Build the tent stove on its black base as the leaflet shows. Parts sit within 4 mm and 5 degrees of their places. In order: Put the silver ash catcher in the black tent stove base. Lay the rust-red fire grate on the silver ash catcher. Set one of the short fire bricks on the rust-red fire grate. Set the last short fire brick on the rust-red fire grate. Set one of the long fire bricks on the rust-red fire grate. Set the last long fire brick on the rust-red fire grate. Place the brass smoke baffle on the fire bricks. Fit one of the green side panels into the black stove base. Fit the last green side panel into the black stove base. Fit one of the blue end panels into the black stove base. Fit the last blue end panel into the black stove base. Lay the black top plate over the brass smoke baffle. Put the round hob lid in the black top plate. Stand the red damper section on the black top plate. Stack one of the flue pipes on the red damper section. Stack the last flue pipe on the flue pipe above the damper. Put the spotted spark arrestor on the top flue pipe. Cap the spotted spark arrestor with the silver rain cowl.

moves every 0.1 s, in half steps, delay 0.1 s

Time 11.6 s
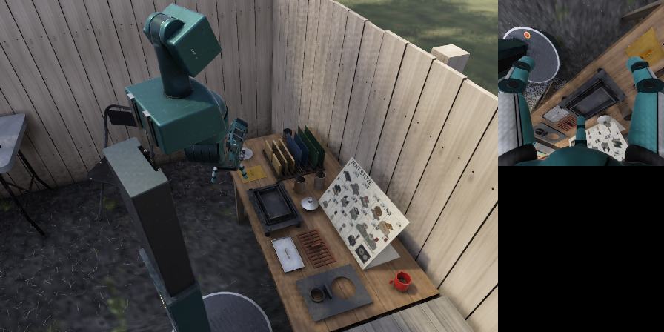C542 R469771539500600500582500557148t500416653i573542653m427542653e475702484

hold
R509516498500490500500t500506500i495497500m505497500
R524540495502474498500t500512500i490494500m510494500
R541558483505454497500t500511500i490494500m510494500
R555570467507438497500t500509500i491495500m509495500
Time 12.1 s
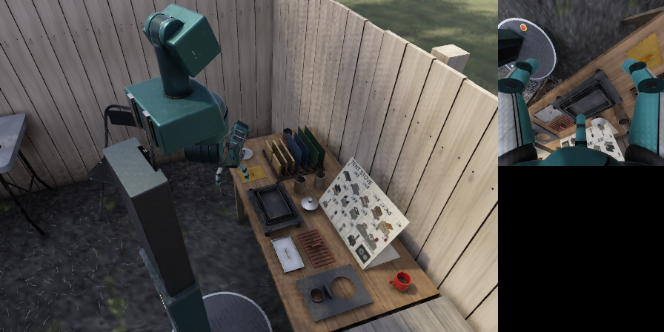C542 R472776538501600501573499568134t500425653i565538653m435538653e476700486

R562568455507428497500t500506500i491495500m509495500
R564556445506422499500t500505500i491495500m509495500
R563546439506422499500t500505500i491495500m509495500
R564538435504422499500t500507500i491495500m509495500
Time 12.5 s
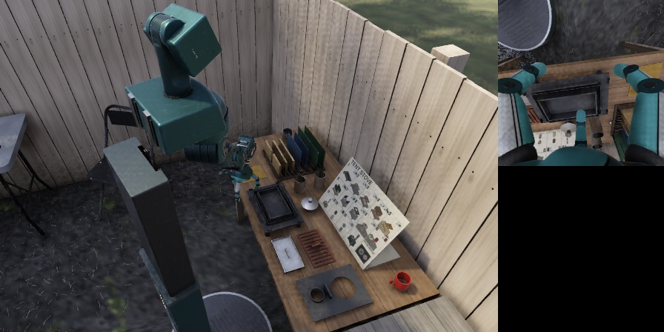C542 R486790528499600506526494596111t500433653i554531653m446531653e479702484

R561530430504422499500t500508500i490494500m510494500
R560522426504422499500t500508500i490494500m510494500
R559516421504422499500t500508500i490494500m510494500
R558510419502422498500t500508500i490494500m510494500
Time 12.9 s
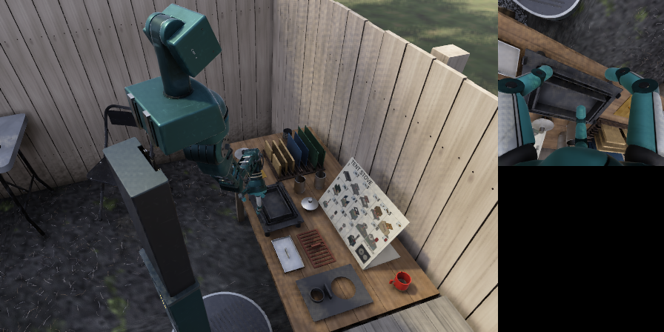C542 R500796513494600508468491594087t500443653i543525653m457525653e480713468

R556506416503424497500t500508500i489494500m511494500
R556504416503424497500t500509500i489494500m511494500
R554502416503422497500t500512500i489494500m511493500
R555502414503422495500t500512500i495497500m505497500
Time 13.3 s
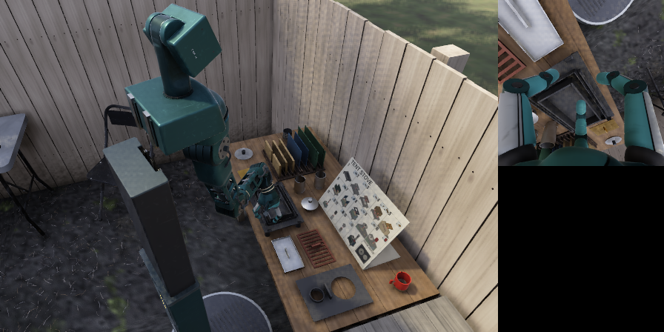C542 R513798494491599505421490561061t500454653i530517653m470517653e477722447

R555500414504422493500t500513499i495497499m505497499
R552500416502422492500t500510499i498499499m502499499
R547500420502428490500t500508498i487493496m512493496
R541500429501436488500t500502500i499499500m501499500
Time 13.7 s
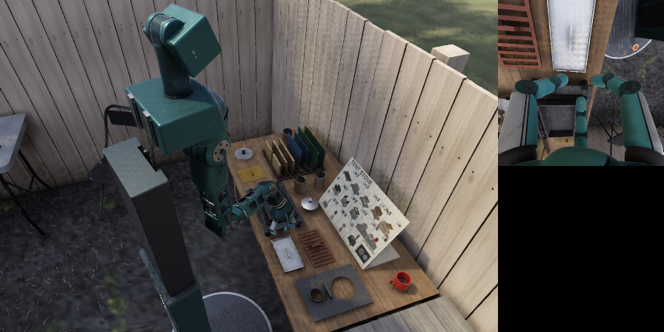C542 R525798476493600501400493506042t500469652i524514652m476514652e470725430

R531498446501450488500t500502500i498499500m502499500
R523498462500466490500t500512496i488493494m512493494
R513500478499480494500t500501501i503502501m497502501
R506500491t500499501
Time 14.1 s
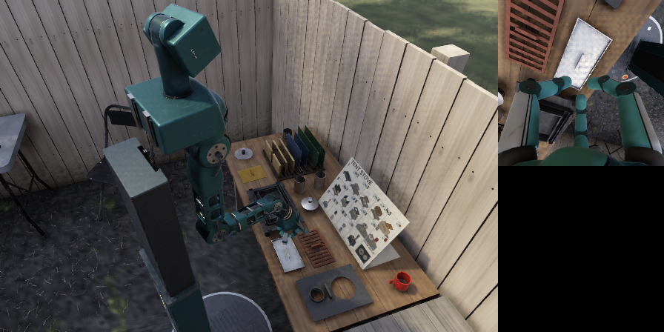C542 R532798465500600500404500474022t500477650i515509649m485509649e463725423

hold
hold
hold
R500506500
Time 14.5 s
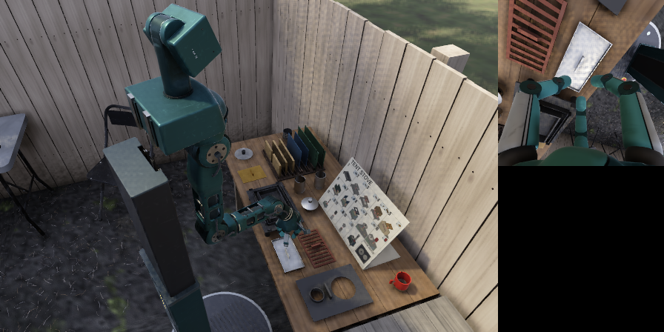C542 R533798464500600500404500472037t500473652i523514652m477514652e463725423

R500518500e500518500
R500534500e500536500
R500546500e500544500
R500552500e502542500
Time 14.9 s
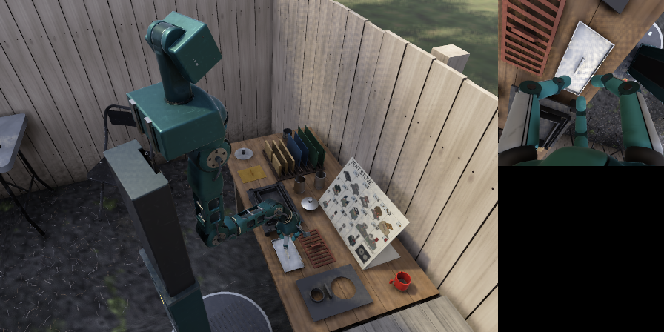C542 R532804464500600500404500472038t500473652i524514652m476514652e463729423

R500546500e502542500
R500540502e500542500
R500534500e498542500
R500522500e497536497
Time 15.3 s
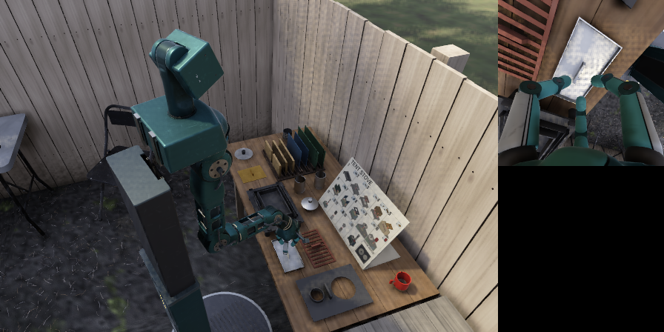C542 R532814464500600500404500472038t500473652i524514652m476514652e463738423

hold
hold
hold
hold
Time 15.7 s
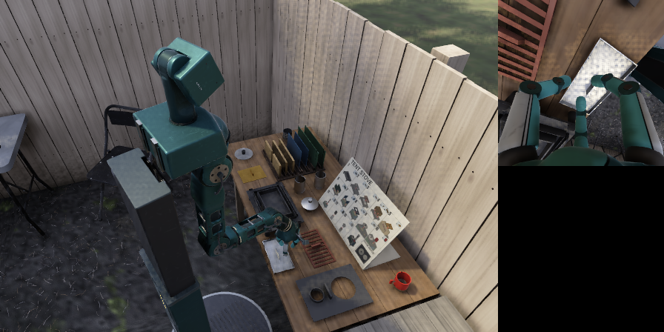C542 R532816464500600500404500472038t500473652i524514652m476514652e463743423

hold
R483482502497502503500
R467462503495502505500
R459460501497502503500
R457470498500502502500
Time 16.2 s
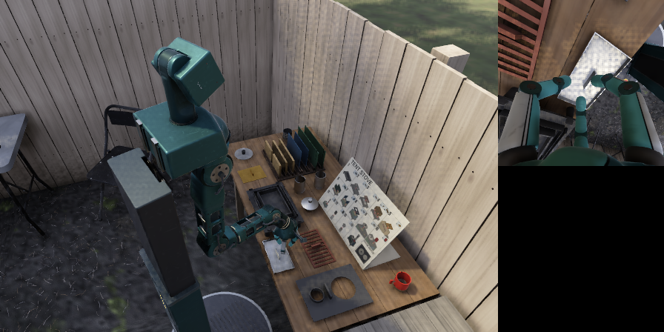C542 R529812465499600498404498473038t500473652i524514652m476514652e461742421

R466498496502502498500
R479524495505500495500
R491536496503500497500
R498534498
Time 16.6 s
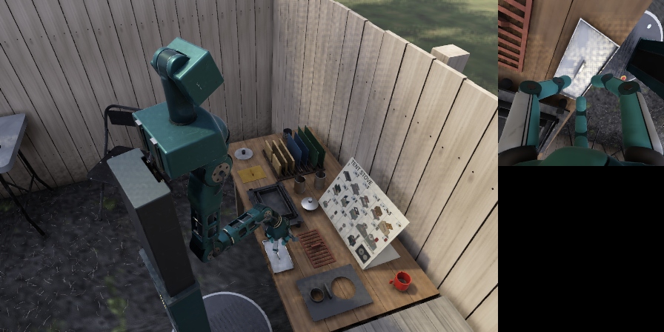C542 R522811464500600500404500474038t500473652i524514652m476514652e456741416

R502522500
hold
R500502500
hold
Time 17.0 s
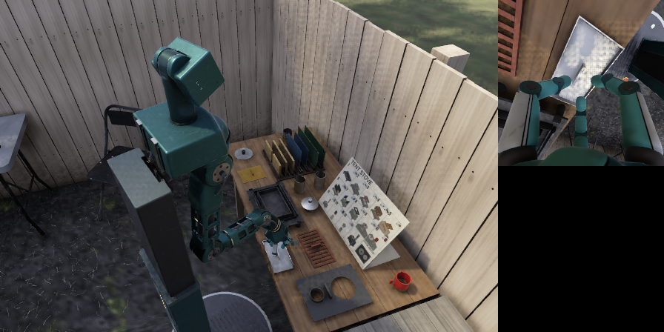C542 R522815464500600500403500474038t500473652i524514652m476514652e457741417

hold
hold
R500510500t500504500i496498500m504498500
R500520500
R500530500t500504500i496497500m504497500
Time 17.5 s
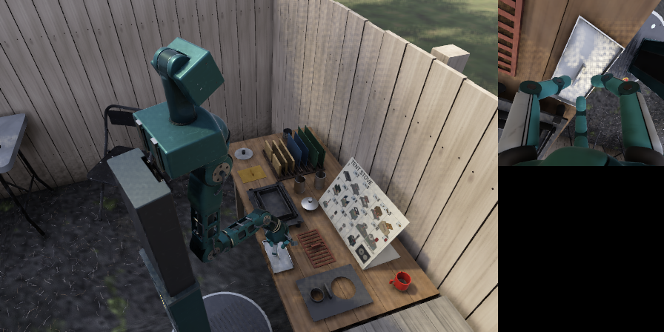C542 R521816464500600500403500474036t500474652i523513653m477513653e457741417

R500536502t500504501i496497500m504497500
R500536500t500504501i496497500m504497500
R500530500t500505500i496497500m504497500
R500522500t500506500i495497500m505497500
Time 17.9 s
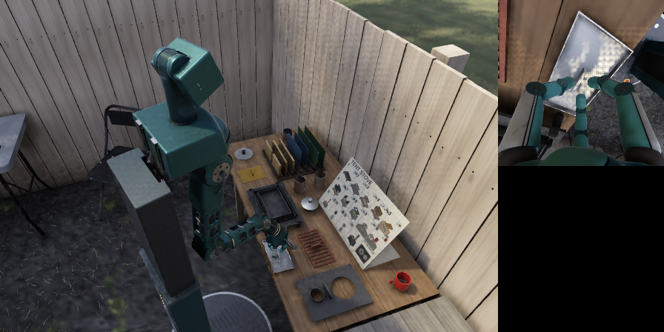C542 R521824464500600500404500474024t500479653i518510653m482510653e459742418

R500512500t500506500i495497500m505497500
Rt500505500i495497500m505497500
Rt500500499i495497500m505497500
Rt500499499i495497500m505497500
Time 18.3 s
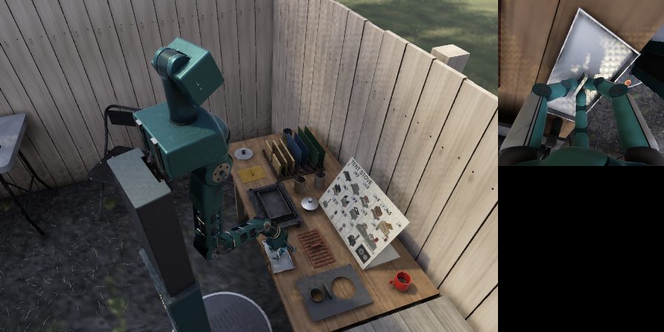C542 R522827464500600500404500474012t500485653i512507653m488507653e459742419

Ri495497500m505497500
Ri494497499m506497499
Rt500506498i493496496m507496496
Rt500517491i481489485m519489485
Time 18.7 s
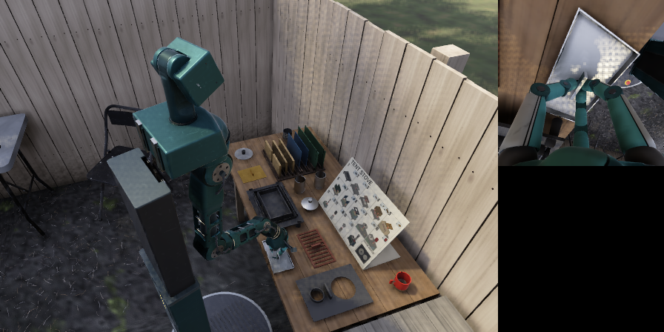C542 R521827464500600500403500474006t500483653i508504653m492504653e459742419

Rt500526484i470483472m530483472
Rt500528482i468482469m532482469
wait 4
R502496500
hold
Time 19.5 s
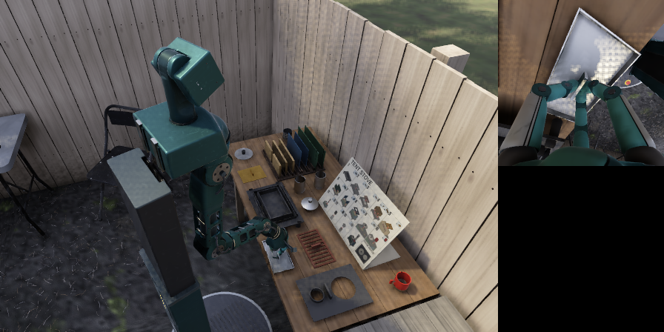C542 R521827464500600500403500474000t500487651i505503651m495503651e459742419

R500496502
hold
hold
R502466498
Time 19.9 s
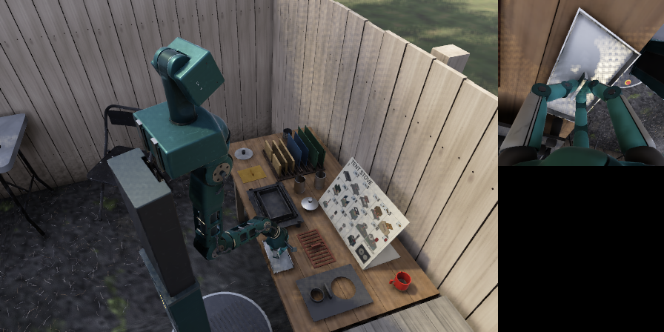C542 R522827464500600500403500474000t500487651i505503651m495503651e460742419

R504430499
R513402505500502502500
R518386519497504503500
R518396555500502502500
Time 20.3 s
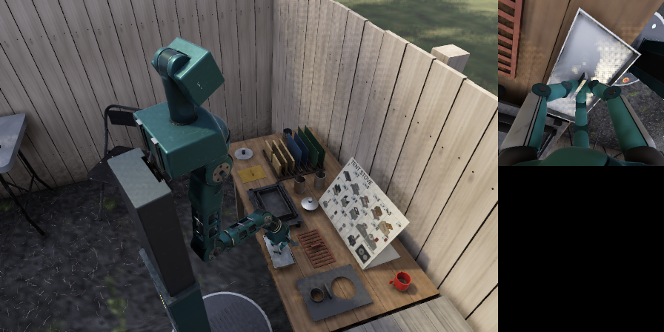C542 R523814464500600500403500474000t500487651i505503651m495503651e457742417

R510422591500498498500
R504448616500496498500
R497464631500496498500
R493476636500496498500
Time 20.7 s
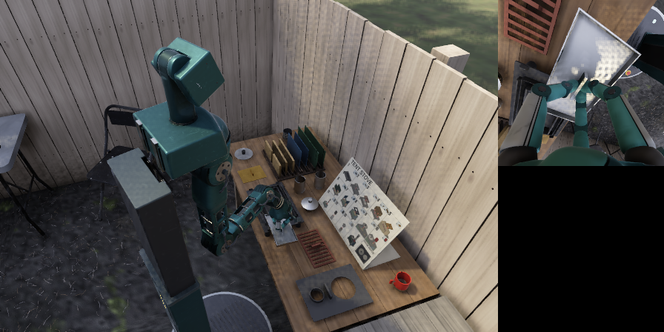C542 R525796482500600500403500474000t500487651i505503651m495503651e467743426

R492484636500496500500
R490492633500496500500
R490502625
R492520599502496500500
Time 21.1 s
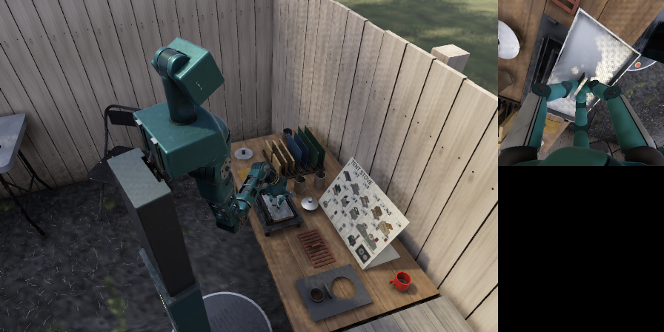C542 R522793512501600499404501471000t500487651i505503651m495503651e477740447

R495534569
R497538532
R500534508
R500522498
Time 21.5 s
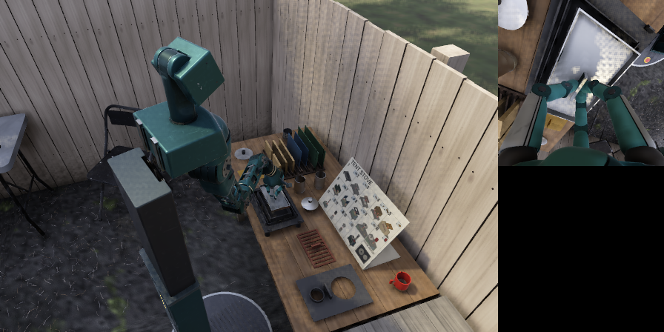C542 R521800528501600499405500469000t500487651i505503651m495503651e481734461

R500510498
hold
R500500498
hold
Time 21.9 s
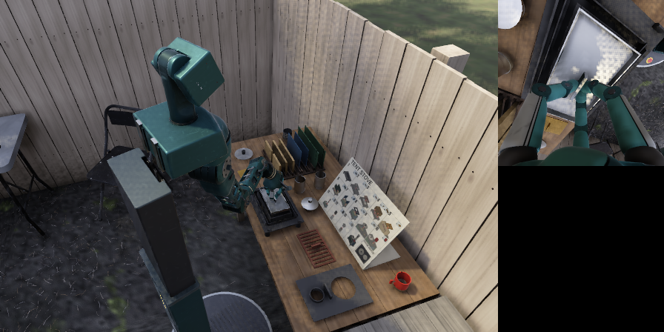C542 R521804528501600499405500469000t500487651i505503651m495503651e481734462

hold
hold
R500498500
R500500500
R500510500
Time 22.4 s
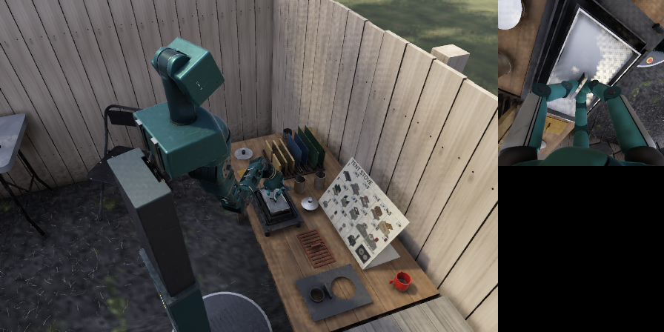C542 R521804528501600500405500469000t500487651i505503651m495503651e481734462

R500524500
R500540500
R500548500
R500534500
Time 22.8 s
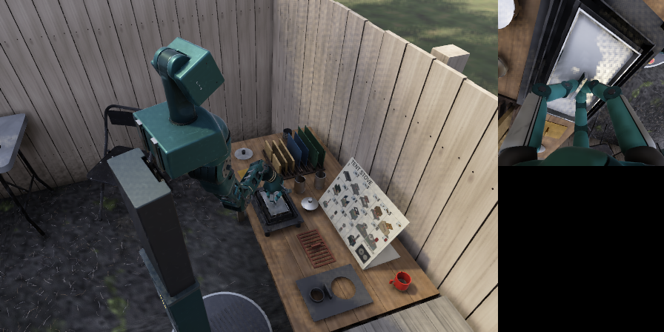C542 R521810528501600499405500469000t500487651i505503651m495503651e482733463

R500514500
hold
Rm531482471
hold
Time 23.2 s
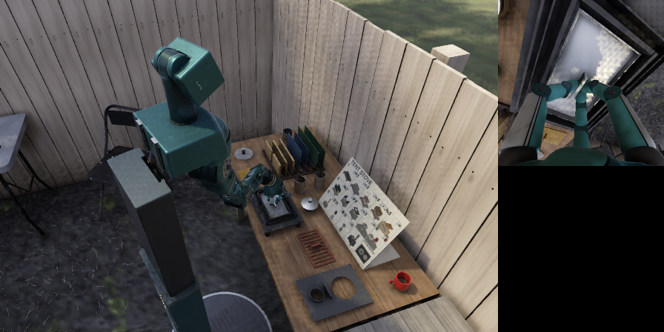C542 R521815528501600500405501469000t500487651i505503651m495503651e482732465

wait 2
R500500500t500520488i475486479m525486479
Rt500507496i491495494m509495494
R500498500t500499500i501500500m499500500
R500492498t500499500
R500472498t500499500i501501500m499501500
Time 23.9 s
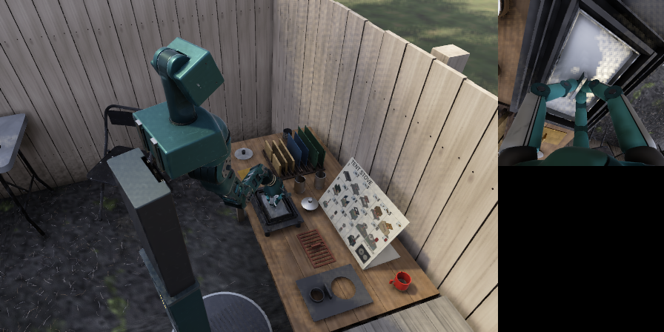C542 R521814528501600500405501469004t500484652i507504652m493504652e482732465

R500448498t500499499i501501499m499501499
R506434493500504500500t500495500i506503500m494503500
R515434481498508502500t500488500i513508500m487508500
R537450455498514502500t500485501i516509501m484509501
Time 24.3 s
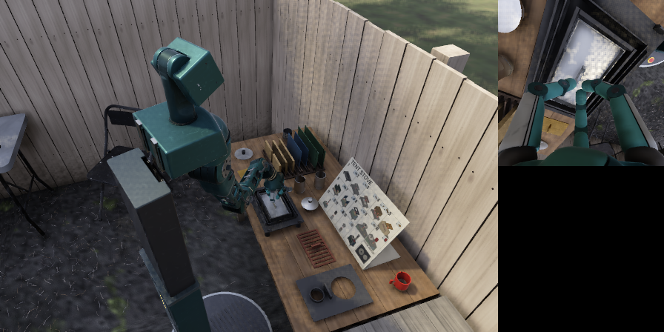C542 R522803527501600500404501471012t500481652i510506651m490506651e481734461

R559470429500520502500t500491501
R574486410500524500500t500497501i507504501m493504501
R580496403498524500500t500501500
R580504399498524500500
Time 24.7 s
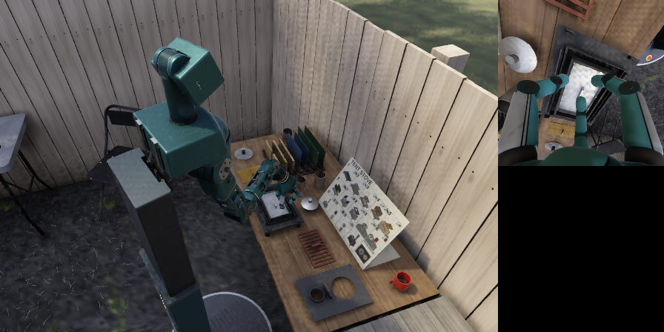C542 R536797511500600499401500487041t500469653i524514652m476514652e483737454

R578506401498522500500
R578510401498522498500
R578514401500524498500
R573522404500524498500
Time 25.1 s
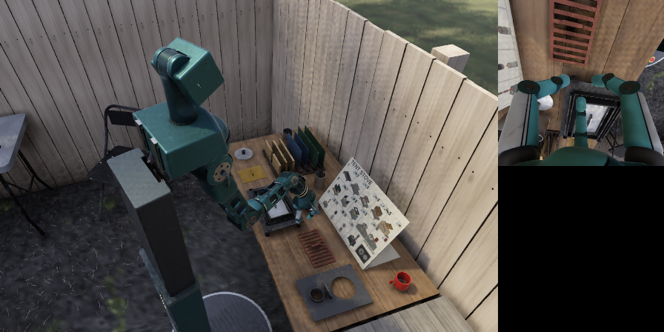C542 R554798489500600499400500504041t500470652i525514653m475514653e487738446

R565530414500522498500
R547544437500516498500
R527554463500512498500
R512552484
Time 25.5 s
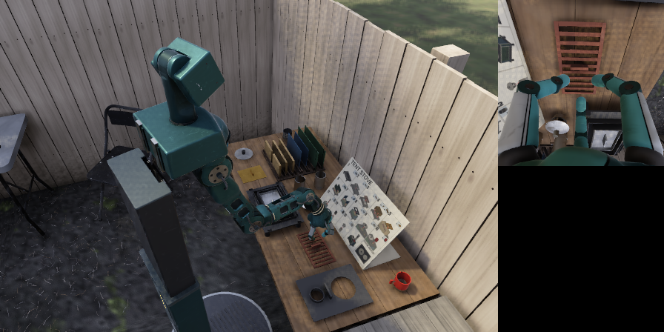C542 R566807473500600500402500519041t500470652i525514653m475514653e493738442

R503540497
R502522502
R500508502500500500500
hold
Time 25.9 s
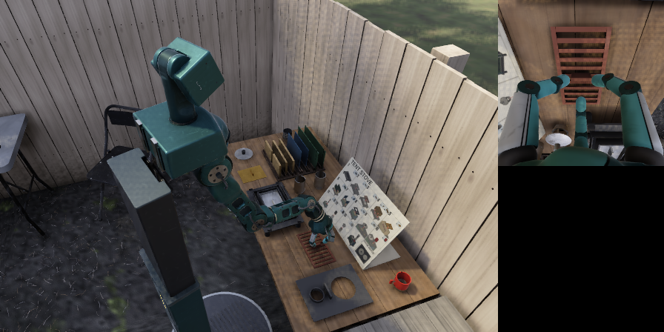C542 R567814472500600500402500520041t500470652i525514653m475514653e496736443

hold
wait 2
R500502500
hold
R500502500
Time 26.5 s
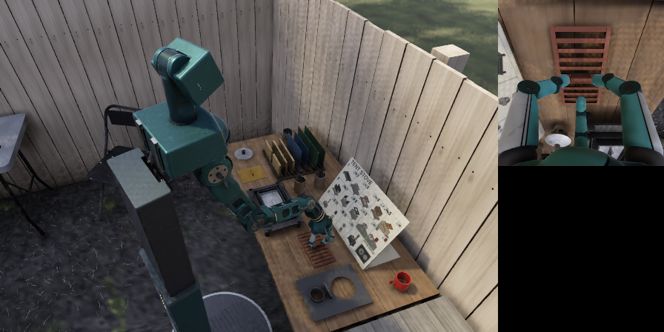C542 R567814472500600500402500520041t500470652i525514653m475514653e496736443

hold
hold
hold
R500510500t500505500i495497500m505497500
R500520500
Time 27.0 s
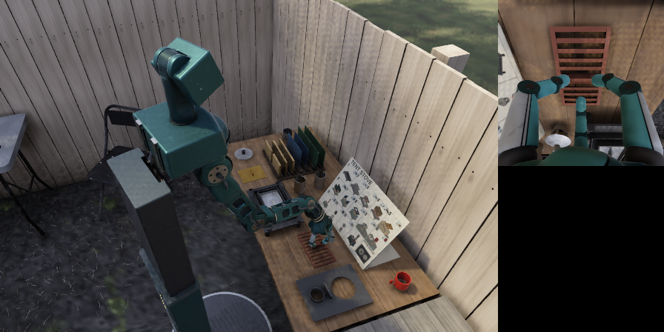C542 R567814472500600500402500520041t500470652i525514653m475514653e496736443

R500530500t500505500i495497500m505497500
R500538500t500505500i495497500m505497500
R500538500t500505500i495497500m505497500
R500532500t500505500i495497500m505497500
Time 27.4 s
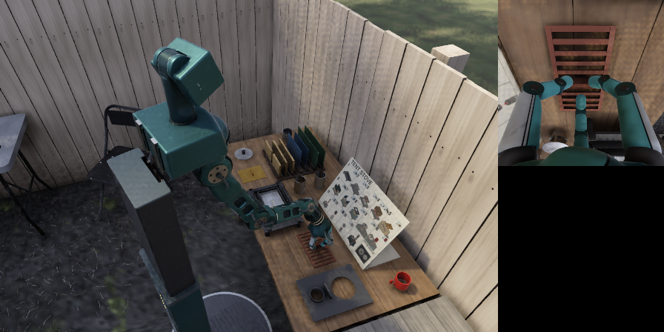C542 R567821472500600500402500520029t500477652i519511653m481511653e498735445

R500520500t500505500i495497500m505497500
R500512500t500505500i495497500m505497500
Rt500505500i495497500m503498500
Rt500505500i495497499m501500499
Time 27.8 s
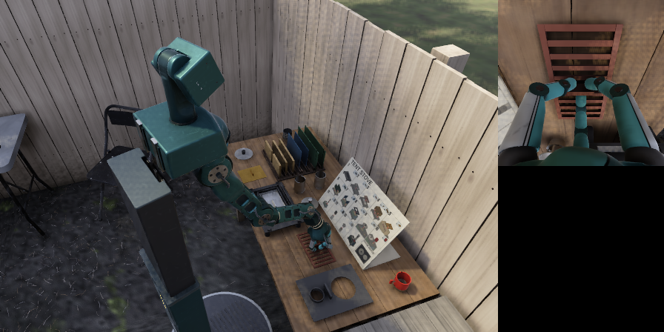C542 R567826472500600500402500520016t500483652i513508653m486508653e502733447

Rt500505500i495497499
Rt500505500i495497499
Rt500505500i495497500
Rt500499500i495497500
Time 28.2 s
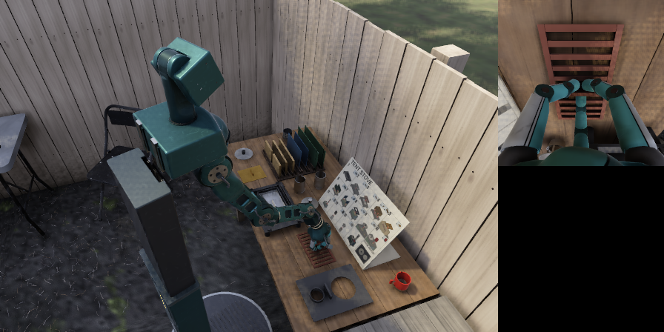C542 R567826472500600500402500520009t500489653i509505653m485509653e502733447

Rt500510494i487492491m515491492
Rt500520487i475486479m528484481
Rt500527481i467481467m536479469
Rt500520487i474485477m530483477
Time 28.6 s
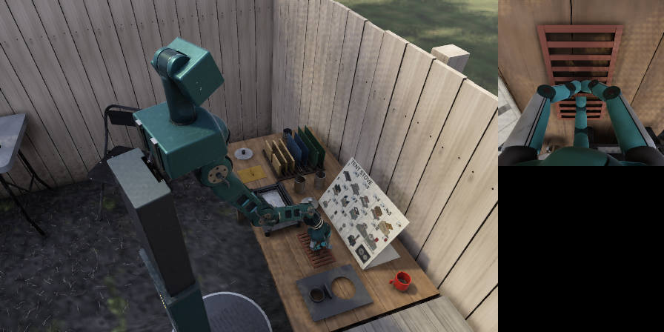C542 R567826472500600500402500520003t500493651i506503652m486508653e502733447

Rt500517490i477487481m526485482
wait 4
R502496500
hold
hold
R500470498
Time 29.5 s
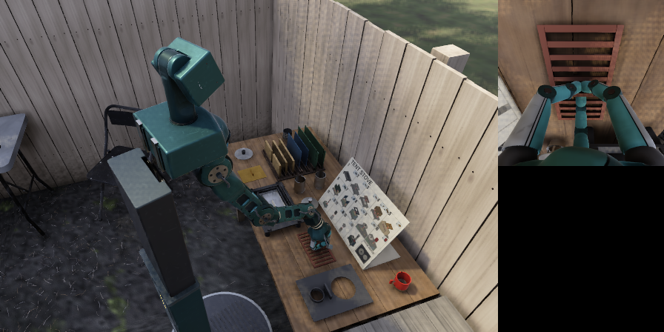C542 R567826472500600500402500520002t500493651i505503652m486508652e502733447

R498438498
R492414500
R482398508t500519487i474485477m529483478
R465404535500498500500t500522485i471483474m532482475
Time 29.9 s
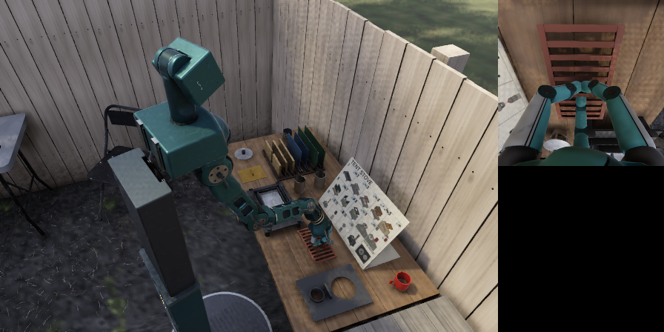C542 R567815471500600500402500520002t500493651i505503652m486508652e495737443

R448424564t500524483i469482470m535480471
R435446586
R430458599
R427468604
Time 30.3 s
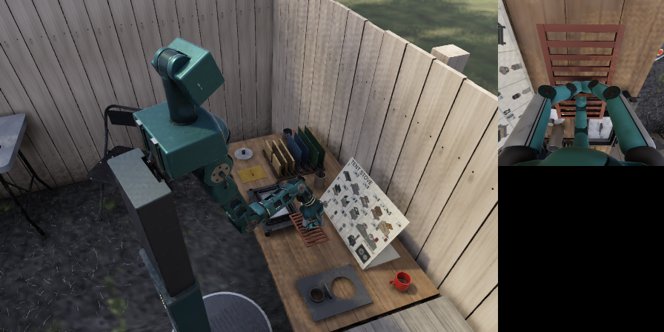C542 R556799483500600500402500520002t500494650i505503652m487508652e488739444

R427474604
R425478604
R425482602
R428490598
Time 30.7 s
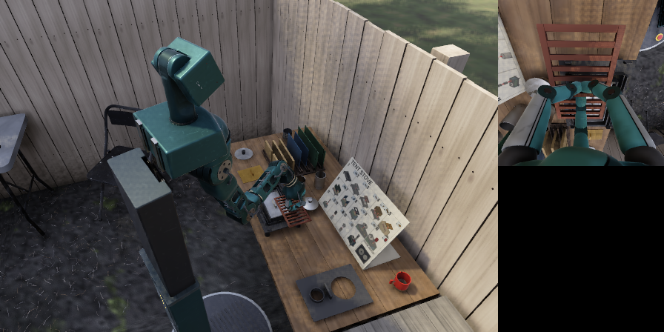C542 R539793505501600499402501520002t500494650i505503652m487508652e485736454

R434498590
R450516566500502500500
R466534541
R483536519
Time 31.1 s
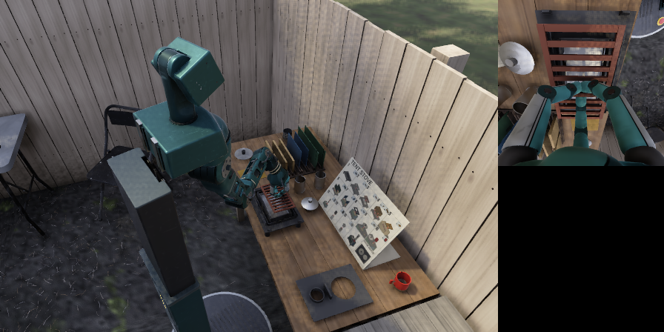C542 R525795524501600499402501520002t500494650i505503652m487508652e483731466

R497528505
R500516500
R500506500
R500500500
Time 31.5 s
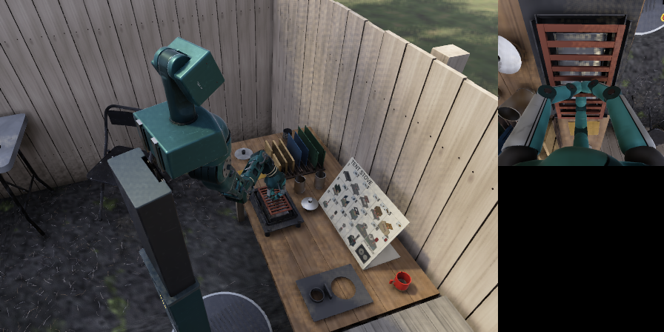C542 R522802526501600499402501521002t500494650i505503652m487508652e483730470

hold
hold
R500498498
hold
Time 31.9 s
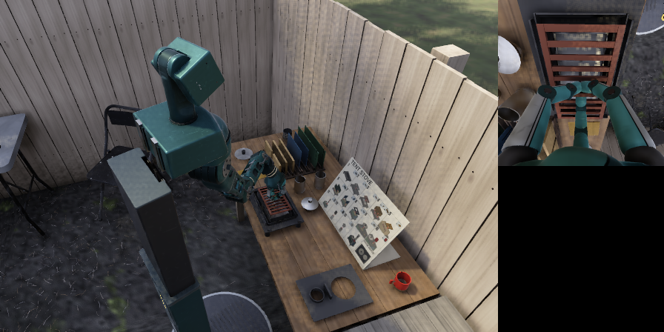C542 R522802527501600499402501520002t500494650i505503652m487508652e483729470

hold
hold
R500498498504500501500
R500502498508498502500
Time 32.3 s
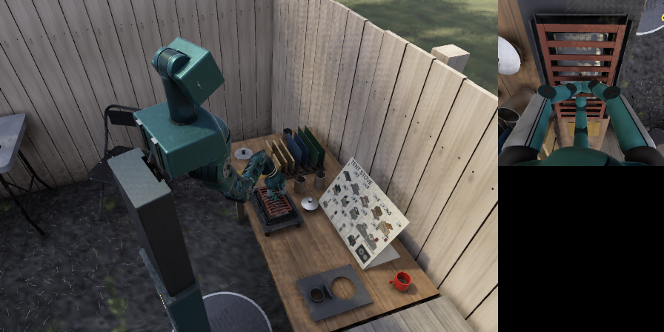C542 R523802526501600499402501520002t500494650i505503652m487508652e483730470

R501516496
R500526498
R500520500
R500508502
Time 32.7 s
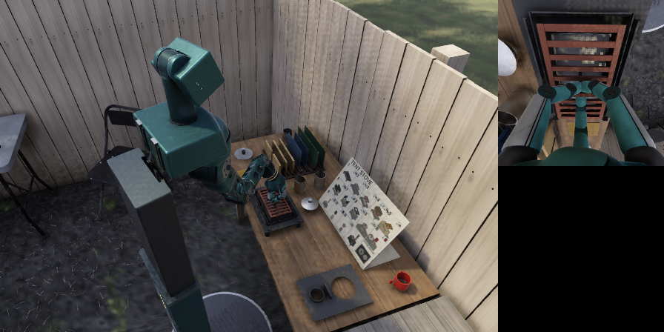C542 R523806526500600502402499520002t500494650i505503652m487508652e483730469

hold
R498500498
hold
hold
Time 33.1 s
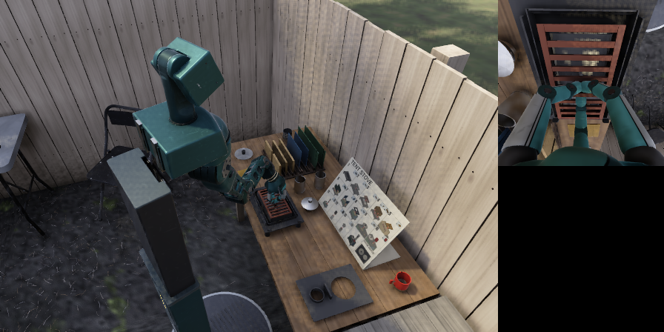C542 R523807526500600503402499520002t500494650i505503651m487508652e484730469

R500502500t500520486i473484475m531482476
Rt500503495i491495490m515491489
R500500500t500482501i513508499m494503498
R500494500t500481502i522513501m486508500
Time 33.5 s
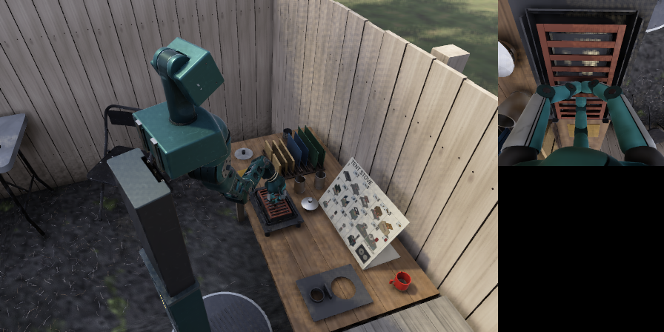C542 R523808526500600503402499520004t500492649i506503650m486508652e484730469

R500466498t500475503i524514503m485509501
R503442497500502500500t500487502i515509503m489506502
R516440485498508500500t500494501i505503501m496502501
R535450473498516502500i499500500
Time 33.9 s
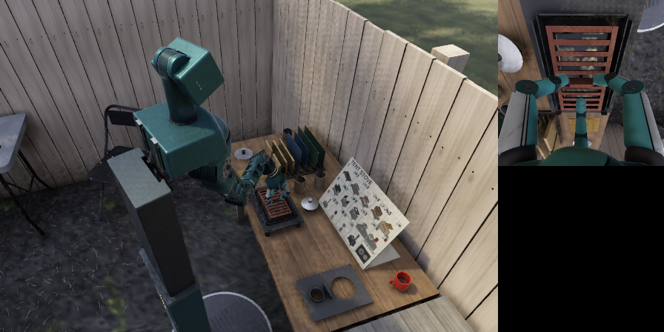C542 R523799526500600503402499521048t500468652i529516653m472516652e483731467

R561470457498522502500t500501500
R580486445496524501500
R571496449496522501500
R547500464498516500500m501500500
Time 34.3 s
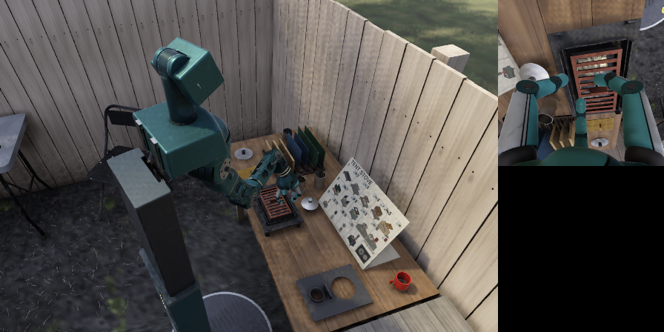C542 R537793516499600501407499537047t500468653i527516652m472516653e488731465

R522500483
hold
hold
hold
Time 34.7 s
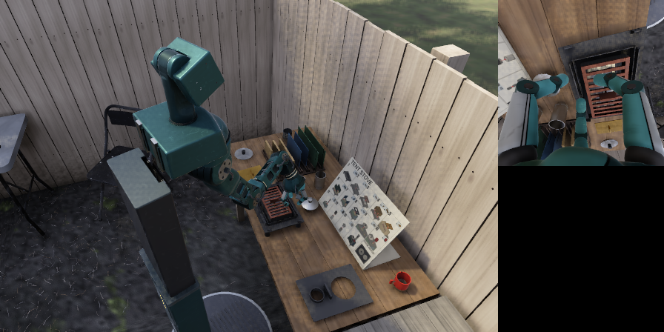C542 R542793513500600500409500541047t500468653i527516652m473516653e491731464

hold
hold
R500502500
hold
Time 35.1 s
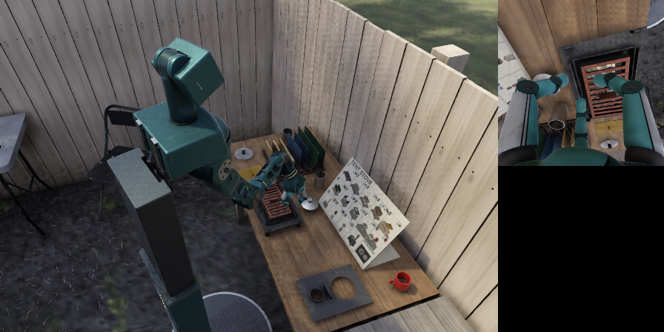C542 R542793513500600500409500541047t500468653i527516652m473516653e491731464

hold
hold
B498500503
B492500513
R498500498 B483500527
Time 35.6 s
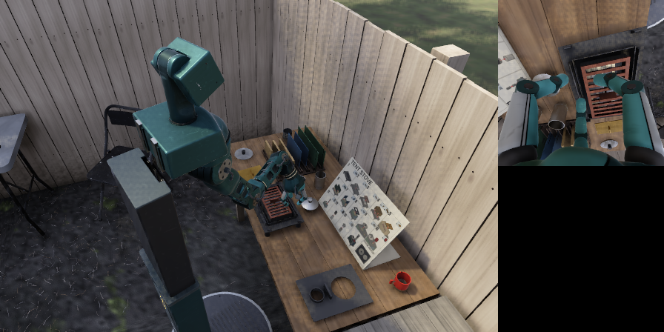C542 R542794513500600500409500541047t500468653i527516652m473516653e491731464

R494498499 B475499541
B468498552
B461498561
R496498499 B457498566
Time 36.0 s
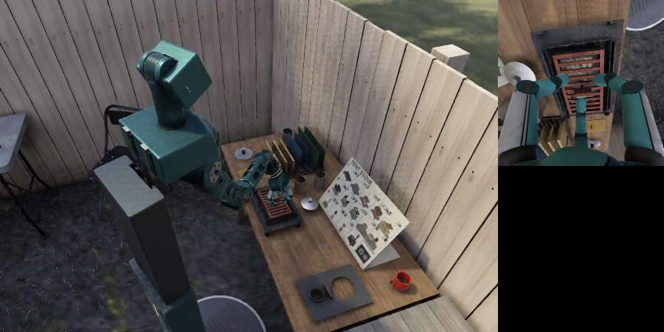C542 R522794517499600500405499530047t500468653i527516652m473516653e477731462

B455497571
B454497574
B454497572
B457497567
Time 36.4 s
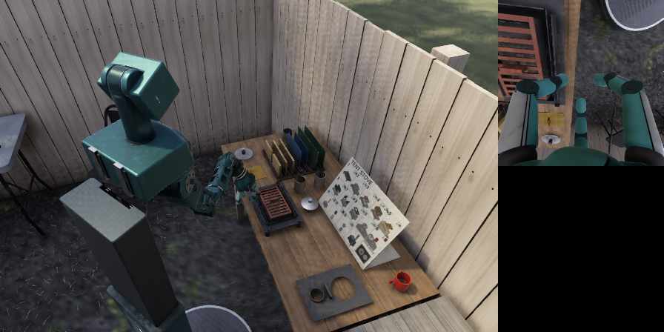C542 R483794516500600500400500509047t500468653i527516652m473516653e451731453

B461498561
B466498552
B473499541
B482499528
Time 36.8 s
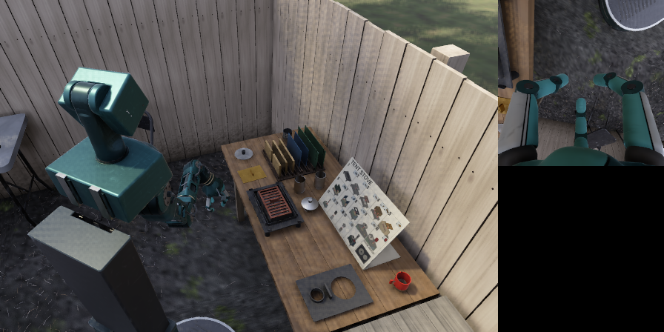C542 R450793508500600500401500490047t500468653i527516652m473516653e431731441

R505502503 B491499515
R507502504 B499499507
B507500510
R502502502 B514500523
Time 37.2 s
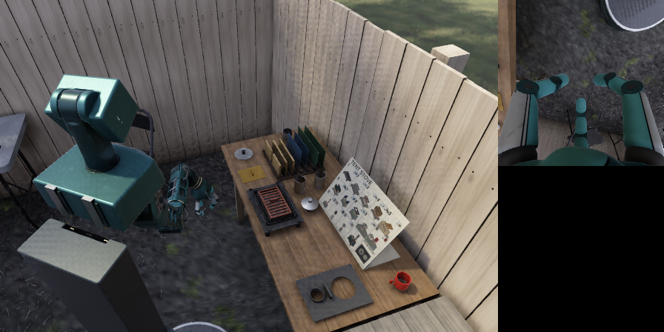C542 R441793505500600500401500484047t500468653i527516652m473516653e425731437

R497502503 B521500537
B527501548
B533501558
B538502565
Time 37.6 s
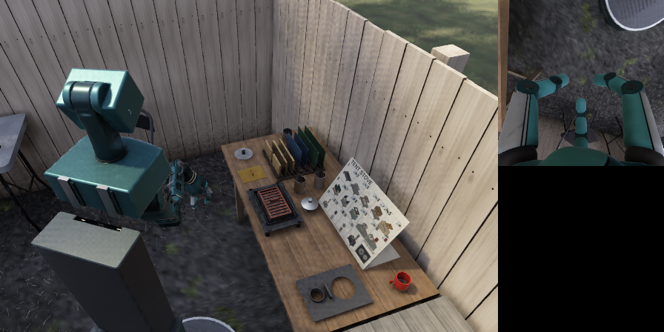C542 R431793515500600500403500475047t500468653i527516652m473516653e422731445

R500502502 B541502571
B544503576
B545503578
B545503578
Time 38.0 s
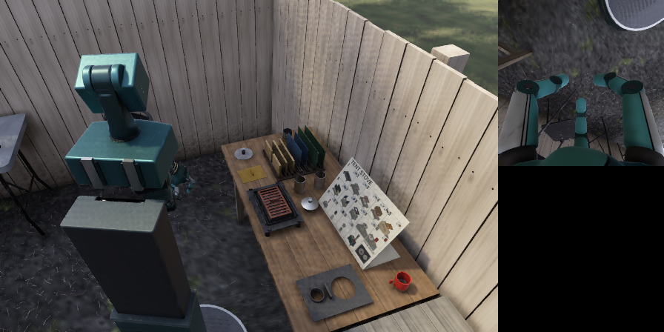C542 R407794532500600500411500455047t500468653i527516652m473516653e412731462

R498500500 B544503576
B542503573
B539503567
B535503559
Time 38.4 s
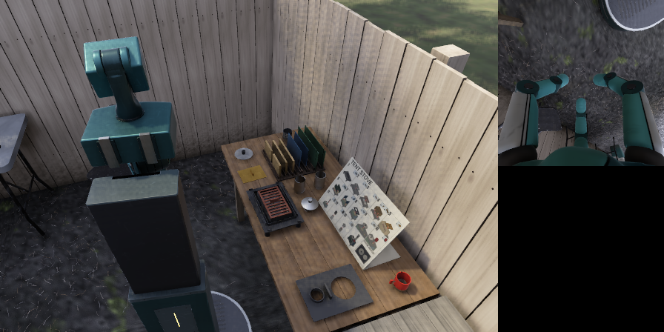C542 R377794543500600500423500436047t500468653i527516652m473516653e398731476

B529502549
B523502538
R502498498 B517501527
B510501514
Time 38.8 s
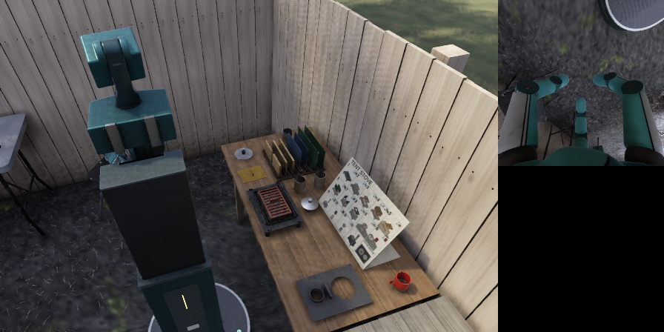C542 R354794547500600500434500425047t500468653i527516652m473516653e386731484

R504498499 B504501502
B505501493
B511501483
B519500472
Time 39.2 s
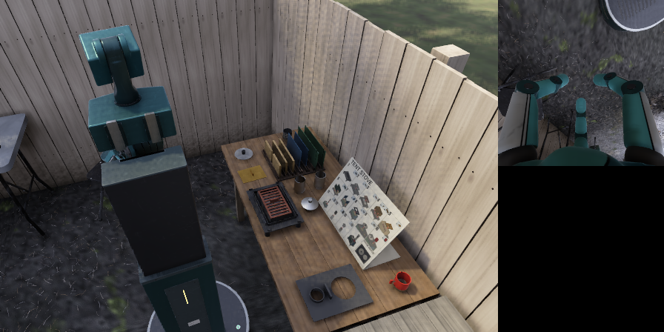C542 R351794549500600500436500424047t500468653i527516652m473516653e384731487

R501504506 B526500461
R500504508 B533499452
B539499444
R502500502 B543498437
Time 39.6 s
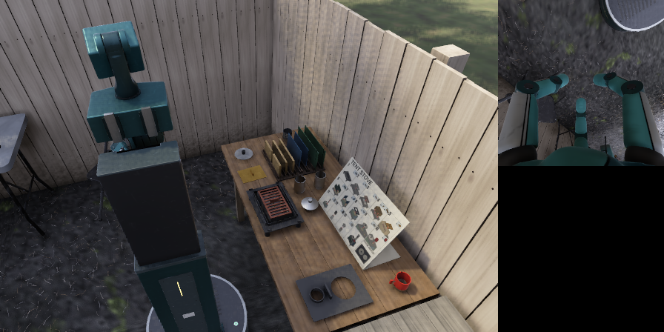C542 R360794566500600500428500430047t500468653i527516652m473516653e387731501

B547497430
R504500501500502500500 B551497425
B554496422
B556496419
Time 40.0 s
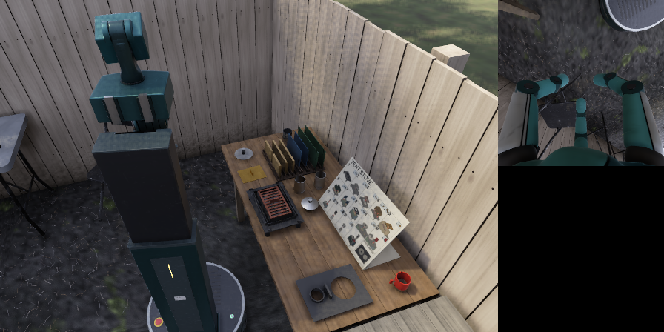C542 R383793595500600500416500446047t500468653i527516652m473516653e395731526

B558495418
B558495418
B556495420
B555495424
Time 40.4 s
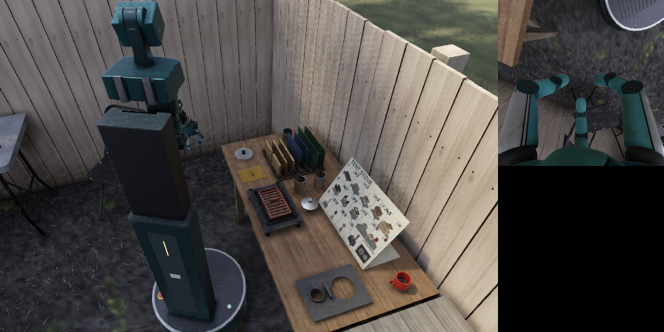C542 R417794624500600500405500469047t500468653i527516652m473516653e413731554

B552496428
B549496433
B545496438
B540497446
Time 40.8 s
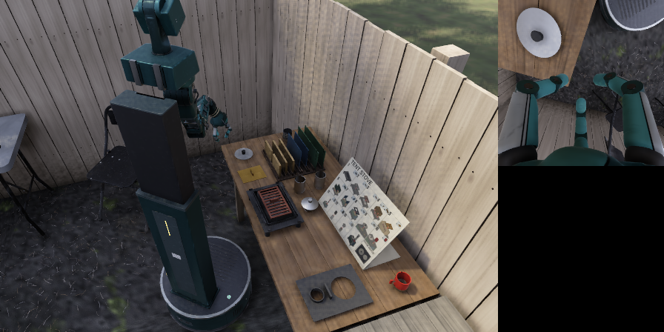C542 R455794643500600500400500492047t500468653i527516652m473516653e435731575

R498498498 B534498456
B528498464
R496498499 B522498471
B515499481
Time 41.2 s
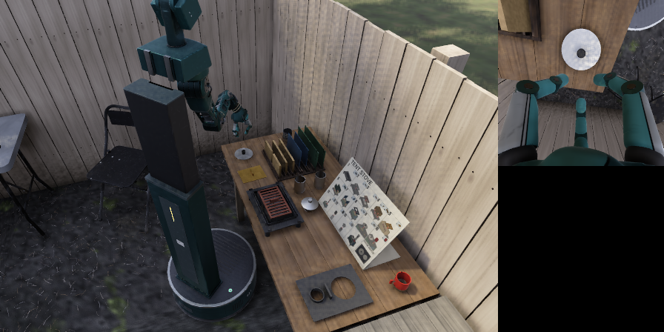C542 R482794650500600500400500507047t500468653i527516652m473516653e451731587

R496498499500498500500 B508499491
hold
hold
hold
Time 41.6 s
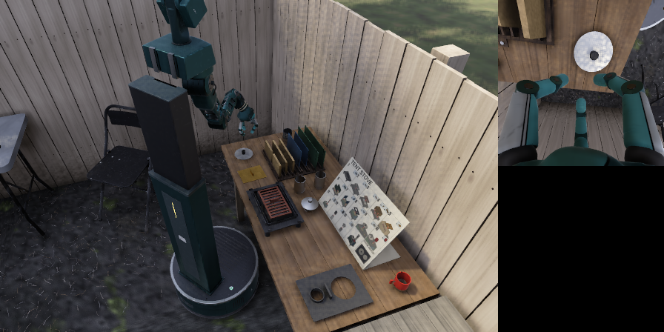C542 R488794652499600500400499509047t500468653i527516652m473516653e456731590

hold
hold
hold
hold
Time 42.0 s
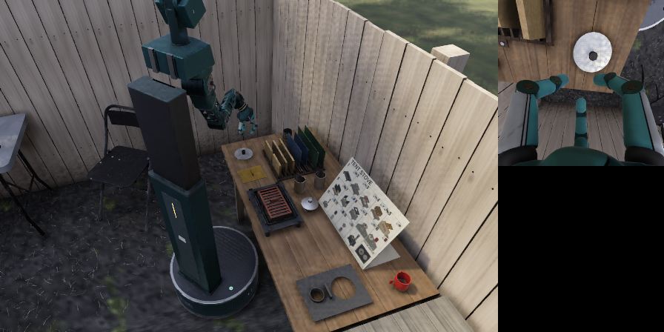C542 R488794652500600500400500509047t500468653i527516652m473516653e456731589

hold
hold
R524492485500492500500 B500500500
R553484467500484500500
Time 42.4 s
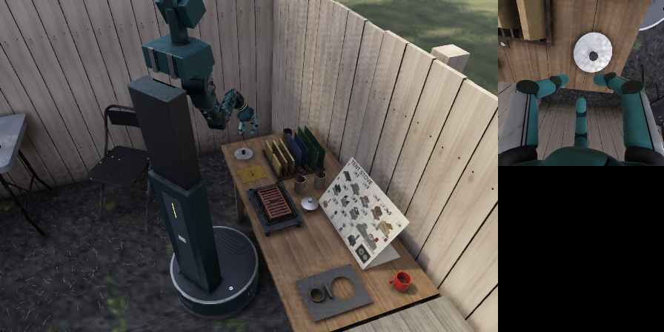C542 R488794652500600500400500509047t500468653i527516652m473516653e456731589

R580476448500474500500
R595474436500468500500
R595478436500466500500
R583490443500468498500
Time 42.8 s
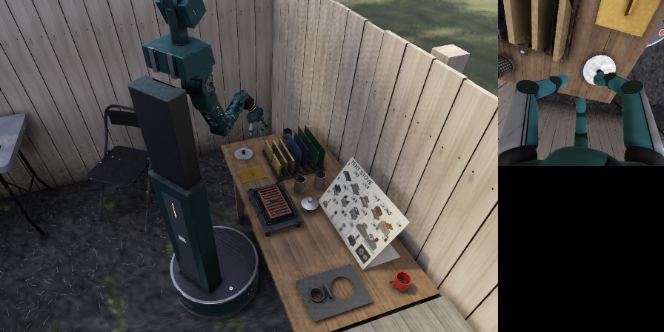C542 R504789642499600500400499491047t500468653i527516652m473516653e460735580

R558514460500474498500
R534536475500482498500
R515544489
R503540497500498498500
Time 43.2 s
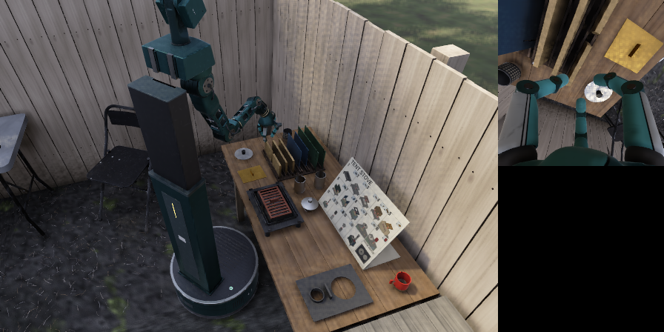C542 R518791633500600500404500472046t500468653i527516652m473516653e464736573

R500526500
hold
R500500500500500500500
hold
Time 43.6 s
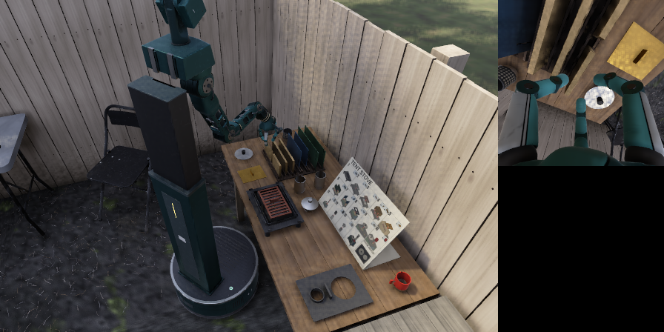C542 R518797632500600500404500471046t500468653i527516652m473516653e464737573

R500500500
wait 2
R498510500t500505500i496498500m505497500
R498520500500498500500
R498530500t500505500i496498500m505497500
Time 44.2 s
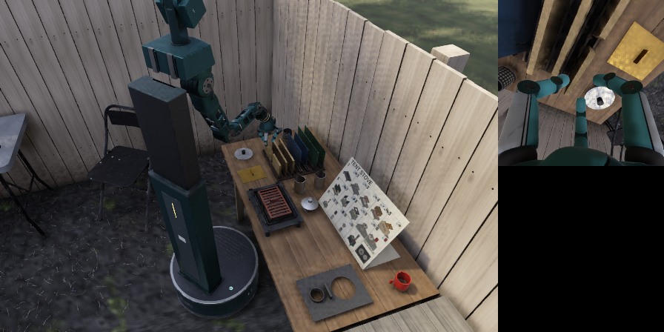C542 R518799632500600500404500471042t500471653i526515652m475515653e464737573

R500536500t500505500i496498500m505497500
R500536500t500505500i496498500m505497500
R500530500t500505500i496498500m505497500
R500520500t500505500i496498500m505497500
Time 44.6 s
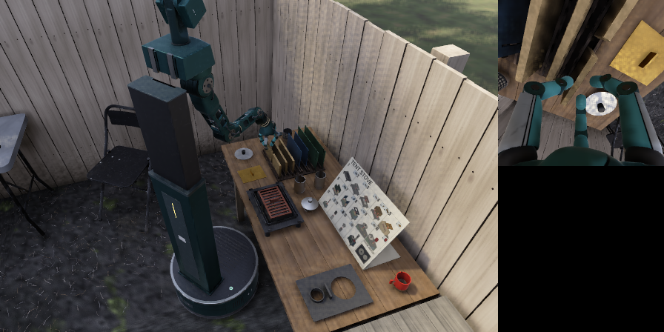C542 R518806632500600500405500470029t500477653i521512652m481511653e464736573

R500510500t500505500i496498500m505497500
R500504500t500505500i496498500m505497500
Rt500505500i496498500m505497500
Rt500500499i496498500m501500499
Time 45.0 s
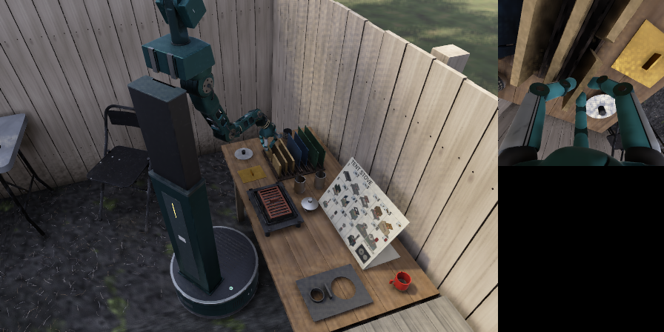C542 R518808632500600500405500470019t500483653i517510652m486508653e465736574

Rt500499499i495497500
Ri495497500
Ri495497500
Ri494497499
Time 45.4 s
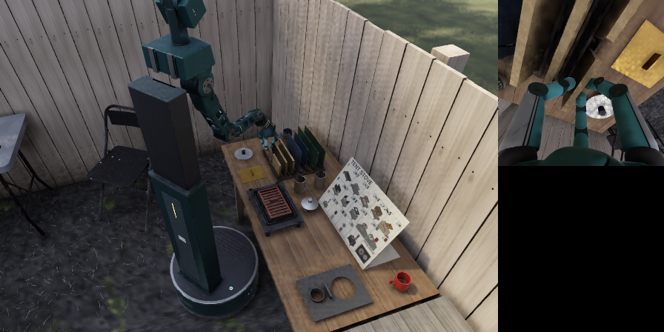C542 R518808632500600500405500470017t500481653i513507653m486508652e465736574

Ri494496499
Rt500506498i492496496m506497498
Rt500518491i480489486m519489488
Rt500527484i470483474m529483477
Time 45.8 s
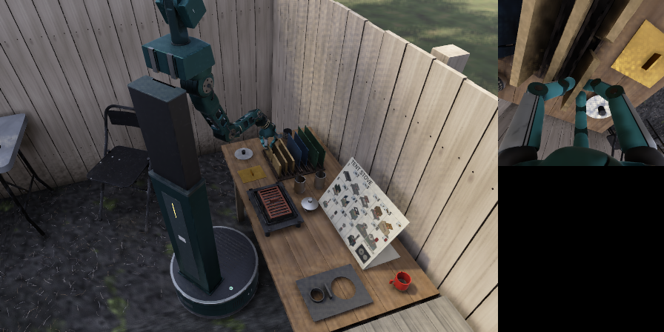C542 R518808632500600500405500470012t500481653i509505653m489506651e465736574

Rt500531481i469482472m527484478
Ri472483474m523486481
Rt500530482i473483476m522486482
R500494500i473483476m522486482
R500470500i474483476m522486482
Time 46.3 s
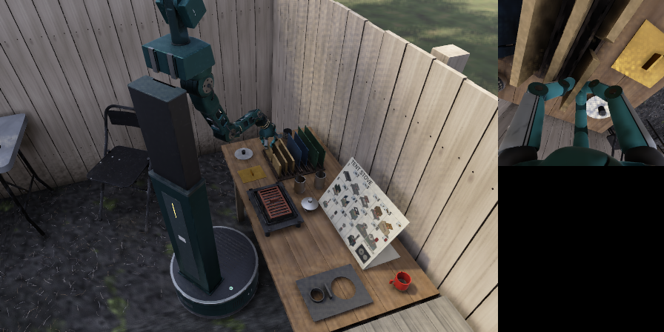C542 R518808632500600500405500470005t500481652i506503650m494503648e465736574

R498444500500504500500i474482476m521486482
R485430493502514502500t500530481i474482476m521485482
R473430482501528504500i474482476m521485482
R468438452499544506500i475481476m520485482
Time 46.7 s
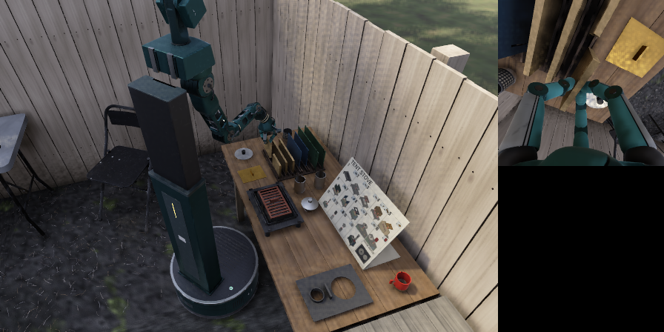C542 R516796631499600501403500477005t500481652i506503650m494503648e463737572

R468450417497554503500i475481476m520485482
R476460392498558502500i475481476m520484482
R485468378498558502500i475480476m520484483
R493472371498558502500i476480476m519484482
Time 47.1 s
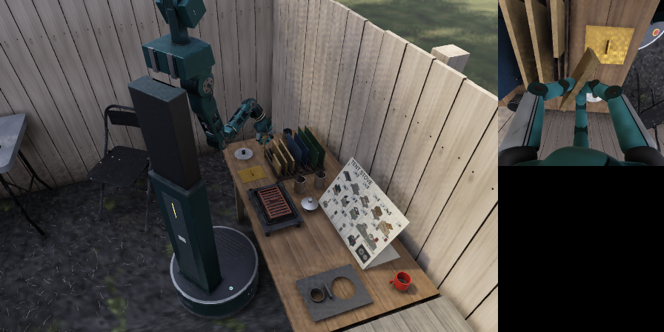C542 R510786612498600501402498517005t500481652i506503650m494503648e457740563

R499476370496558501500t500531481i476480477m519484483
R505480370496558499500t500531480i476480476m519484483
R507482370498558498500i476480476m519484483
R507484372498560498500i476480477m518484484
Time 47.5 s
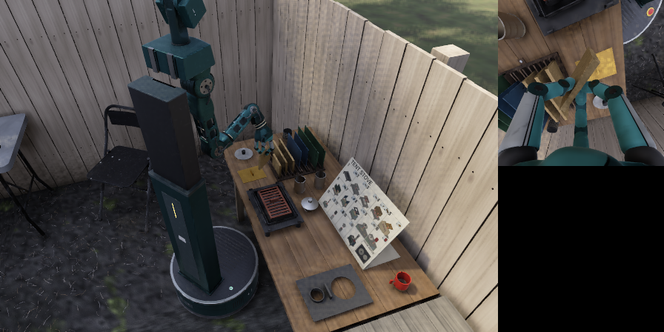C542 R511780584499600502418498557005t500481652i506503650m494503648e452742552

R507488379498560500500i477479477m518484484
R507496397498558500500i477479477m518484484
R504504421498554500500i477479477m518484484
R504516448498544502500i477479477m517483484
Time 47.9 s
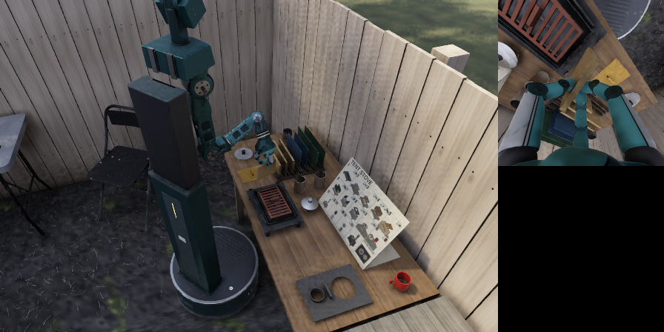C542 R513778560500600503450498587005t500481652i506503650m494503648e448743548

R503526470497532503500i478479478m517483485
R501530488498518502500i478479478m517483485
R499530496498508502500t500532479i478479478m516483485
R498522500i478479478m516483485
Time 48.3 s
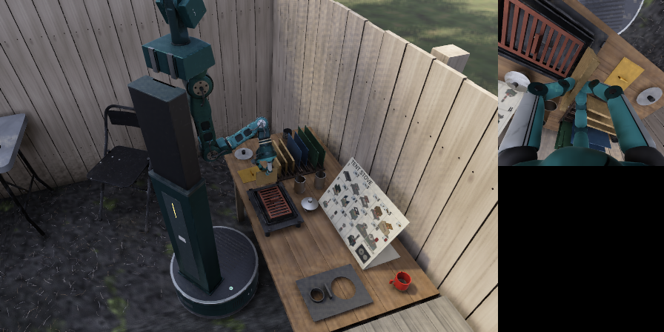C542 R513784555499600502469498595005t500481652i506503650m494503648e448743548

R500510500i478478478m516483486
R500504500i479478478m515483486
R500502500i479478478m515483486
R500502500i479478478m515483486
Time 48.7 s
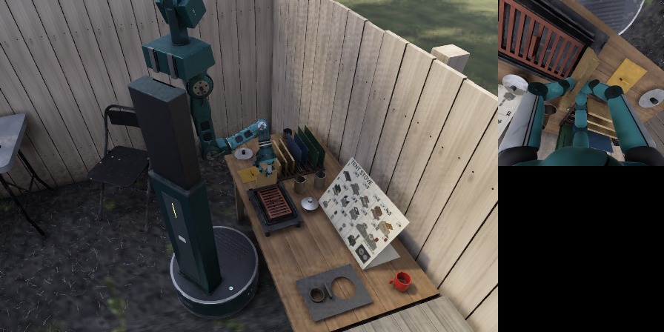C542 R513787555499600501469498595005t500481652i506503650m494503648e448743547

Ri479478479m514483487
Ri480478479m514483487
Rt500532478i480478479m514483487
Ri480478479m514483487
Ri480477479m513483487
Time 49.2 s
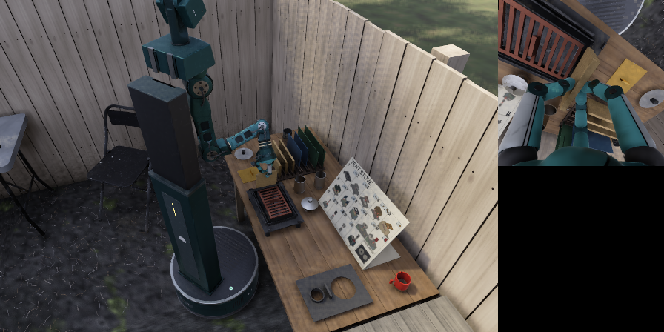C542 R513787555499600501469498595005t500481652i506503650m494503648e448743547

Ri481477479m513483487
R502502500498498498500i481477480m513483488
R502508498497498495500i481477480m512483488
R500526498i481477480m512483488
R500542500t500533478i482477480m512483488
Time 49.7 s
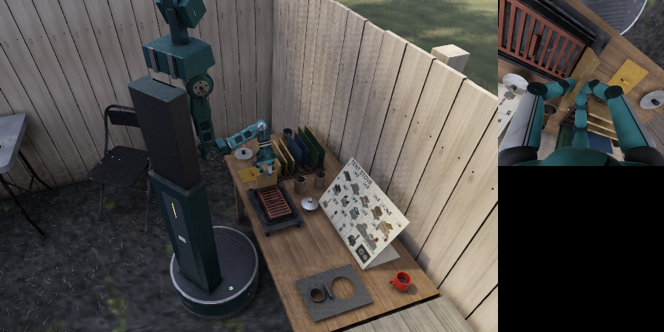C542 R513788554500600500469500595005t500481652i506503650m494504648e447743547

R500544500i482477480m511483489
R500536500i482477480m511483489
R500524500i482477480m511482489
R500512500i482476480m510482489
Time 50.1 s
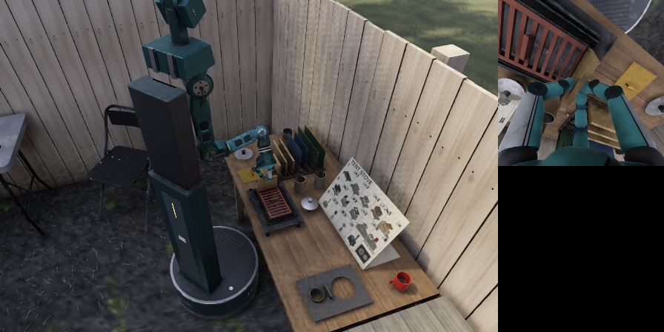C542 R513797554500600500469500595005t500481652i506503650m494504648e446743547

R500504500i483476481m510482490
Ri483476481m510482490
Rt500533477i483476481m509482490
Ri483476481m509482490
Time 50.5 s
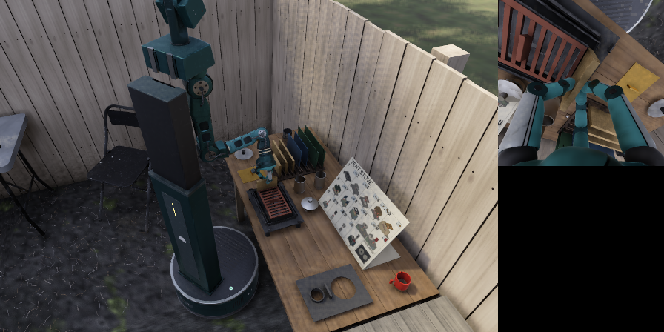C542 R513798554501600500469500595005t500481652i506503650m494504648e446743547

R500502500t500526484i484484486m510490493
Rt500509496i495493496m502495498
R500500500t500499500i501500500m499500500
R500498500t500499500
R500494500t500499500i501501500m498501500
R500470500t500499500i502501500m498501500
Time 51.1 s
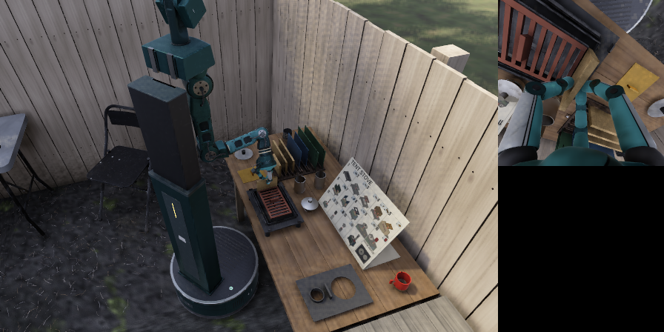C542 R513798554501600500469500595010t500478652i507504651m492504649e446743547

R502446502500496500500t500496500i507504500m493504501
R506442512500480500500t500489499i518510500m485509502
R508450527500464500500t500489500i518510501m484509503
R517466551500444500500t500494500m488507502
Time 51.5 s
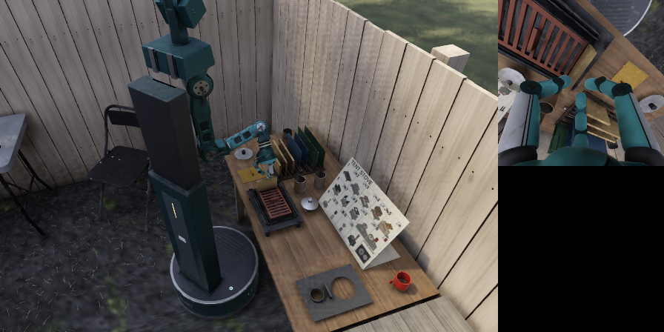C542 R514787556501600500459500591030t500470652i518510651m483510650e447743547

R528480576500426500500t500500501
R534490592502418502500t500502500m497502501
R534498600502416502500
R534502602502414500500
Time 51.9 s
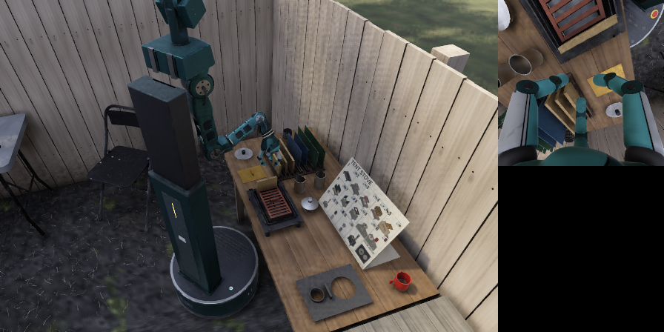C542 R520783573499600500417499556046t500468653i527516652m474515652e450743549

R533508600502416498500
R528514591502420498500
R525522578502428498500
R518532555502444498500
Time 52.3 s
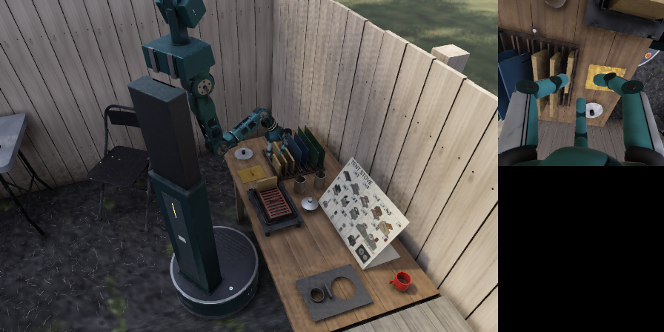C542 R526786594500600500400500496046t500469652i527516652m473515652e456742554

R511542533502460498500
R505548515502478498500
R502544502500492500500
R498528498500498500500
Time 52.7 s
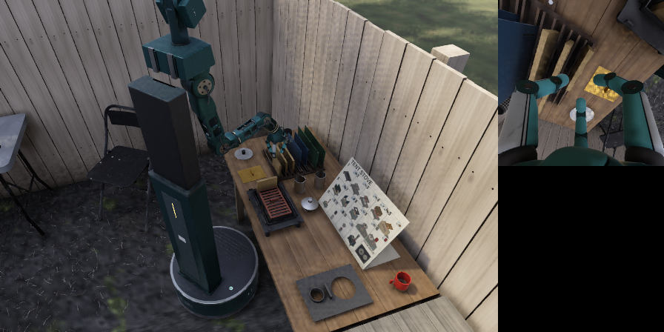C542 R528795601500600500404500471046t500469652i527516652m473515652e459741556

R500512500
hold
hold
hold
R500508500t500505500i497498500m504497500
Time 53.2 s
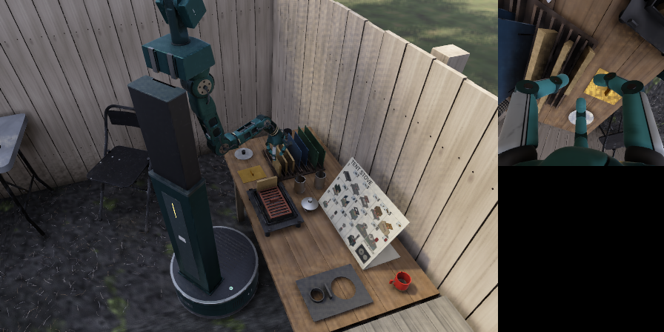C542 R528797601500600500404500470046t500469652i527516652m473515652e458741556

R498520500
R498530500t500505500i497498500m504497500
R500538500t500504500i497498500m504497500
R502536500t500504500i497498500m504497500
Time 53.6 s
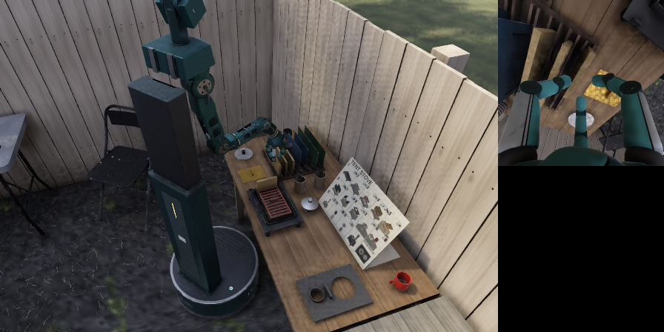C542 R528801601500600500404500471037t500474652i524514652m477513653e458741556

R500530500t500504500i497498500m504497500
R500520500t500504500i497498500m505497500
R500512500t500504500i497498500m505497500
Rt500504500i497498500m505497500
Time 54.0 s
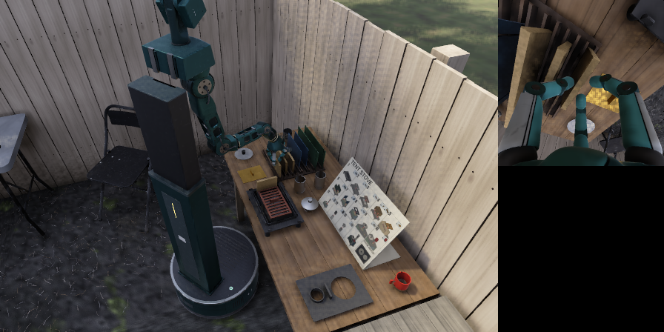C542 R528808601500600500404500471028t500479652i521512652m482510653e459741556

Rt500504500i497498500m505497500
Rt500505500i497498500m505497499
Rt500499500i497498500m500500499
Ri496498500m500500499
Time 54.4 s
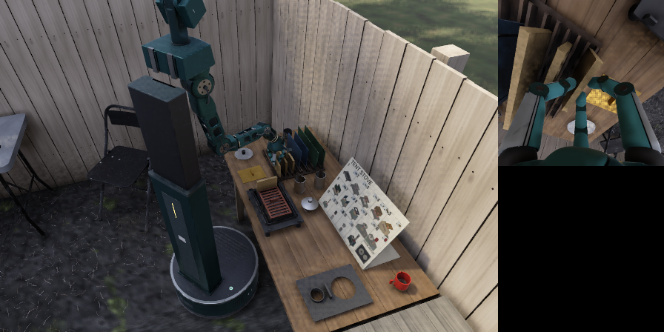C542 R528808601500600500404500471019t500482653i517510652m486508653e459741556

hold
Ri496498501
Ri496498500
Ri496497500
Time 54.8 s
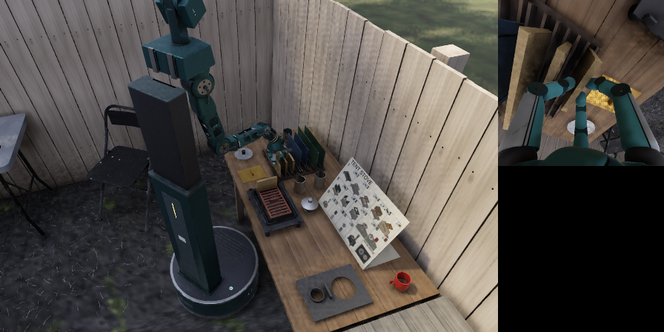C542 R528809601500600500404500471018t500480653i514508653m486508652e459741556

Ri495497500
Ri495497500
Ri494497499
Rt500508497i491495494m508495496
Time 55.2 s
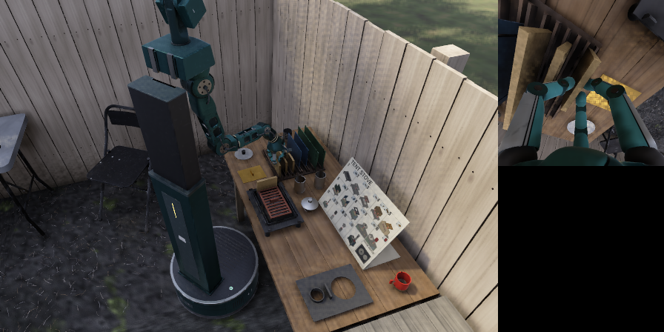C542 R528809601500600500404500471015t500480653i510506654m486508652e459741556

Rt500520490i479488484m522488486
Rt500529483i470482472m531482475
R500500500t500531481i470482472m525485479
Ri472483474m523486480
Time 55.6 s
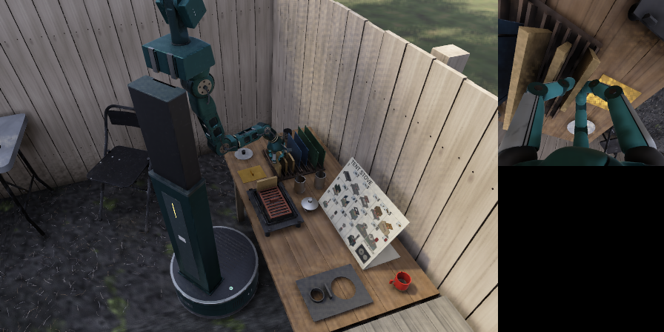C542 R528809601500600500404500471005t500481652i506503651m494503648e459741556

Rt500530482i472483475m525485478
Ri472483475
hold
R500494500i473483475
R498468498i473483475
R499438494500502500500i473482476
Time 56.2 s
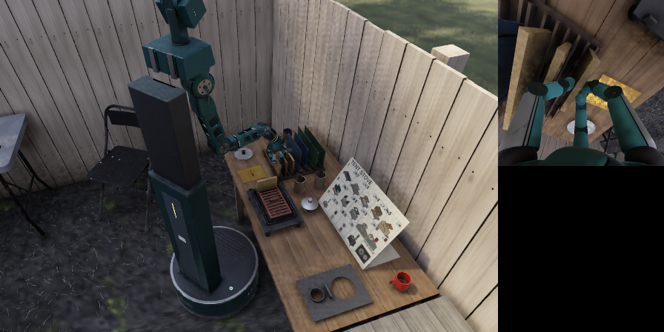C542 R528808601500600500404500471005t500481652i505503651m494503648e459741556

R503420470500510502500i473482476
R507416442499520504500i474482476
R515430409497530503500i474482476
R524444385498538502500i474482476
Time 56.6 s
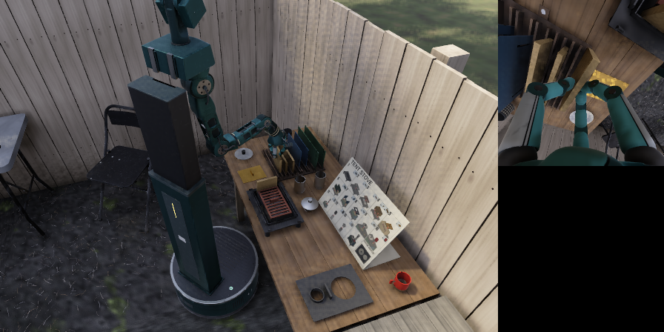C542 R529792594499600500402499478005t500481652i505503651m494503648e457742554

R529456373498544502500i474482476
R526464368498550500500t499530481i474482476
R517470364500556500500i474482476
R505474364500560500500i475481476
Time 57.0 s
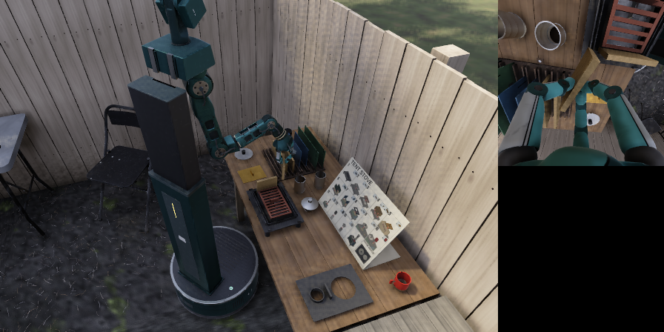C542 R535782568499600500401499511005t500481652i505503651m494503648e457742550

R494476363498562500500t499530481i475481476
R488480364498564502500t499530481i475481476
R483484369500566502500t500529483i470483472
R482488373498566502500
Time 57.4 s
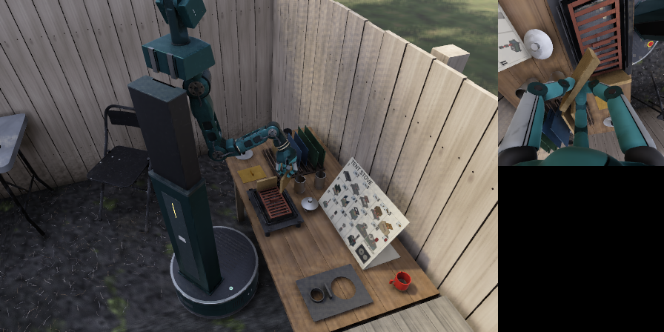C542 R534777538498600501416498554005t500481652i505503651m494503648e459742547

R481498379498564502500
R482508389498562500500
R486524417498552500500
R490540444498540502500
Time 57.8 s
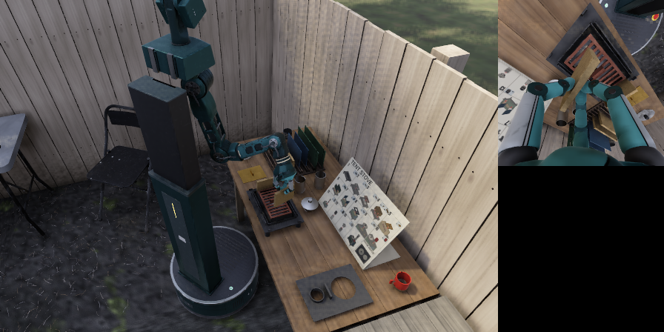C542 R531776512499600503450497587005t500481652i505503651m494503648e463741542

R496544472498524502500
R498538491498510500500
R498524498
R500512500
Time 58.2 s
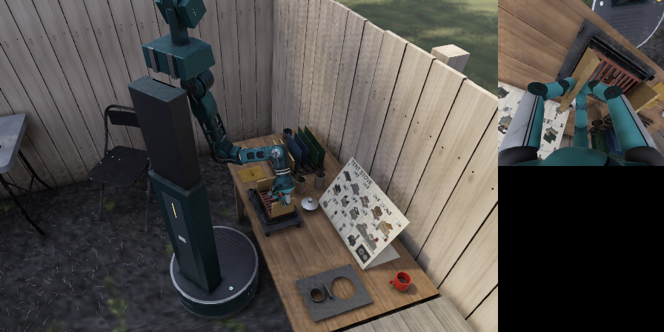C542 R530785504499600503469497595005t500481652i505503651m494503648e464741541

R500504500
R500502500
hold
hold
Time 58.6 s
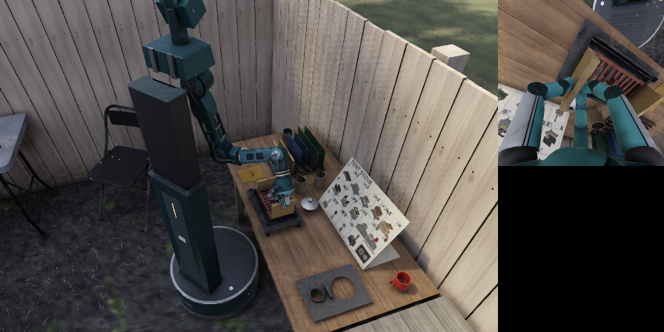C542 R530787504499600502469498595005t500481652i505503651m494503648e463741541

hold
R499500504498500500500
R498502508494500499500
R498506510
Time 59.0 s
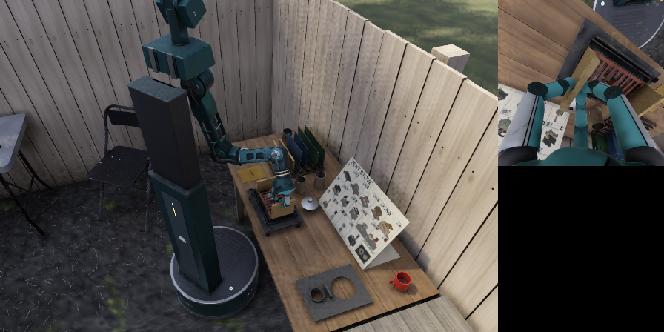C542 R530787505499600501469499595005t500481652i505503651m494503648e463741541

R496512507496500499500
R497526503
R500540502
R500542500
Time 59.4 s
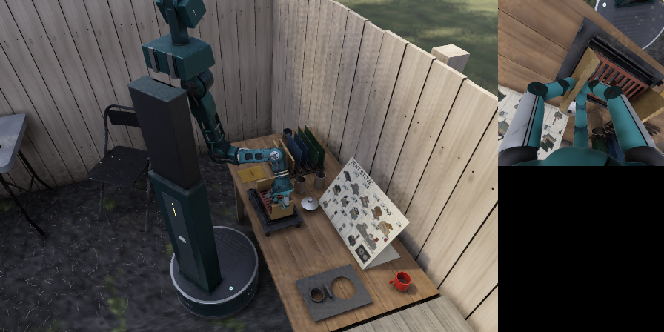C542 R529791506500600498469501595005t500481652i505503651m494503648e461741542

R500536500
R500522500
R500512500
hold
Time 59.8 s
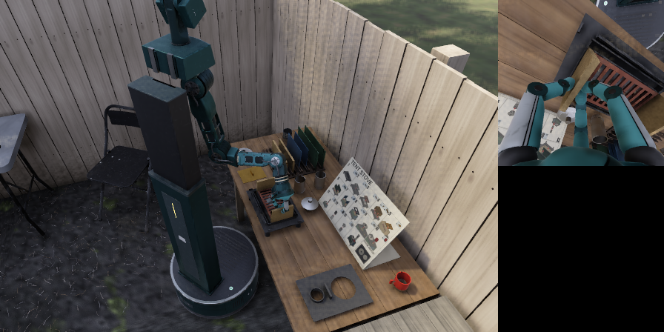C542 R529798506500600499469501595005t500481652i505503651m494503648e460741542

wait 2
Rt500516492i483490488m514492490
R500500500t500501500i499500500m501500500
Rt500499500i501500500m499500500
R500494500t500499500i501501500m499501500
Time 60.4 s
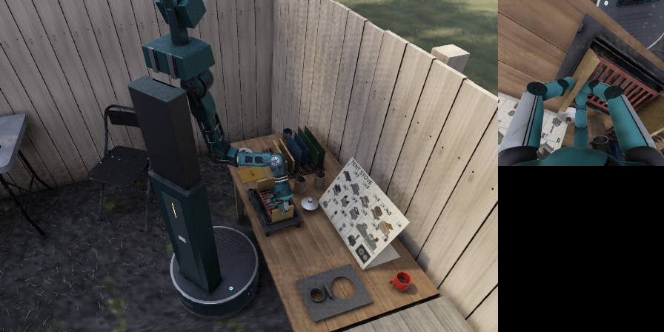C542 R529798506500600498469502595007t500479653i506504651m493504649e460741542

R500470502t500499499i501501499m499501499
R501444504t500499499i502501499m498501499
R503434523502496500500t500492499i512507500m489506502
R505438548506492501500t500487500i519511501m483510503
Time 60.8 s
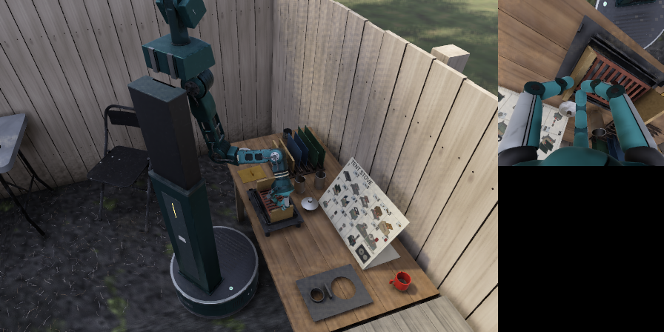C542 R529790507500600499469501595012t500477652i509505651m491505648e461741542

R511454585508488502500t500491500m484509503
R514474616508484502500t500497500i510506501m490506502
R515488633510484502500t500502500
R514494635512484503500
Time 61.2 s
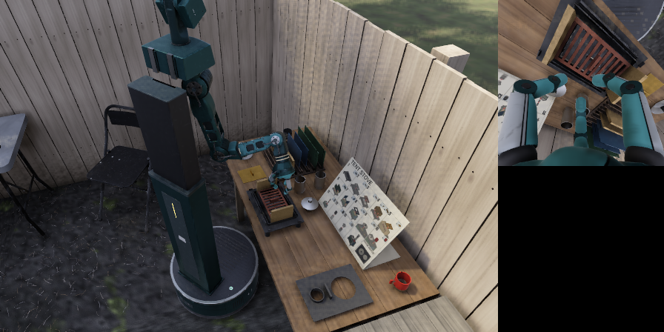C542 R531781528499600503459497591045t500467652i526515652m475515652e461741545

R514498635512484501500
R514502637510484500500m499501500
R514504637510484500500
R514502637512484501500
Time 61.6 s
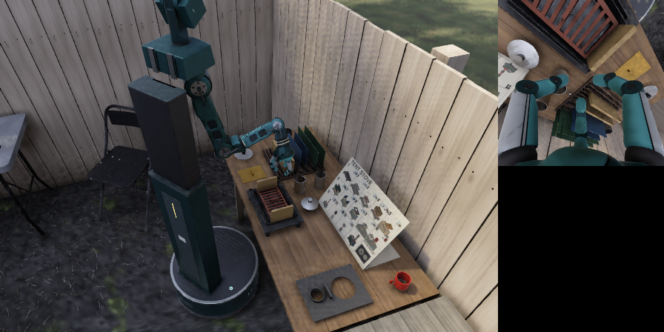C542 R534781558497599510448490585045t500469652i527515652m473515652e464741550

R512502636512484501500
R512504636510484500500
R512506636510484500500
R512508634511484498500
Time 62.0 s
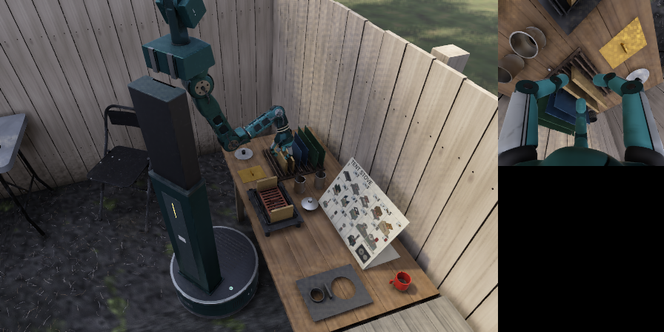C542 R535782588495599516438484577046t500469652i527515652m473516652e470738559

R511514630511486498500
R509522621511486498500
R506542592510488500500
R504558556506490499500
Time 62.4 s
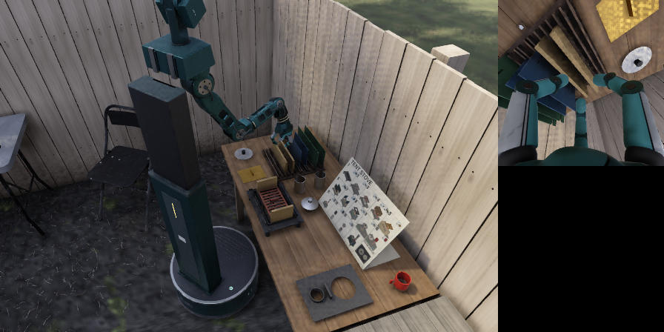C542 R537786615493597523430479568046t500469652i527515652m473516652e477733571

R502556525504494499500
R501544506
R500526498
R500510498
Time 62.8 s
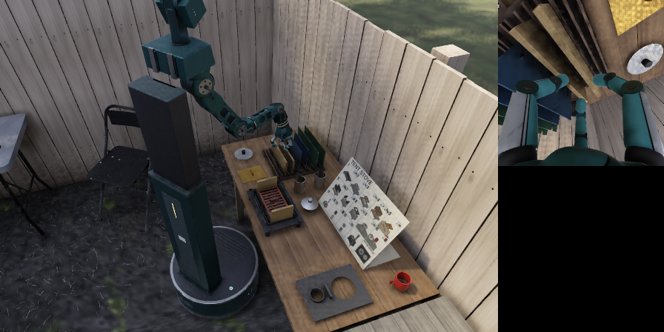C542 R537797621492597525428477565046t500469652i527515652m473516652e479731575

hold
hold
hold
R500510500t500504500i496498500m504498500
R500520500
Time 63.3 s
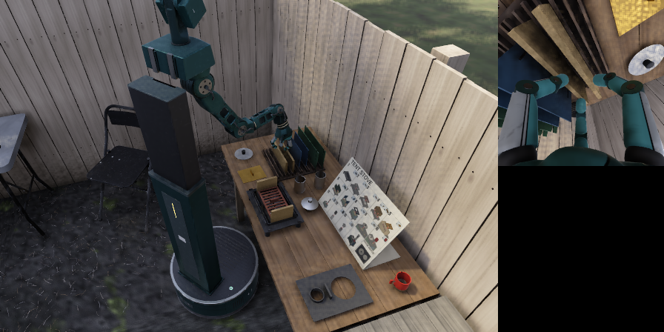C542 R537797621493597525428478565046t500469652i527515652m473516652e479731575

R500530500t500504500
R502536500t500504500i496498500m504498500
R502536500t500504500i496498500m504498500
R500532500t500504500
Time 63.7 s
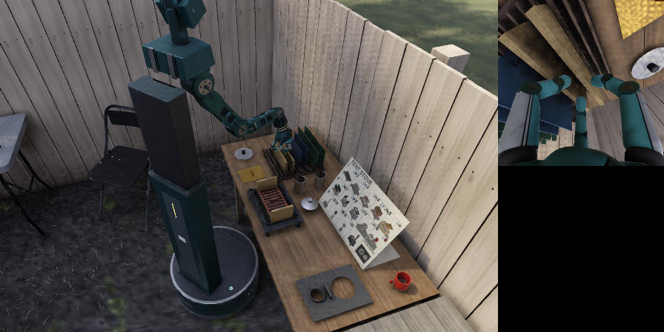C542 R537804621492597525428478565036t500474652i523513652m477513652e480730576

R500522500t500504500i496498500m504498500
R500510500t500504500i496498500m504498500
Rt500504500i496498500m504498500
Rt500504500i496498500m504498500
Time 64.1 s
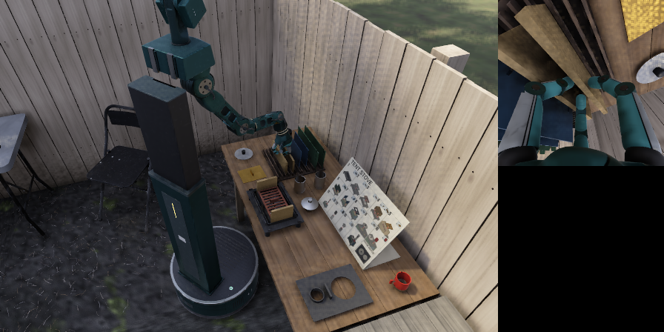C542 R537808621492597525428478565026t500479652i518511652m481511652e481729577

Rt500504500i496498500m504498500
Rt500504500i496498500m504498500
R500502500t500504500i501500500m504498500
Rt500499500m504497500
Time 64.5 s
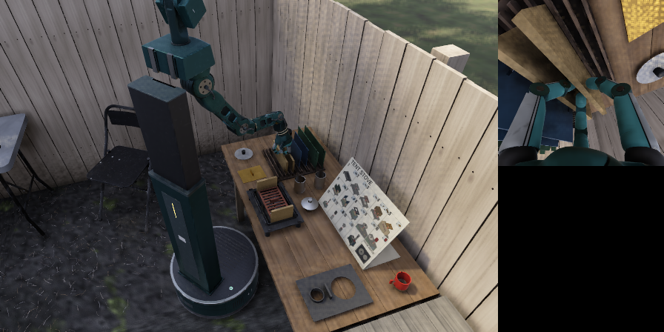C542 R537808621493597525428478565018t500483652i516509653m485509653e481729577

Rm505497500
R500500500m505497500
Rm505497499
Rm506497499
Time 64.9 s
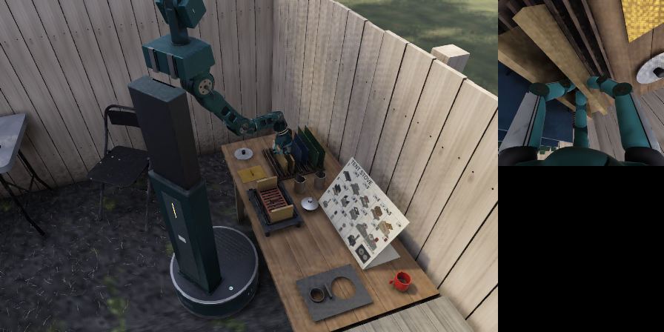C542 R537809621493597525428478565017t500483652i518510653m489506653e481729577

Rm506497499
Rt500505498i492495497m508496496
Rt500516492i478487487m520488485
Rt500525485i467481475m530483472
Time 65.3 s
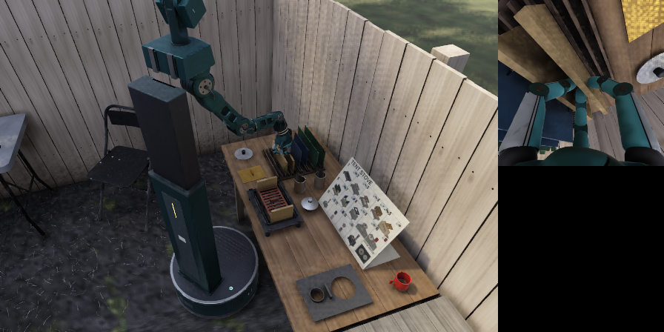C542 R537809621493597525428478565014t500483652i518510653m493504653e481729577

Rt500522486i464479472m532481469
Rt500517488
hold
hold
Ri465480472
Rt500516489
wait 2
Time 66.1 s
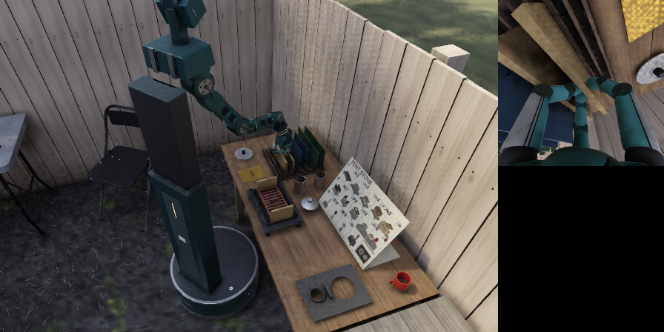C542 R537809621492597525428478565004t500494647i517510652m495503651e481729577

hold
R500494500
R500468498
R499438496
R493414476500498500500
R484404451500496502500
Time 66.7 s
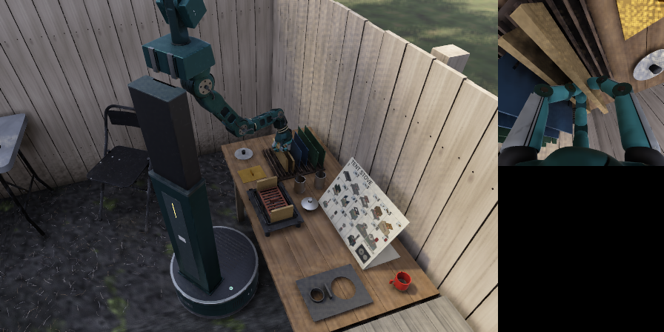C542 R537802620493597525428478565004t500494647i517510652m495503651e479731575

R477408423500494502500
R471416403498494502500
R465426392498494502500
R462434387
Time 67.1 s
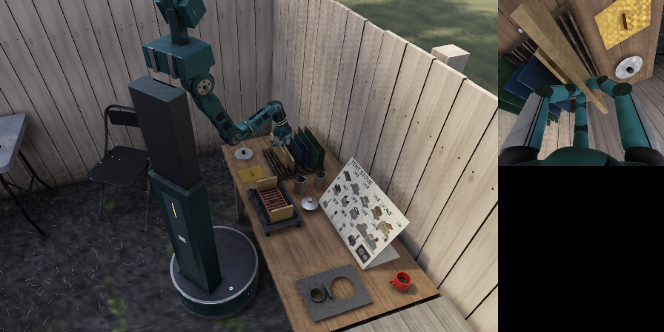C542 R533782605492597524426478563004t500494647i517510652m495503651e472737565

R459446382500496500500
R456456379
R450468378
R448478377
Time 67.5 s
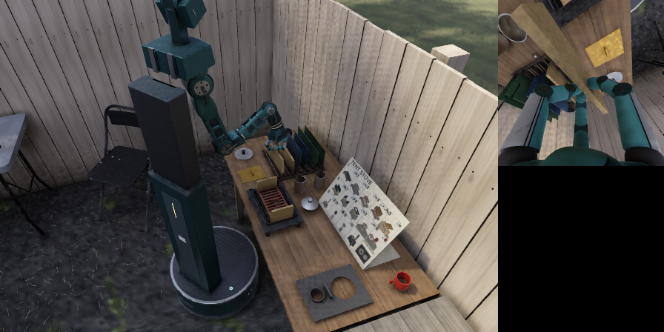C542 R525770579492597524424478561004t500494647i517510652m495503651e462741553

R447488375499502504500
R447494375499504504500
R447502375497504503500
R449512375
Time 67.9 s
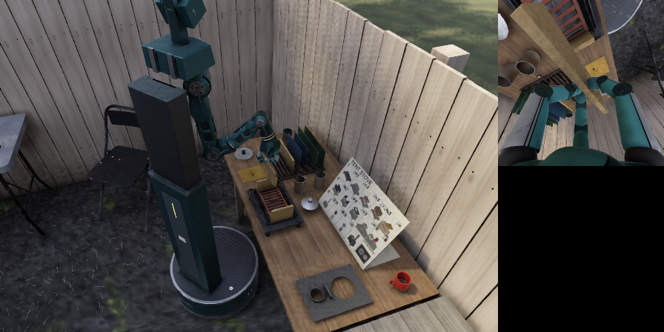C542 R514766552491596525425477562004t500494647i517510652m495503651e451743547

R456526385498504502500
R469542403498504502500
R489564432498502500500
R503578462498500498500
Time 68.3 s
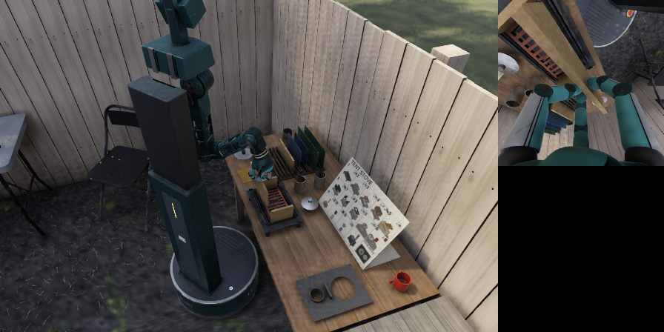C542 R505772527490596524427476564004t500494647i517510652m495503651e444743547

R506566483
R503546495
R500526500
R500512500
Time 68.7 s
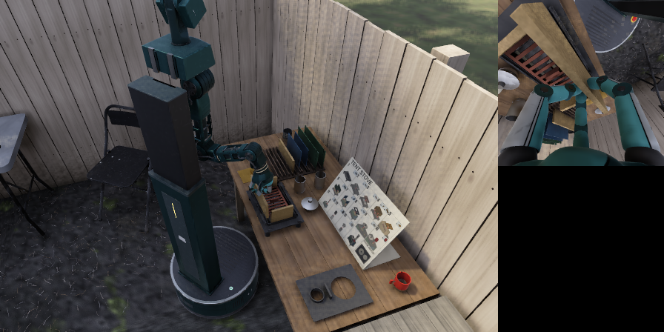C542 R505785522491597524427477564004t500494647i517510652m495503651e441743549

hold
R500502500
hold
hold
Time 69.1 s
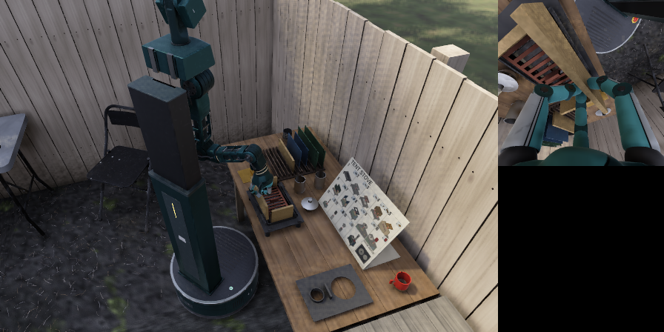C542 R505787522491597524427478564004t500494647i517510652m495503651e440742549

hold
R512500503502500502500
R521502507503500505500
R521506507503500507500
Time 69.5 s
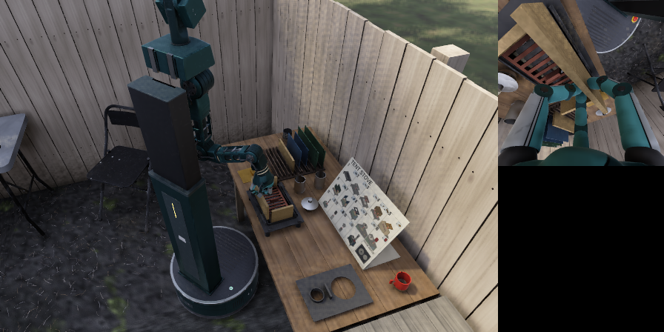C542 R507787523490596524427476564004t500494647i517510652m495503651e441743549

R515510506
R507522504
R500536502
R498542502
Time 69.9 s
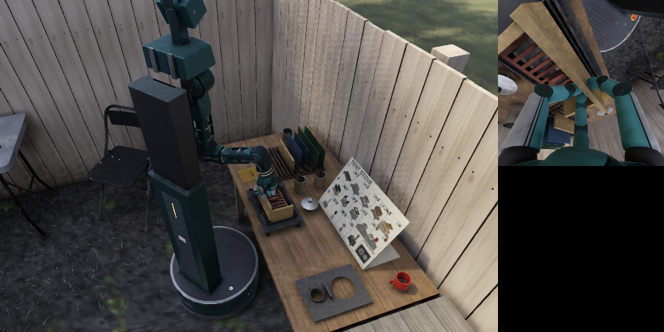C542 R510791524488596525428474564004t500494647i517510652m495503651e445743547

R500538500
R500526500
R500512500
R500504500
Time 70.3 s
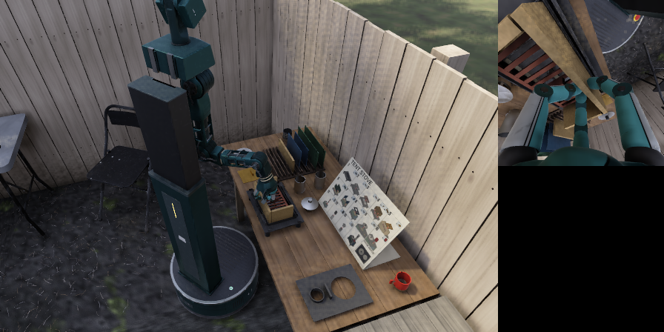C542 R509799524488596525428474564004t500494647i517510652m495503651e444743548

hold
hold
Rt500513491i468482476m527485475
R500500500t500498499i483490489m509495490
Rt500481505i503502499m486508500
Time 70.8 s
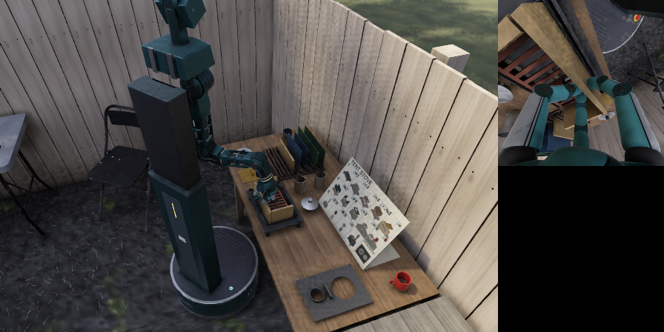C542 R509799524488596525428474564004t500494647i517510652m495503651e444743548

R500494500t500476506i510506501m478513502
R500470500t500477505i512507501m476514503
R502446502t500490501i509505501m485509502
R508436518498502502500i503502500m495503500
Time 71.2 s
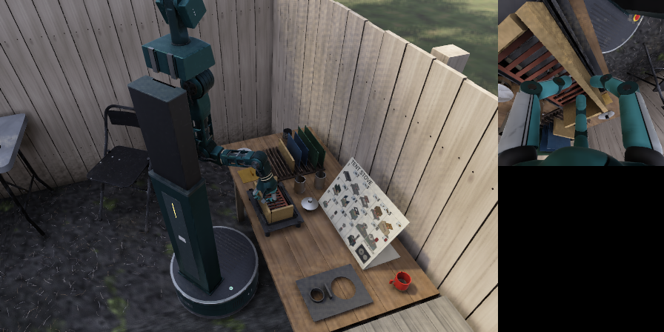C542 R509796524488596525428474564039t500471652i524514652m477513652e444743548

R516438539496500501500m501500500
R531454571494500501500
R545472601494500499500
R551484616492500498500
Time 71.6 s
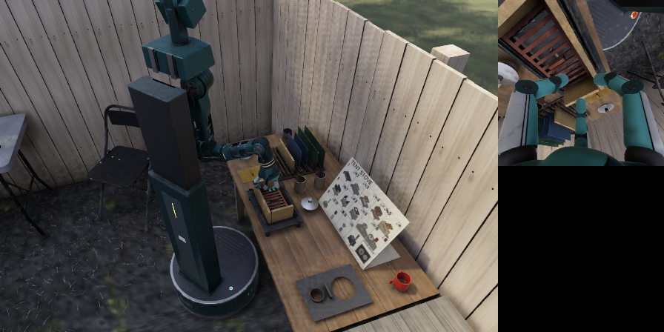C542 R513783533488597522428476565047t500468652i528516652m472516652e446743547

R552492621492500498500
R552496623494500499500
R550498622495500497500
R550500624493500496500
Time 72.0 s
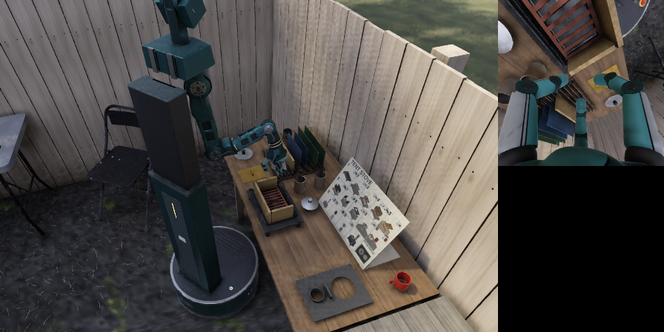C542 R524781559489598515428482566047t500468652i528516652m473516652e456742549

R548500624493500496500
R548498624493500494500
R548498624491500494500
R548496624491500494500
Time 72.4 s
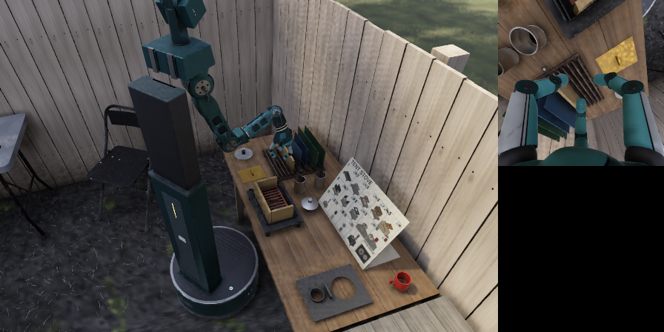C542 R534781586493599509427489568047t500468652i528516652m473516652e470738561

R544496621493500494500
R538496611493502494500
R531496595495500493500
R523496569497500495500
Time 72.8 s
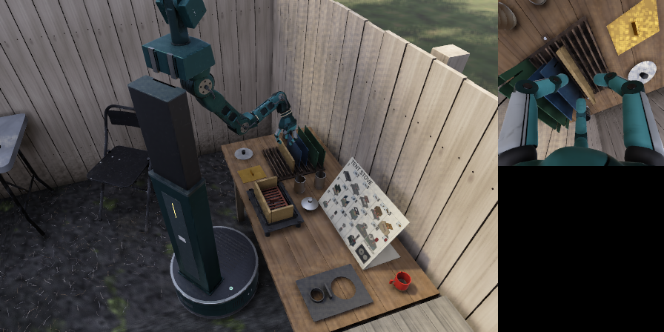C542 R543780613497600502427497568047t500468652i528516652m473516652e483727580

R514498544497500497500
R507500522
R503500507
hold
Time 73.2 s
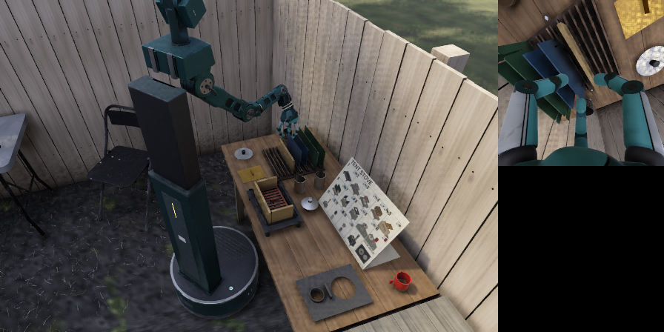C542 R547780624500600499427500568047t500468652i528516652m473516652e488718589

hold
hold
hold
R500508500e498512498
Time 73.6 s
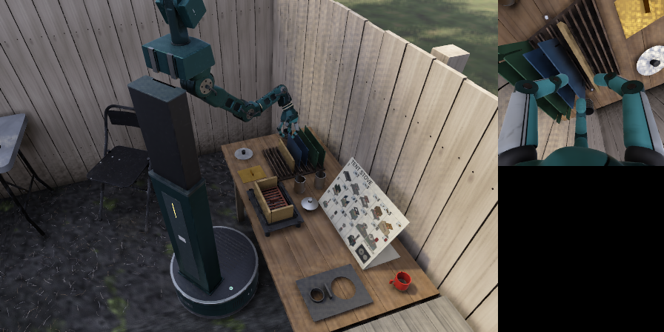C542 R547780624500600500427500568047t500468652i528516652m473516652e488718589

R500524500e498528498
R498540500e498542498
R500548500e498546498
R500552500e498546500
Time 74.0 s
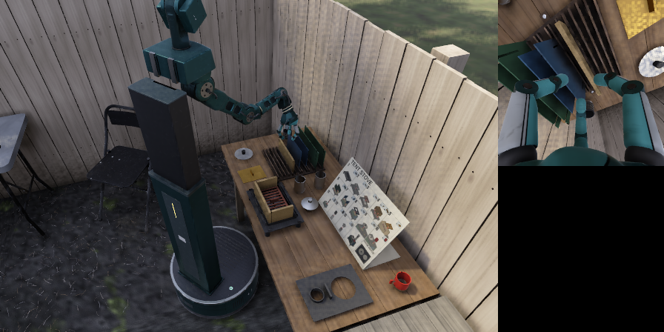C542 R547785624500600500427500568047t500468652i528516652m473516652e488724589

R500550500e500544500
R500542500e498544500
R500528500e498540498
hold
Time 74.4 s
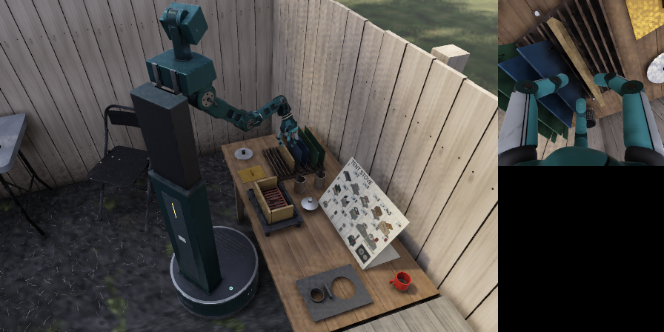C542 R547796624500600500427500568047t500468652i528516652m473516652e488734589

hold
hold
hold
hold
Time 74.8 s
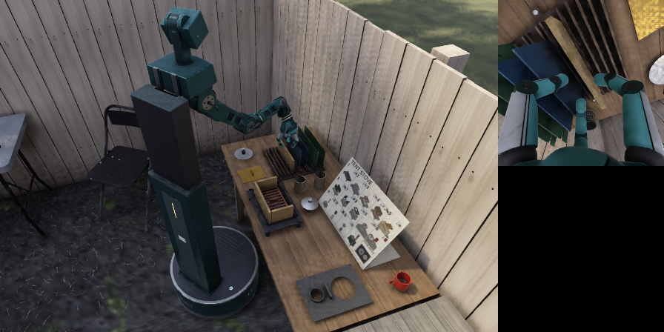C542 R547797624500600500427500568047t500468652i528516652m473516652e488736589

R502512500500500498500t500503500i497498500m503499500
R502522500t500504500i496498500m504498500
R500532500t500504500i496498500m504498500
R500536500t500504500i496498500m504498500
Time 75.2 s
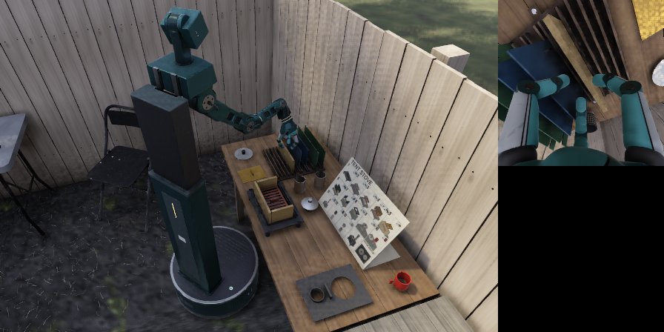C542 R547800624501600500427500568041t500471652i525514652m475514652e488736589

R500536500t500504500i496498500m504498500
R502532502t500504500i496498500m504498500
R500522500t500504500i496498500m504498500
R500512500t500504500i496497500m504498500
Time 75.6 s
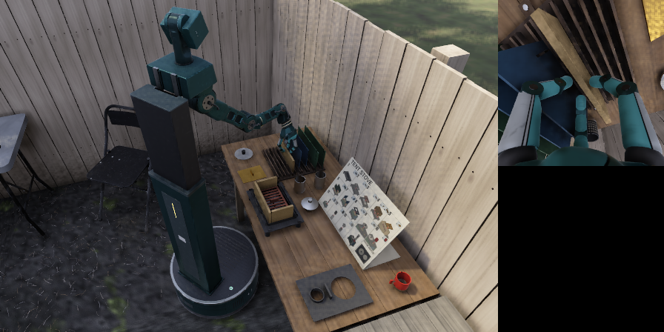C542 R547808624501600500427500568031t500476652i521512652m480512652e489735590

Rt500504500i496497500m504498500
Rt500504500i496497500m504498500
Rt500504500i495497500m504498500
Rt500504500i495497500m504498500
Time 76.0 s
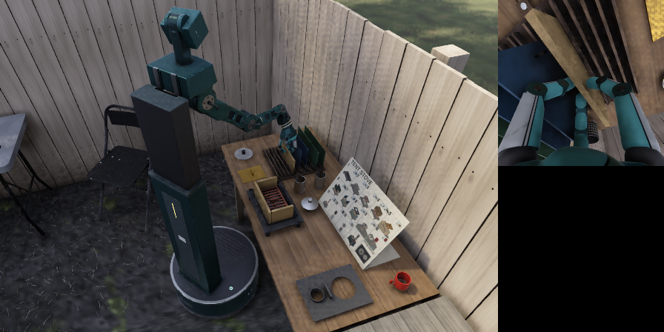C542 R547809624501600500427500568021t500481652i516509653m484509652e489734591

Rt500504500i500500499m504497500
Rt500505500i500500499m500500499
Rt500505500m499500499
Rt500505500
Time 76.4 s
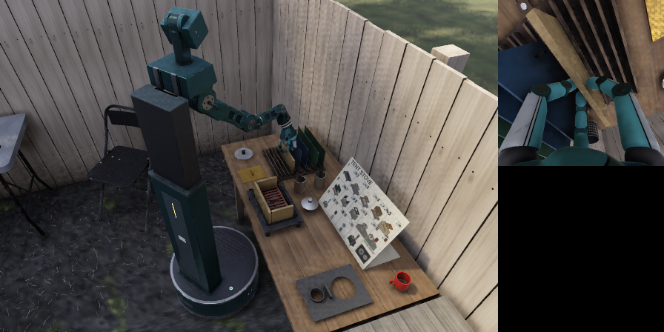C542 R547809624501600500427500568016t500486653i517510653m486508652e489734591

Rt500506500
Rt500506499
Rt500507499
Rt500507496i491495496m506497497
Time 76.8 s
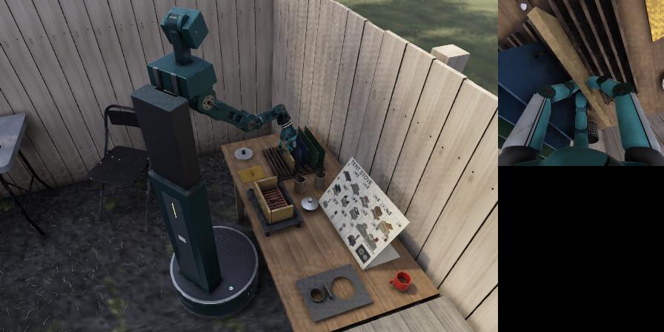C542 R547809624501600500427500568015t500490653i518510653m485509652e489734591

Rt500516490i477487487m519489489
Rt500525482i466480474m530483477
Rt500526481i463479470m526485478
Ri464479471
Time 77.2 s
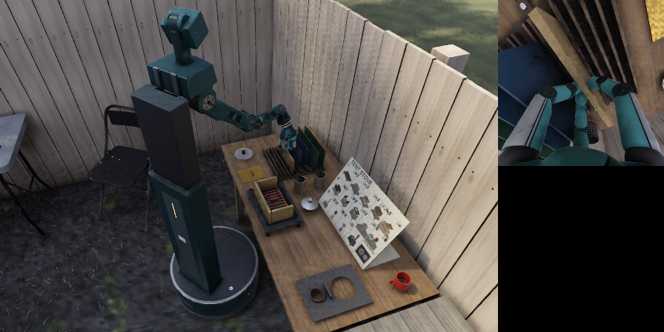C542 R547809624501600500427500568005t500494651i517510653m494503647e489734591

hold
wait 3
R500494500
R500470500
R499442496
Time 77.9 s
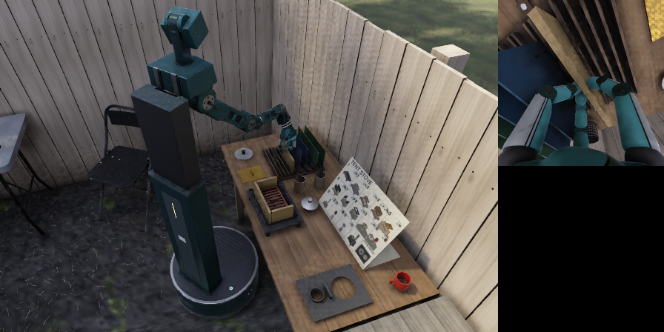C542 R547808624500600500427500568004t500495651i517510653m494503647e489734591

R499420477
R496414454
R493422423500500502500
R495434396
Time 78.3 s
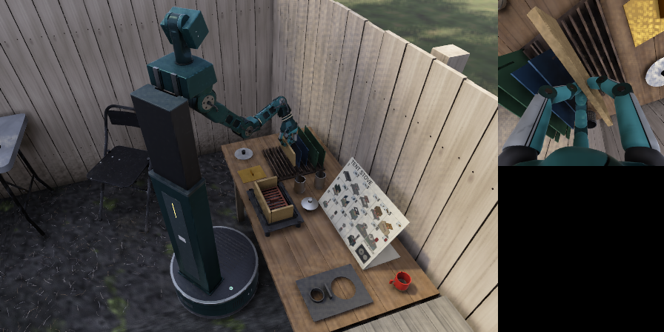C542 R547791617501600500427500568004t500495651i517510653m494503647e486740585

R496446382
R498456376498498502500
R498464374
R498470372500498500500
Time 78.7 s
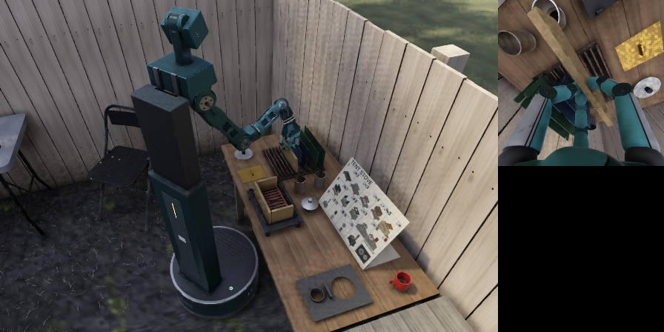C542 R546780591500600500426500568004t500495650i517510653m494503647e483748572

R496476372
R495480372
R493484371
R492488373498498498500
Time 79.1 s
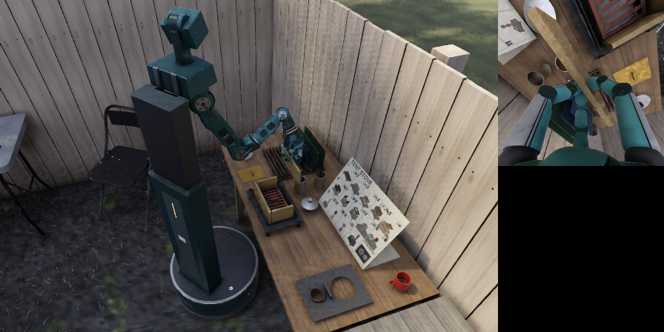C542 R546775563500600501426499567004t500495650i517510653m494503647e480752559

R488500382
R485514396
R485536429
R490552463500500502500
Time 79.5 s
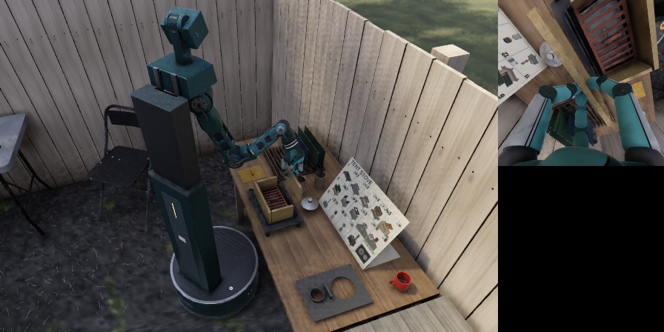C542 R544777538501600500425500567004t500495650i517510653m494503647e476755548

R493550486
R497536497
R500520500
R500510500
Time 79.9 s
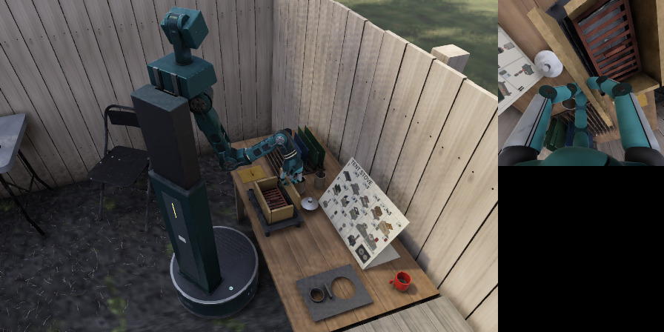C542 R543786535500600500425500566004t500495650i517510653m494503647e470757547

hold
R500500502
hold
hold
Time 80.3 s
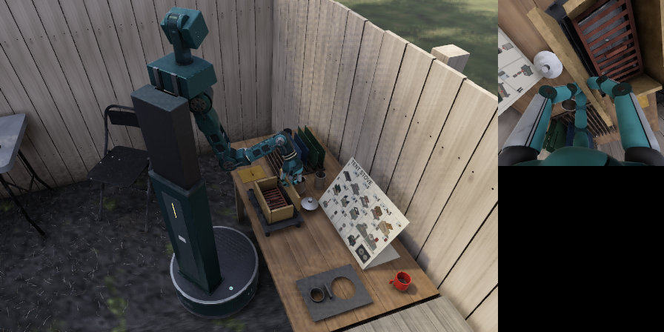C542 R543788535500600500425500566004t500495650i517510653m494503647e469757547

hold
R491500496497502503500
R483502494496502507500
R482506496499502506500
R488510497499502504500
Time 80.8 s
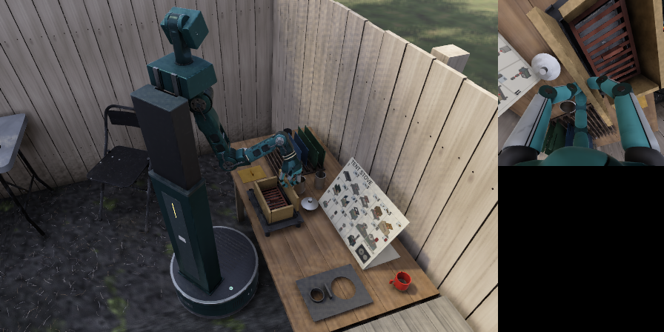C542 R541788534497600499426499567004t500495650i517510653m494503647e469757547

R495522497
R498536500500500502500
R498540500
R500536500
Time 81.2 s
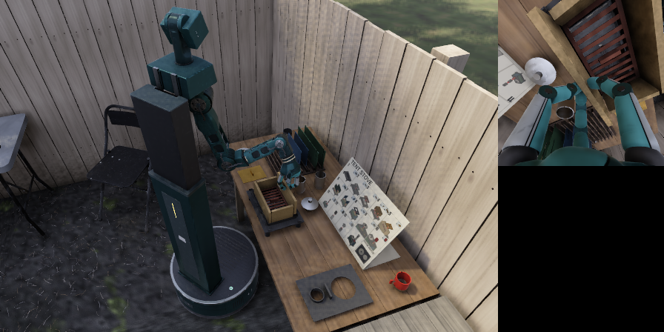C542 R539793534495600498426497568004t500495650i517510653m494503647e467758547

R500524500
R500512500
R500504500
hold
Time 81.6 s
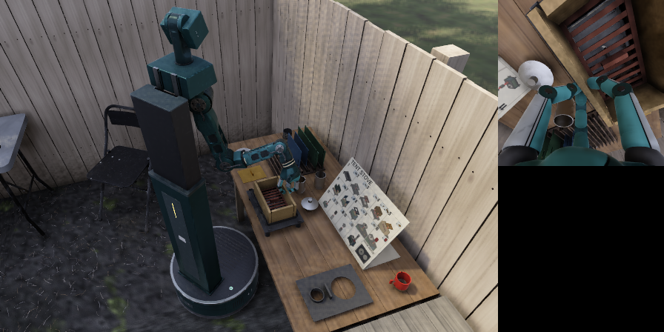C542 R539799534495600498426497568004t500495650i517510653m494503647e465758547

hold
Rt500520485i467481475m520488484
Rt500504494i482489488m506497495
R500500500t500484501i501500498m488507504
R500494500t500481502i508504500m481511506
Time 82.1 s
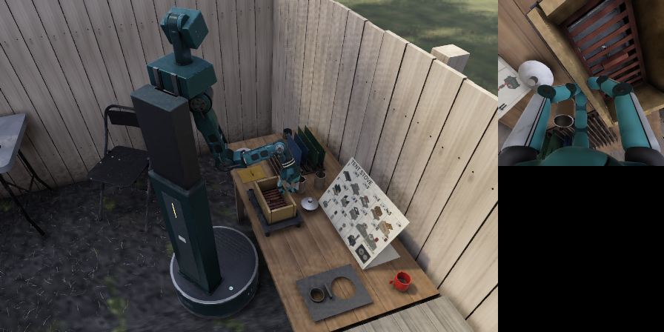C542 R539799534495600498426497568006t500493649i517510652m494504647e465758547

R500470500t500477503i509505500m480511506
R497446503t500487502i508504501
R490438518t500496501i503502501m496502501
R479444538500498498500t500501500
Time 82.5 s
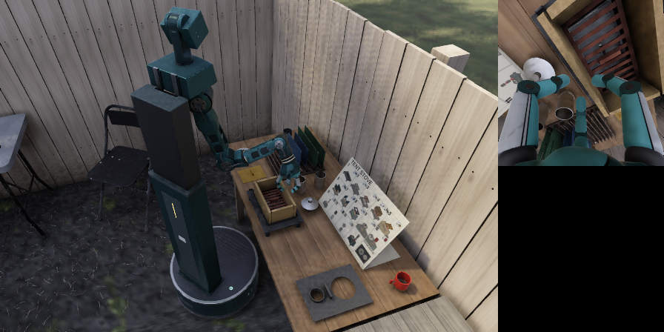C542 R538791534495600498426498568042t500470652i525515652m475515653e467758547

R461464571501496496500i499500500
R443484598501496496500
R433502612503496497500
R433516614502496498500
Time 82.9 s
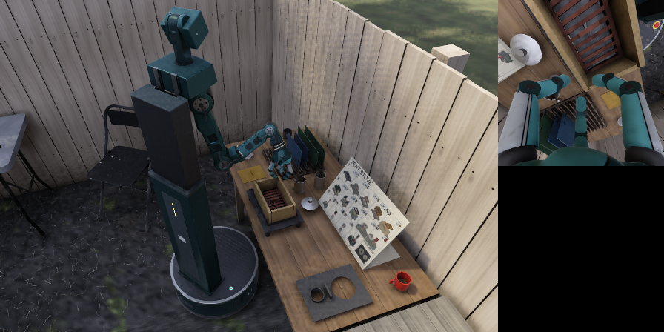C542 R529784551499600499425500566041t500471652i525515652m475515653e462759550

R431528613504496499500
R432536610506496499500
R432544608506496499500
R433550606504496499500
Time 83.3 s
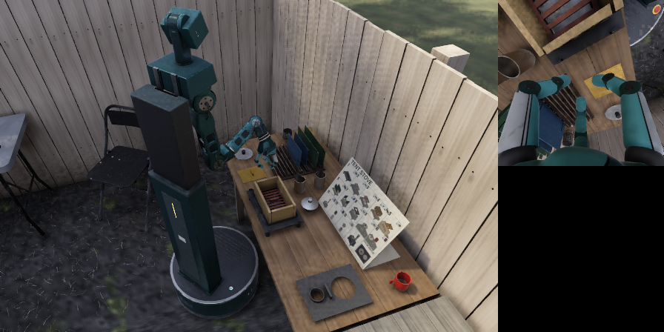C542 R513791575501600501423500563041t500471652i525514652m475515653e451760550

R434558600
R440564591
R453570569500504502500
R469570544497506503500
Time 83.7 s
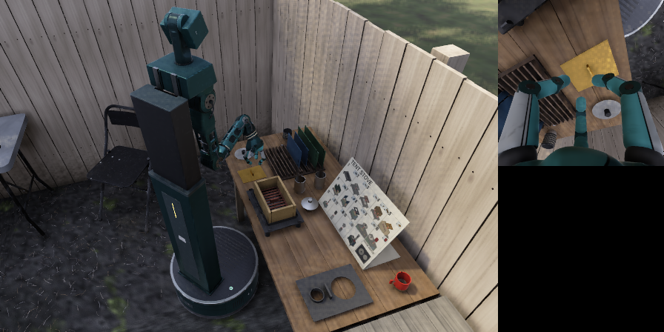C542 R499803596502600502422500562041t500471652i525514652m475515653e449760551

R485560521
R494546507
R498526500
R500510500500500500500
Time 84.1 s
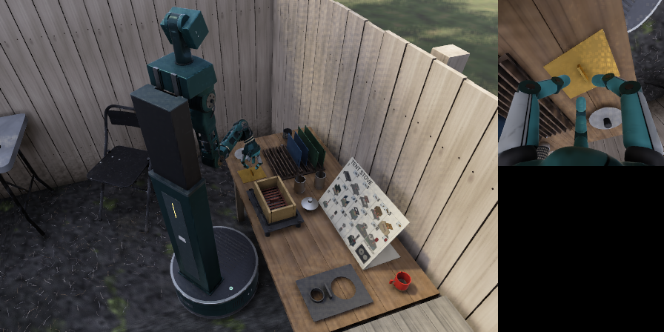C542 R496815600500600500423500564041t500471652i525514652m475515653e450760553

hold
hold
hold
R500508498t500505500i496498500m505497499
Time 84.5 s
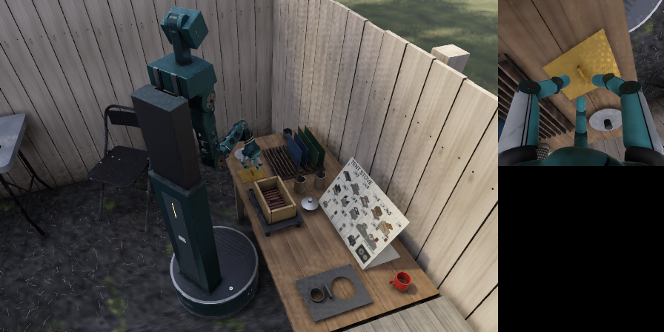C542 R496816600500600500423500564041t500471652i525514652m475515653e450760554

R500520498
R502530500t500505500i496498500m505497500
R502536500t500505500i496498500m504498500
R500536500t500505500i496498500m504498500
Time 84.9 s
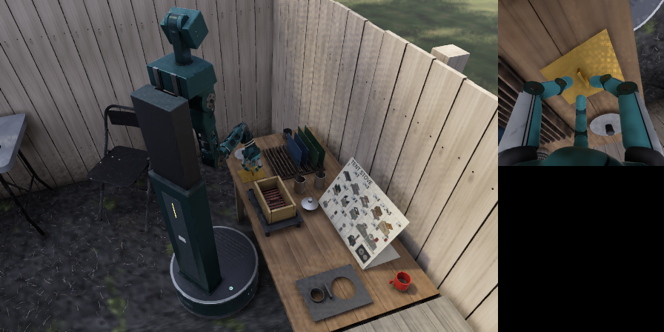C542 R496821600500600500423500564031t500477652i521512652m480512653e450760554

R500532500t500505500i496498500m505497500
R500520500t500505500i496497500
R500510500t500505500i496497500m504497500
R500504500t500505500i496497500m505497500
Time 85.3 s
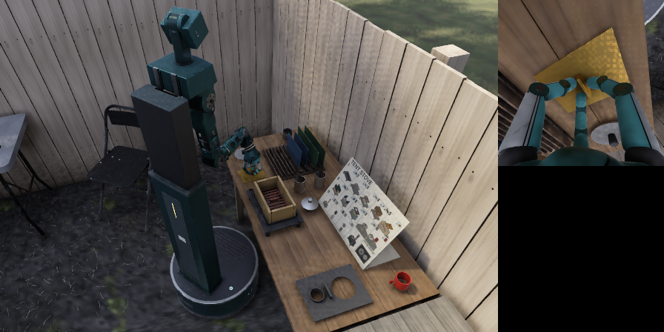C542 R496826600500600500423500564019t500483652i517510653m485509653e450760554

Rt500505500i495497500m505497500
Rt500505500i495497500m505497500
R500500500t500505500i500500499m505497500
Rt500505500m505497500
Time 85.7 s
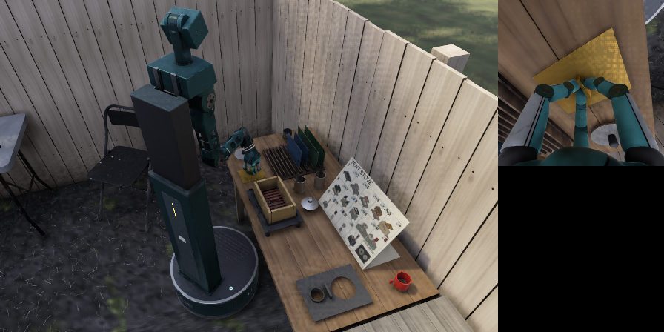C542 R496827600500600500423500564008t500489653i513508654m490506653e450760554

Rt500505500m503498500
Rt500505497i491495496m508496495
Rt500515490i477487487m520488484
Rt500523483i468481476m530483473
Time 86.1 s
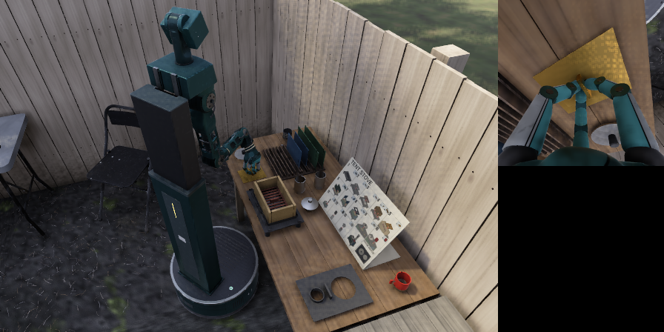C542 R496827600500600500423500564003t500493652i513508652m493504652e450760554

Rt500519488i474485482m524486481
Rt500518488
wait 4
R500496500
hold
hold
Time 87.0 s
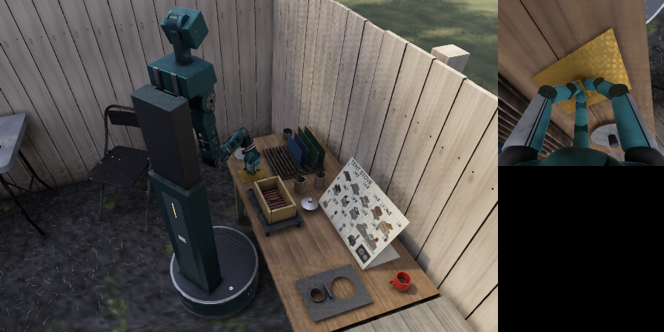C542 R496827600500600500423500564001t500494651i512507652m494503651e450760554

hold
R500468498
R504436493
R514410474500498500500
R525394452t500520486i472484479m526485478
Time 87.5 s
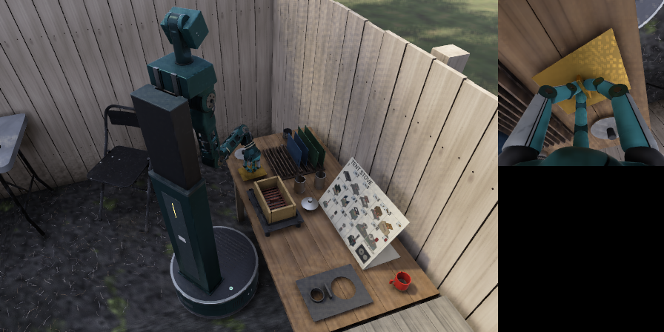C542 R497820599500600500423500564001t500494651i512507652m494503651e450760553

R534392432t500523484i469482475m529483474
R539402419500498500500t500525482i466480472m531482470
R541412411
R540420405
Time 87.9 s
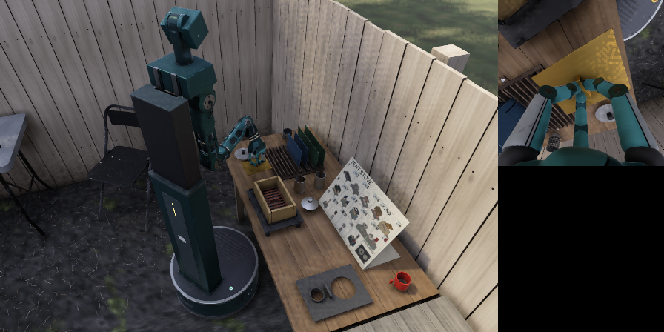C542 R504798585500600501422500563000t500494651i512507652m495503651e448760549

R538434396498502500500
R540448388498504500500
R540458380
R540466378498502500500
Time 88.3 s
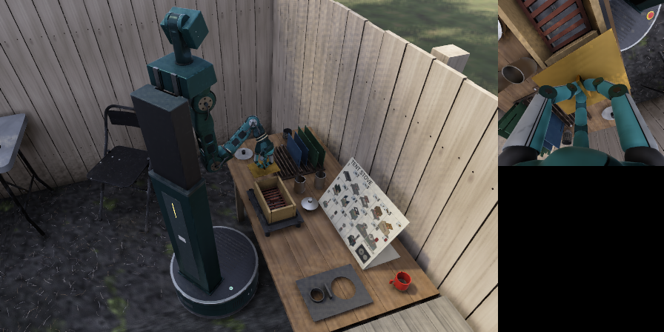C542 R513784563500600501423499564000t500494651i512507652m495503651e449760548

R539474376498504500500
R539480376
R538488379498502500500
R534498387
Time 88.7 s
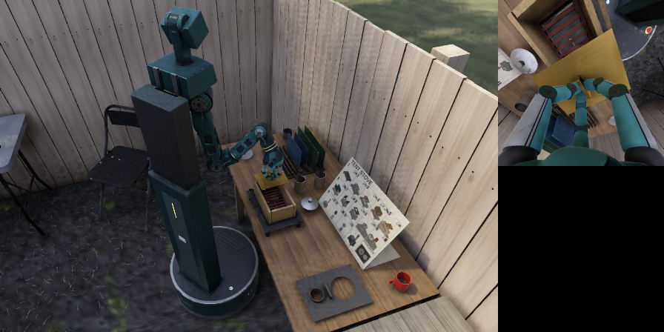C542 R521778536499600501425499566000t500494651i511507652m495503651e456760547

R526518412498502498500
R518536440
R509540471
R504534493
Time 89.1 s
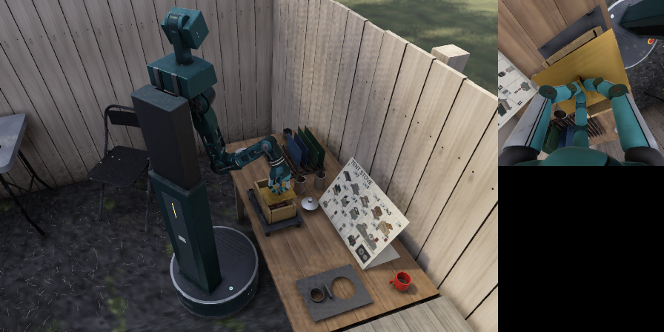C542 R527782516499600500425499567000t500494651i511507652m495503651e460759543

R502522500
R502510502
R502502500
R502500500
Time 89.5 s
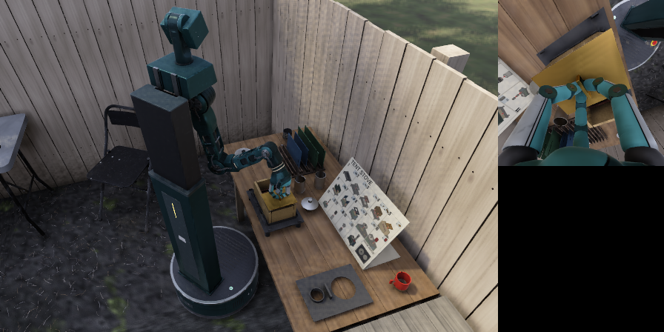C542 R528787515500600500425500567000t500494651i511507652m495503651e458759543

hold
hold
hold
R498500500499500504500
R496506501499500506500
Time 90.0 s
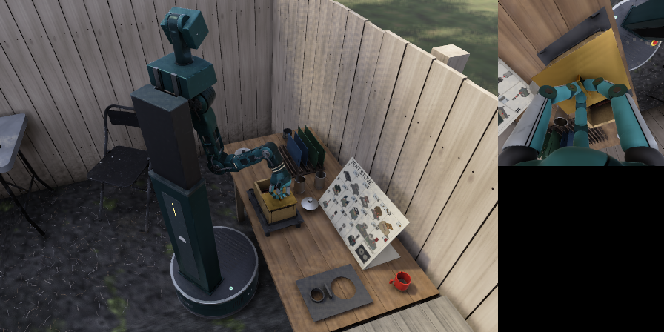C542 R528788515500600500425500567000t500494651i511507652m495503651e458759543

R498514502
R500520500
R500516500
R498508500
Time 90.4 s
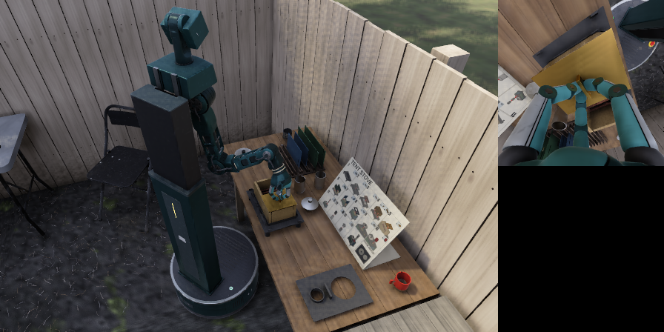C542 R528791515497600499425499567000t500494651i511507652m495503651e457759543

R498502500
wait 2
R500502500t500521484i470482475m528484474
R500500500t500506494i484491489m512493489
Rt500488500i503502498m492505499
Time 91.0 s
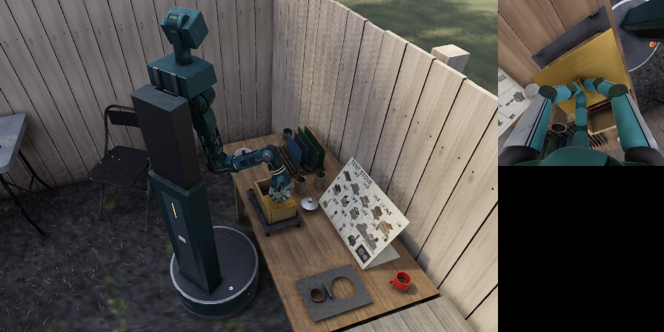C542 R527792515498600499425499567000t500494651i512507652m495503651e457760544

R500494500t500482502i510506501m484509502
R500470502t500481503i511506502m482510503
R501446504t500490502
R506436520500496502500i503502501m496502501
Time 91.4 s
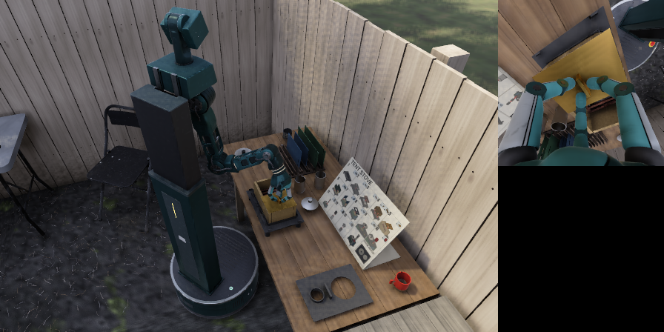C542 R527790515498600499426499567027t500477652i519511652m482510652e458759543

R511440542502492502500t500501500
R519460576501488504500i499499500
R529480607503486505500
R533494625503484505500
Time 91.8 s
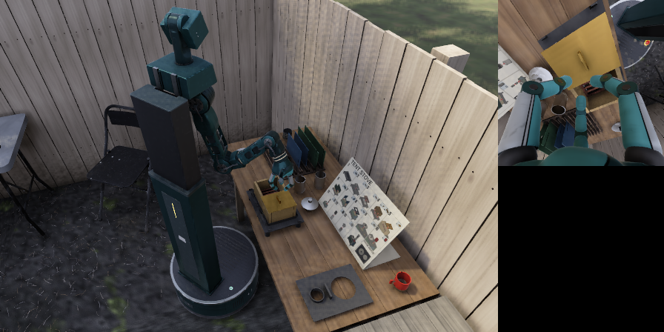C542 R530778525496600499422498562034t500475653i522513653m478513653e465758544

R532504630503484505500
R530508630503484503500
R532508630503484503500
R532508630503484503500
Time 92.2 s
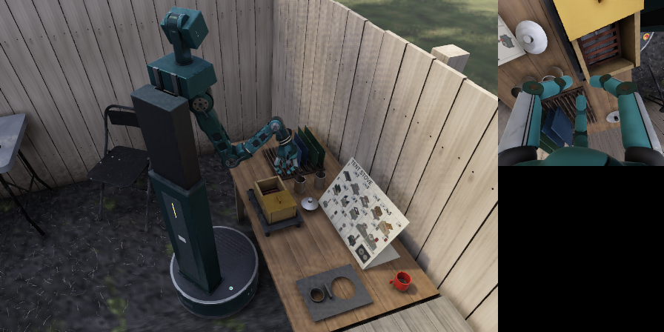C542 R536778553493600500415494552033t500475653i521512653m478513653e471756552

R530508628504484501500
R527508615504486501500
R522508600504490501500
R516504573504492501500
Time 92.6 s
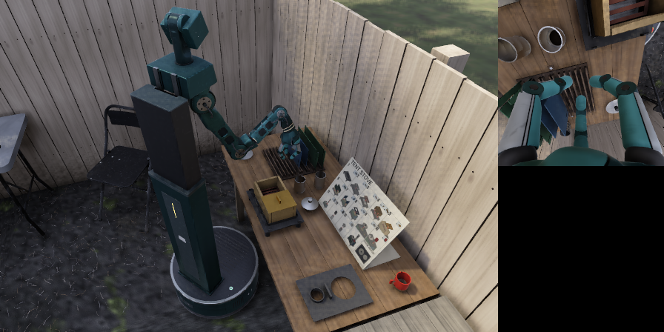C542 R542780581491600500410492542033t500475653i521512653m478513653e479752563

R511502550502494500500
R505502524
R501500506
hold
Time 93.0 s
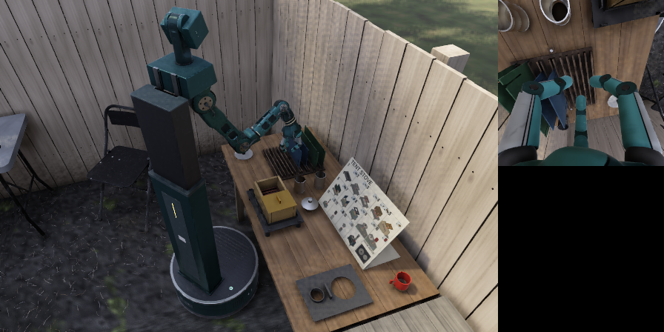C542 R544780593490600500408491538033t500475653i521512653m478513653e482749568

hold
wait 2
R500502500
R500502498
hold
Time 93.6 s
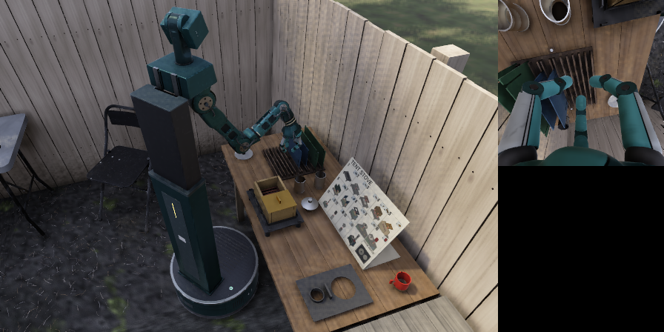C542 R544781593490600501408491538033t500475653i521512653m478513653e482749568

hold
hold
B504500498
B515500491
B530500482
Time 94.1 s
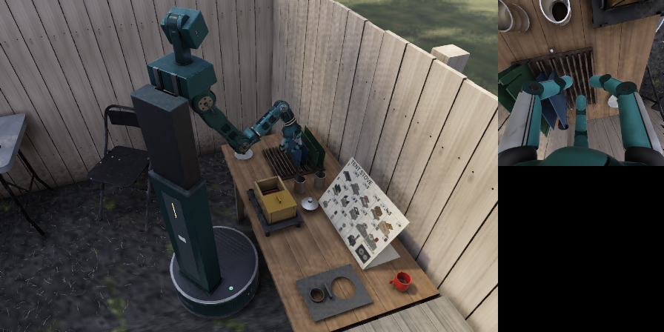C542 R544780593491600501408491538033t500475653i521512653m478513653e482749569

B543499473
R508506508 B552498467
B556498466
B554498469
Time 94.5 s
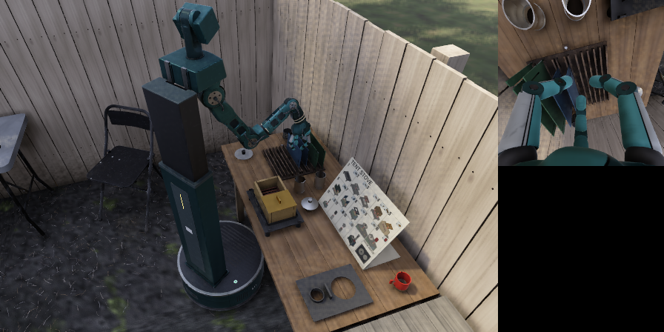C542 R559780598491600501411491545033t500475653i521512653m478513653e495749578

B547499472
B536499478
B523500486
hold
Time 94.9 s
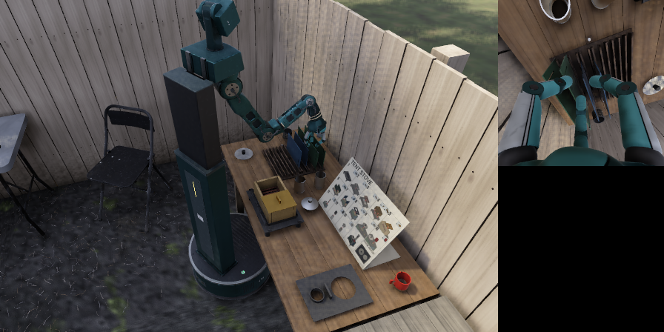C542 R578781604490600502415491553033t500475653i521512653m478513653e513749589

hold
hold
hold
R502502502
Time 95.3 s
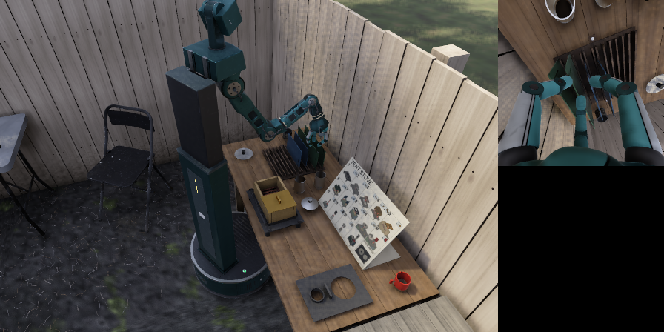C542 R579780603491600502416491553033t500475653i521512653m478513653e514749590

hold
hold
hold
R504494526500504500500
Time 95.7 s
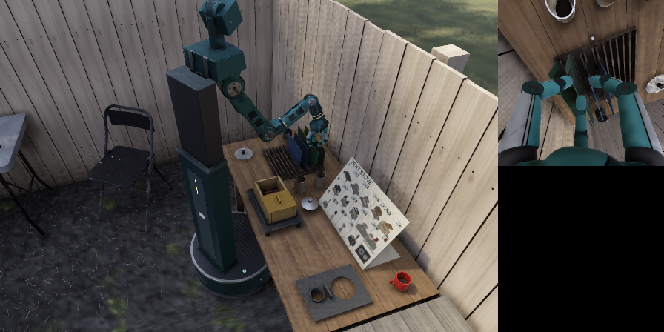C542 R580781604491600502416491553033t500475653i521512653m478513653e514749590

R516488557498508498500
R527484590497512497500
R530484610495516497500
R529490607495516497500
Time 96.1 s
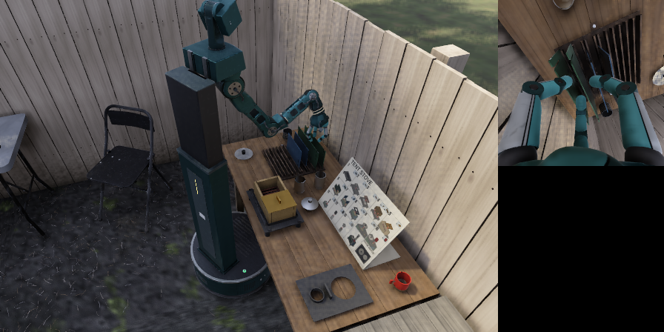C542 R583778615492600502419492558033t500475653i521512653m478513653e518745597

R524500592497516497500
R516520563499512496500
R508540537498508498500
R503546515
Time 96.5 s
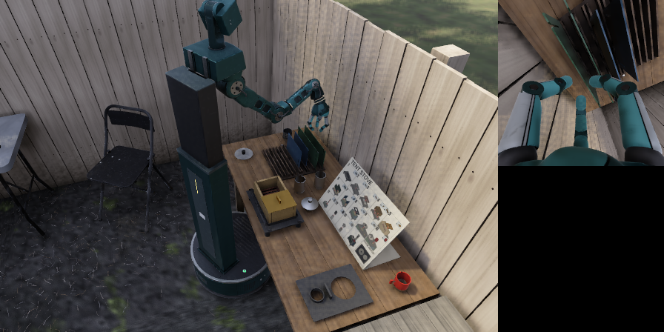C542 R588779635495600499426497567033t500475653i521512653m478513653e525735610

R501538504
R500524500500500498500
hold
hold
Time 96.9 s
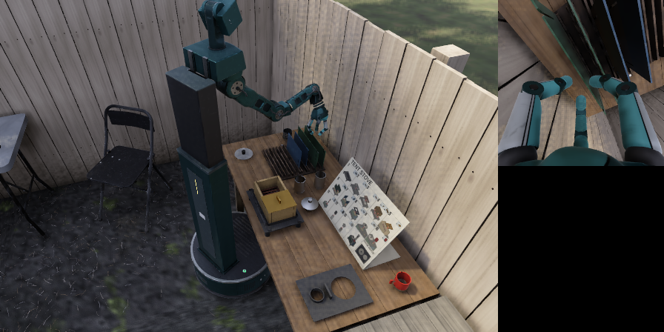C542 R588787637495600498427497568033t500475653i521512653m478513653e525734611

hold
hold
R500510498t500505500i495497500m505497500
R498522498500500498500
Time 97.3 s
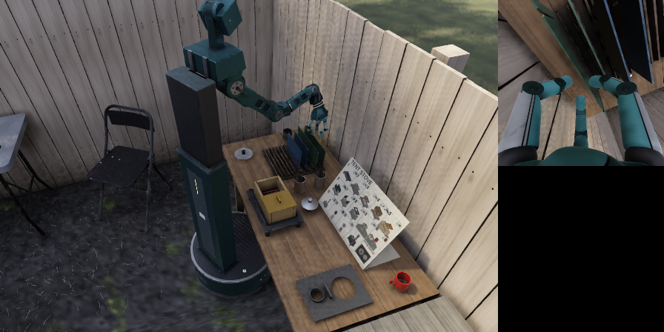C542 R588788637495600499427497568033t500475653i521512653m478513653e525735611

R498532498t500505500i495497500m505497500
R500536500t500505500i495497500m505497500
R500534500t500505500i495497500m505497500
R500530500t500505500i495497500m506497500
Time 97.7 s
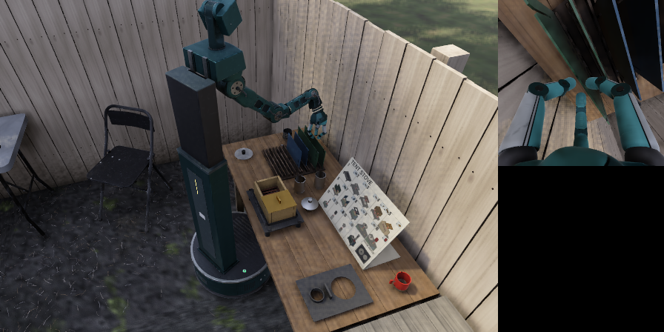C542 R588795637496600499427498568019t500482653i515509653m485509653e524735611

R500520500t500505500i494497499m506497499
R500510500t500505500i494497499m506497499
R500504500t500505500i495497500m505497500
Rt500506500i499500500m500500499
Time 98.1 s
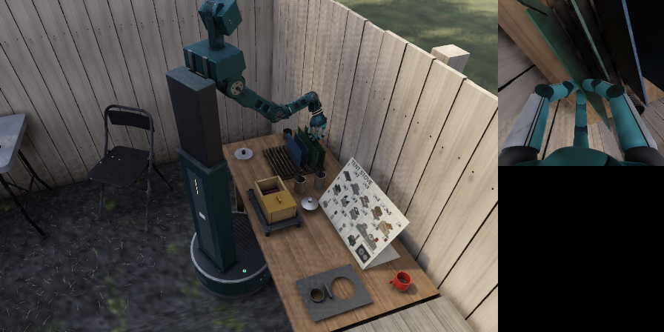C542 R588799637496600499427498568006t500488653i510506653m490506653e524735611

Rt500506500
Rt500505497i491495495m508496496
Rt500515490i476486485m521488487
Rt500524482i466480472m531482475
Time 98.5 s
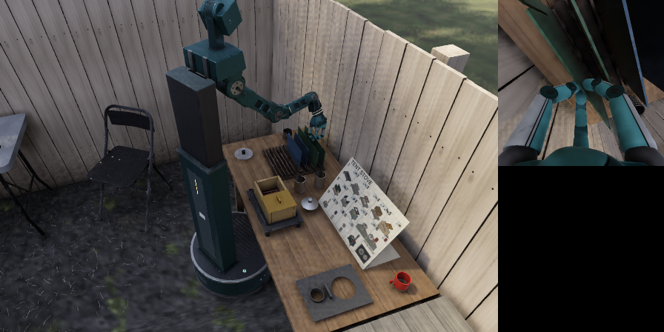C542 R588799637496600499427498568002t500492653i510506653m493504651e524735611

Rt500527480i463479466m533481470
Ri464479467
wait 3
R502496500
hold
hold
R500492500
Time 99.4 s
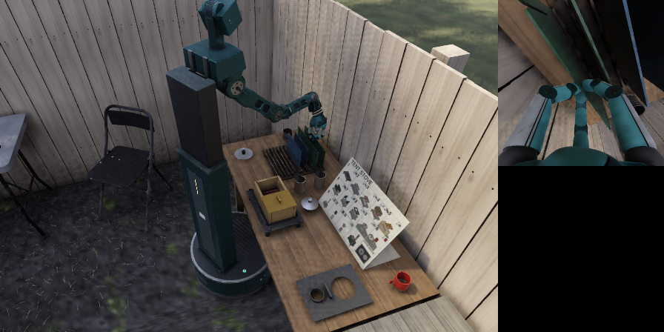C542 R588799637496600499427498568000t500494651i509505653m495503651e524735611

R500482500e498486500
R500466502e500468500
R502448502e500458500
R500434500e500460500
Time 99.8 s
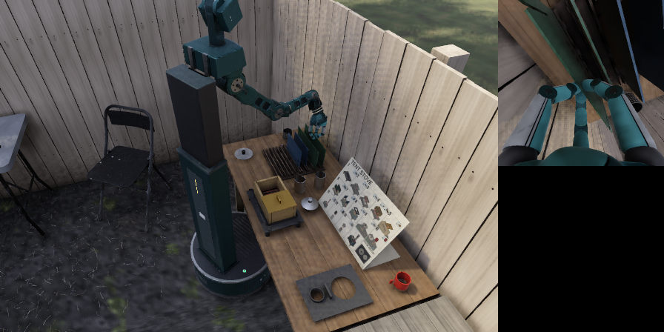C542 R588795637496600499427498568000t500494651i509505653m495503651e524732611

R500440498e498462498
R498454498t500525482e500462500
R498460500e500462500
R500458500e500462500
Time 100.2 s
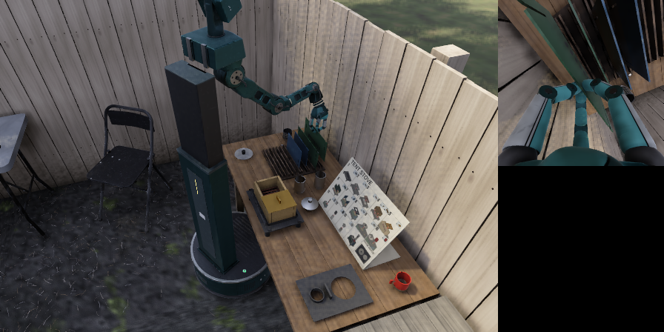C542 R588784637496600499427498568000t500494651i509505653m495503651e524724611

R500460500e500462500
R498458500e500462500
R498458500e500462500
R498462500e500462500
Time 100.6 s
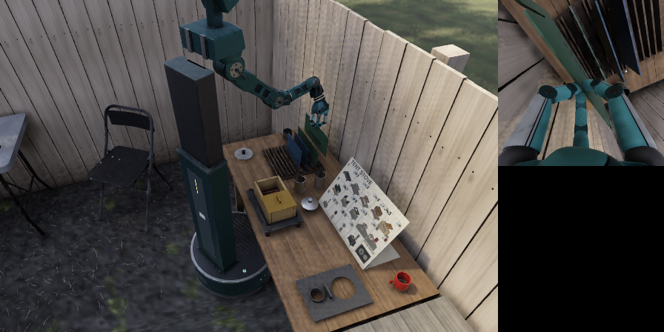C542 R588776637496600499427498568000t500494651i509505653m495503651e524715611

R498474500e500464500
hold
hold
R500494500
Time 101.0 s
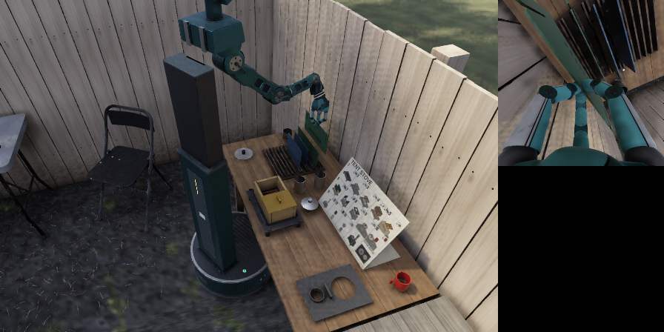C542 R588772637496600499427498568000t500494651i509505653m495503651e524709611

hold
hold
R502476472501500496500
R501456441502500492500
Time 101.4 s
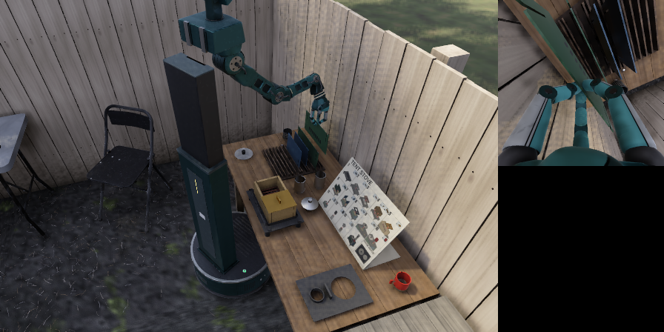C542 R588772637496600499427498568000t500494651i509505653m495503651e524709611

R494440408504500491500
R485434388504500493500
R469442376501500494500
R455460375
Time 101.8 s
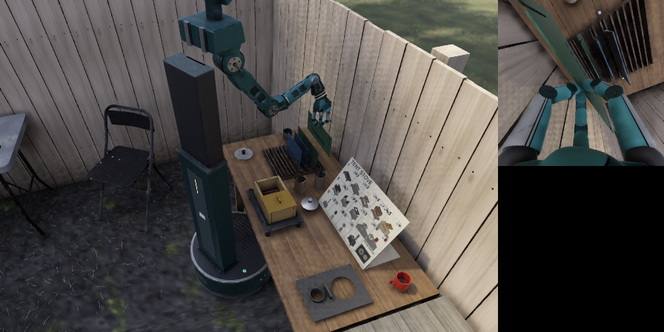C542 R587760616502600502427501568000t500494651i509505653m495503651e517719599

R442480376
R436490377500498502500
R434498378
R434502378498498500500
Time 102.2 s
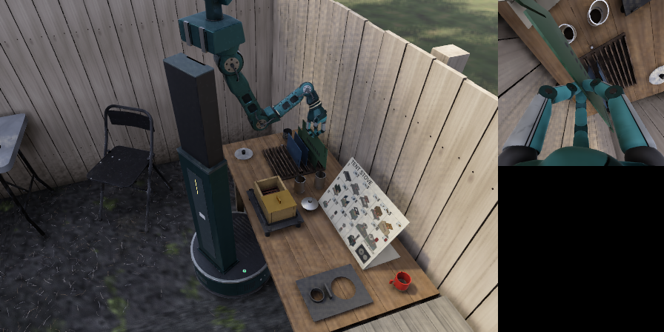C542 R575757588502600502426500568000t500494651i509505653m495503651e505728584

R431504380498498500500
R429506381
R426510383
R428516385498498500500
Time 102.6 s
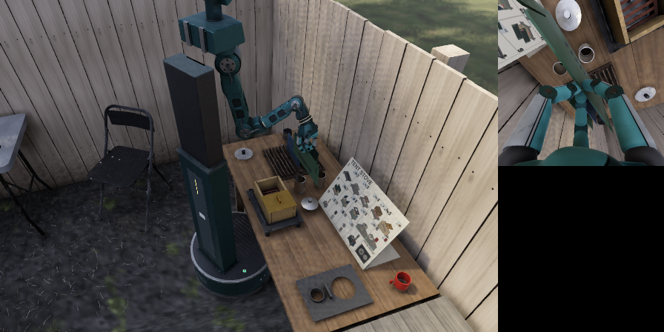C542 R560760561502600502426501567000t500494651i509505653m495503651e489733575

R432524392
R439534406
R457550439498502500500
R474562469
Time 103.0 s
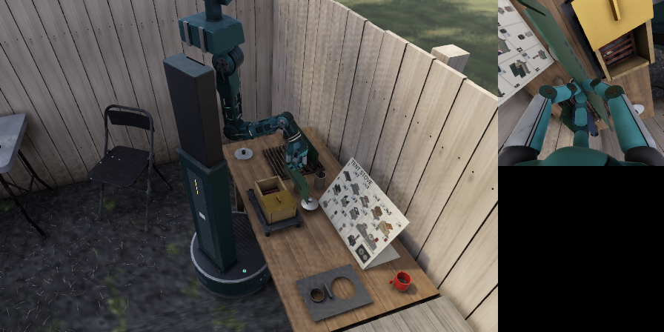C542 R546767538503600501425501566000t500494651i509505653m495503651e477734574

R490556490
R498540498
R502520500
R500506500
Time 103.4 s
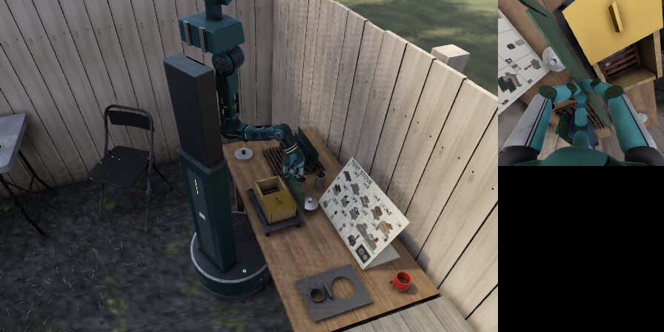C542 R544779536503600501426501567000t500494651i509505653m495503651e472734577

R500498500500500500500
R500498502
R500496502
hold
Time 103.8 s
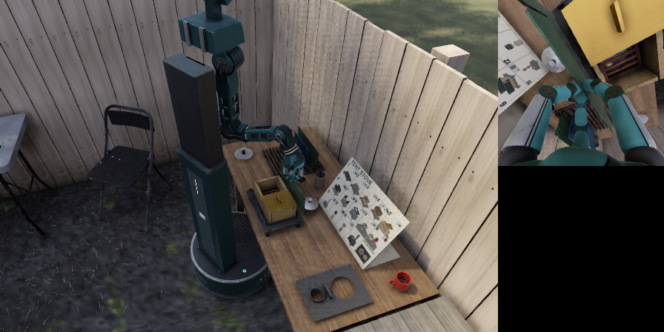C542 R545780536503600501426501567000t500494651i509505653m495503651e472734577

hold
hold
hold
R498496500
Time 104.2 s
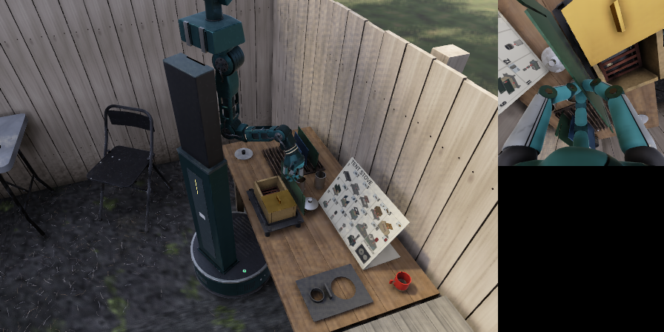C542 R544780536502600501426501567000t500494651i509505653m495503651e472734577

hold
hold
hold
R486496497500500502500
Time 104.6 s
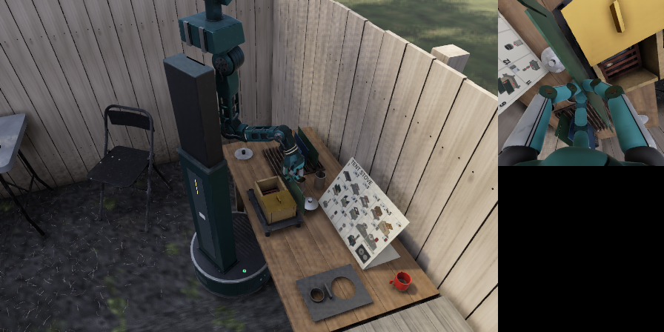C542 R544780536502600501426501567000t500494651i509505653m495503651e472734577

R475498492497502503500
R475502492497502503500
R482504496
R490510498500500502500
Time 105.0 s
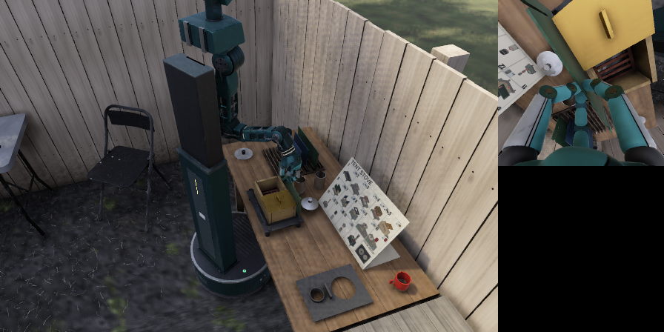C542 R540781534501600500426501568000t500494651i509505653m495503651e470734578

R498516500
R500522500
R500526500
R498524502
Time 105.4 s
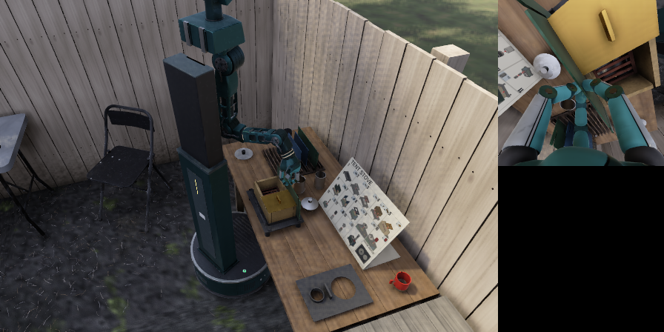C542 R540786534500600500426500567000t500494651i509505653m495503651e469733578

R498510498
hold
hold
hold
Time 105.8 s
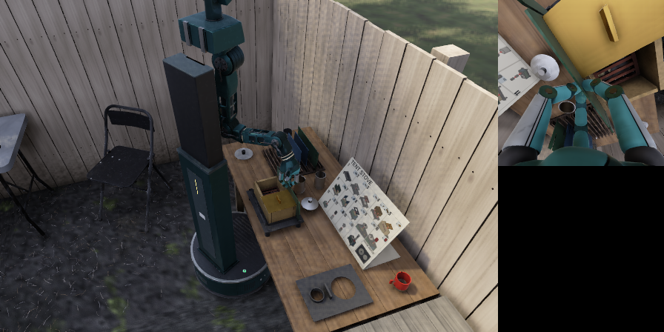C542 R539788534500600499426500568000t500494651i509505653m495503651e469733579

R500504500t500524482m531482471
Rt500515488i474485478m522488481
R498502500t500496498i495497493m501499496
R498496500t500483501i510506499m486508501
R500470500t500482503i513507500m484509503
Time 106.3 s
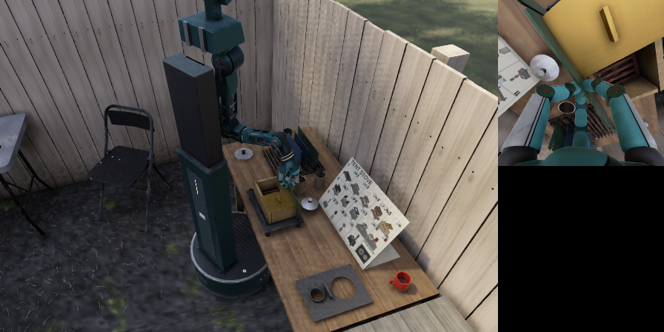C542 R539789534500600499426500568002t500491650i510506652m494504649e469733579

R502442502500502500500i514508502m483510504
R503434507505512497500t500495501i507504501m492505502
R504438511510524494500i501501500m498501500
R511454523516540491500
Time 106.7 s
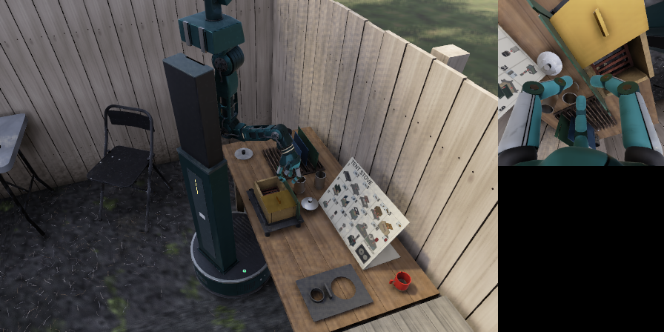C542 R540777535502600502431500572035t500475653i523513653m478513653e470734578

R518472537523556489500
R521488550527568488500
R525498559530574486500
R528506564532574485500
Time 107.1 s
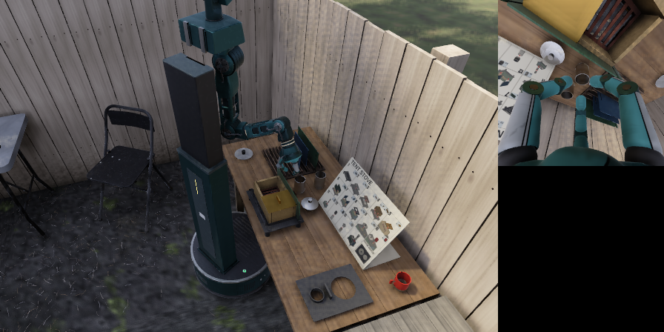C542 R544771544514598516468489594033t500475653i522513652m478513652e472734576

R528510568532574485500
R528512568530576486500
R529514570530576486500
R531514571530576486500
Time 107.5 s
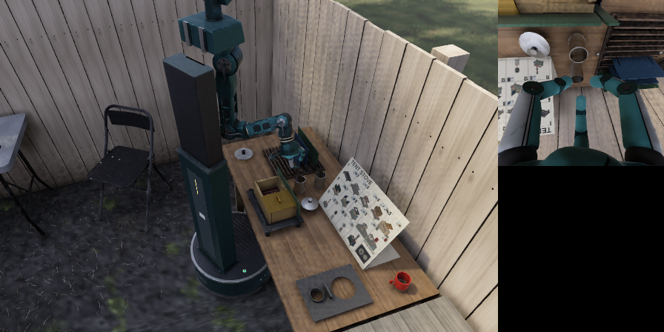C542 R550774560536590523521468592033t500475653i522513652m478512652e471734576

R531514571530576486500
R529514572530576486500
R529512572532576487500
R531510573531576489500
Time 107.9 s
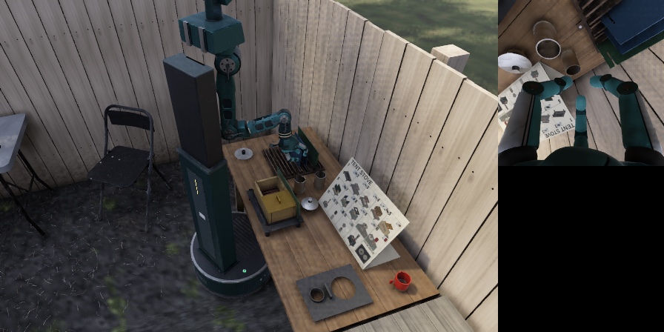C542 R557777576556581515561447558033t500475653i522513652m478512652e470734575

R532508573530578493500
R532504575528578494500
R532500575527578498500
R532496575529578500500
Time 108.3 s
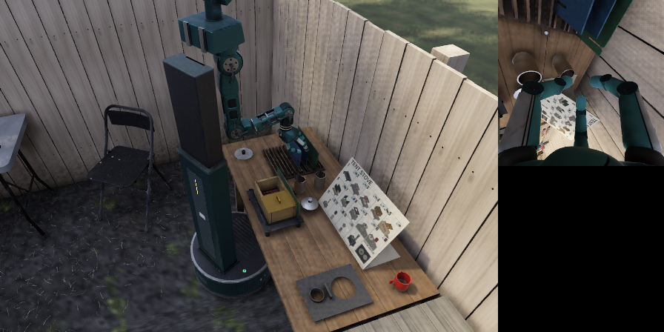C542 R563778591564577495577436504033t500475653i522513652m478512652e476734575

R532492575528578504500
R532490575527578506500
R530488575525578508500
R529488572525578508500
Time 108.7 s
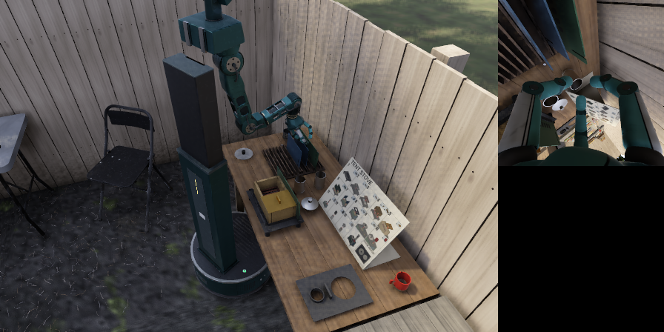C542 R569777608551582475564444448033t500475653i522513652m478512652e491732583

R529490572526578510500
R527494570526578510500
R524496565524576510500
R522504556523574509500
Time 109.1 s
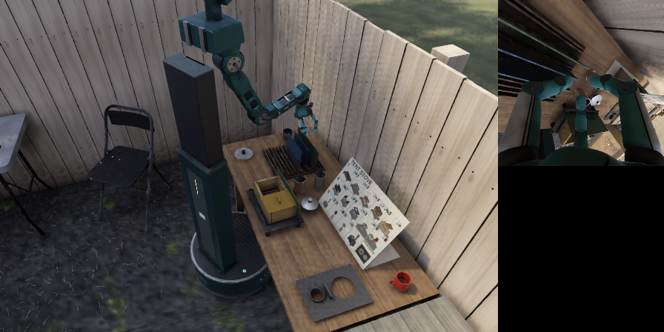C542 R574775623527590467525460412033t500475653i522513652m478512652e505726593

R517514549521568509500
R513530534517554508500
R508544520513538505500
R505548507508522502500
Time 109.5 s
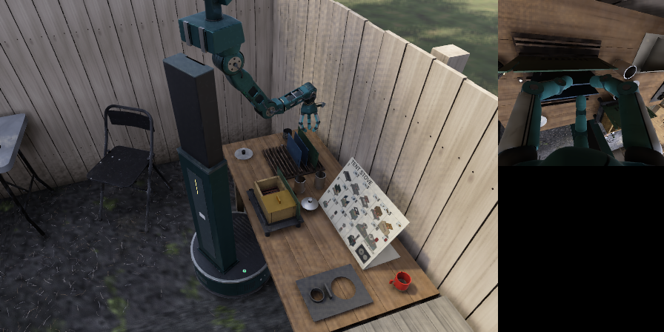C542 R577780633505596472484473405033t500475653i522513652m478512652e514721599

R500542500
R498526500
R500510500
R500502500502500500500
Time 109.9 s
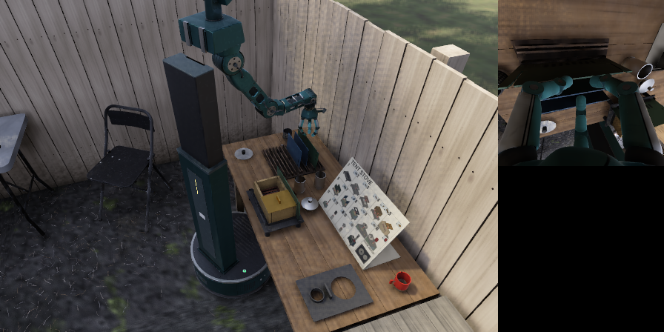C542 R577788634503596473478475406033t500475653i522513652m478512652e515720599

hold
hold
R500510500t500503500i498499500m502499500
R500520502500498500500t500505500i496498500m504498500
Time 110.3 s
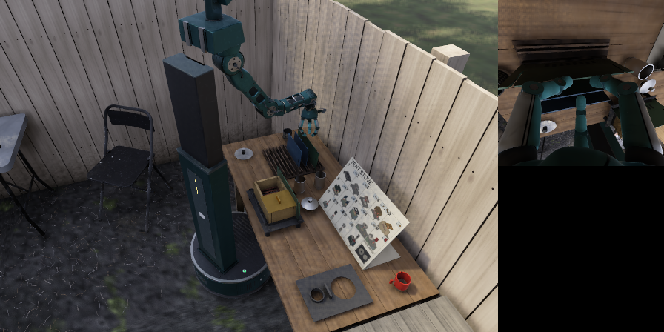C542 R577788634503597474478475406033t500475653i522513652m478512652e515720599

R502528502t500505500m504498500
R502536500t500505500i496498500m504498500
R500536500500500498500t500505500i496498500m504498500
R500530500t500505500i496498500m504498500
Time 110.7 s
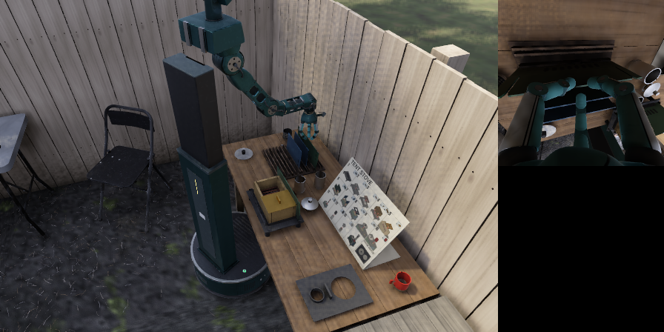C542 R577795634503597474479475406022t500482653i518510652m483510652e517719600

R500520500t500505500i496498500m504498500
R500510500t500505500i496498500m504498500
R500504500t500505500i496498500m504497500
Rt500505500i496498500m504497500
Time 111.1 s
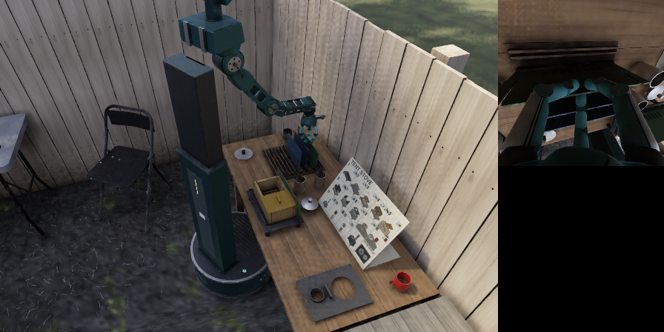C542 R577799634503597474478475405011t500488653i513508652m487507653e517718600

Rt500505500i496498500m505497500
Rt500506500i496497500m501500500
Ri496497500
Ri495497500
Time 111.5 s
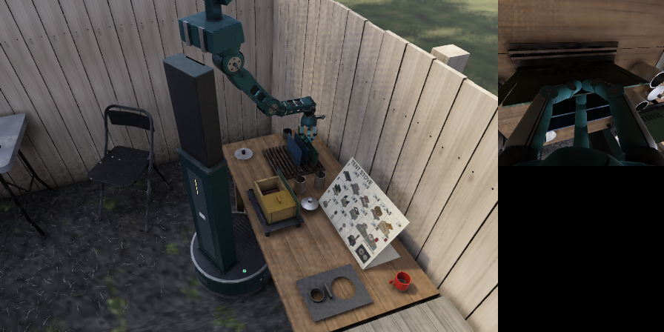C542 R577799634503597474478476405004t500493654i509505653m489507654e517718600

Rt500503498i498499499m504498498
Rt500514492i485492490m517490490
Rt500524484i474485477m529483478
R500500500t500530478i467481468m536479468
hold
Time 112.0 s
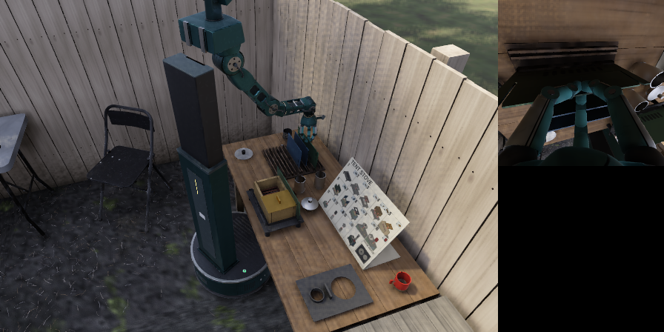C542 R577799634503597474478476405000t500494653i506504652m490506653e517718600

Ri469482470m534480469
R500484500
R500456500
R503432495i469482471
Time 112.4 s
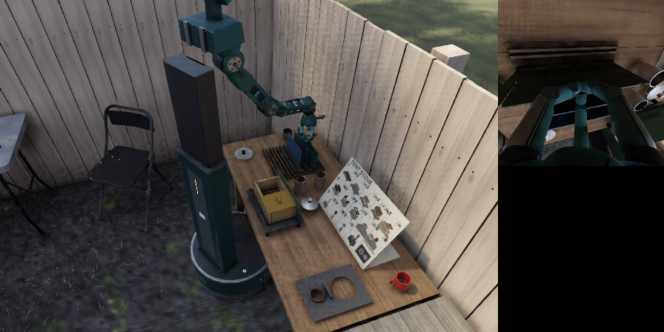C542 R577797634503597474479475405000t500495653i506503651m491505652e517719600

R504422482500502498500
R508416463499506496500
R513416443499508496500
R516424420499508496500
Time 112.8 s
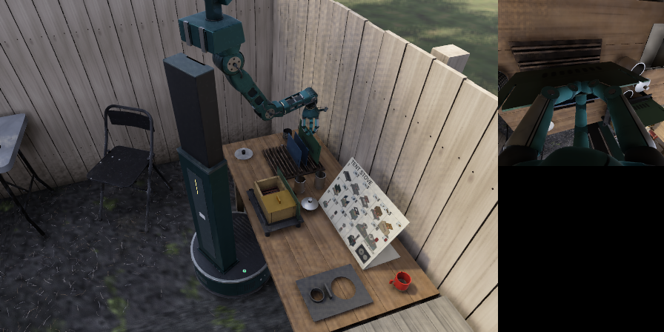C542 R579781628505597474475476406000t500495653i506503651m491505652e513722596

R518430393499508496500
R516440376501510496500
R516448368500508498500
R512460365498506500500
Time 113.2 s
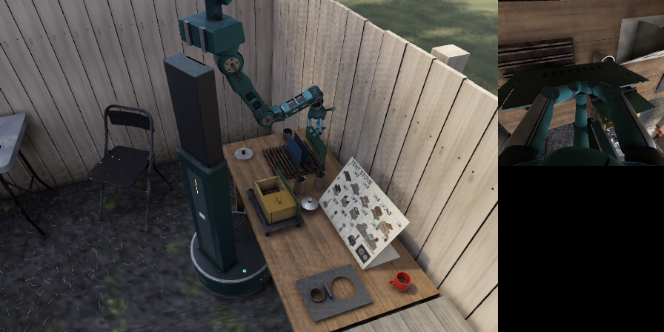C542 R583768605506597475468478408000t500495653i506503651m491505652e512725587

R509468363
R507478362500498502500
R507484362500492502500
R509488363498488500500
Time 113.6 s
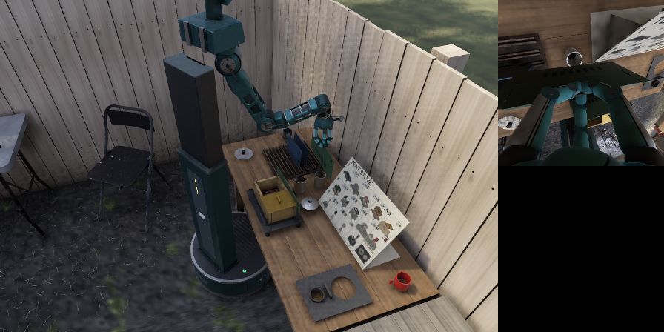C542 R586763574505597475468478408000t500495653i506503651m491505652e514725575

R509494363496484499500
R509498363496482499500
R509500363496478499500
R507500362495472497500
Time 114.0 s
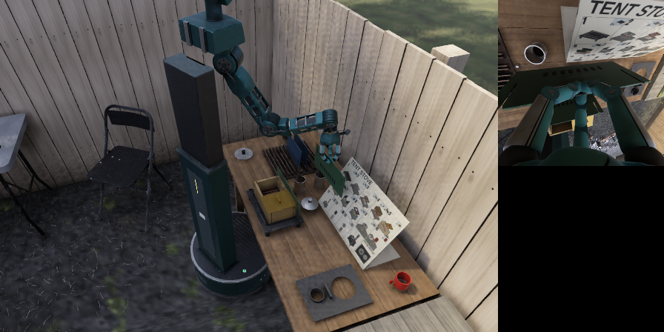C542 R589763543509596475480477405000t500495653i505503651m491505652e518721563

R505502362495468497500
R499502362493462496500
R490502362493456496500
R477500368492448498500
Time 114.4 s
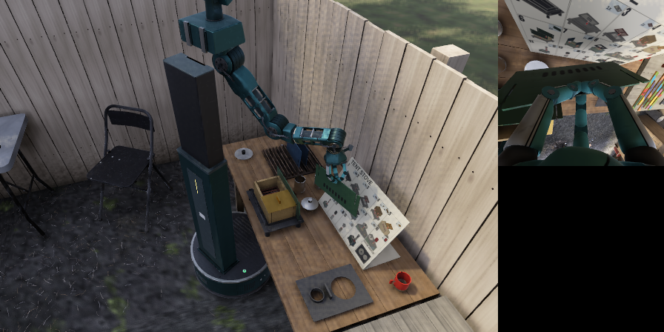C542 R590765512518595475505474404000t500495653i505503651m491505652e524713547

R465498375490442500500
R452496388492436500500
R440492404491434502500
R432488423493434505500
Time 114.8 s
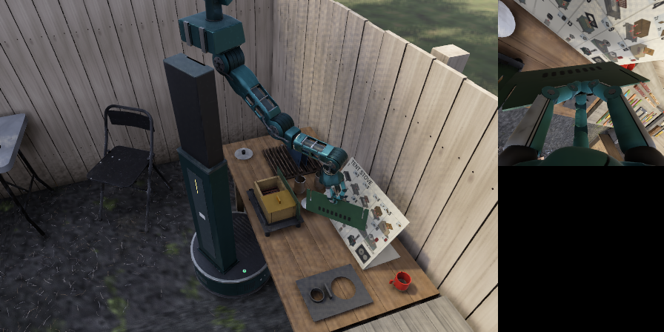C542 R582766486529594481546469417000t500495653i505503651m491505652e526699529

R426488436495434505500
R422488445497434505500
R418488455499436506500
R437488469499450506500
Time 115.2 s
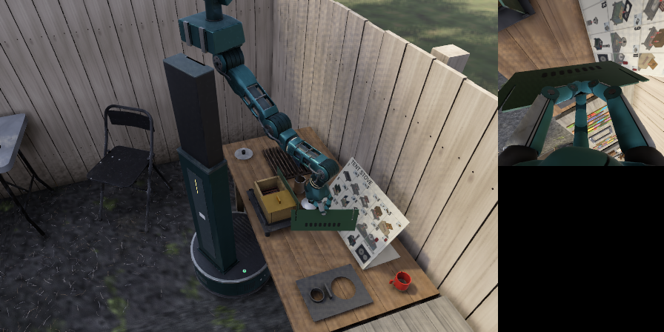C542 R566764472532595494581469450000t500495653i506503651m491505652e522691518

R470492487499476504500
hold
R503494503498500500500
hold
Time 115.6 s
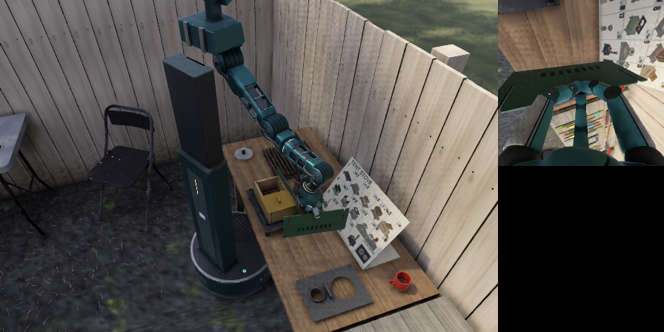C542 R560764469530595499589471464000t500495653i505503651m491505652e520690515

hold
hold
R462490487500472502500
R426484475501444506500
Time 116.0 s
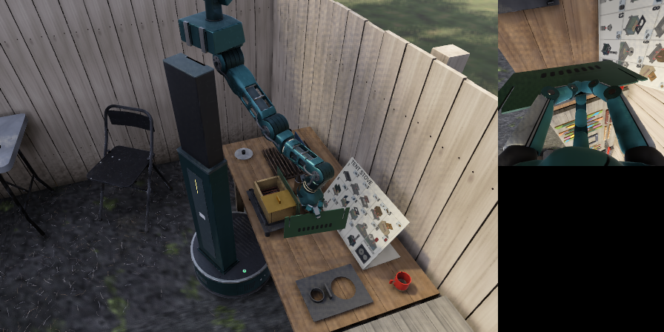C542 R559764469530595500590471466000t500495653i505503651m491505652e519691515

R411482476501436506500
R412480482501436506500
R412478492501436506500
R413476503501434506500
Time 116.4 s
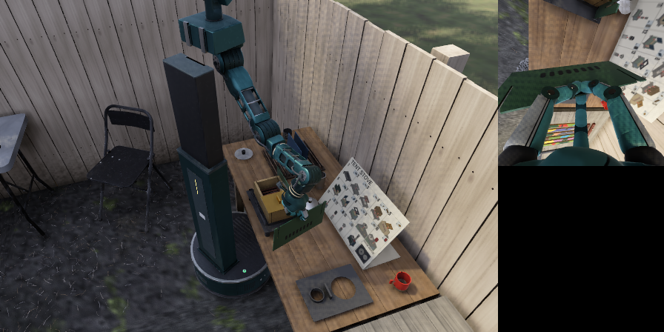C542 R540761463523597513596476512000t500495653i505503651m491505652e512696515

R414476517503434507500
R416476528503434507500
R418476543501434504500
R421478560501436504500
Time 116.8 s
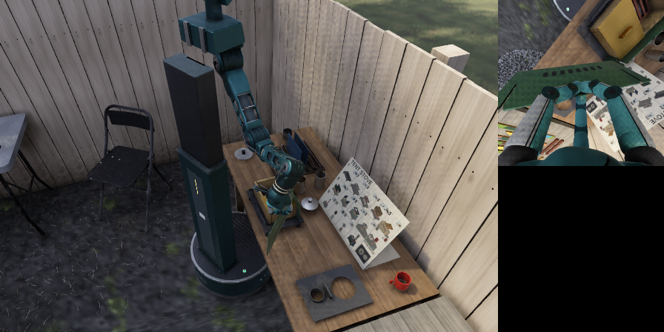C542 R521756467509597523580479556000t500495653i505503651m491505652e503708521

R425486585501436504500
R431494605499438504500
R445506617500450502500
R459514618500460502500
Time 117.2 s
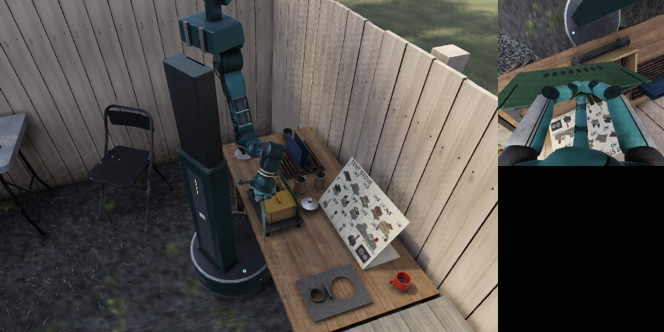C542 R504756487495597523547482586000t500495653i505503651m491505652e492724539

R472518604502472500500
R484522587502480500500
R494528570502484498500
R500534564505488497500
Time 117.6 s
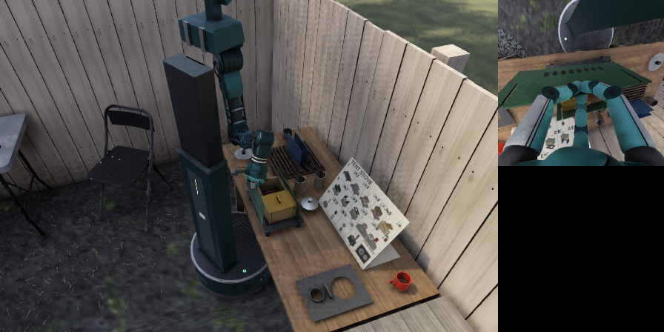C542 R498761508490597522528482594000t500495653i505503651m491505652e482732561

R503542550505490497500
R504546538503492497500
R503546523
R502542511
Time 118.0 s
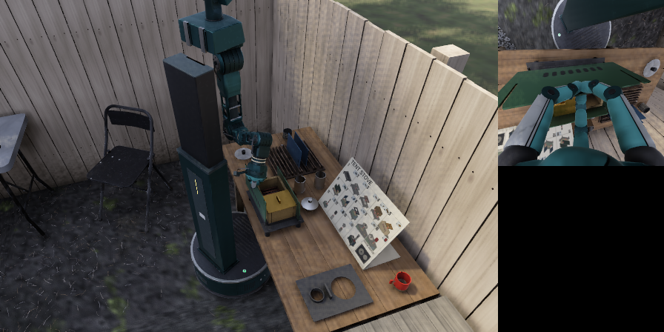C542 R499771519490597524521479595000t500495653i505503651m491505652e476734574

R502532502
R502522498500500498500
R500512500
R498504502500500500500
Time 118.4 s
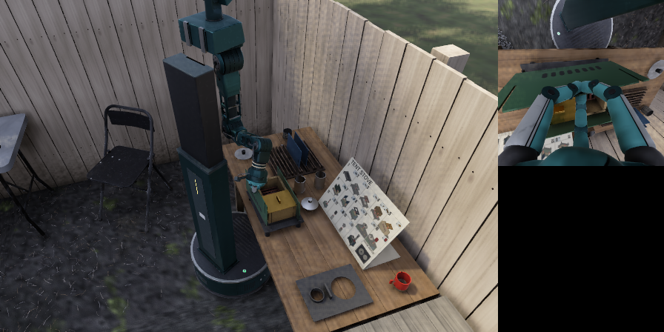C542 R499779519491597524521478595000t500495653i505503651m491505652e474734577

R500500500
hold
hold
hold
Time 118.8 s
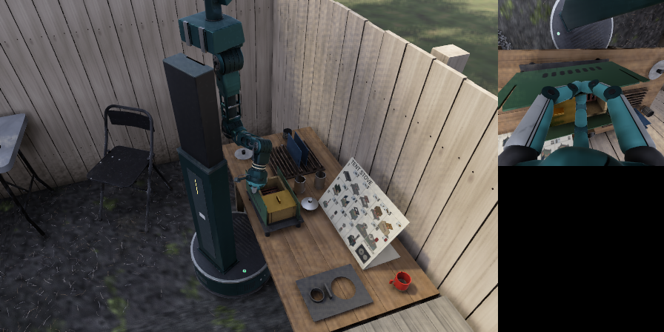C542 R499780520490597524521478595000t500495653i505503651m491505652e474734577

hold
hold
R513498505502502500500
R524500510502504502500
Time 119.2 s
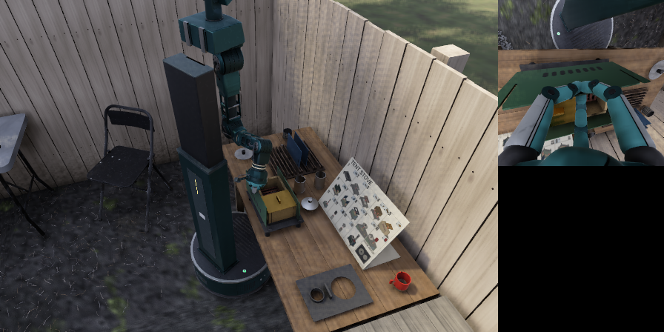C542 R499780520490597524521478595000t500495653i505503651m491505652e474734577

R525502508502504502500
R519504504502504502500
R510510502
R502516500
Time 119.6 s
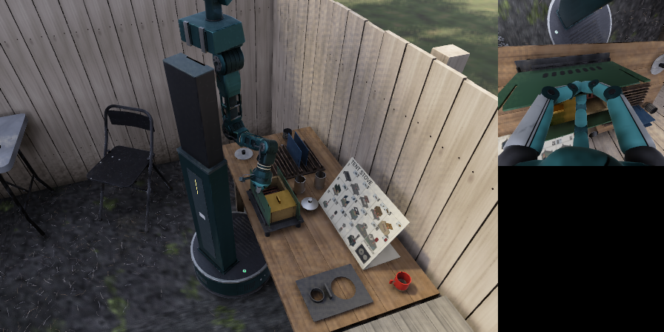C542 R504782521489596526524478594000t500495653i505503651m491505652e475734575

R498522502
R498526500
R500520500
R500508500
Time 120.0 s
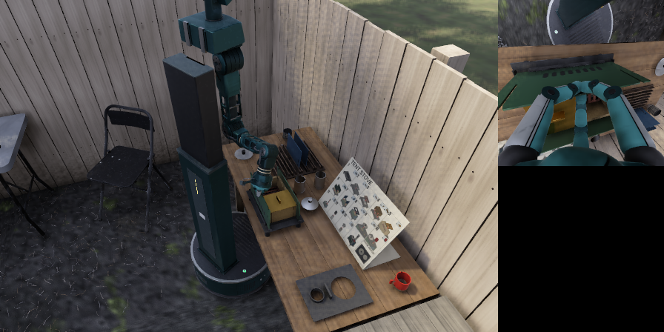C542 R504788521489596526524477594000t500495653i505503651m491505652e475734576

R500500500500500498500
R500500500
hold
hold
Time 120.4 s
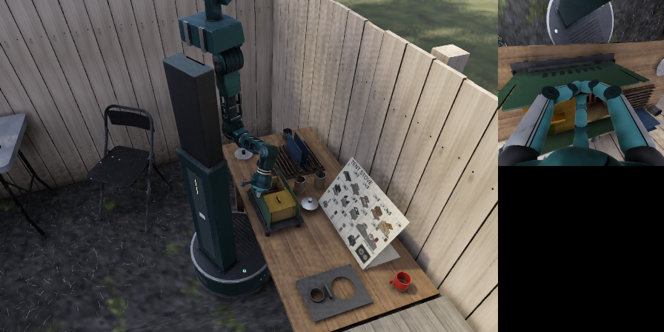C542 R504788521490596526524477594000t500495653i505503651m491505652e475734576

R500504500t500516490i483490487m519489487
R500502500t500499500i499500500m501500500
Ri501500500m499500500
R500496500t500499500i501501500m499500500
R500474500t500499499i501501499m499500499
R502448502t500498499i501501499m499501499
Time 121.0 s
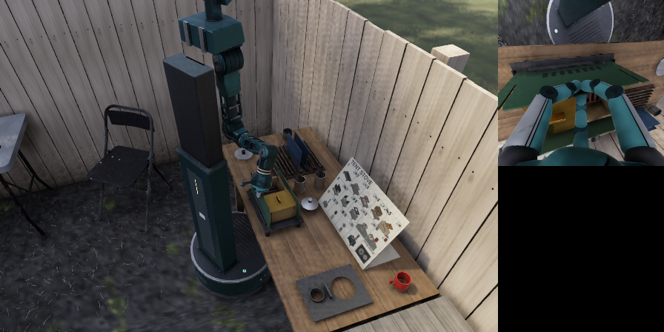C542 R504787521490596526524477594004t500492653i508505652m488507653e475734576

R506430510500492500500t500491499i507504500m494504499
R513428524500478500500t500485500i512507501m489506500
R529446552500462498500t500486500i512507501m490506500
R547466583503446495500m495503500
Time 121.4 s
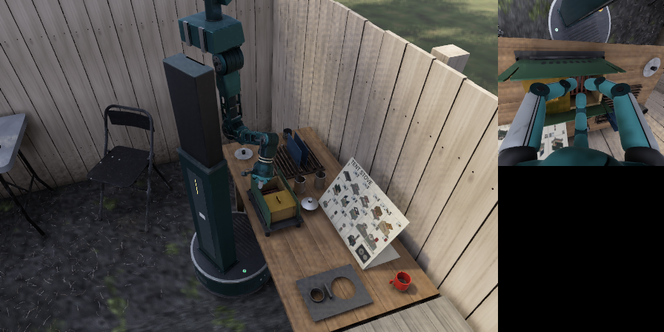C542 R506773525488596524513478597023t500480652i516509652m481511652e475734575

R558482604504438493500
R562494613504436493500
R563500617504436491500
R563502617507436489500
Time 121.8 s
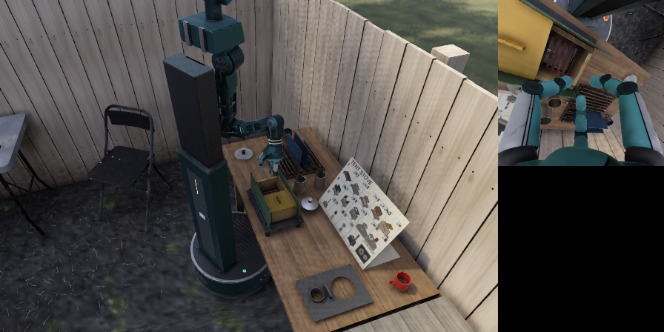C542 R518769548482597518468477592033t500475652i521512652m478513652e468733579

R561504617507436489500
R561506619504438491500
R561506621504438491500
R561506621505438489500
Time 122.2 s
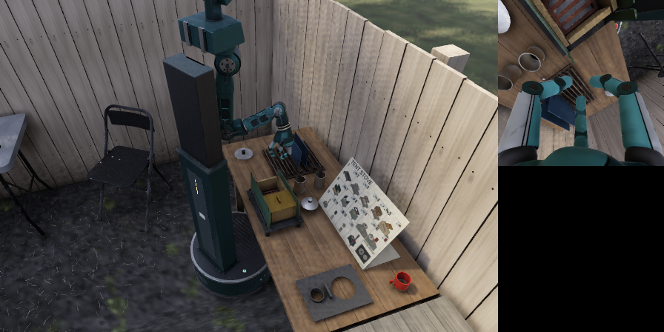C542 R531770573481598511427479565034t500475652i522512652m478513652e467733575

R561506621505440489500
R559506620505440489500
R559508620503440488500
R557512620503440488500
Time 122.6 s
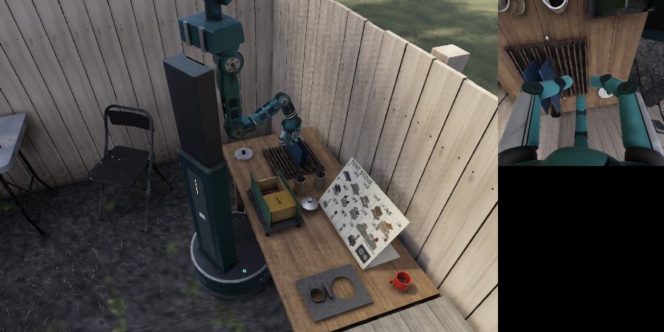C542 R543771599485599504404484525034t500475652i522512652m478513652e477734576

R554518615503440488500
R548528603501442488500
R534546575500452490500
R520560546502466492500
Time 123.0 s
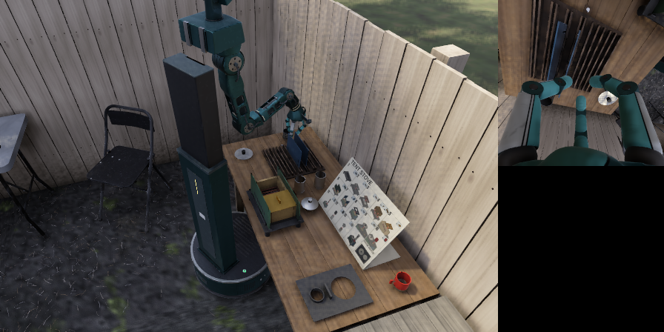C542 R554776623492600499402492482034t500475652i522512652m478513652e487733583

R510556521501482494500
R503544507
R500526500
R500512500
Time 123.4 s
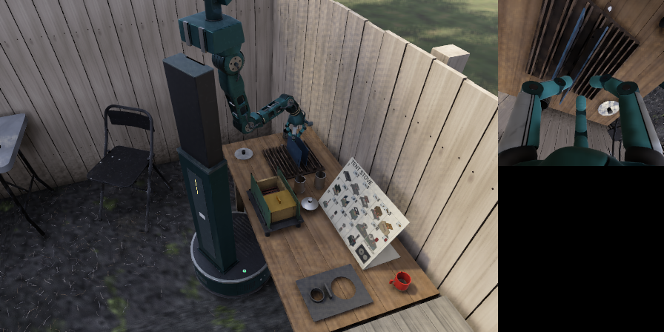C542 R555787627495600498405495470034t500475652i522512652m478513652e488732584

hold
hold
hold
R502508498t500505500i497498500m504498500
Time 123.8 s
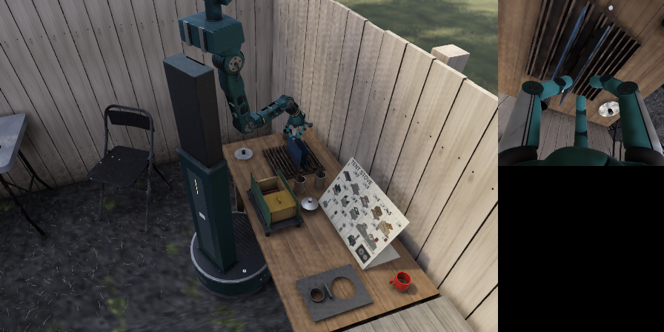C542 R555787627495600498405495471034t500475652i522512652m478513652e488732584

R502520498500500502500
R502530500t500505500i497498500
R502536500t500505500i496498500m504498500
R500536500t500505500m504498500
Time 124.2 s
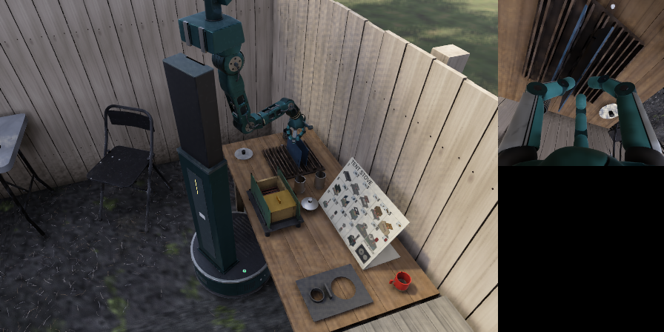C542 R556792627494600498405494471025t500480652i519511652m482511652e488732585

R500532500t500505500i496498500m504498500
R500522500t500505500i496498500m504498500
R500510500t500505500i496498500m504498500
R498504500t500505500i496498500m504498500
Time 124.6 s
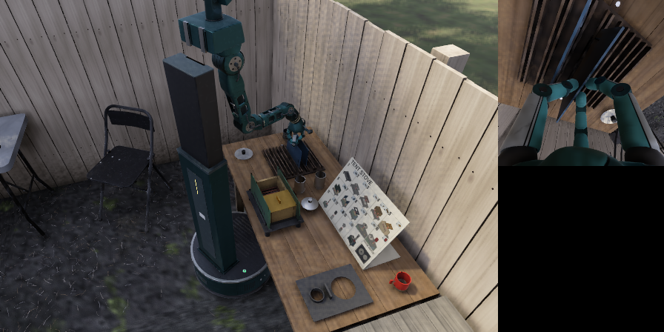C542 R556798627494600498405494471014t500487652i514508652m486508652e489732585

Rt500505500i496498500m504498500
Rt500500499i496498500m502499500
Rt500499500i495497500m499500500
R500500500500502500500i495497500
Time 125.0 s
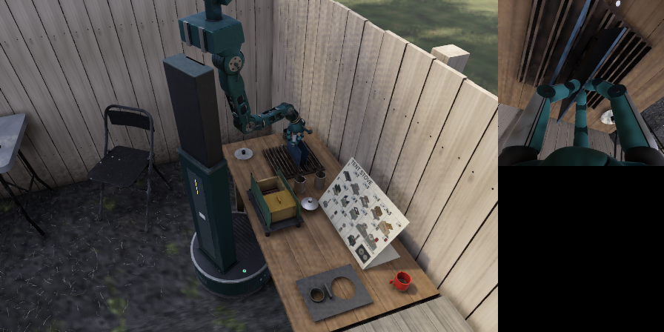C542 R556799627495600498405494471008t500489653i511506653m489507653e489732585

Ri495497500
Rt500507497i493496496m507496497
Rt500518490i481489485m521488487
Rt500527482i471483473m531482475
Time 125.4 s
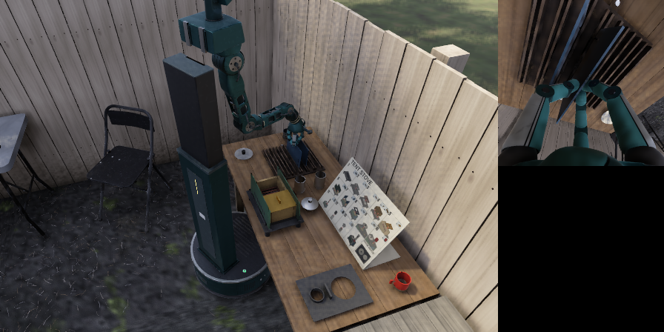C542 R556799627494600498404494471003t500489653i507504653m491505651e489732585

Rt500530479i469482471m530483473
Ri470482472
R500498500
hold
Rt500528480
R500492500
R500466500i471482473
R501432494500502498500
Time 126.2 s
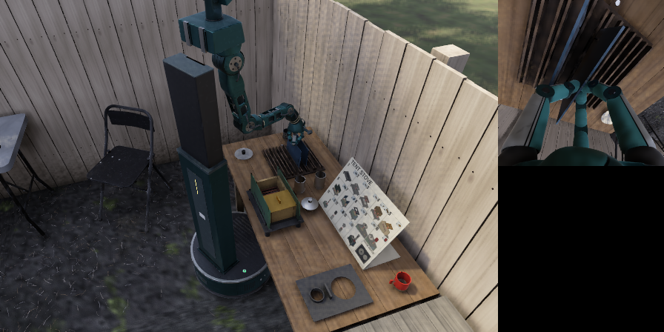C542 R556799627494600498404494471000t500490652i505503651m494503650e489732585

R498404471501512496500
R497394442501526494500i469482471
R493402412501536496500
R494412392500540498500
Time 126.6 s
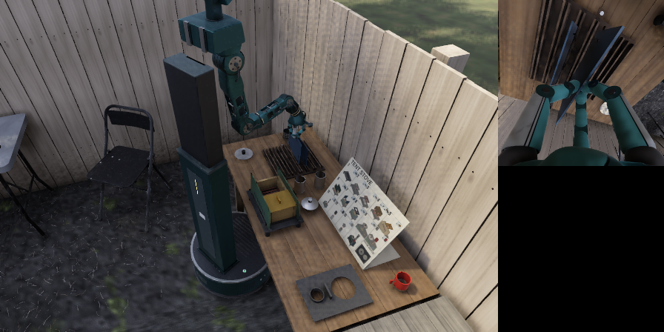C542 R556781621497600500402497481000t500490652i505503651m494503650e485733582

R495422380500542498500
R496428376498542500500
R492434373498542502500
R492434373498544500500
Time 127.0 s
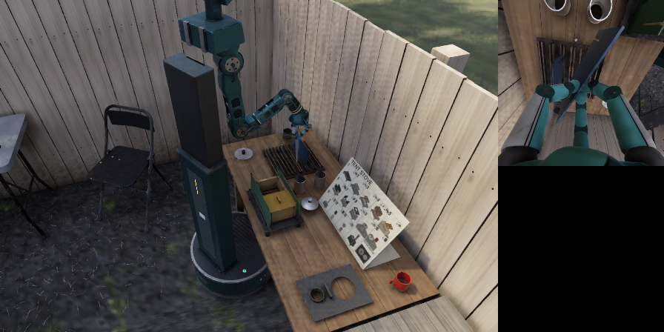C542 R555764596499600501401499512000t500490652i505503651m494503650e482734577

R488438372498546500500
R482444371498546502500
R475454367498546502500
R469462366498548502500
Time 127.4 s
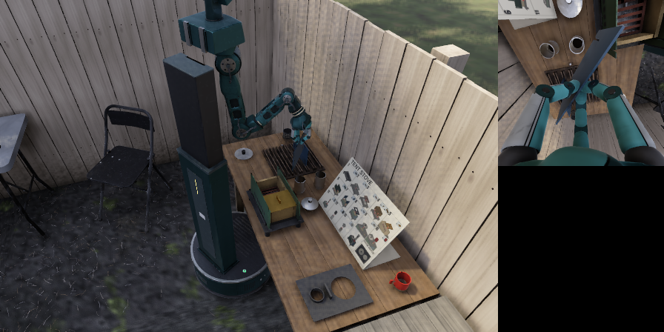C542 R553751568499600502410499544000t500490652i505503651m494503650e485733575

R461470364498548502500
R457474365498548502500
R453478366498548500500
R448482367498548500500
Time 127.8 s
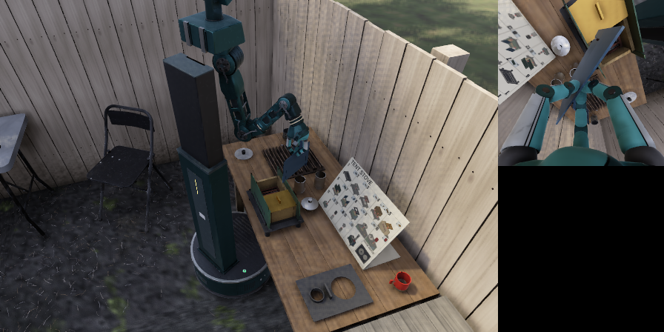C542 R546744539499600502431498573000t500490652i505503651m494503650e490732569

R446488371498544500500
R448496379498540502500
R456518404498532502500
R469536431498522502500
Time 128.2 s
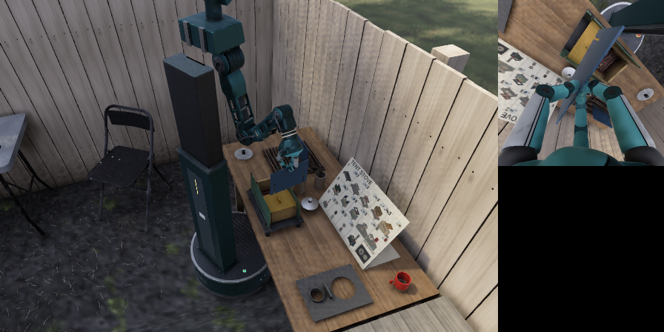C542 R535743511500600502459498591000t500490652i505503651m494503650e493730558

R481542465
R494536488498504500500
R498522500
R500508500
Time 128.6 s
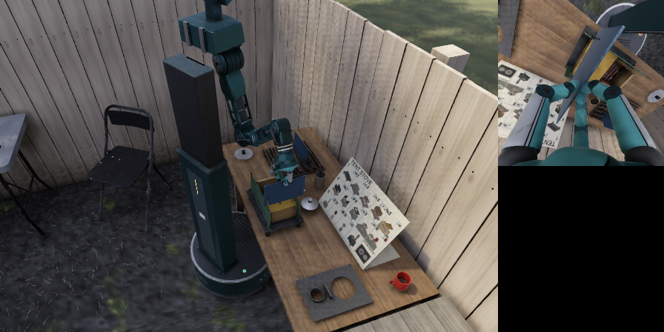C542 R531751501500600502469498595000t500490652i505503651m494503650e490731558

R500502500
R500500498
hold
hold
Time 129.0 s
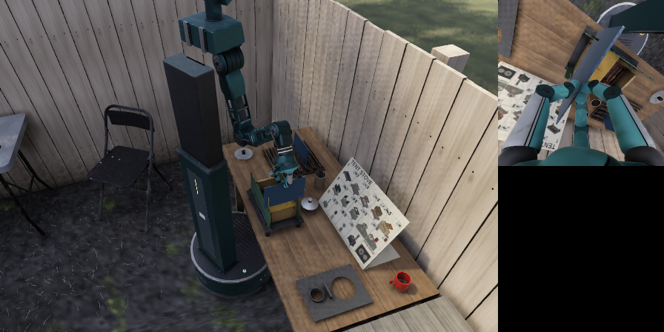C542 R531753501500600502469499595000t500490652i505503651m494503650e489731559

hold
R499498504498500502500
R499504506496502501500
R499518504
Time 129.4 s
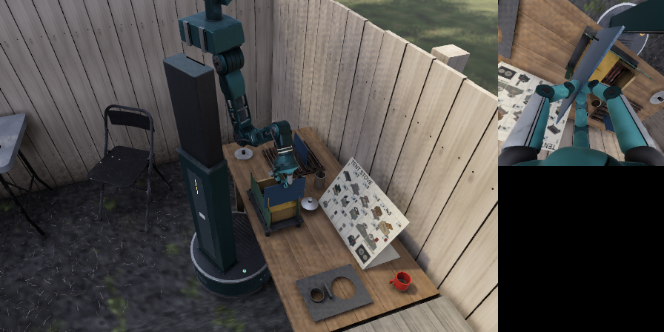C542 R531753501499600501469499595000t500490652i505503651m494503650e489731559

R500528502
R500526502
R500522500
R500532500
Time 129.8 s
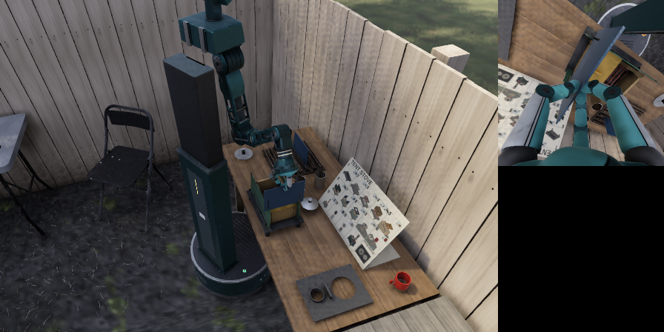C542 R531759502499600500470500595000t500490652i505503651m494503650e487732562

R500542502
R500536502
R500524502
R500512502
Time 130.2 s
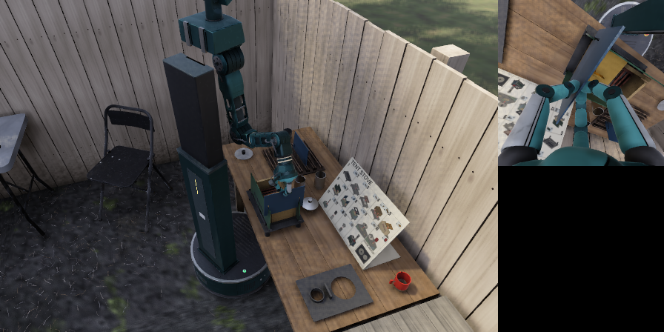C542 R531767502499600500470500595000t500490652i505503651m494503650e484733565

R500504500
hold
hold
hold
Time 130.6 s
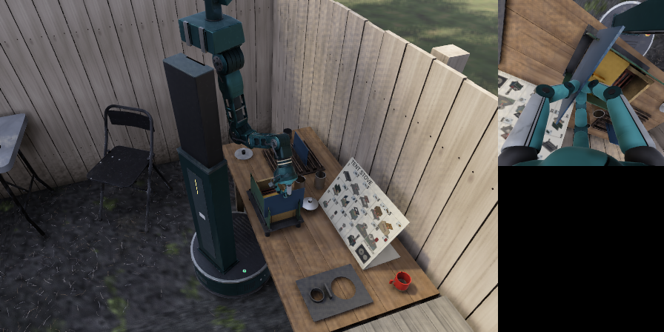C542 R531770502499600500470500595000t500490652i505503651m494503650e484733565

hold
hold
R498504500502500500500
R496512499
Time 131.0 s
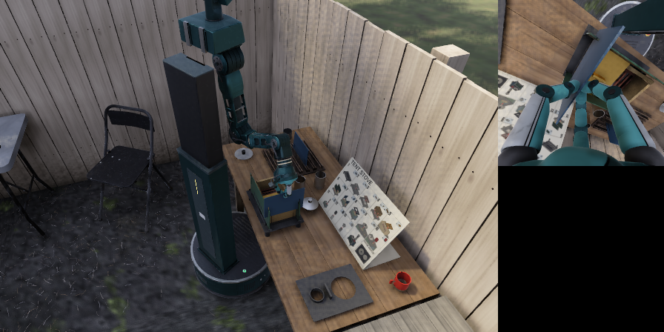C542 R531769502499600500470500595000t500490652i505503651m494503650e484733565

R498516502
R498518502
R500516502
R500514502
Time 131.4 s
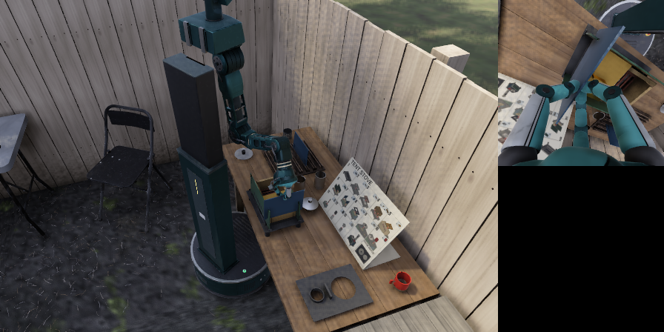C542 R531773502499600501469499595000t500490652i505503651m494503650e483733566

R502508500
hold
hold
hold
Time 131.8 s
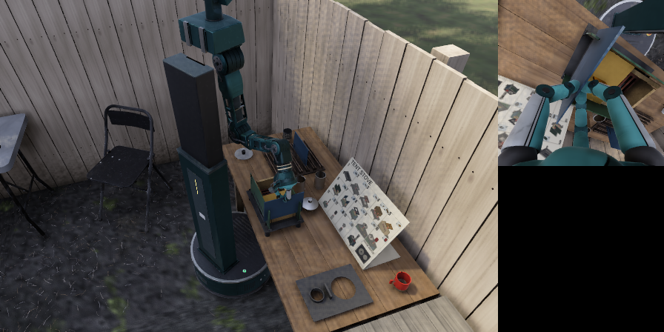C542 R531776502499600501470499595000t500490652i505503651m494503650e483733566

R498522502
R500548502
R500554502
R500544502
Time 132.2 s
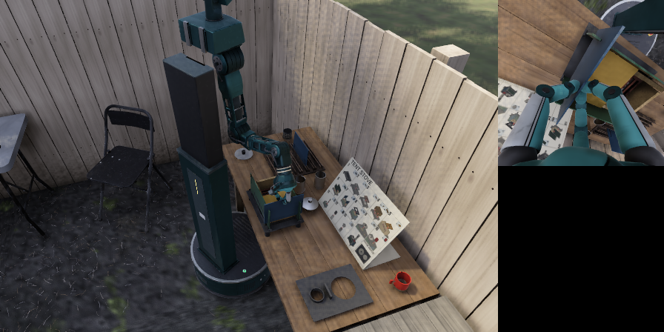C542 R531782502499600501470499595000t500490652i505503651m494503650e482733567

R498528502
R500512500
hold
hold
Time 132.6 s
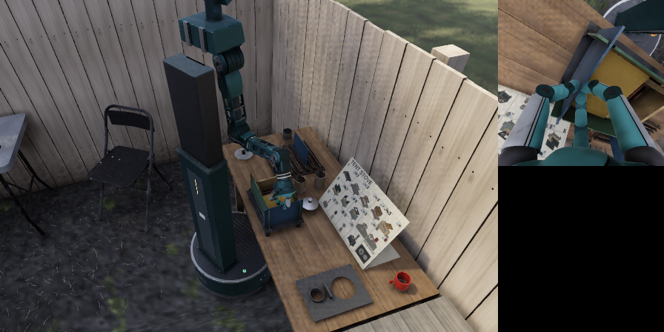C542 R531788502499600500470499595000t500490652i505503651m495503649e482733568

hold
R500502500t500522486i475486479m522487482
R500496500t500508496i491495494m508495495
R500470502t500499500i501500500m499500500
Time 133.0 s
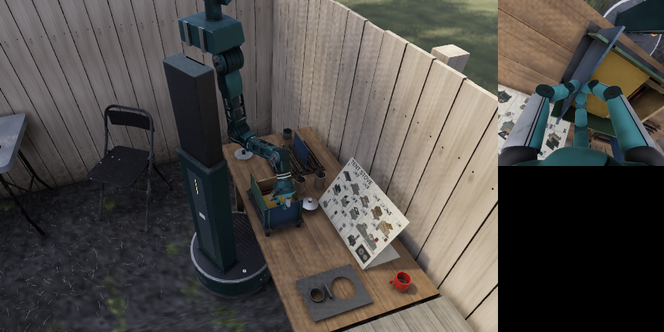C542 R531788502499600500470499595000t500490652i505503651m494503649e482733568

R501442504500498502500t500499500
R509428523500496502500t500499499i501501499m499501499
R517436551500492502500t500495500i506503500m496502500
R529456587501490504500t500490500i511506500m490506501
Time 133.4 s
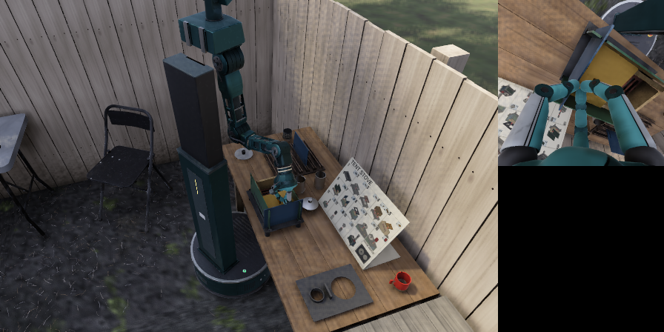C542 R532778504499600500468499595003t500488652i507504651m493504650e482733568

R539476616503486505500t500489500i513507501m488507502
R544488629503486505500t500492500m490506502
R546496632503486503500
R545500633504484501500
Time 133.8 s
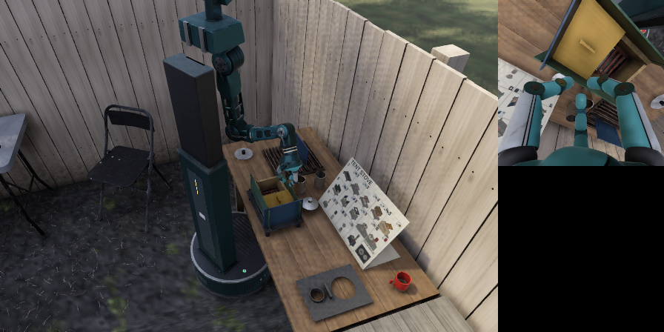C542 R539771527496600500459498591028t500477652i519511652m482511651e479734573

R543502633504484501500
R543502633503486503500
R543504635503486503500
R542504637502486500500
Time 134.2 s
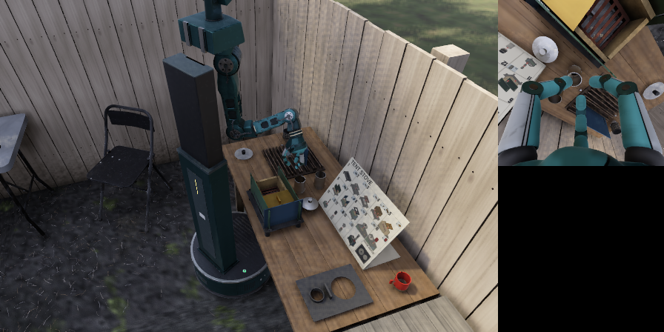C542 R548771556494600500449497586032t500475652i521512652m479512652e480734575

R543504635502486500500
R543502635502486500500
R541502636502486498500
R540504638502486498500
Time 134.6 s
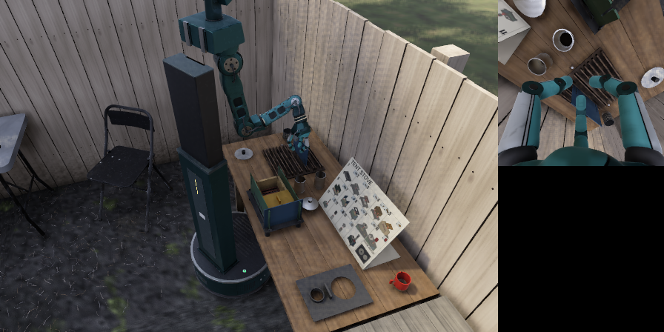C542 R556772586494600499440497580032t500475652i521512652m479512652e489732580

R541508636502486500500
R538514632502486500500
R533522623502486498500
R526540592500488498500
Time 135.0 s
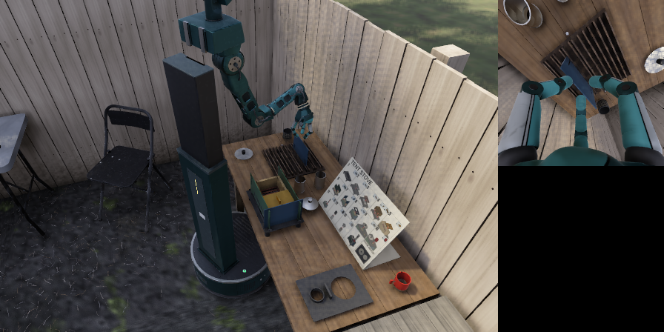C542 R564773616494600499432497573032t500475652i521512652m479512652e501728593

R515556559500490498500
R508558528
R503548507
R502526498
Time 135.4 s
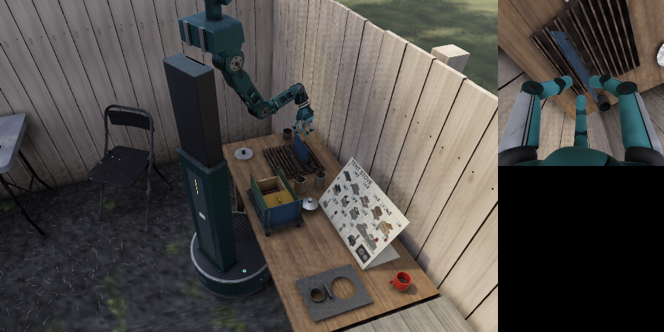C542 R567784631495600498427498568032t500475652i521512652m479512652e507723601

R502510498
hold
hold
hold
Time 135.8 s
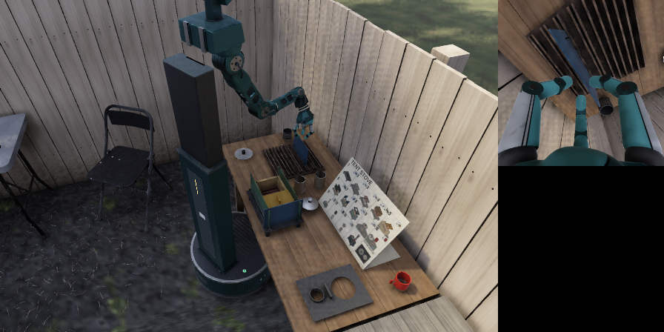C542 R568787631495600499427497568032t500475652i521512652m479512652e507723601

R500510500t500504500i496498500m503498500
R502520498
R502530500t500504500m503498500
R502536500t500504500i496498500m503498500
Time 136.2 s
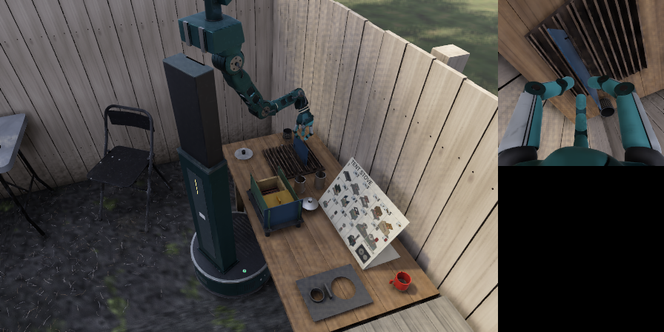C542 R568790630495600499427497568026t500479652i518510652m482511652e507723602

R502536500t500504500i496498500m503498500
R500530500t500504500i496498500m504498500
R500520500t500504500i496498500m504498500
R500510500t500504500i496498500m504498500
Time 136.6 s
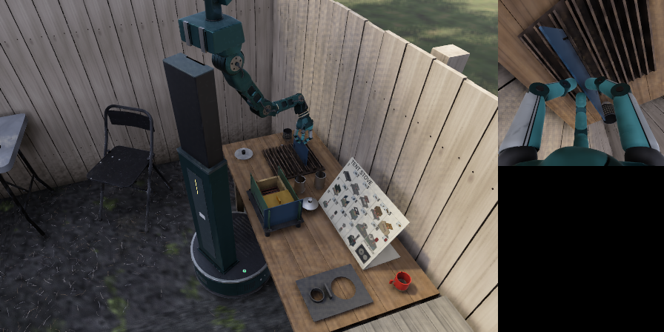C542 R568798630495600498427497568017t500484652i514508652m485509652e509722603

R500504500t500504500i496498500m504498500
Rt500504500i496498500m504498500
Rt500504500i496498500m504498500
Rt500505500i499500500m504498500
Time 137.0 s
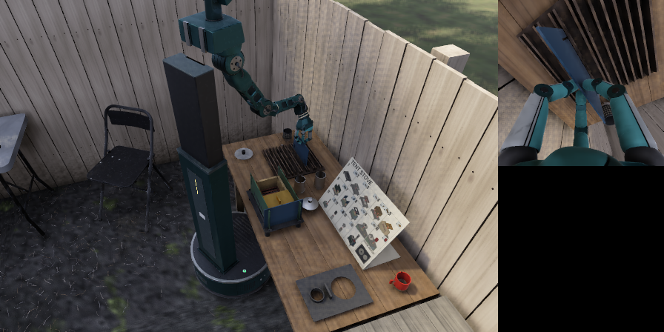C542 R568799631495600499427497568007t500488652i510506653m489506652e509722603

Rt500505500m501500500
Rt500505500i500500499m499500500
Rt500505497i491495495m507496496
Rt500515490i477487485m521488486
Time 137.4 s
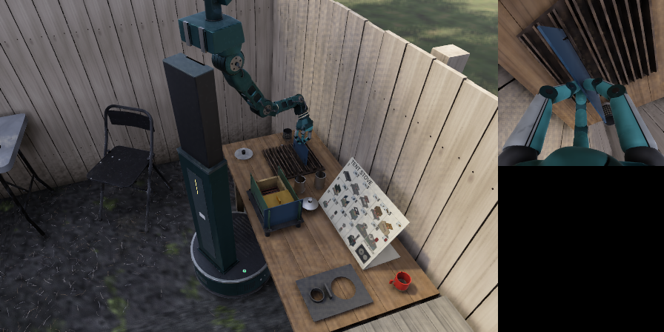C542 R568799631495600499427497568004t500492653i511507653m491505653e509722603

Rt500524482i467481473m531482474
Rt500526481i465480469m532482471
R500482500
R500454500
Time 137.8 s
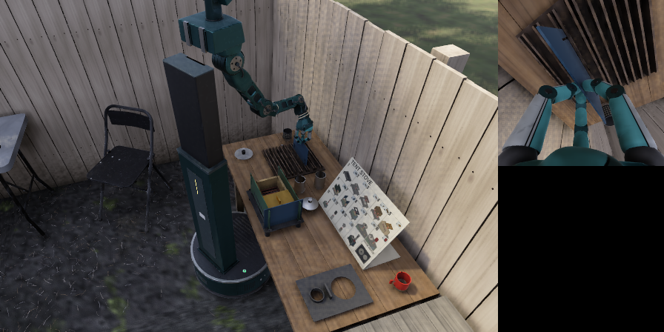C542 R568799630495600499427497568000t500494651i509505652m495503651e509722603

R494426509501492496500
R475406521502476492500
R447408535502460492500
R424420552503448495500
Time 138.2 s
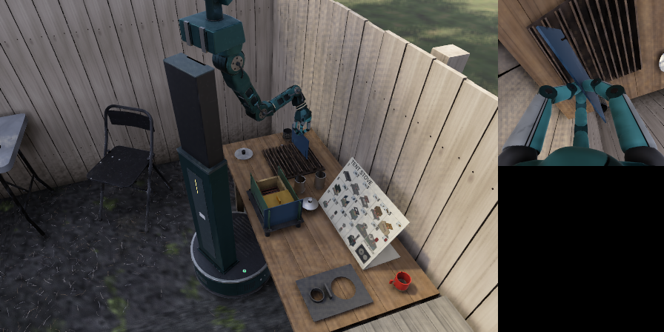C542 R564783633499600499419500559000t500494651i509505652m495503651e503725600

R410430563503442497500
R404436568502440498500
R402442570500440500500
R402444570500440500500
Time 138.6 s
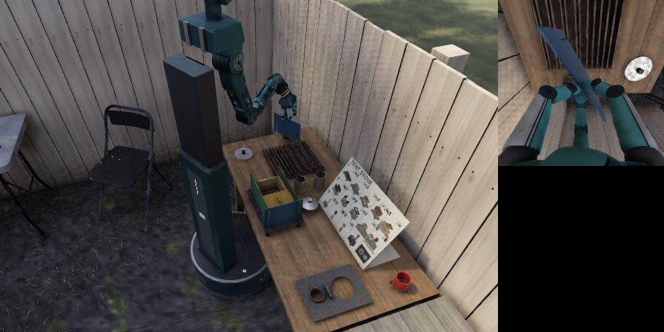C542 R544768647501600501402501519000t500494651i509505652m495503651e491729597

R400444569502440500500
R400444569502442502500
R400444569502442502500
R398444569502440500500
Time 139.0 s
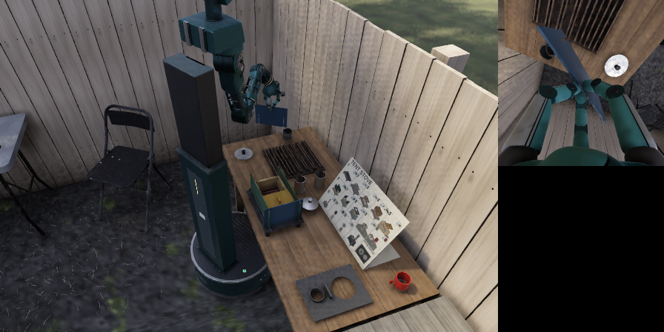C542 R522757661501600501403501474000t500494651i509505652m495503651e485730600

R398444569502440500500
R398442569502442502500
R404446562502446502500
R413450556502450500500
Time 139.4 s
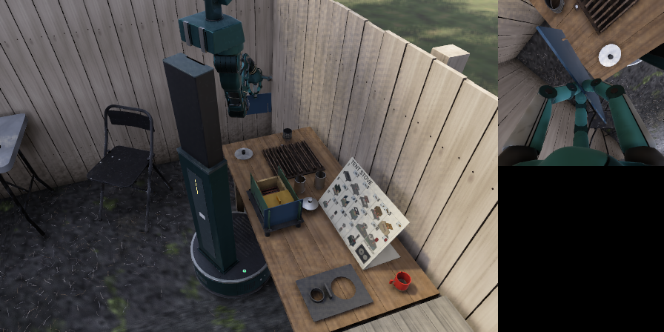C542 R499745675501600501424501435000t500494651i509505652m495503651e480727608

R432460544500460500500
R452470532500472502500
R471480518502484502500
hold
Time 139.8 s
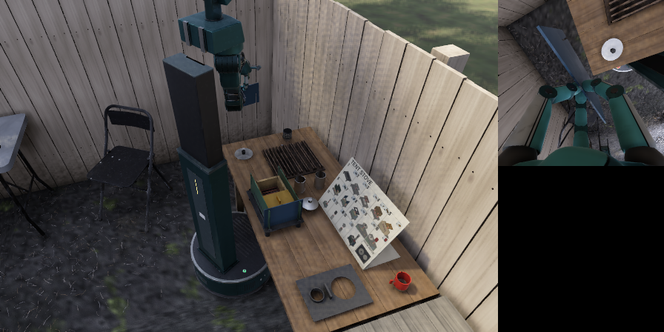C542 R485738684500600501444501417000t500494651i509505652m495503651e475723617

hold
hold
hold
R500496500500500500500
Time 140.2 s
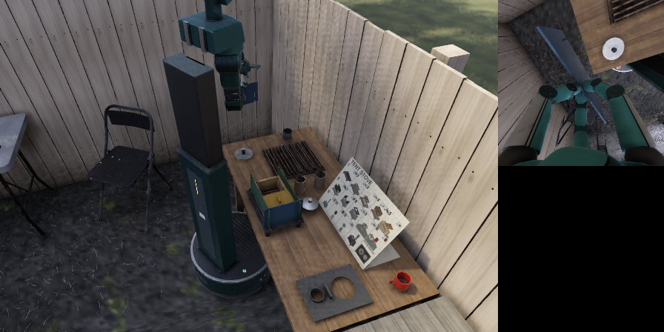C542 R485738684500600502445501416000t500494651i509505652m495503651e475723617

B499500501
B495500506
B488500517
B480499531
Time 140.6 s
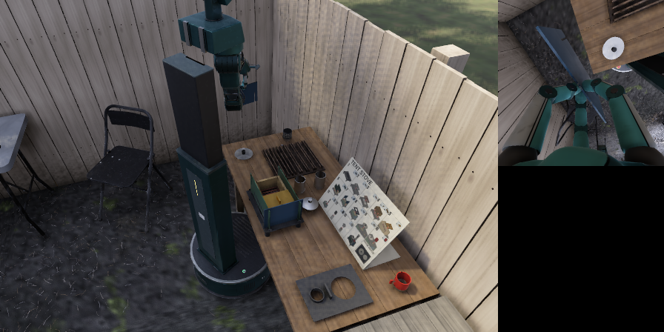C542 R483738684500600502446501416000t500494651i509505652m495503651e474723617

R491494494 B471499546
B463498556
B457497565
R495494495 B452496572
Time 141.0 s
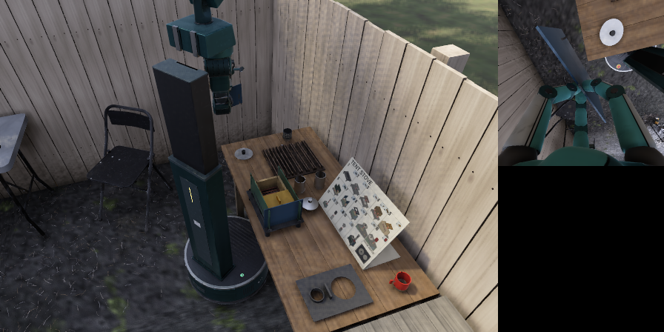C542 R457738675499600502457501410000t500494651i509505652m495503651e460723609

B448496576
R501494496 B446495578
B445495579
R501494496500498500500 B445495578
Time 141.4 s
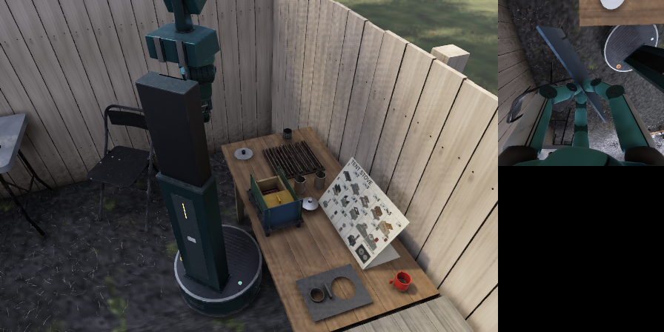C542 R416738654499600501479501402000t500494651i509505652m495503651e435723591

B447495574
B450495569
B454496562
B460496553
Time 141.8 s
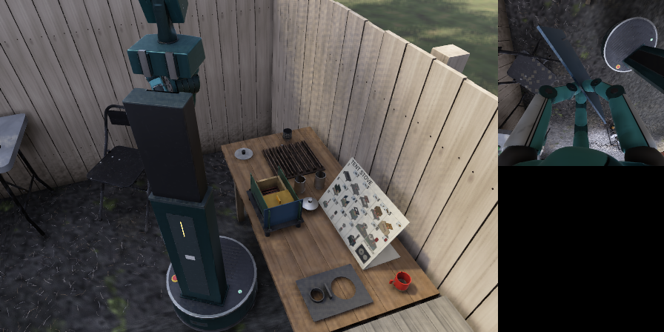C542 R381738623499600501502501400000t500494651i509505652m495503651e413723566

B467497543
R505498505 B474498531
B482498520
B491498510
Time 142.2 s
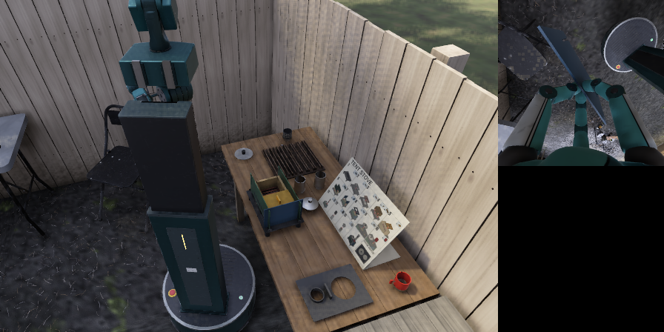C542 R366738602499600501515502401000t500494651i509505652m495503651e403723548

R505498505500502500500 B496498501
B491498493
B481499486
B471499474
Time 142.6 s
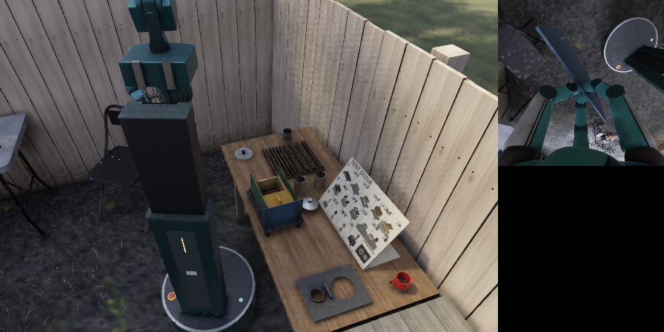C542 R366739600499600501514501401000t500494651i509505652m495503651e402723544

B462500463
R501490488 B454501454
B447502447
B442503443
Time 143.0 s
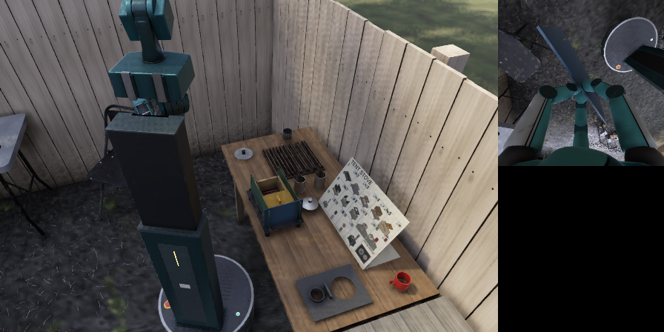C542 R374738587499600501505501400000t500494651i509505652m495503651e405723530

B438504440
B434504439
R499494496 B432505439
B432505439
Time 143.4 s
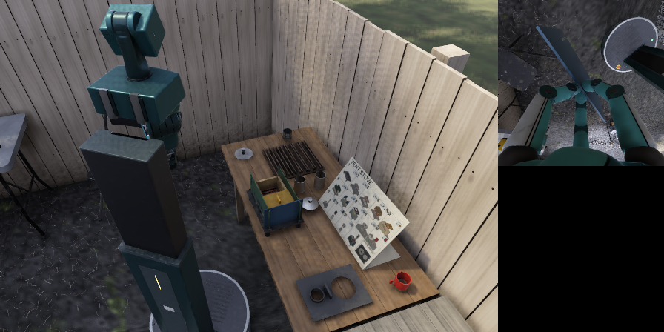C542 R386738567499600501489501401000t500494651i509505652m495503651e407723506

B434505442
B436505446
B440505450
B446504456
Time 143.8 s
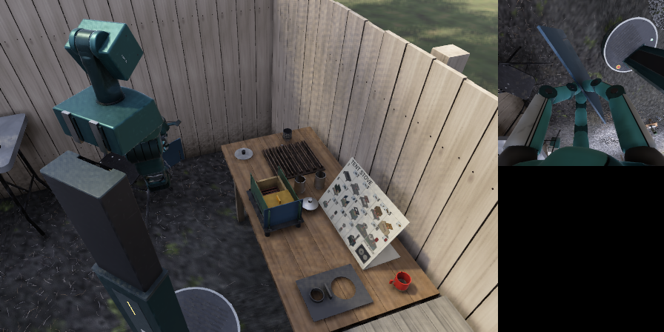C542 R396738544500600502471502404000t500494651i509505652m495503651e406723481

B453504464
R500498502 B460503470
B468503478
B477502486
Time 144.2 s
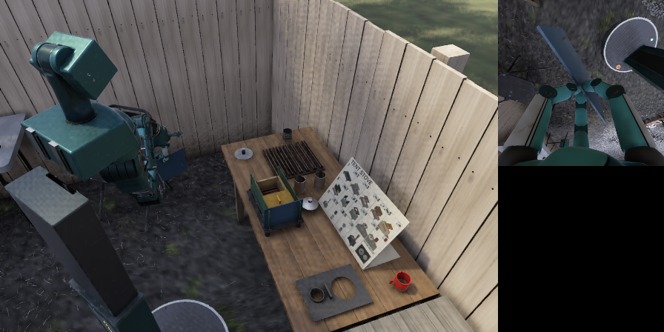C542 R400738528500600502460502408000t500494651i509505652m495503651e402723463

R501498504 B487502494
B498502497
B509502490
B519501476
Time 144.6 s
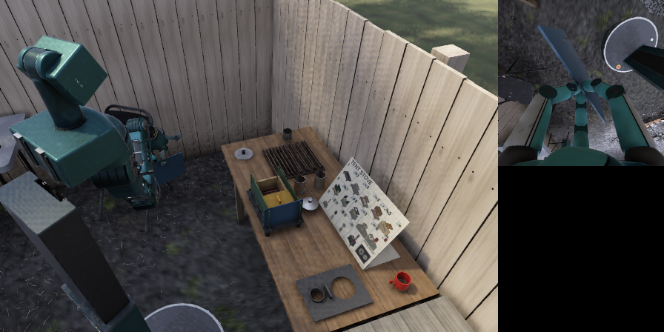C542 R399738524500600502459502409000t500494651i509505652m495503651e400723457

B529501459
R508498502 B539499446
R508498502 B547498435
B554497427
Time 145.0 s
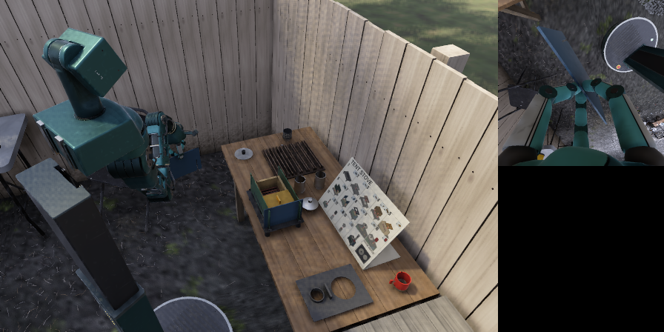C542 R421738535500600502450502414000t500494651i509505652m495503651e412723466

R506498499 B560496423
B564495418
B566494416
B566494417
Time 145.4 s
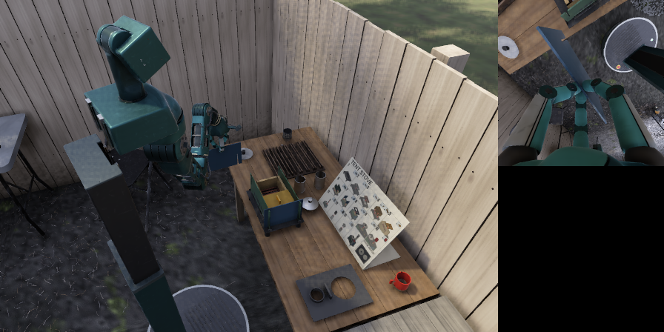C542 R468738546501600501432501427000t500494651i509505652m495503651e443723480

B565494422
B562494427
B557495433
B550495442
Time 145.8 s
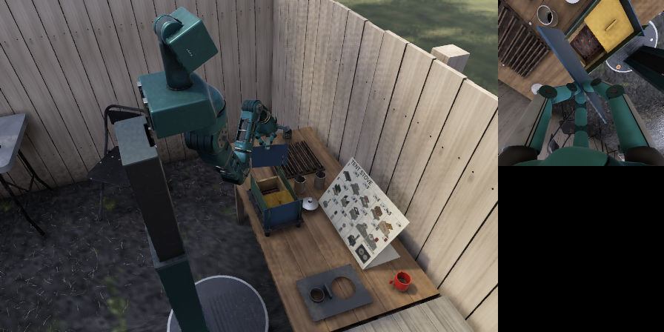C542 R519738545501600501417501444000t500494651i509505652m495503651e480723487

B542496453
B533497465
R492492498 B523497478
R490492500 B512498490
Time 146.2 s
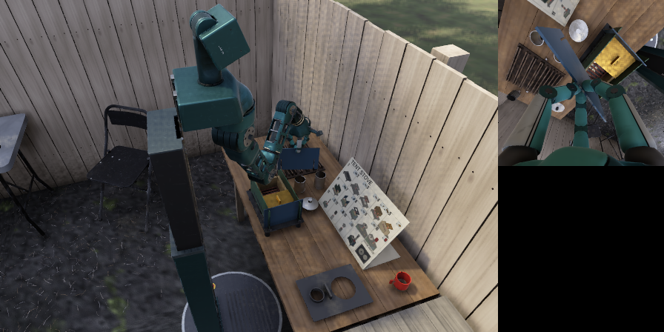C542 R550738539500600501410501457000t500494651i509505652m495503651e505723487

R489492502
hold
hold
hold
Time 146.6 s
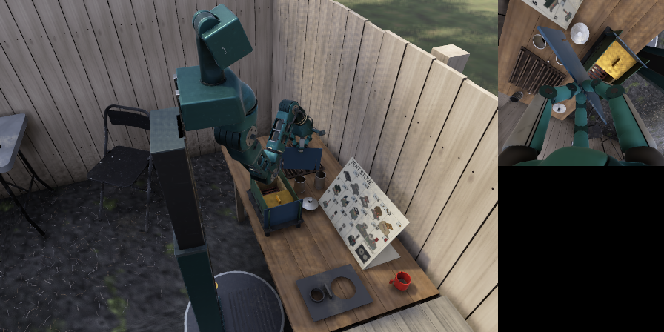C542 R550738540501600501410501457000t500494651i509505652m495503651e508723488

hold
R504498499
hold
hold
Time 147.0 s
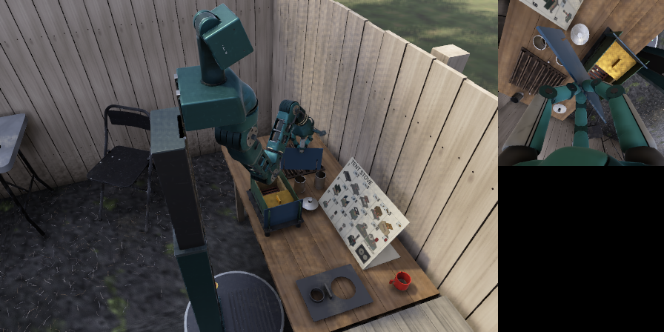C542 R552738539501600501410501457000t500494651i509505652m495503651e508723488

hold
R471496512500492500500 B500500500
R442498528500484502500
R413502542498476502500
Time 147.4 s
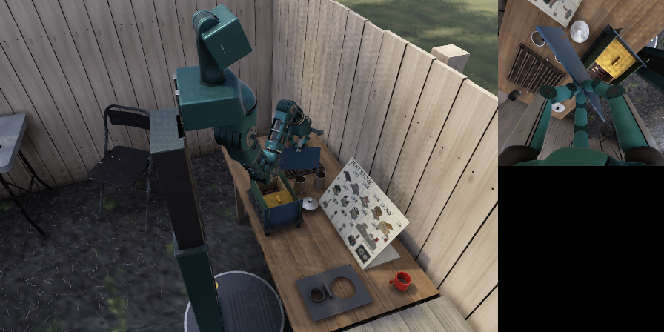C542 R547738541501600501411501454000t500494651i509505652m495503651e507723488

R390504551498470502500
R383508555500468500500
R389516553502468500500
R415532538500472502500
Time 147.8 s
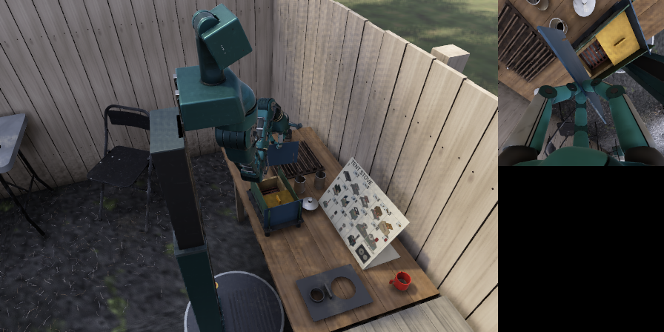C542 R524740552500600500424501435000t500494651i509505652m495503651e498724490

R446546522500480502500
R475546511502490500500
R493534503502496500500
R500518498
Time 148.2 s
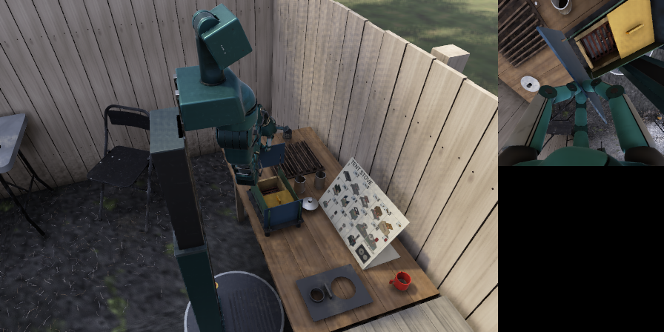C542 R513750557500600500433500426000t500494651i509505652m495503651e492726488

R500506498
R500500500
R500500500
hold
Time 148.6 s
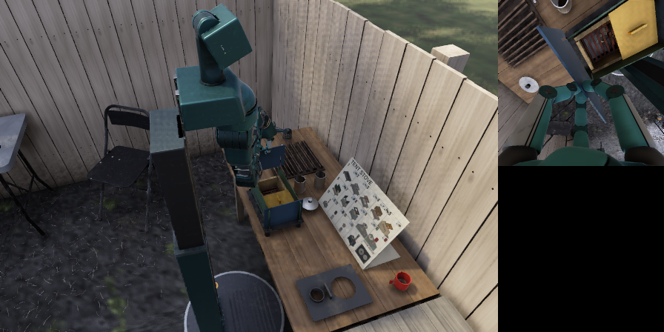C542 R513753557500600500433500426000t500494651i509505652m495503651e492726486

hold
hold
hold
R498496498
hold
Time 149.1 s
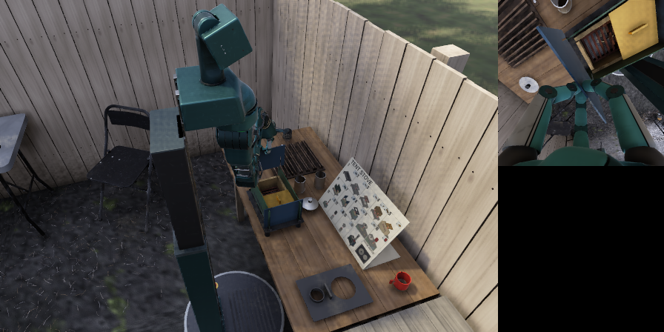C542 R513753557500600500433500426000t500494651i509505652m495503651e492726486

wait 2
R499498496498500500500
R497502495496500499500
R497514497496500499500
R498524500
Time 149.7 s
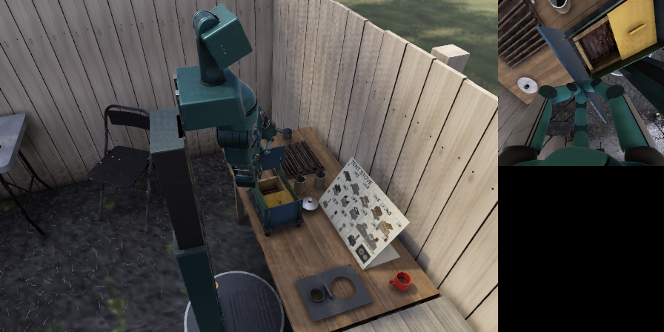C542 R513753556500600499433499426000t500494651i509505652m495503651e492726486

R500526498
R500524498
R500534498
R500546500
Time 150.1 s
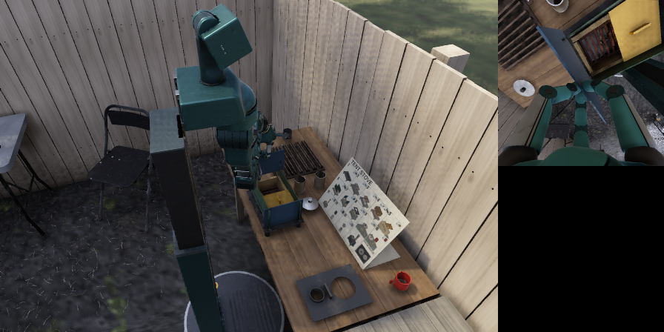C542 R513760556500600498433499426000t500494651i509505652m495503651e491727484

R498548498
R500542500
R500536500
R500530498
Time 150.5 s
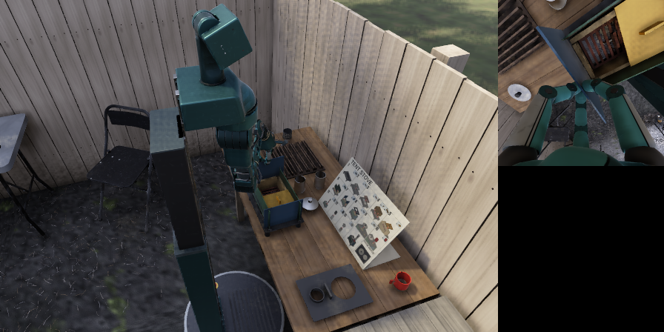C542 R513770556500600498433499426000t500494651i509505652m495503651e491729481

R498516498
hold
hold
hold
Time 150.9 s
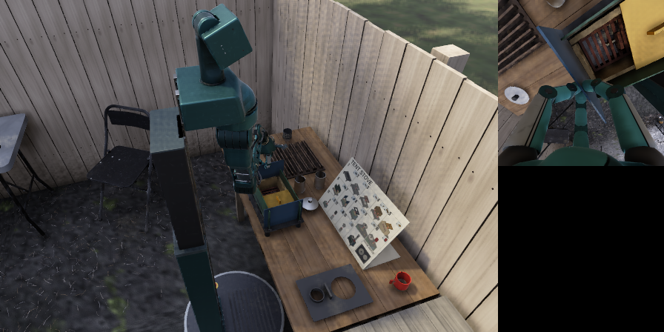C542 R512775556500600498433499426000t500494651i509505652m495503651e491729480

R500524498
R500552500
R500556498
R500546498
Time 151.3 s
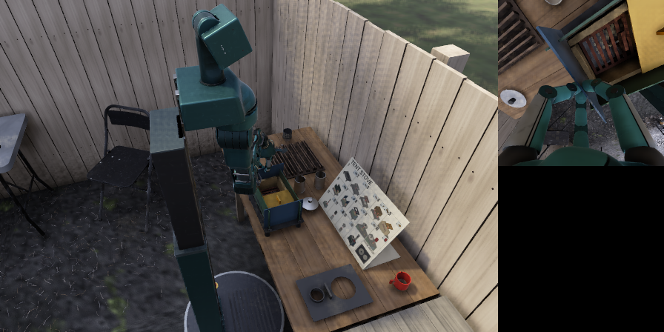C542 R512783556500600498433499426000t500494651i509505652m495503651e491729479

R500528498
R500512498
hold
hold
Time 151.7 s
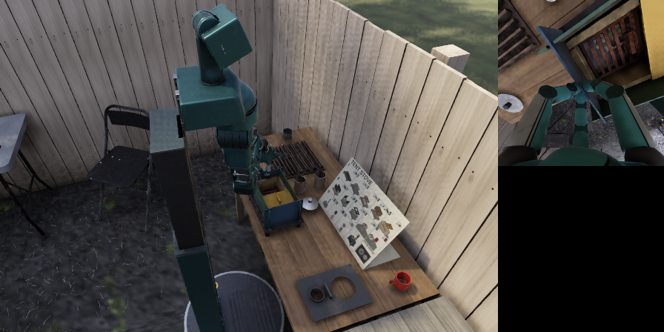C542 R513788556500600498433499426000t500494651i509505652m495503651e491729479

hold
R498502498t500521485i470482474m527485476
R498500498t500504494i486492489m510494491
Rt500484500i508505498m488507500
R500494498t500482501i516509500m480512502
R500468498t500478503i518510501m477513503
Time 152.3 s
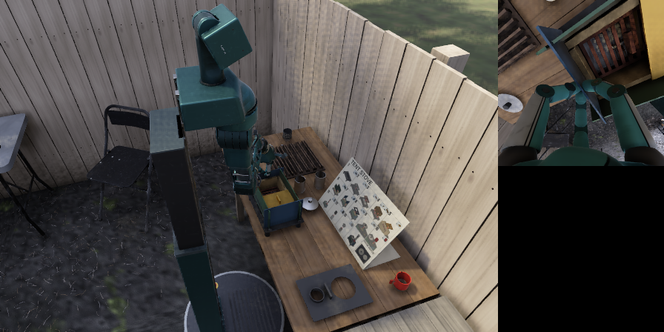C542 R512789556500600498433499426003t500490649i510506651m493504649e490729479

R501446496500504500500t500488502i512507502m486508502
R508436481502516500500t500495501i504503501m495503501
R517438461503530503500m500500501
R531456427503544503500m501499500
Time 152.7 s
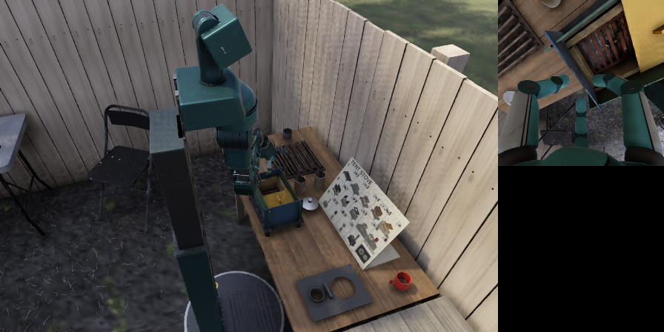C542 R513778554500600499429500430044t500470653i526515652m473516652e490730478

R544476397503556503500
R550494382505560503500
R551504376505560503500
R551508374503560503500
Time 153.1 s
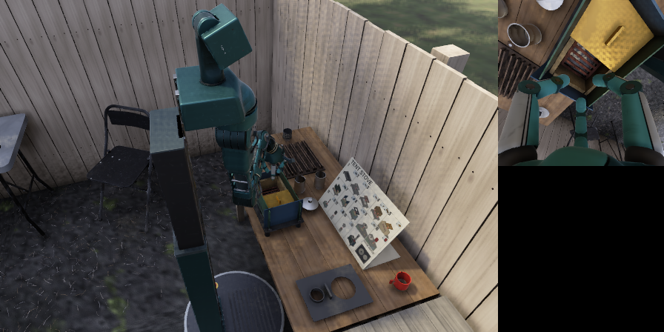C542 R522772535498600504408499462043t500470653i526515652m474515652e490733464

R551510376502560500500
R549512378502560500500
R549514376502560500500
R547520375502562500500
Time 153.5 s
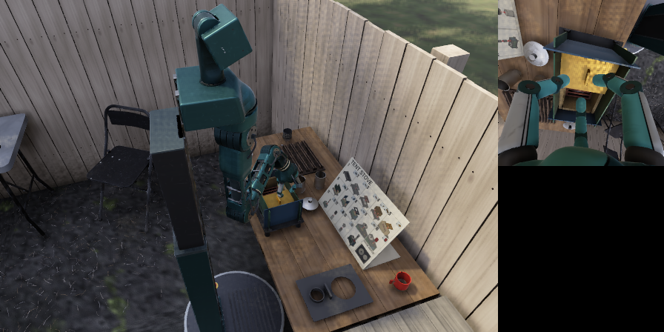C542 R534774508499600509400498506043t500470653i526515652m474515652e485734449

R547524375502562500500
R547526377502562498500
R544530379500562498500
R543534376500564498500
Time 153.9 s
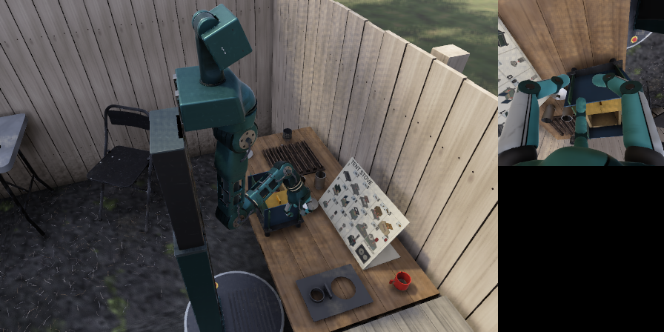C542 R545778481502599512414496551043t500470653i526515652m474515652e476733444

R545536377501564496500
R544536379501564496500
R542536378503564497500
R543538376503564497500
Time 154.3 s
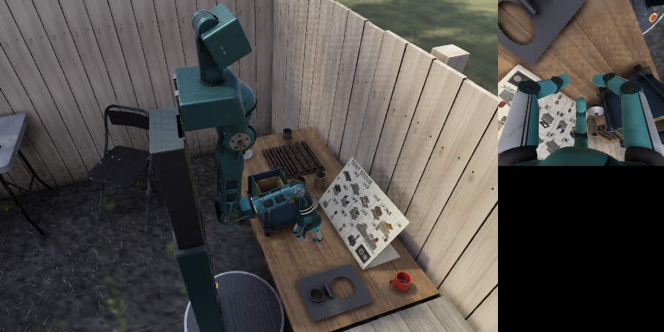C542 R554786454509599511447495585043t500470653i526515652m474515652e476733449

R540542378503564497500
R539548382503564497500
R535554391503562497500
R527566418503550497500
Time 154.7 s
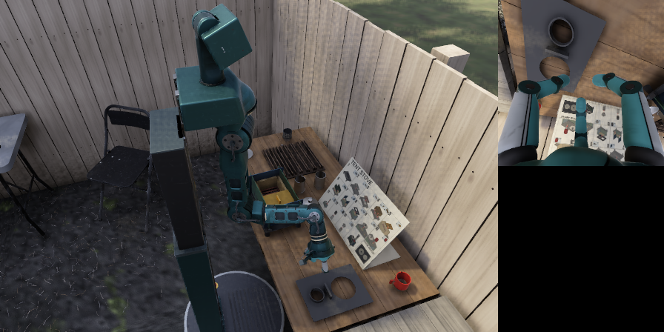C542 R564795428516598509493492599043t500470653i526515652m474515652e488734451

R516574448500536498500
R507564477500520500500
R501546494500508500500
R500524500
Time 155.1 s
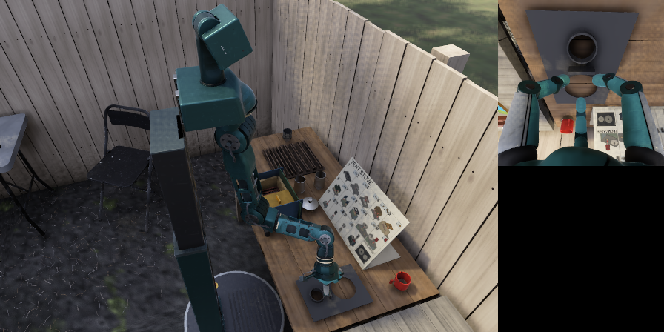C542 R568809416519598507521489597043t500470653i526515652m474515652e500733448

R500510500
hold
hold
hold
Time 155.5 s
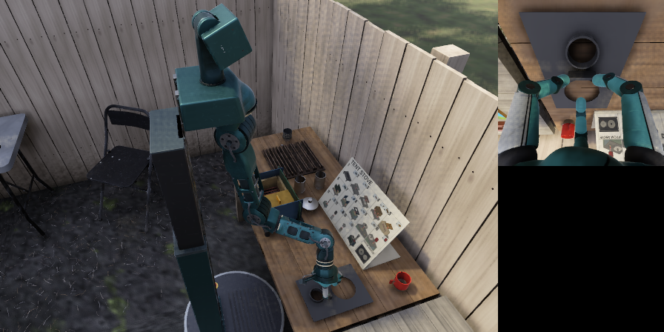C542 R568813416520598506522489597043t500470653i526515652m474515652e501732447

hold
hold
R502500502
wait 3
R502510502t500506500i496498500m504498500
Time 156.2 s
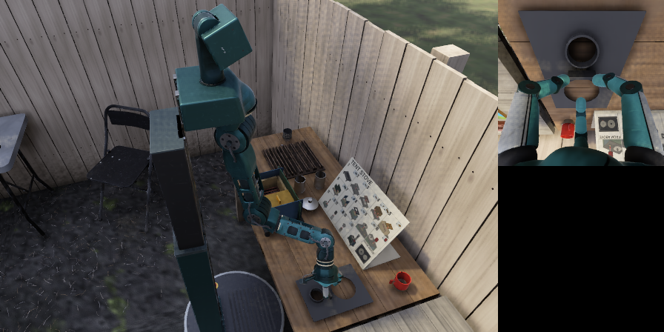C542 R568813416520598506521490597043t500470653i526515652m474515652e501732447

R505520507
R503530507t500506500i496498500m504498500
R502536502t500506500i496498500m504498500
R500536500t500506500i496498500m504498500
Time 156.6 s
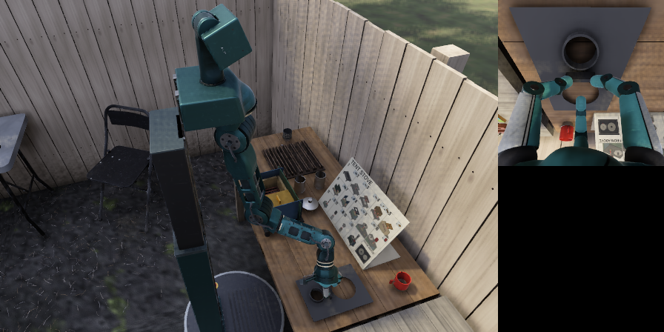C542 R569817417520598506521489597034t500476653i522513652m478513652e503732447

R500530500t500506500i496498500m504498500
R500522500t500506500i496498500m504498500
R500512500t500506500i496498500m504498500
Rt500506500i496498500m504498500
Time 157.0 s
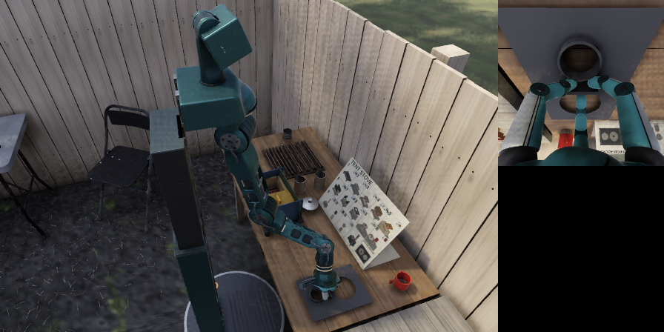C542 R569823417520598506521489597022t500484653i518510652m482510652e507731446

Rt500506499i496497500m504498500
Rt500507499i496497500m504498500
Rt500507499i496497500m504498500
Rt500507499i495497500m500500499
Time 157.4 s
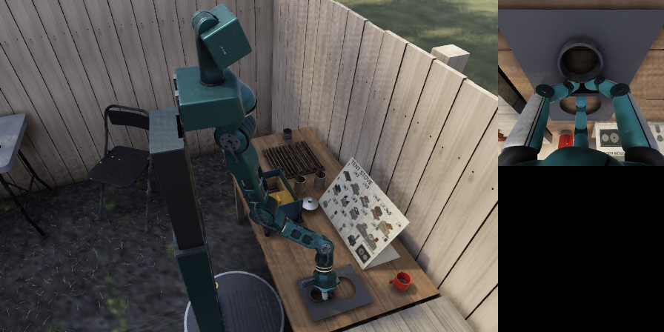C542 R569824417520598506522490597013t500488653i513508653m486508653e507731446

Ri495497500
Ri495497499m500500499
Ri494497499
Rt500509496i493496496m506496497
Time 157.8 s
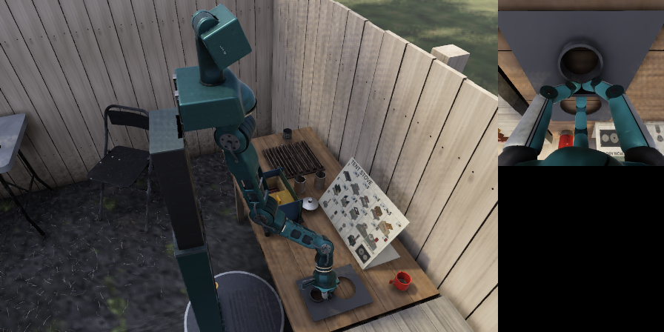C542 R568824417519598506522490597008t500491654i509505653m485509653e507731446

Rt500519489i480488486m520489488
Rt500529481i469482473m531482477
Rt500530478i467481469m534480472
R504494501
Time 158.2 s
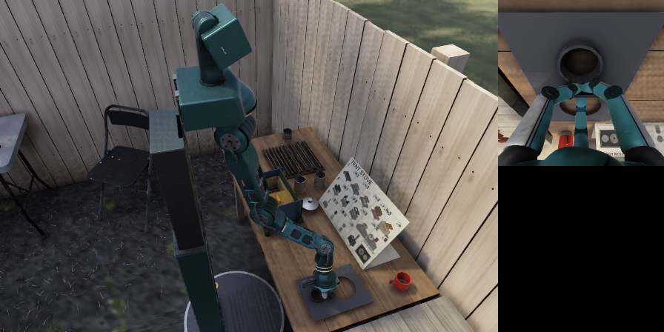C542 R568824417519598506522490597003t500495652i506504652m486508652e507731446

R503466503500498498500
R502432511500494498500
R496400536498482498500
R483376566500470498500
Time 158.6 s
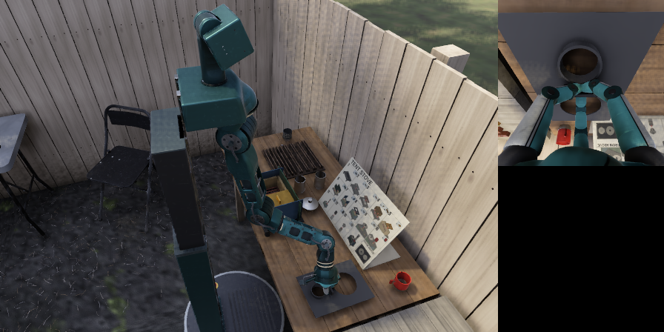C542 R569815419518598507518490598002t500495652i506504652m486508652e503732447

R476376587500464498500
R478386596500462498500
R477400599502462498500
R475404601505460497500
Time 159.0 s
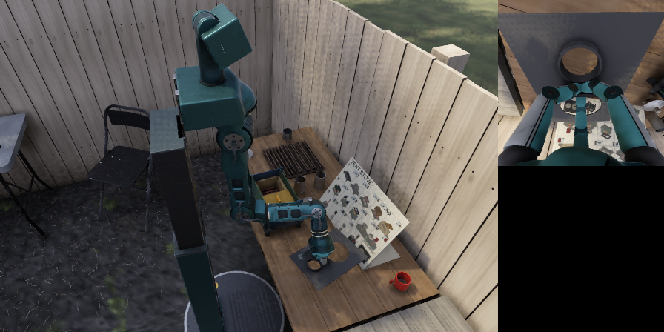C542 R563791438515598510492491599002t500496652i506504652m486508652e488734451

R470406604505460497500
R465410609505458497500
R460424614505454497500
R452436618503450497500
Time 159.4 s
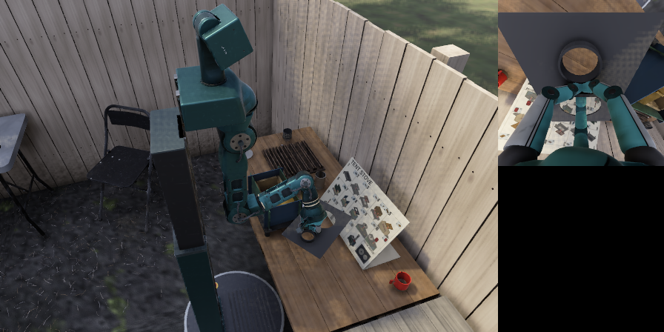C542 R555773462511598516462489592002t500496652i506503651m486508652e482734450

R446452621502448498500
R441466624502446498500
R438476625502444498500
R436482625502442498500
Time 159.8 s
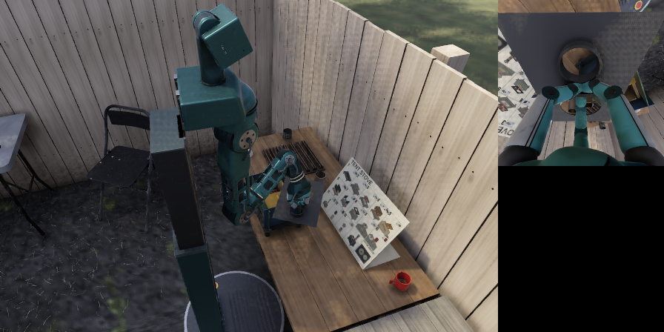C542 R542765488504598518429490570002t500496652i506504652m486508652e483734449

R436490625504442499500
R438500619504444501500
R451518596504450501500
R466536566504460499500
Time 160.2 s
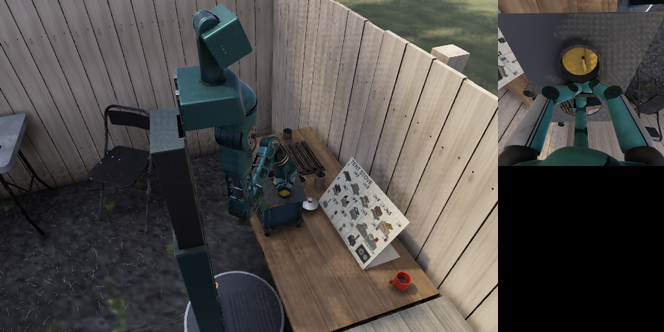C542 R528765514496598518406490534002t500496652i506504651m486508652e487734454

R482540533504478499500
R495532511506492501500
R502516500
R500504498
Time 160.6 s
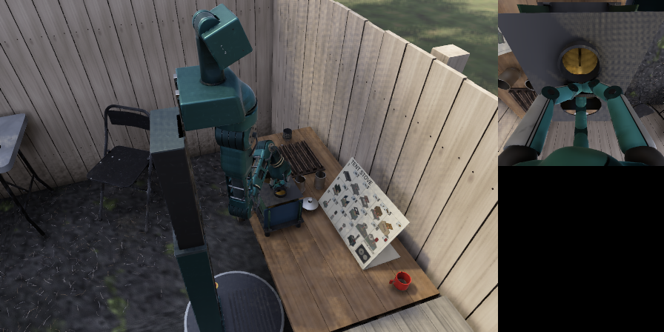C542 R524775520493598517403490520002t500496652i506504652m486508652e487734454

R500496500502500498500
R500494502
R500494502
R500494500504500501500
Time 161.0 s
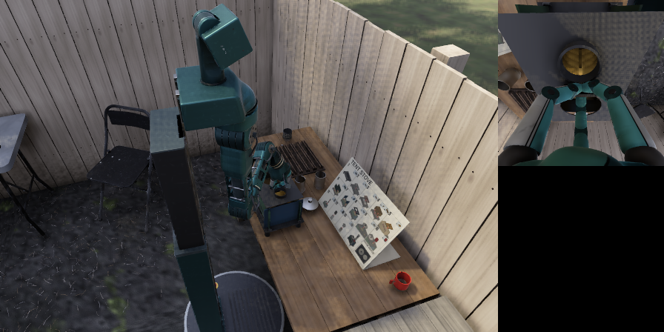C542 R524775520494598518402490520002t500496652i506504652m486508652e487734454

hold
hold
hold
hold
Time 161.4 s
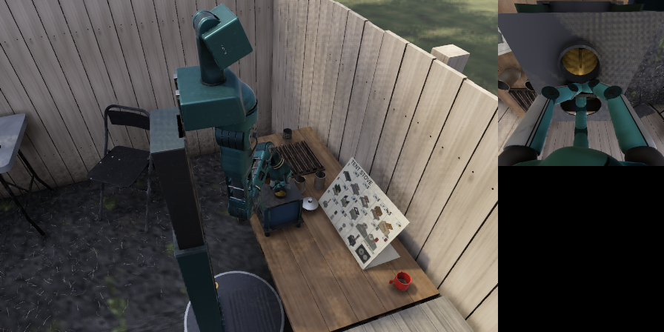C542 R524776520493598518402490520002t500496652i506504652m486508652e487734454

R498492498
hold
R498490498
R498490498504500501500
hold
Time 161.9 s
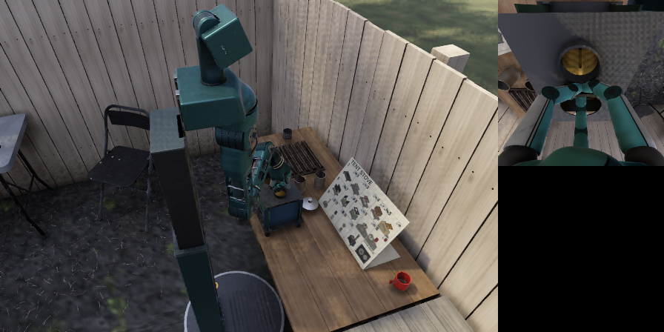C542 R524775520493598518402490520002t500496652i506504651m486508652e487734453

hold
R500502500502502500500
R500512500500502500500
R498516498
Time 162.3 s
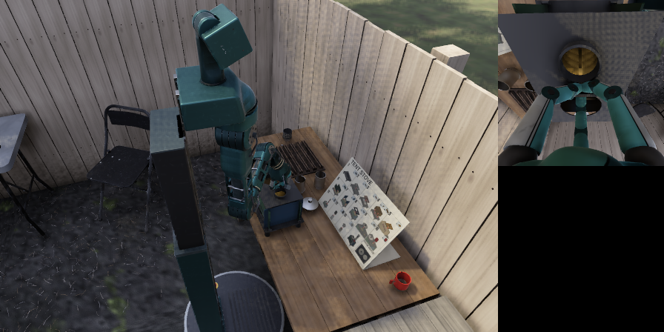C542 R524777520493598519403490520002t500496652i506504651m486508652e487734453

R498516498
R498510498
R498504498
hold
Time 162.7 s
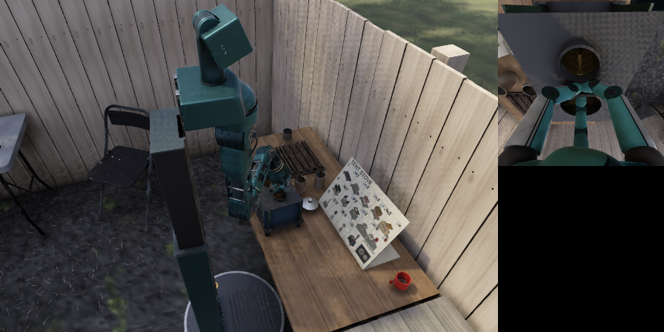C542 R524781520494598518403490520002t500496652i506504651m486508652e487734453

hold
R500502500500500500500t500523483i472484474m531482475
R500500500t500505493i489494489m516491488
Rt500485499i511506499m496502498
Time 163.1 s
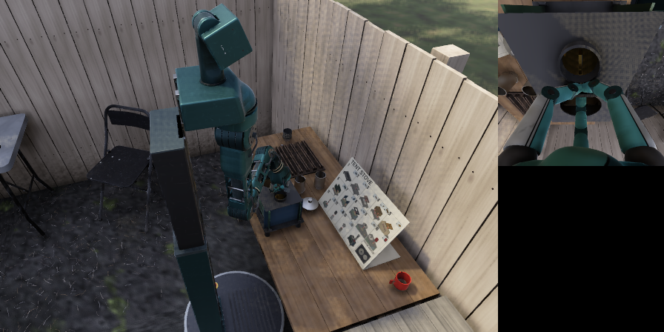C542 R524781520494598518403490520002t500495652i506504651m486508652e487734453

R500492500t500480501i520511502m489507500
R500470498t500478503m487508501
R501450496502504500500t500481502i513508502
R505444497508514502500t500491501i505503501m496502501
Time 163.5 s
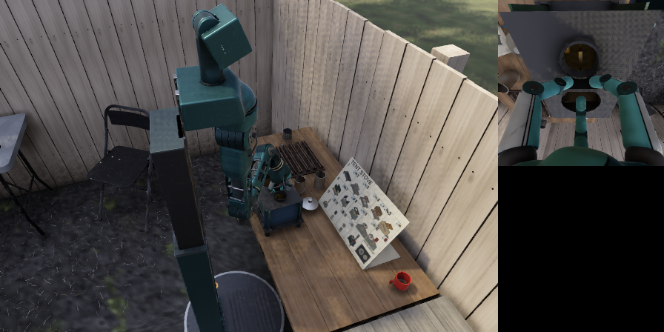C542 R524777520494598518403490521038t500474652i523513652m475514652e487734453

R513448497515526506500t500499500
R528458494525542508500m501499500
R543468493533556508500
R553476492539564509500
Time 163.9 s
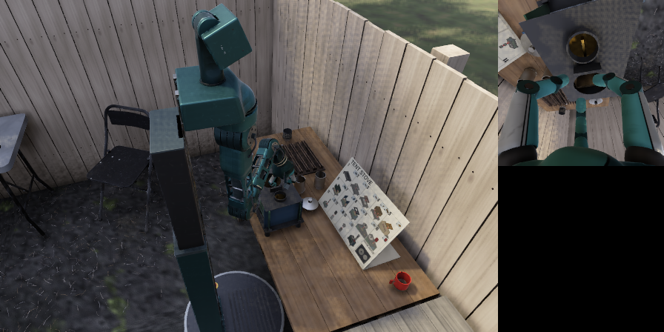C542 R529766520496594534411481542044t500469652i526515653m474515653e487734453

R560480489540566511500
R562484490539568511500
R563486492539568511500
R565488492539568509500
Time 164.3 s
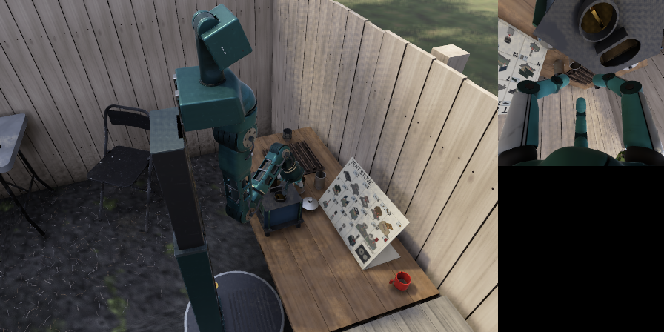C542 R543762519513580559444457571044t500470652i526515653m474515653e486734451

R566488490541568509500
R564488490540566511500
R566488490540566511500
R567488493540568511500
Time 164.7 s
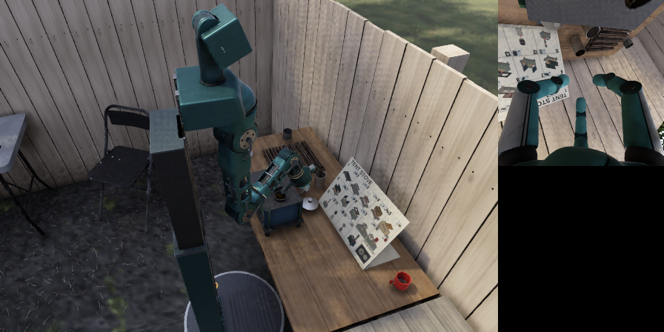C542 R558759517540562567486431571044t500470652i526515653m474515653e485734451

R567486493540568511500
R567486493540568511500
R565488492540566511500
R561488492539560511500
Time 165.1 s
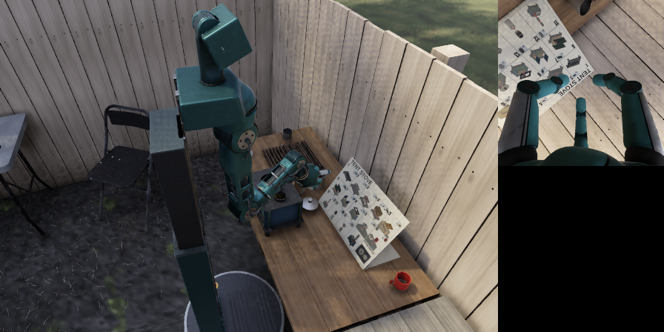C542 R573755516567548557525413544044t500470652i526515653m474515653e488734453

R553490492533552508500
R538492494525538506500
R525494498517526506500
R513496499508514502500
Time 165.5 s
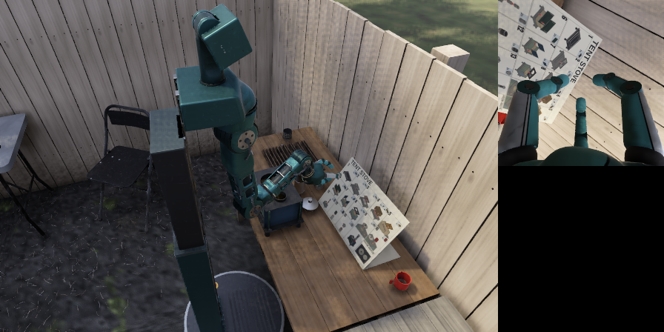C542 R584753514581541541540409512044t500470652i526515653m474515653e493733456

hold
hold
hold
B498500503
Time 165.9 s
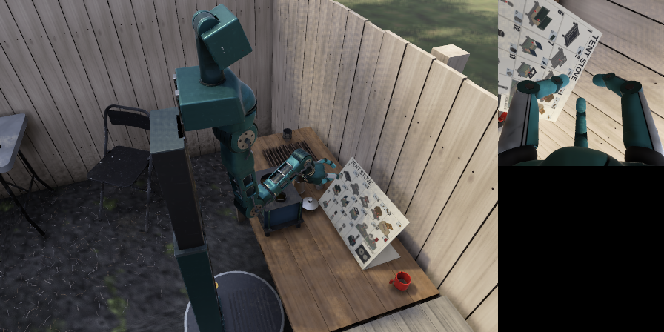C542 R585753514583541538541409508044t500470652i526515653m474515653e494733457

B492500510
B483500521
B474499533
R492494500 B467499544
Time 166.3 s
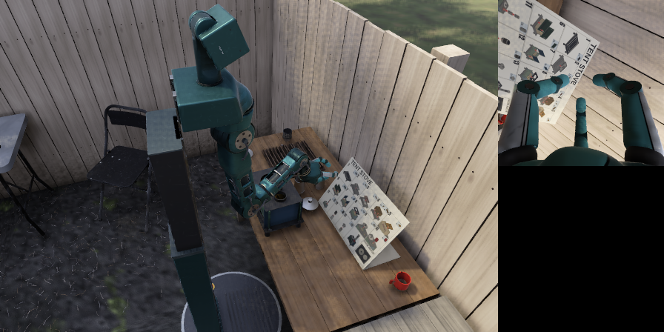C542 R578754518581541542541409510044t500470652i526515653m474515653e490733457

R492496500500500500500 B460498552
R496498501 B453497560
B447497566
B444496570
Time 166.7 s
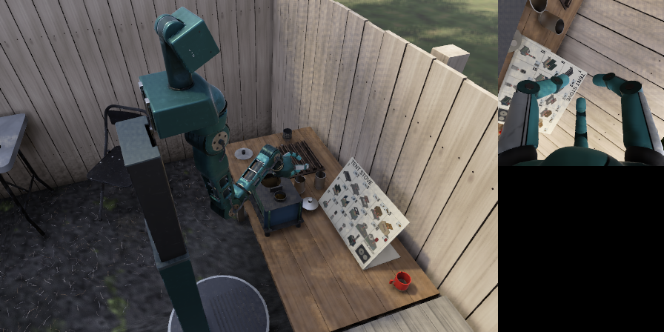C542 R546753531573541555539409517044t500470652i526515653m474515653e472733455

B442496575
B440496576
B439496576
B440496576
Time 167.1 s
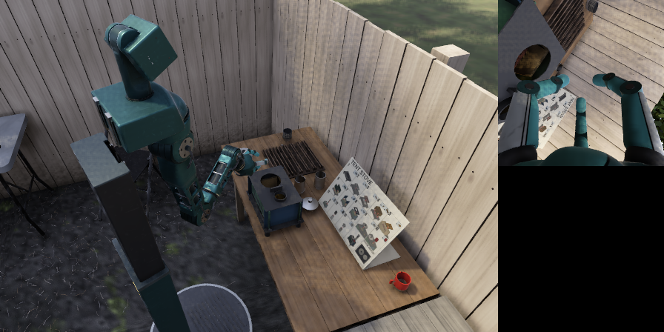C542 R500753538558541570534409526044t500470652i526515653m474515653e445733448

B443496573
B447496568
B452497561
B457497553
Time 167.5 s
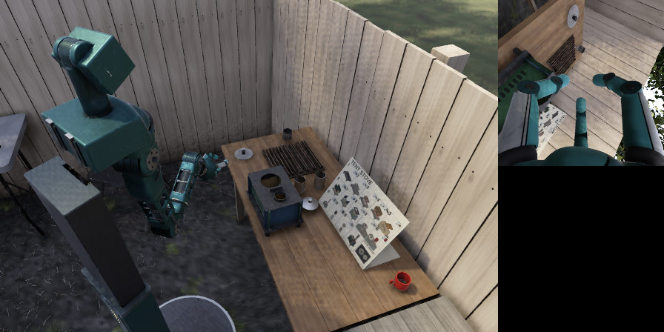C542 R455753535541541581527409532044t500470652i526515653m474515653e422733435

B464498545
B472498535
B480499524
R505502503 B489499513
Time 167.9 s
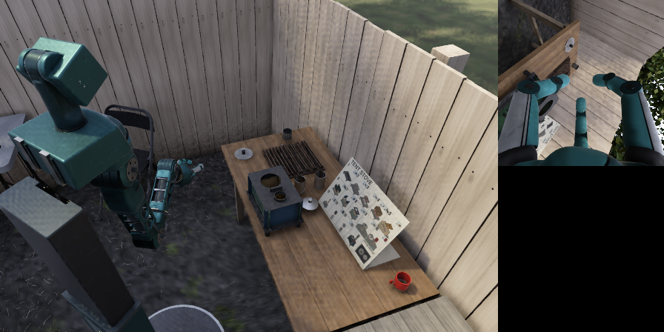C542 R429753528530541586523409535044t500470652i526515653m474515653e408733424

hold
R505502503 B506499504
B513499507
B520499512
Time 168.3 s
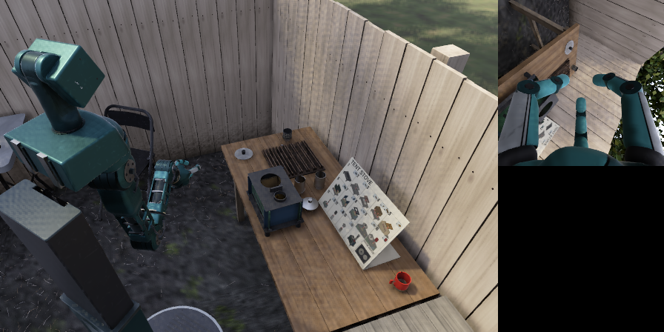C542 R429753528529541586522409536044t500470652i526515653m474515653e407733422

B527500517
B534500522
B541500523
B546501524
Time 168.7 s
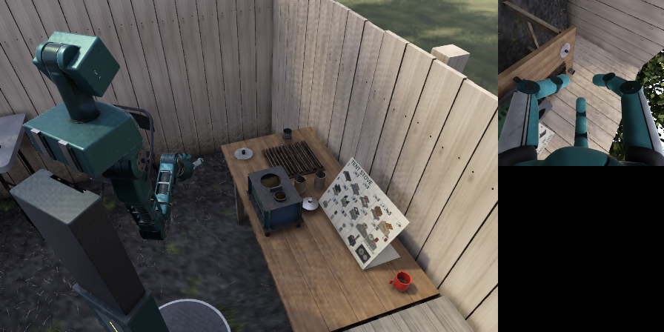C542 R430753540526541587521409536044t500470652i526515653m474515653e412733432

R501502504 B551501528
B556502529
B561502530
R500502502 B565502531
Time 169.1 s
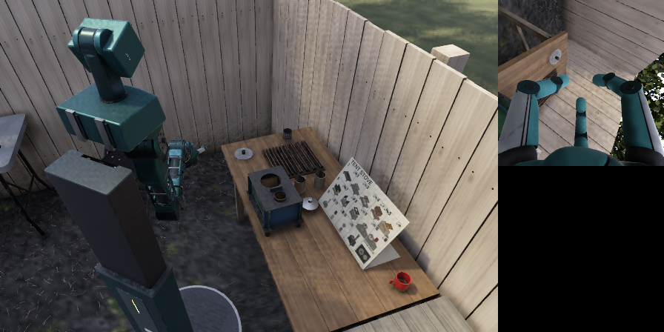C542 R431753563519541589518409538044t500470652i526515653m474515653e420733453

B567502531
B569503532
B570503533
B571503532
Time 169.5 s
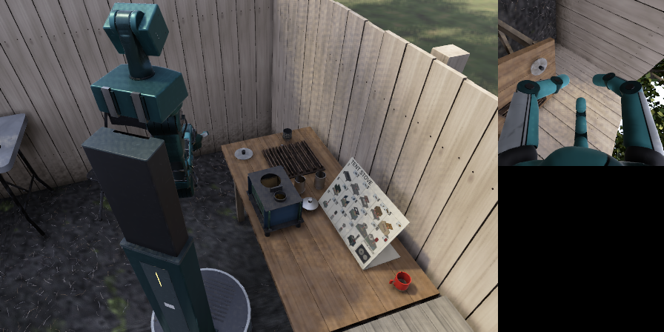C542 R430753592511541590515409540044t500470652i526515653m474515653e429733481

B571503530
B570503529
B568503528
B566503526
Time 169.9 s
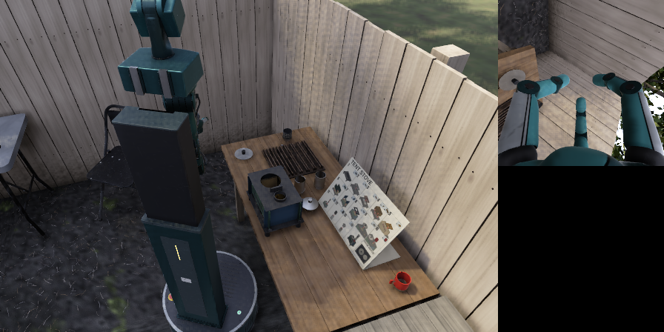C542 R425753622502541591511409541044t500470652i526515653m474515653e435733511

B563502524
B558502522
B554502522
B548502519
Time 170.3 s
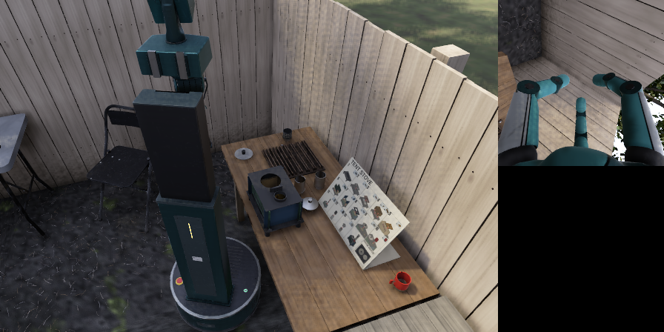C542 R420753648495541591507409542044t500470652i526515653m474515653e439733538

B543501516
B537501513
B530501512
B523501510
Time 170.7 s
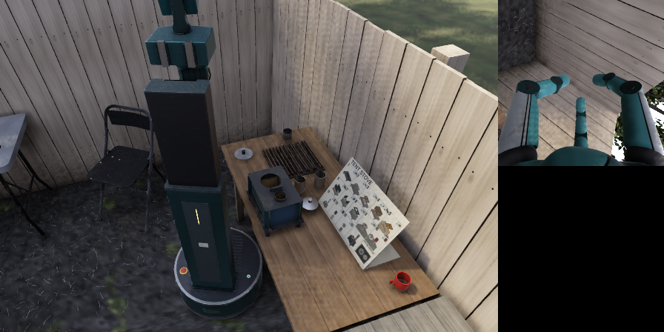C542 R415753665490541590505409542044t500470652i526515653m474515653e440733558

R501498496 B516501506
B509501503
hold
hold
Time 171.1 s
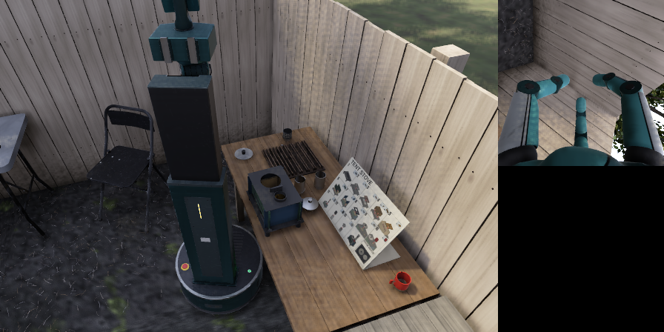C542 R414753671489541590505409542044t500470652i526515653m474515653e440733565

hold
hold
hold
hold
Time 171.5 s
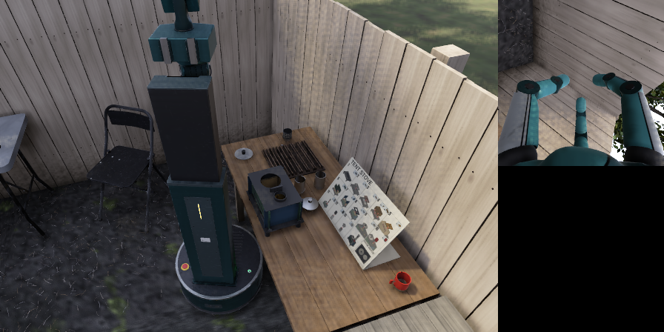C542 R414753670489541590505409542044t500470652i526515653m474515653e440733565

hold
hold
R514510493498516510500 B500500500
R529522488495532521500
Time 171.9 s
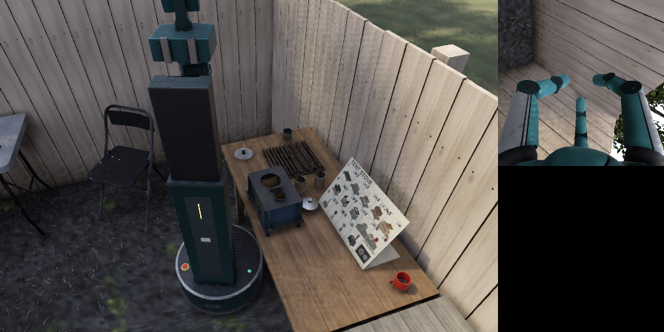C542 R414753670490541591506409542044t500470652i526515653m474515653e440733565

R545532484495548532500
R556538480493560539500
R561544477492566543500
R558544478492568545500
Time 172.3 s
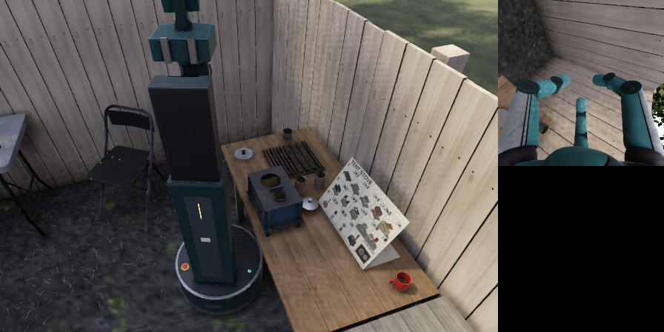C542 R425761666514547587544418537044t500470652i526515653m474515653e442734561

R559544477492568545500
R560542479490568543500
R560542479490568543500
R560542479492568543500
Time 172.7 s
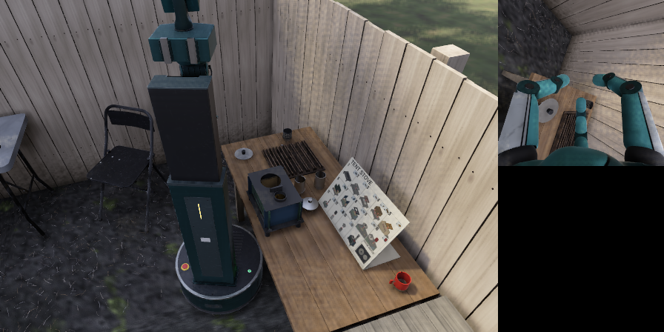C542 R439771661537562569581442508044t500470652i526515653m474515653e443734558

R560542479492568543500
R560542479492568543500
R560540479493568541500
R560542479493568541500
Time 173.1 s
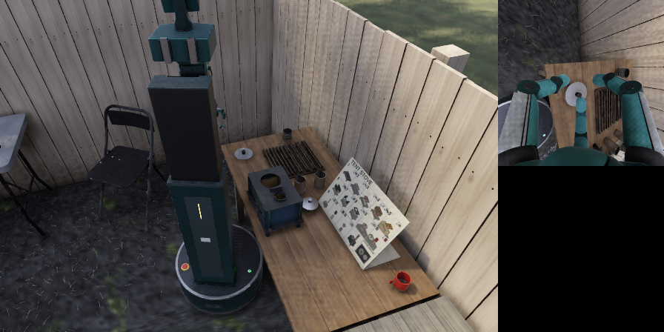C542 R453781656543580543589470466044t500470652i526515653m474515653e443734559

R560542479493570541500
R561544477493570541500
R558544478493568541500
R556546478493568539500
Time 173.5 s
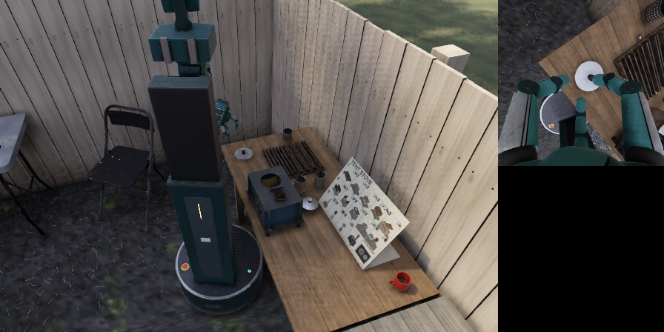C542 R466791650530594516565492425044t500470652i526515653m474515653e444734563

R552548481493566537500
R543550483494560536500
R532554487496546528500
R518556492498532518500
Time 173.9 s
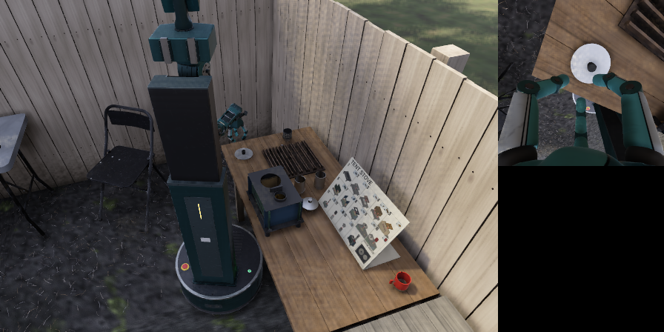C542 R476802646506600502524500403044t500470652i526515653m474515653e448733569

R507552495498518510500
R502542498
R500524500
R500508500
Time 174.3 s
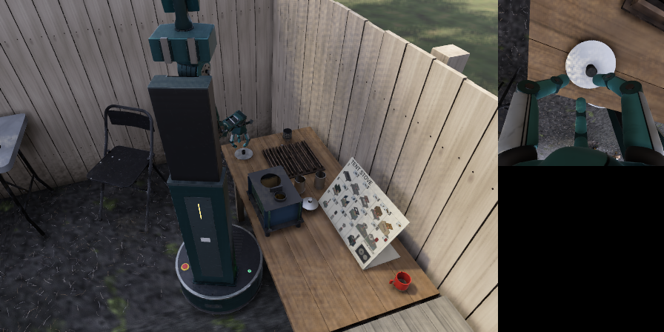C542 R477813645500600500513500401044t500470652i526515653m474515653e451732573

R500502500
R500500500500500500500
hold
hold
hold
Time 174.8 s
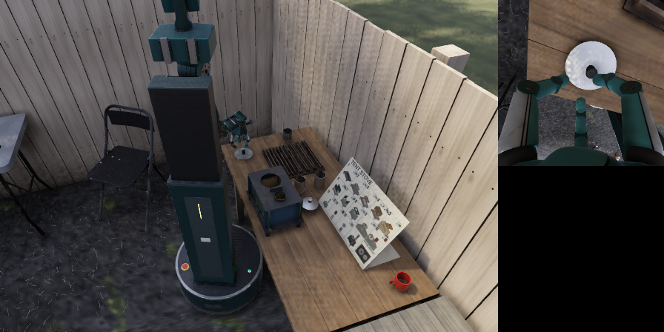C542 R478813646500600500513500401044t500470652i526515653m474515652e452732573

hold
R510480494500514500500
R519460488500526500500
R522460486500530500500
R520474486500530500500
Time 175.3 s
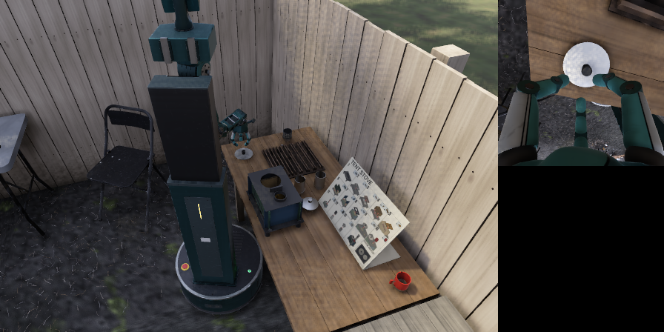C542 R480808644500600500500500400044t500470652i526515653m474515653e450732571

R514500491500522500500
R505528497500510500500
R500536500500504500500
R500532500
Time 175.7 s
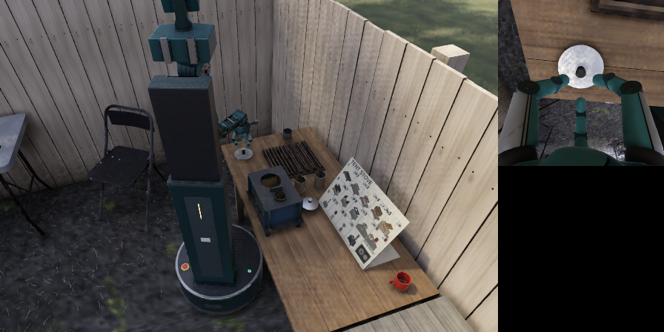C542 R483809642499600500487500401044t500470652i526515653m474515653e450733569

R500518500
R500508500
hold
R500500500
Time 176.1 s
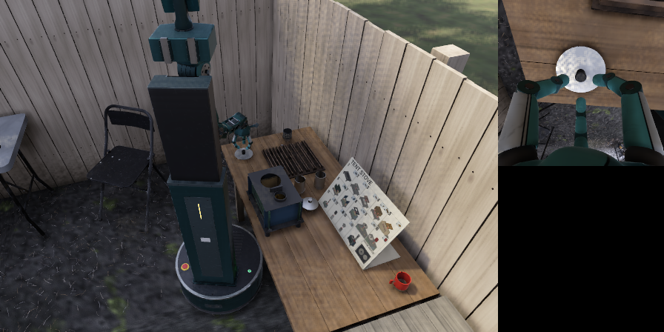C542 R483813642500600500486500401044t500470652i526515653m474515652e451732571

hold
hold
R500510500t500503500i497498500m502499500
R500520500t500505500i495497500m504497500
R500530500t500505500i495497500
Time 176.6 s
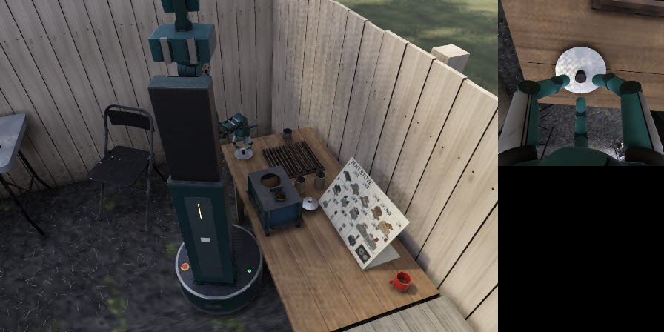C542 R483814642500600500487500401041t500471652i525514653m475515652e451732571

R500536500t500505500i495497500m504497500
R500534500t500505500i495497500m504497500
R500530500t500505500i495497500m504497500
R500522500t500505500i495497500m505497500
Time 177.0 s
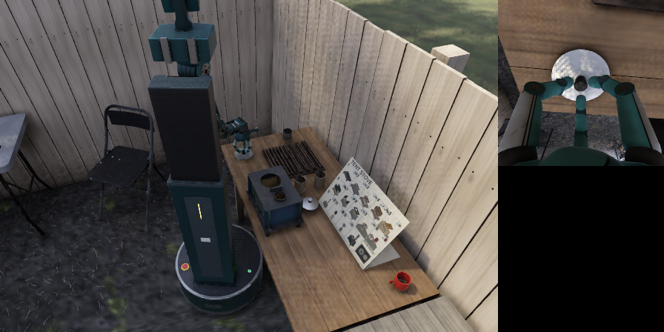C542 R483822642500600500487500401028t500478652i519511653m480512653e453731574

R500510500t500505500i495497500m505497500
R500504500t500505500i495497500m505497500
Rt500501500i498499499m501499500
Rt500505497i492496495m507496496
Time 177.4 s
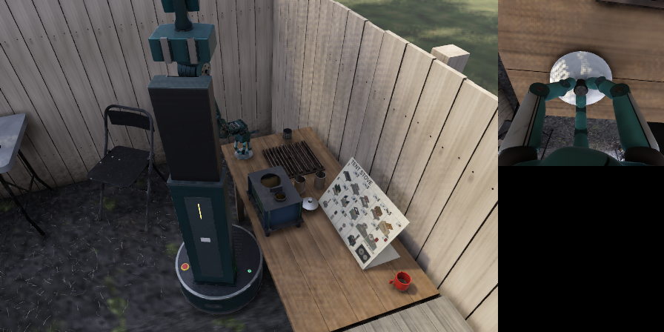C542 R483824643500600500487500401019t500482653i515509654m484509653e454731576

Rt500510495i486492492m513493493
Rt500514493i483490489m516490490
Rt500513494i483490490
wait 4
R500498502
hold
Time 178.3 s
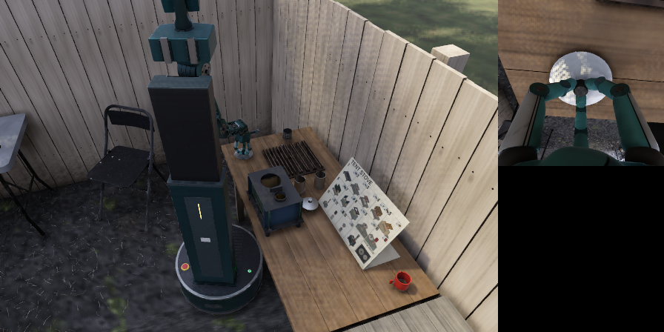C542 R483824642500600500487500401017t500483652i514508652m485509652e454731576

hold
hold
R502468498
R505436489500502500500
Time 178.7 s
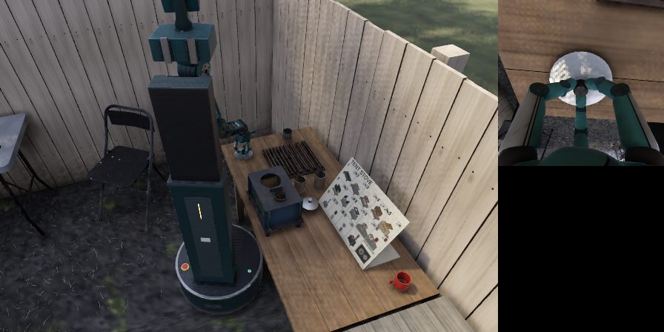C542 R483823643500600500487500401017t500483652i514508652m485509652e454731576

R515416460500508500500
R526410430500512500500
R536414408500514500500
R540422396500516500500
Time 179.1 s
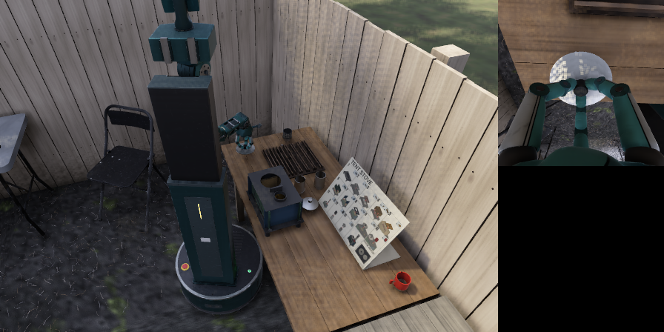C542 R487805632500600501480501402017t500483652i514508652m485509652e448733564

R540430390498518500500
R540432390498518500500
R540434388498518500500
R540436386498518500500
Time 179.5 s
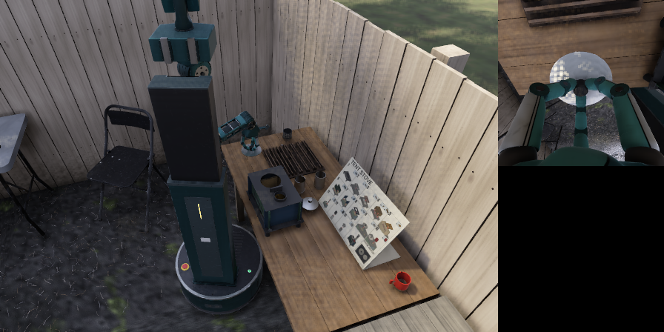C542 R496790608500600501467501405017t500483652i514508652m485509652e438734553

R538438386498518500500
R539438384498518500500
R539442382498518500500i484490491
R542448380498520500500
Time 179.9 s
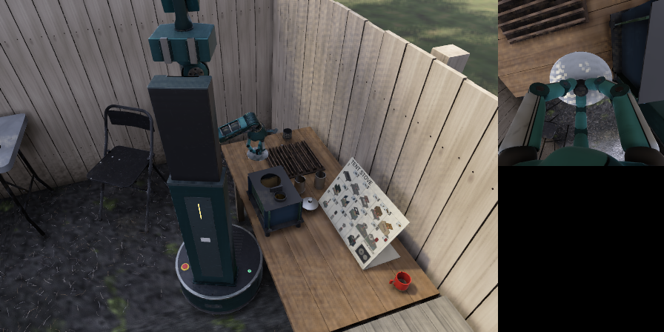C542 R505776583500600501454501411017t500483652i514508652m485509652e433733554

R541456376498520500500
R541462374498518500500
R538472377498518500500
R535484385498518500500
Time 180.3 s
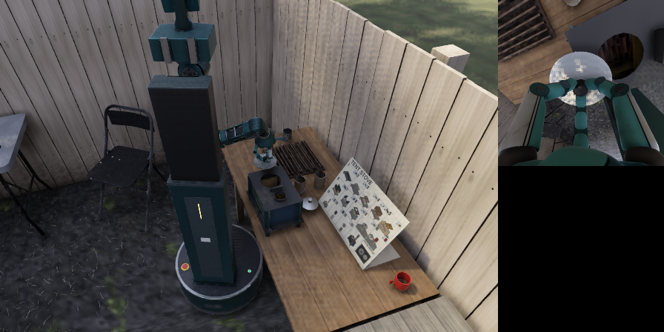C542 R513767557500600501442501419017t500483652i514508652m485509652e442734557

R527508410498514500500
R520530439498510500500
R511538470498506500500
R505534489
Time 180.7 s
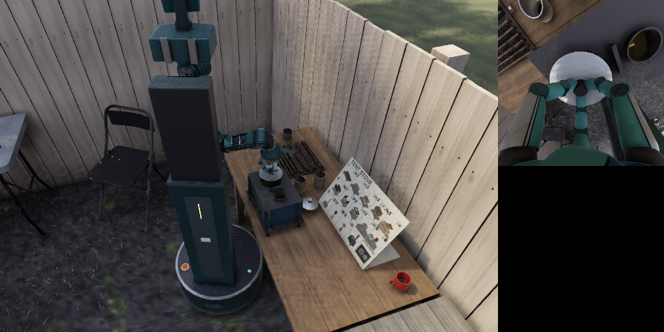C542 R519771539500600501434501425017t500483652i514508652m485509652e450733553

R500524498
R500510500
R502504500
hold
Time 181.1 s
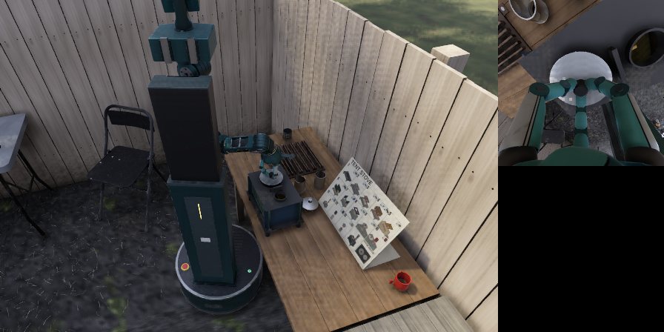C542 R519775539500600500434500425017t500483652i514508652m485509652e449733553

R500500500
Ri485490491
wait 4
Ri485490491m515491491
R498500500i485490491m515491491
Ri485490491m515490491
Ri485490491m515490491
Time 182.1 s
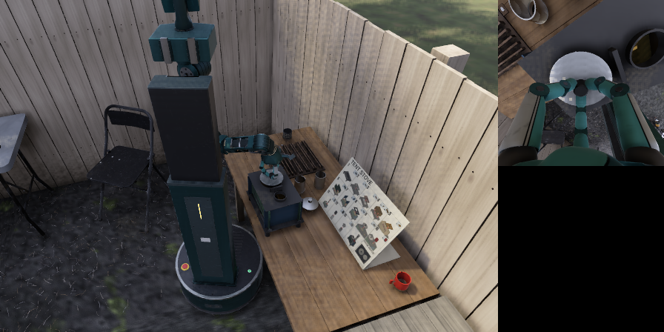C542 R519776539500600500434500425017t500483652i514508652m485509652e449733554

Ri485490491m515490491
Ri485490491m515490491
R496500499i485490491m515490491
R494506501i485490491m515490491
R496516501i485490491m515490491
R498524502t500513493i485490491m515490491
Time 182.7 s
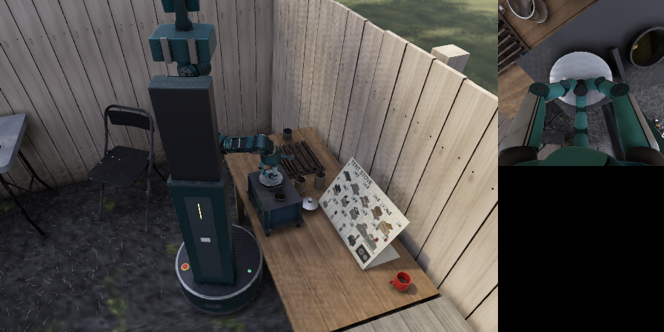C542 R518776539500600500434500425017t500483652i514508652m485509652e449734554

R500520500i485490491m515490491
R500510500i485489491m515490491
R500502500i485489491m515490491
Ri485489491m515490491
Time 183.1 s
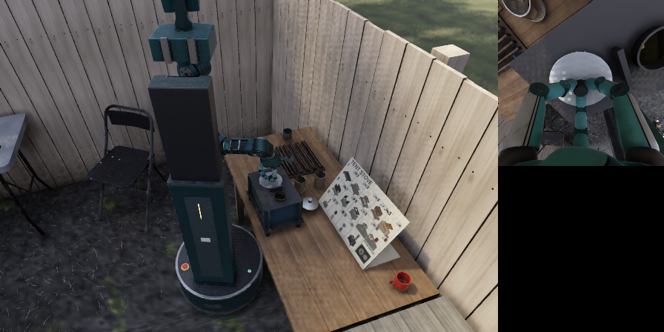C542 R518780539501600500434500425016t500483652i514508652m485509652e448734554

Ri485489491m514490491
Ri485489491m514490491
Rt500509496i489492494m511493494
Rt500503498i496497498m504497498
Rt500499500i501500500m499500500
R500500500t500499500
R500494500t500499500i501501500m499501500
R500470500t500498500i502501500m498501500
R503442503500498498500t500494500i506504500m495503500
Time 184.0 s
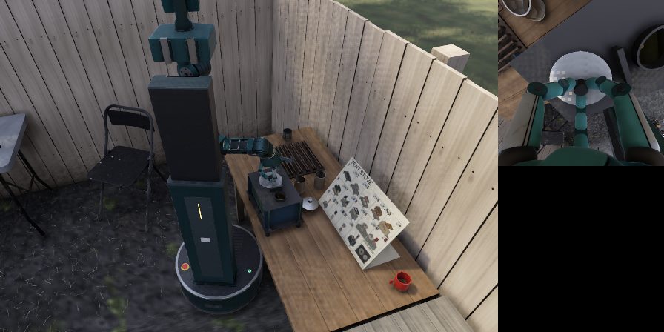C542 R518779539500600500434500425022t500481652i516509653m483510652e448734554

R512428519503496497500t500488500i511506499m490506500
R526424541507494497500t500484500i514508499m487508500
R547434570509490496500t500483500i515509500m485509500
R563450594511488496500t500483500i516509500m484509500
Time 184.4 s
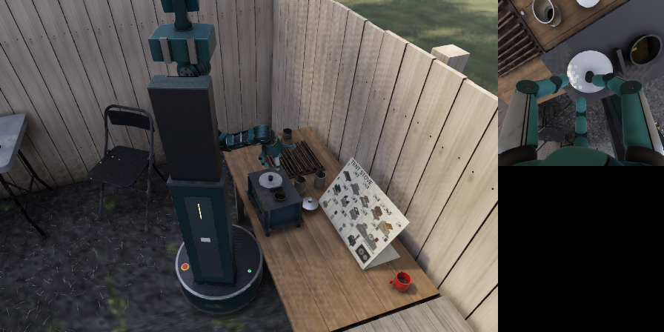C542 R522764545503600503437504423048t500466652i528516652m472516652e452733553

R570464608511488496500
R571470613512488494500
R569472612512488492500
R569474612512488492500
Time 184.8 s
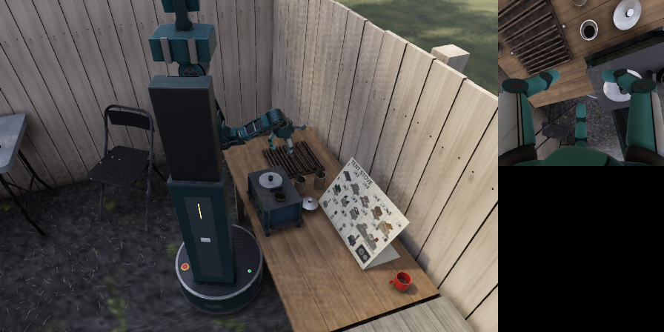C542 R537756570505599511445512418077t500453652i541523652m459523652e464731554

R571476613512488494500
R571476613512490494500
R571476613512490492500
R571476613512490492500
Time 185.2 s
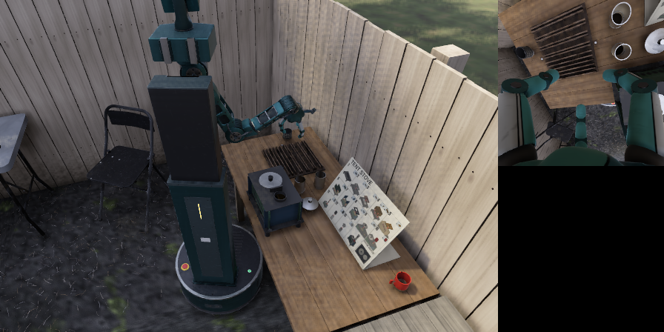C542 R551750595507598519452521415078t500452652i541524652m459524652e478726560

R569474612512490492500
R567474612510490492500
R566474614510492492500
R567474612510492492500
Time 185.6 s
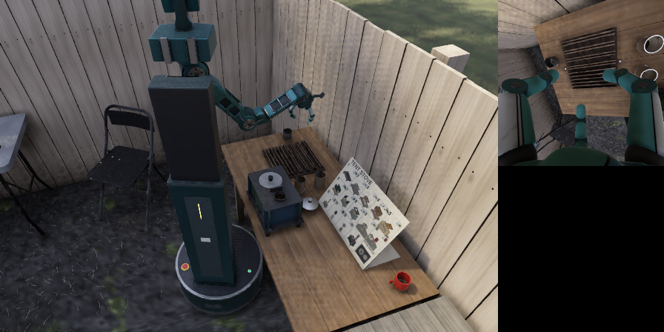C542 R565744620509596527460529413078t500452652i541524652m459524652e492717570

R561476602510492492500
R552478588508494492500
R538482566
R527488543503498495500
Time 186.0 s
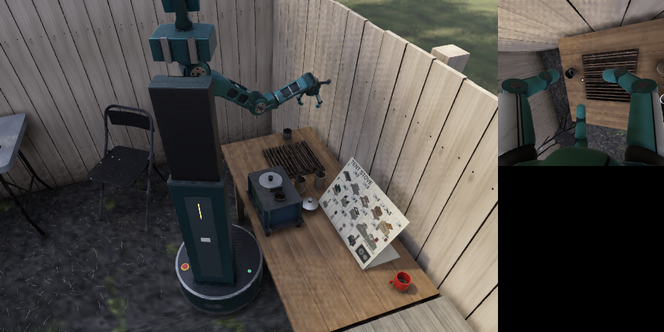C542 R577739642512593534466536413078t500452652i541524652m459524652e503704581

R514496520
hold
R500500498
hold
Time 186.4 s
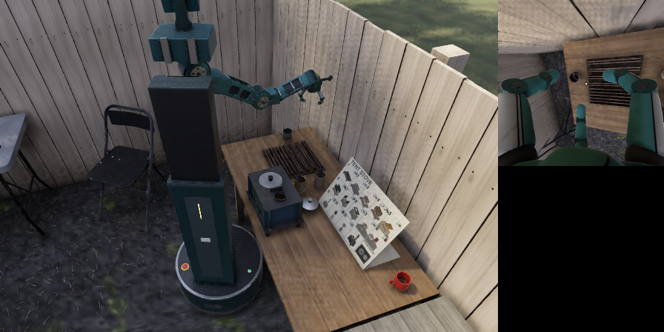C542 R579738647513593535468537413078t500452652i541524652m459524652e506699585

hold
hold
B497500504
B486500517
B472499534
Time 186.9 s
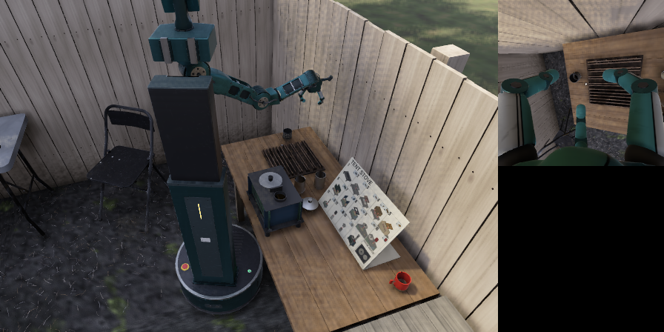C542 R579738647513593535468537413078t500452652i541524652m459524652e506699584

R497496495 B460498550
R494492490 B452497560
B448497564
B448497563
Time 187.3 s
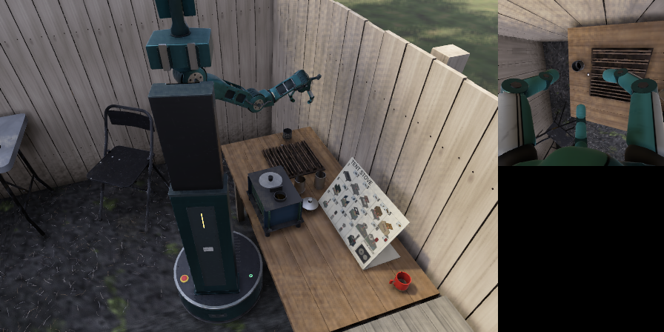C542 R562738649508593536480537409078t500452652i541524652m459524652e498699577

B453497557
B463498545
B476499529
R501504506 B489500511
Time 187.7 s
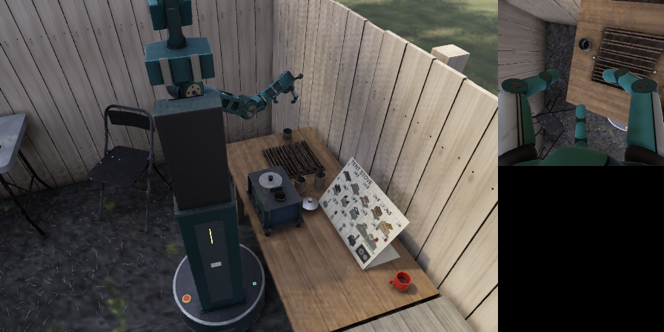C542 R540737647502593537496538407078t500452652i541524652m459524652e490699566

R503504507 B494500496
B488500483
B477500471
R505496489 B466501460
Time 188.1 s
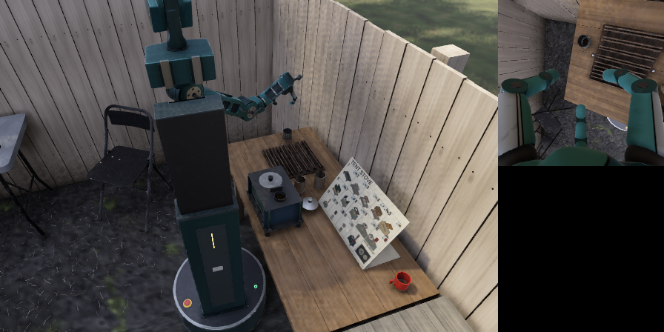C542 R541738644502593537496537407078t500452652i541524652m459524652e491699561

R506492481 B457502448
B450502440
R499496494502502500500 B444503434
B440504428
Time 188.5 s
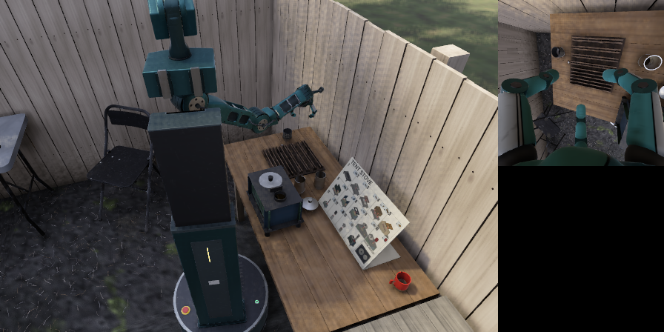C542 R566738609507593537483537409078t500452652i541524652m459524652e504699536

R498500502500500500500 B437504424
R498498498 B436504425
B437505425
B439505426
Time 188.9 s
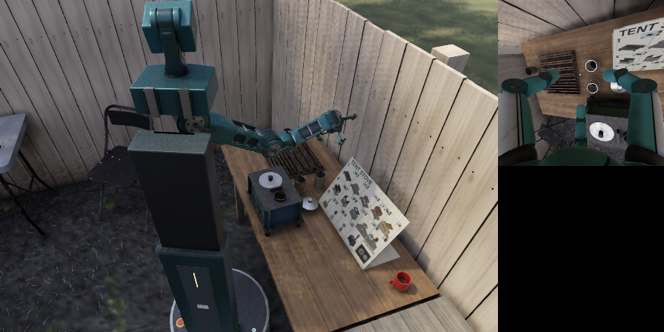C542 R591738552515593534462537415078t500452652i541524652m459524652e514699494

B443504433
B449503442
B456503449
R498500508 B465502458
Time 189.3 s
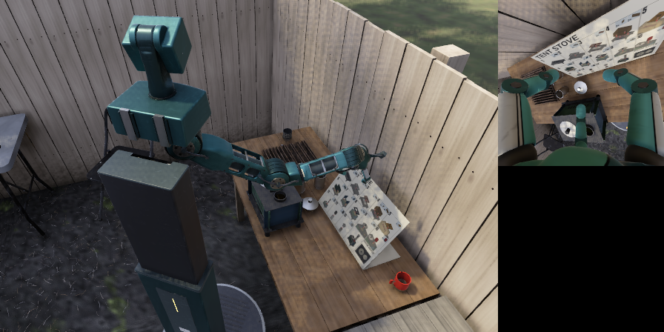C542 R603738494522593531445538425078t500452652i541524652m459524652e516699454

B474502470
R500502508 B484501482
B494501493
R502504511 B506501492
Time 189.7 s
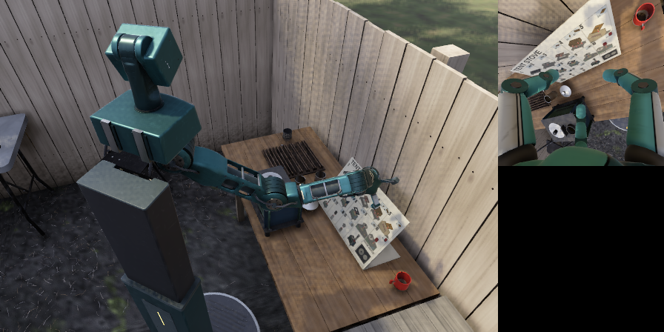C542 R604737466525593528438538431078t500452652i541524652m459524652e514699435

B519501478
R503502505 B531500460
R506502501 B542499444
R506504499 B550497434
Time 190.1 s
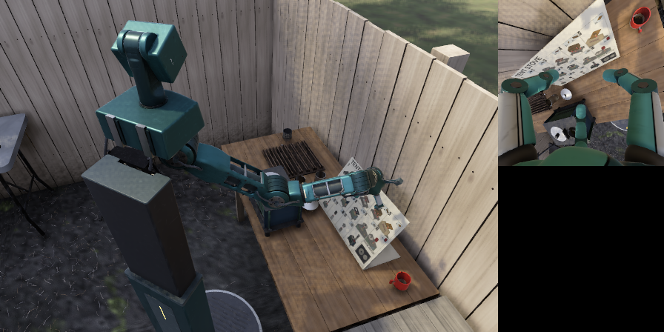C542 R609737464527593527435538434078t500452652i541524652m459524652e518699438

B556496427
B560496425
B560496427
R500500498 B557496430
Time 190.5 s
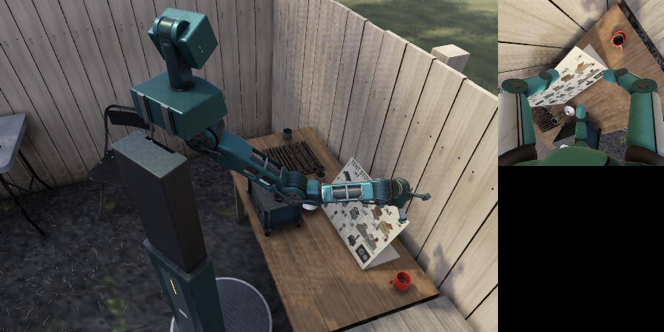C542 R629738448531593521423538449078t500452652i541524652m459524652e533699441

B551496437
R499500496 B542497448
R497498497 B532498462
B520499477
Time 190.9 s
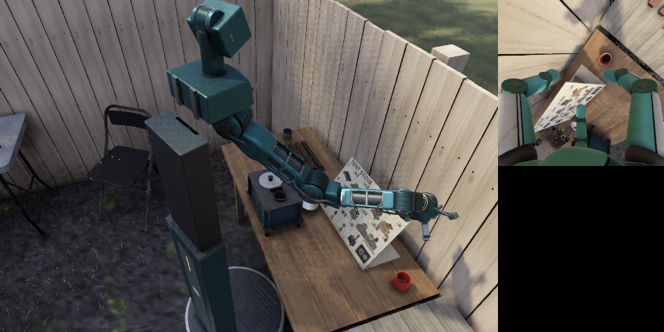C542 R644738430534593514414537465078t500452652i541524652m459524652e548699441

R494496501
R495496503
hold
hold
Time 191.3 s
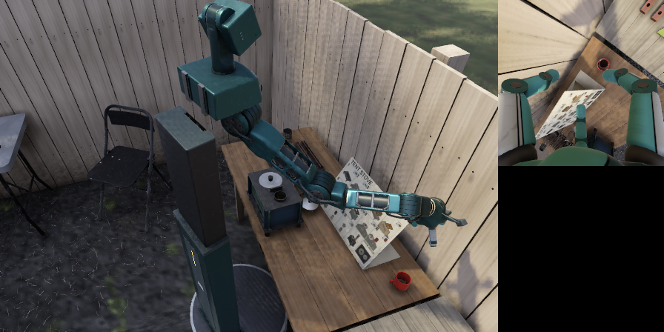C542 R647738426535593513413537468078t500452652i541524652m459524652e552699441

R502502500
hold
hold
hold
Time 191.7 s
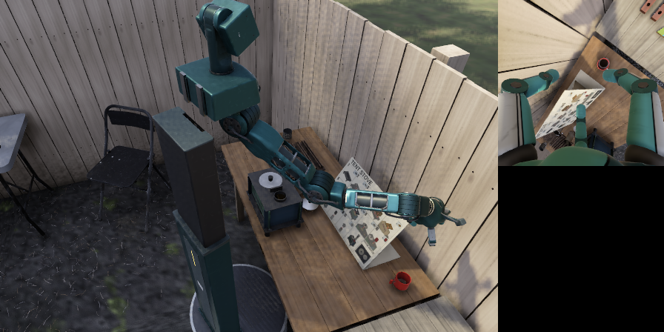C542 R647738427535593513413537468078t500452652i541524652m459524652e552699441

hold
R495498493
R494498488
hold
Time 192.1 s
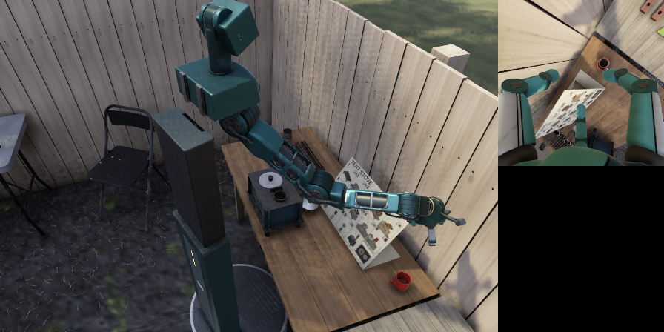C542 R646738426535593513413538468078t500452652i541524652m459524652e552699441

R498500498
hold
hold
hold
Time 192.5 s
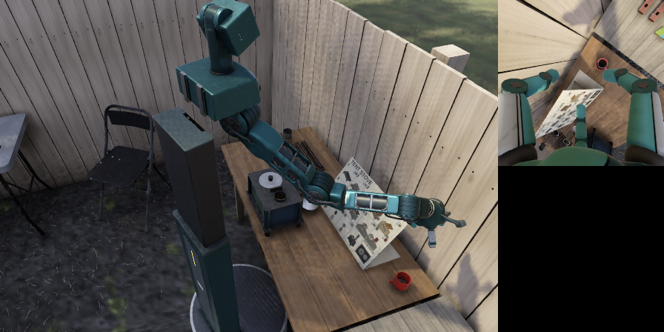C542 R646738425535593513413537468078t500452652i541524652m459524652e551699441

R500504500
R502512500e500512500
R502522500e500524500
R500528500e500532500
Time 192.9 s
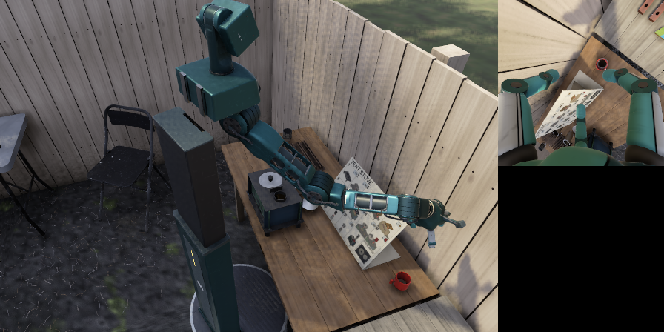C542 R646739425535593513413538468078t500452652i541524652m459524652e551700441

R500534500e500538500
R500544500e500544502
R500550500e498546502
R500556500e498546502
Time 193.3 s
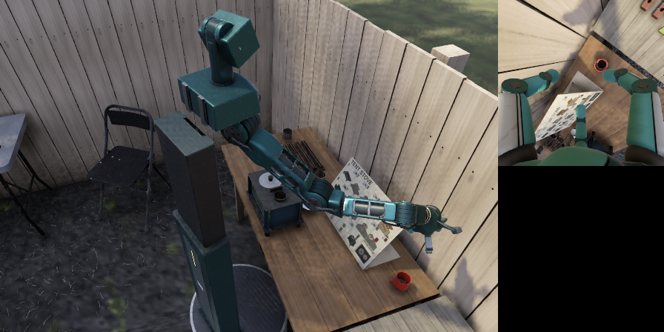C542 R646747425535593513413537468078t500452652i541524652m459524652e551708441

R500550500e498546502
R500544502e500546502
R500540502e500544502
R500542500e500542500
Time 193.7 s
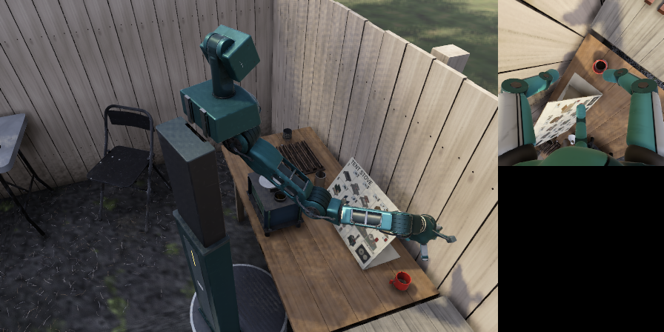C542 R646758425535593513413538468078t500452652i541524652m459524652e551718441

R500542500e500542500
R500544500e498544500
R500544500e500544502
R500544500e500544500
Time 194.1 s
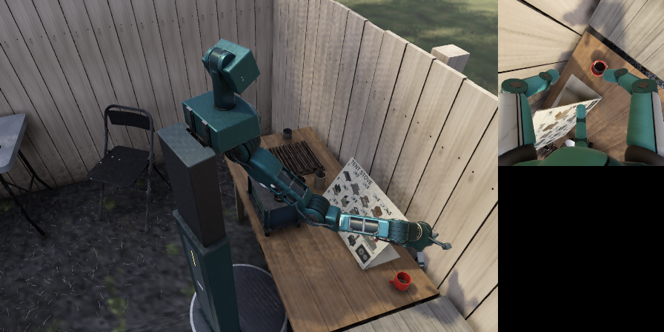C542 R646768425535593513413538468078t500452652i541524652m459524652e551728441

R500544500e500544500
R500540500e500544500
R500544500e500544502
R500542500e500544502
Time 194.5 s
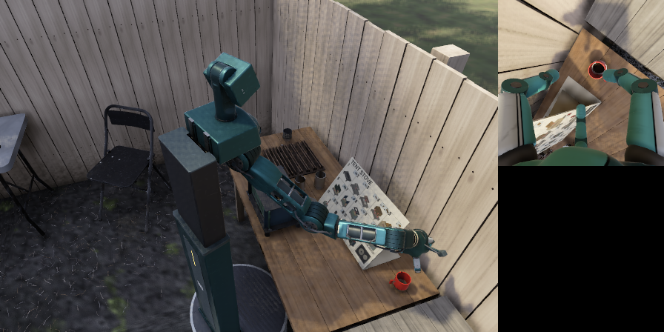C542 R646777425535593513413537468078t500452652i541524652m459524652e551738441

R500544500e498544502
R500542500e500544502
R500544500e500544502
R500544500e500544502
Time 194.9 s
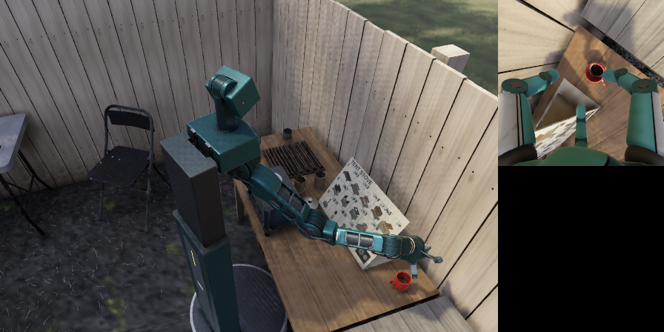C542 R646787425535593513413538468078t500452652i541524652m459524652e551747441

R500542500e500544502
R500542500e500544502
R500544500e500544502
R500544502e500544502
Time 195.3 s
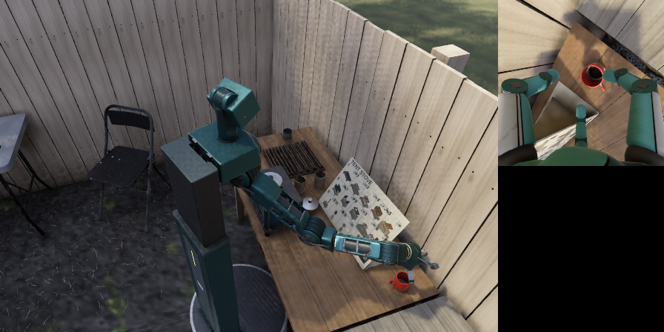C542 R646797425535593513413538468078t500452652i541524652m459524652e551757441

R500540502e500544502
R500532500e500542500
R500522500e500534500
R500514500e500520500
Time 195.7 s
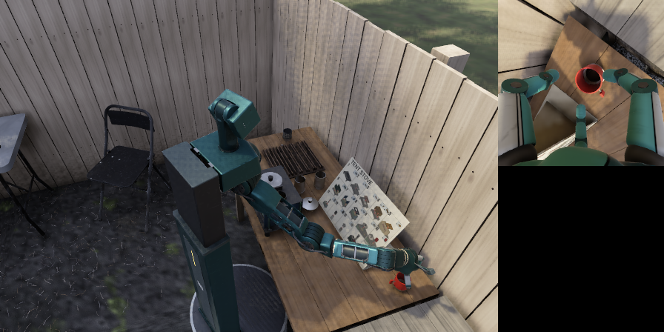C542 R646806425535593513413538468078t500452652i541524652m459524652e551767441

hold
hold
hold
hold
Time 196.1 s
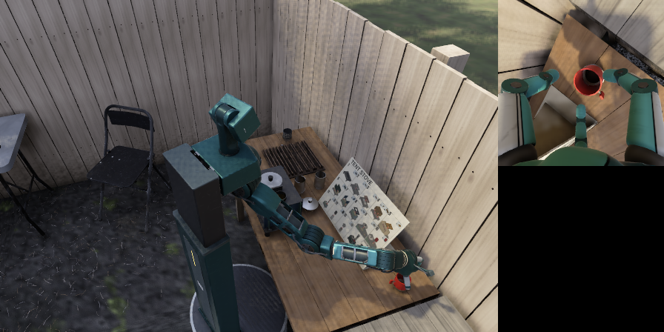C542 R646807425535593513413538468078t500452652i541524652m459524652e551769441

R497512497500506500500t500502500i498499500m502499500
R495522495500512500500t500505500i496498500m504498500
R497532497
R498540500500504500500t500505500i496498500m504498500
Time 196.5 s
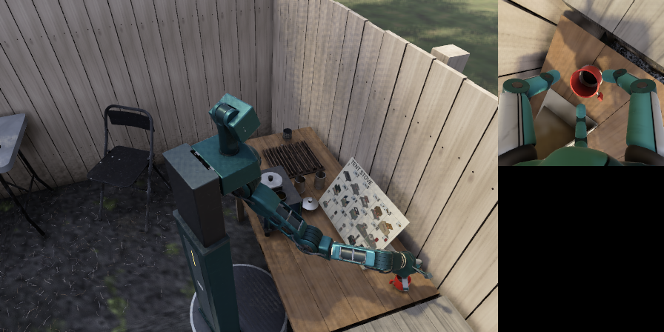C542 R645810424536593511411538473073t500456652i539522652m461522652e550771441

R500538500t500504500i496498500m504498500
R500532500t500504500i496498500m504498500
R500522500t500504500i496498500m504498500
R500512500t500504500i496498500m504498500
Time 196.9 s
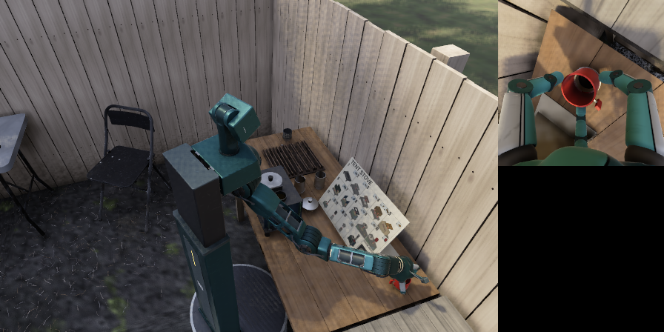C542 R645818424536593511411538474063t500460652i535520652m465520652e549772442

R500506500t500499500i496498500m504498500
Rt500498500i496498500m504498500
Ri496498500m499500500
Ri499500500
Rt500505499i495497498m506496498
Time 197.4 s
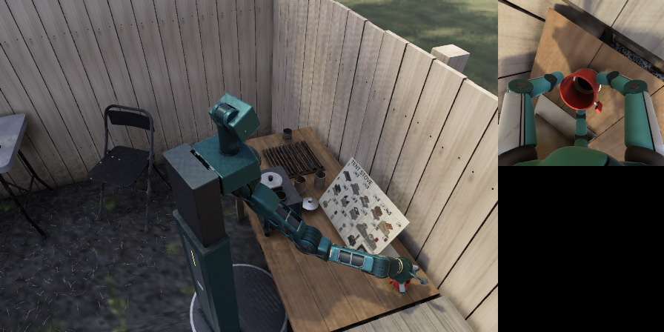C542 R645819424536593511411538474058t500460652i530518652m468519652e549772442

Rt500511498i488493496m514492496
Rt500514496i484491494m518490494
hold
Rt500511497
Ri484491494
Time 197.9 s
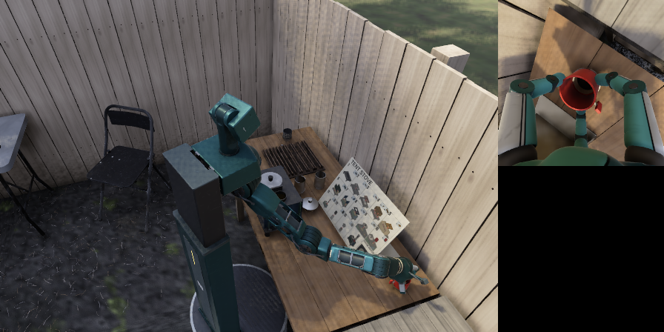C542 R645819424536593511411537474053t500464651i529517652m470518652e549772442

R500494500m517491494
R498470500
R495438495500500498500
R482414471505502497500
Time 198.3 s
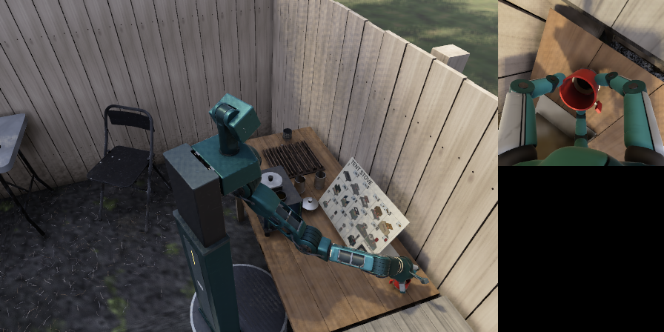C542 R645817424536593511411537474053t500464651i529517652m470518652e549772442

R467404447509504496500
R452408423507504497500
R444418411504504499500
R439426406502504498500
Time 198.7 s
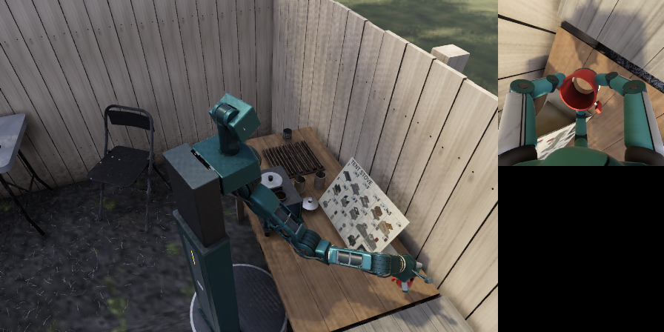C542 R639798414538591514411541477053t500464651i529517652m470518652e547770435

R437430406500504498500
R435432407500506500500
R435432407500506500500i484492494m517492494
R433432407500506502500i484492494m517492494
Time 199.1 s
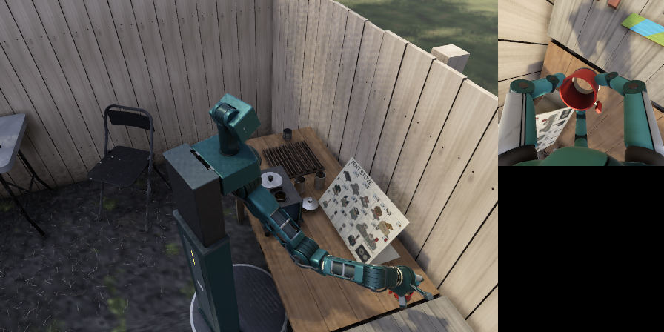C542 R626782393540591513411542481053t500464651i529517652m470518652e543764422

R433434407500506502500i484492494m518492494
R439440418500506500500i484492494m518492494
R446448430500506500500i484492494m518492494
R461460448500506500500i484492494m518492494
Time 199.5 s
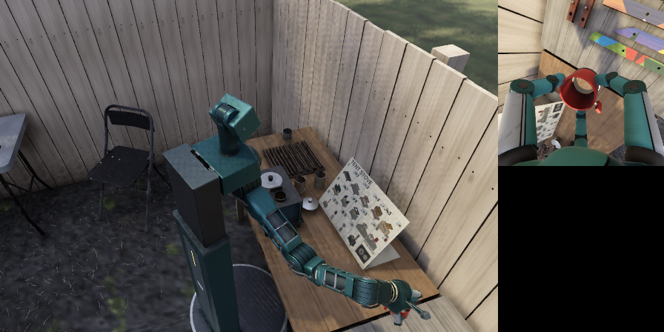C542 R612768372540591511410541485053t500464651i529517652m470518652e537754409

R475474466i484492494m518492494
R487488485i484492494m518492494
Ri484492494m518492494
R500498500i484492494m518492494
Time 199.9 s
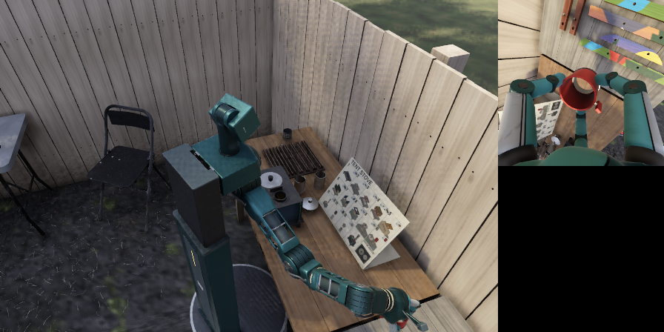C542 R606762364540591511410541488053t500464651i529517652m470518652e534748404

Ri484492494m518492494
Ri484493494m518493494
Ri484493494m518493494
Ri484493494m518493494 B497500505
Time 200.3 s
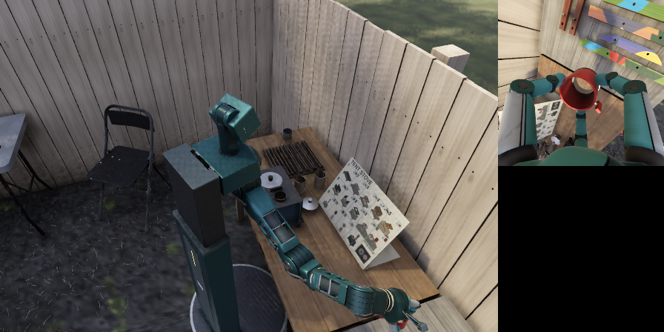C542 R606762364540591510410541488053t500464651i529517652m470518652e534748404

R500498502i484493494m518493494 B492500514
Ri484493494m518493494 B486500524
R498496502i483493494m518493494 B481500531
Ri483493495m518493494 B476499538
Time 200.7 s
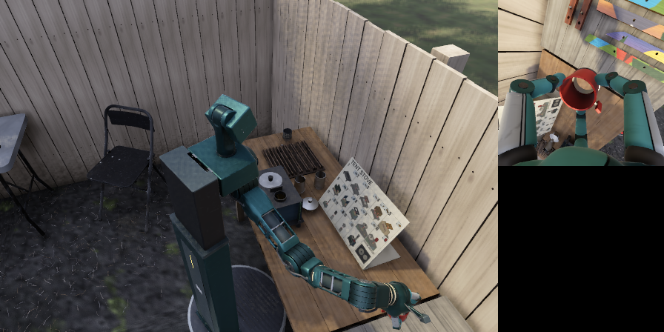C542 R609762370539591513411541482053t500464651i529517652m470518652e534748405

Ri483493495m519493494 B471499545
Ri483493494m519493494 B467499551
R498498500i483493494m519493494 B464499559
Ri483493494m519493494 B462498566
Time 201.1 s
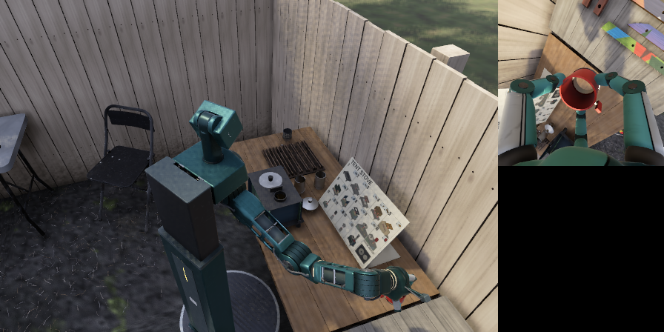C542 R611762385537591519415541468053t500464651i529517652m470518652e533748407

R500498502i483493494m519494494 B460498571
Ri483493494m519494494 B458498574
Ri483493494m519494494 B457498576
Ri483493494m519494494 B457497577
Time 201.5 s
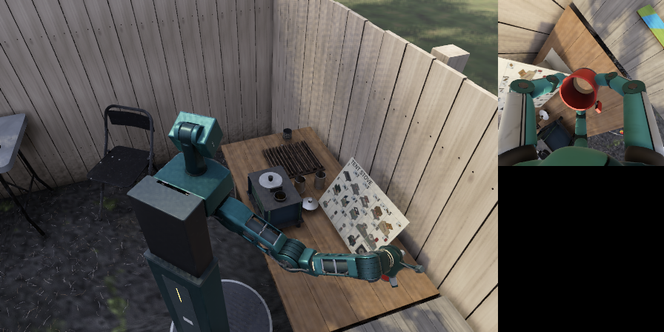C542 R611762406532591527424541449053t500464651i529517652m470518652e529748410

Ri483493494m519494494 B458497577
Ri483493494m519494494 B459498573
Ri483493494m519494494 B461498569
Ri483493494m519494494 B465498565
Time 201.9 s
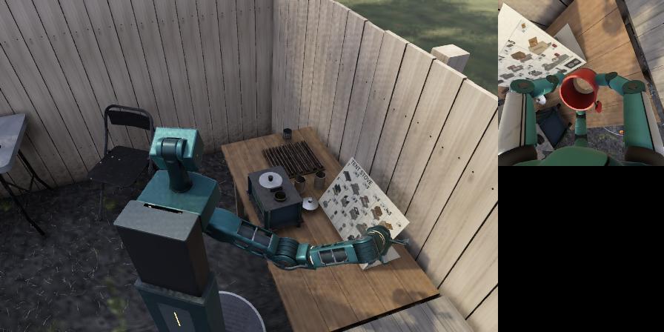C542 R606762426525591533438541433053t500464651i529517652m470518652e525748411

Rt500510498i483493494m519494494 B468498560
Ri483493494m519494494 B472499550
Ri482493494m519494494 B477499542
R500498498i482493493m519494493 B482499534
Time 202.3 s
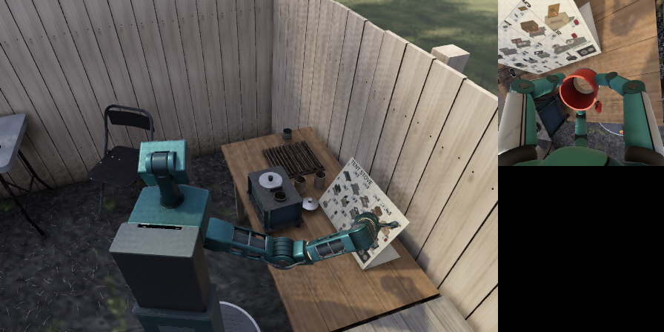C542 R599762440518591537451541423053t500464652i529517652m470518652e522748412

Ri482493493m519494493 B487499525
R500498500i482493493m519494493 B492500514
R500498498i482494494m519494494 B498500508
Ri482494494m519494494 B503500510
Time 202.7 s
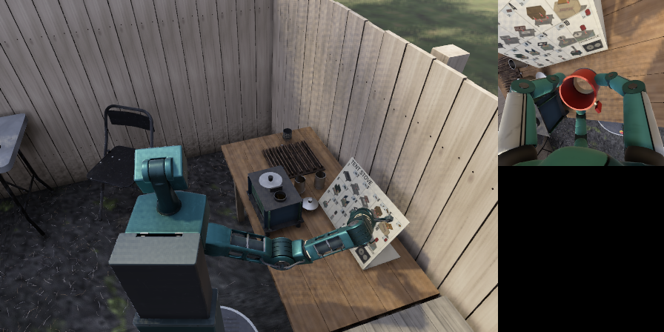C542 R596762444516591538455541421053t500464652i529517652m470518652e521748412

Ri482494493m519494493 B507500519
R497498505i482493493m519494493 B511500530
R497498505i482494493m519494493 B515500539
Ri482494494m519495494 B518501548
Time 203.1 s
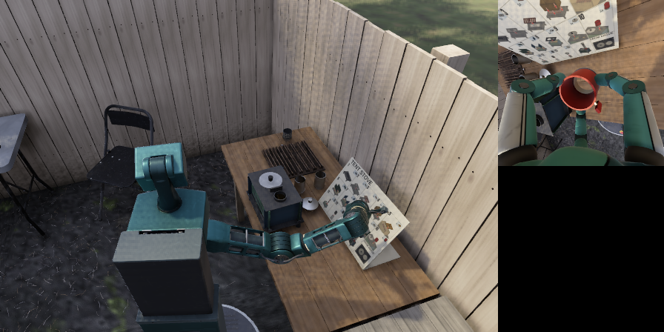C542 R593762457514591539460542418053t500464652i529516652m470518652e520748418

Ri482494494m519495494 B521501557
R497498503t500509497i482494493m519495493 B525501564
Ri482494493m519495493 B527502569
Ri482494493m519495493 B529502576
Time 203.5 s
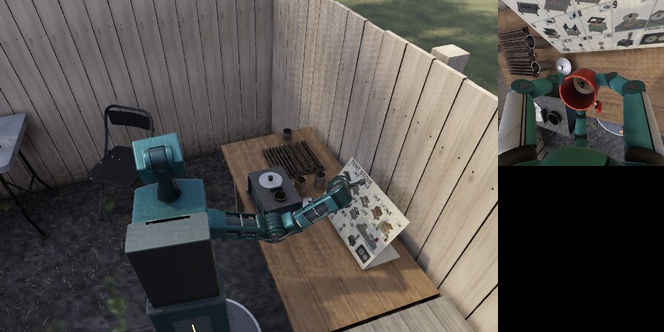C542 R580762491507591541474541413053t500464652i529516652m470518652e515748439

Ri482494494m519495494 B531502580
Ri482494494m519495494 B532503582
Ri482494493m519495494 B533503584
Rt500509498i482494493m520495494 B533503583
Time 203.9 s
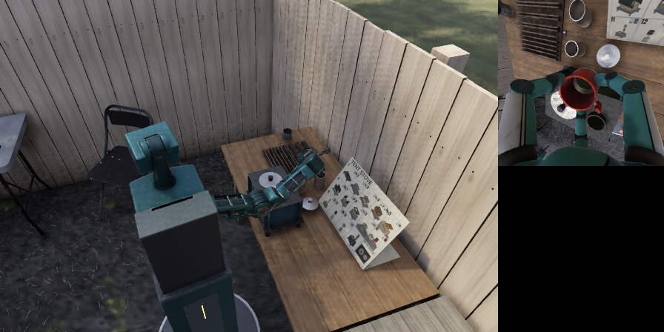C542 R553762536497591541495541409053t500464652i528516652m470518652e502748469

Ri482494493m520495494 B532503580
Ri482494493m520495494 B531503578
Ri482494494m520495494 B530503574
Ri482494494m520495494 B528503568
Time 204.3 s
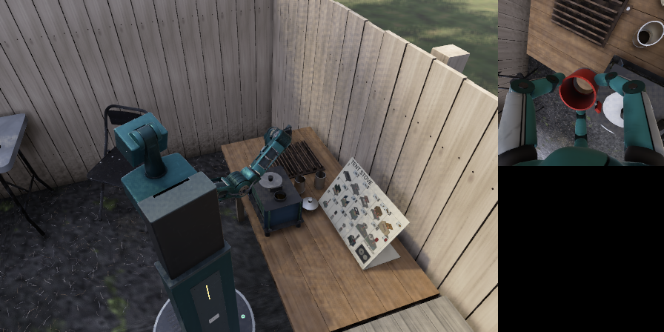C542 R514762573487591539517541411053t500463652i528516652m470518652e481748496

Ri482494494m520495494 B525502560
Ri482494493m520495494 B522502552
Ri482494493m520495494 B519502546
R503498497i482494493m520495494 B516502537
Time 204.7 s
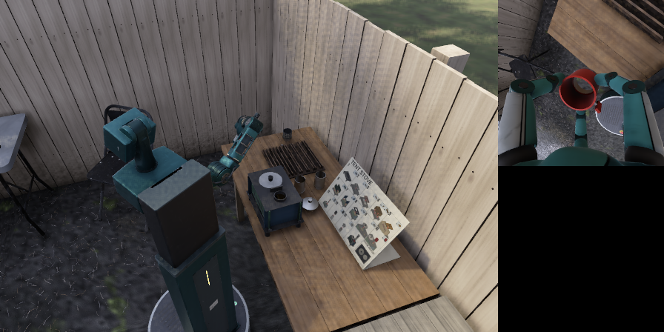C542 R480762594481591536533541415053t500464652i528516652m470518652e460748513

Ri482494494m520495494 B512501527
Ri482494494m520495494 B508501517
R505496495i482494493m520495494 B504501509
Ri482494493m520495494 B502501501
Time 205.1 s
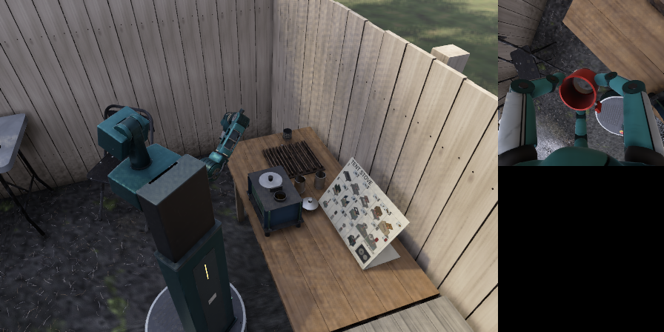C542 R465763601478591535540541418053t500464652i528516652m470518652e449748520

Ri482494493m520495494 B504501493
R500498500i482494493m520495494 B509501486
Ri482494493m520495494 B515501478
Ri482494493m520495494 B519501470
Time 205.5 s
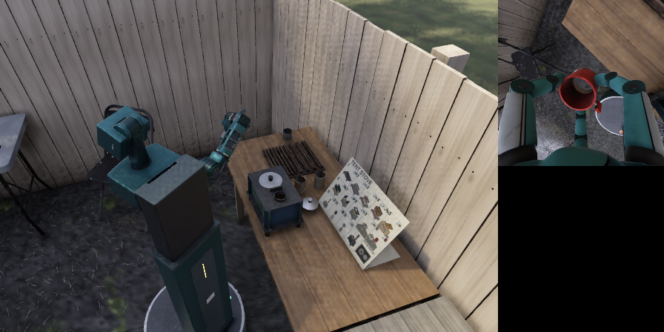C542 R467762601478591536538541417053t500464652i528516652m470518652e449748520

Ri482494493m520495494 B523500462
R502498498i482494493m520495494 B528500455
Ri482494493m520495494 B532499449
Ri482494493m520495493 B535499442
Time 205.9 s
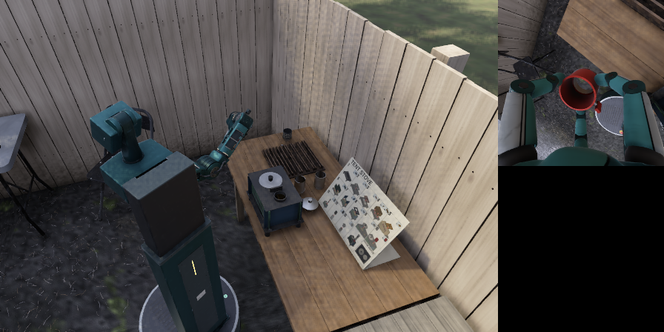C542 R474762602482591538529541414053t500463652i528516652m470518652e448748523

Ri482494493m520495493 B539498436
R500498500i482494493m520495493 B543497431
R500498498500502500500i482494493m520495494 B546497428
Ri482494493m520495494 B548496425
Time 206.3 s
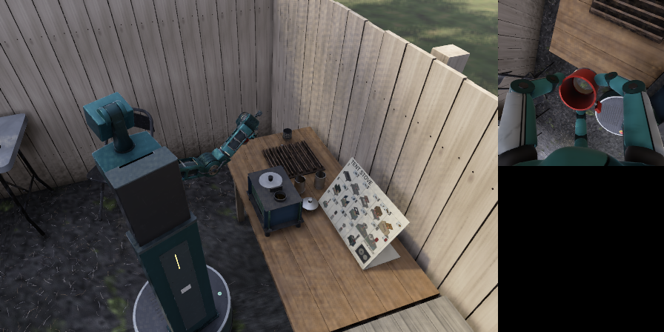C542 R488762600489591540513541410053t500463652i528516652m470518652e448748528

Ri482494493m520495494 B551496421
Ri481494493m520495493 B553495419
Ri481494493m520495493 B555495418
R502500500i482494493m520495493 B556494417
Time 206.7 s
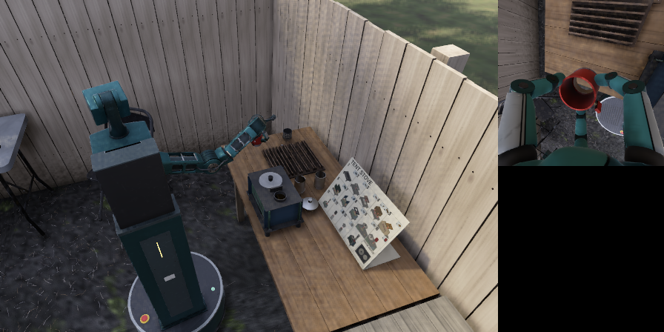C542 R505762594499591542491541409053t500463652i528516652m470518652e449748533

Ri482494494m520495494 B557494417
Ri482494494m520495494 B558494417
Ri481494493m520495493 B559494419
Ri481494493m520495494 B558494419
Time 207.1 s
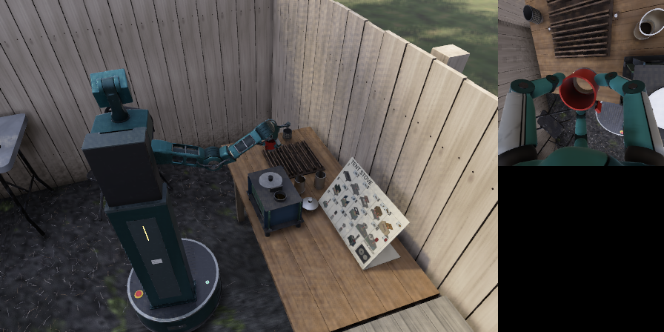C542 R522762583510591540468541415053t500464652i528516652m470518652e452748538

R500498500i481494493m520495494 B557494420
Rt500508498i481494493m520495493 B557495422
Ri481494493m520495493 B556495424
Ri481494493m520495493 B554495424
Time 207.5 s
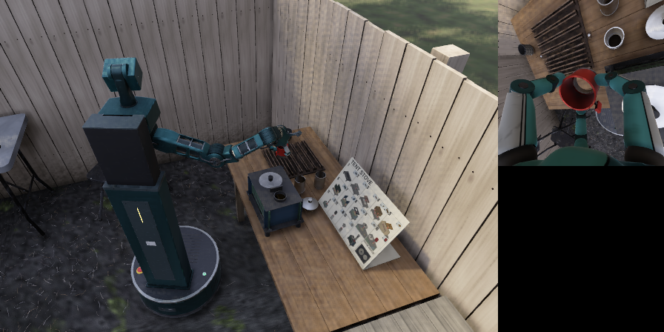C542 R535762570520591537448541425053t500463652i528516652m470518652e456748543

Ri481494493m520495494 B552495427
Ri481494493m520495494 B549495432
Ri481494493m520495494 B547496435
Ri481494493m520495493 B544496440
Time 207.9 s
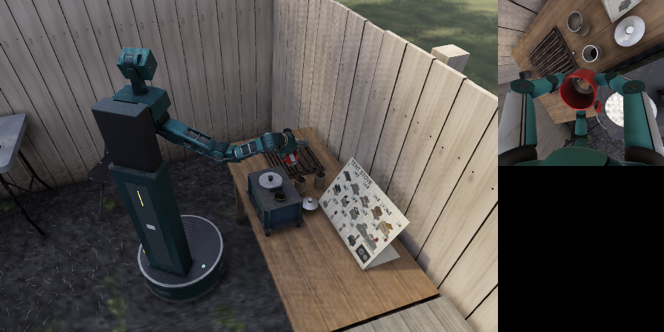C542 R544762554528591531432541440053t500463652i528516652m470518652e461748547

R500498502i481494493m520495493 B541496445
Ri481494493m520495493 B538497450
Ri481494493m520496494 B534497457
Ri481494493m520496494 B529498463
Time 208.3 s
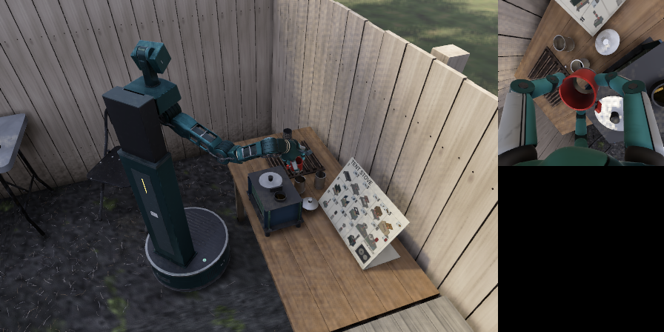C542 R548762541533591525422541453053t500463652i528516652m470518652e466748549

R498498500i481494493m521496493 B526498470
Ri481494493m521496493 B522498476
Ri481494493m521496493 B517499482
R500498502500498500500i481494493m521496493 B512499488
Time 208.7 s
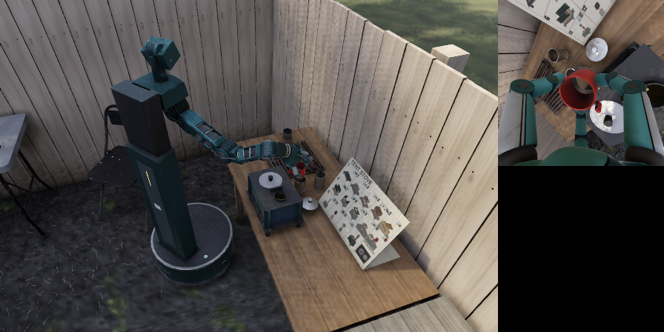C542 R550762533535591522417541462053t500463652i528516652m470518652e469748550

Ri481494493m521496493 B508499492
Ri481494493m521496493 B504499496
Ri481494493m521496493
Ri481494493m521496493
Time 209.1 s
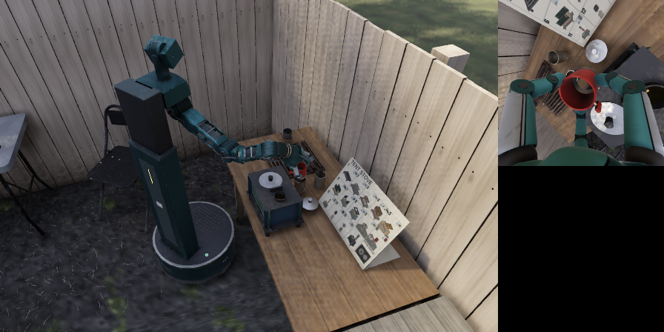C542 R551763533536591521417541463053t500463652i528516652m470518652e470748551

Ri481494493m521496493
Ri481494493m521496493
Ri481494493m521496493
Ri481494493m521496493
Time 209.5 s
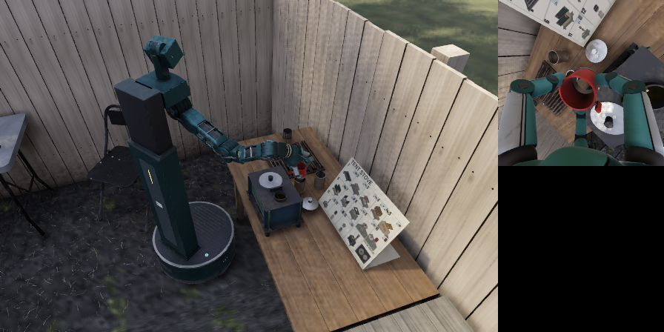C542 R550762532536591521417541463053t500463652i528516652m470518652e470748551

Ri481494493m521496493
Ri481494493m521496493
Ri481494493m521496493
Ri481494493m521496493 B500500500
R486494489498498502500i481494493m521496493
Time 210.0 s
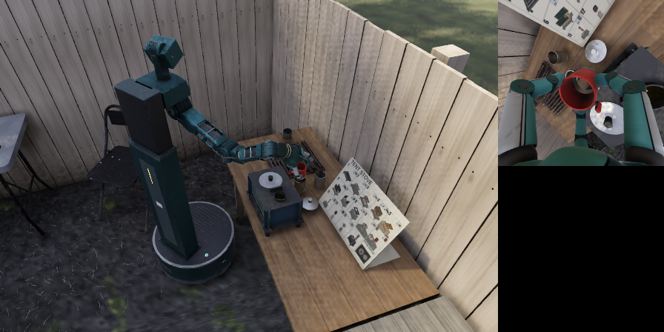C542 R550762532536591521417541463053t500463652i528516652m470518652e470748551

R468486470496494501500i481495493m521496493
R446478451494492501500i481494493m521496493
R425474434493490503500i481494493m521496493
R421478431493488503500i481494493m521496493
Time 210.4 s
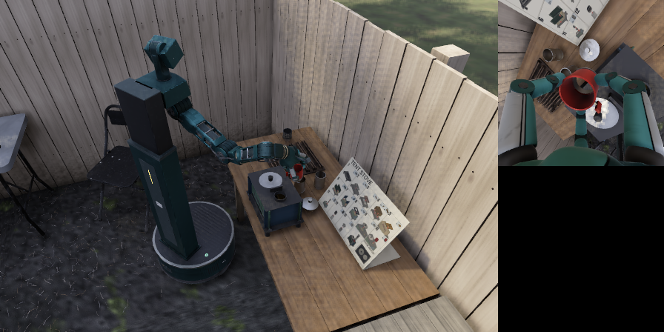C542 R544760526534592520418539459053t500463652i528516652m470518652e467746547

R428486436496488501500i481494493m521496493
R445508453500490502500i481495493m521496493
R464528469500492500500i481494493m521496493
R481538485500494500500i481494493m521496493
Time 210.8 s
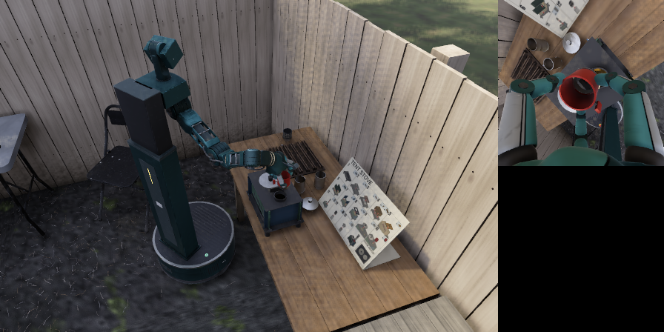C542 R529758512532593519421537451053t500463652i528516652m470518652e460741538

R493534496i481495493m521496493
R500520500i481495493m521496493
R500510500i481495493m521496493
R500504502i481495493m521496493
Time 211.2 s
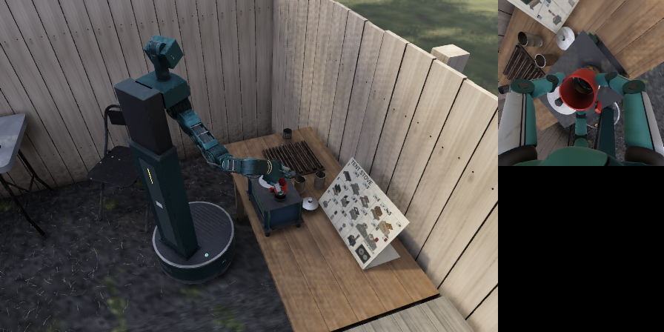C542 R527765510531593520423537449053t500463652i528516652m470518652e458744537

R500502502i481495493m521496493
Ri481495493m521496493
Ri481495493m521496493
Ri481495493m521496493
Ri481495493m521496493
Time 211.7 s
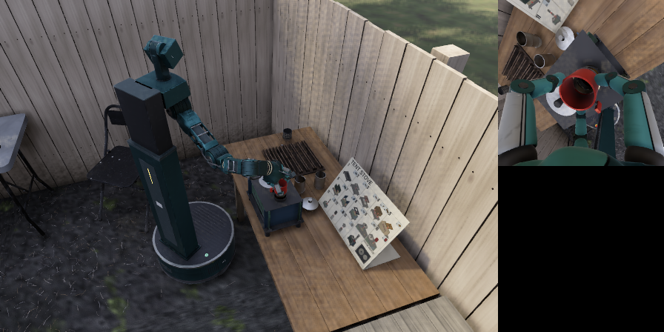C542 R527766510531593520423537449053t500463652i528516652m470518652e458745538

Ri481495493m521496493
Ri481495493m521496493
Ri481495493m521496493
R498500500497502503500i480495493m521496493
R500502500496502507500i480495493m521496493
R500512502497500505500i481495493m521496493
R500526500i481495493m521496493
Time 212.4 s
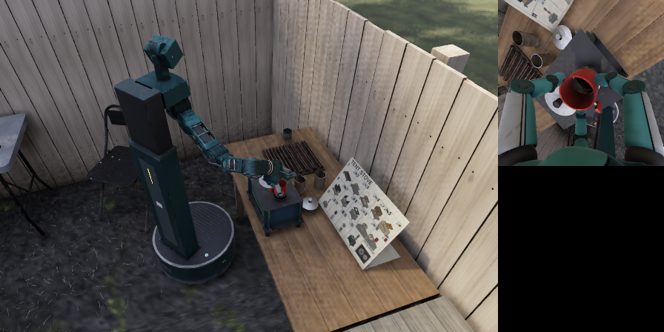C542 R527767510529594518421534449053t500463652i528516652m470518652e459745538

R500528500i481495493m521496493
R498518500i480495493m521496493
R498512500i480495493m521496494
R498508500i480495493m521496493
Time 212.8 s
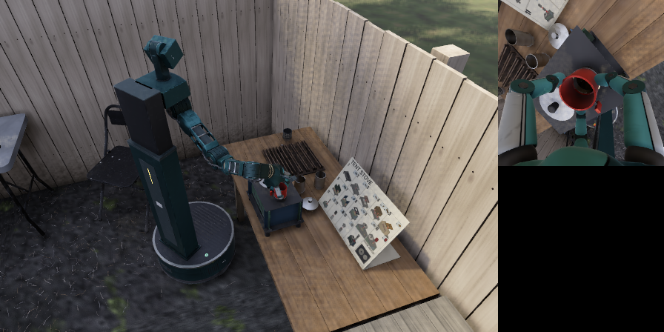C542 R527773510528594518421533448053t500463652i528516652m470518652e458747539

R500504502i481495493m521496493
Ri481495493m521496493
Ri481495493m520496494
Ri481495493m520496494
R500502500t500507499i484495495m517494495
Rt500503499i492498498m508498498
R500500500t500500499i501500500m500500501
R500498500t500499500m499501500
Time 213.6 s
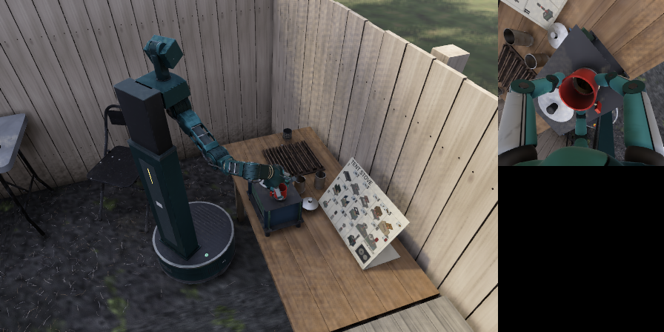C542 R527773510528594518421533448055t500462652i529517652m469518652e458748539

Rt500499500i501501500m499501500
Rt500498500i501501500m499501499
R500496500t500496500i503502500m497502500
Rt500491500i510506500m492505500
R500496500t500493500
R500476502
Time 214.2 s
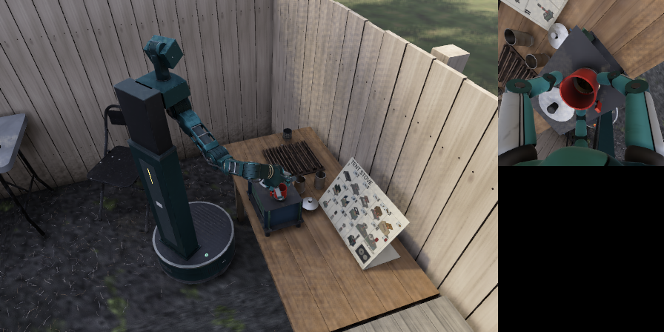C542 R527773510528594518421533448065t500457652i534519652m465520652e458748539

R500450502500502502500
R509432514497504505500
R522426530494508509500i501501501
R542448559493514513500
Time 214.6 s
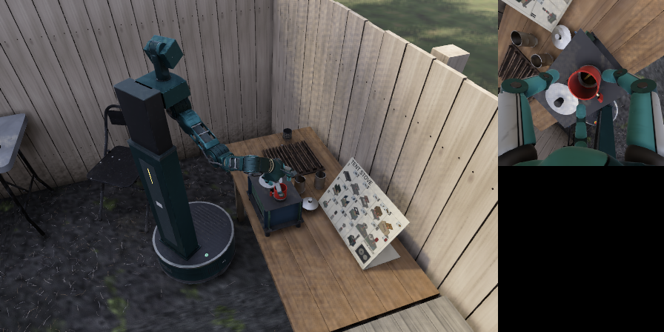C542 R527763511527595517420532449077t500453652i540523652m460523652e460743539

R560486588494518517500
R569522604494520517500t500500501
R570546608494522517500
R568562608496522516500
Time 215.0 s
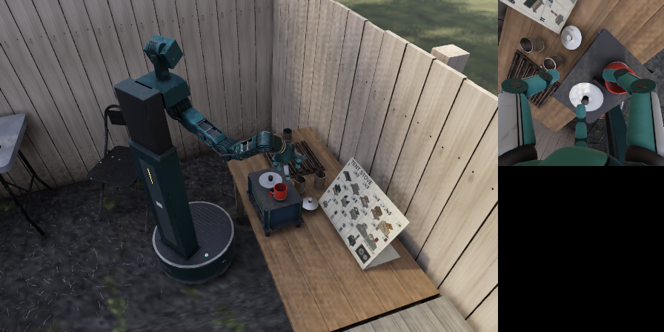C542 R538759528517598509411520459078t500453652i541524653m460523652e471744550

R562572605496522516500
R555582601495522513500
R552590596495522513500
R540598575495518511500
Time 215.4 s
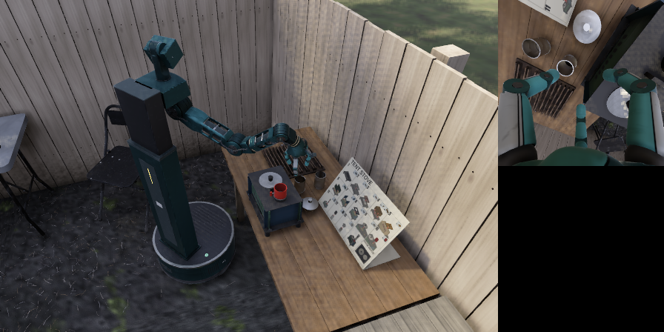C542 R551775551506600503404507474078t500453653i541524653m460523652e479752569

R526600549496514507500
R511584523497510503500
R504560509
R500534500
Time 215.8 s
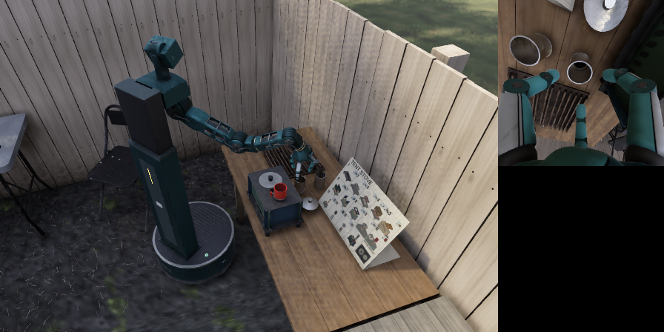C542 R557795563500600500401500485078t500453653i541524653m460523652e480759580

R500514500
hold
hold
hold
R500510500t500504500i496498500m503498501
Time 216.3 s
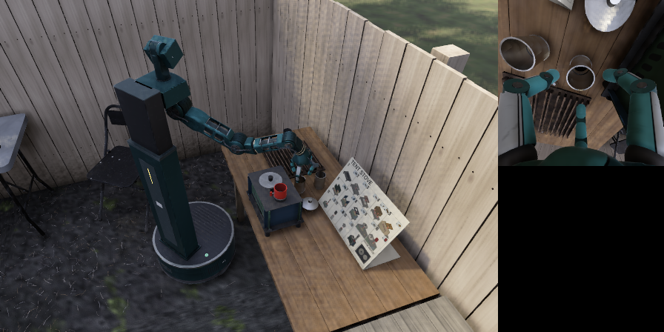C542 R558800564500600500401500486078t500453653i541524653m460523652e480760580

R500520498t500505500i495497500m504498501
R500530498t500506499m504498500
R500536500t500506500i495497500m505497500
R500536500t500505500i495497500m505497500
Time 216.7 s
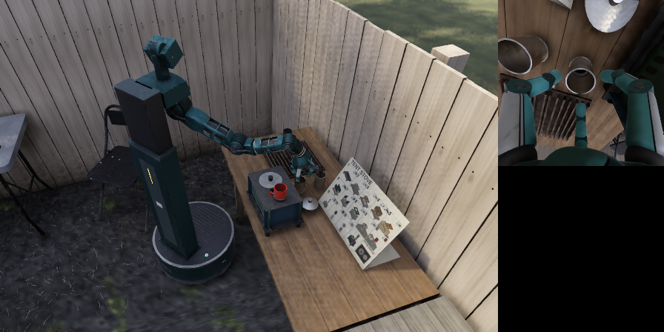C542 R558804563500600500401500486069t500458653i537522653m463522653e479761580

R500530500t500505500i495497500
R500520500t500505500i495497500m505497500
R500510500t500505500i495497500m505497500
R500504500t500501500i495497500m505497500
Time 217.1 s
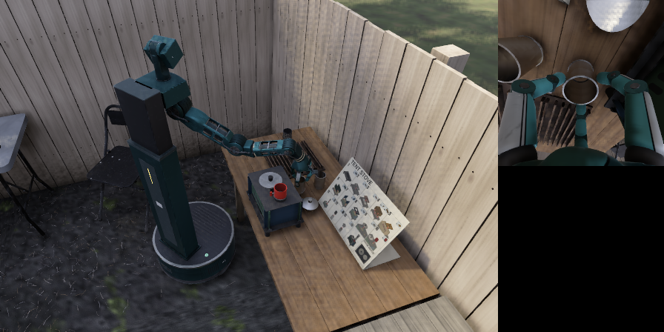C542 R558811563500600500401500486056t500464653i532518653m468518653e478763580

Rt500501499i498499499m502499499
Rt500507498i492495497m508495497
Rt500512497i486492495m514492495
Rt500515495i482490493m518490493
hold
Rt500513496
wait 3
R500494500
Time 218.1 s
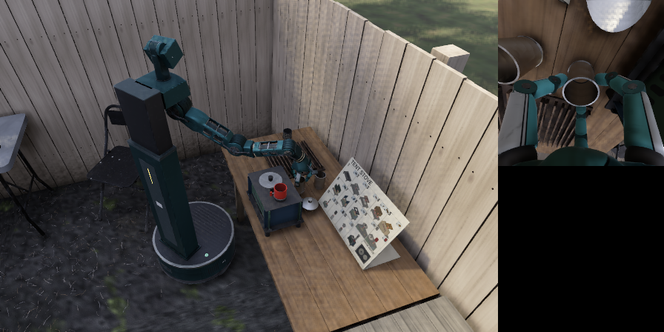C542 R558811563500600500401500486051t500467652i529517652m470517652e478763580

R500468498
R501432494
R499396477
R494374462500502500500
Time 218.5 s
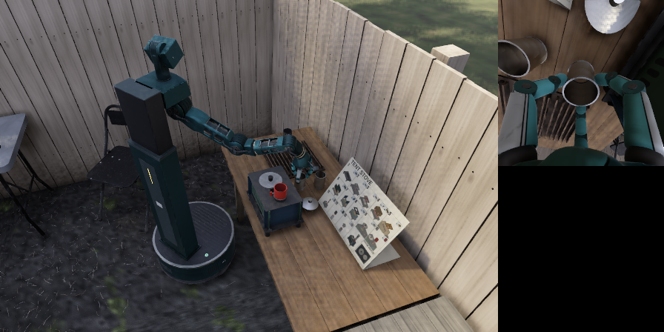C542 R558802562500600500401500486051t500467652i529517652m470517652e479761580

R491366449500504500500
R487372442500504500500
R478378433
R467382429500502500500
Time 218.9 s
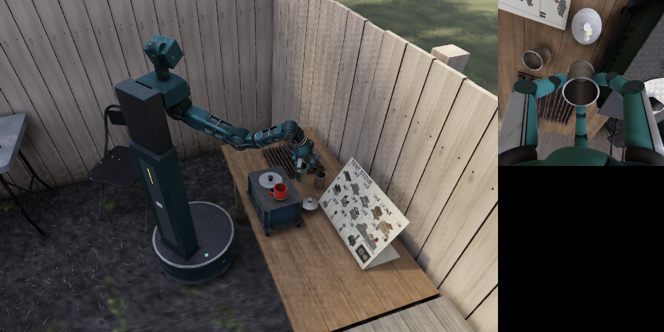C542 R556774550500600500401500488051t500467652i529517652m470517652e483748572

R454390424500504500500
R443400419500504500500
R435410415500504502500
R429418414500504502500
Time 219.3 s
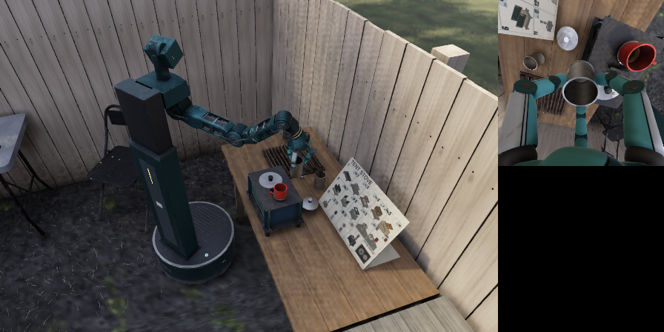C542 R546751533501600500400500491051t500467652i529517652m470517652e482733561

R429432418500504500500
R432448423498504500500
R444482438
R460512458500502500500
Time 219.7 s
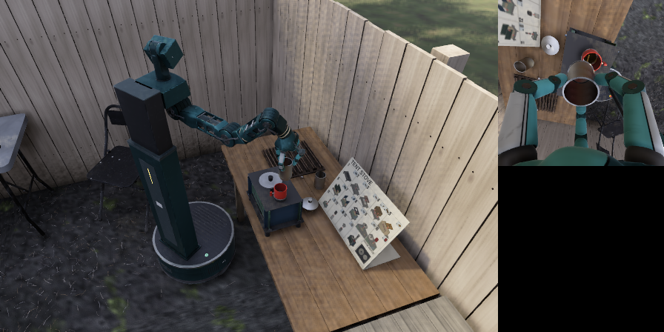C542 R531738515501600499400500494051t500467652i529517652m470517652e475723548

R480530479
R494534492
R500524500500500502500
R500508502
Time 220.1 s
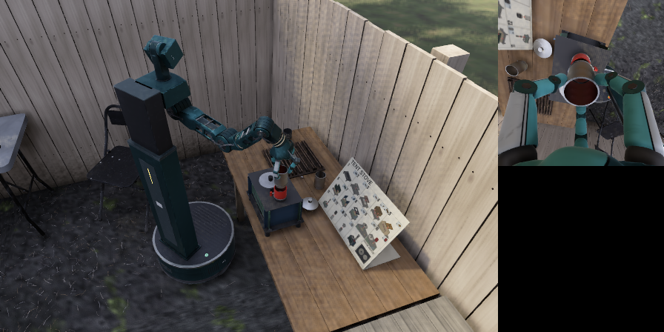C542 R527745510500600499400500494051t500467652i529517652m470517652e471727545

R500502502
hold
hold
hold
hold
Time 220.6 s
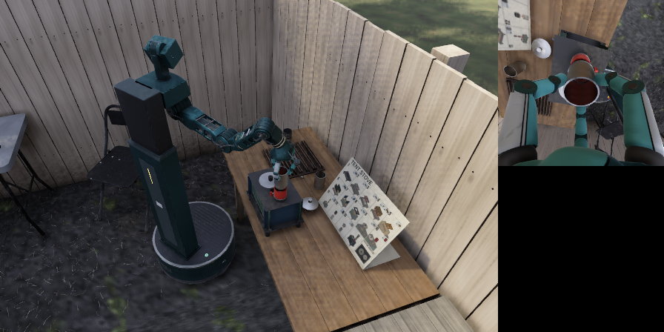C542 R527746510500600499400500494051t500467652i529517652m470517652e471728545

R500508502
R500518502
R500526502
R500526502
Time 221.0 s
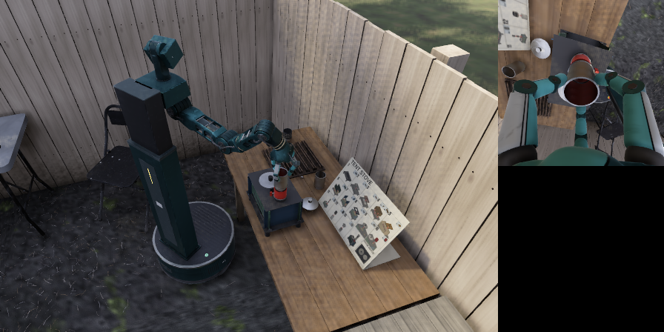C542 R527749510500600499400500494051t500467652i529517652m470517652e471730545

R498520502
R498510500
hold
hold
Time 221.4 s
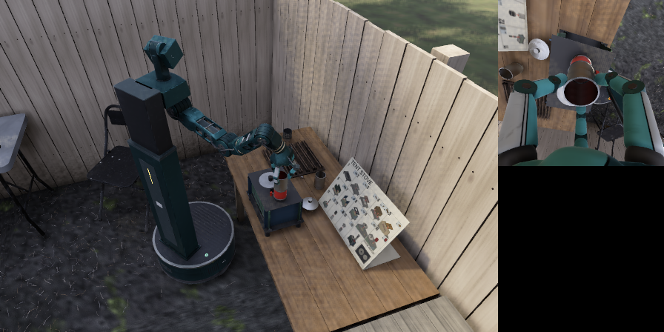C542 R527753510500600499400500494051t500467652i529517652m470517652e471734546

hold
R502502502t500510497i487493495m513492496
R502500502t500503499i495497499m504497499
Rt500499500i501500500m499500500
R500498500t500499500
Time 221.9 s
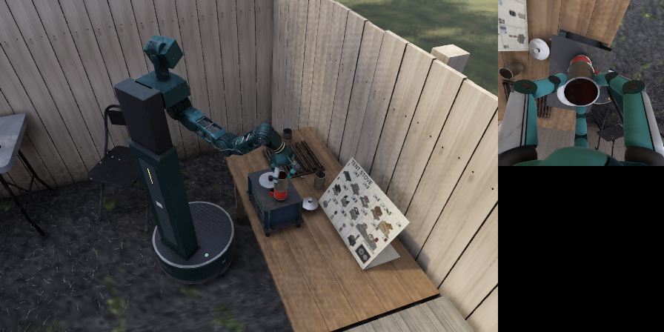C542 R527753511500600499400500494053t500466652i530517653m469518652e471734546

Rt500498500i501501500m499501500
R498498500t500498500i502501500m498501500
R498496500t500494500i506503500m495503500
R500492500t500490500i510506500m491505500
R500472500t500490500
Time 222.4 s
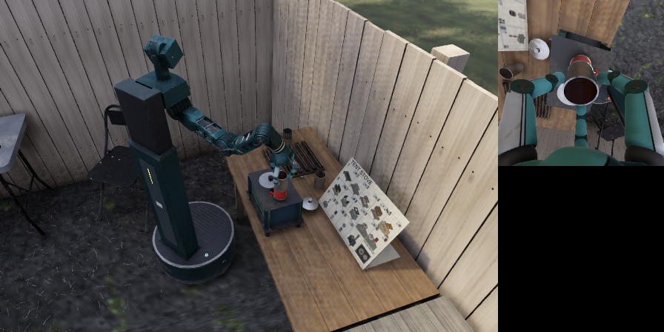C542 R527752511500600499400500494063t500461652i534520653m465520652e471734546

R502452502498496502500t500494500
R507444506490486508500
R514450511480472516500
R524466520470456524500
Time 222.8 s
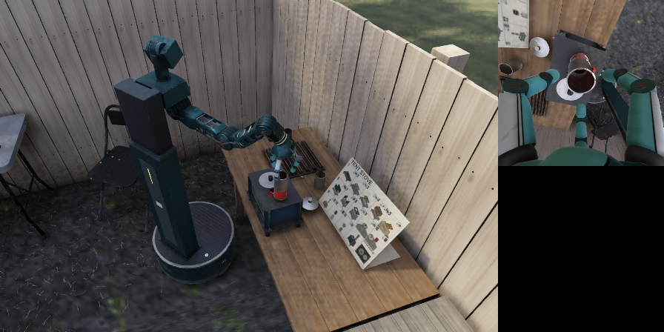C542 R528742511496600494401495487077t500453652i541524653m459523652e473726546

R535482528464446531500
R544496533461442534500
R546508533459438536500
R546516533461436536500
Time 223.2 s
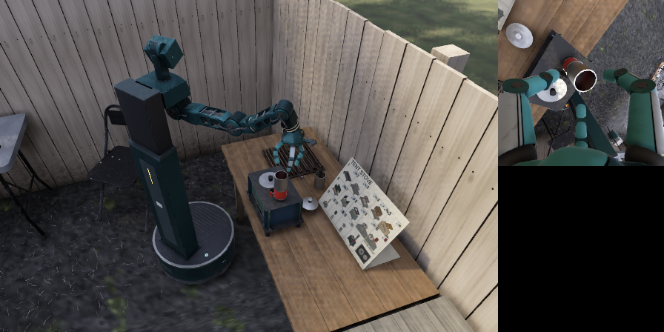C542 R536739516483591462418465454078t500453652i541524653m459523652e481714557

R548520532461438534500
R549524530463438535500
R547530529465436537500
R545534529464436539500
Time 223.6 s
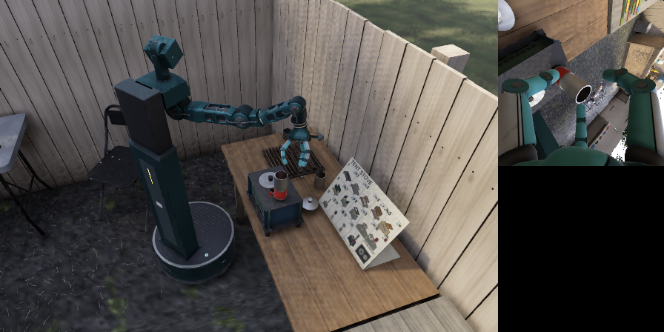C542 R546743522487570430459432439078t500453652i541524653m459523652e488715571

R545536529464438539500
R543536526466438539500
R541536526468438542500
R537536527470438542500
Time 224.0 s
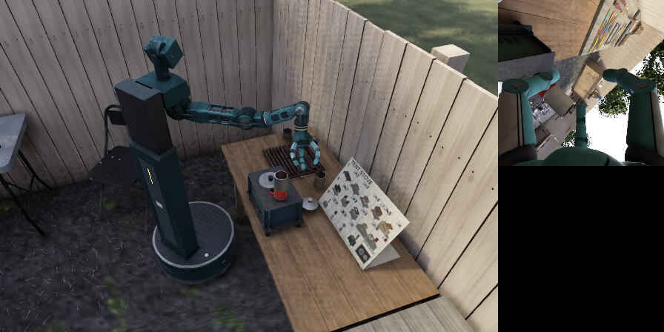C542 R556751528508548413510412453078t500453652i541524653m459523652e491725583

R533532526473442539500
R519520517482464525500
R507506506494488509500
hold
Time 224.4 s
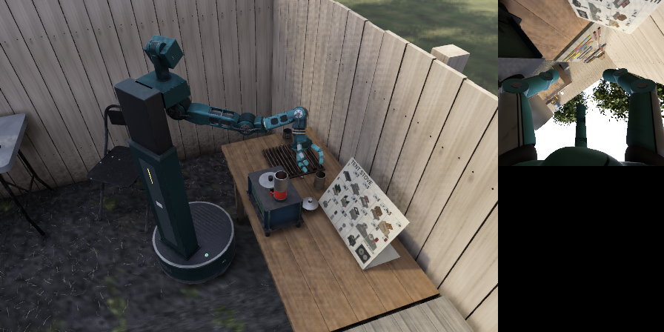C542 R562756533528537411542412477078t500453652i541524653m459523652e491738589

hold
R512514511488474518500
R523528524477446538500
R526534531473438545500
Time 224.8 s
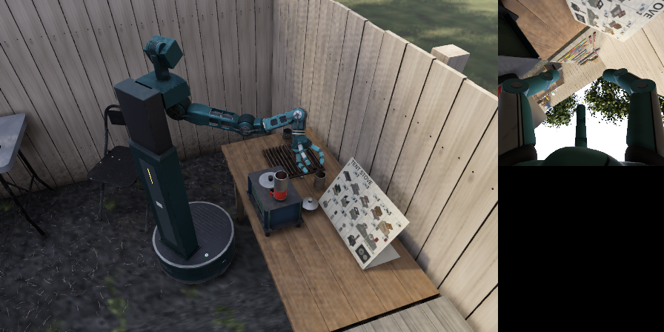C542 R564758534537535414553416489078t500453652i541524653m459523652e490740590

R524530530471438545500
R522530530471438547500
R520530529471438547500
R520530529471440547500
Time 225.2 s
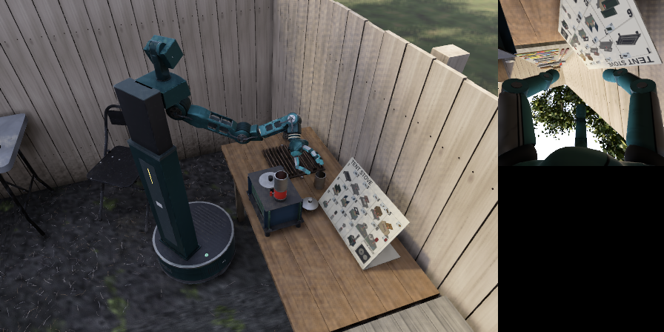C542 R570764541563535430572441536078t500453652i541524653m459523652e486755594

R520528529471440547500
R518528531469440544500
R518528531469438544500
R518528531469438544500
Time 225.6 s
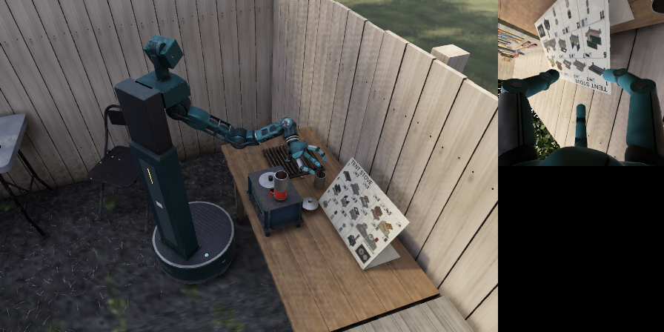C542 R575771548576545454560478577078t500453652i541524653m459523652e481764595

R516526530469440544500
R516528530467440546500
R516528530467440544500
R516528530466440541500
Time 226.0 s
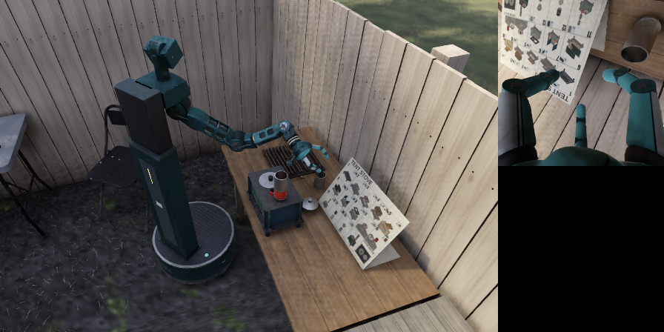C542 R578777556574563476519515597078t500453652i541524653m459523652e478768594

R516528530466440541500
R515528532466440541500
R515528532464438541500
R515528532464438539500
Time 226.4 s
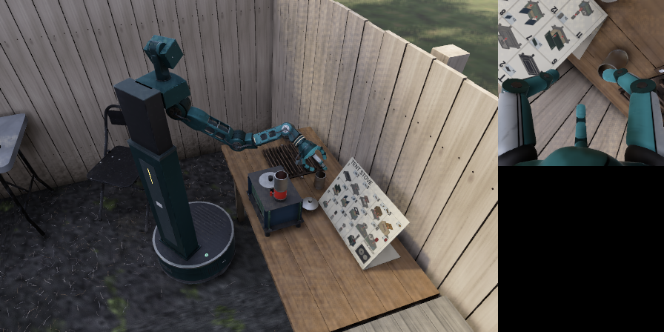C542 R581784563560579488467538587078t500453652i541524653m459523652e479766593

R516530530464438539500
R515528526468444534500
R514524522473450529500
R509518516479462522500
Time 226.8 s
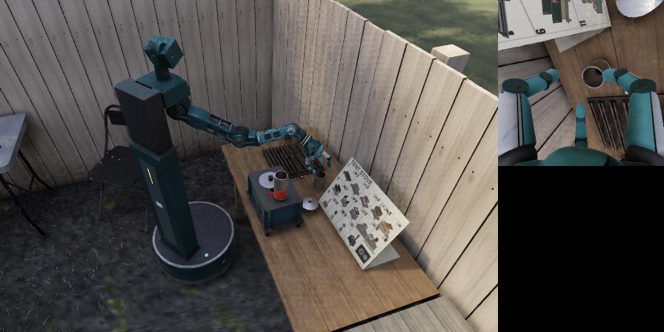C542 R584791570541590488425541551078t500453652i541524653m459523652e482760593

R506512510486474515500
R503506505494488507500
hold
R498500500500500500500
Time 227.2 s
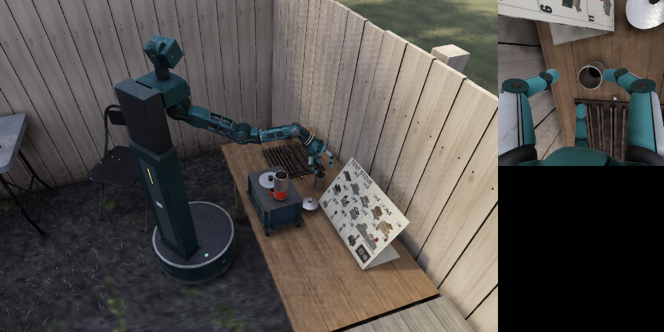C542 R585793572535593486414537535078t500453652i541524653m459523652e485755593

hold
hold
R500510500e500512500
R500526500e500528500
R500536500e500538500
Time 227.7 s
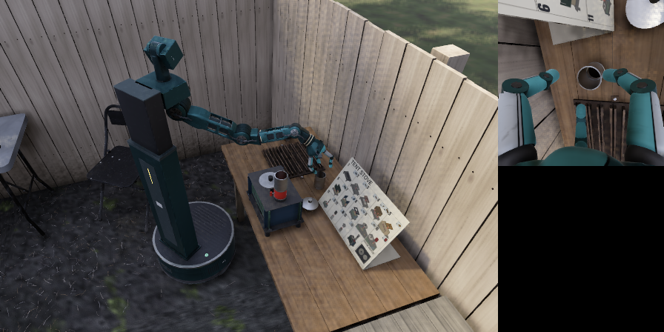C542 R585795572535593486414537535078t500453652i541524653m459523652e485756593

R500536500e500538500
R500526500e500528500
hold
hold
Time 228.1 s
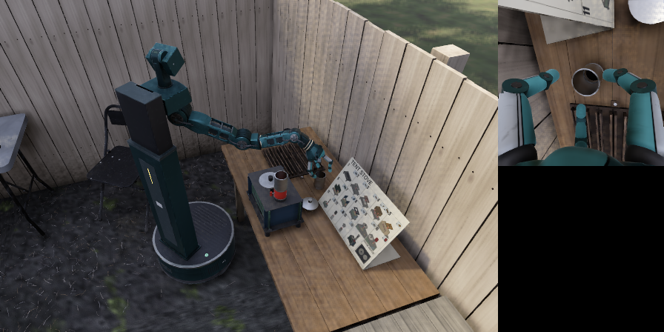C542 R585802572535593486414537535078t500453652i541524653m459523652e485764593

hold
hold
R500504500i499500500
R500510500t500505500i496497500m504498500
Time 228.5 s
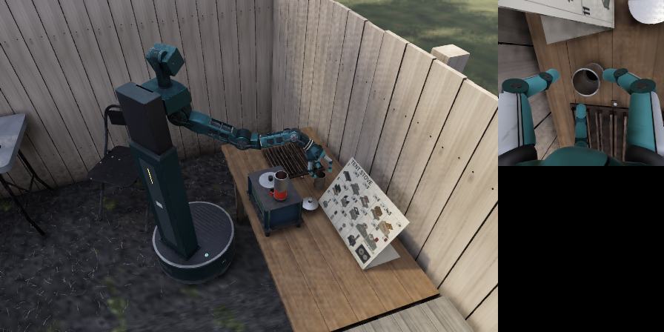C542 R585802572535593486414537535078t500453652i541524653m459523652e485764593

R498520500
R498530500t500505500i495497500m504498500
R500536500t500505500i495497500m504498500
R500536500t500505500i495497500m504498500
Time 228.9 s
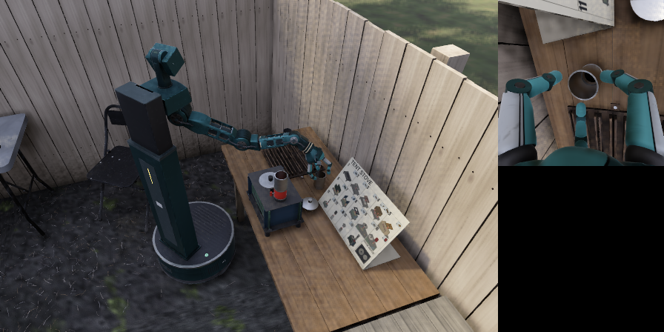C542 R585807572535593486414537535068t500458652i537521653m463521652e485765593

R500532502t500505500i495497500m504498500
R500520500t500505500i495497500m504497500
R500512500t500501500i495497500m504497500
Rt500499500i499500500m504497500
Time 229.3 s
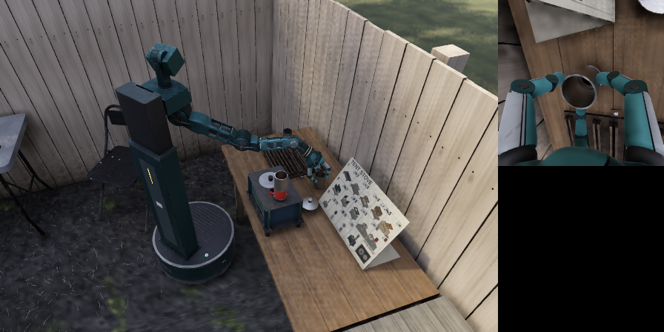C542 R585812571535593486414537534057t500463653i531518653m468519652e484766593

Rt500501500i498499500m501500500
Rt500508498i493496497m506497498
Rt500513497i486492495m512493496
Rt500516495i482489493m517490494
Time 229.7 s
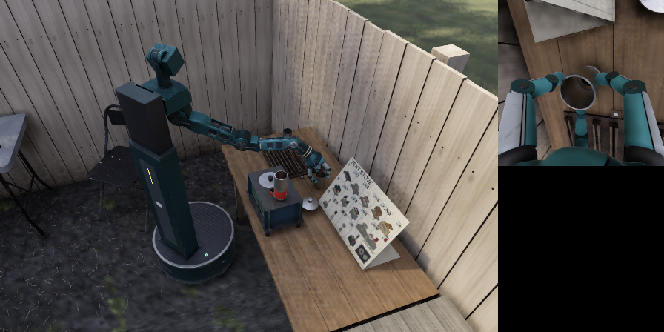C542 R585813571535593486414537535055t500463652i530517653m469518652e484765593

hold
hold
Rt500513496
hold
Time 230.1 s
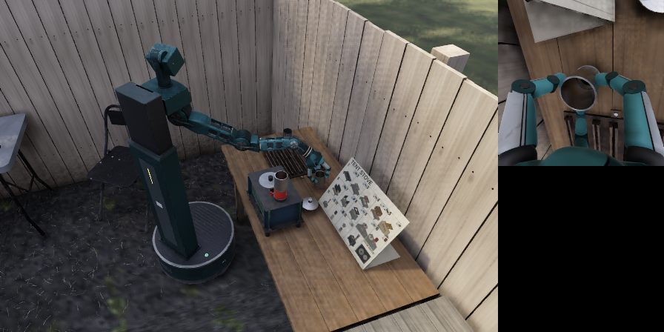C542 R585813571535593486414537535053t500465652i529517652m470517652e484765593

hold
R498496500
R498470500500502500500
R495434495500506500500
R484398480498516500500
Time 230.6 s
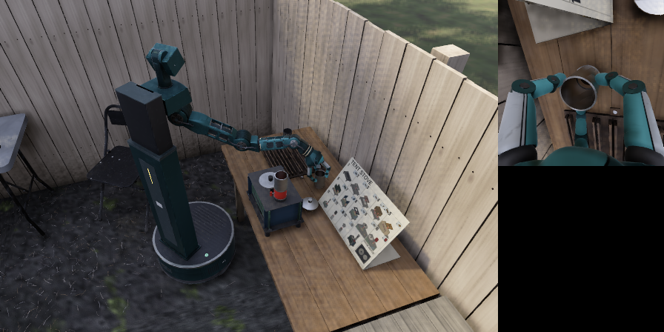C542 R585809571534593486414537536053t500465652i529517652m470517652e484766593

R466382461500526500500
R454380449500532500500
R448384439500536502500
R445390436500536502500
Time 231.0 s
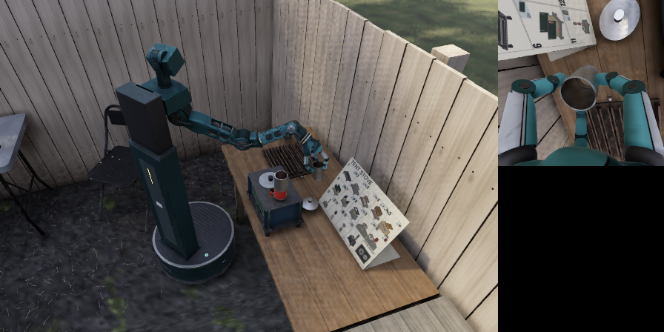C542 R577785562531593479423537552053t500465652i529517652m470517652e485764592

R441392435500534500500
R438392432500534500500
R435392434500534500500
R435394434500536502500
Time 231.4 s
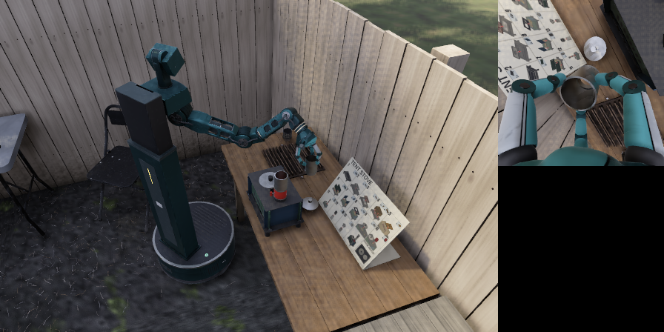C542 R564762547525593473439537570053t500465652i529517652m470517652e487756587

R435398434500534502500
R431398433498534500500
R429400434498534500500
R427404434500534500500
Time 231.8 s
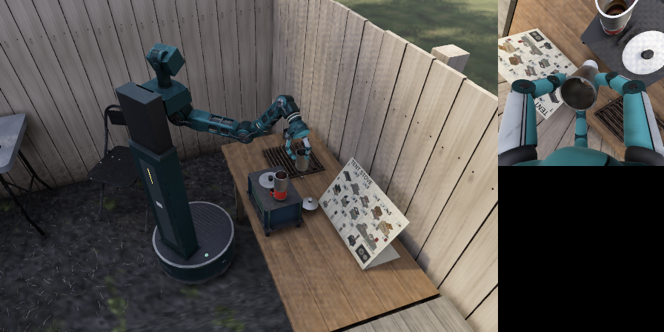C542 R550740532517593467459537583053t500465652i529517652m470517652e489743580

R425410434500534502500
R425426434500534502500
R430448439500532500500
R447484453500528500500
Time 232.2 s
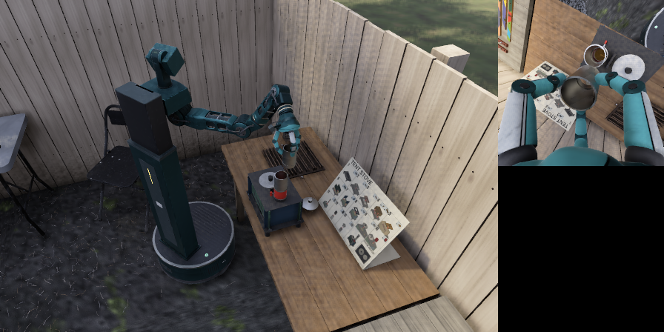C542 R534723517507593464481536591053t500465652i529517652m470517652e488728571

R464514469498524500500
R481532485498514502500
R495534497
R500522500
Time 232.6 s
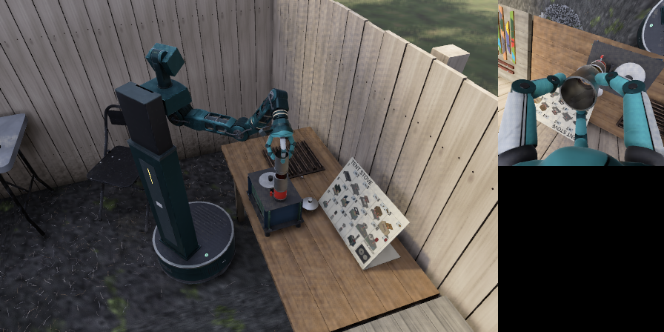C542 R527726511502593463495537593053t500465652i529517652m470517652e486729567

R498508500500500500500
R498502502
hold
hold
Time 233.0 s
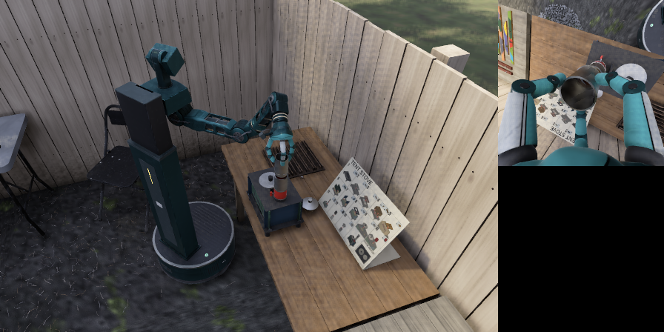C542 R527729511502593463495537593053t500465652i529517652m470517652e486732567

R500498500
hold
hold
hold
R500500500506500499500
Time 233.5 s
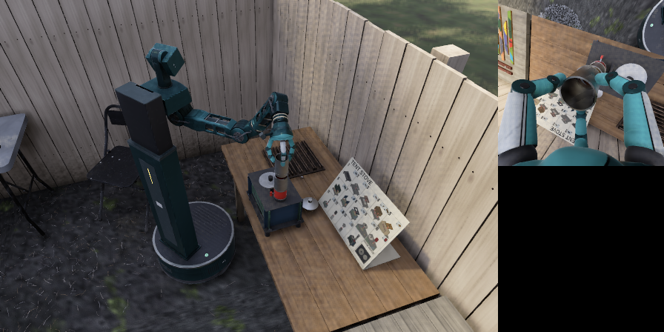C542 R527729511502593463495537593053t500465652i529517652m470517652e486732567

R502504500513500499500
R500512500510500500500
R498520500
R500524502
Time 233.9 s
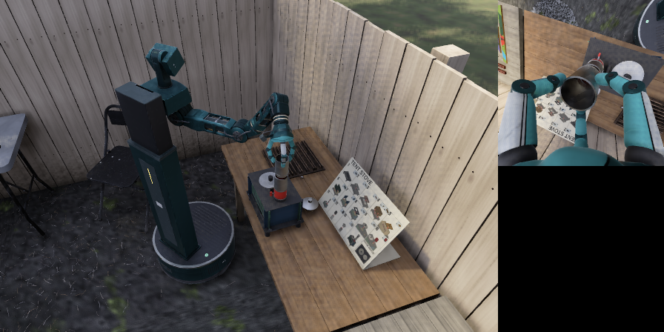C542 R527731511502595469494531595053t500465652i529517652m470517652e485730565

R500524502
R500516500
R498510500
hold
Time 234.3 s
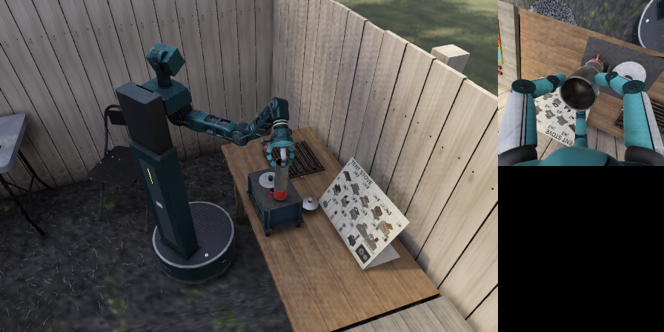C542 R528736511502595469494531595052t500465652i529517652m470517652e485735565

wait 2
Rt500506498i491495497m509495497
Rt500499500i499500500m500500501
R500502500i501500500m499500500
R500500500t500499500i501501500m499501500
Rt500499500i502501500m499501500
R500498500t500498500i502501500m498501500
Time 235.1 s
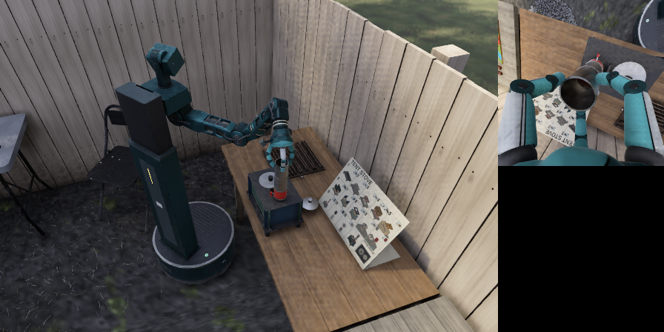C542 R527736511502595469494531595057t500462652i531518652m468519653e485735565

Rt500492500i509505500m493504500
R500492500t500491500i510505500m491505500
R500472502m493504500
R501448506
R503438521498492500500
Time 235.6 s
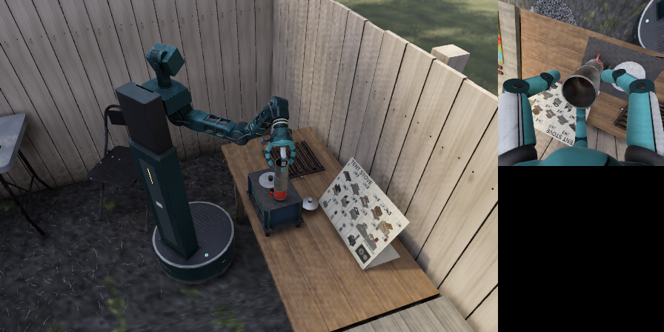C542 R527733511502595469494531595075t500454652i540523653m460523653e485733565

R506444545498486500500
R515472577498480502500
R523502604497474503500
R530528618497472503500
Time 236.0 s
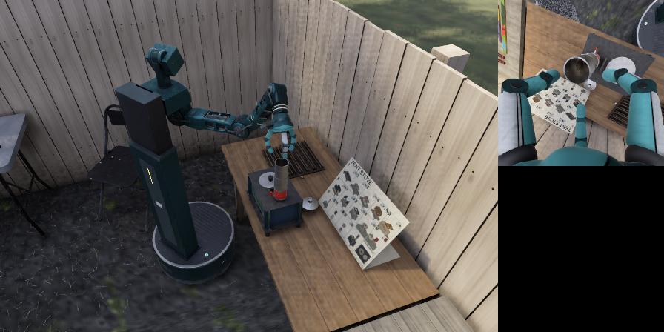C542 R529723520505595468485532593078t500453652i541524652m459524653e488727570

R531542624498474502500
R527550623498474502500
R524550620498474502500
R524552620498474500500
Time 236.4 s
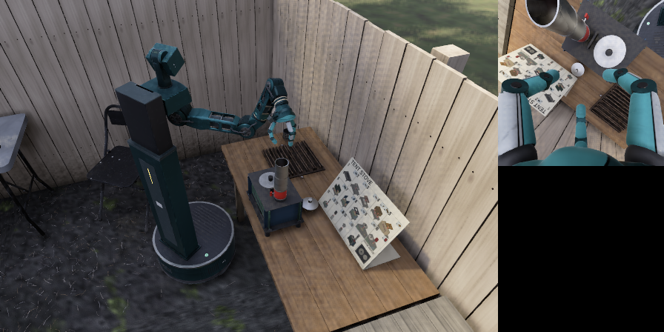C542 R535731547510594467466535587078t500453652i541524652m459524653e492740587

R524554620500474500500
R524554620500474502500
R522554620500474502500
R520554619502474500500
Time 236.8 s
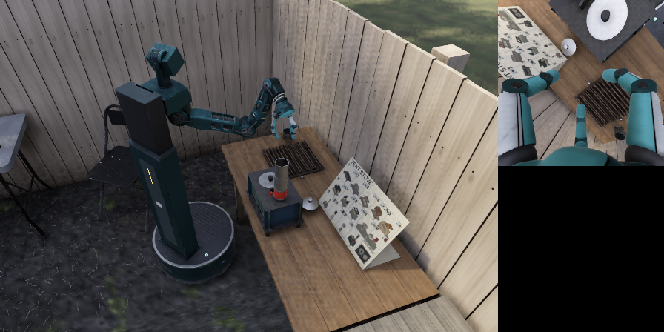C542 R540742574517593468449536578078t500453652i541524652m459524653e490753605

R517554621502474500500
R517554621500474500500
R517554621500472498500
R515554621502472498500
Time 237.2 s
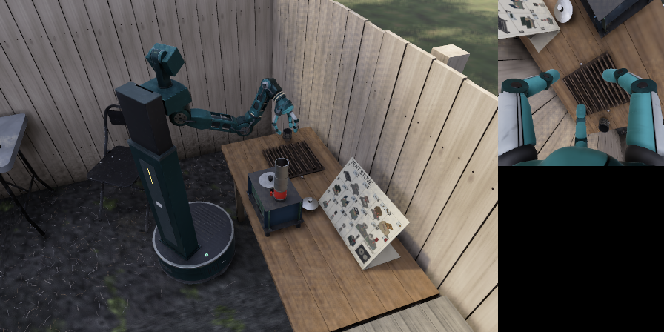C542 R544754601522593472434536566078t500453652i541524652m459524653e484762621

R515554621502472500500
R516556619502472500500
R514556618500472498500
R514556620501472496500
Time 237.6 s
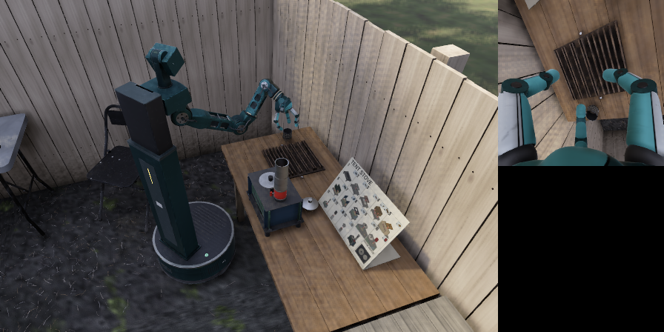C542 R547767628528594478422535551078t500453652i541524652m459524653e477768632

R514558620502472498500
R512560618502472498500
R512562616503470497500
R511570611503470497500
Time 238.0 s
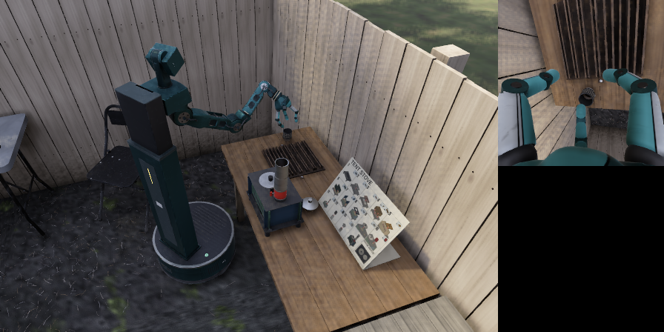C542 R549780655533593485413536533078t500453652i541524652m459524653e470772641

R509578603503470497500
R507586576502476498500
R506586546502482498500
R503570521502490498500
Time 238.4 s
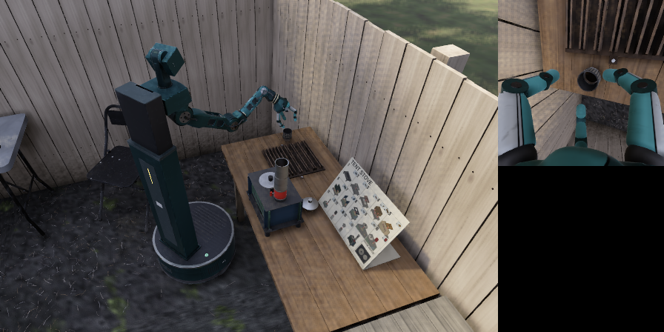C542 R551797677536593493408537515078t500453652i541524652m459524653e465774646

R501548504
R502524498
R500510498
hold
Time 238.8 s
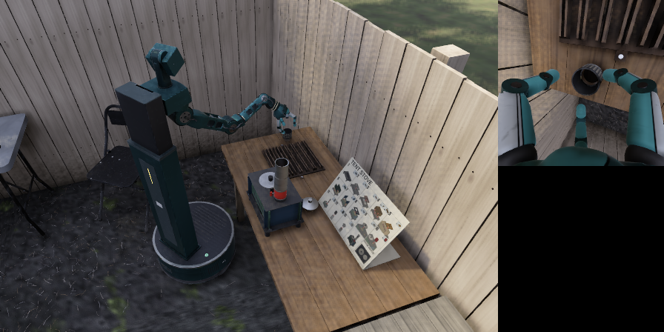C542 R551808680537593496408537511078t500453652i541524652m459524653e463777645

hold
hold
R500508498t500502501i498499500m502499500
R500518498t500505501i496498500m504497500
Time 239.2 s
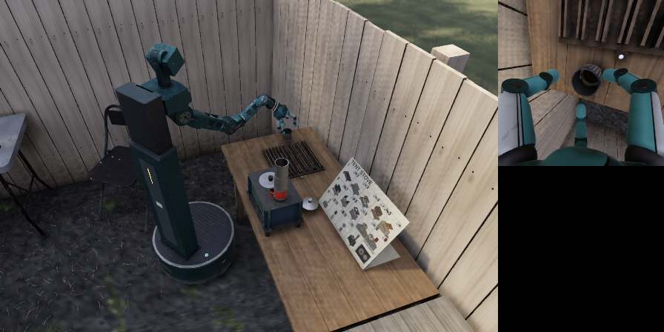C542 R551809680537593496408537511078t500453652i541524652m459524653e463777645

R500528498t500505500i496497500
R500534500t500505500i496497500m504497500
R498536500t500505500i496497500m504497500
R498530500t500505500i496497500m505497500
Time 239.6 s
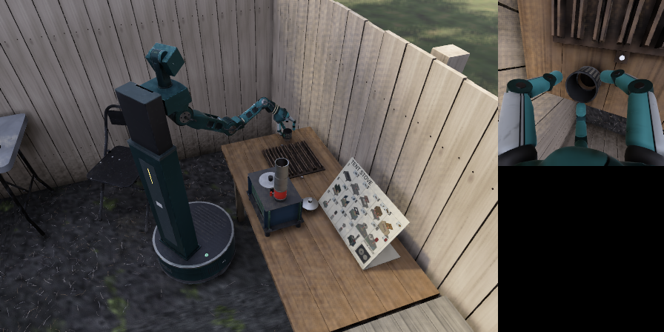C542 R551815679537593496408537511067t500459653i537521653m464521653e462779644

R500520500t500505500i496497500m505497500
R500512500t500501500i495497500m505497500
Ri495497500m505497500
Ri495497500m500500499
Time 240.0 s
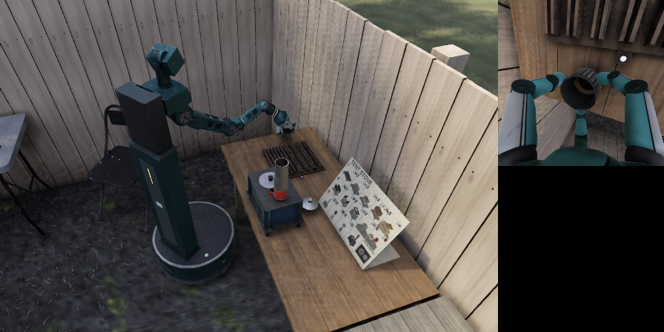C542 R551819679537593496408537511057t500462653i532518653m468518653e462780644

Rt500505499i497498499m504498499
Rt500511498i491495497m510494497
Rt500515495i486491494m517490494
Rt500515496i484491494m518489494
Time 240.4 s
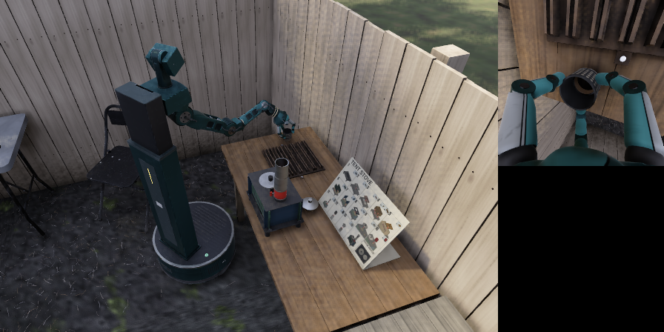C542 R551819679537593496408537511054t500463653i530517652m469518652e462780644

Rt500514496m517490494
Rm517490494
hold
hold
R500494500
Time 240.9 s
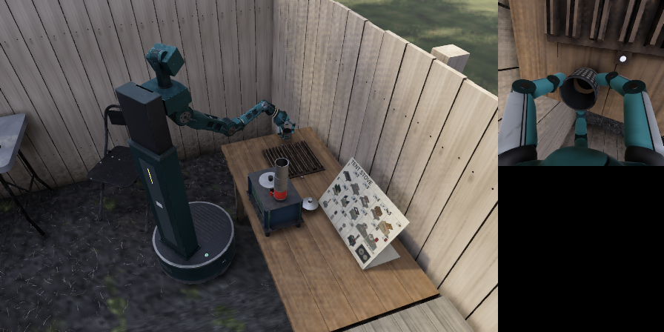C542 R551819679537593496408537511053t500465652i529517652m470517652e462780644

R500468498
R500434490500504500500
R498406463500514500500
R495394433500524500500
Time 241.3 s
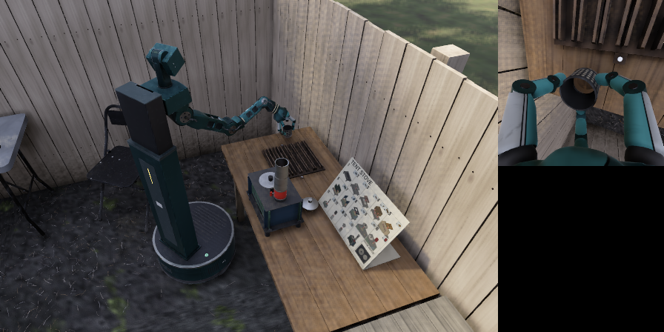C542 R551810677537593495408537514053t500465652i529517652m470517652e462779644

R491398412500528502500
R491406397500528502500
R491414389500528502500
R489420385498530502500
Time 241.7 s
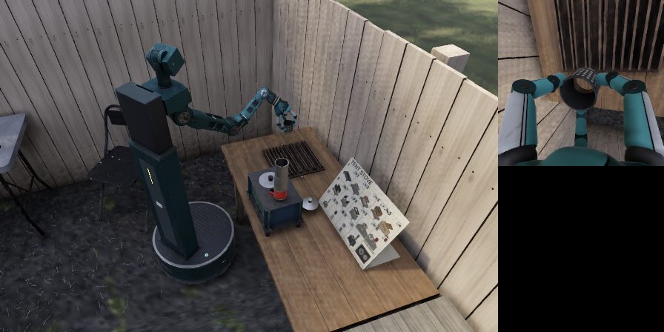C542 R550788657534593488413536532053t500465652i529517652m470517652e466777641

R490422383498530500500
R488422382498528500500
R486424382500528502500
R488424384500528500500
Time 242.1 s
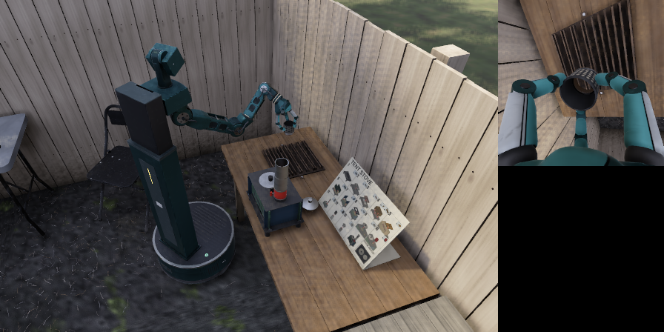C542 R548772632531593481421536550053t500465652i529517652m470517652e473773634

R488426382498526500500
R486426382498526502500
R484426383500528502500
R484426383500526500500
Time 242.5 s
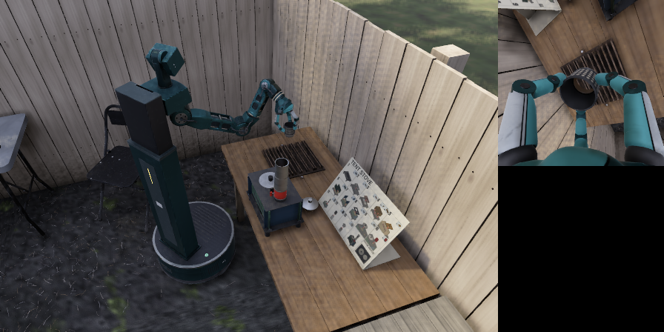C542 R545756606526593475433536565053t500465652i529517652m470517652e482765624

R482428383498526500500
R481428385498526500500
R481428385498526500500
R479428384500524500500
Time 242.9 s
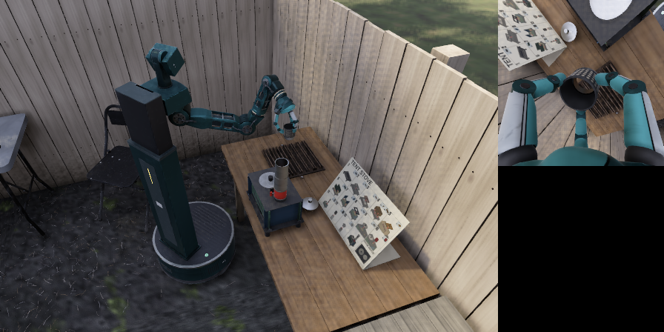C542 R542740580520593470447536577053t500465652i529517652m470517652e490753610

R479428384500524500500
R477426384498524500500
R475428384498526500500
R473430385500526498500
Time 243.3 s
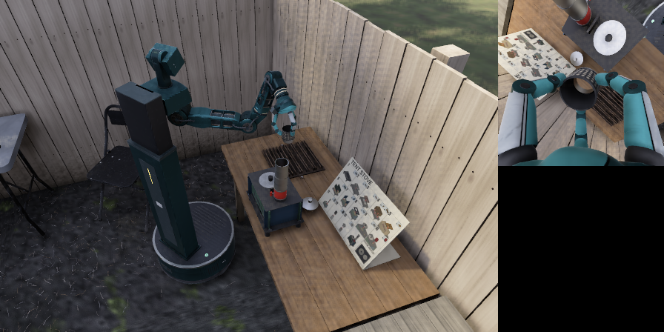C542 R537724553514593467462536585053t500465652i529517652m470517652e493738594

R471432385498524498500
R471436385498524500500i484492494m517489493
R470446389498524500500
R472460397498524498500i484492494m517489493
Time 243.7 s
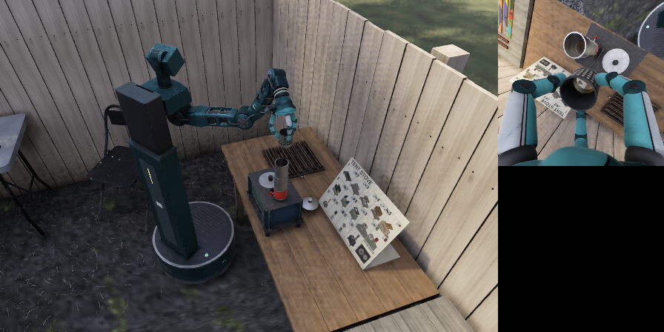C542 R532710528507593465480536591053t500465652i529517652m470517652e490720577

R479494419498522498500i484492494m517489493
R488524444498518500500i484492494m517489493
R496538472500512500500i484492494m517489493
R500536492i484492494m517489493
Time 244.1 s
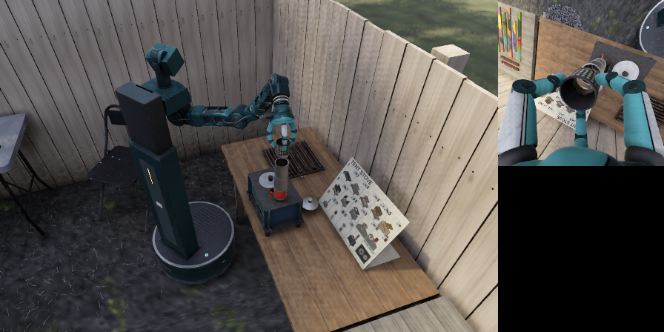C542 R528711511502593464494536593053t500465652i529517652m470517652e485712567

R500522500i484492494m517489493
R498510502i484492494m517489493
Ri484492494m517489493
R500500502i484493494m517489493
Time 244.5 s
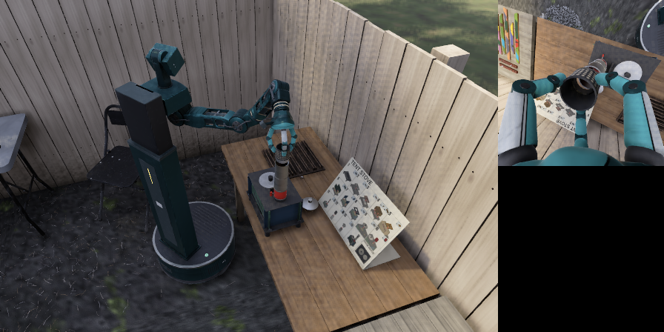C542 R528716511502593464495536593053t500465652i529517652m470517652e486717567

R500500502i484493494m517489493
Ri484493494m517489493
Ri484493494m517489493
Ri484493494m517489493
Ri484493494m517489493
Ri484493494m517489493
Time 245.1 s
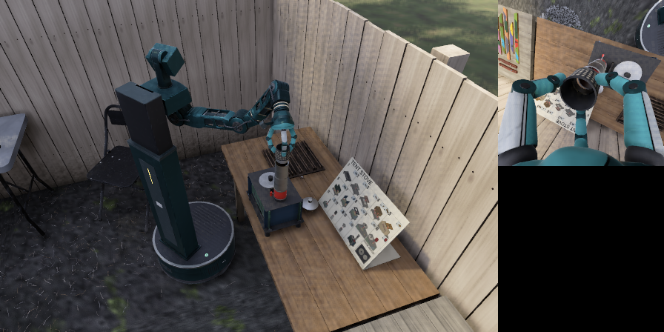C542 R528716511502593464495536593053t500465652i529517652m470517652e486718567

Ri484493494m517489493
R498500500504500499500i483493494m517489493
R498504498509500498500i483493494m517489493
R497514497507500497500i483493494m517489493
R498524500i483493494m517489493
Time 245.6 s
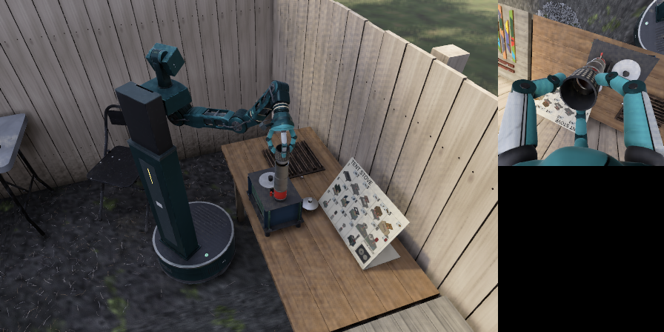C542 R528717510503595468495532594053t500465652i529517652m470517652e485717566

R500526502i483493494m517489493
R502520502i483493494m517489493
R500516500t500511496i483493494m517489493
R500514498i483493494m517489494
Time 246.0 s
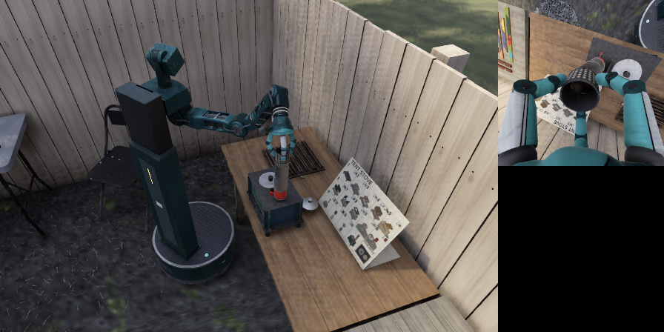C542 R528722511504595468495532594051t500466652i529517652m470517652e485722565

Ri483493494m517489494
Ri483494495m516490494
Ri484494495m516490494
Ri483494495m516490494
R500502498502500500500i483494495m516490494
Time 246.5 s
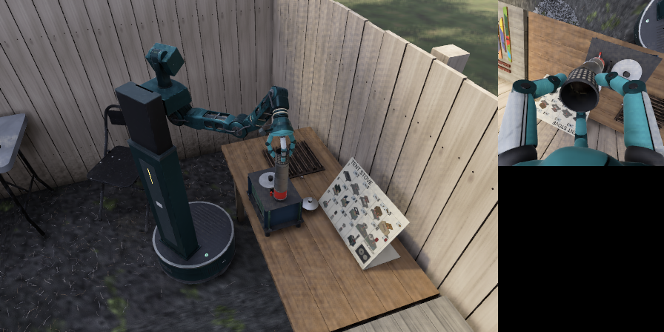C542 R527723511503595468495532595051t500466652i529517652m470517652e485723565

R500500498504500501500i483494495m516490494
R501496496506500501500i483494495m516490494
R501494494510500500500i483494495m517490494
R499494494515500499500i483494494m517489493
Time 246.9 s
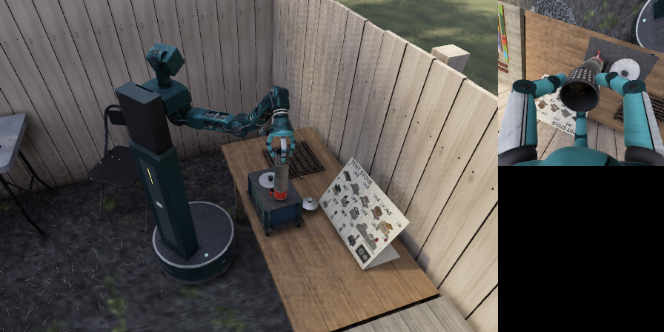C542 R528723511502596471495529596051t500466652i529517652m470517652e485721564

R499492496515500499500i483494494
R498494500513500499500i483494494m517490494
R498496500508500500500i483494494
R500498498504500499500i483494494
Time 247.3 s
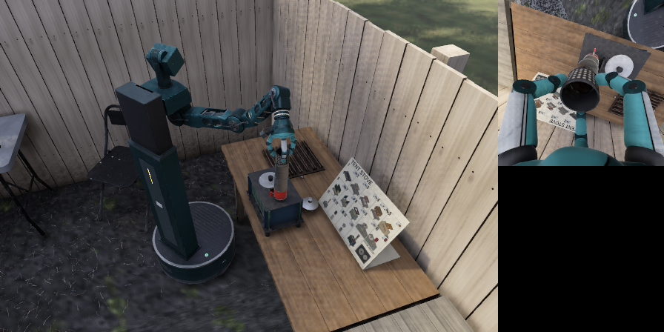C542 R528722510502598482495518598051t500466652i529517652m470517652e483713562

Ri483494494
R500498500t500510497i483494494m518489493
Ri483495494
Ri483495494
R500498500500500500500i483495494m518490493
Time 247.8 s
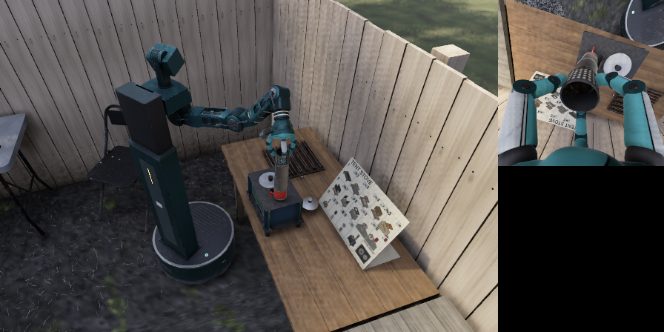C542 R528722510503599484495516599051t500466652i529517652m470517652e482712561

R500500500504500501500i483495494
R498502500508500500500i483495494
R498506498i483495494
R500508498i483495494
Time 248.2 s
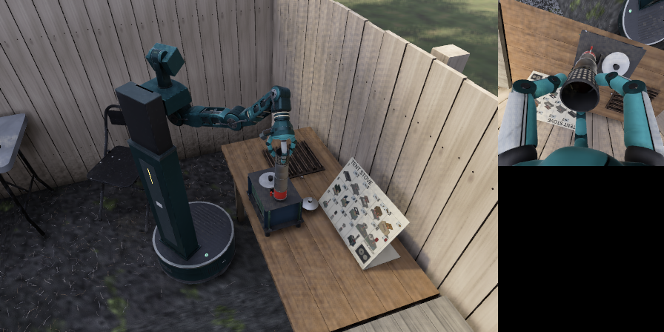C542 R527723510502599488495512599051t500466652i529517652m470517652e481710561

R500506500i483495494
R500504502i483495494
R500502500i483495494
Ri483495494
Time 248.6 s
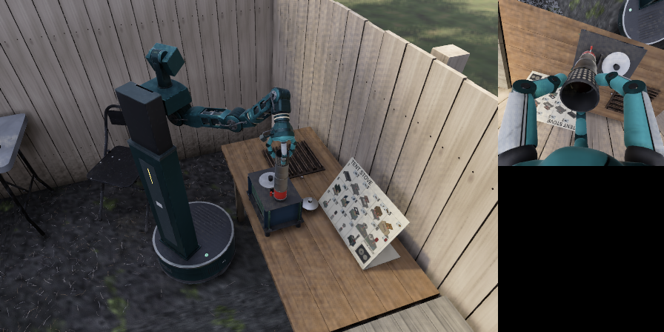C542 R528724510502599488495512599051t500466652i529517652m470517652e481711560

Ri483495494
Ri483495494
R500502500t500508498i487496496m514492495
R500500500t500503499i495499499m505497499
Rt500499500i501500500m499500500
Rt500499500
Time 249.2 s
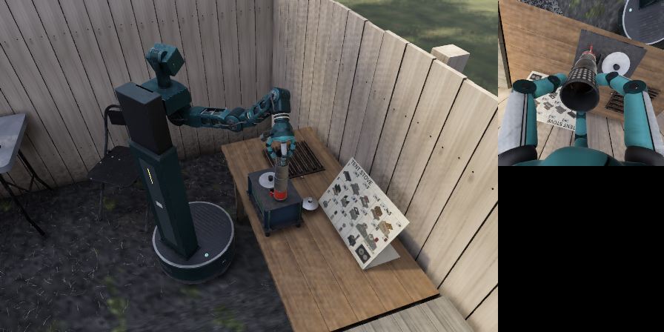C542 R528724510502599488495512599053t500466652i530517652m470518652e481711560

R500498500t500498500i501501500m499501500
R500496500t500498500i502501500m498501500
Rt500494500i505503500m495503500
R500498500i505503500
R500494500
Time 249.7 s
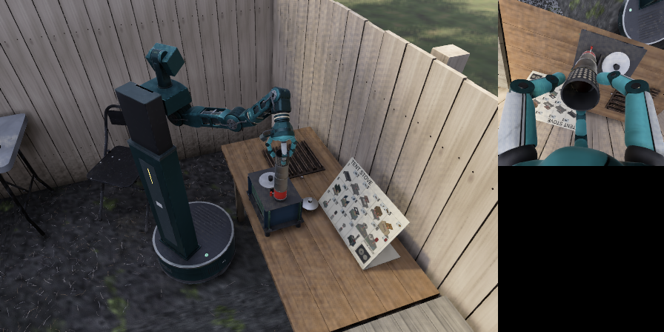C542 R528724510502599488495512599060t500462652i533519652m467519652e481711560

R500470502
R501448506498498500500t500499500
R508440527492488498500
R522450548486478499500
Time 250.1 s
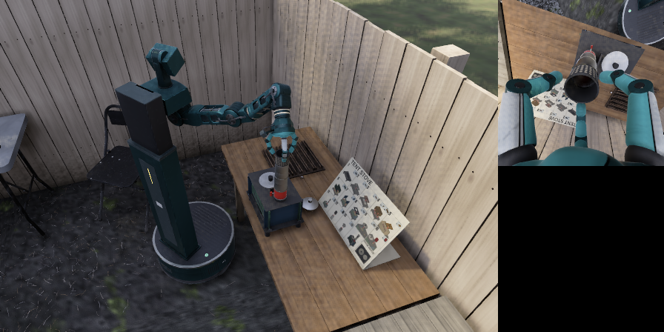C542 R528718510502599487494513599067t500458652i536521652m463521652e480703561

R548486566484470500500
R572530572487466503500
R581572560492464506500
R577600540496466507500
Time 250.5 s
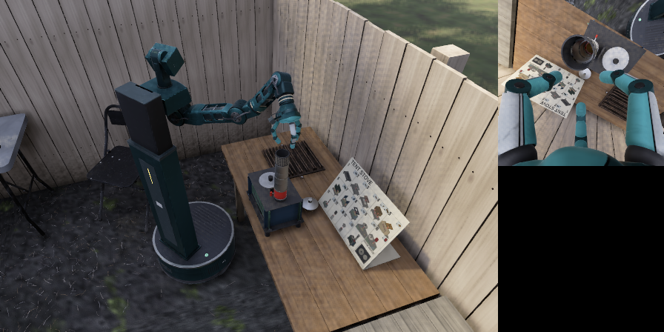C542 R537714523506597478474523594068t500458652i536521652m463521652e486709570

R570614526499468506500
R563622519501468504500
R558626513502470502500
R553628510502472500500
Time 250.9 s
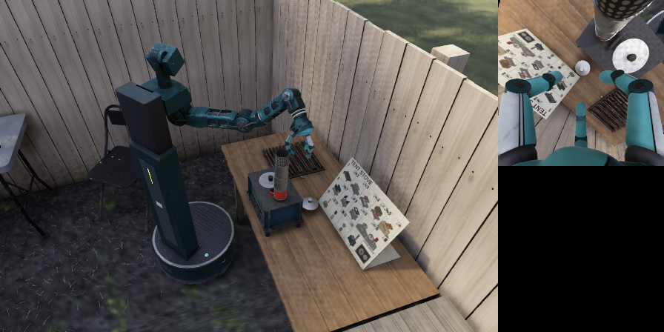C542 R553738531507597478450523584068t500458652i536521652m463521652e490725575

R544632504502472500500
R537634500504472499500
R531636499505472495500
R525634498505474495500
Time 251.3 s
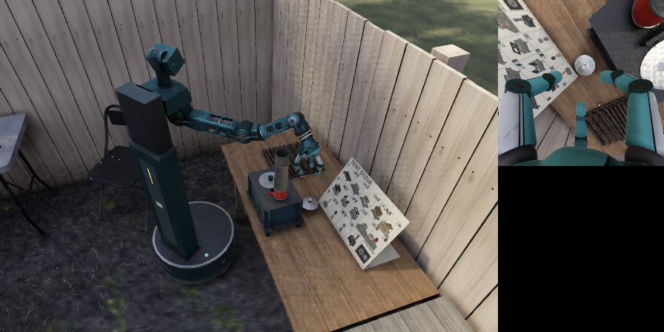C542 R563768532510598481433520571068t500458652i536521652m463521652e488741575

R513624495503478495500
R505608495503484495500
R500582498503490497500
R498552498
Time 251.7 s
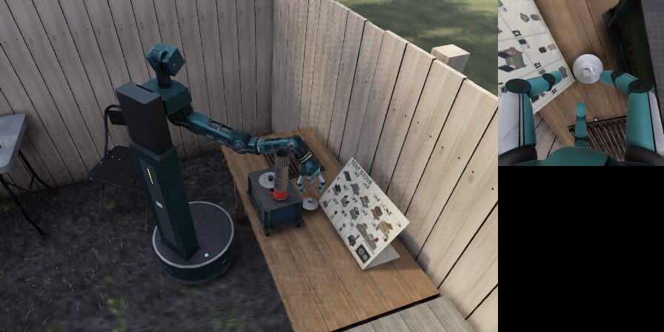C542 R567795532516598487422520560068t500458652i536521652m463521652e484755573

R498526498
R500510500
hold
hold
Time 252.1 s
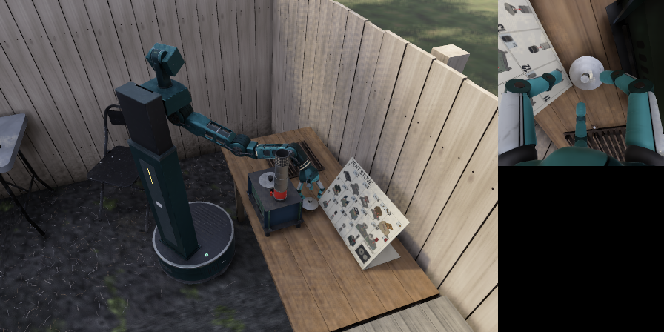C542 R567803532516598488422521558068t500458652i536521652m463521652e483758573

hold
R498508502t500504500i496498500m504498500
R498520502
R498530502t500504500m504498500
R500536500t500504500i497498500m504498500
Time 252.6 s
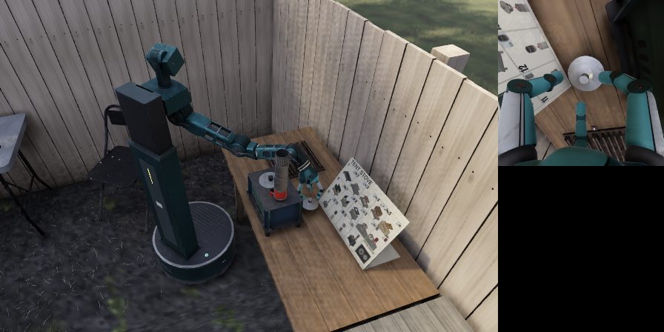C542 R567805532516598488422520559062t500461652i534520652m466520652e482759573

R500536500t500504500i497498500m504498500
R500530500t500504500i497498500m504498500
R500520500t500504500i497498500m504498500
R500512500t500504500i497498500m504498500
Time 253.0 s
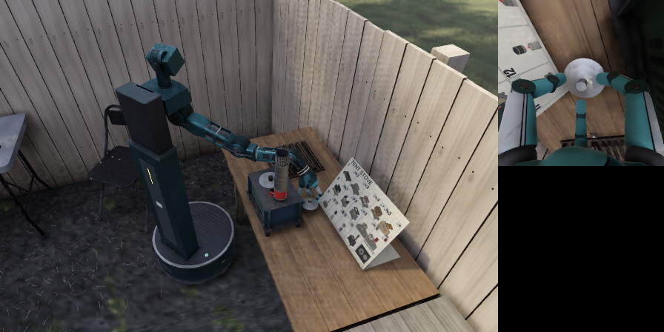C542 R567812532516598488422520559053t500465652i530518652m470517652e482760574

Rt500504500i497498500m504498500
Rt500504500i497498500m504498500
Rt500504500i497498500m504498500
Rt500504500i497498500m504498500
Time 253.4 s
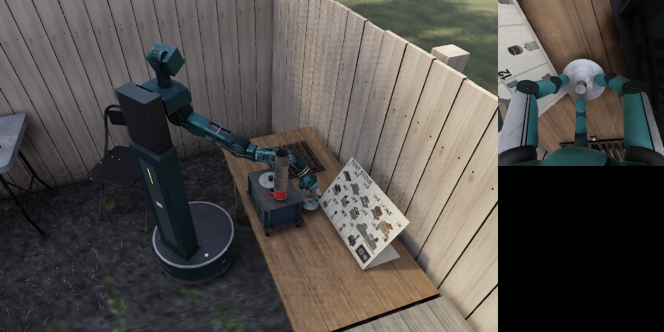C542 R567814532516598488422521558043t500470652i527516652m475515652e482760574

Rt500504500i497498500m504498500
Rt500504501i497498501m504498500
Rt500504501i497498501m504498500
Rt500504500i497498500m504498500
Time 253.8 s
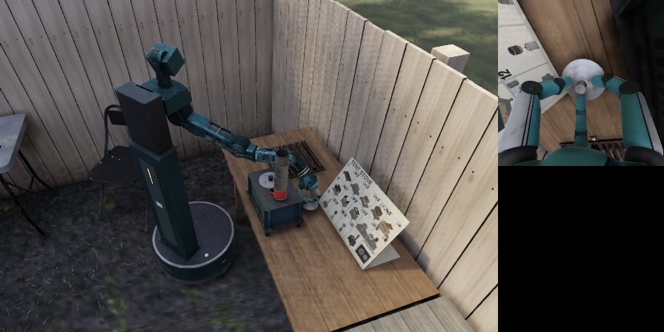C542 R567814532516598488422521558034t500475652i523514652m479512652e482760574

Rt500505500i495497500m504498500
Rt500505500m504498500
Rt500505500i496498500m504498500
Rt500505500i495497500m504498500
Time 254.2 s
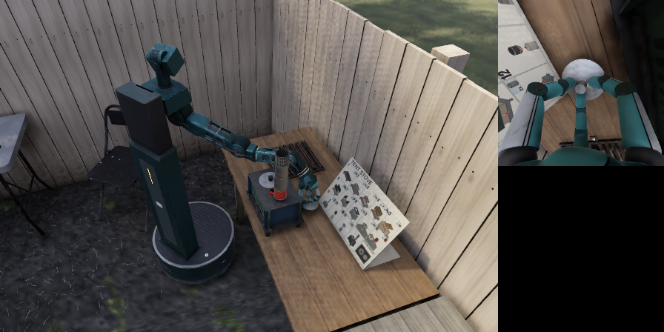C542 R567814532516598488422521558023t500481653i519511653m483510652e482760574

Rt500501500m504498500
Ri495497500m504497500
Ri495497500m500500499
Rt500504498i497498498m503498498
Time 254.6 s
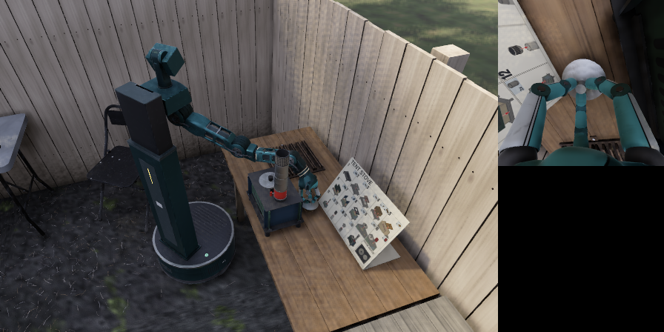C542 R567814532516598488422521558016t500483653i514508653m487508653e482760574

Rt500509496i492495495m509495495
Rt500512495i489494493m513492493
hold
Rm511493494
Rm511493494
Rm511493494
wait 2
R500496500
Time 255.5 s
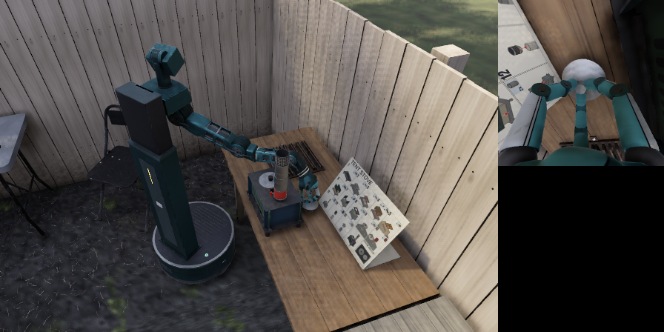C542 R567814532516598488422521558013t500484653i513508652m488507652e482760574

R500484500e498490502
R500468500e498476502
R500452500t500511495i488493493m513492493e498466502
R498450502t500512494i486492492m514491492e498466502
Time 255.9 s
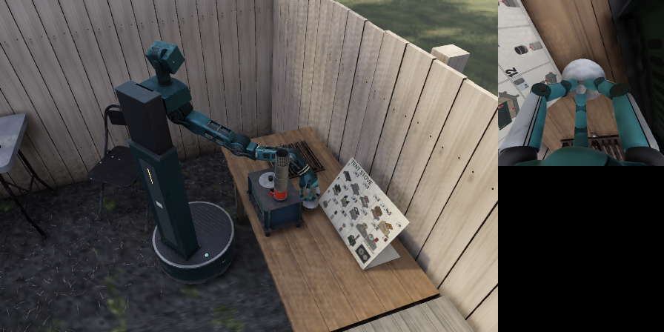C542 R567809532516598488422520559013t500485653i513508652m488507652e482758574

R498456500t500513494i485491491m515490491e498464500
R500462500t500514493m516490490e500464500
R500466500m516490490e500466500
R500466502m515490490e500466502
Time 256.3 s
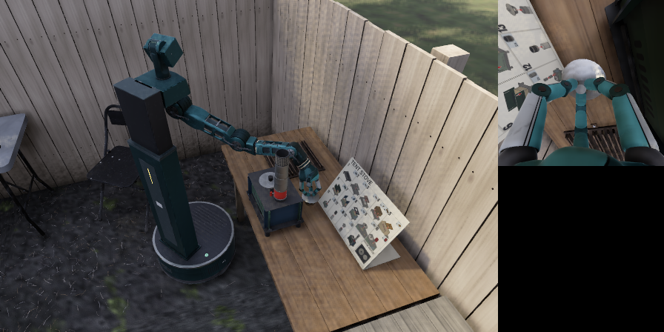C542 R567800532516598488422521559013t500485652i513508652m488507652e482750574

R500464500e500464502
R500464500e500466500
R498466500e498468500
R498464500e498466502
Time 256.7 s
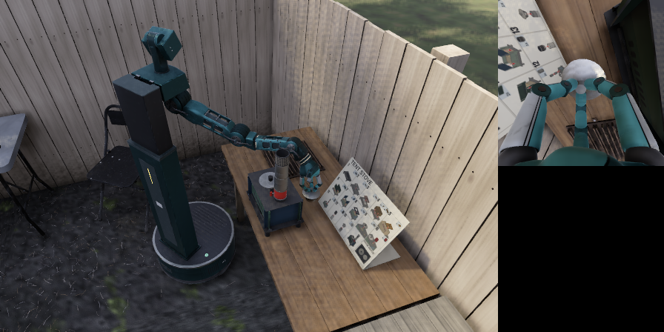C542 R567793532516598488422521558013t500485652i513508652m488507652e482742574

R500466500e500464500
R500476500e500466500
Re498480502
hold
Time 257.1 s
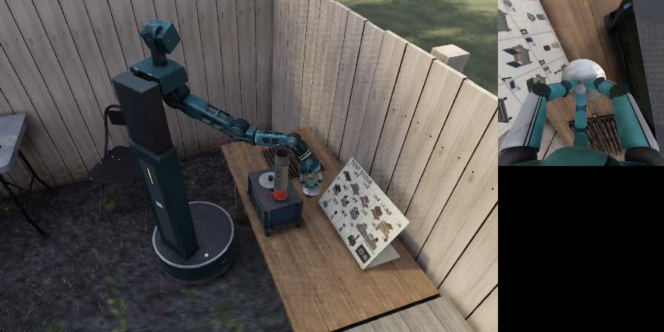C542 R567787532516598488422521558013t500485652i513508652m488507652e482735574

R500498502
hold
hold
R495466497500504500500i484491490m515490491
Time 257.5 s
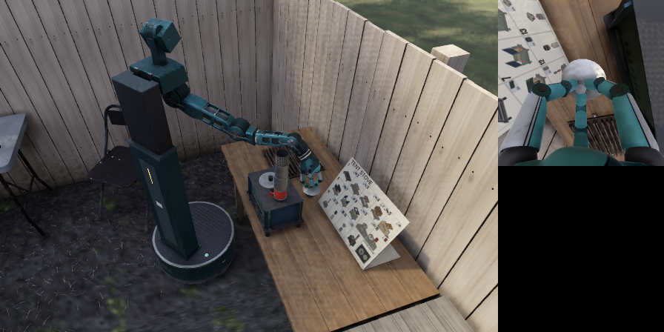C542 R567788532516598488422520558013t500485652i513508652m488507652e482734574

R490432491500510500500
R485398486500516500500
R481376483500518500500
R479364483500518502500
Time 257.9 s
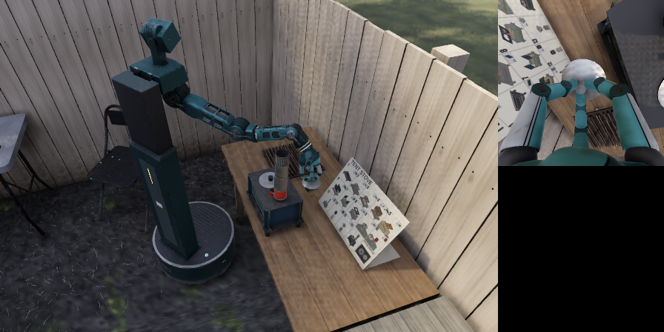C542 R565771530515598486427521565013t500485652i513507652m488507652e482733573

R475364484500520502500
R473366486500520500500
R472366487500520500500
R470366487500518500500
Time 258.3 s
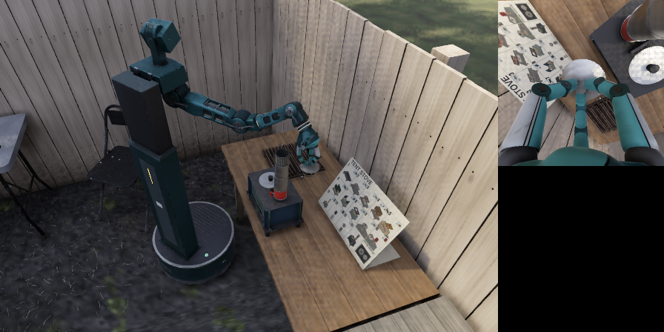C542 R559742526513598484437521575013t500485652i513507652m488507652e485721571

R466366488500518500500
R460370487500518500500m515490491
R457370484500520500500m515490491
R447376480500520500500m515490491
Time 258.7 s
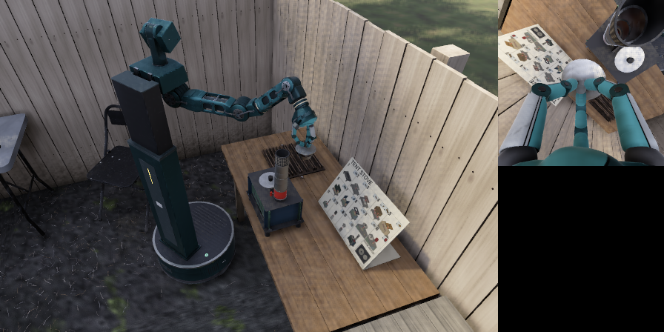C542 R552714523511598483449521583013t500485652i513507652m488507652e487703569

R440384476500520500500m515490491
R438406476500520500500m515490491
R440430474500518502500m515490491
R453470479500516502500m515490491
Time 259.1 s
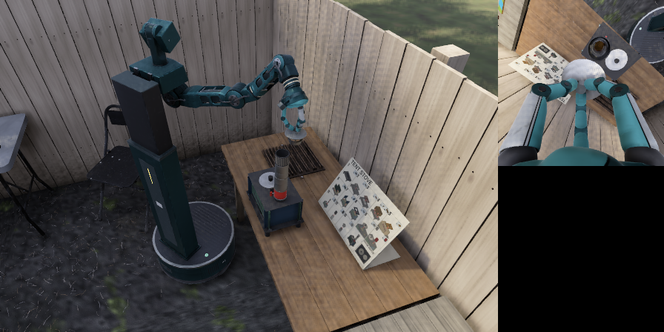C542 R539691517509598481462521590013t500485652i513507652m488507652e484684566

R467506484500514502500m515490491
R483528492m515490491
R497530497m515490491
R500520500500502500500m515490491
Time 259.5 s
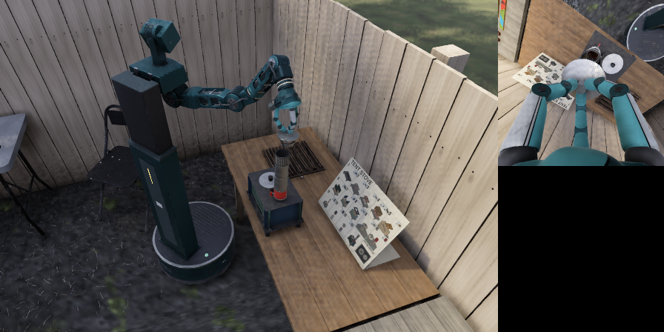C542 R533693514506598481469520593013t500485652i513507652m488507652e483687563

R498508502m515490491
R497502503500500500500m515489491
R498502502m515489491
Rm515489491
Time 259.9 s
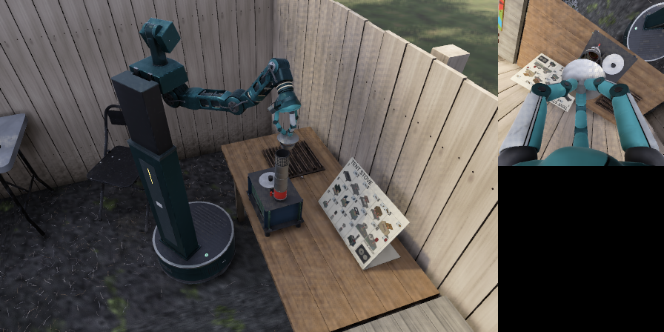C542 R533695514506598480470520593013t500485652i513507652m488507652e484690563

Rm515489490
Rm515489490
Rm515489490
Rm515489491
Rm515489491
R498498500m515489490
R487500493502500498500m515489490
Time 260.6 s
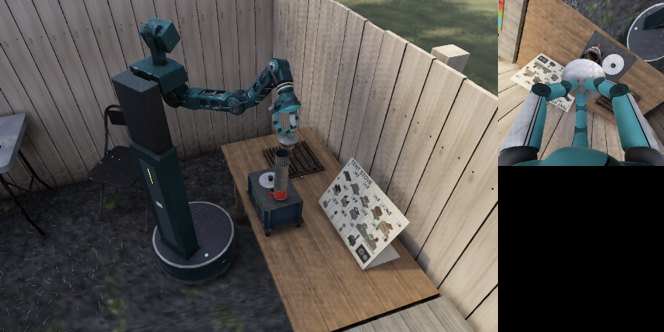C542 R533696514506598481470520593013t500485652i513507652m488507652e484691563

R474502486504500499500m515489490
R473504486504500499500m515489490
R480508489m515489490
R489516495m515489490
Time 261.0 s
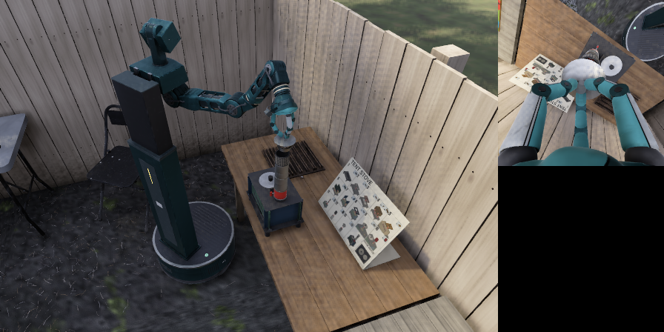C542 R529696511507598483470518593013t500485652i513507652m488507652e482693560

R498524500m515489490
R500530502m515489490
R500530500m515489490
R498520500m515489490
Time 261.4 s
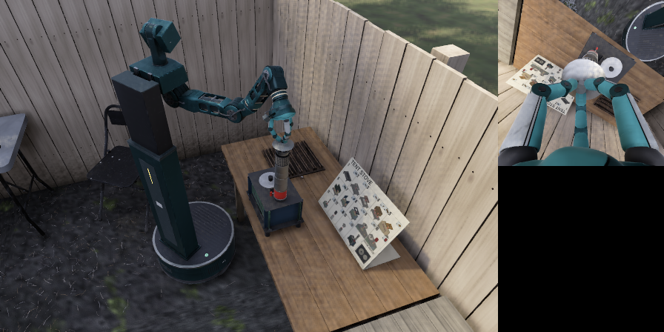C542 R528702511507598483470518594013t500485652i513507652m488507652e482699559

R498510502m515489490
Rm515489490
Rm515489490
Rm515489490
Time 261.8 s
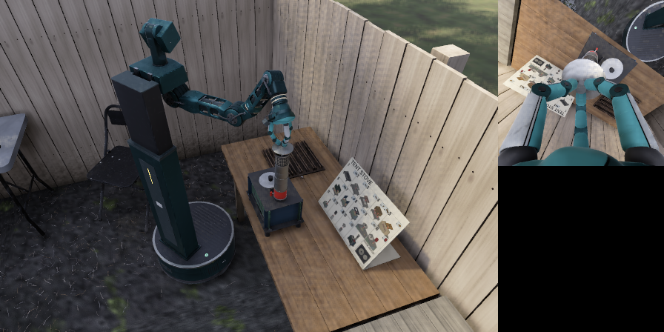C542 R528705511507598483470518594013t500485652i513507652m488507652e482702559

R500498500m515489490
Rt500510495i488493493m511492493
Rt500503499i496498498m504497498
Rt500499500i501500500m499500500
R498496502t500499500
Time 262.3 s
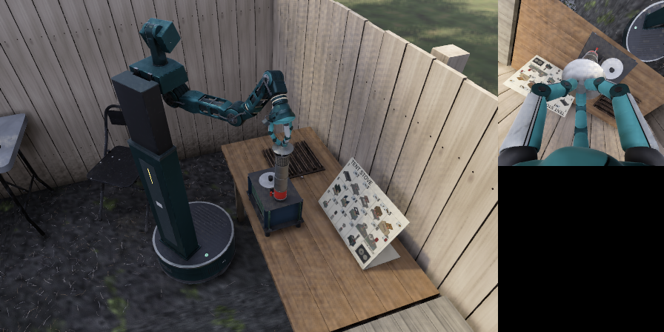C542 R528705511507598483470518594014t500484653i513508652m488507652e482702559

R500490500t500499500i501501500m499501500
R500472500t500498499i502501499m498501499
R496450499t500495499i505503499m494503499
R486440491500504498500t500490500i510506500m490506500
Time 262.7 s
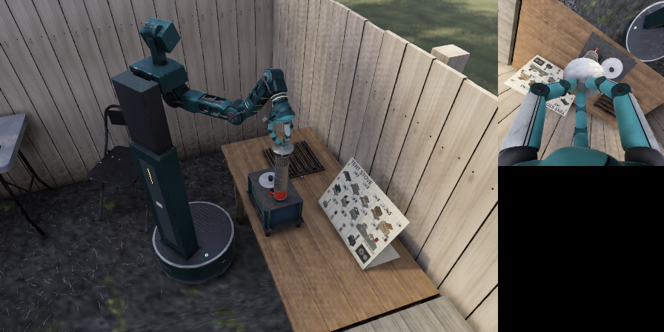C542 R528702511507598483470518594018t500482653i515509652m486508652e482699559

R470440479498510498500t500486500i513508500m486508500
R444456456498516498500t500483500i515509501m485509501
R423474435500522498500t500482500i516509501m484509501
R409490422500524500500t500483500i516509500m484509500
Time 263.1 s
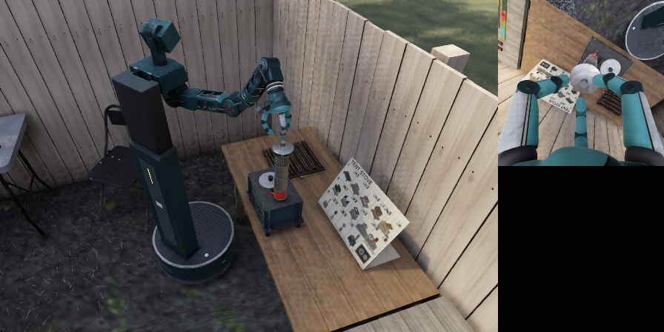C542 R521690505507598482477519595048t500467652i528516652m472516652e479689555

R404498417498522500500i511506500
R402502418498522500500t500494500
R403504422498522500500
R413504431498520500500
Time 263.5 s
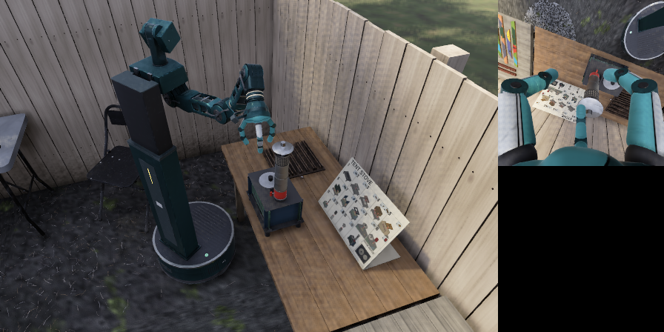C542 R501689487504598481494519598082t500450652i543525653m457525652e469689543

R425504442498516500500
R446504457498512500500
R464504471500508500500
R482500488500504502500
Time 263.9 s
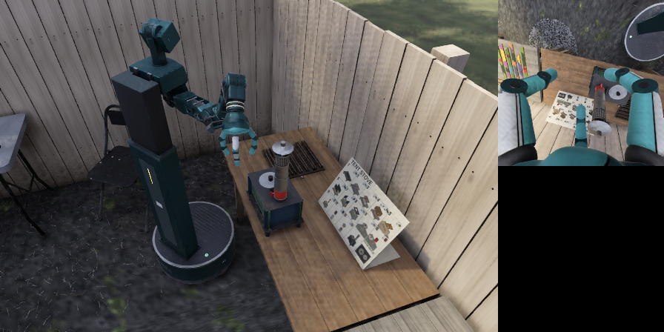C542 R485690474503598479506520598084t500450653i543525653m457525652e460690535

hold
hold
hold
hold
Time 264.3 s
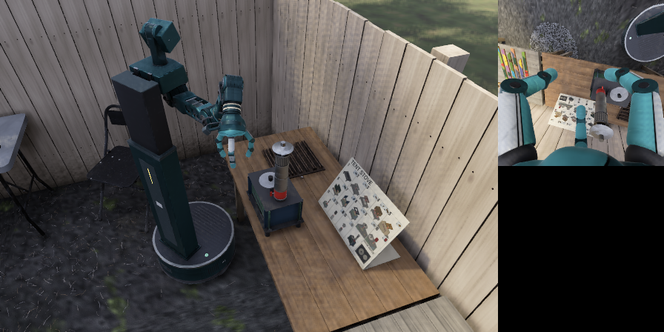C542 R482690472502598479508521598084t500450653i543525653m457525652e459689534

hold
hold
R500500500
hold
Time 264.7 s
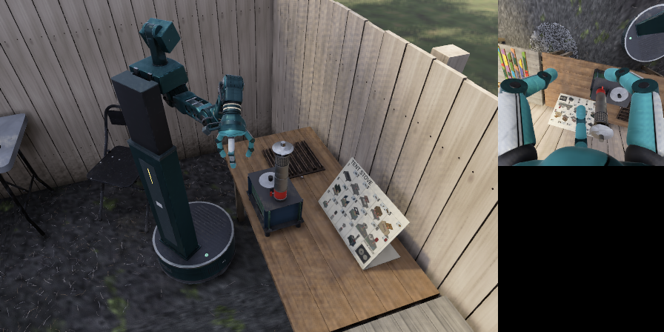C542 R482690472502598479508521598084t500450653i543525653m457525652e459690534

hold
hold
hold
hold
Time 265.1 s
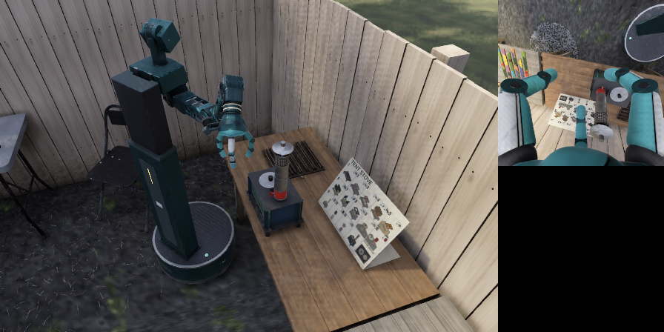C542 R483690472502598479508521598084t500450653i543525653m457525652e459690534

done
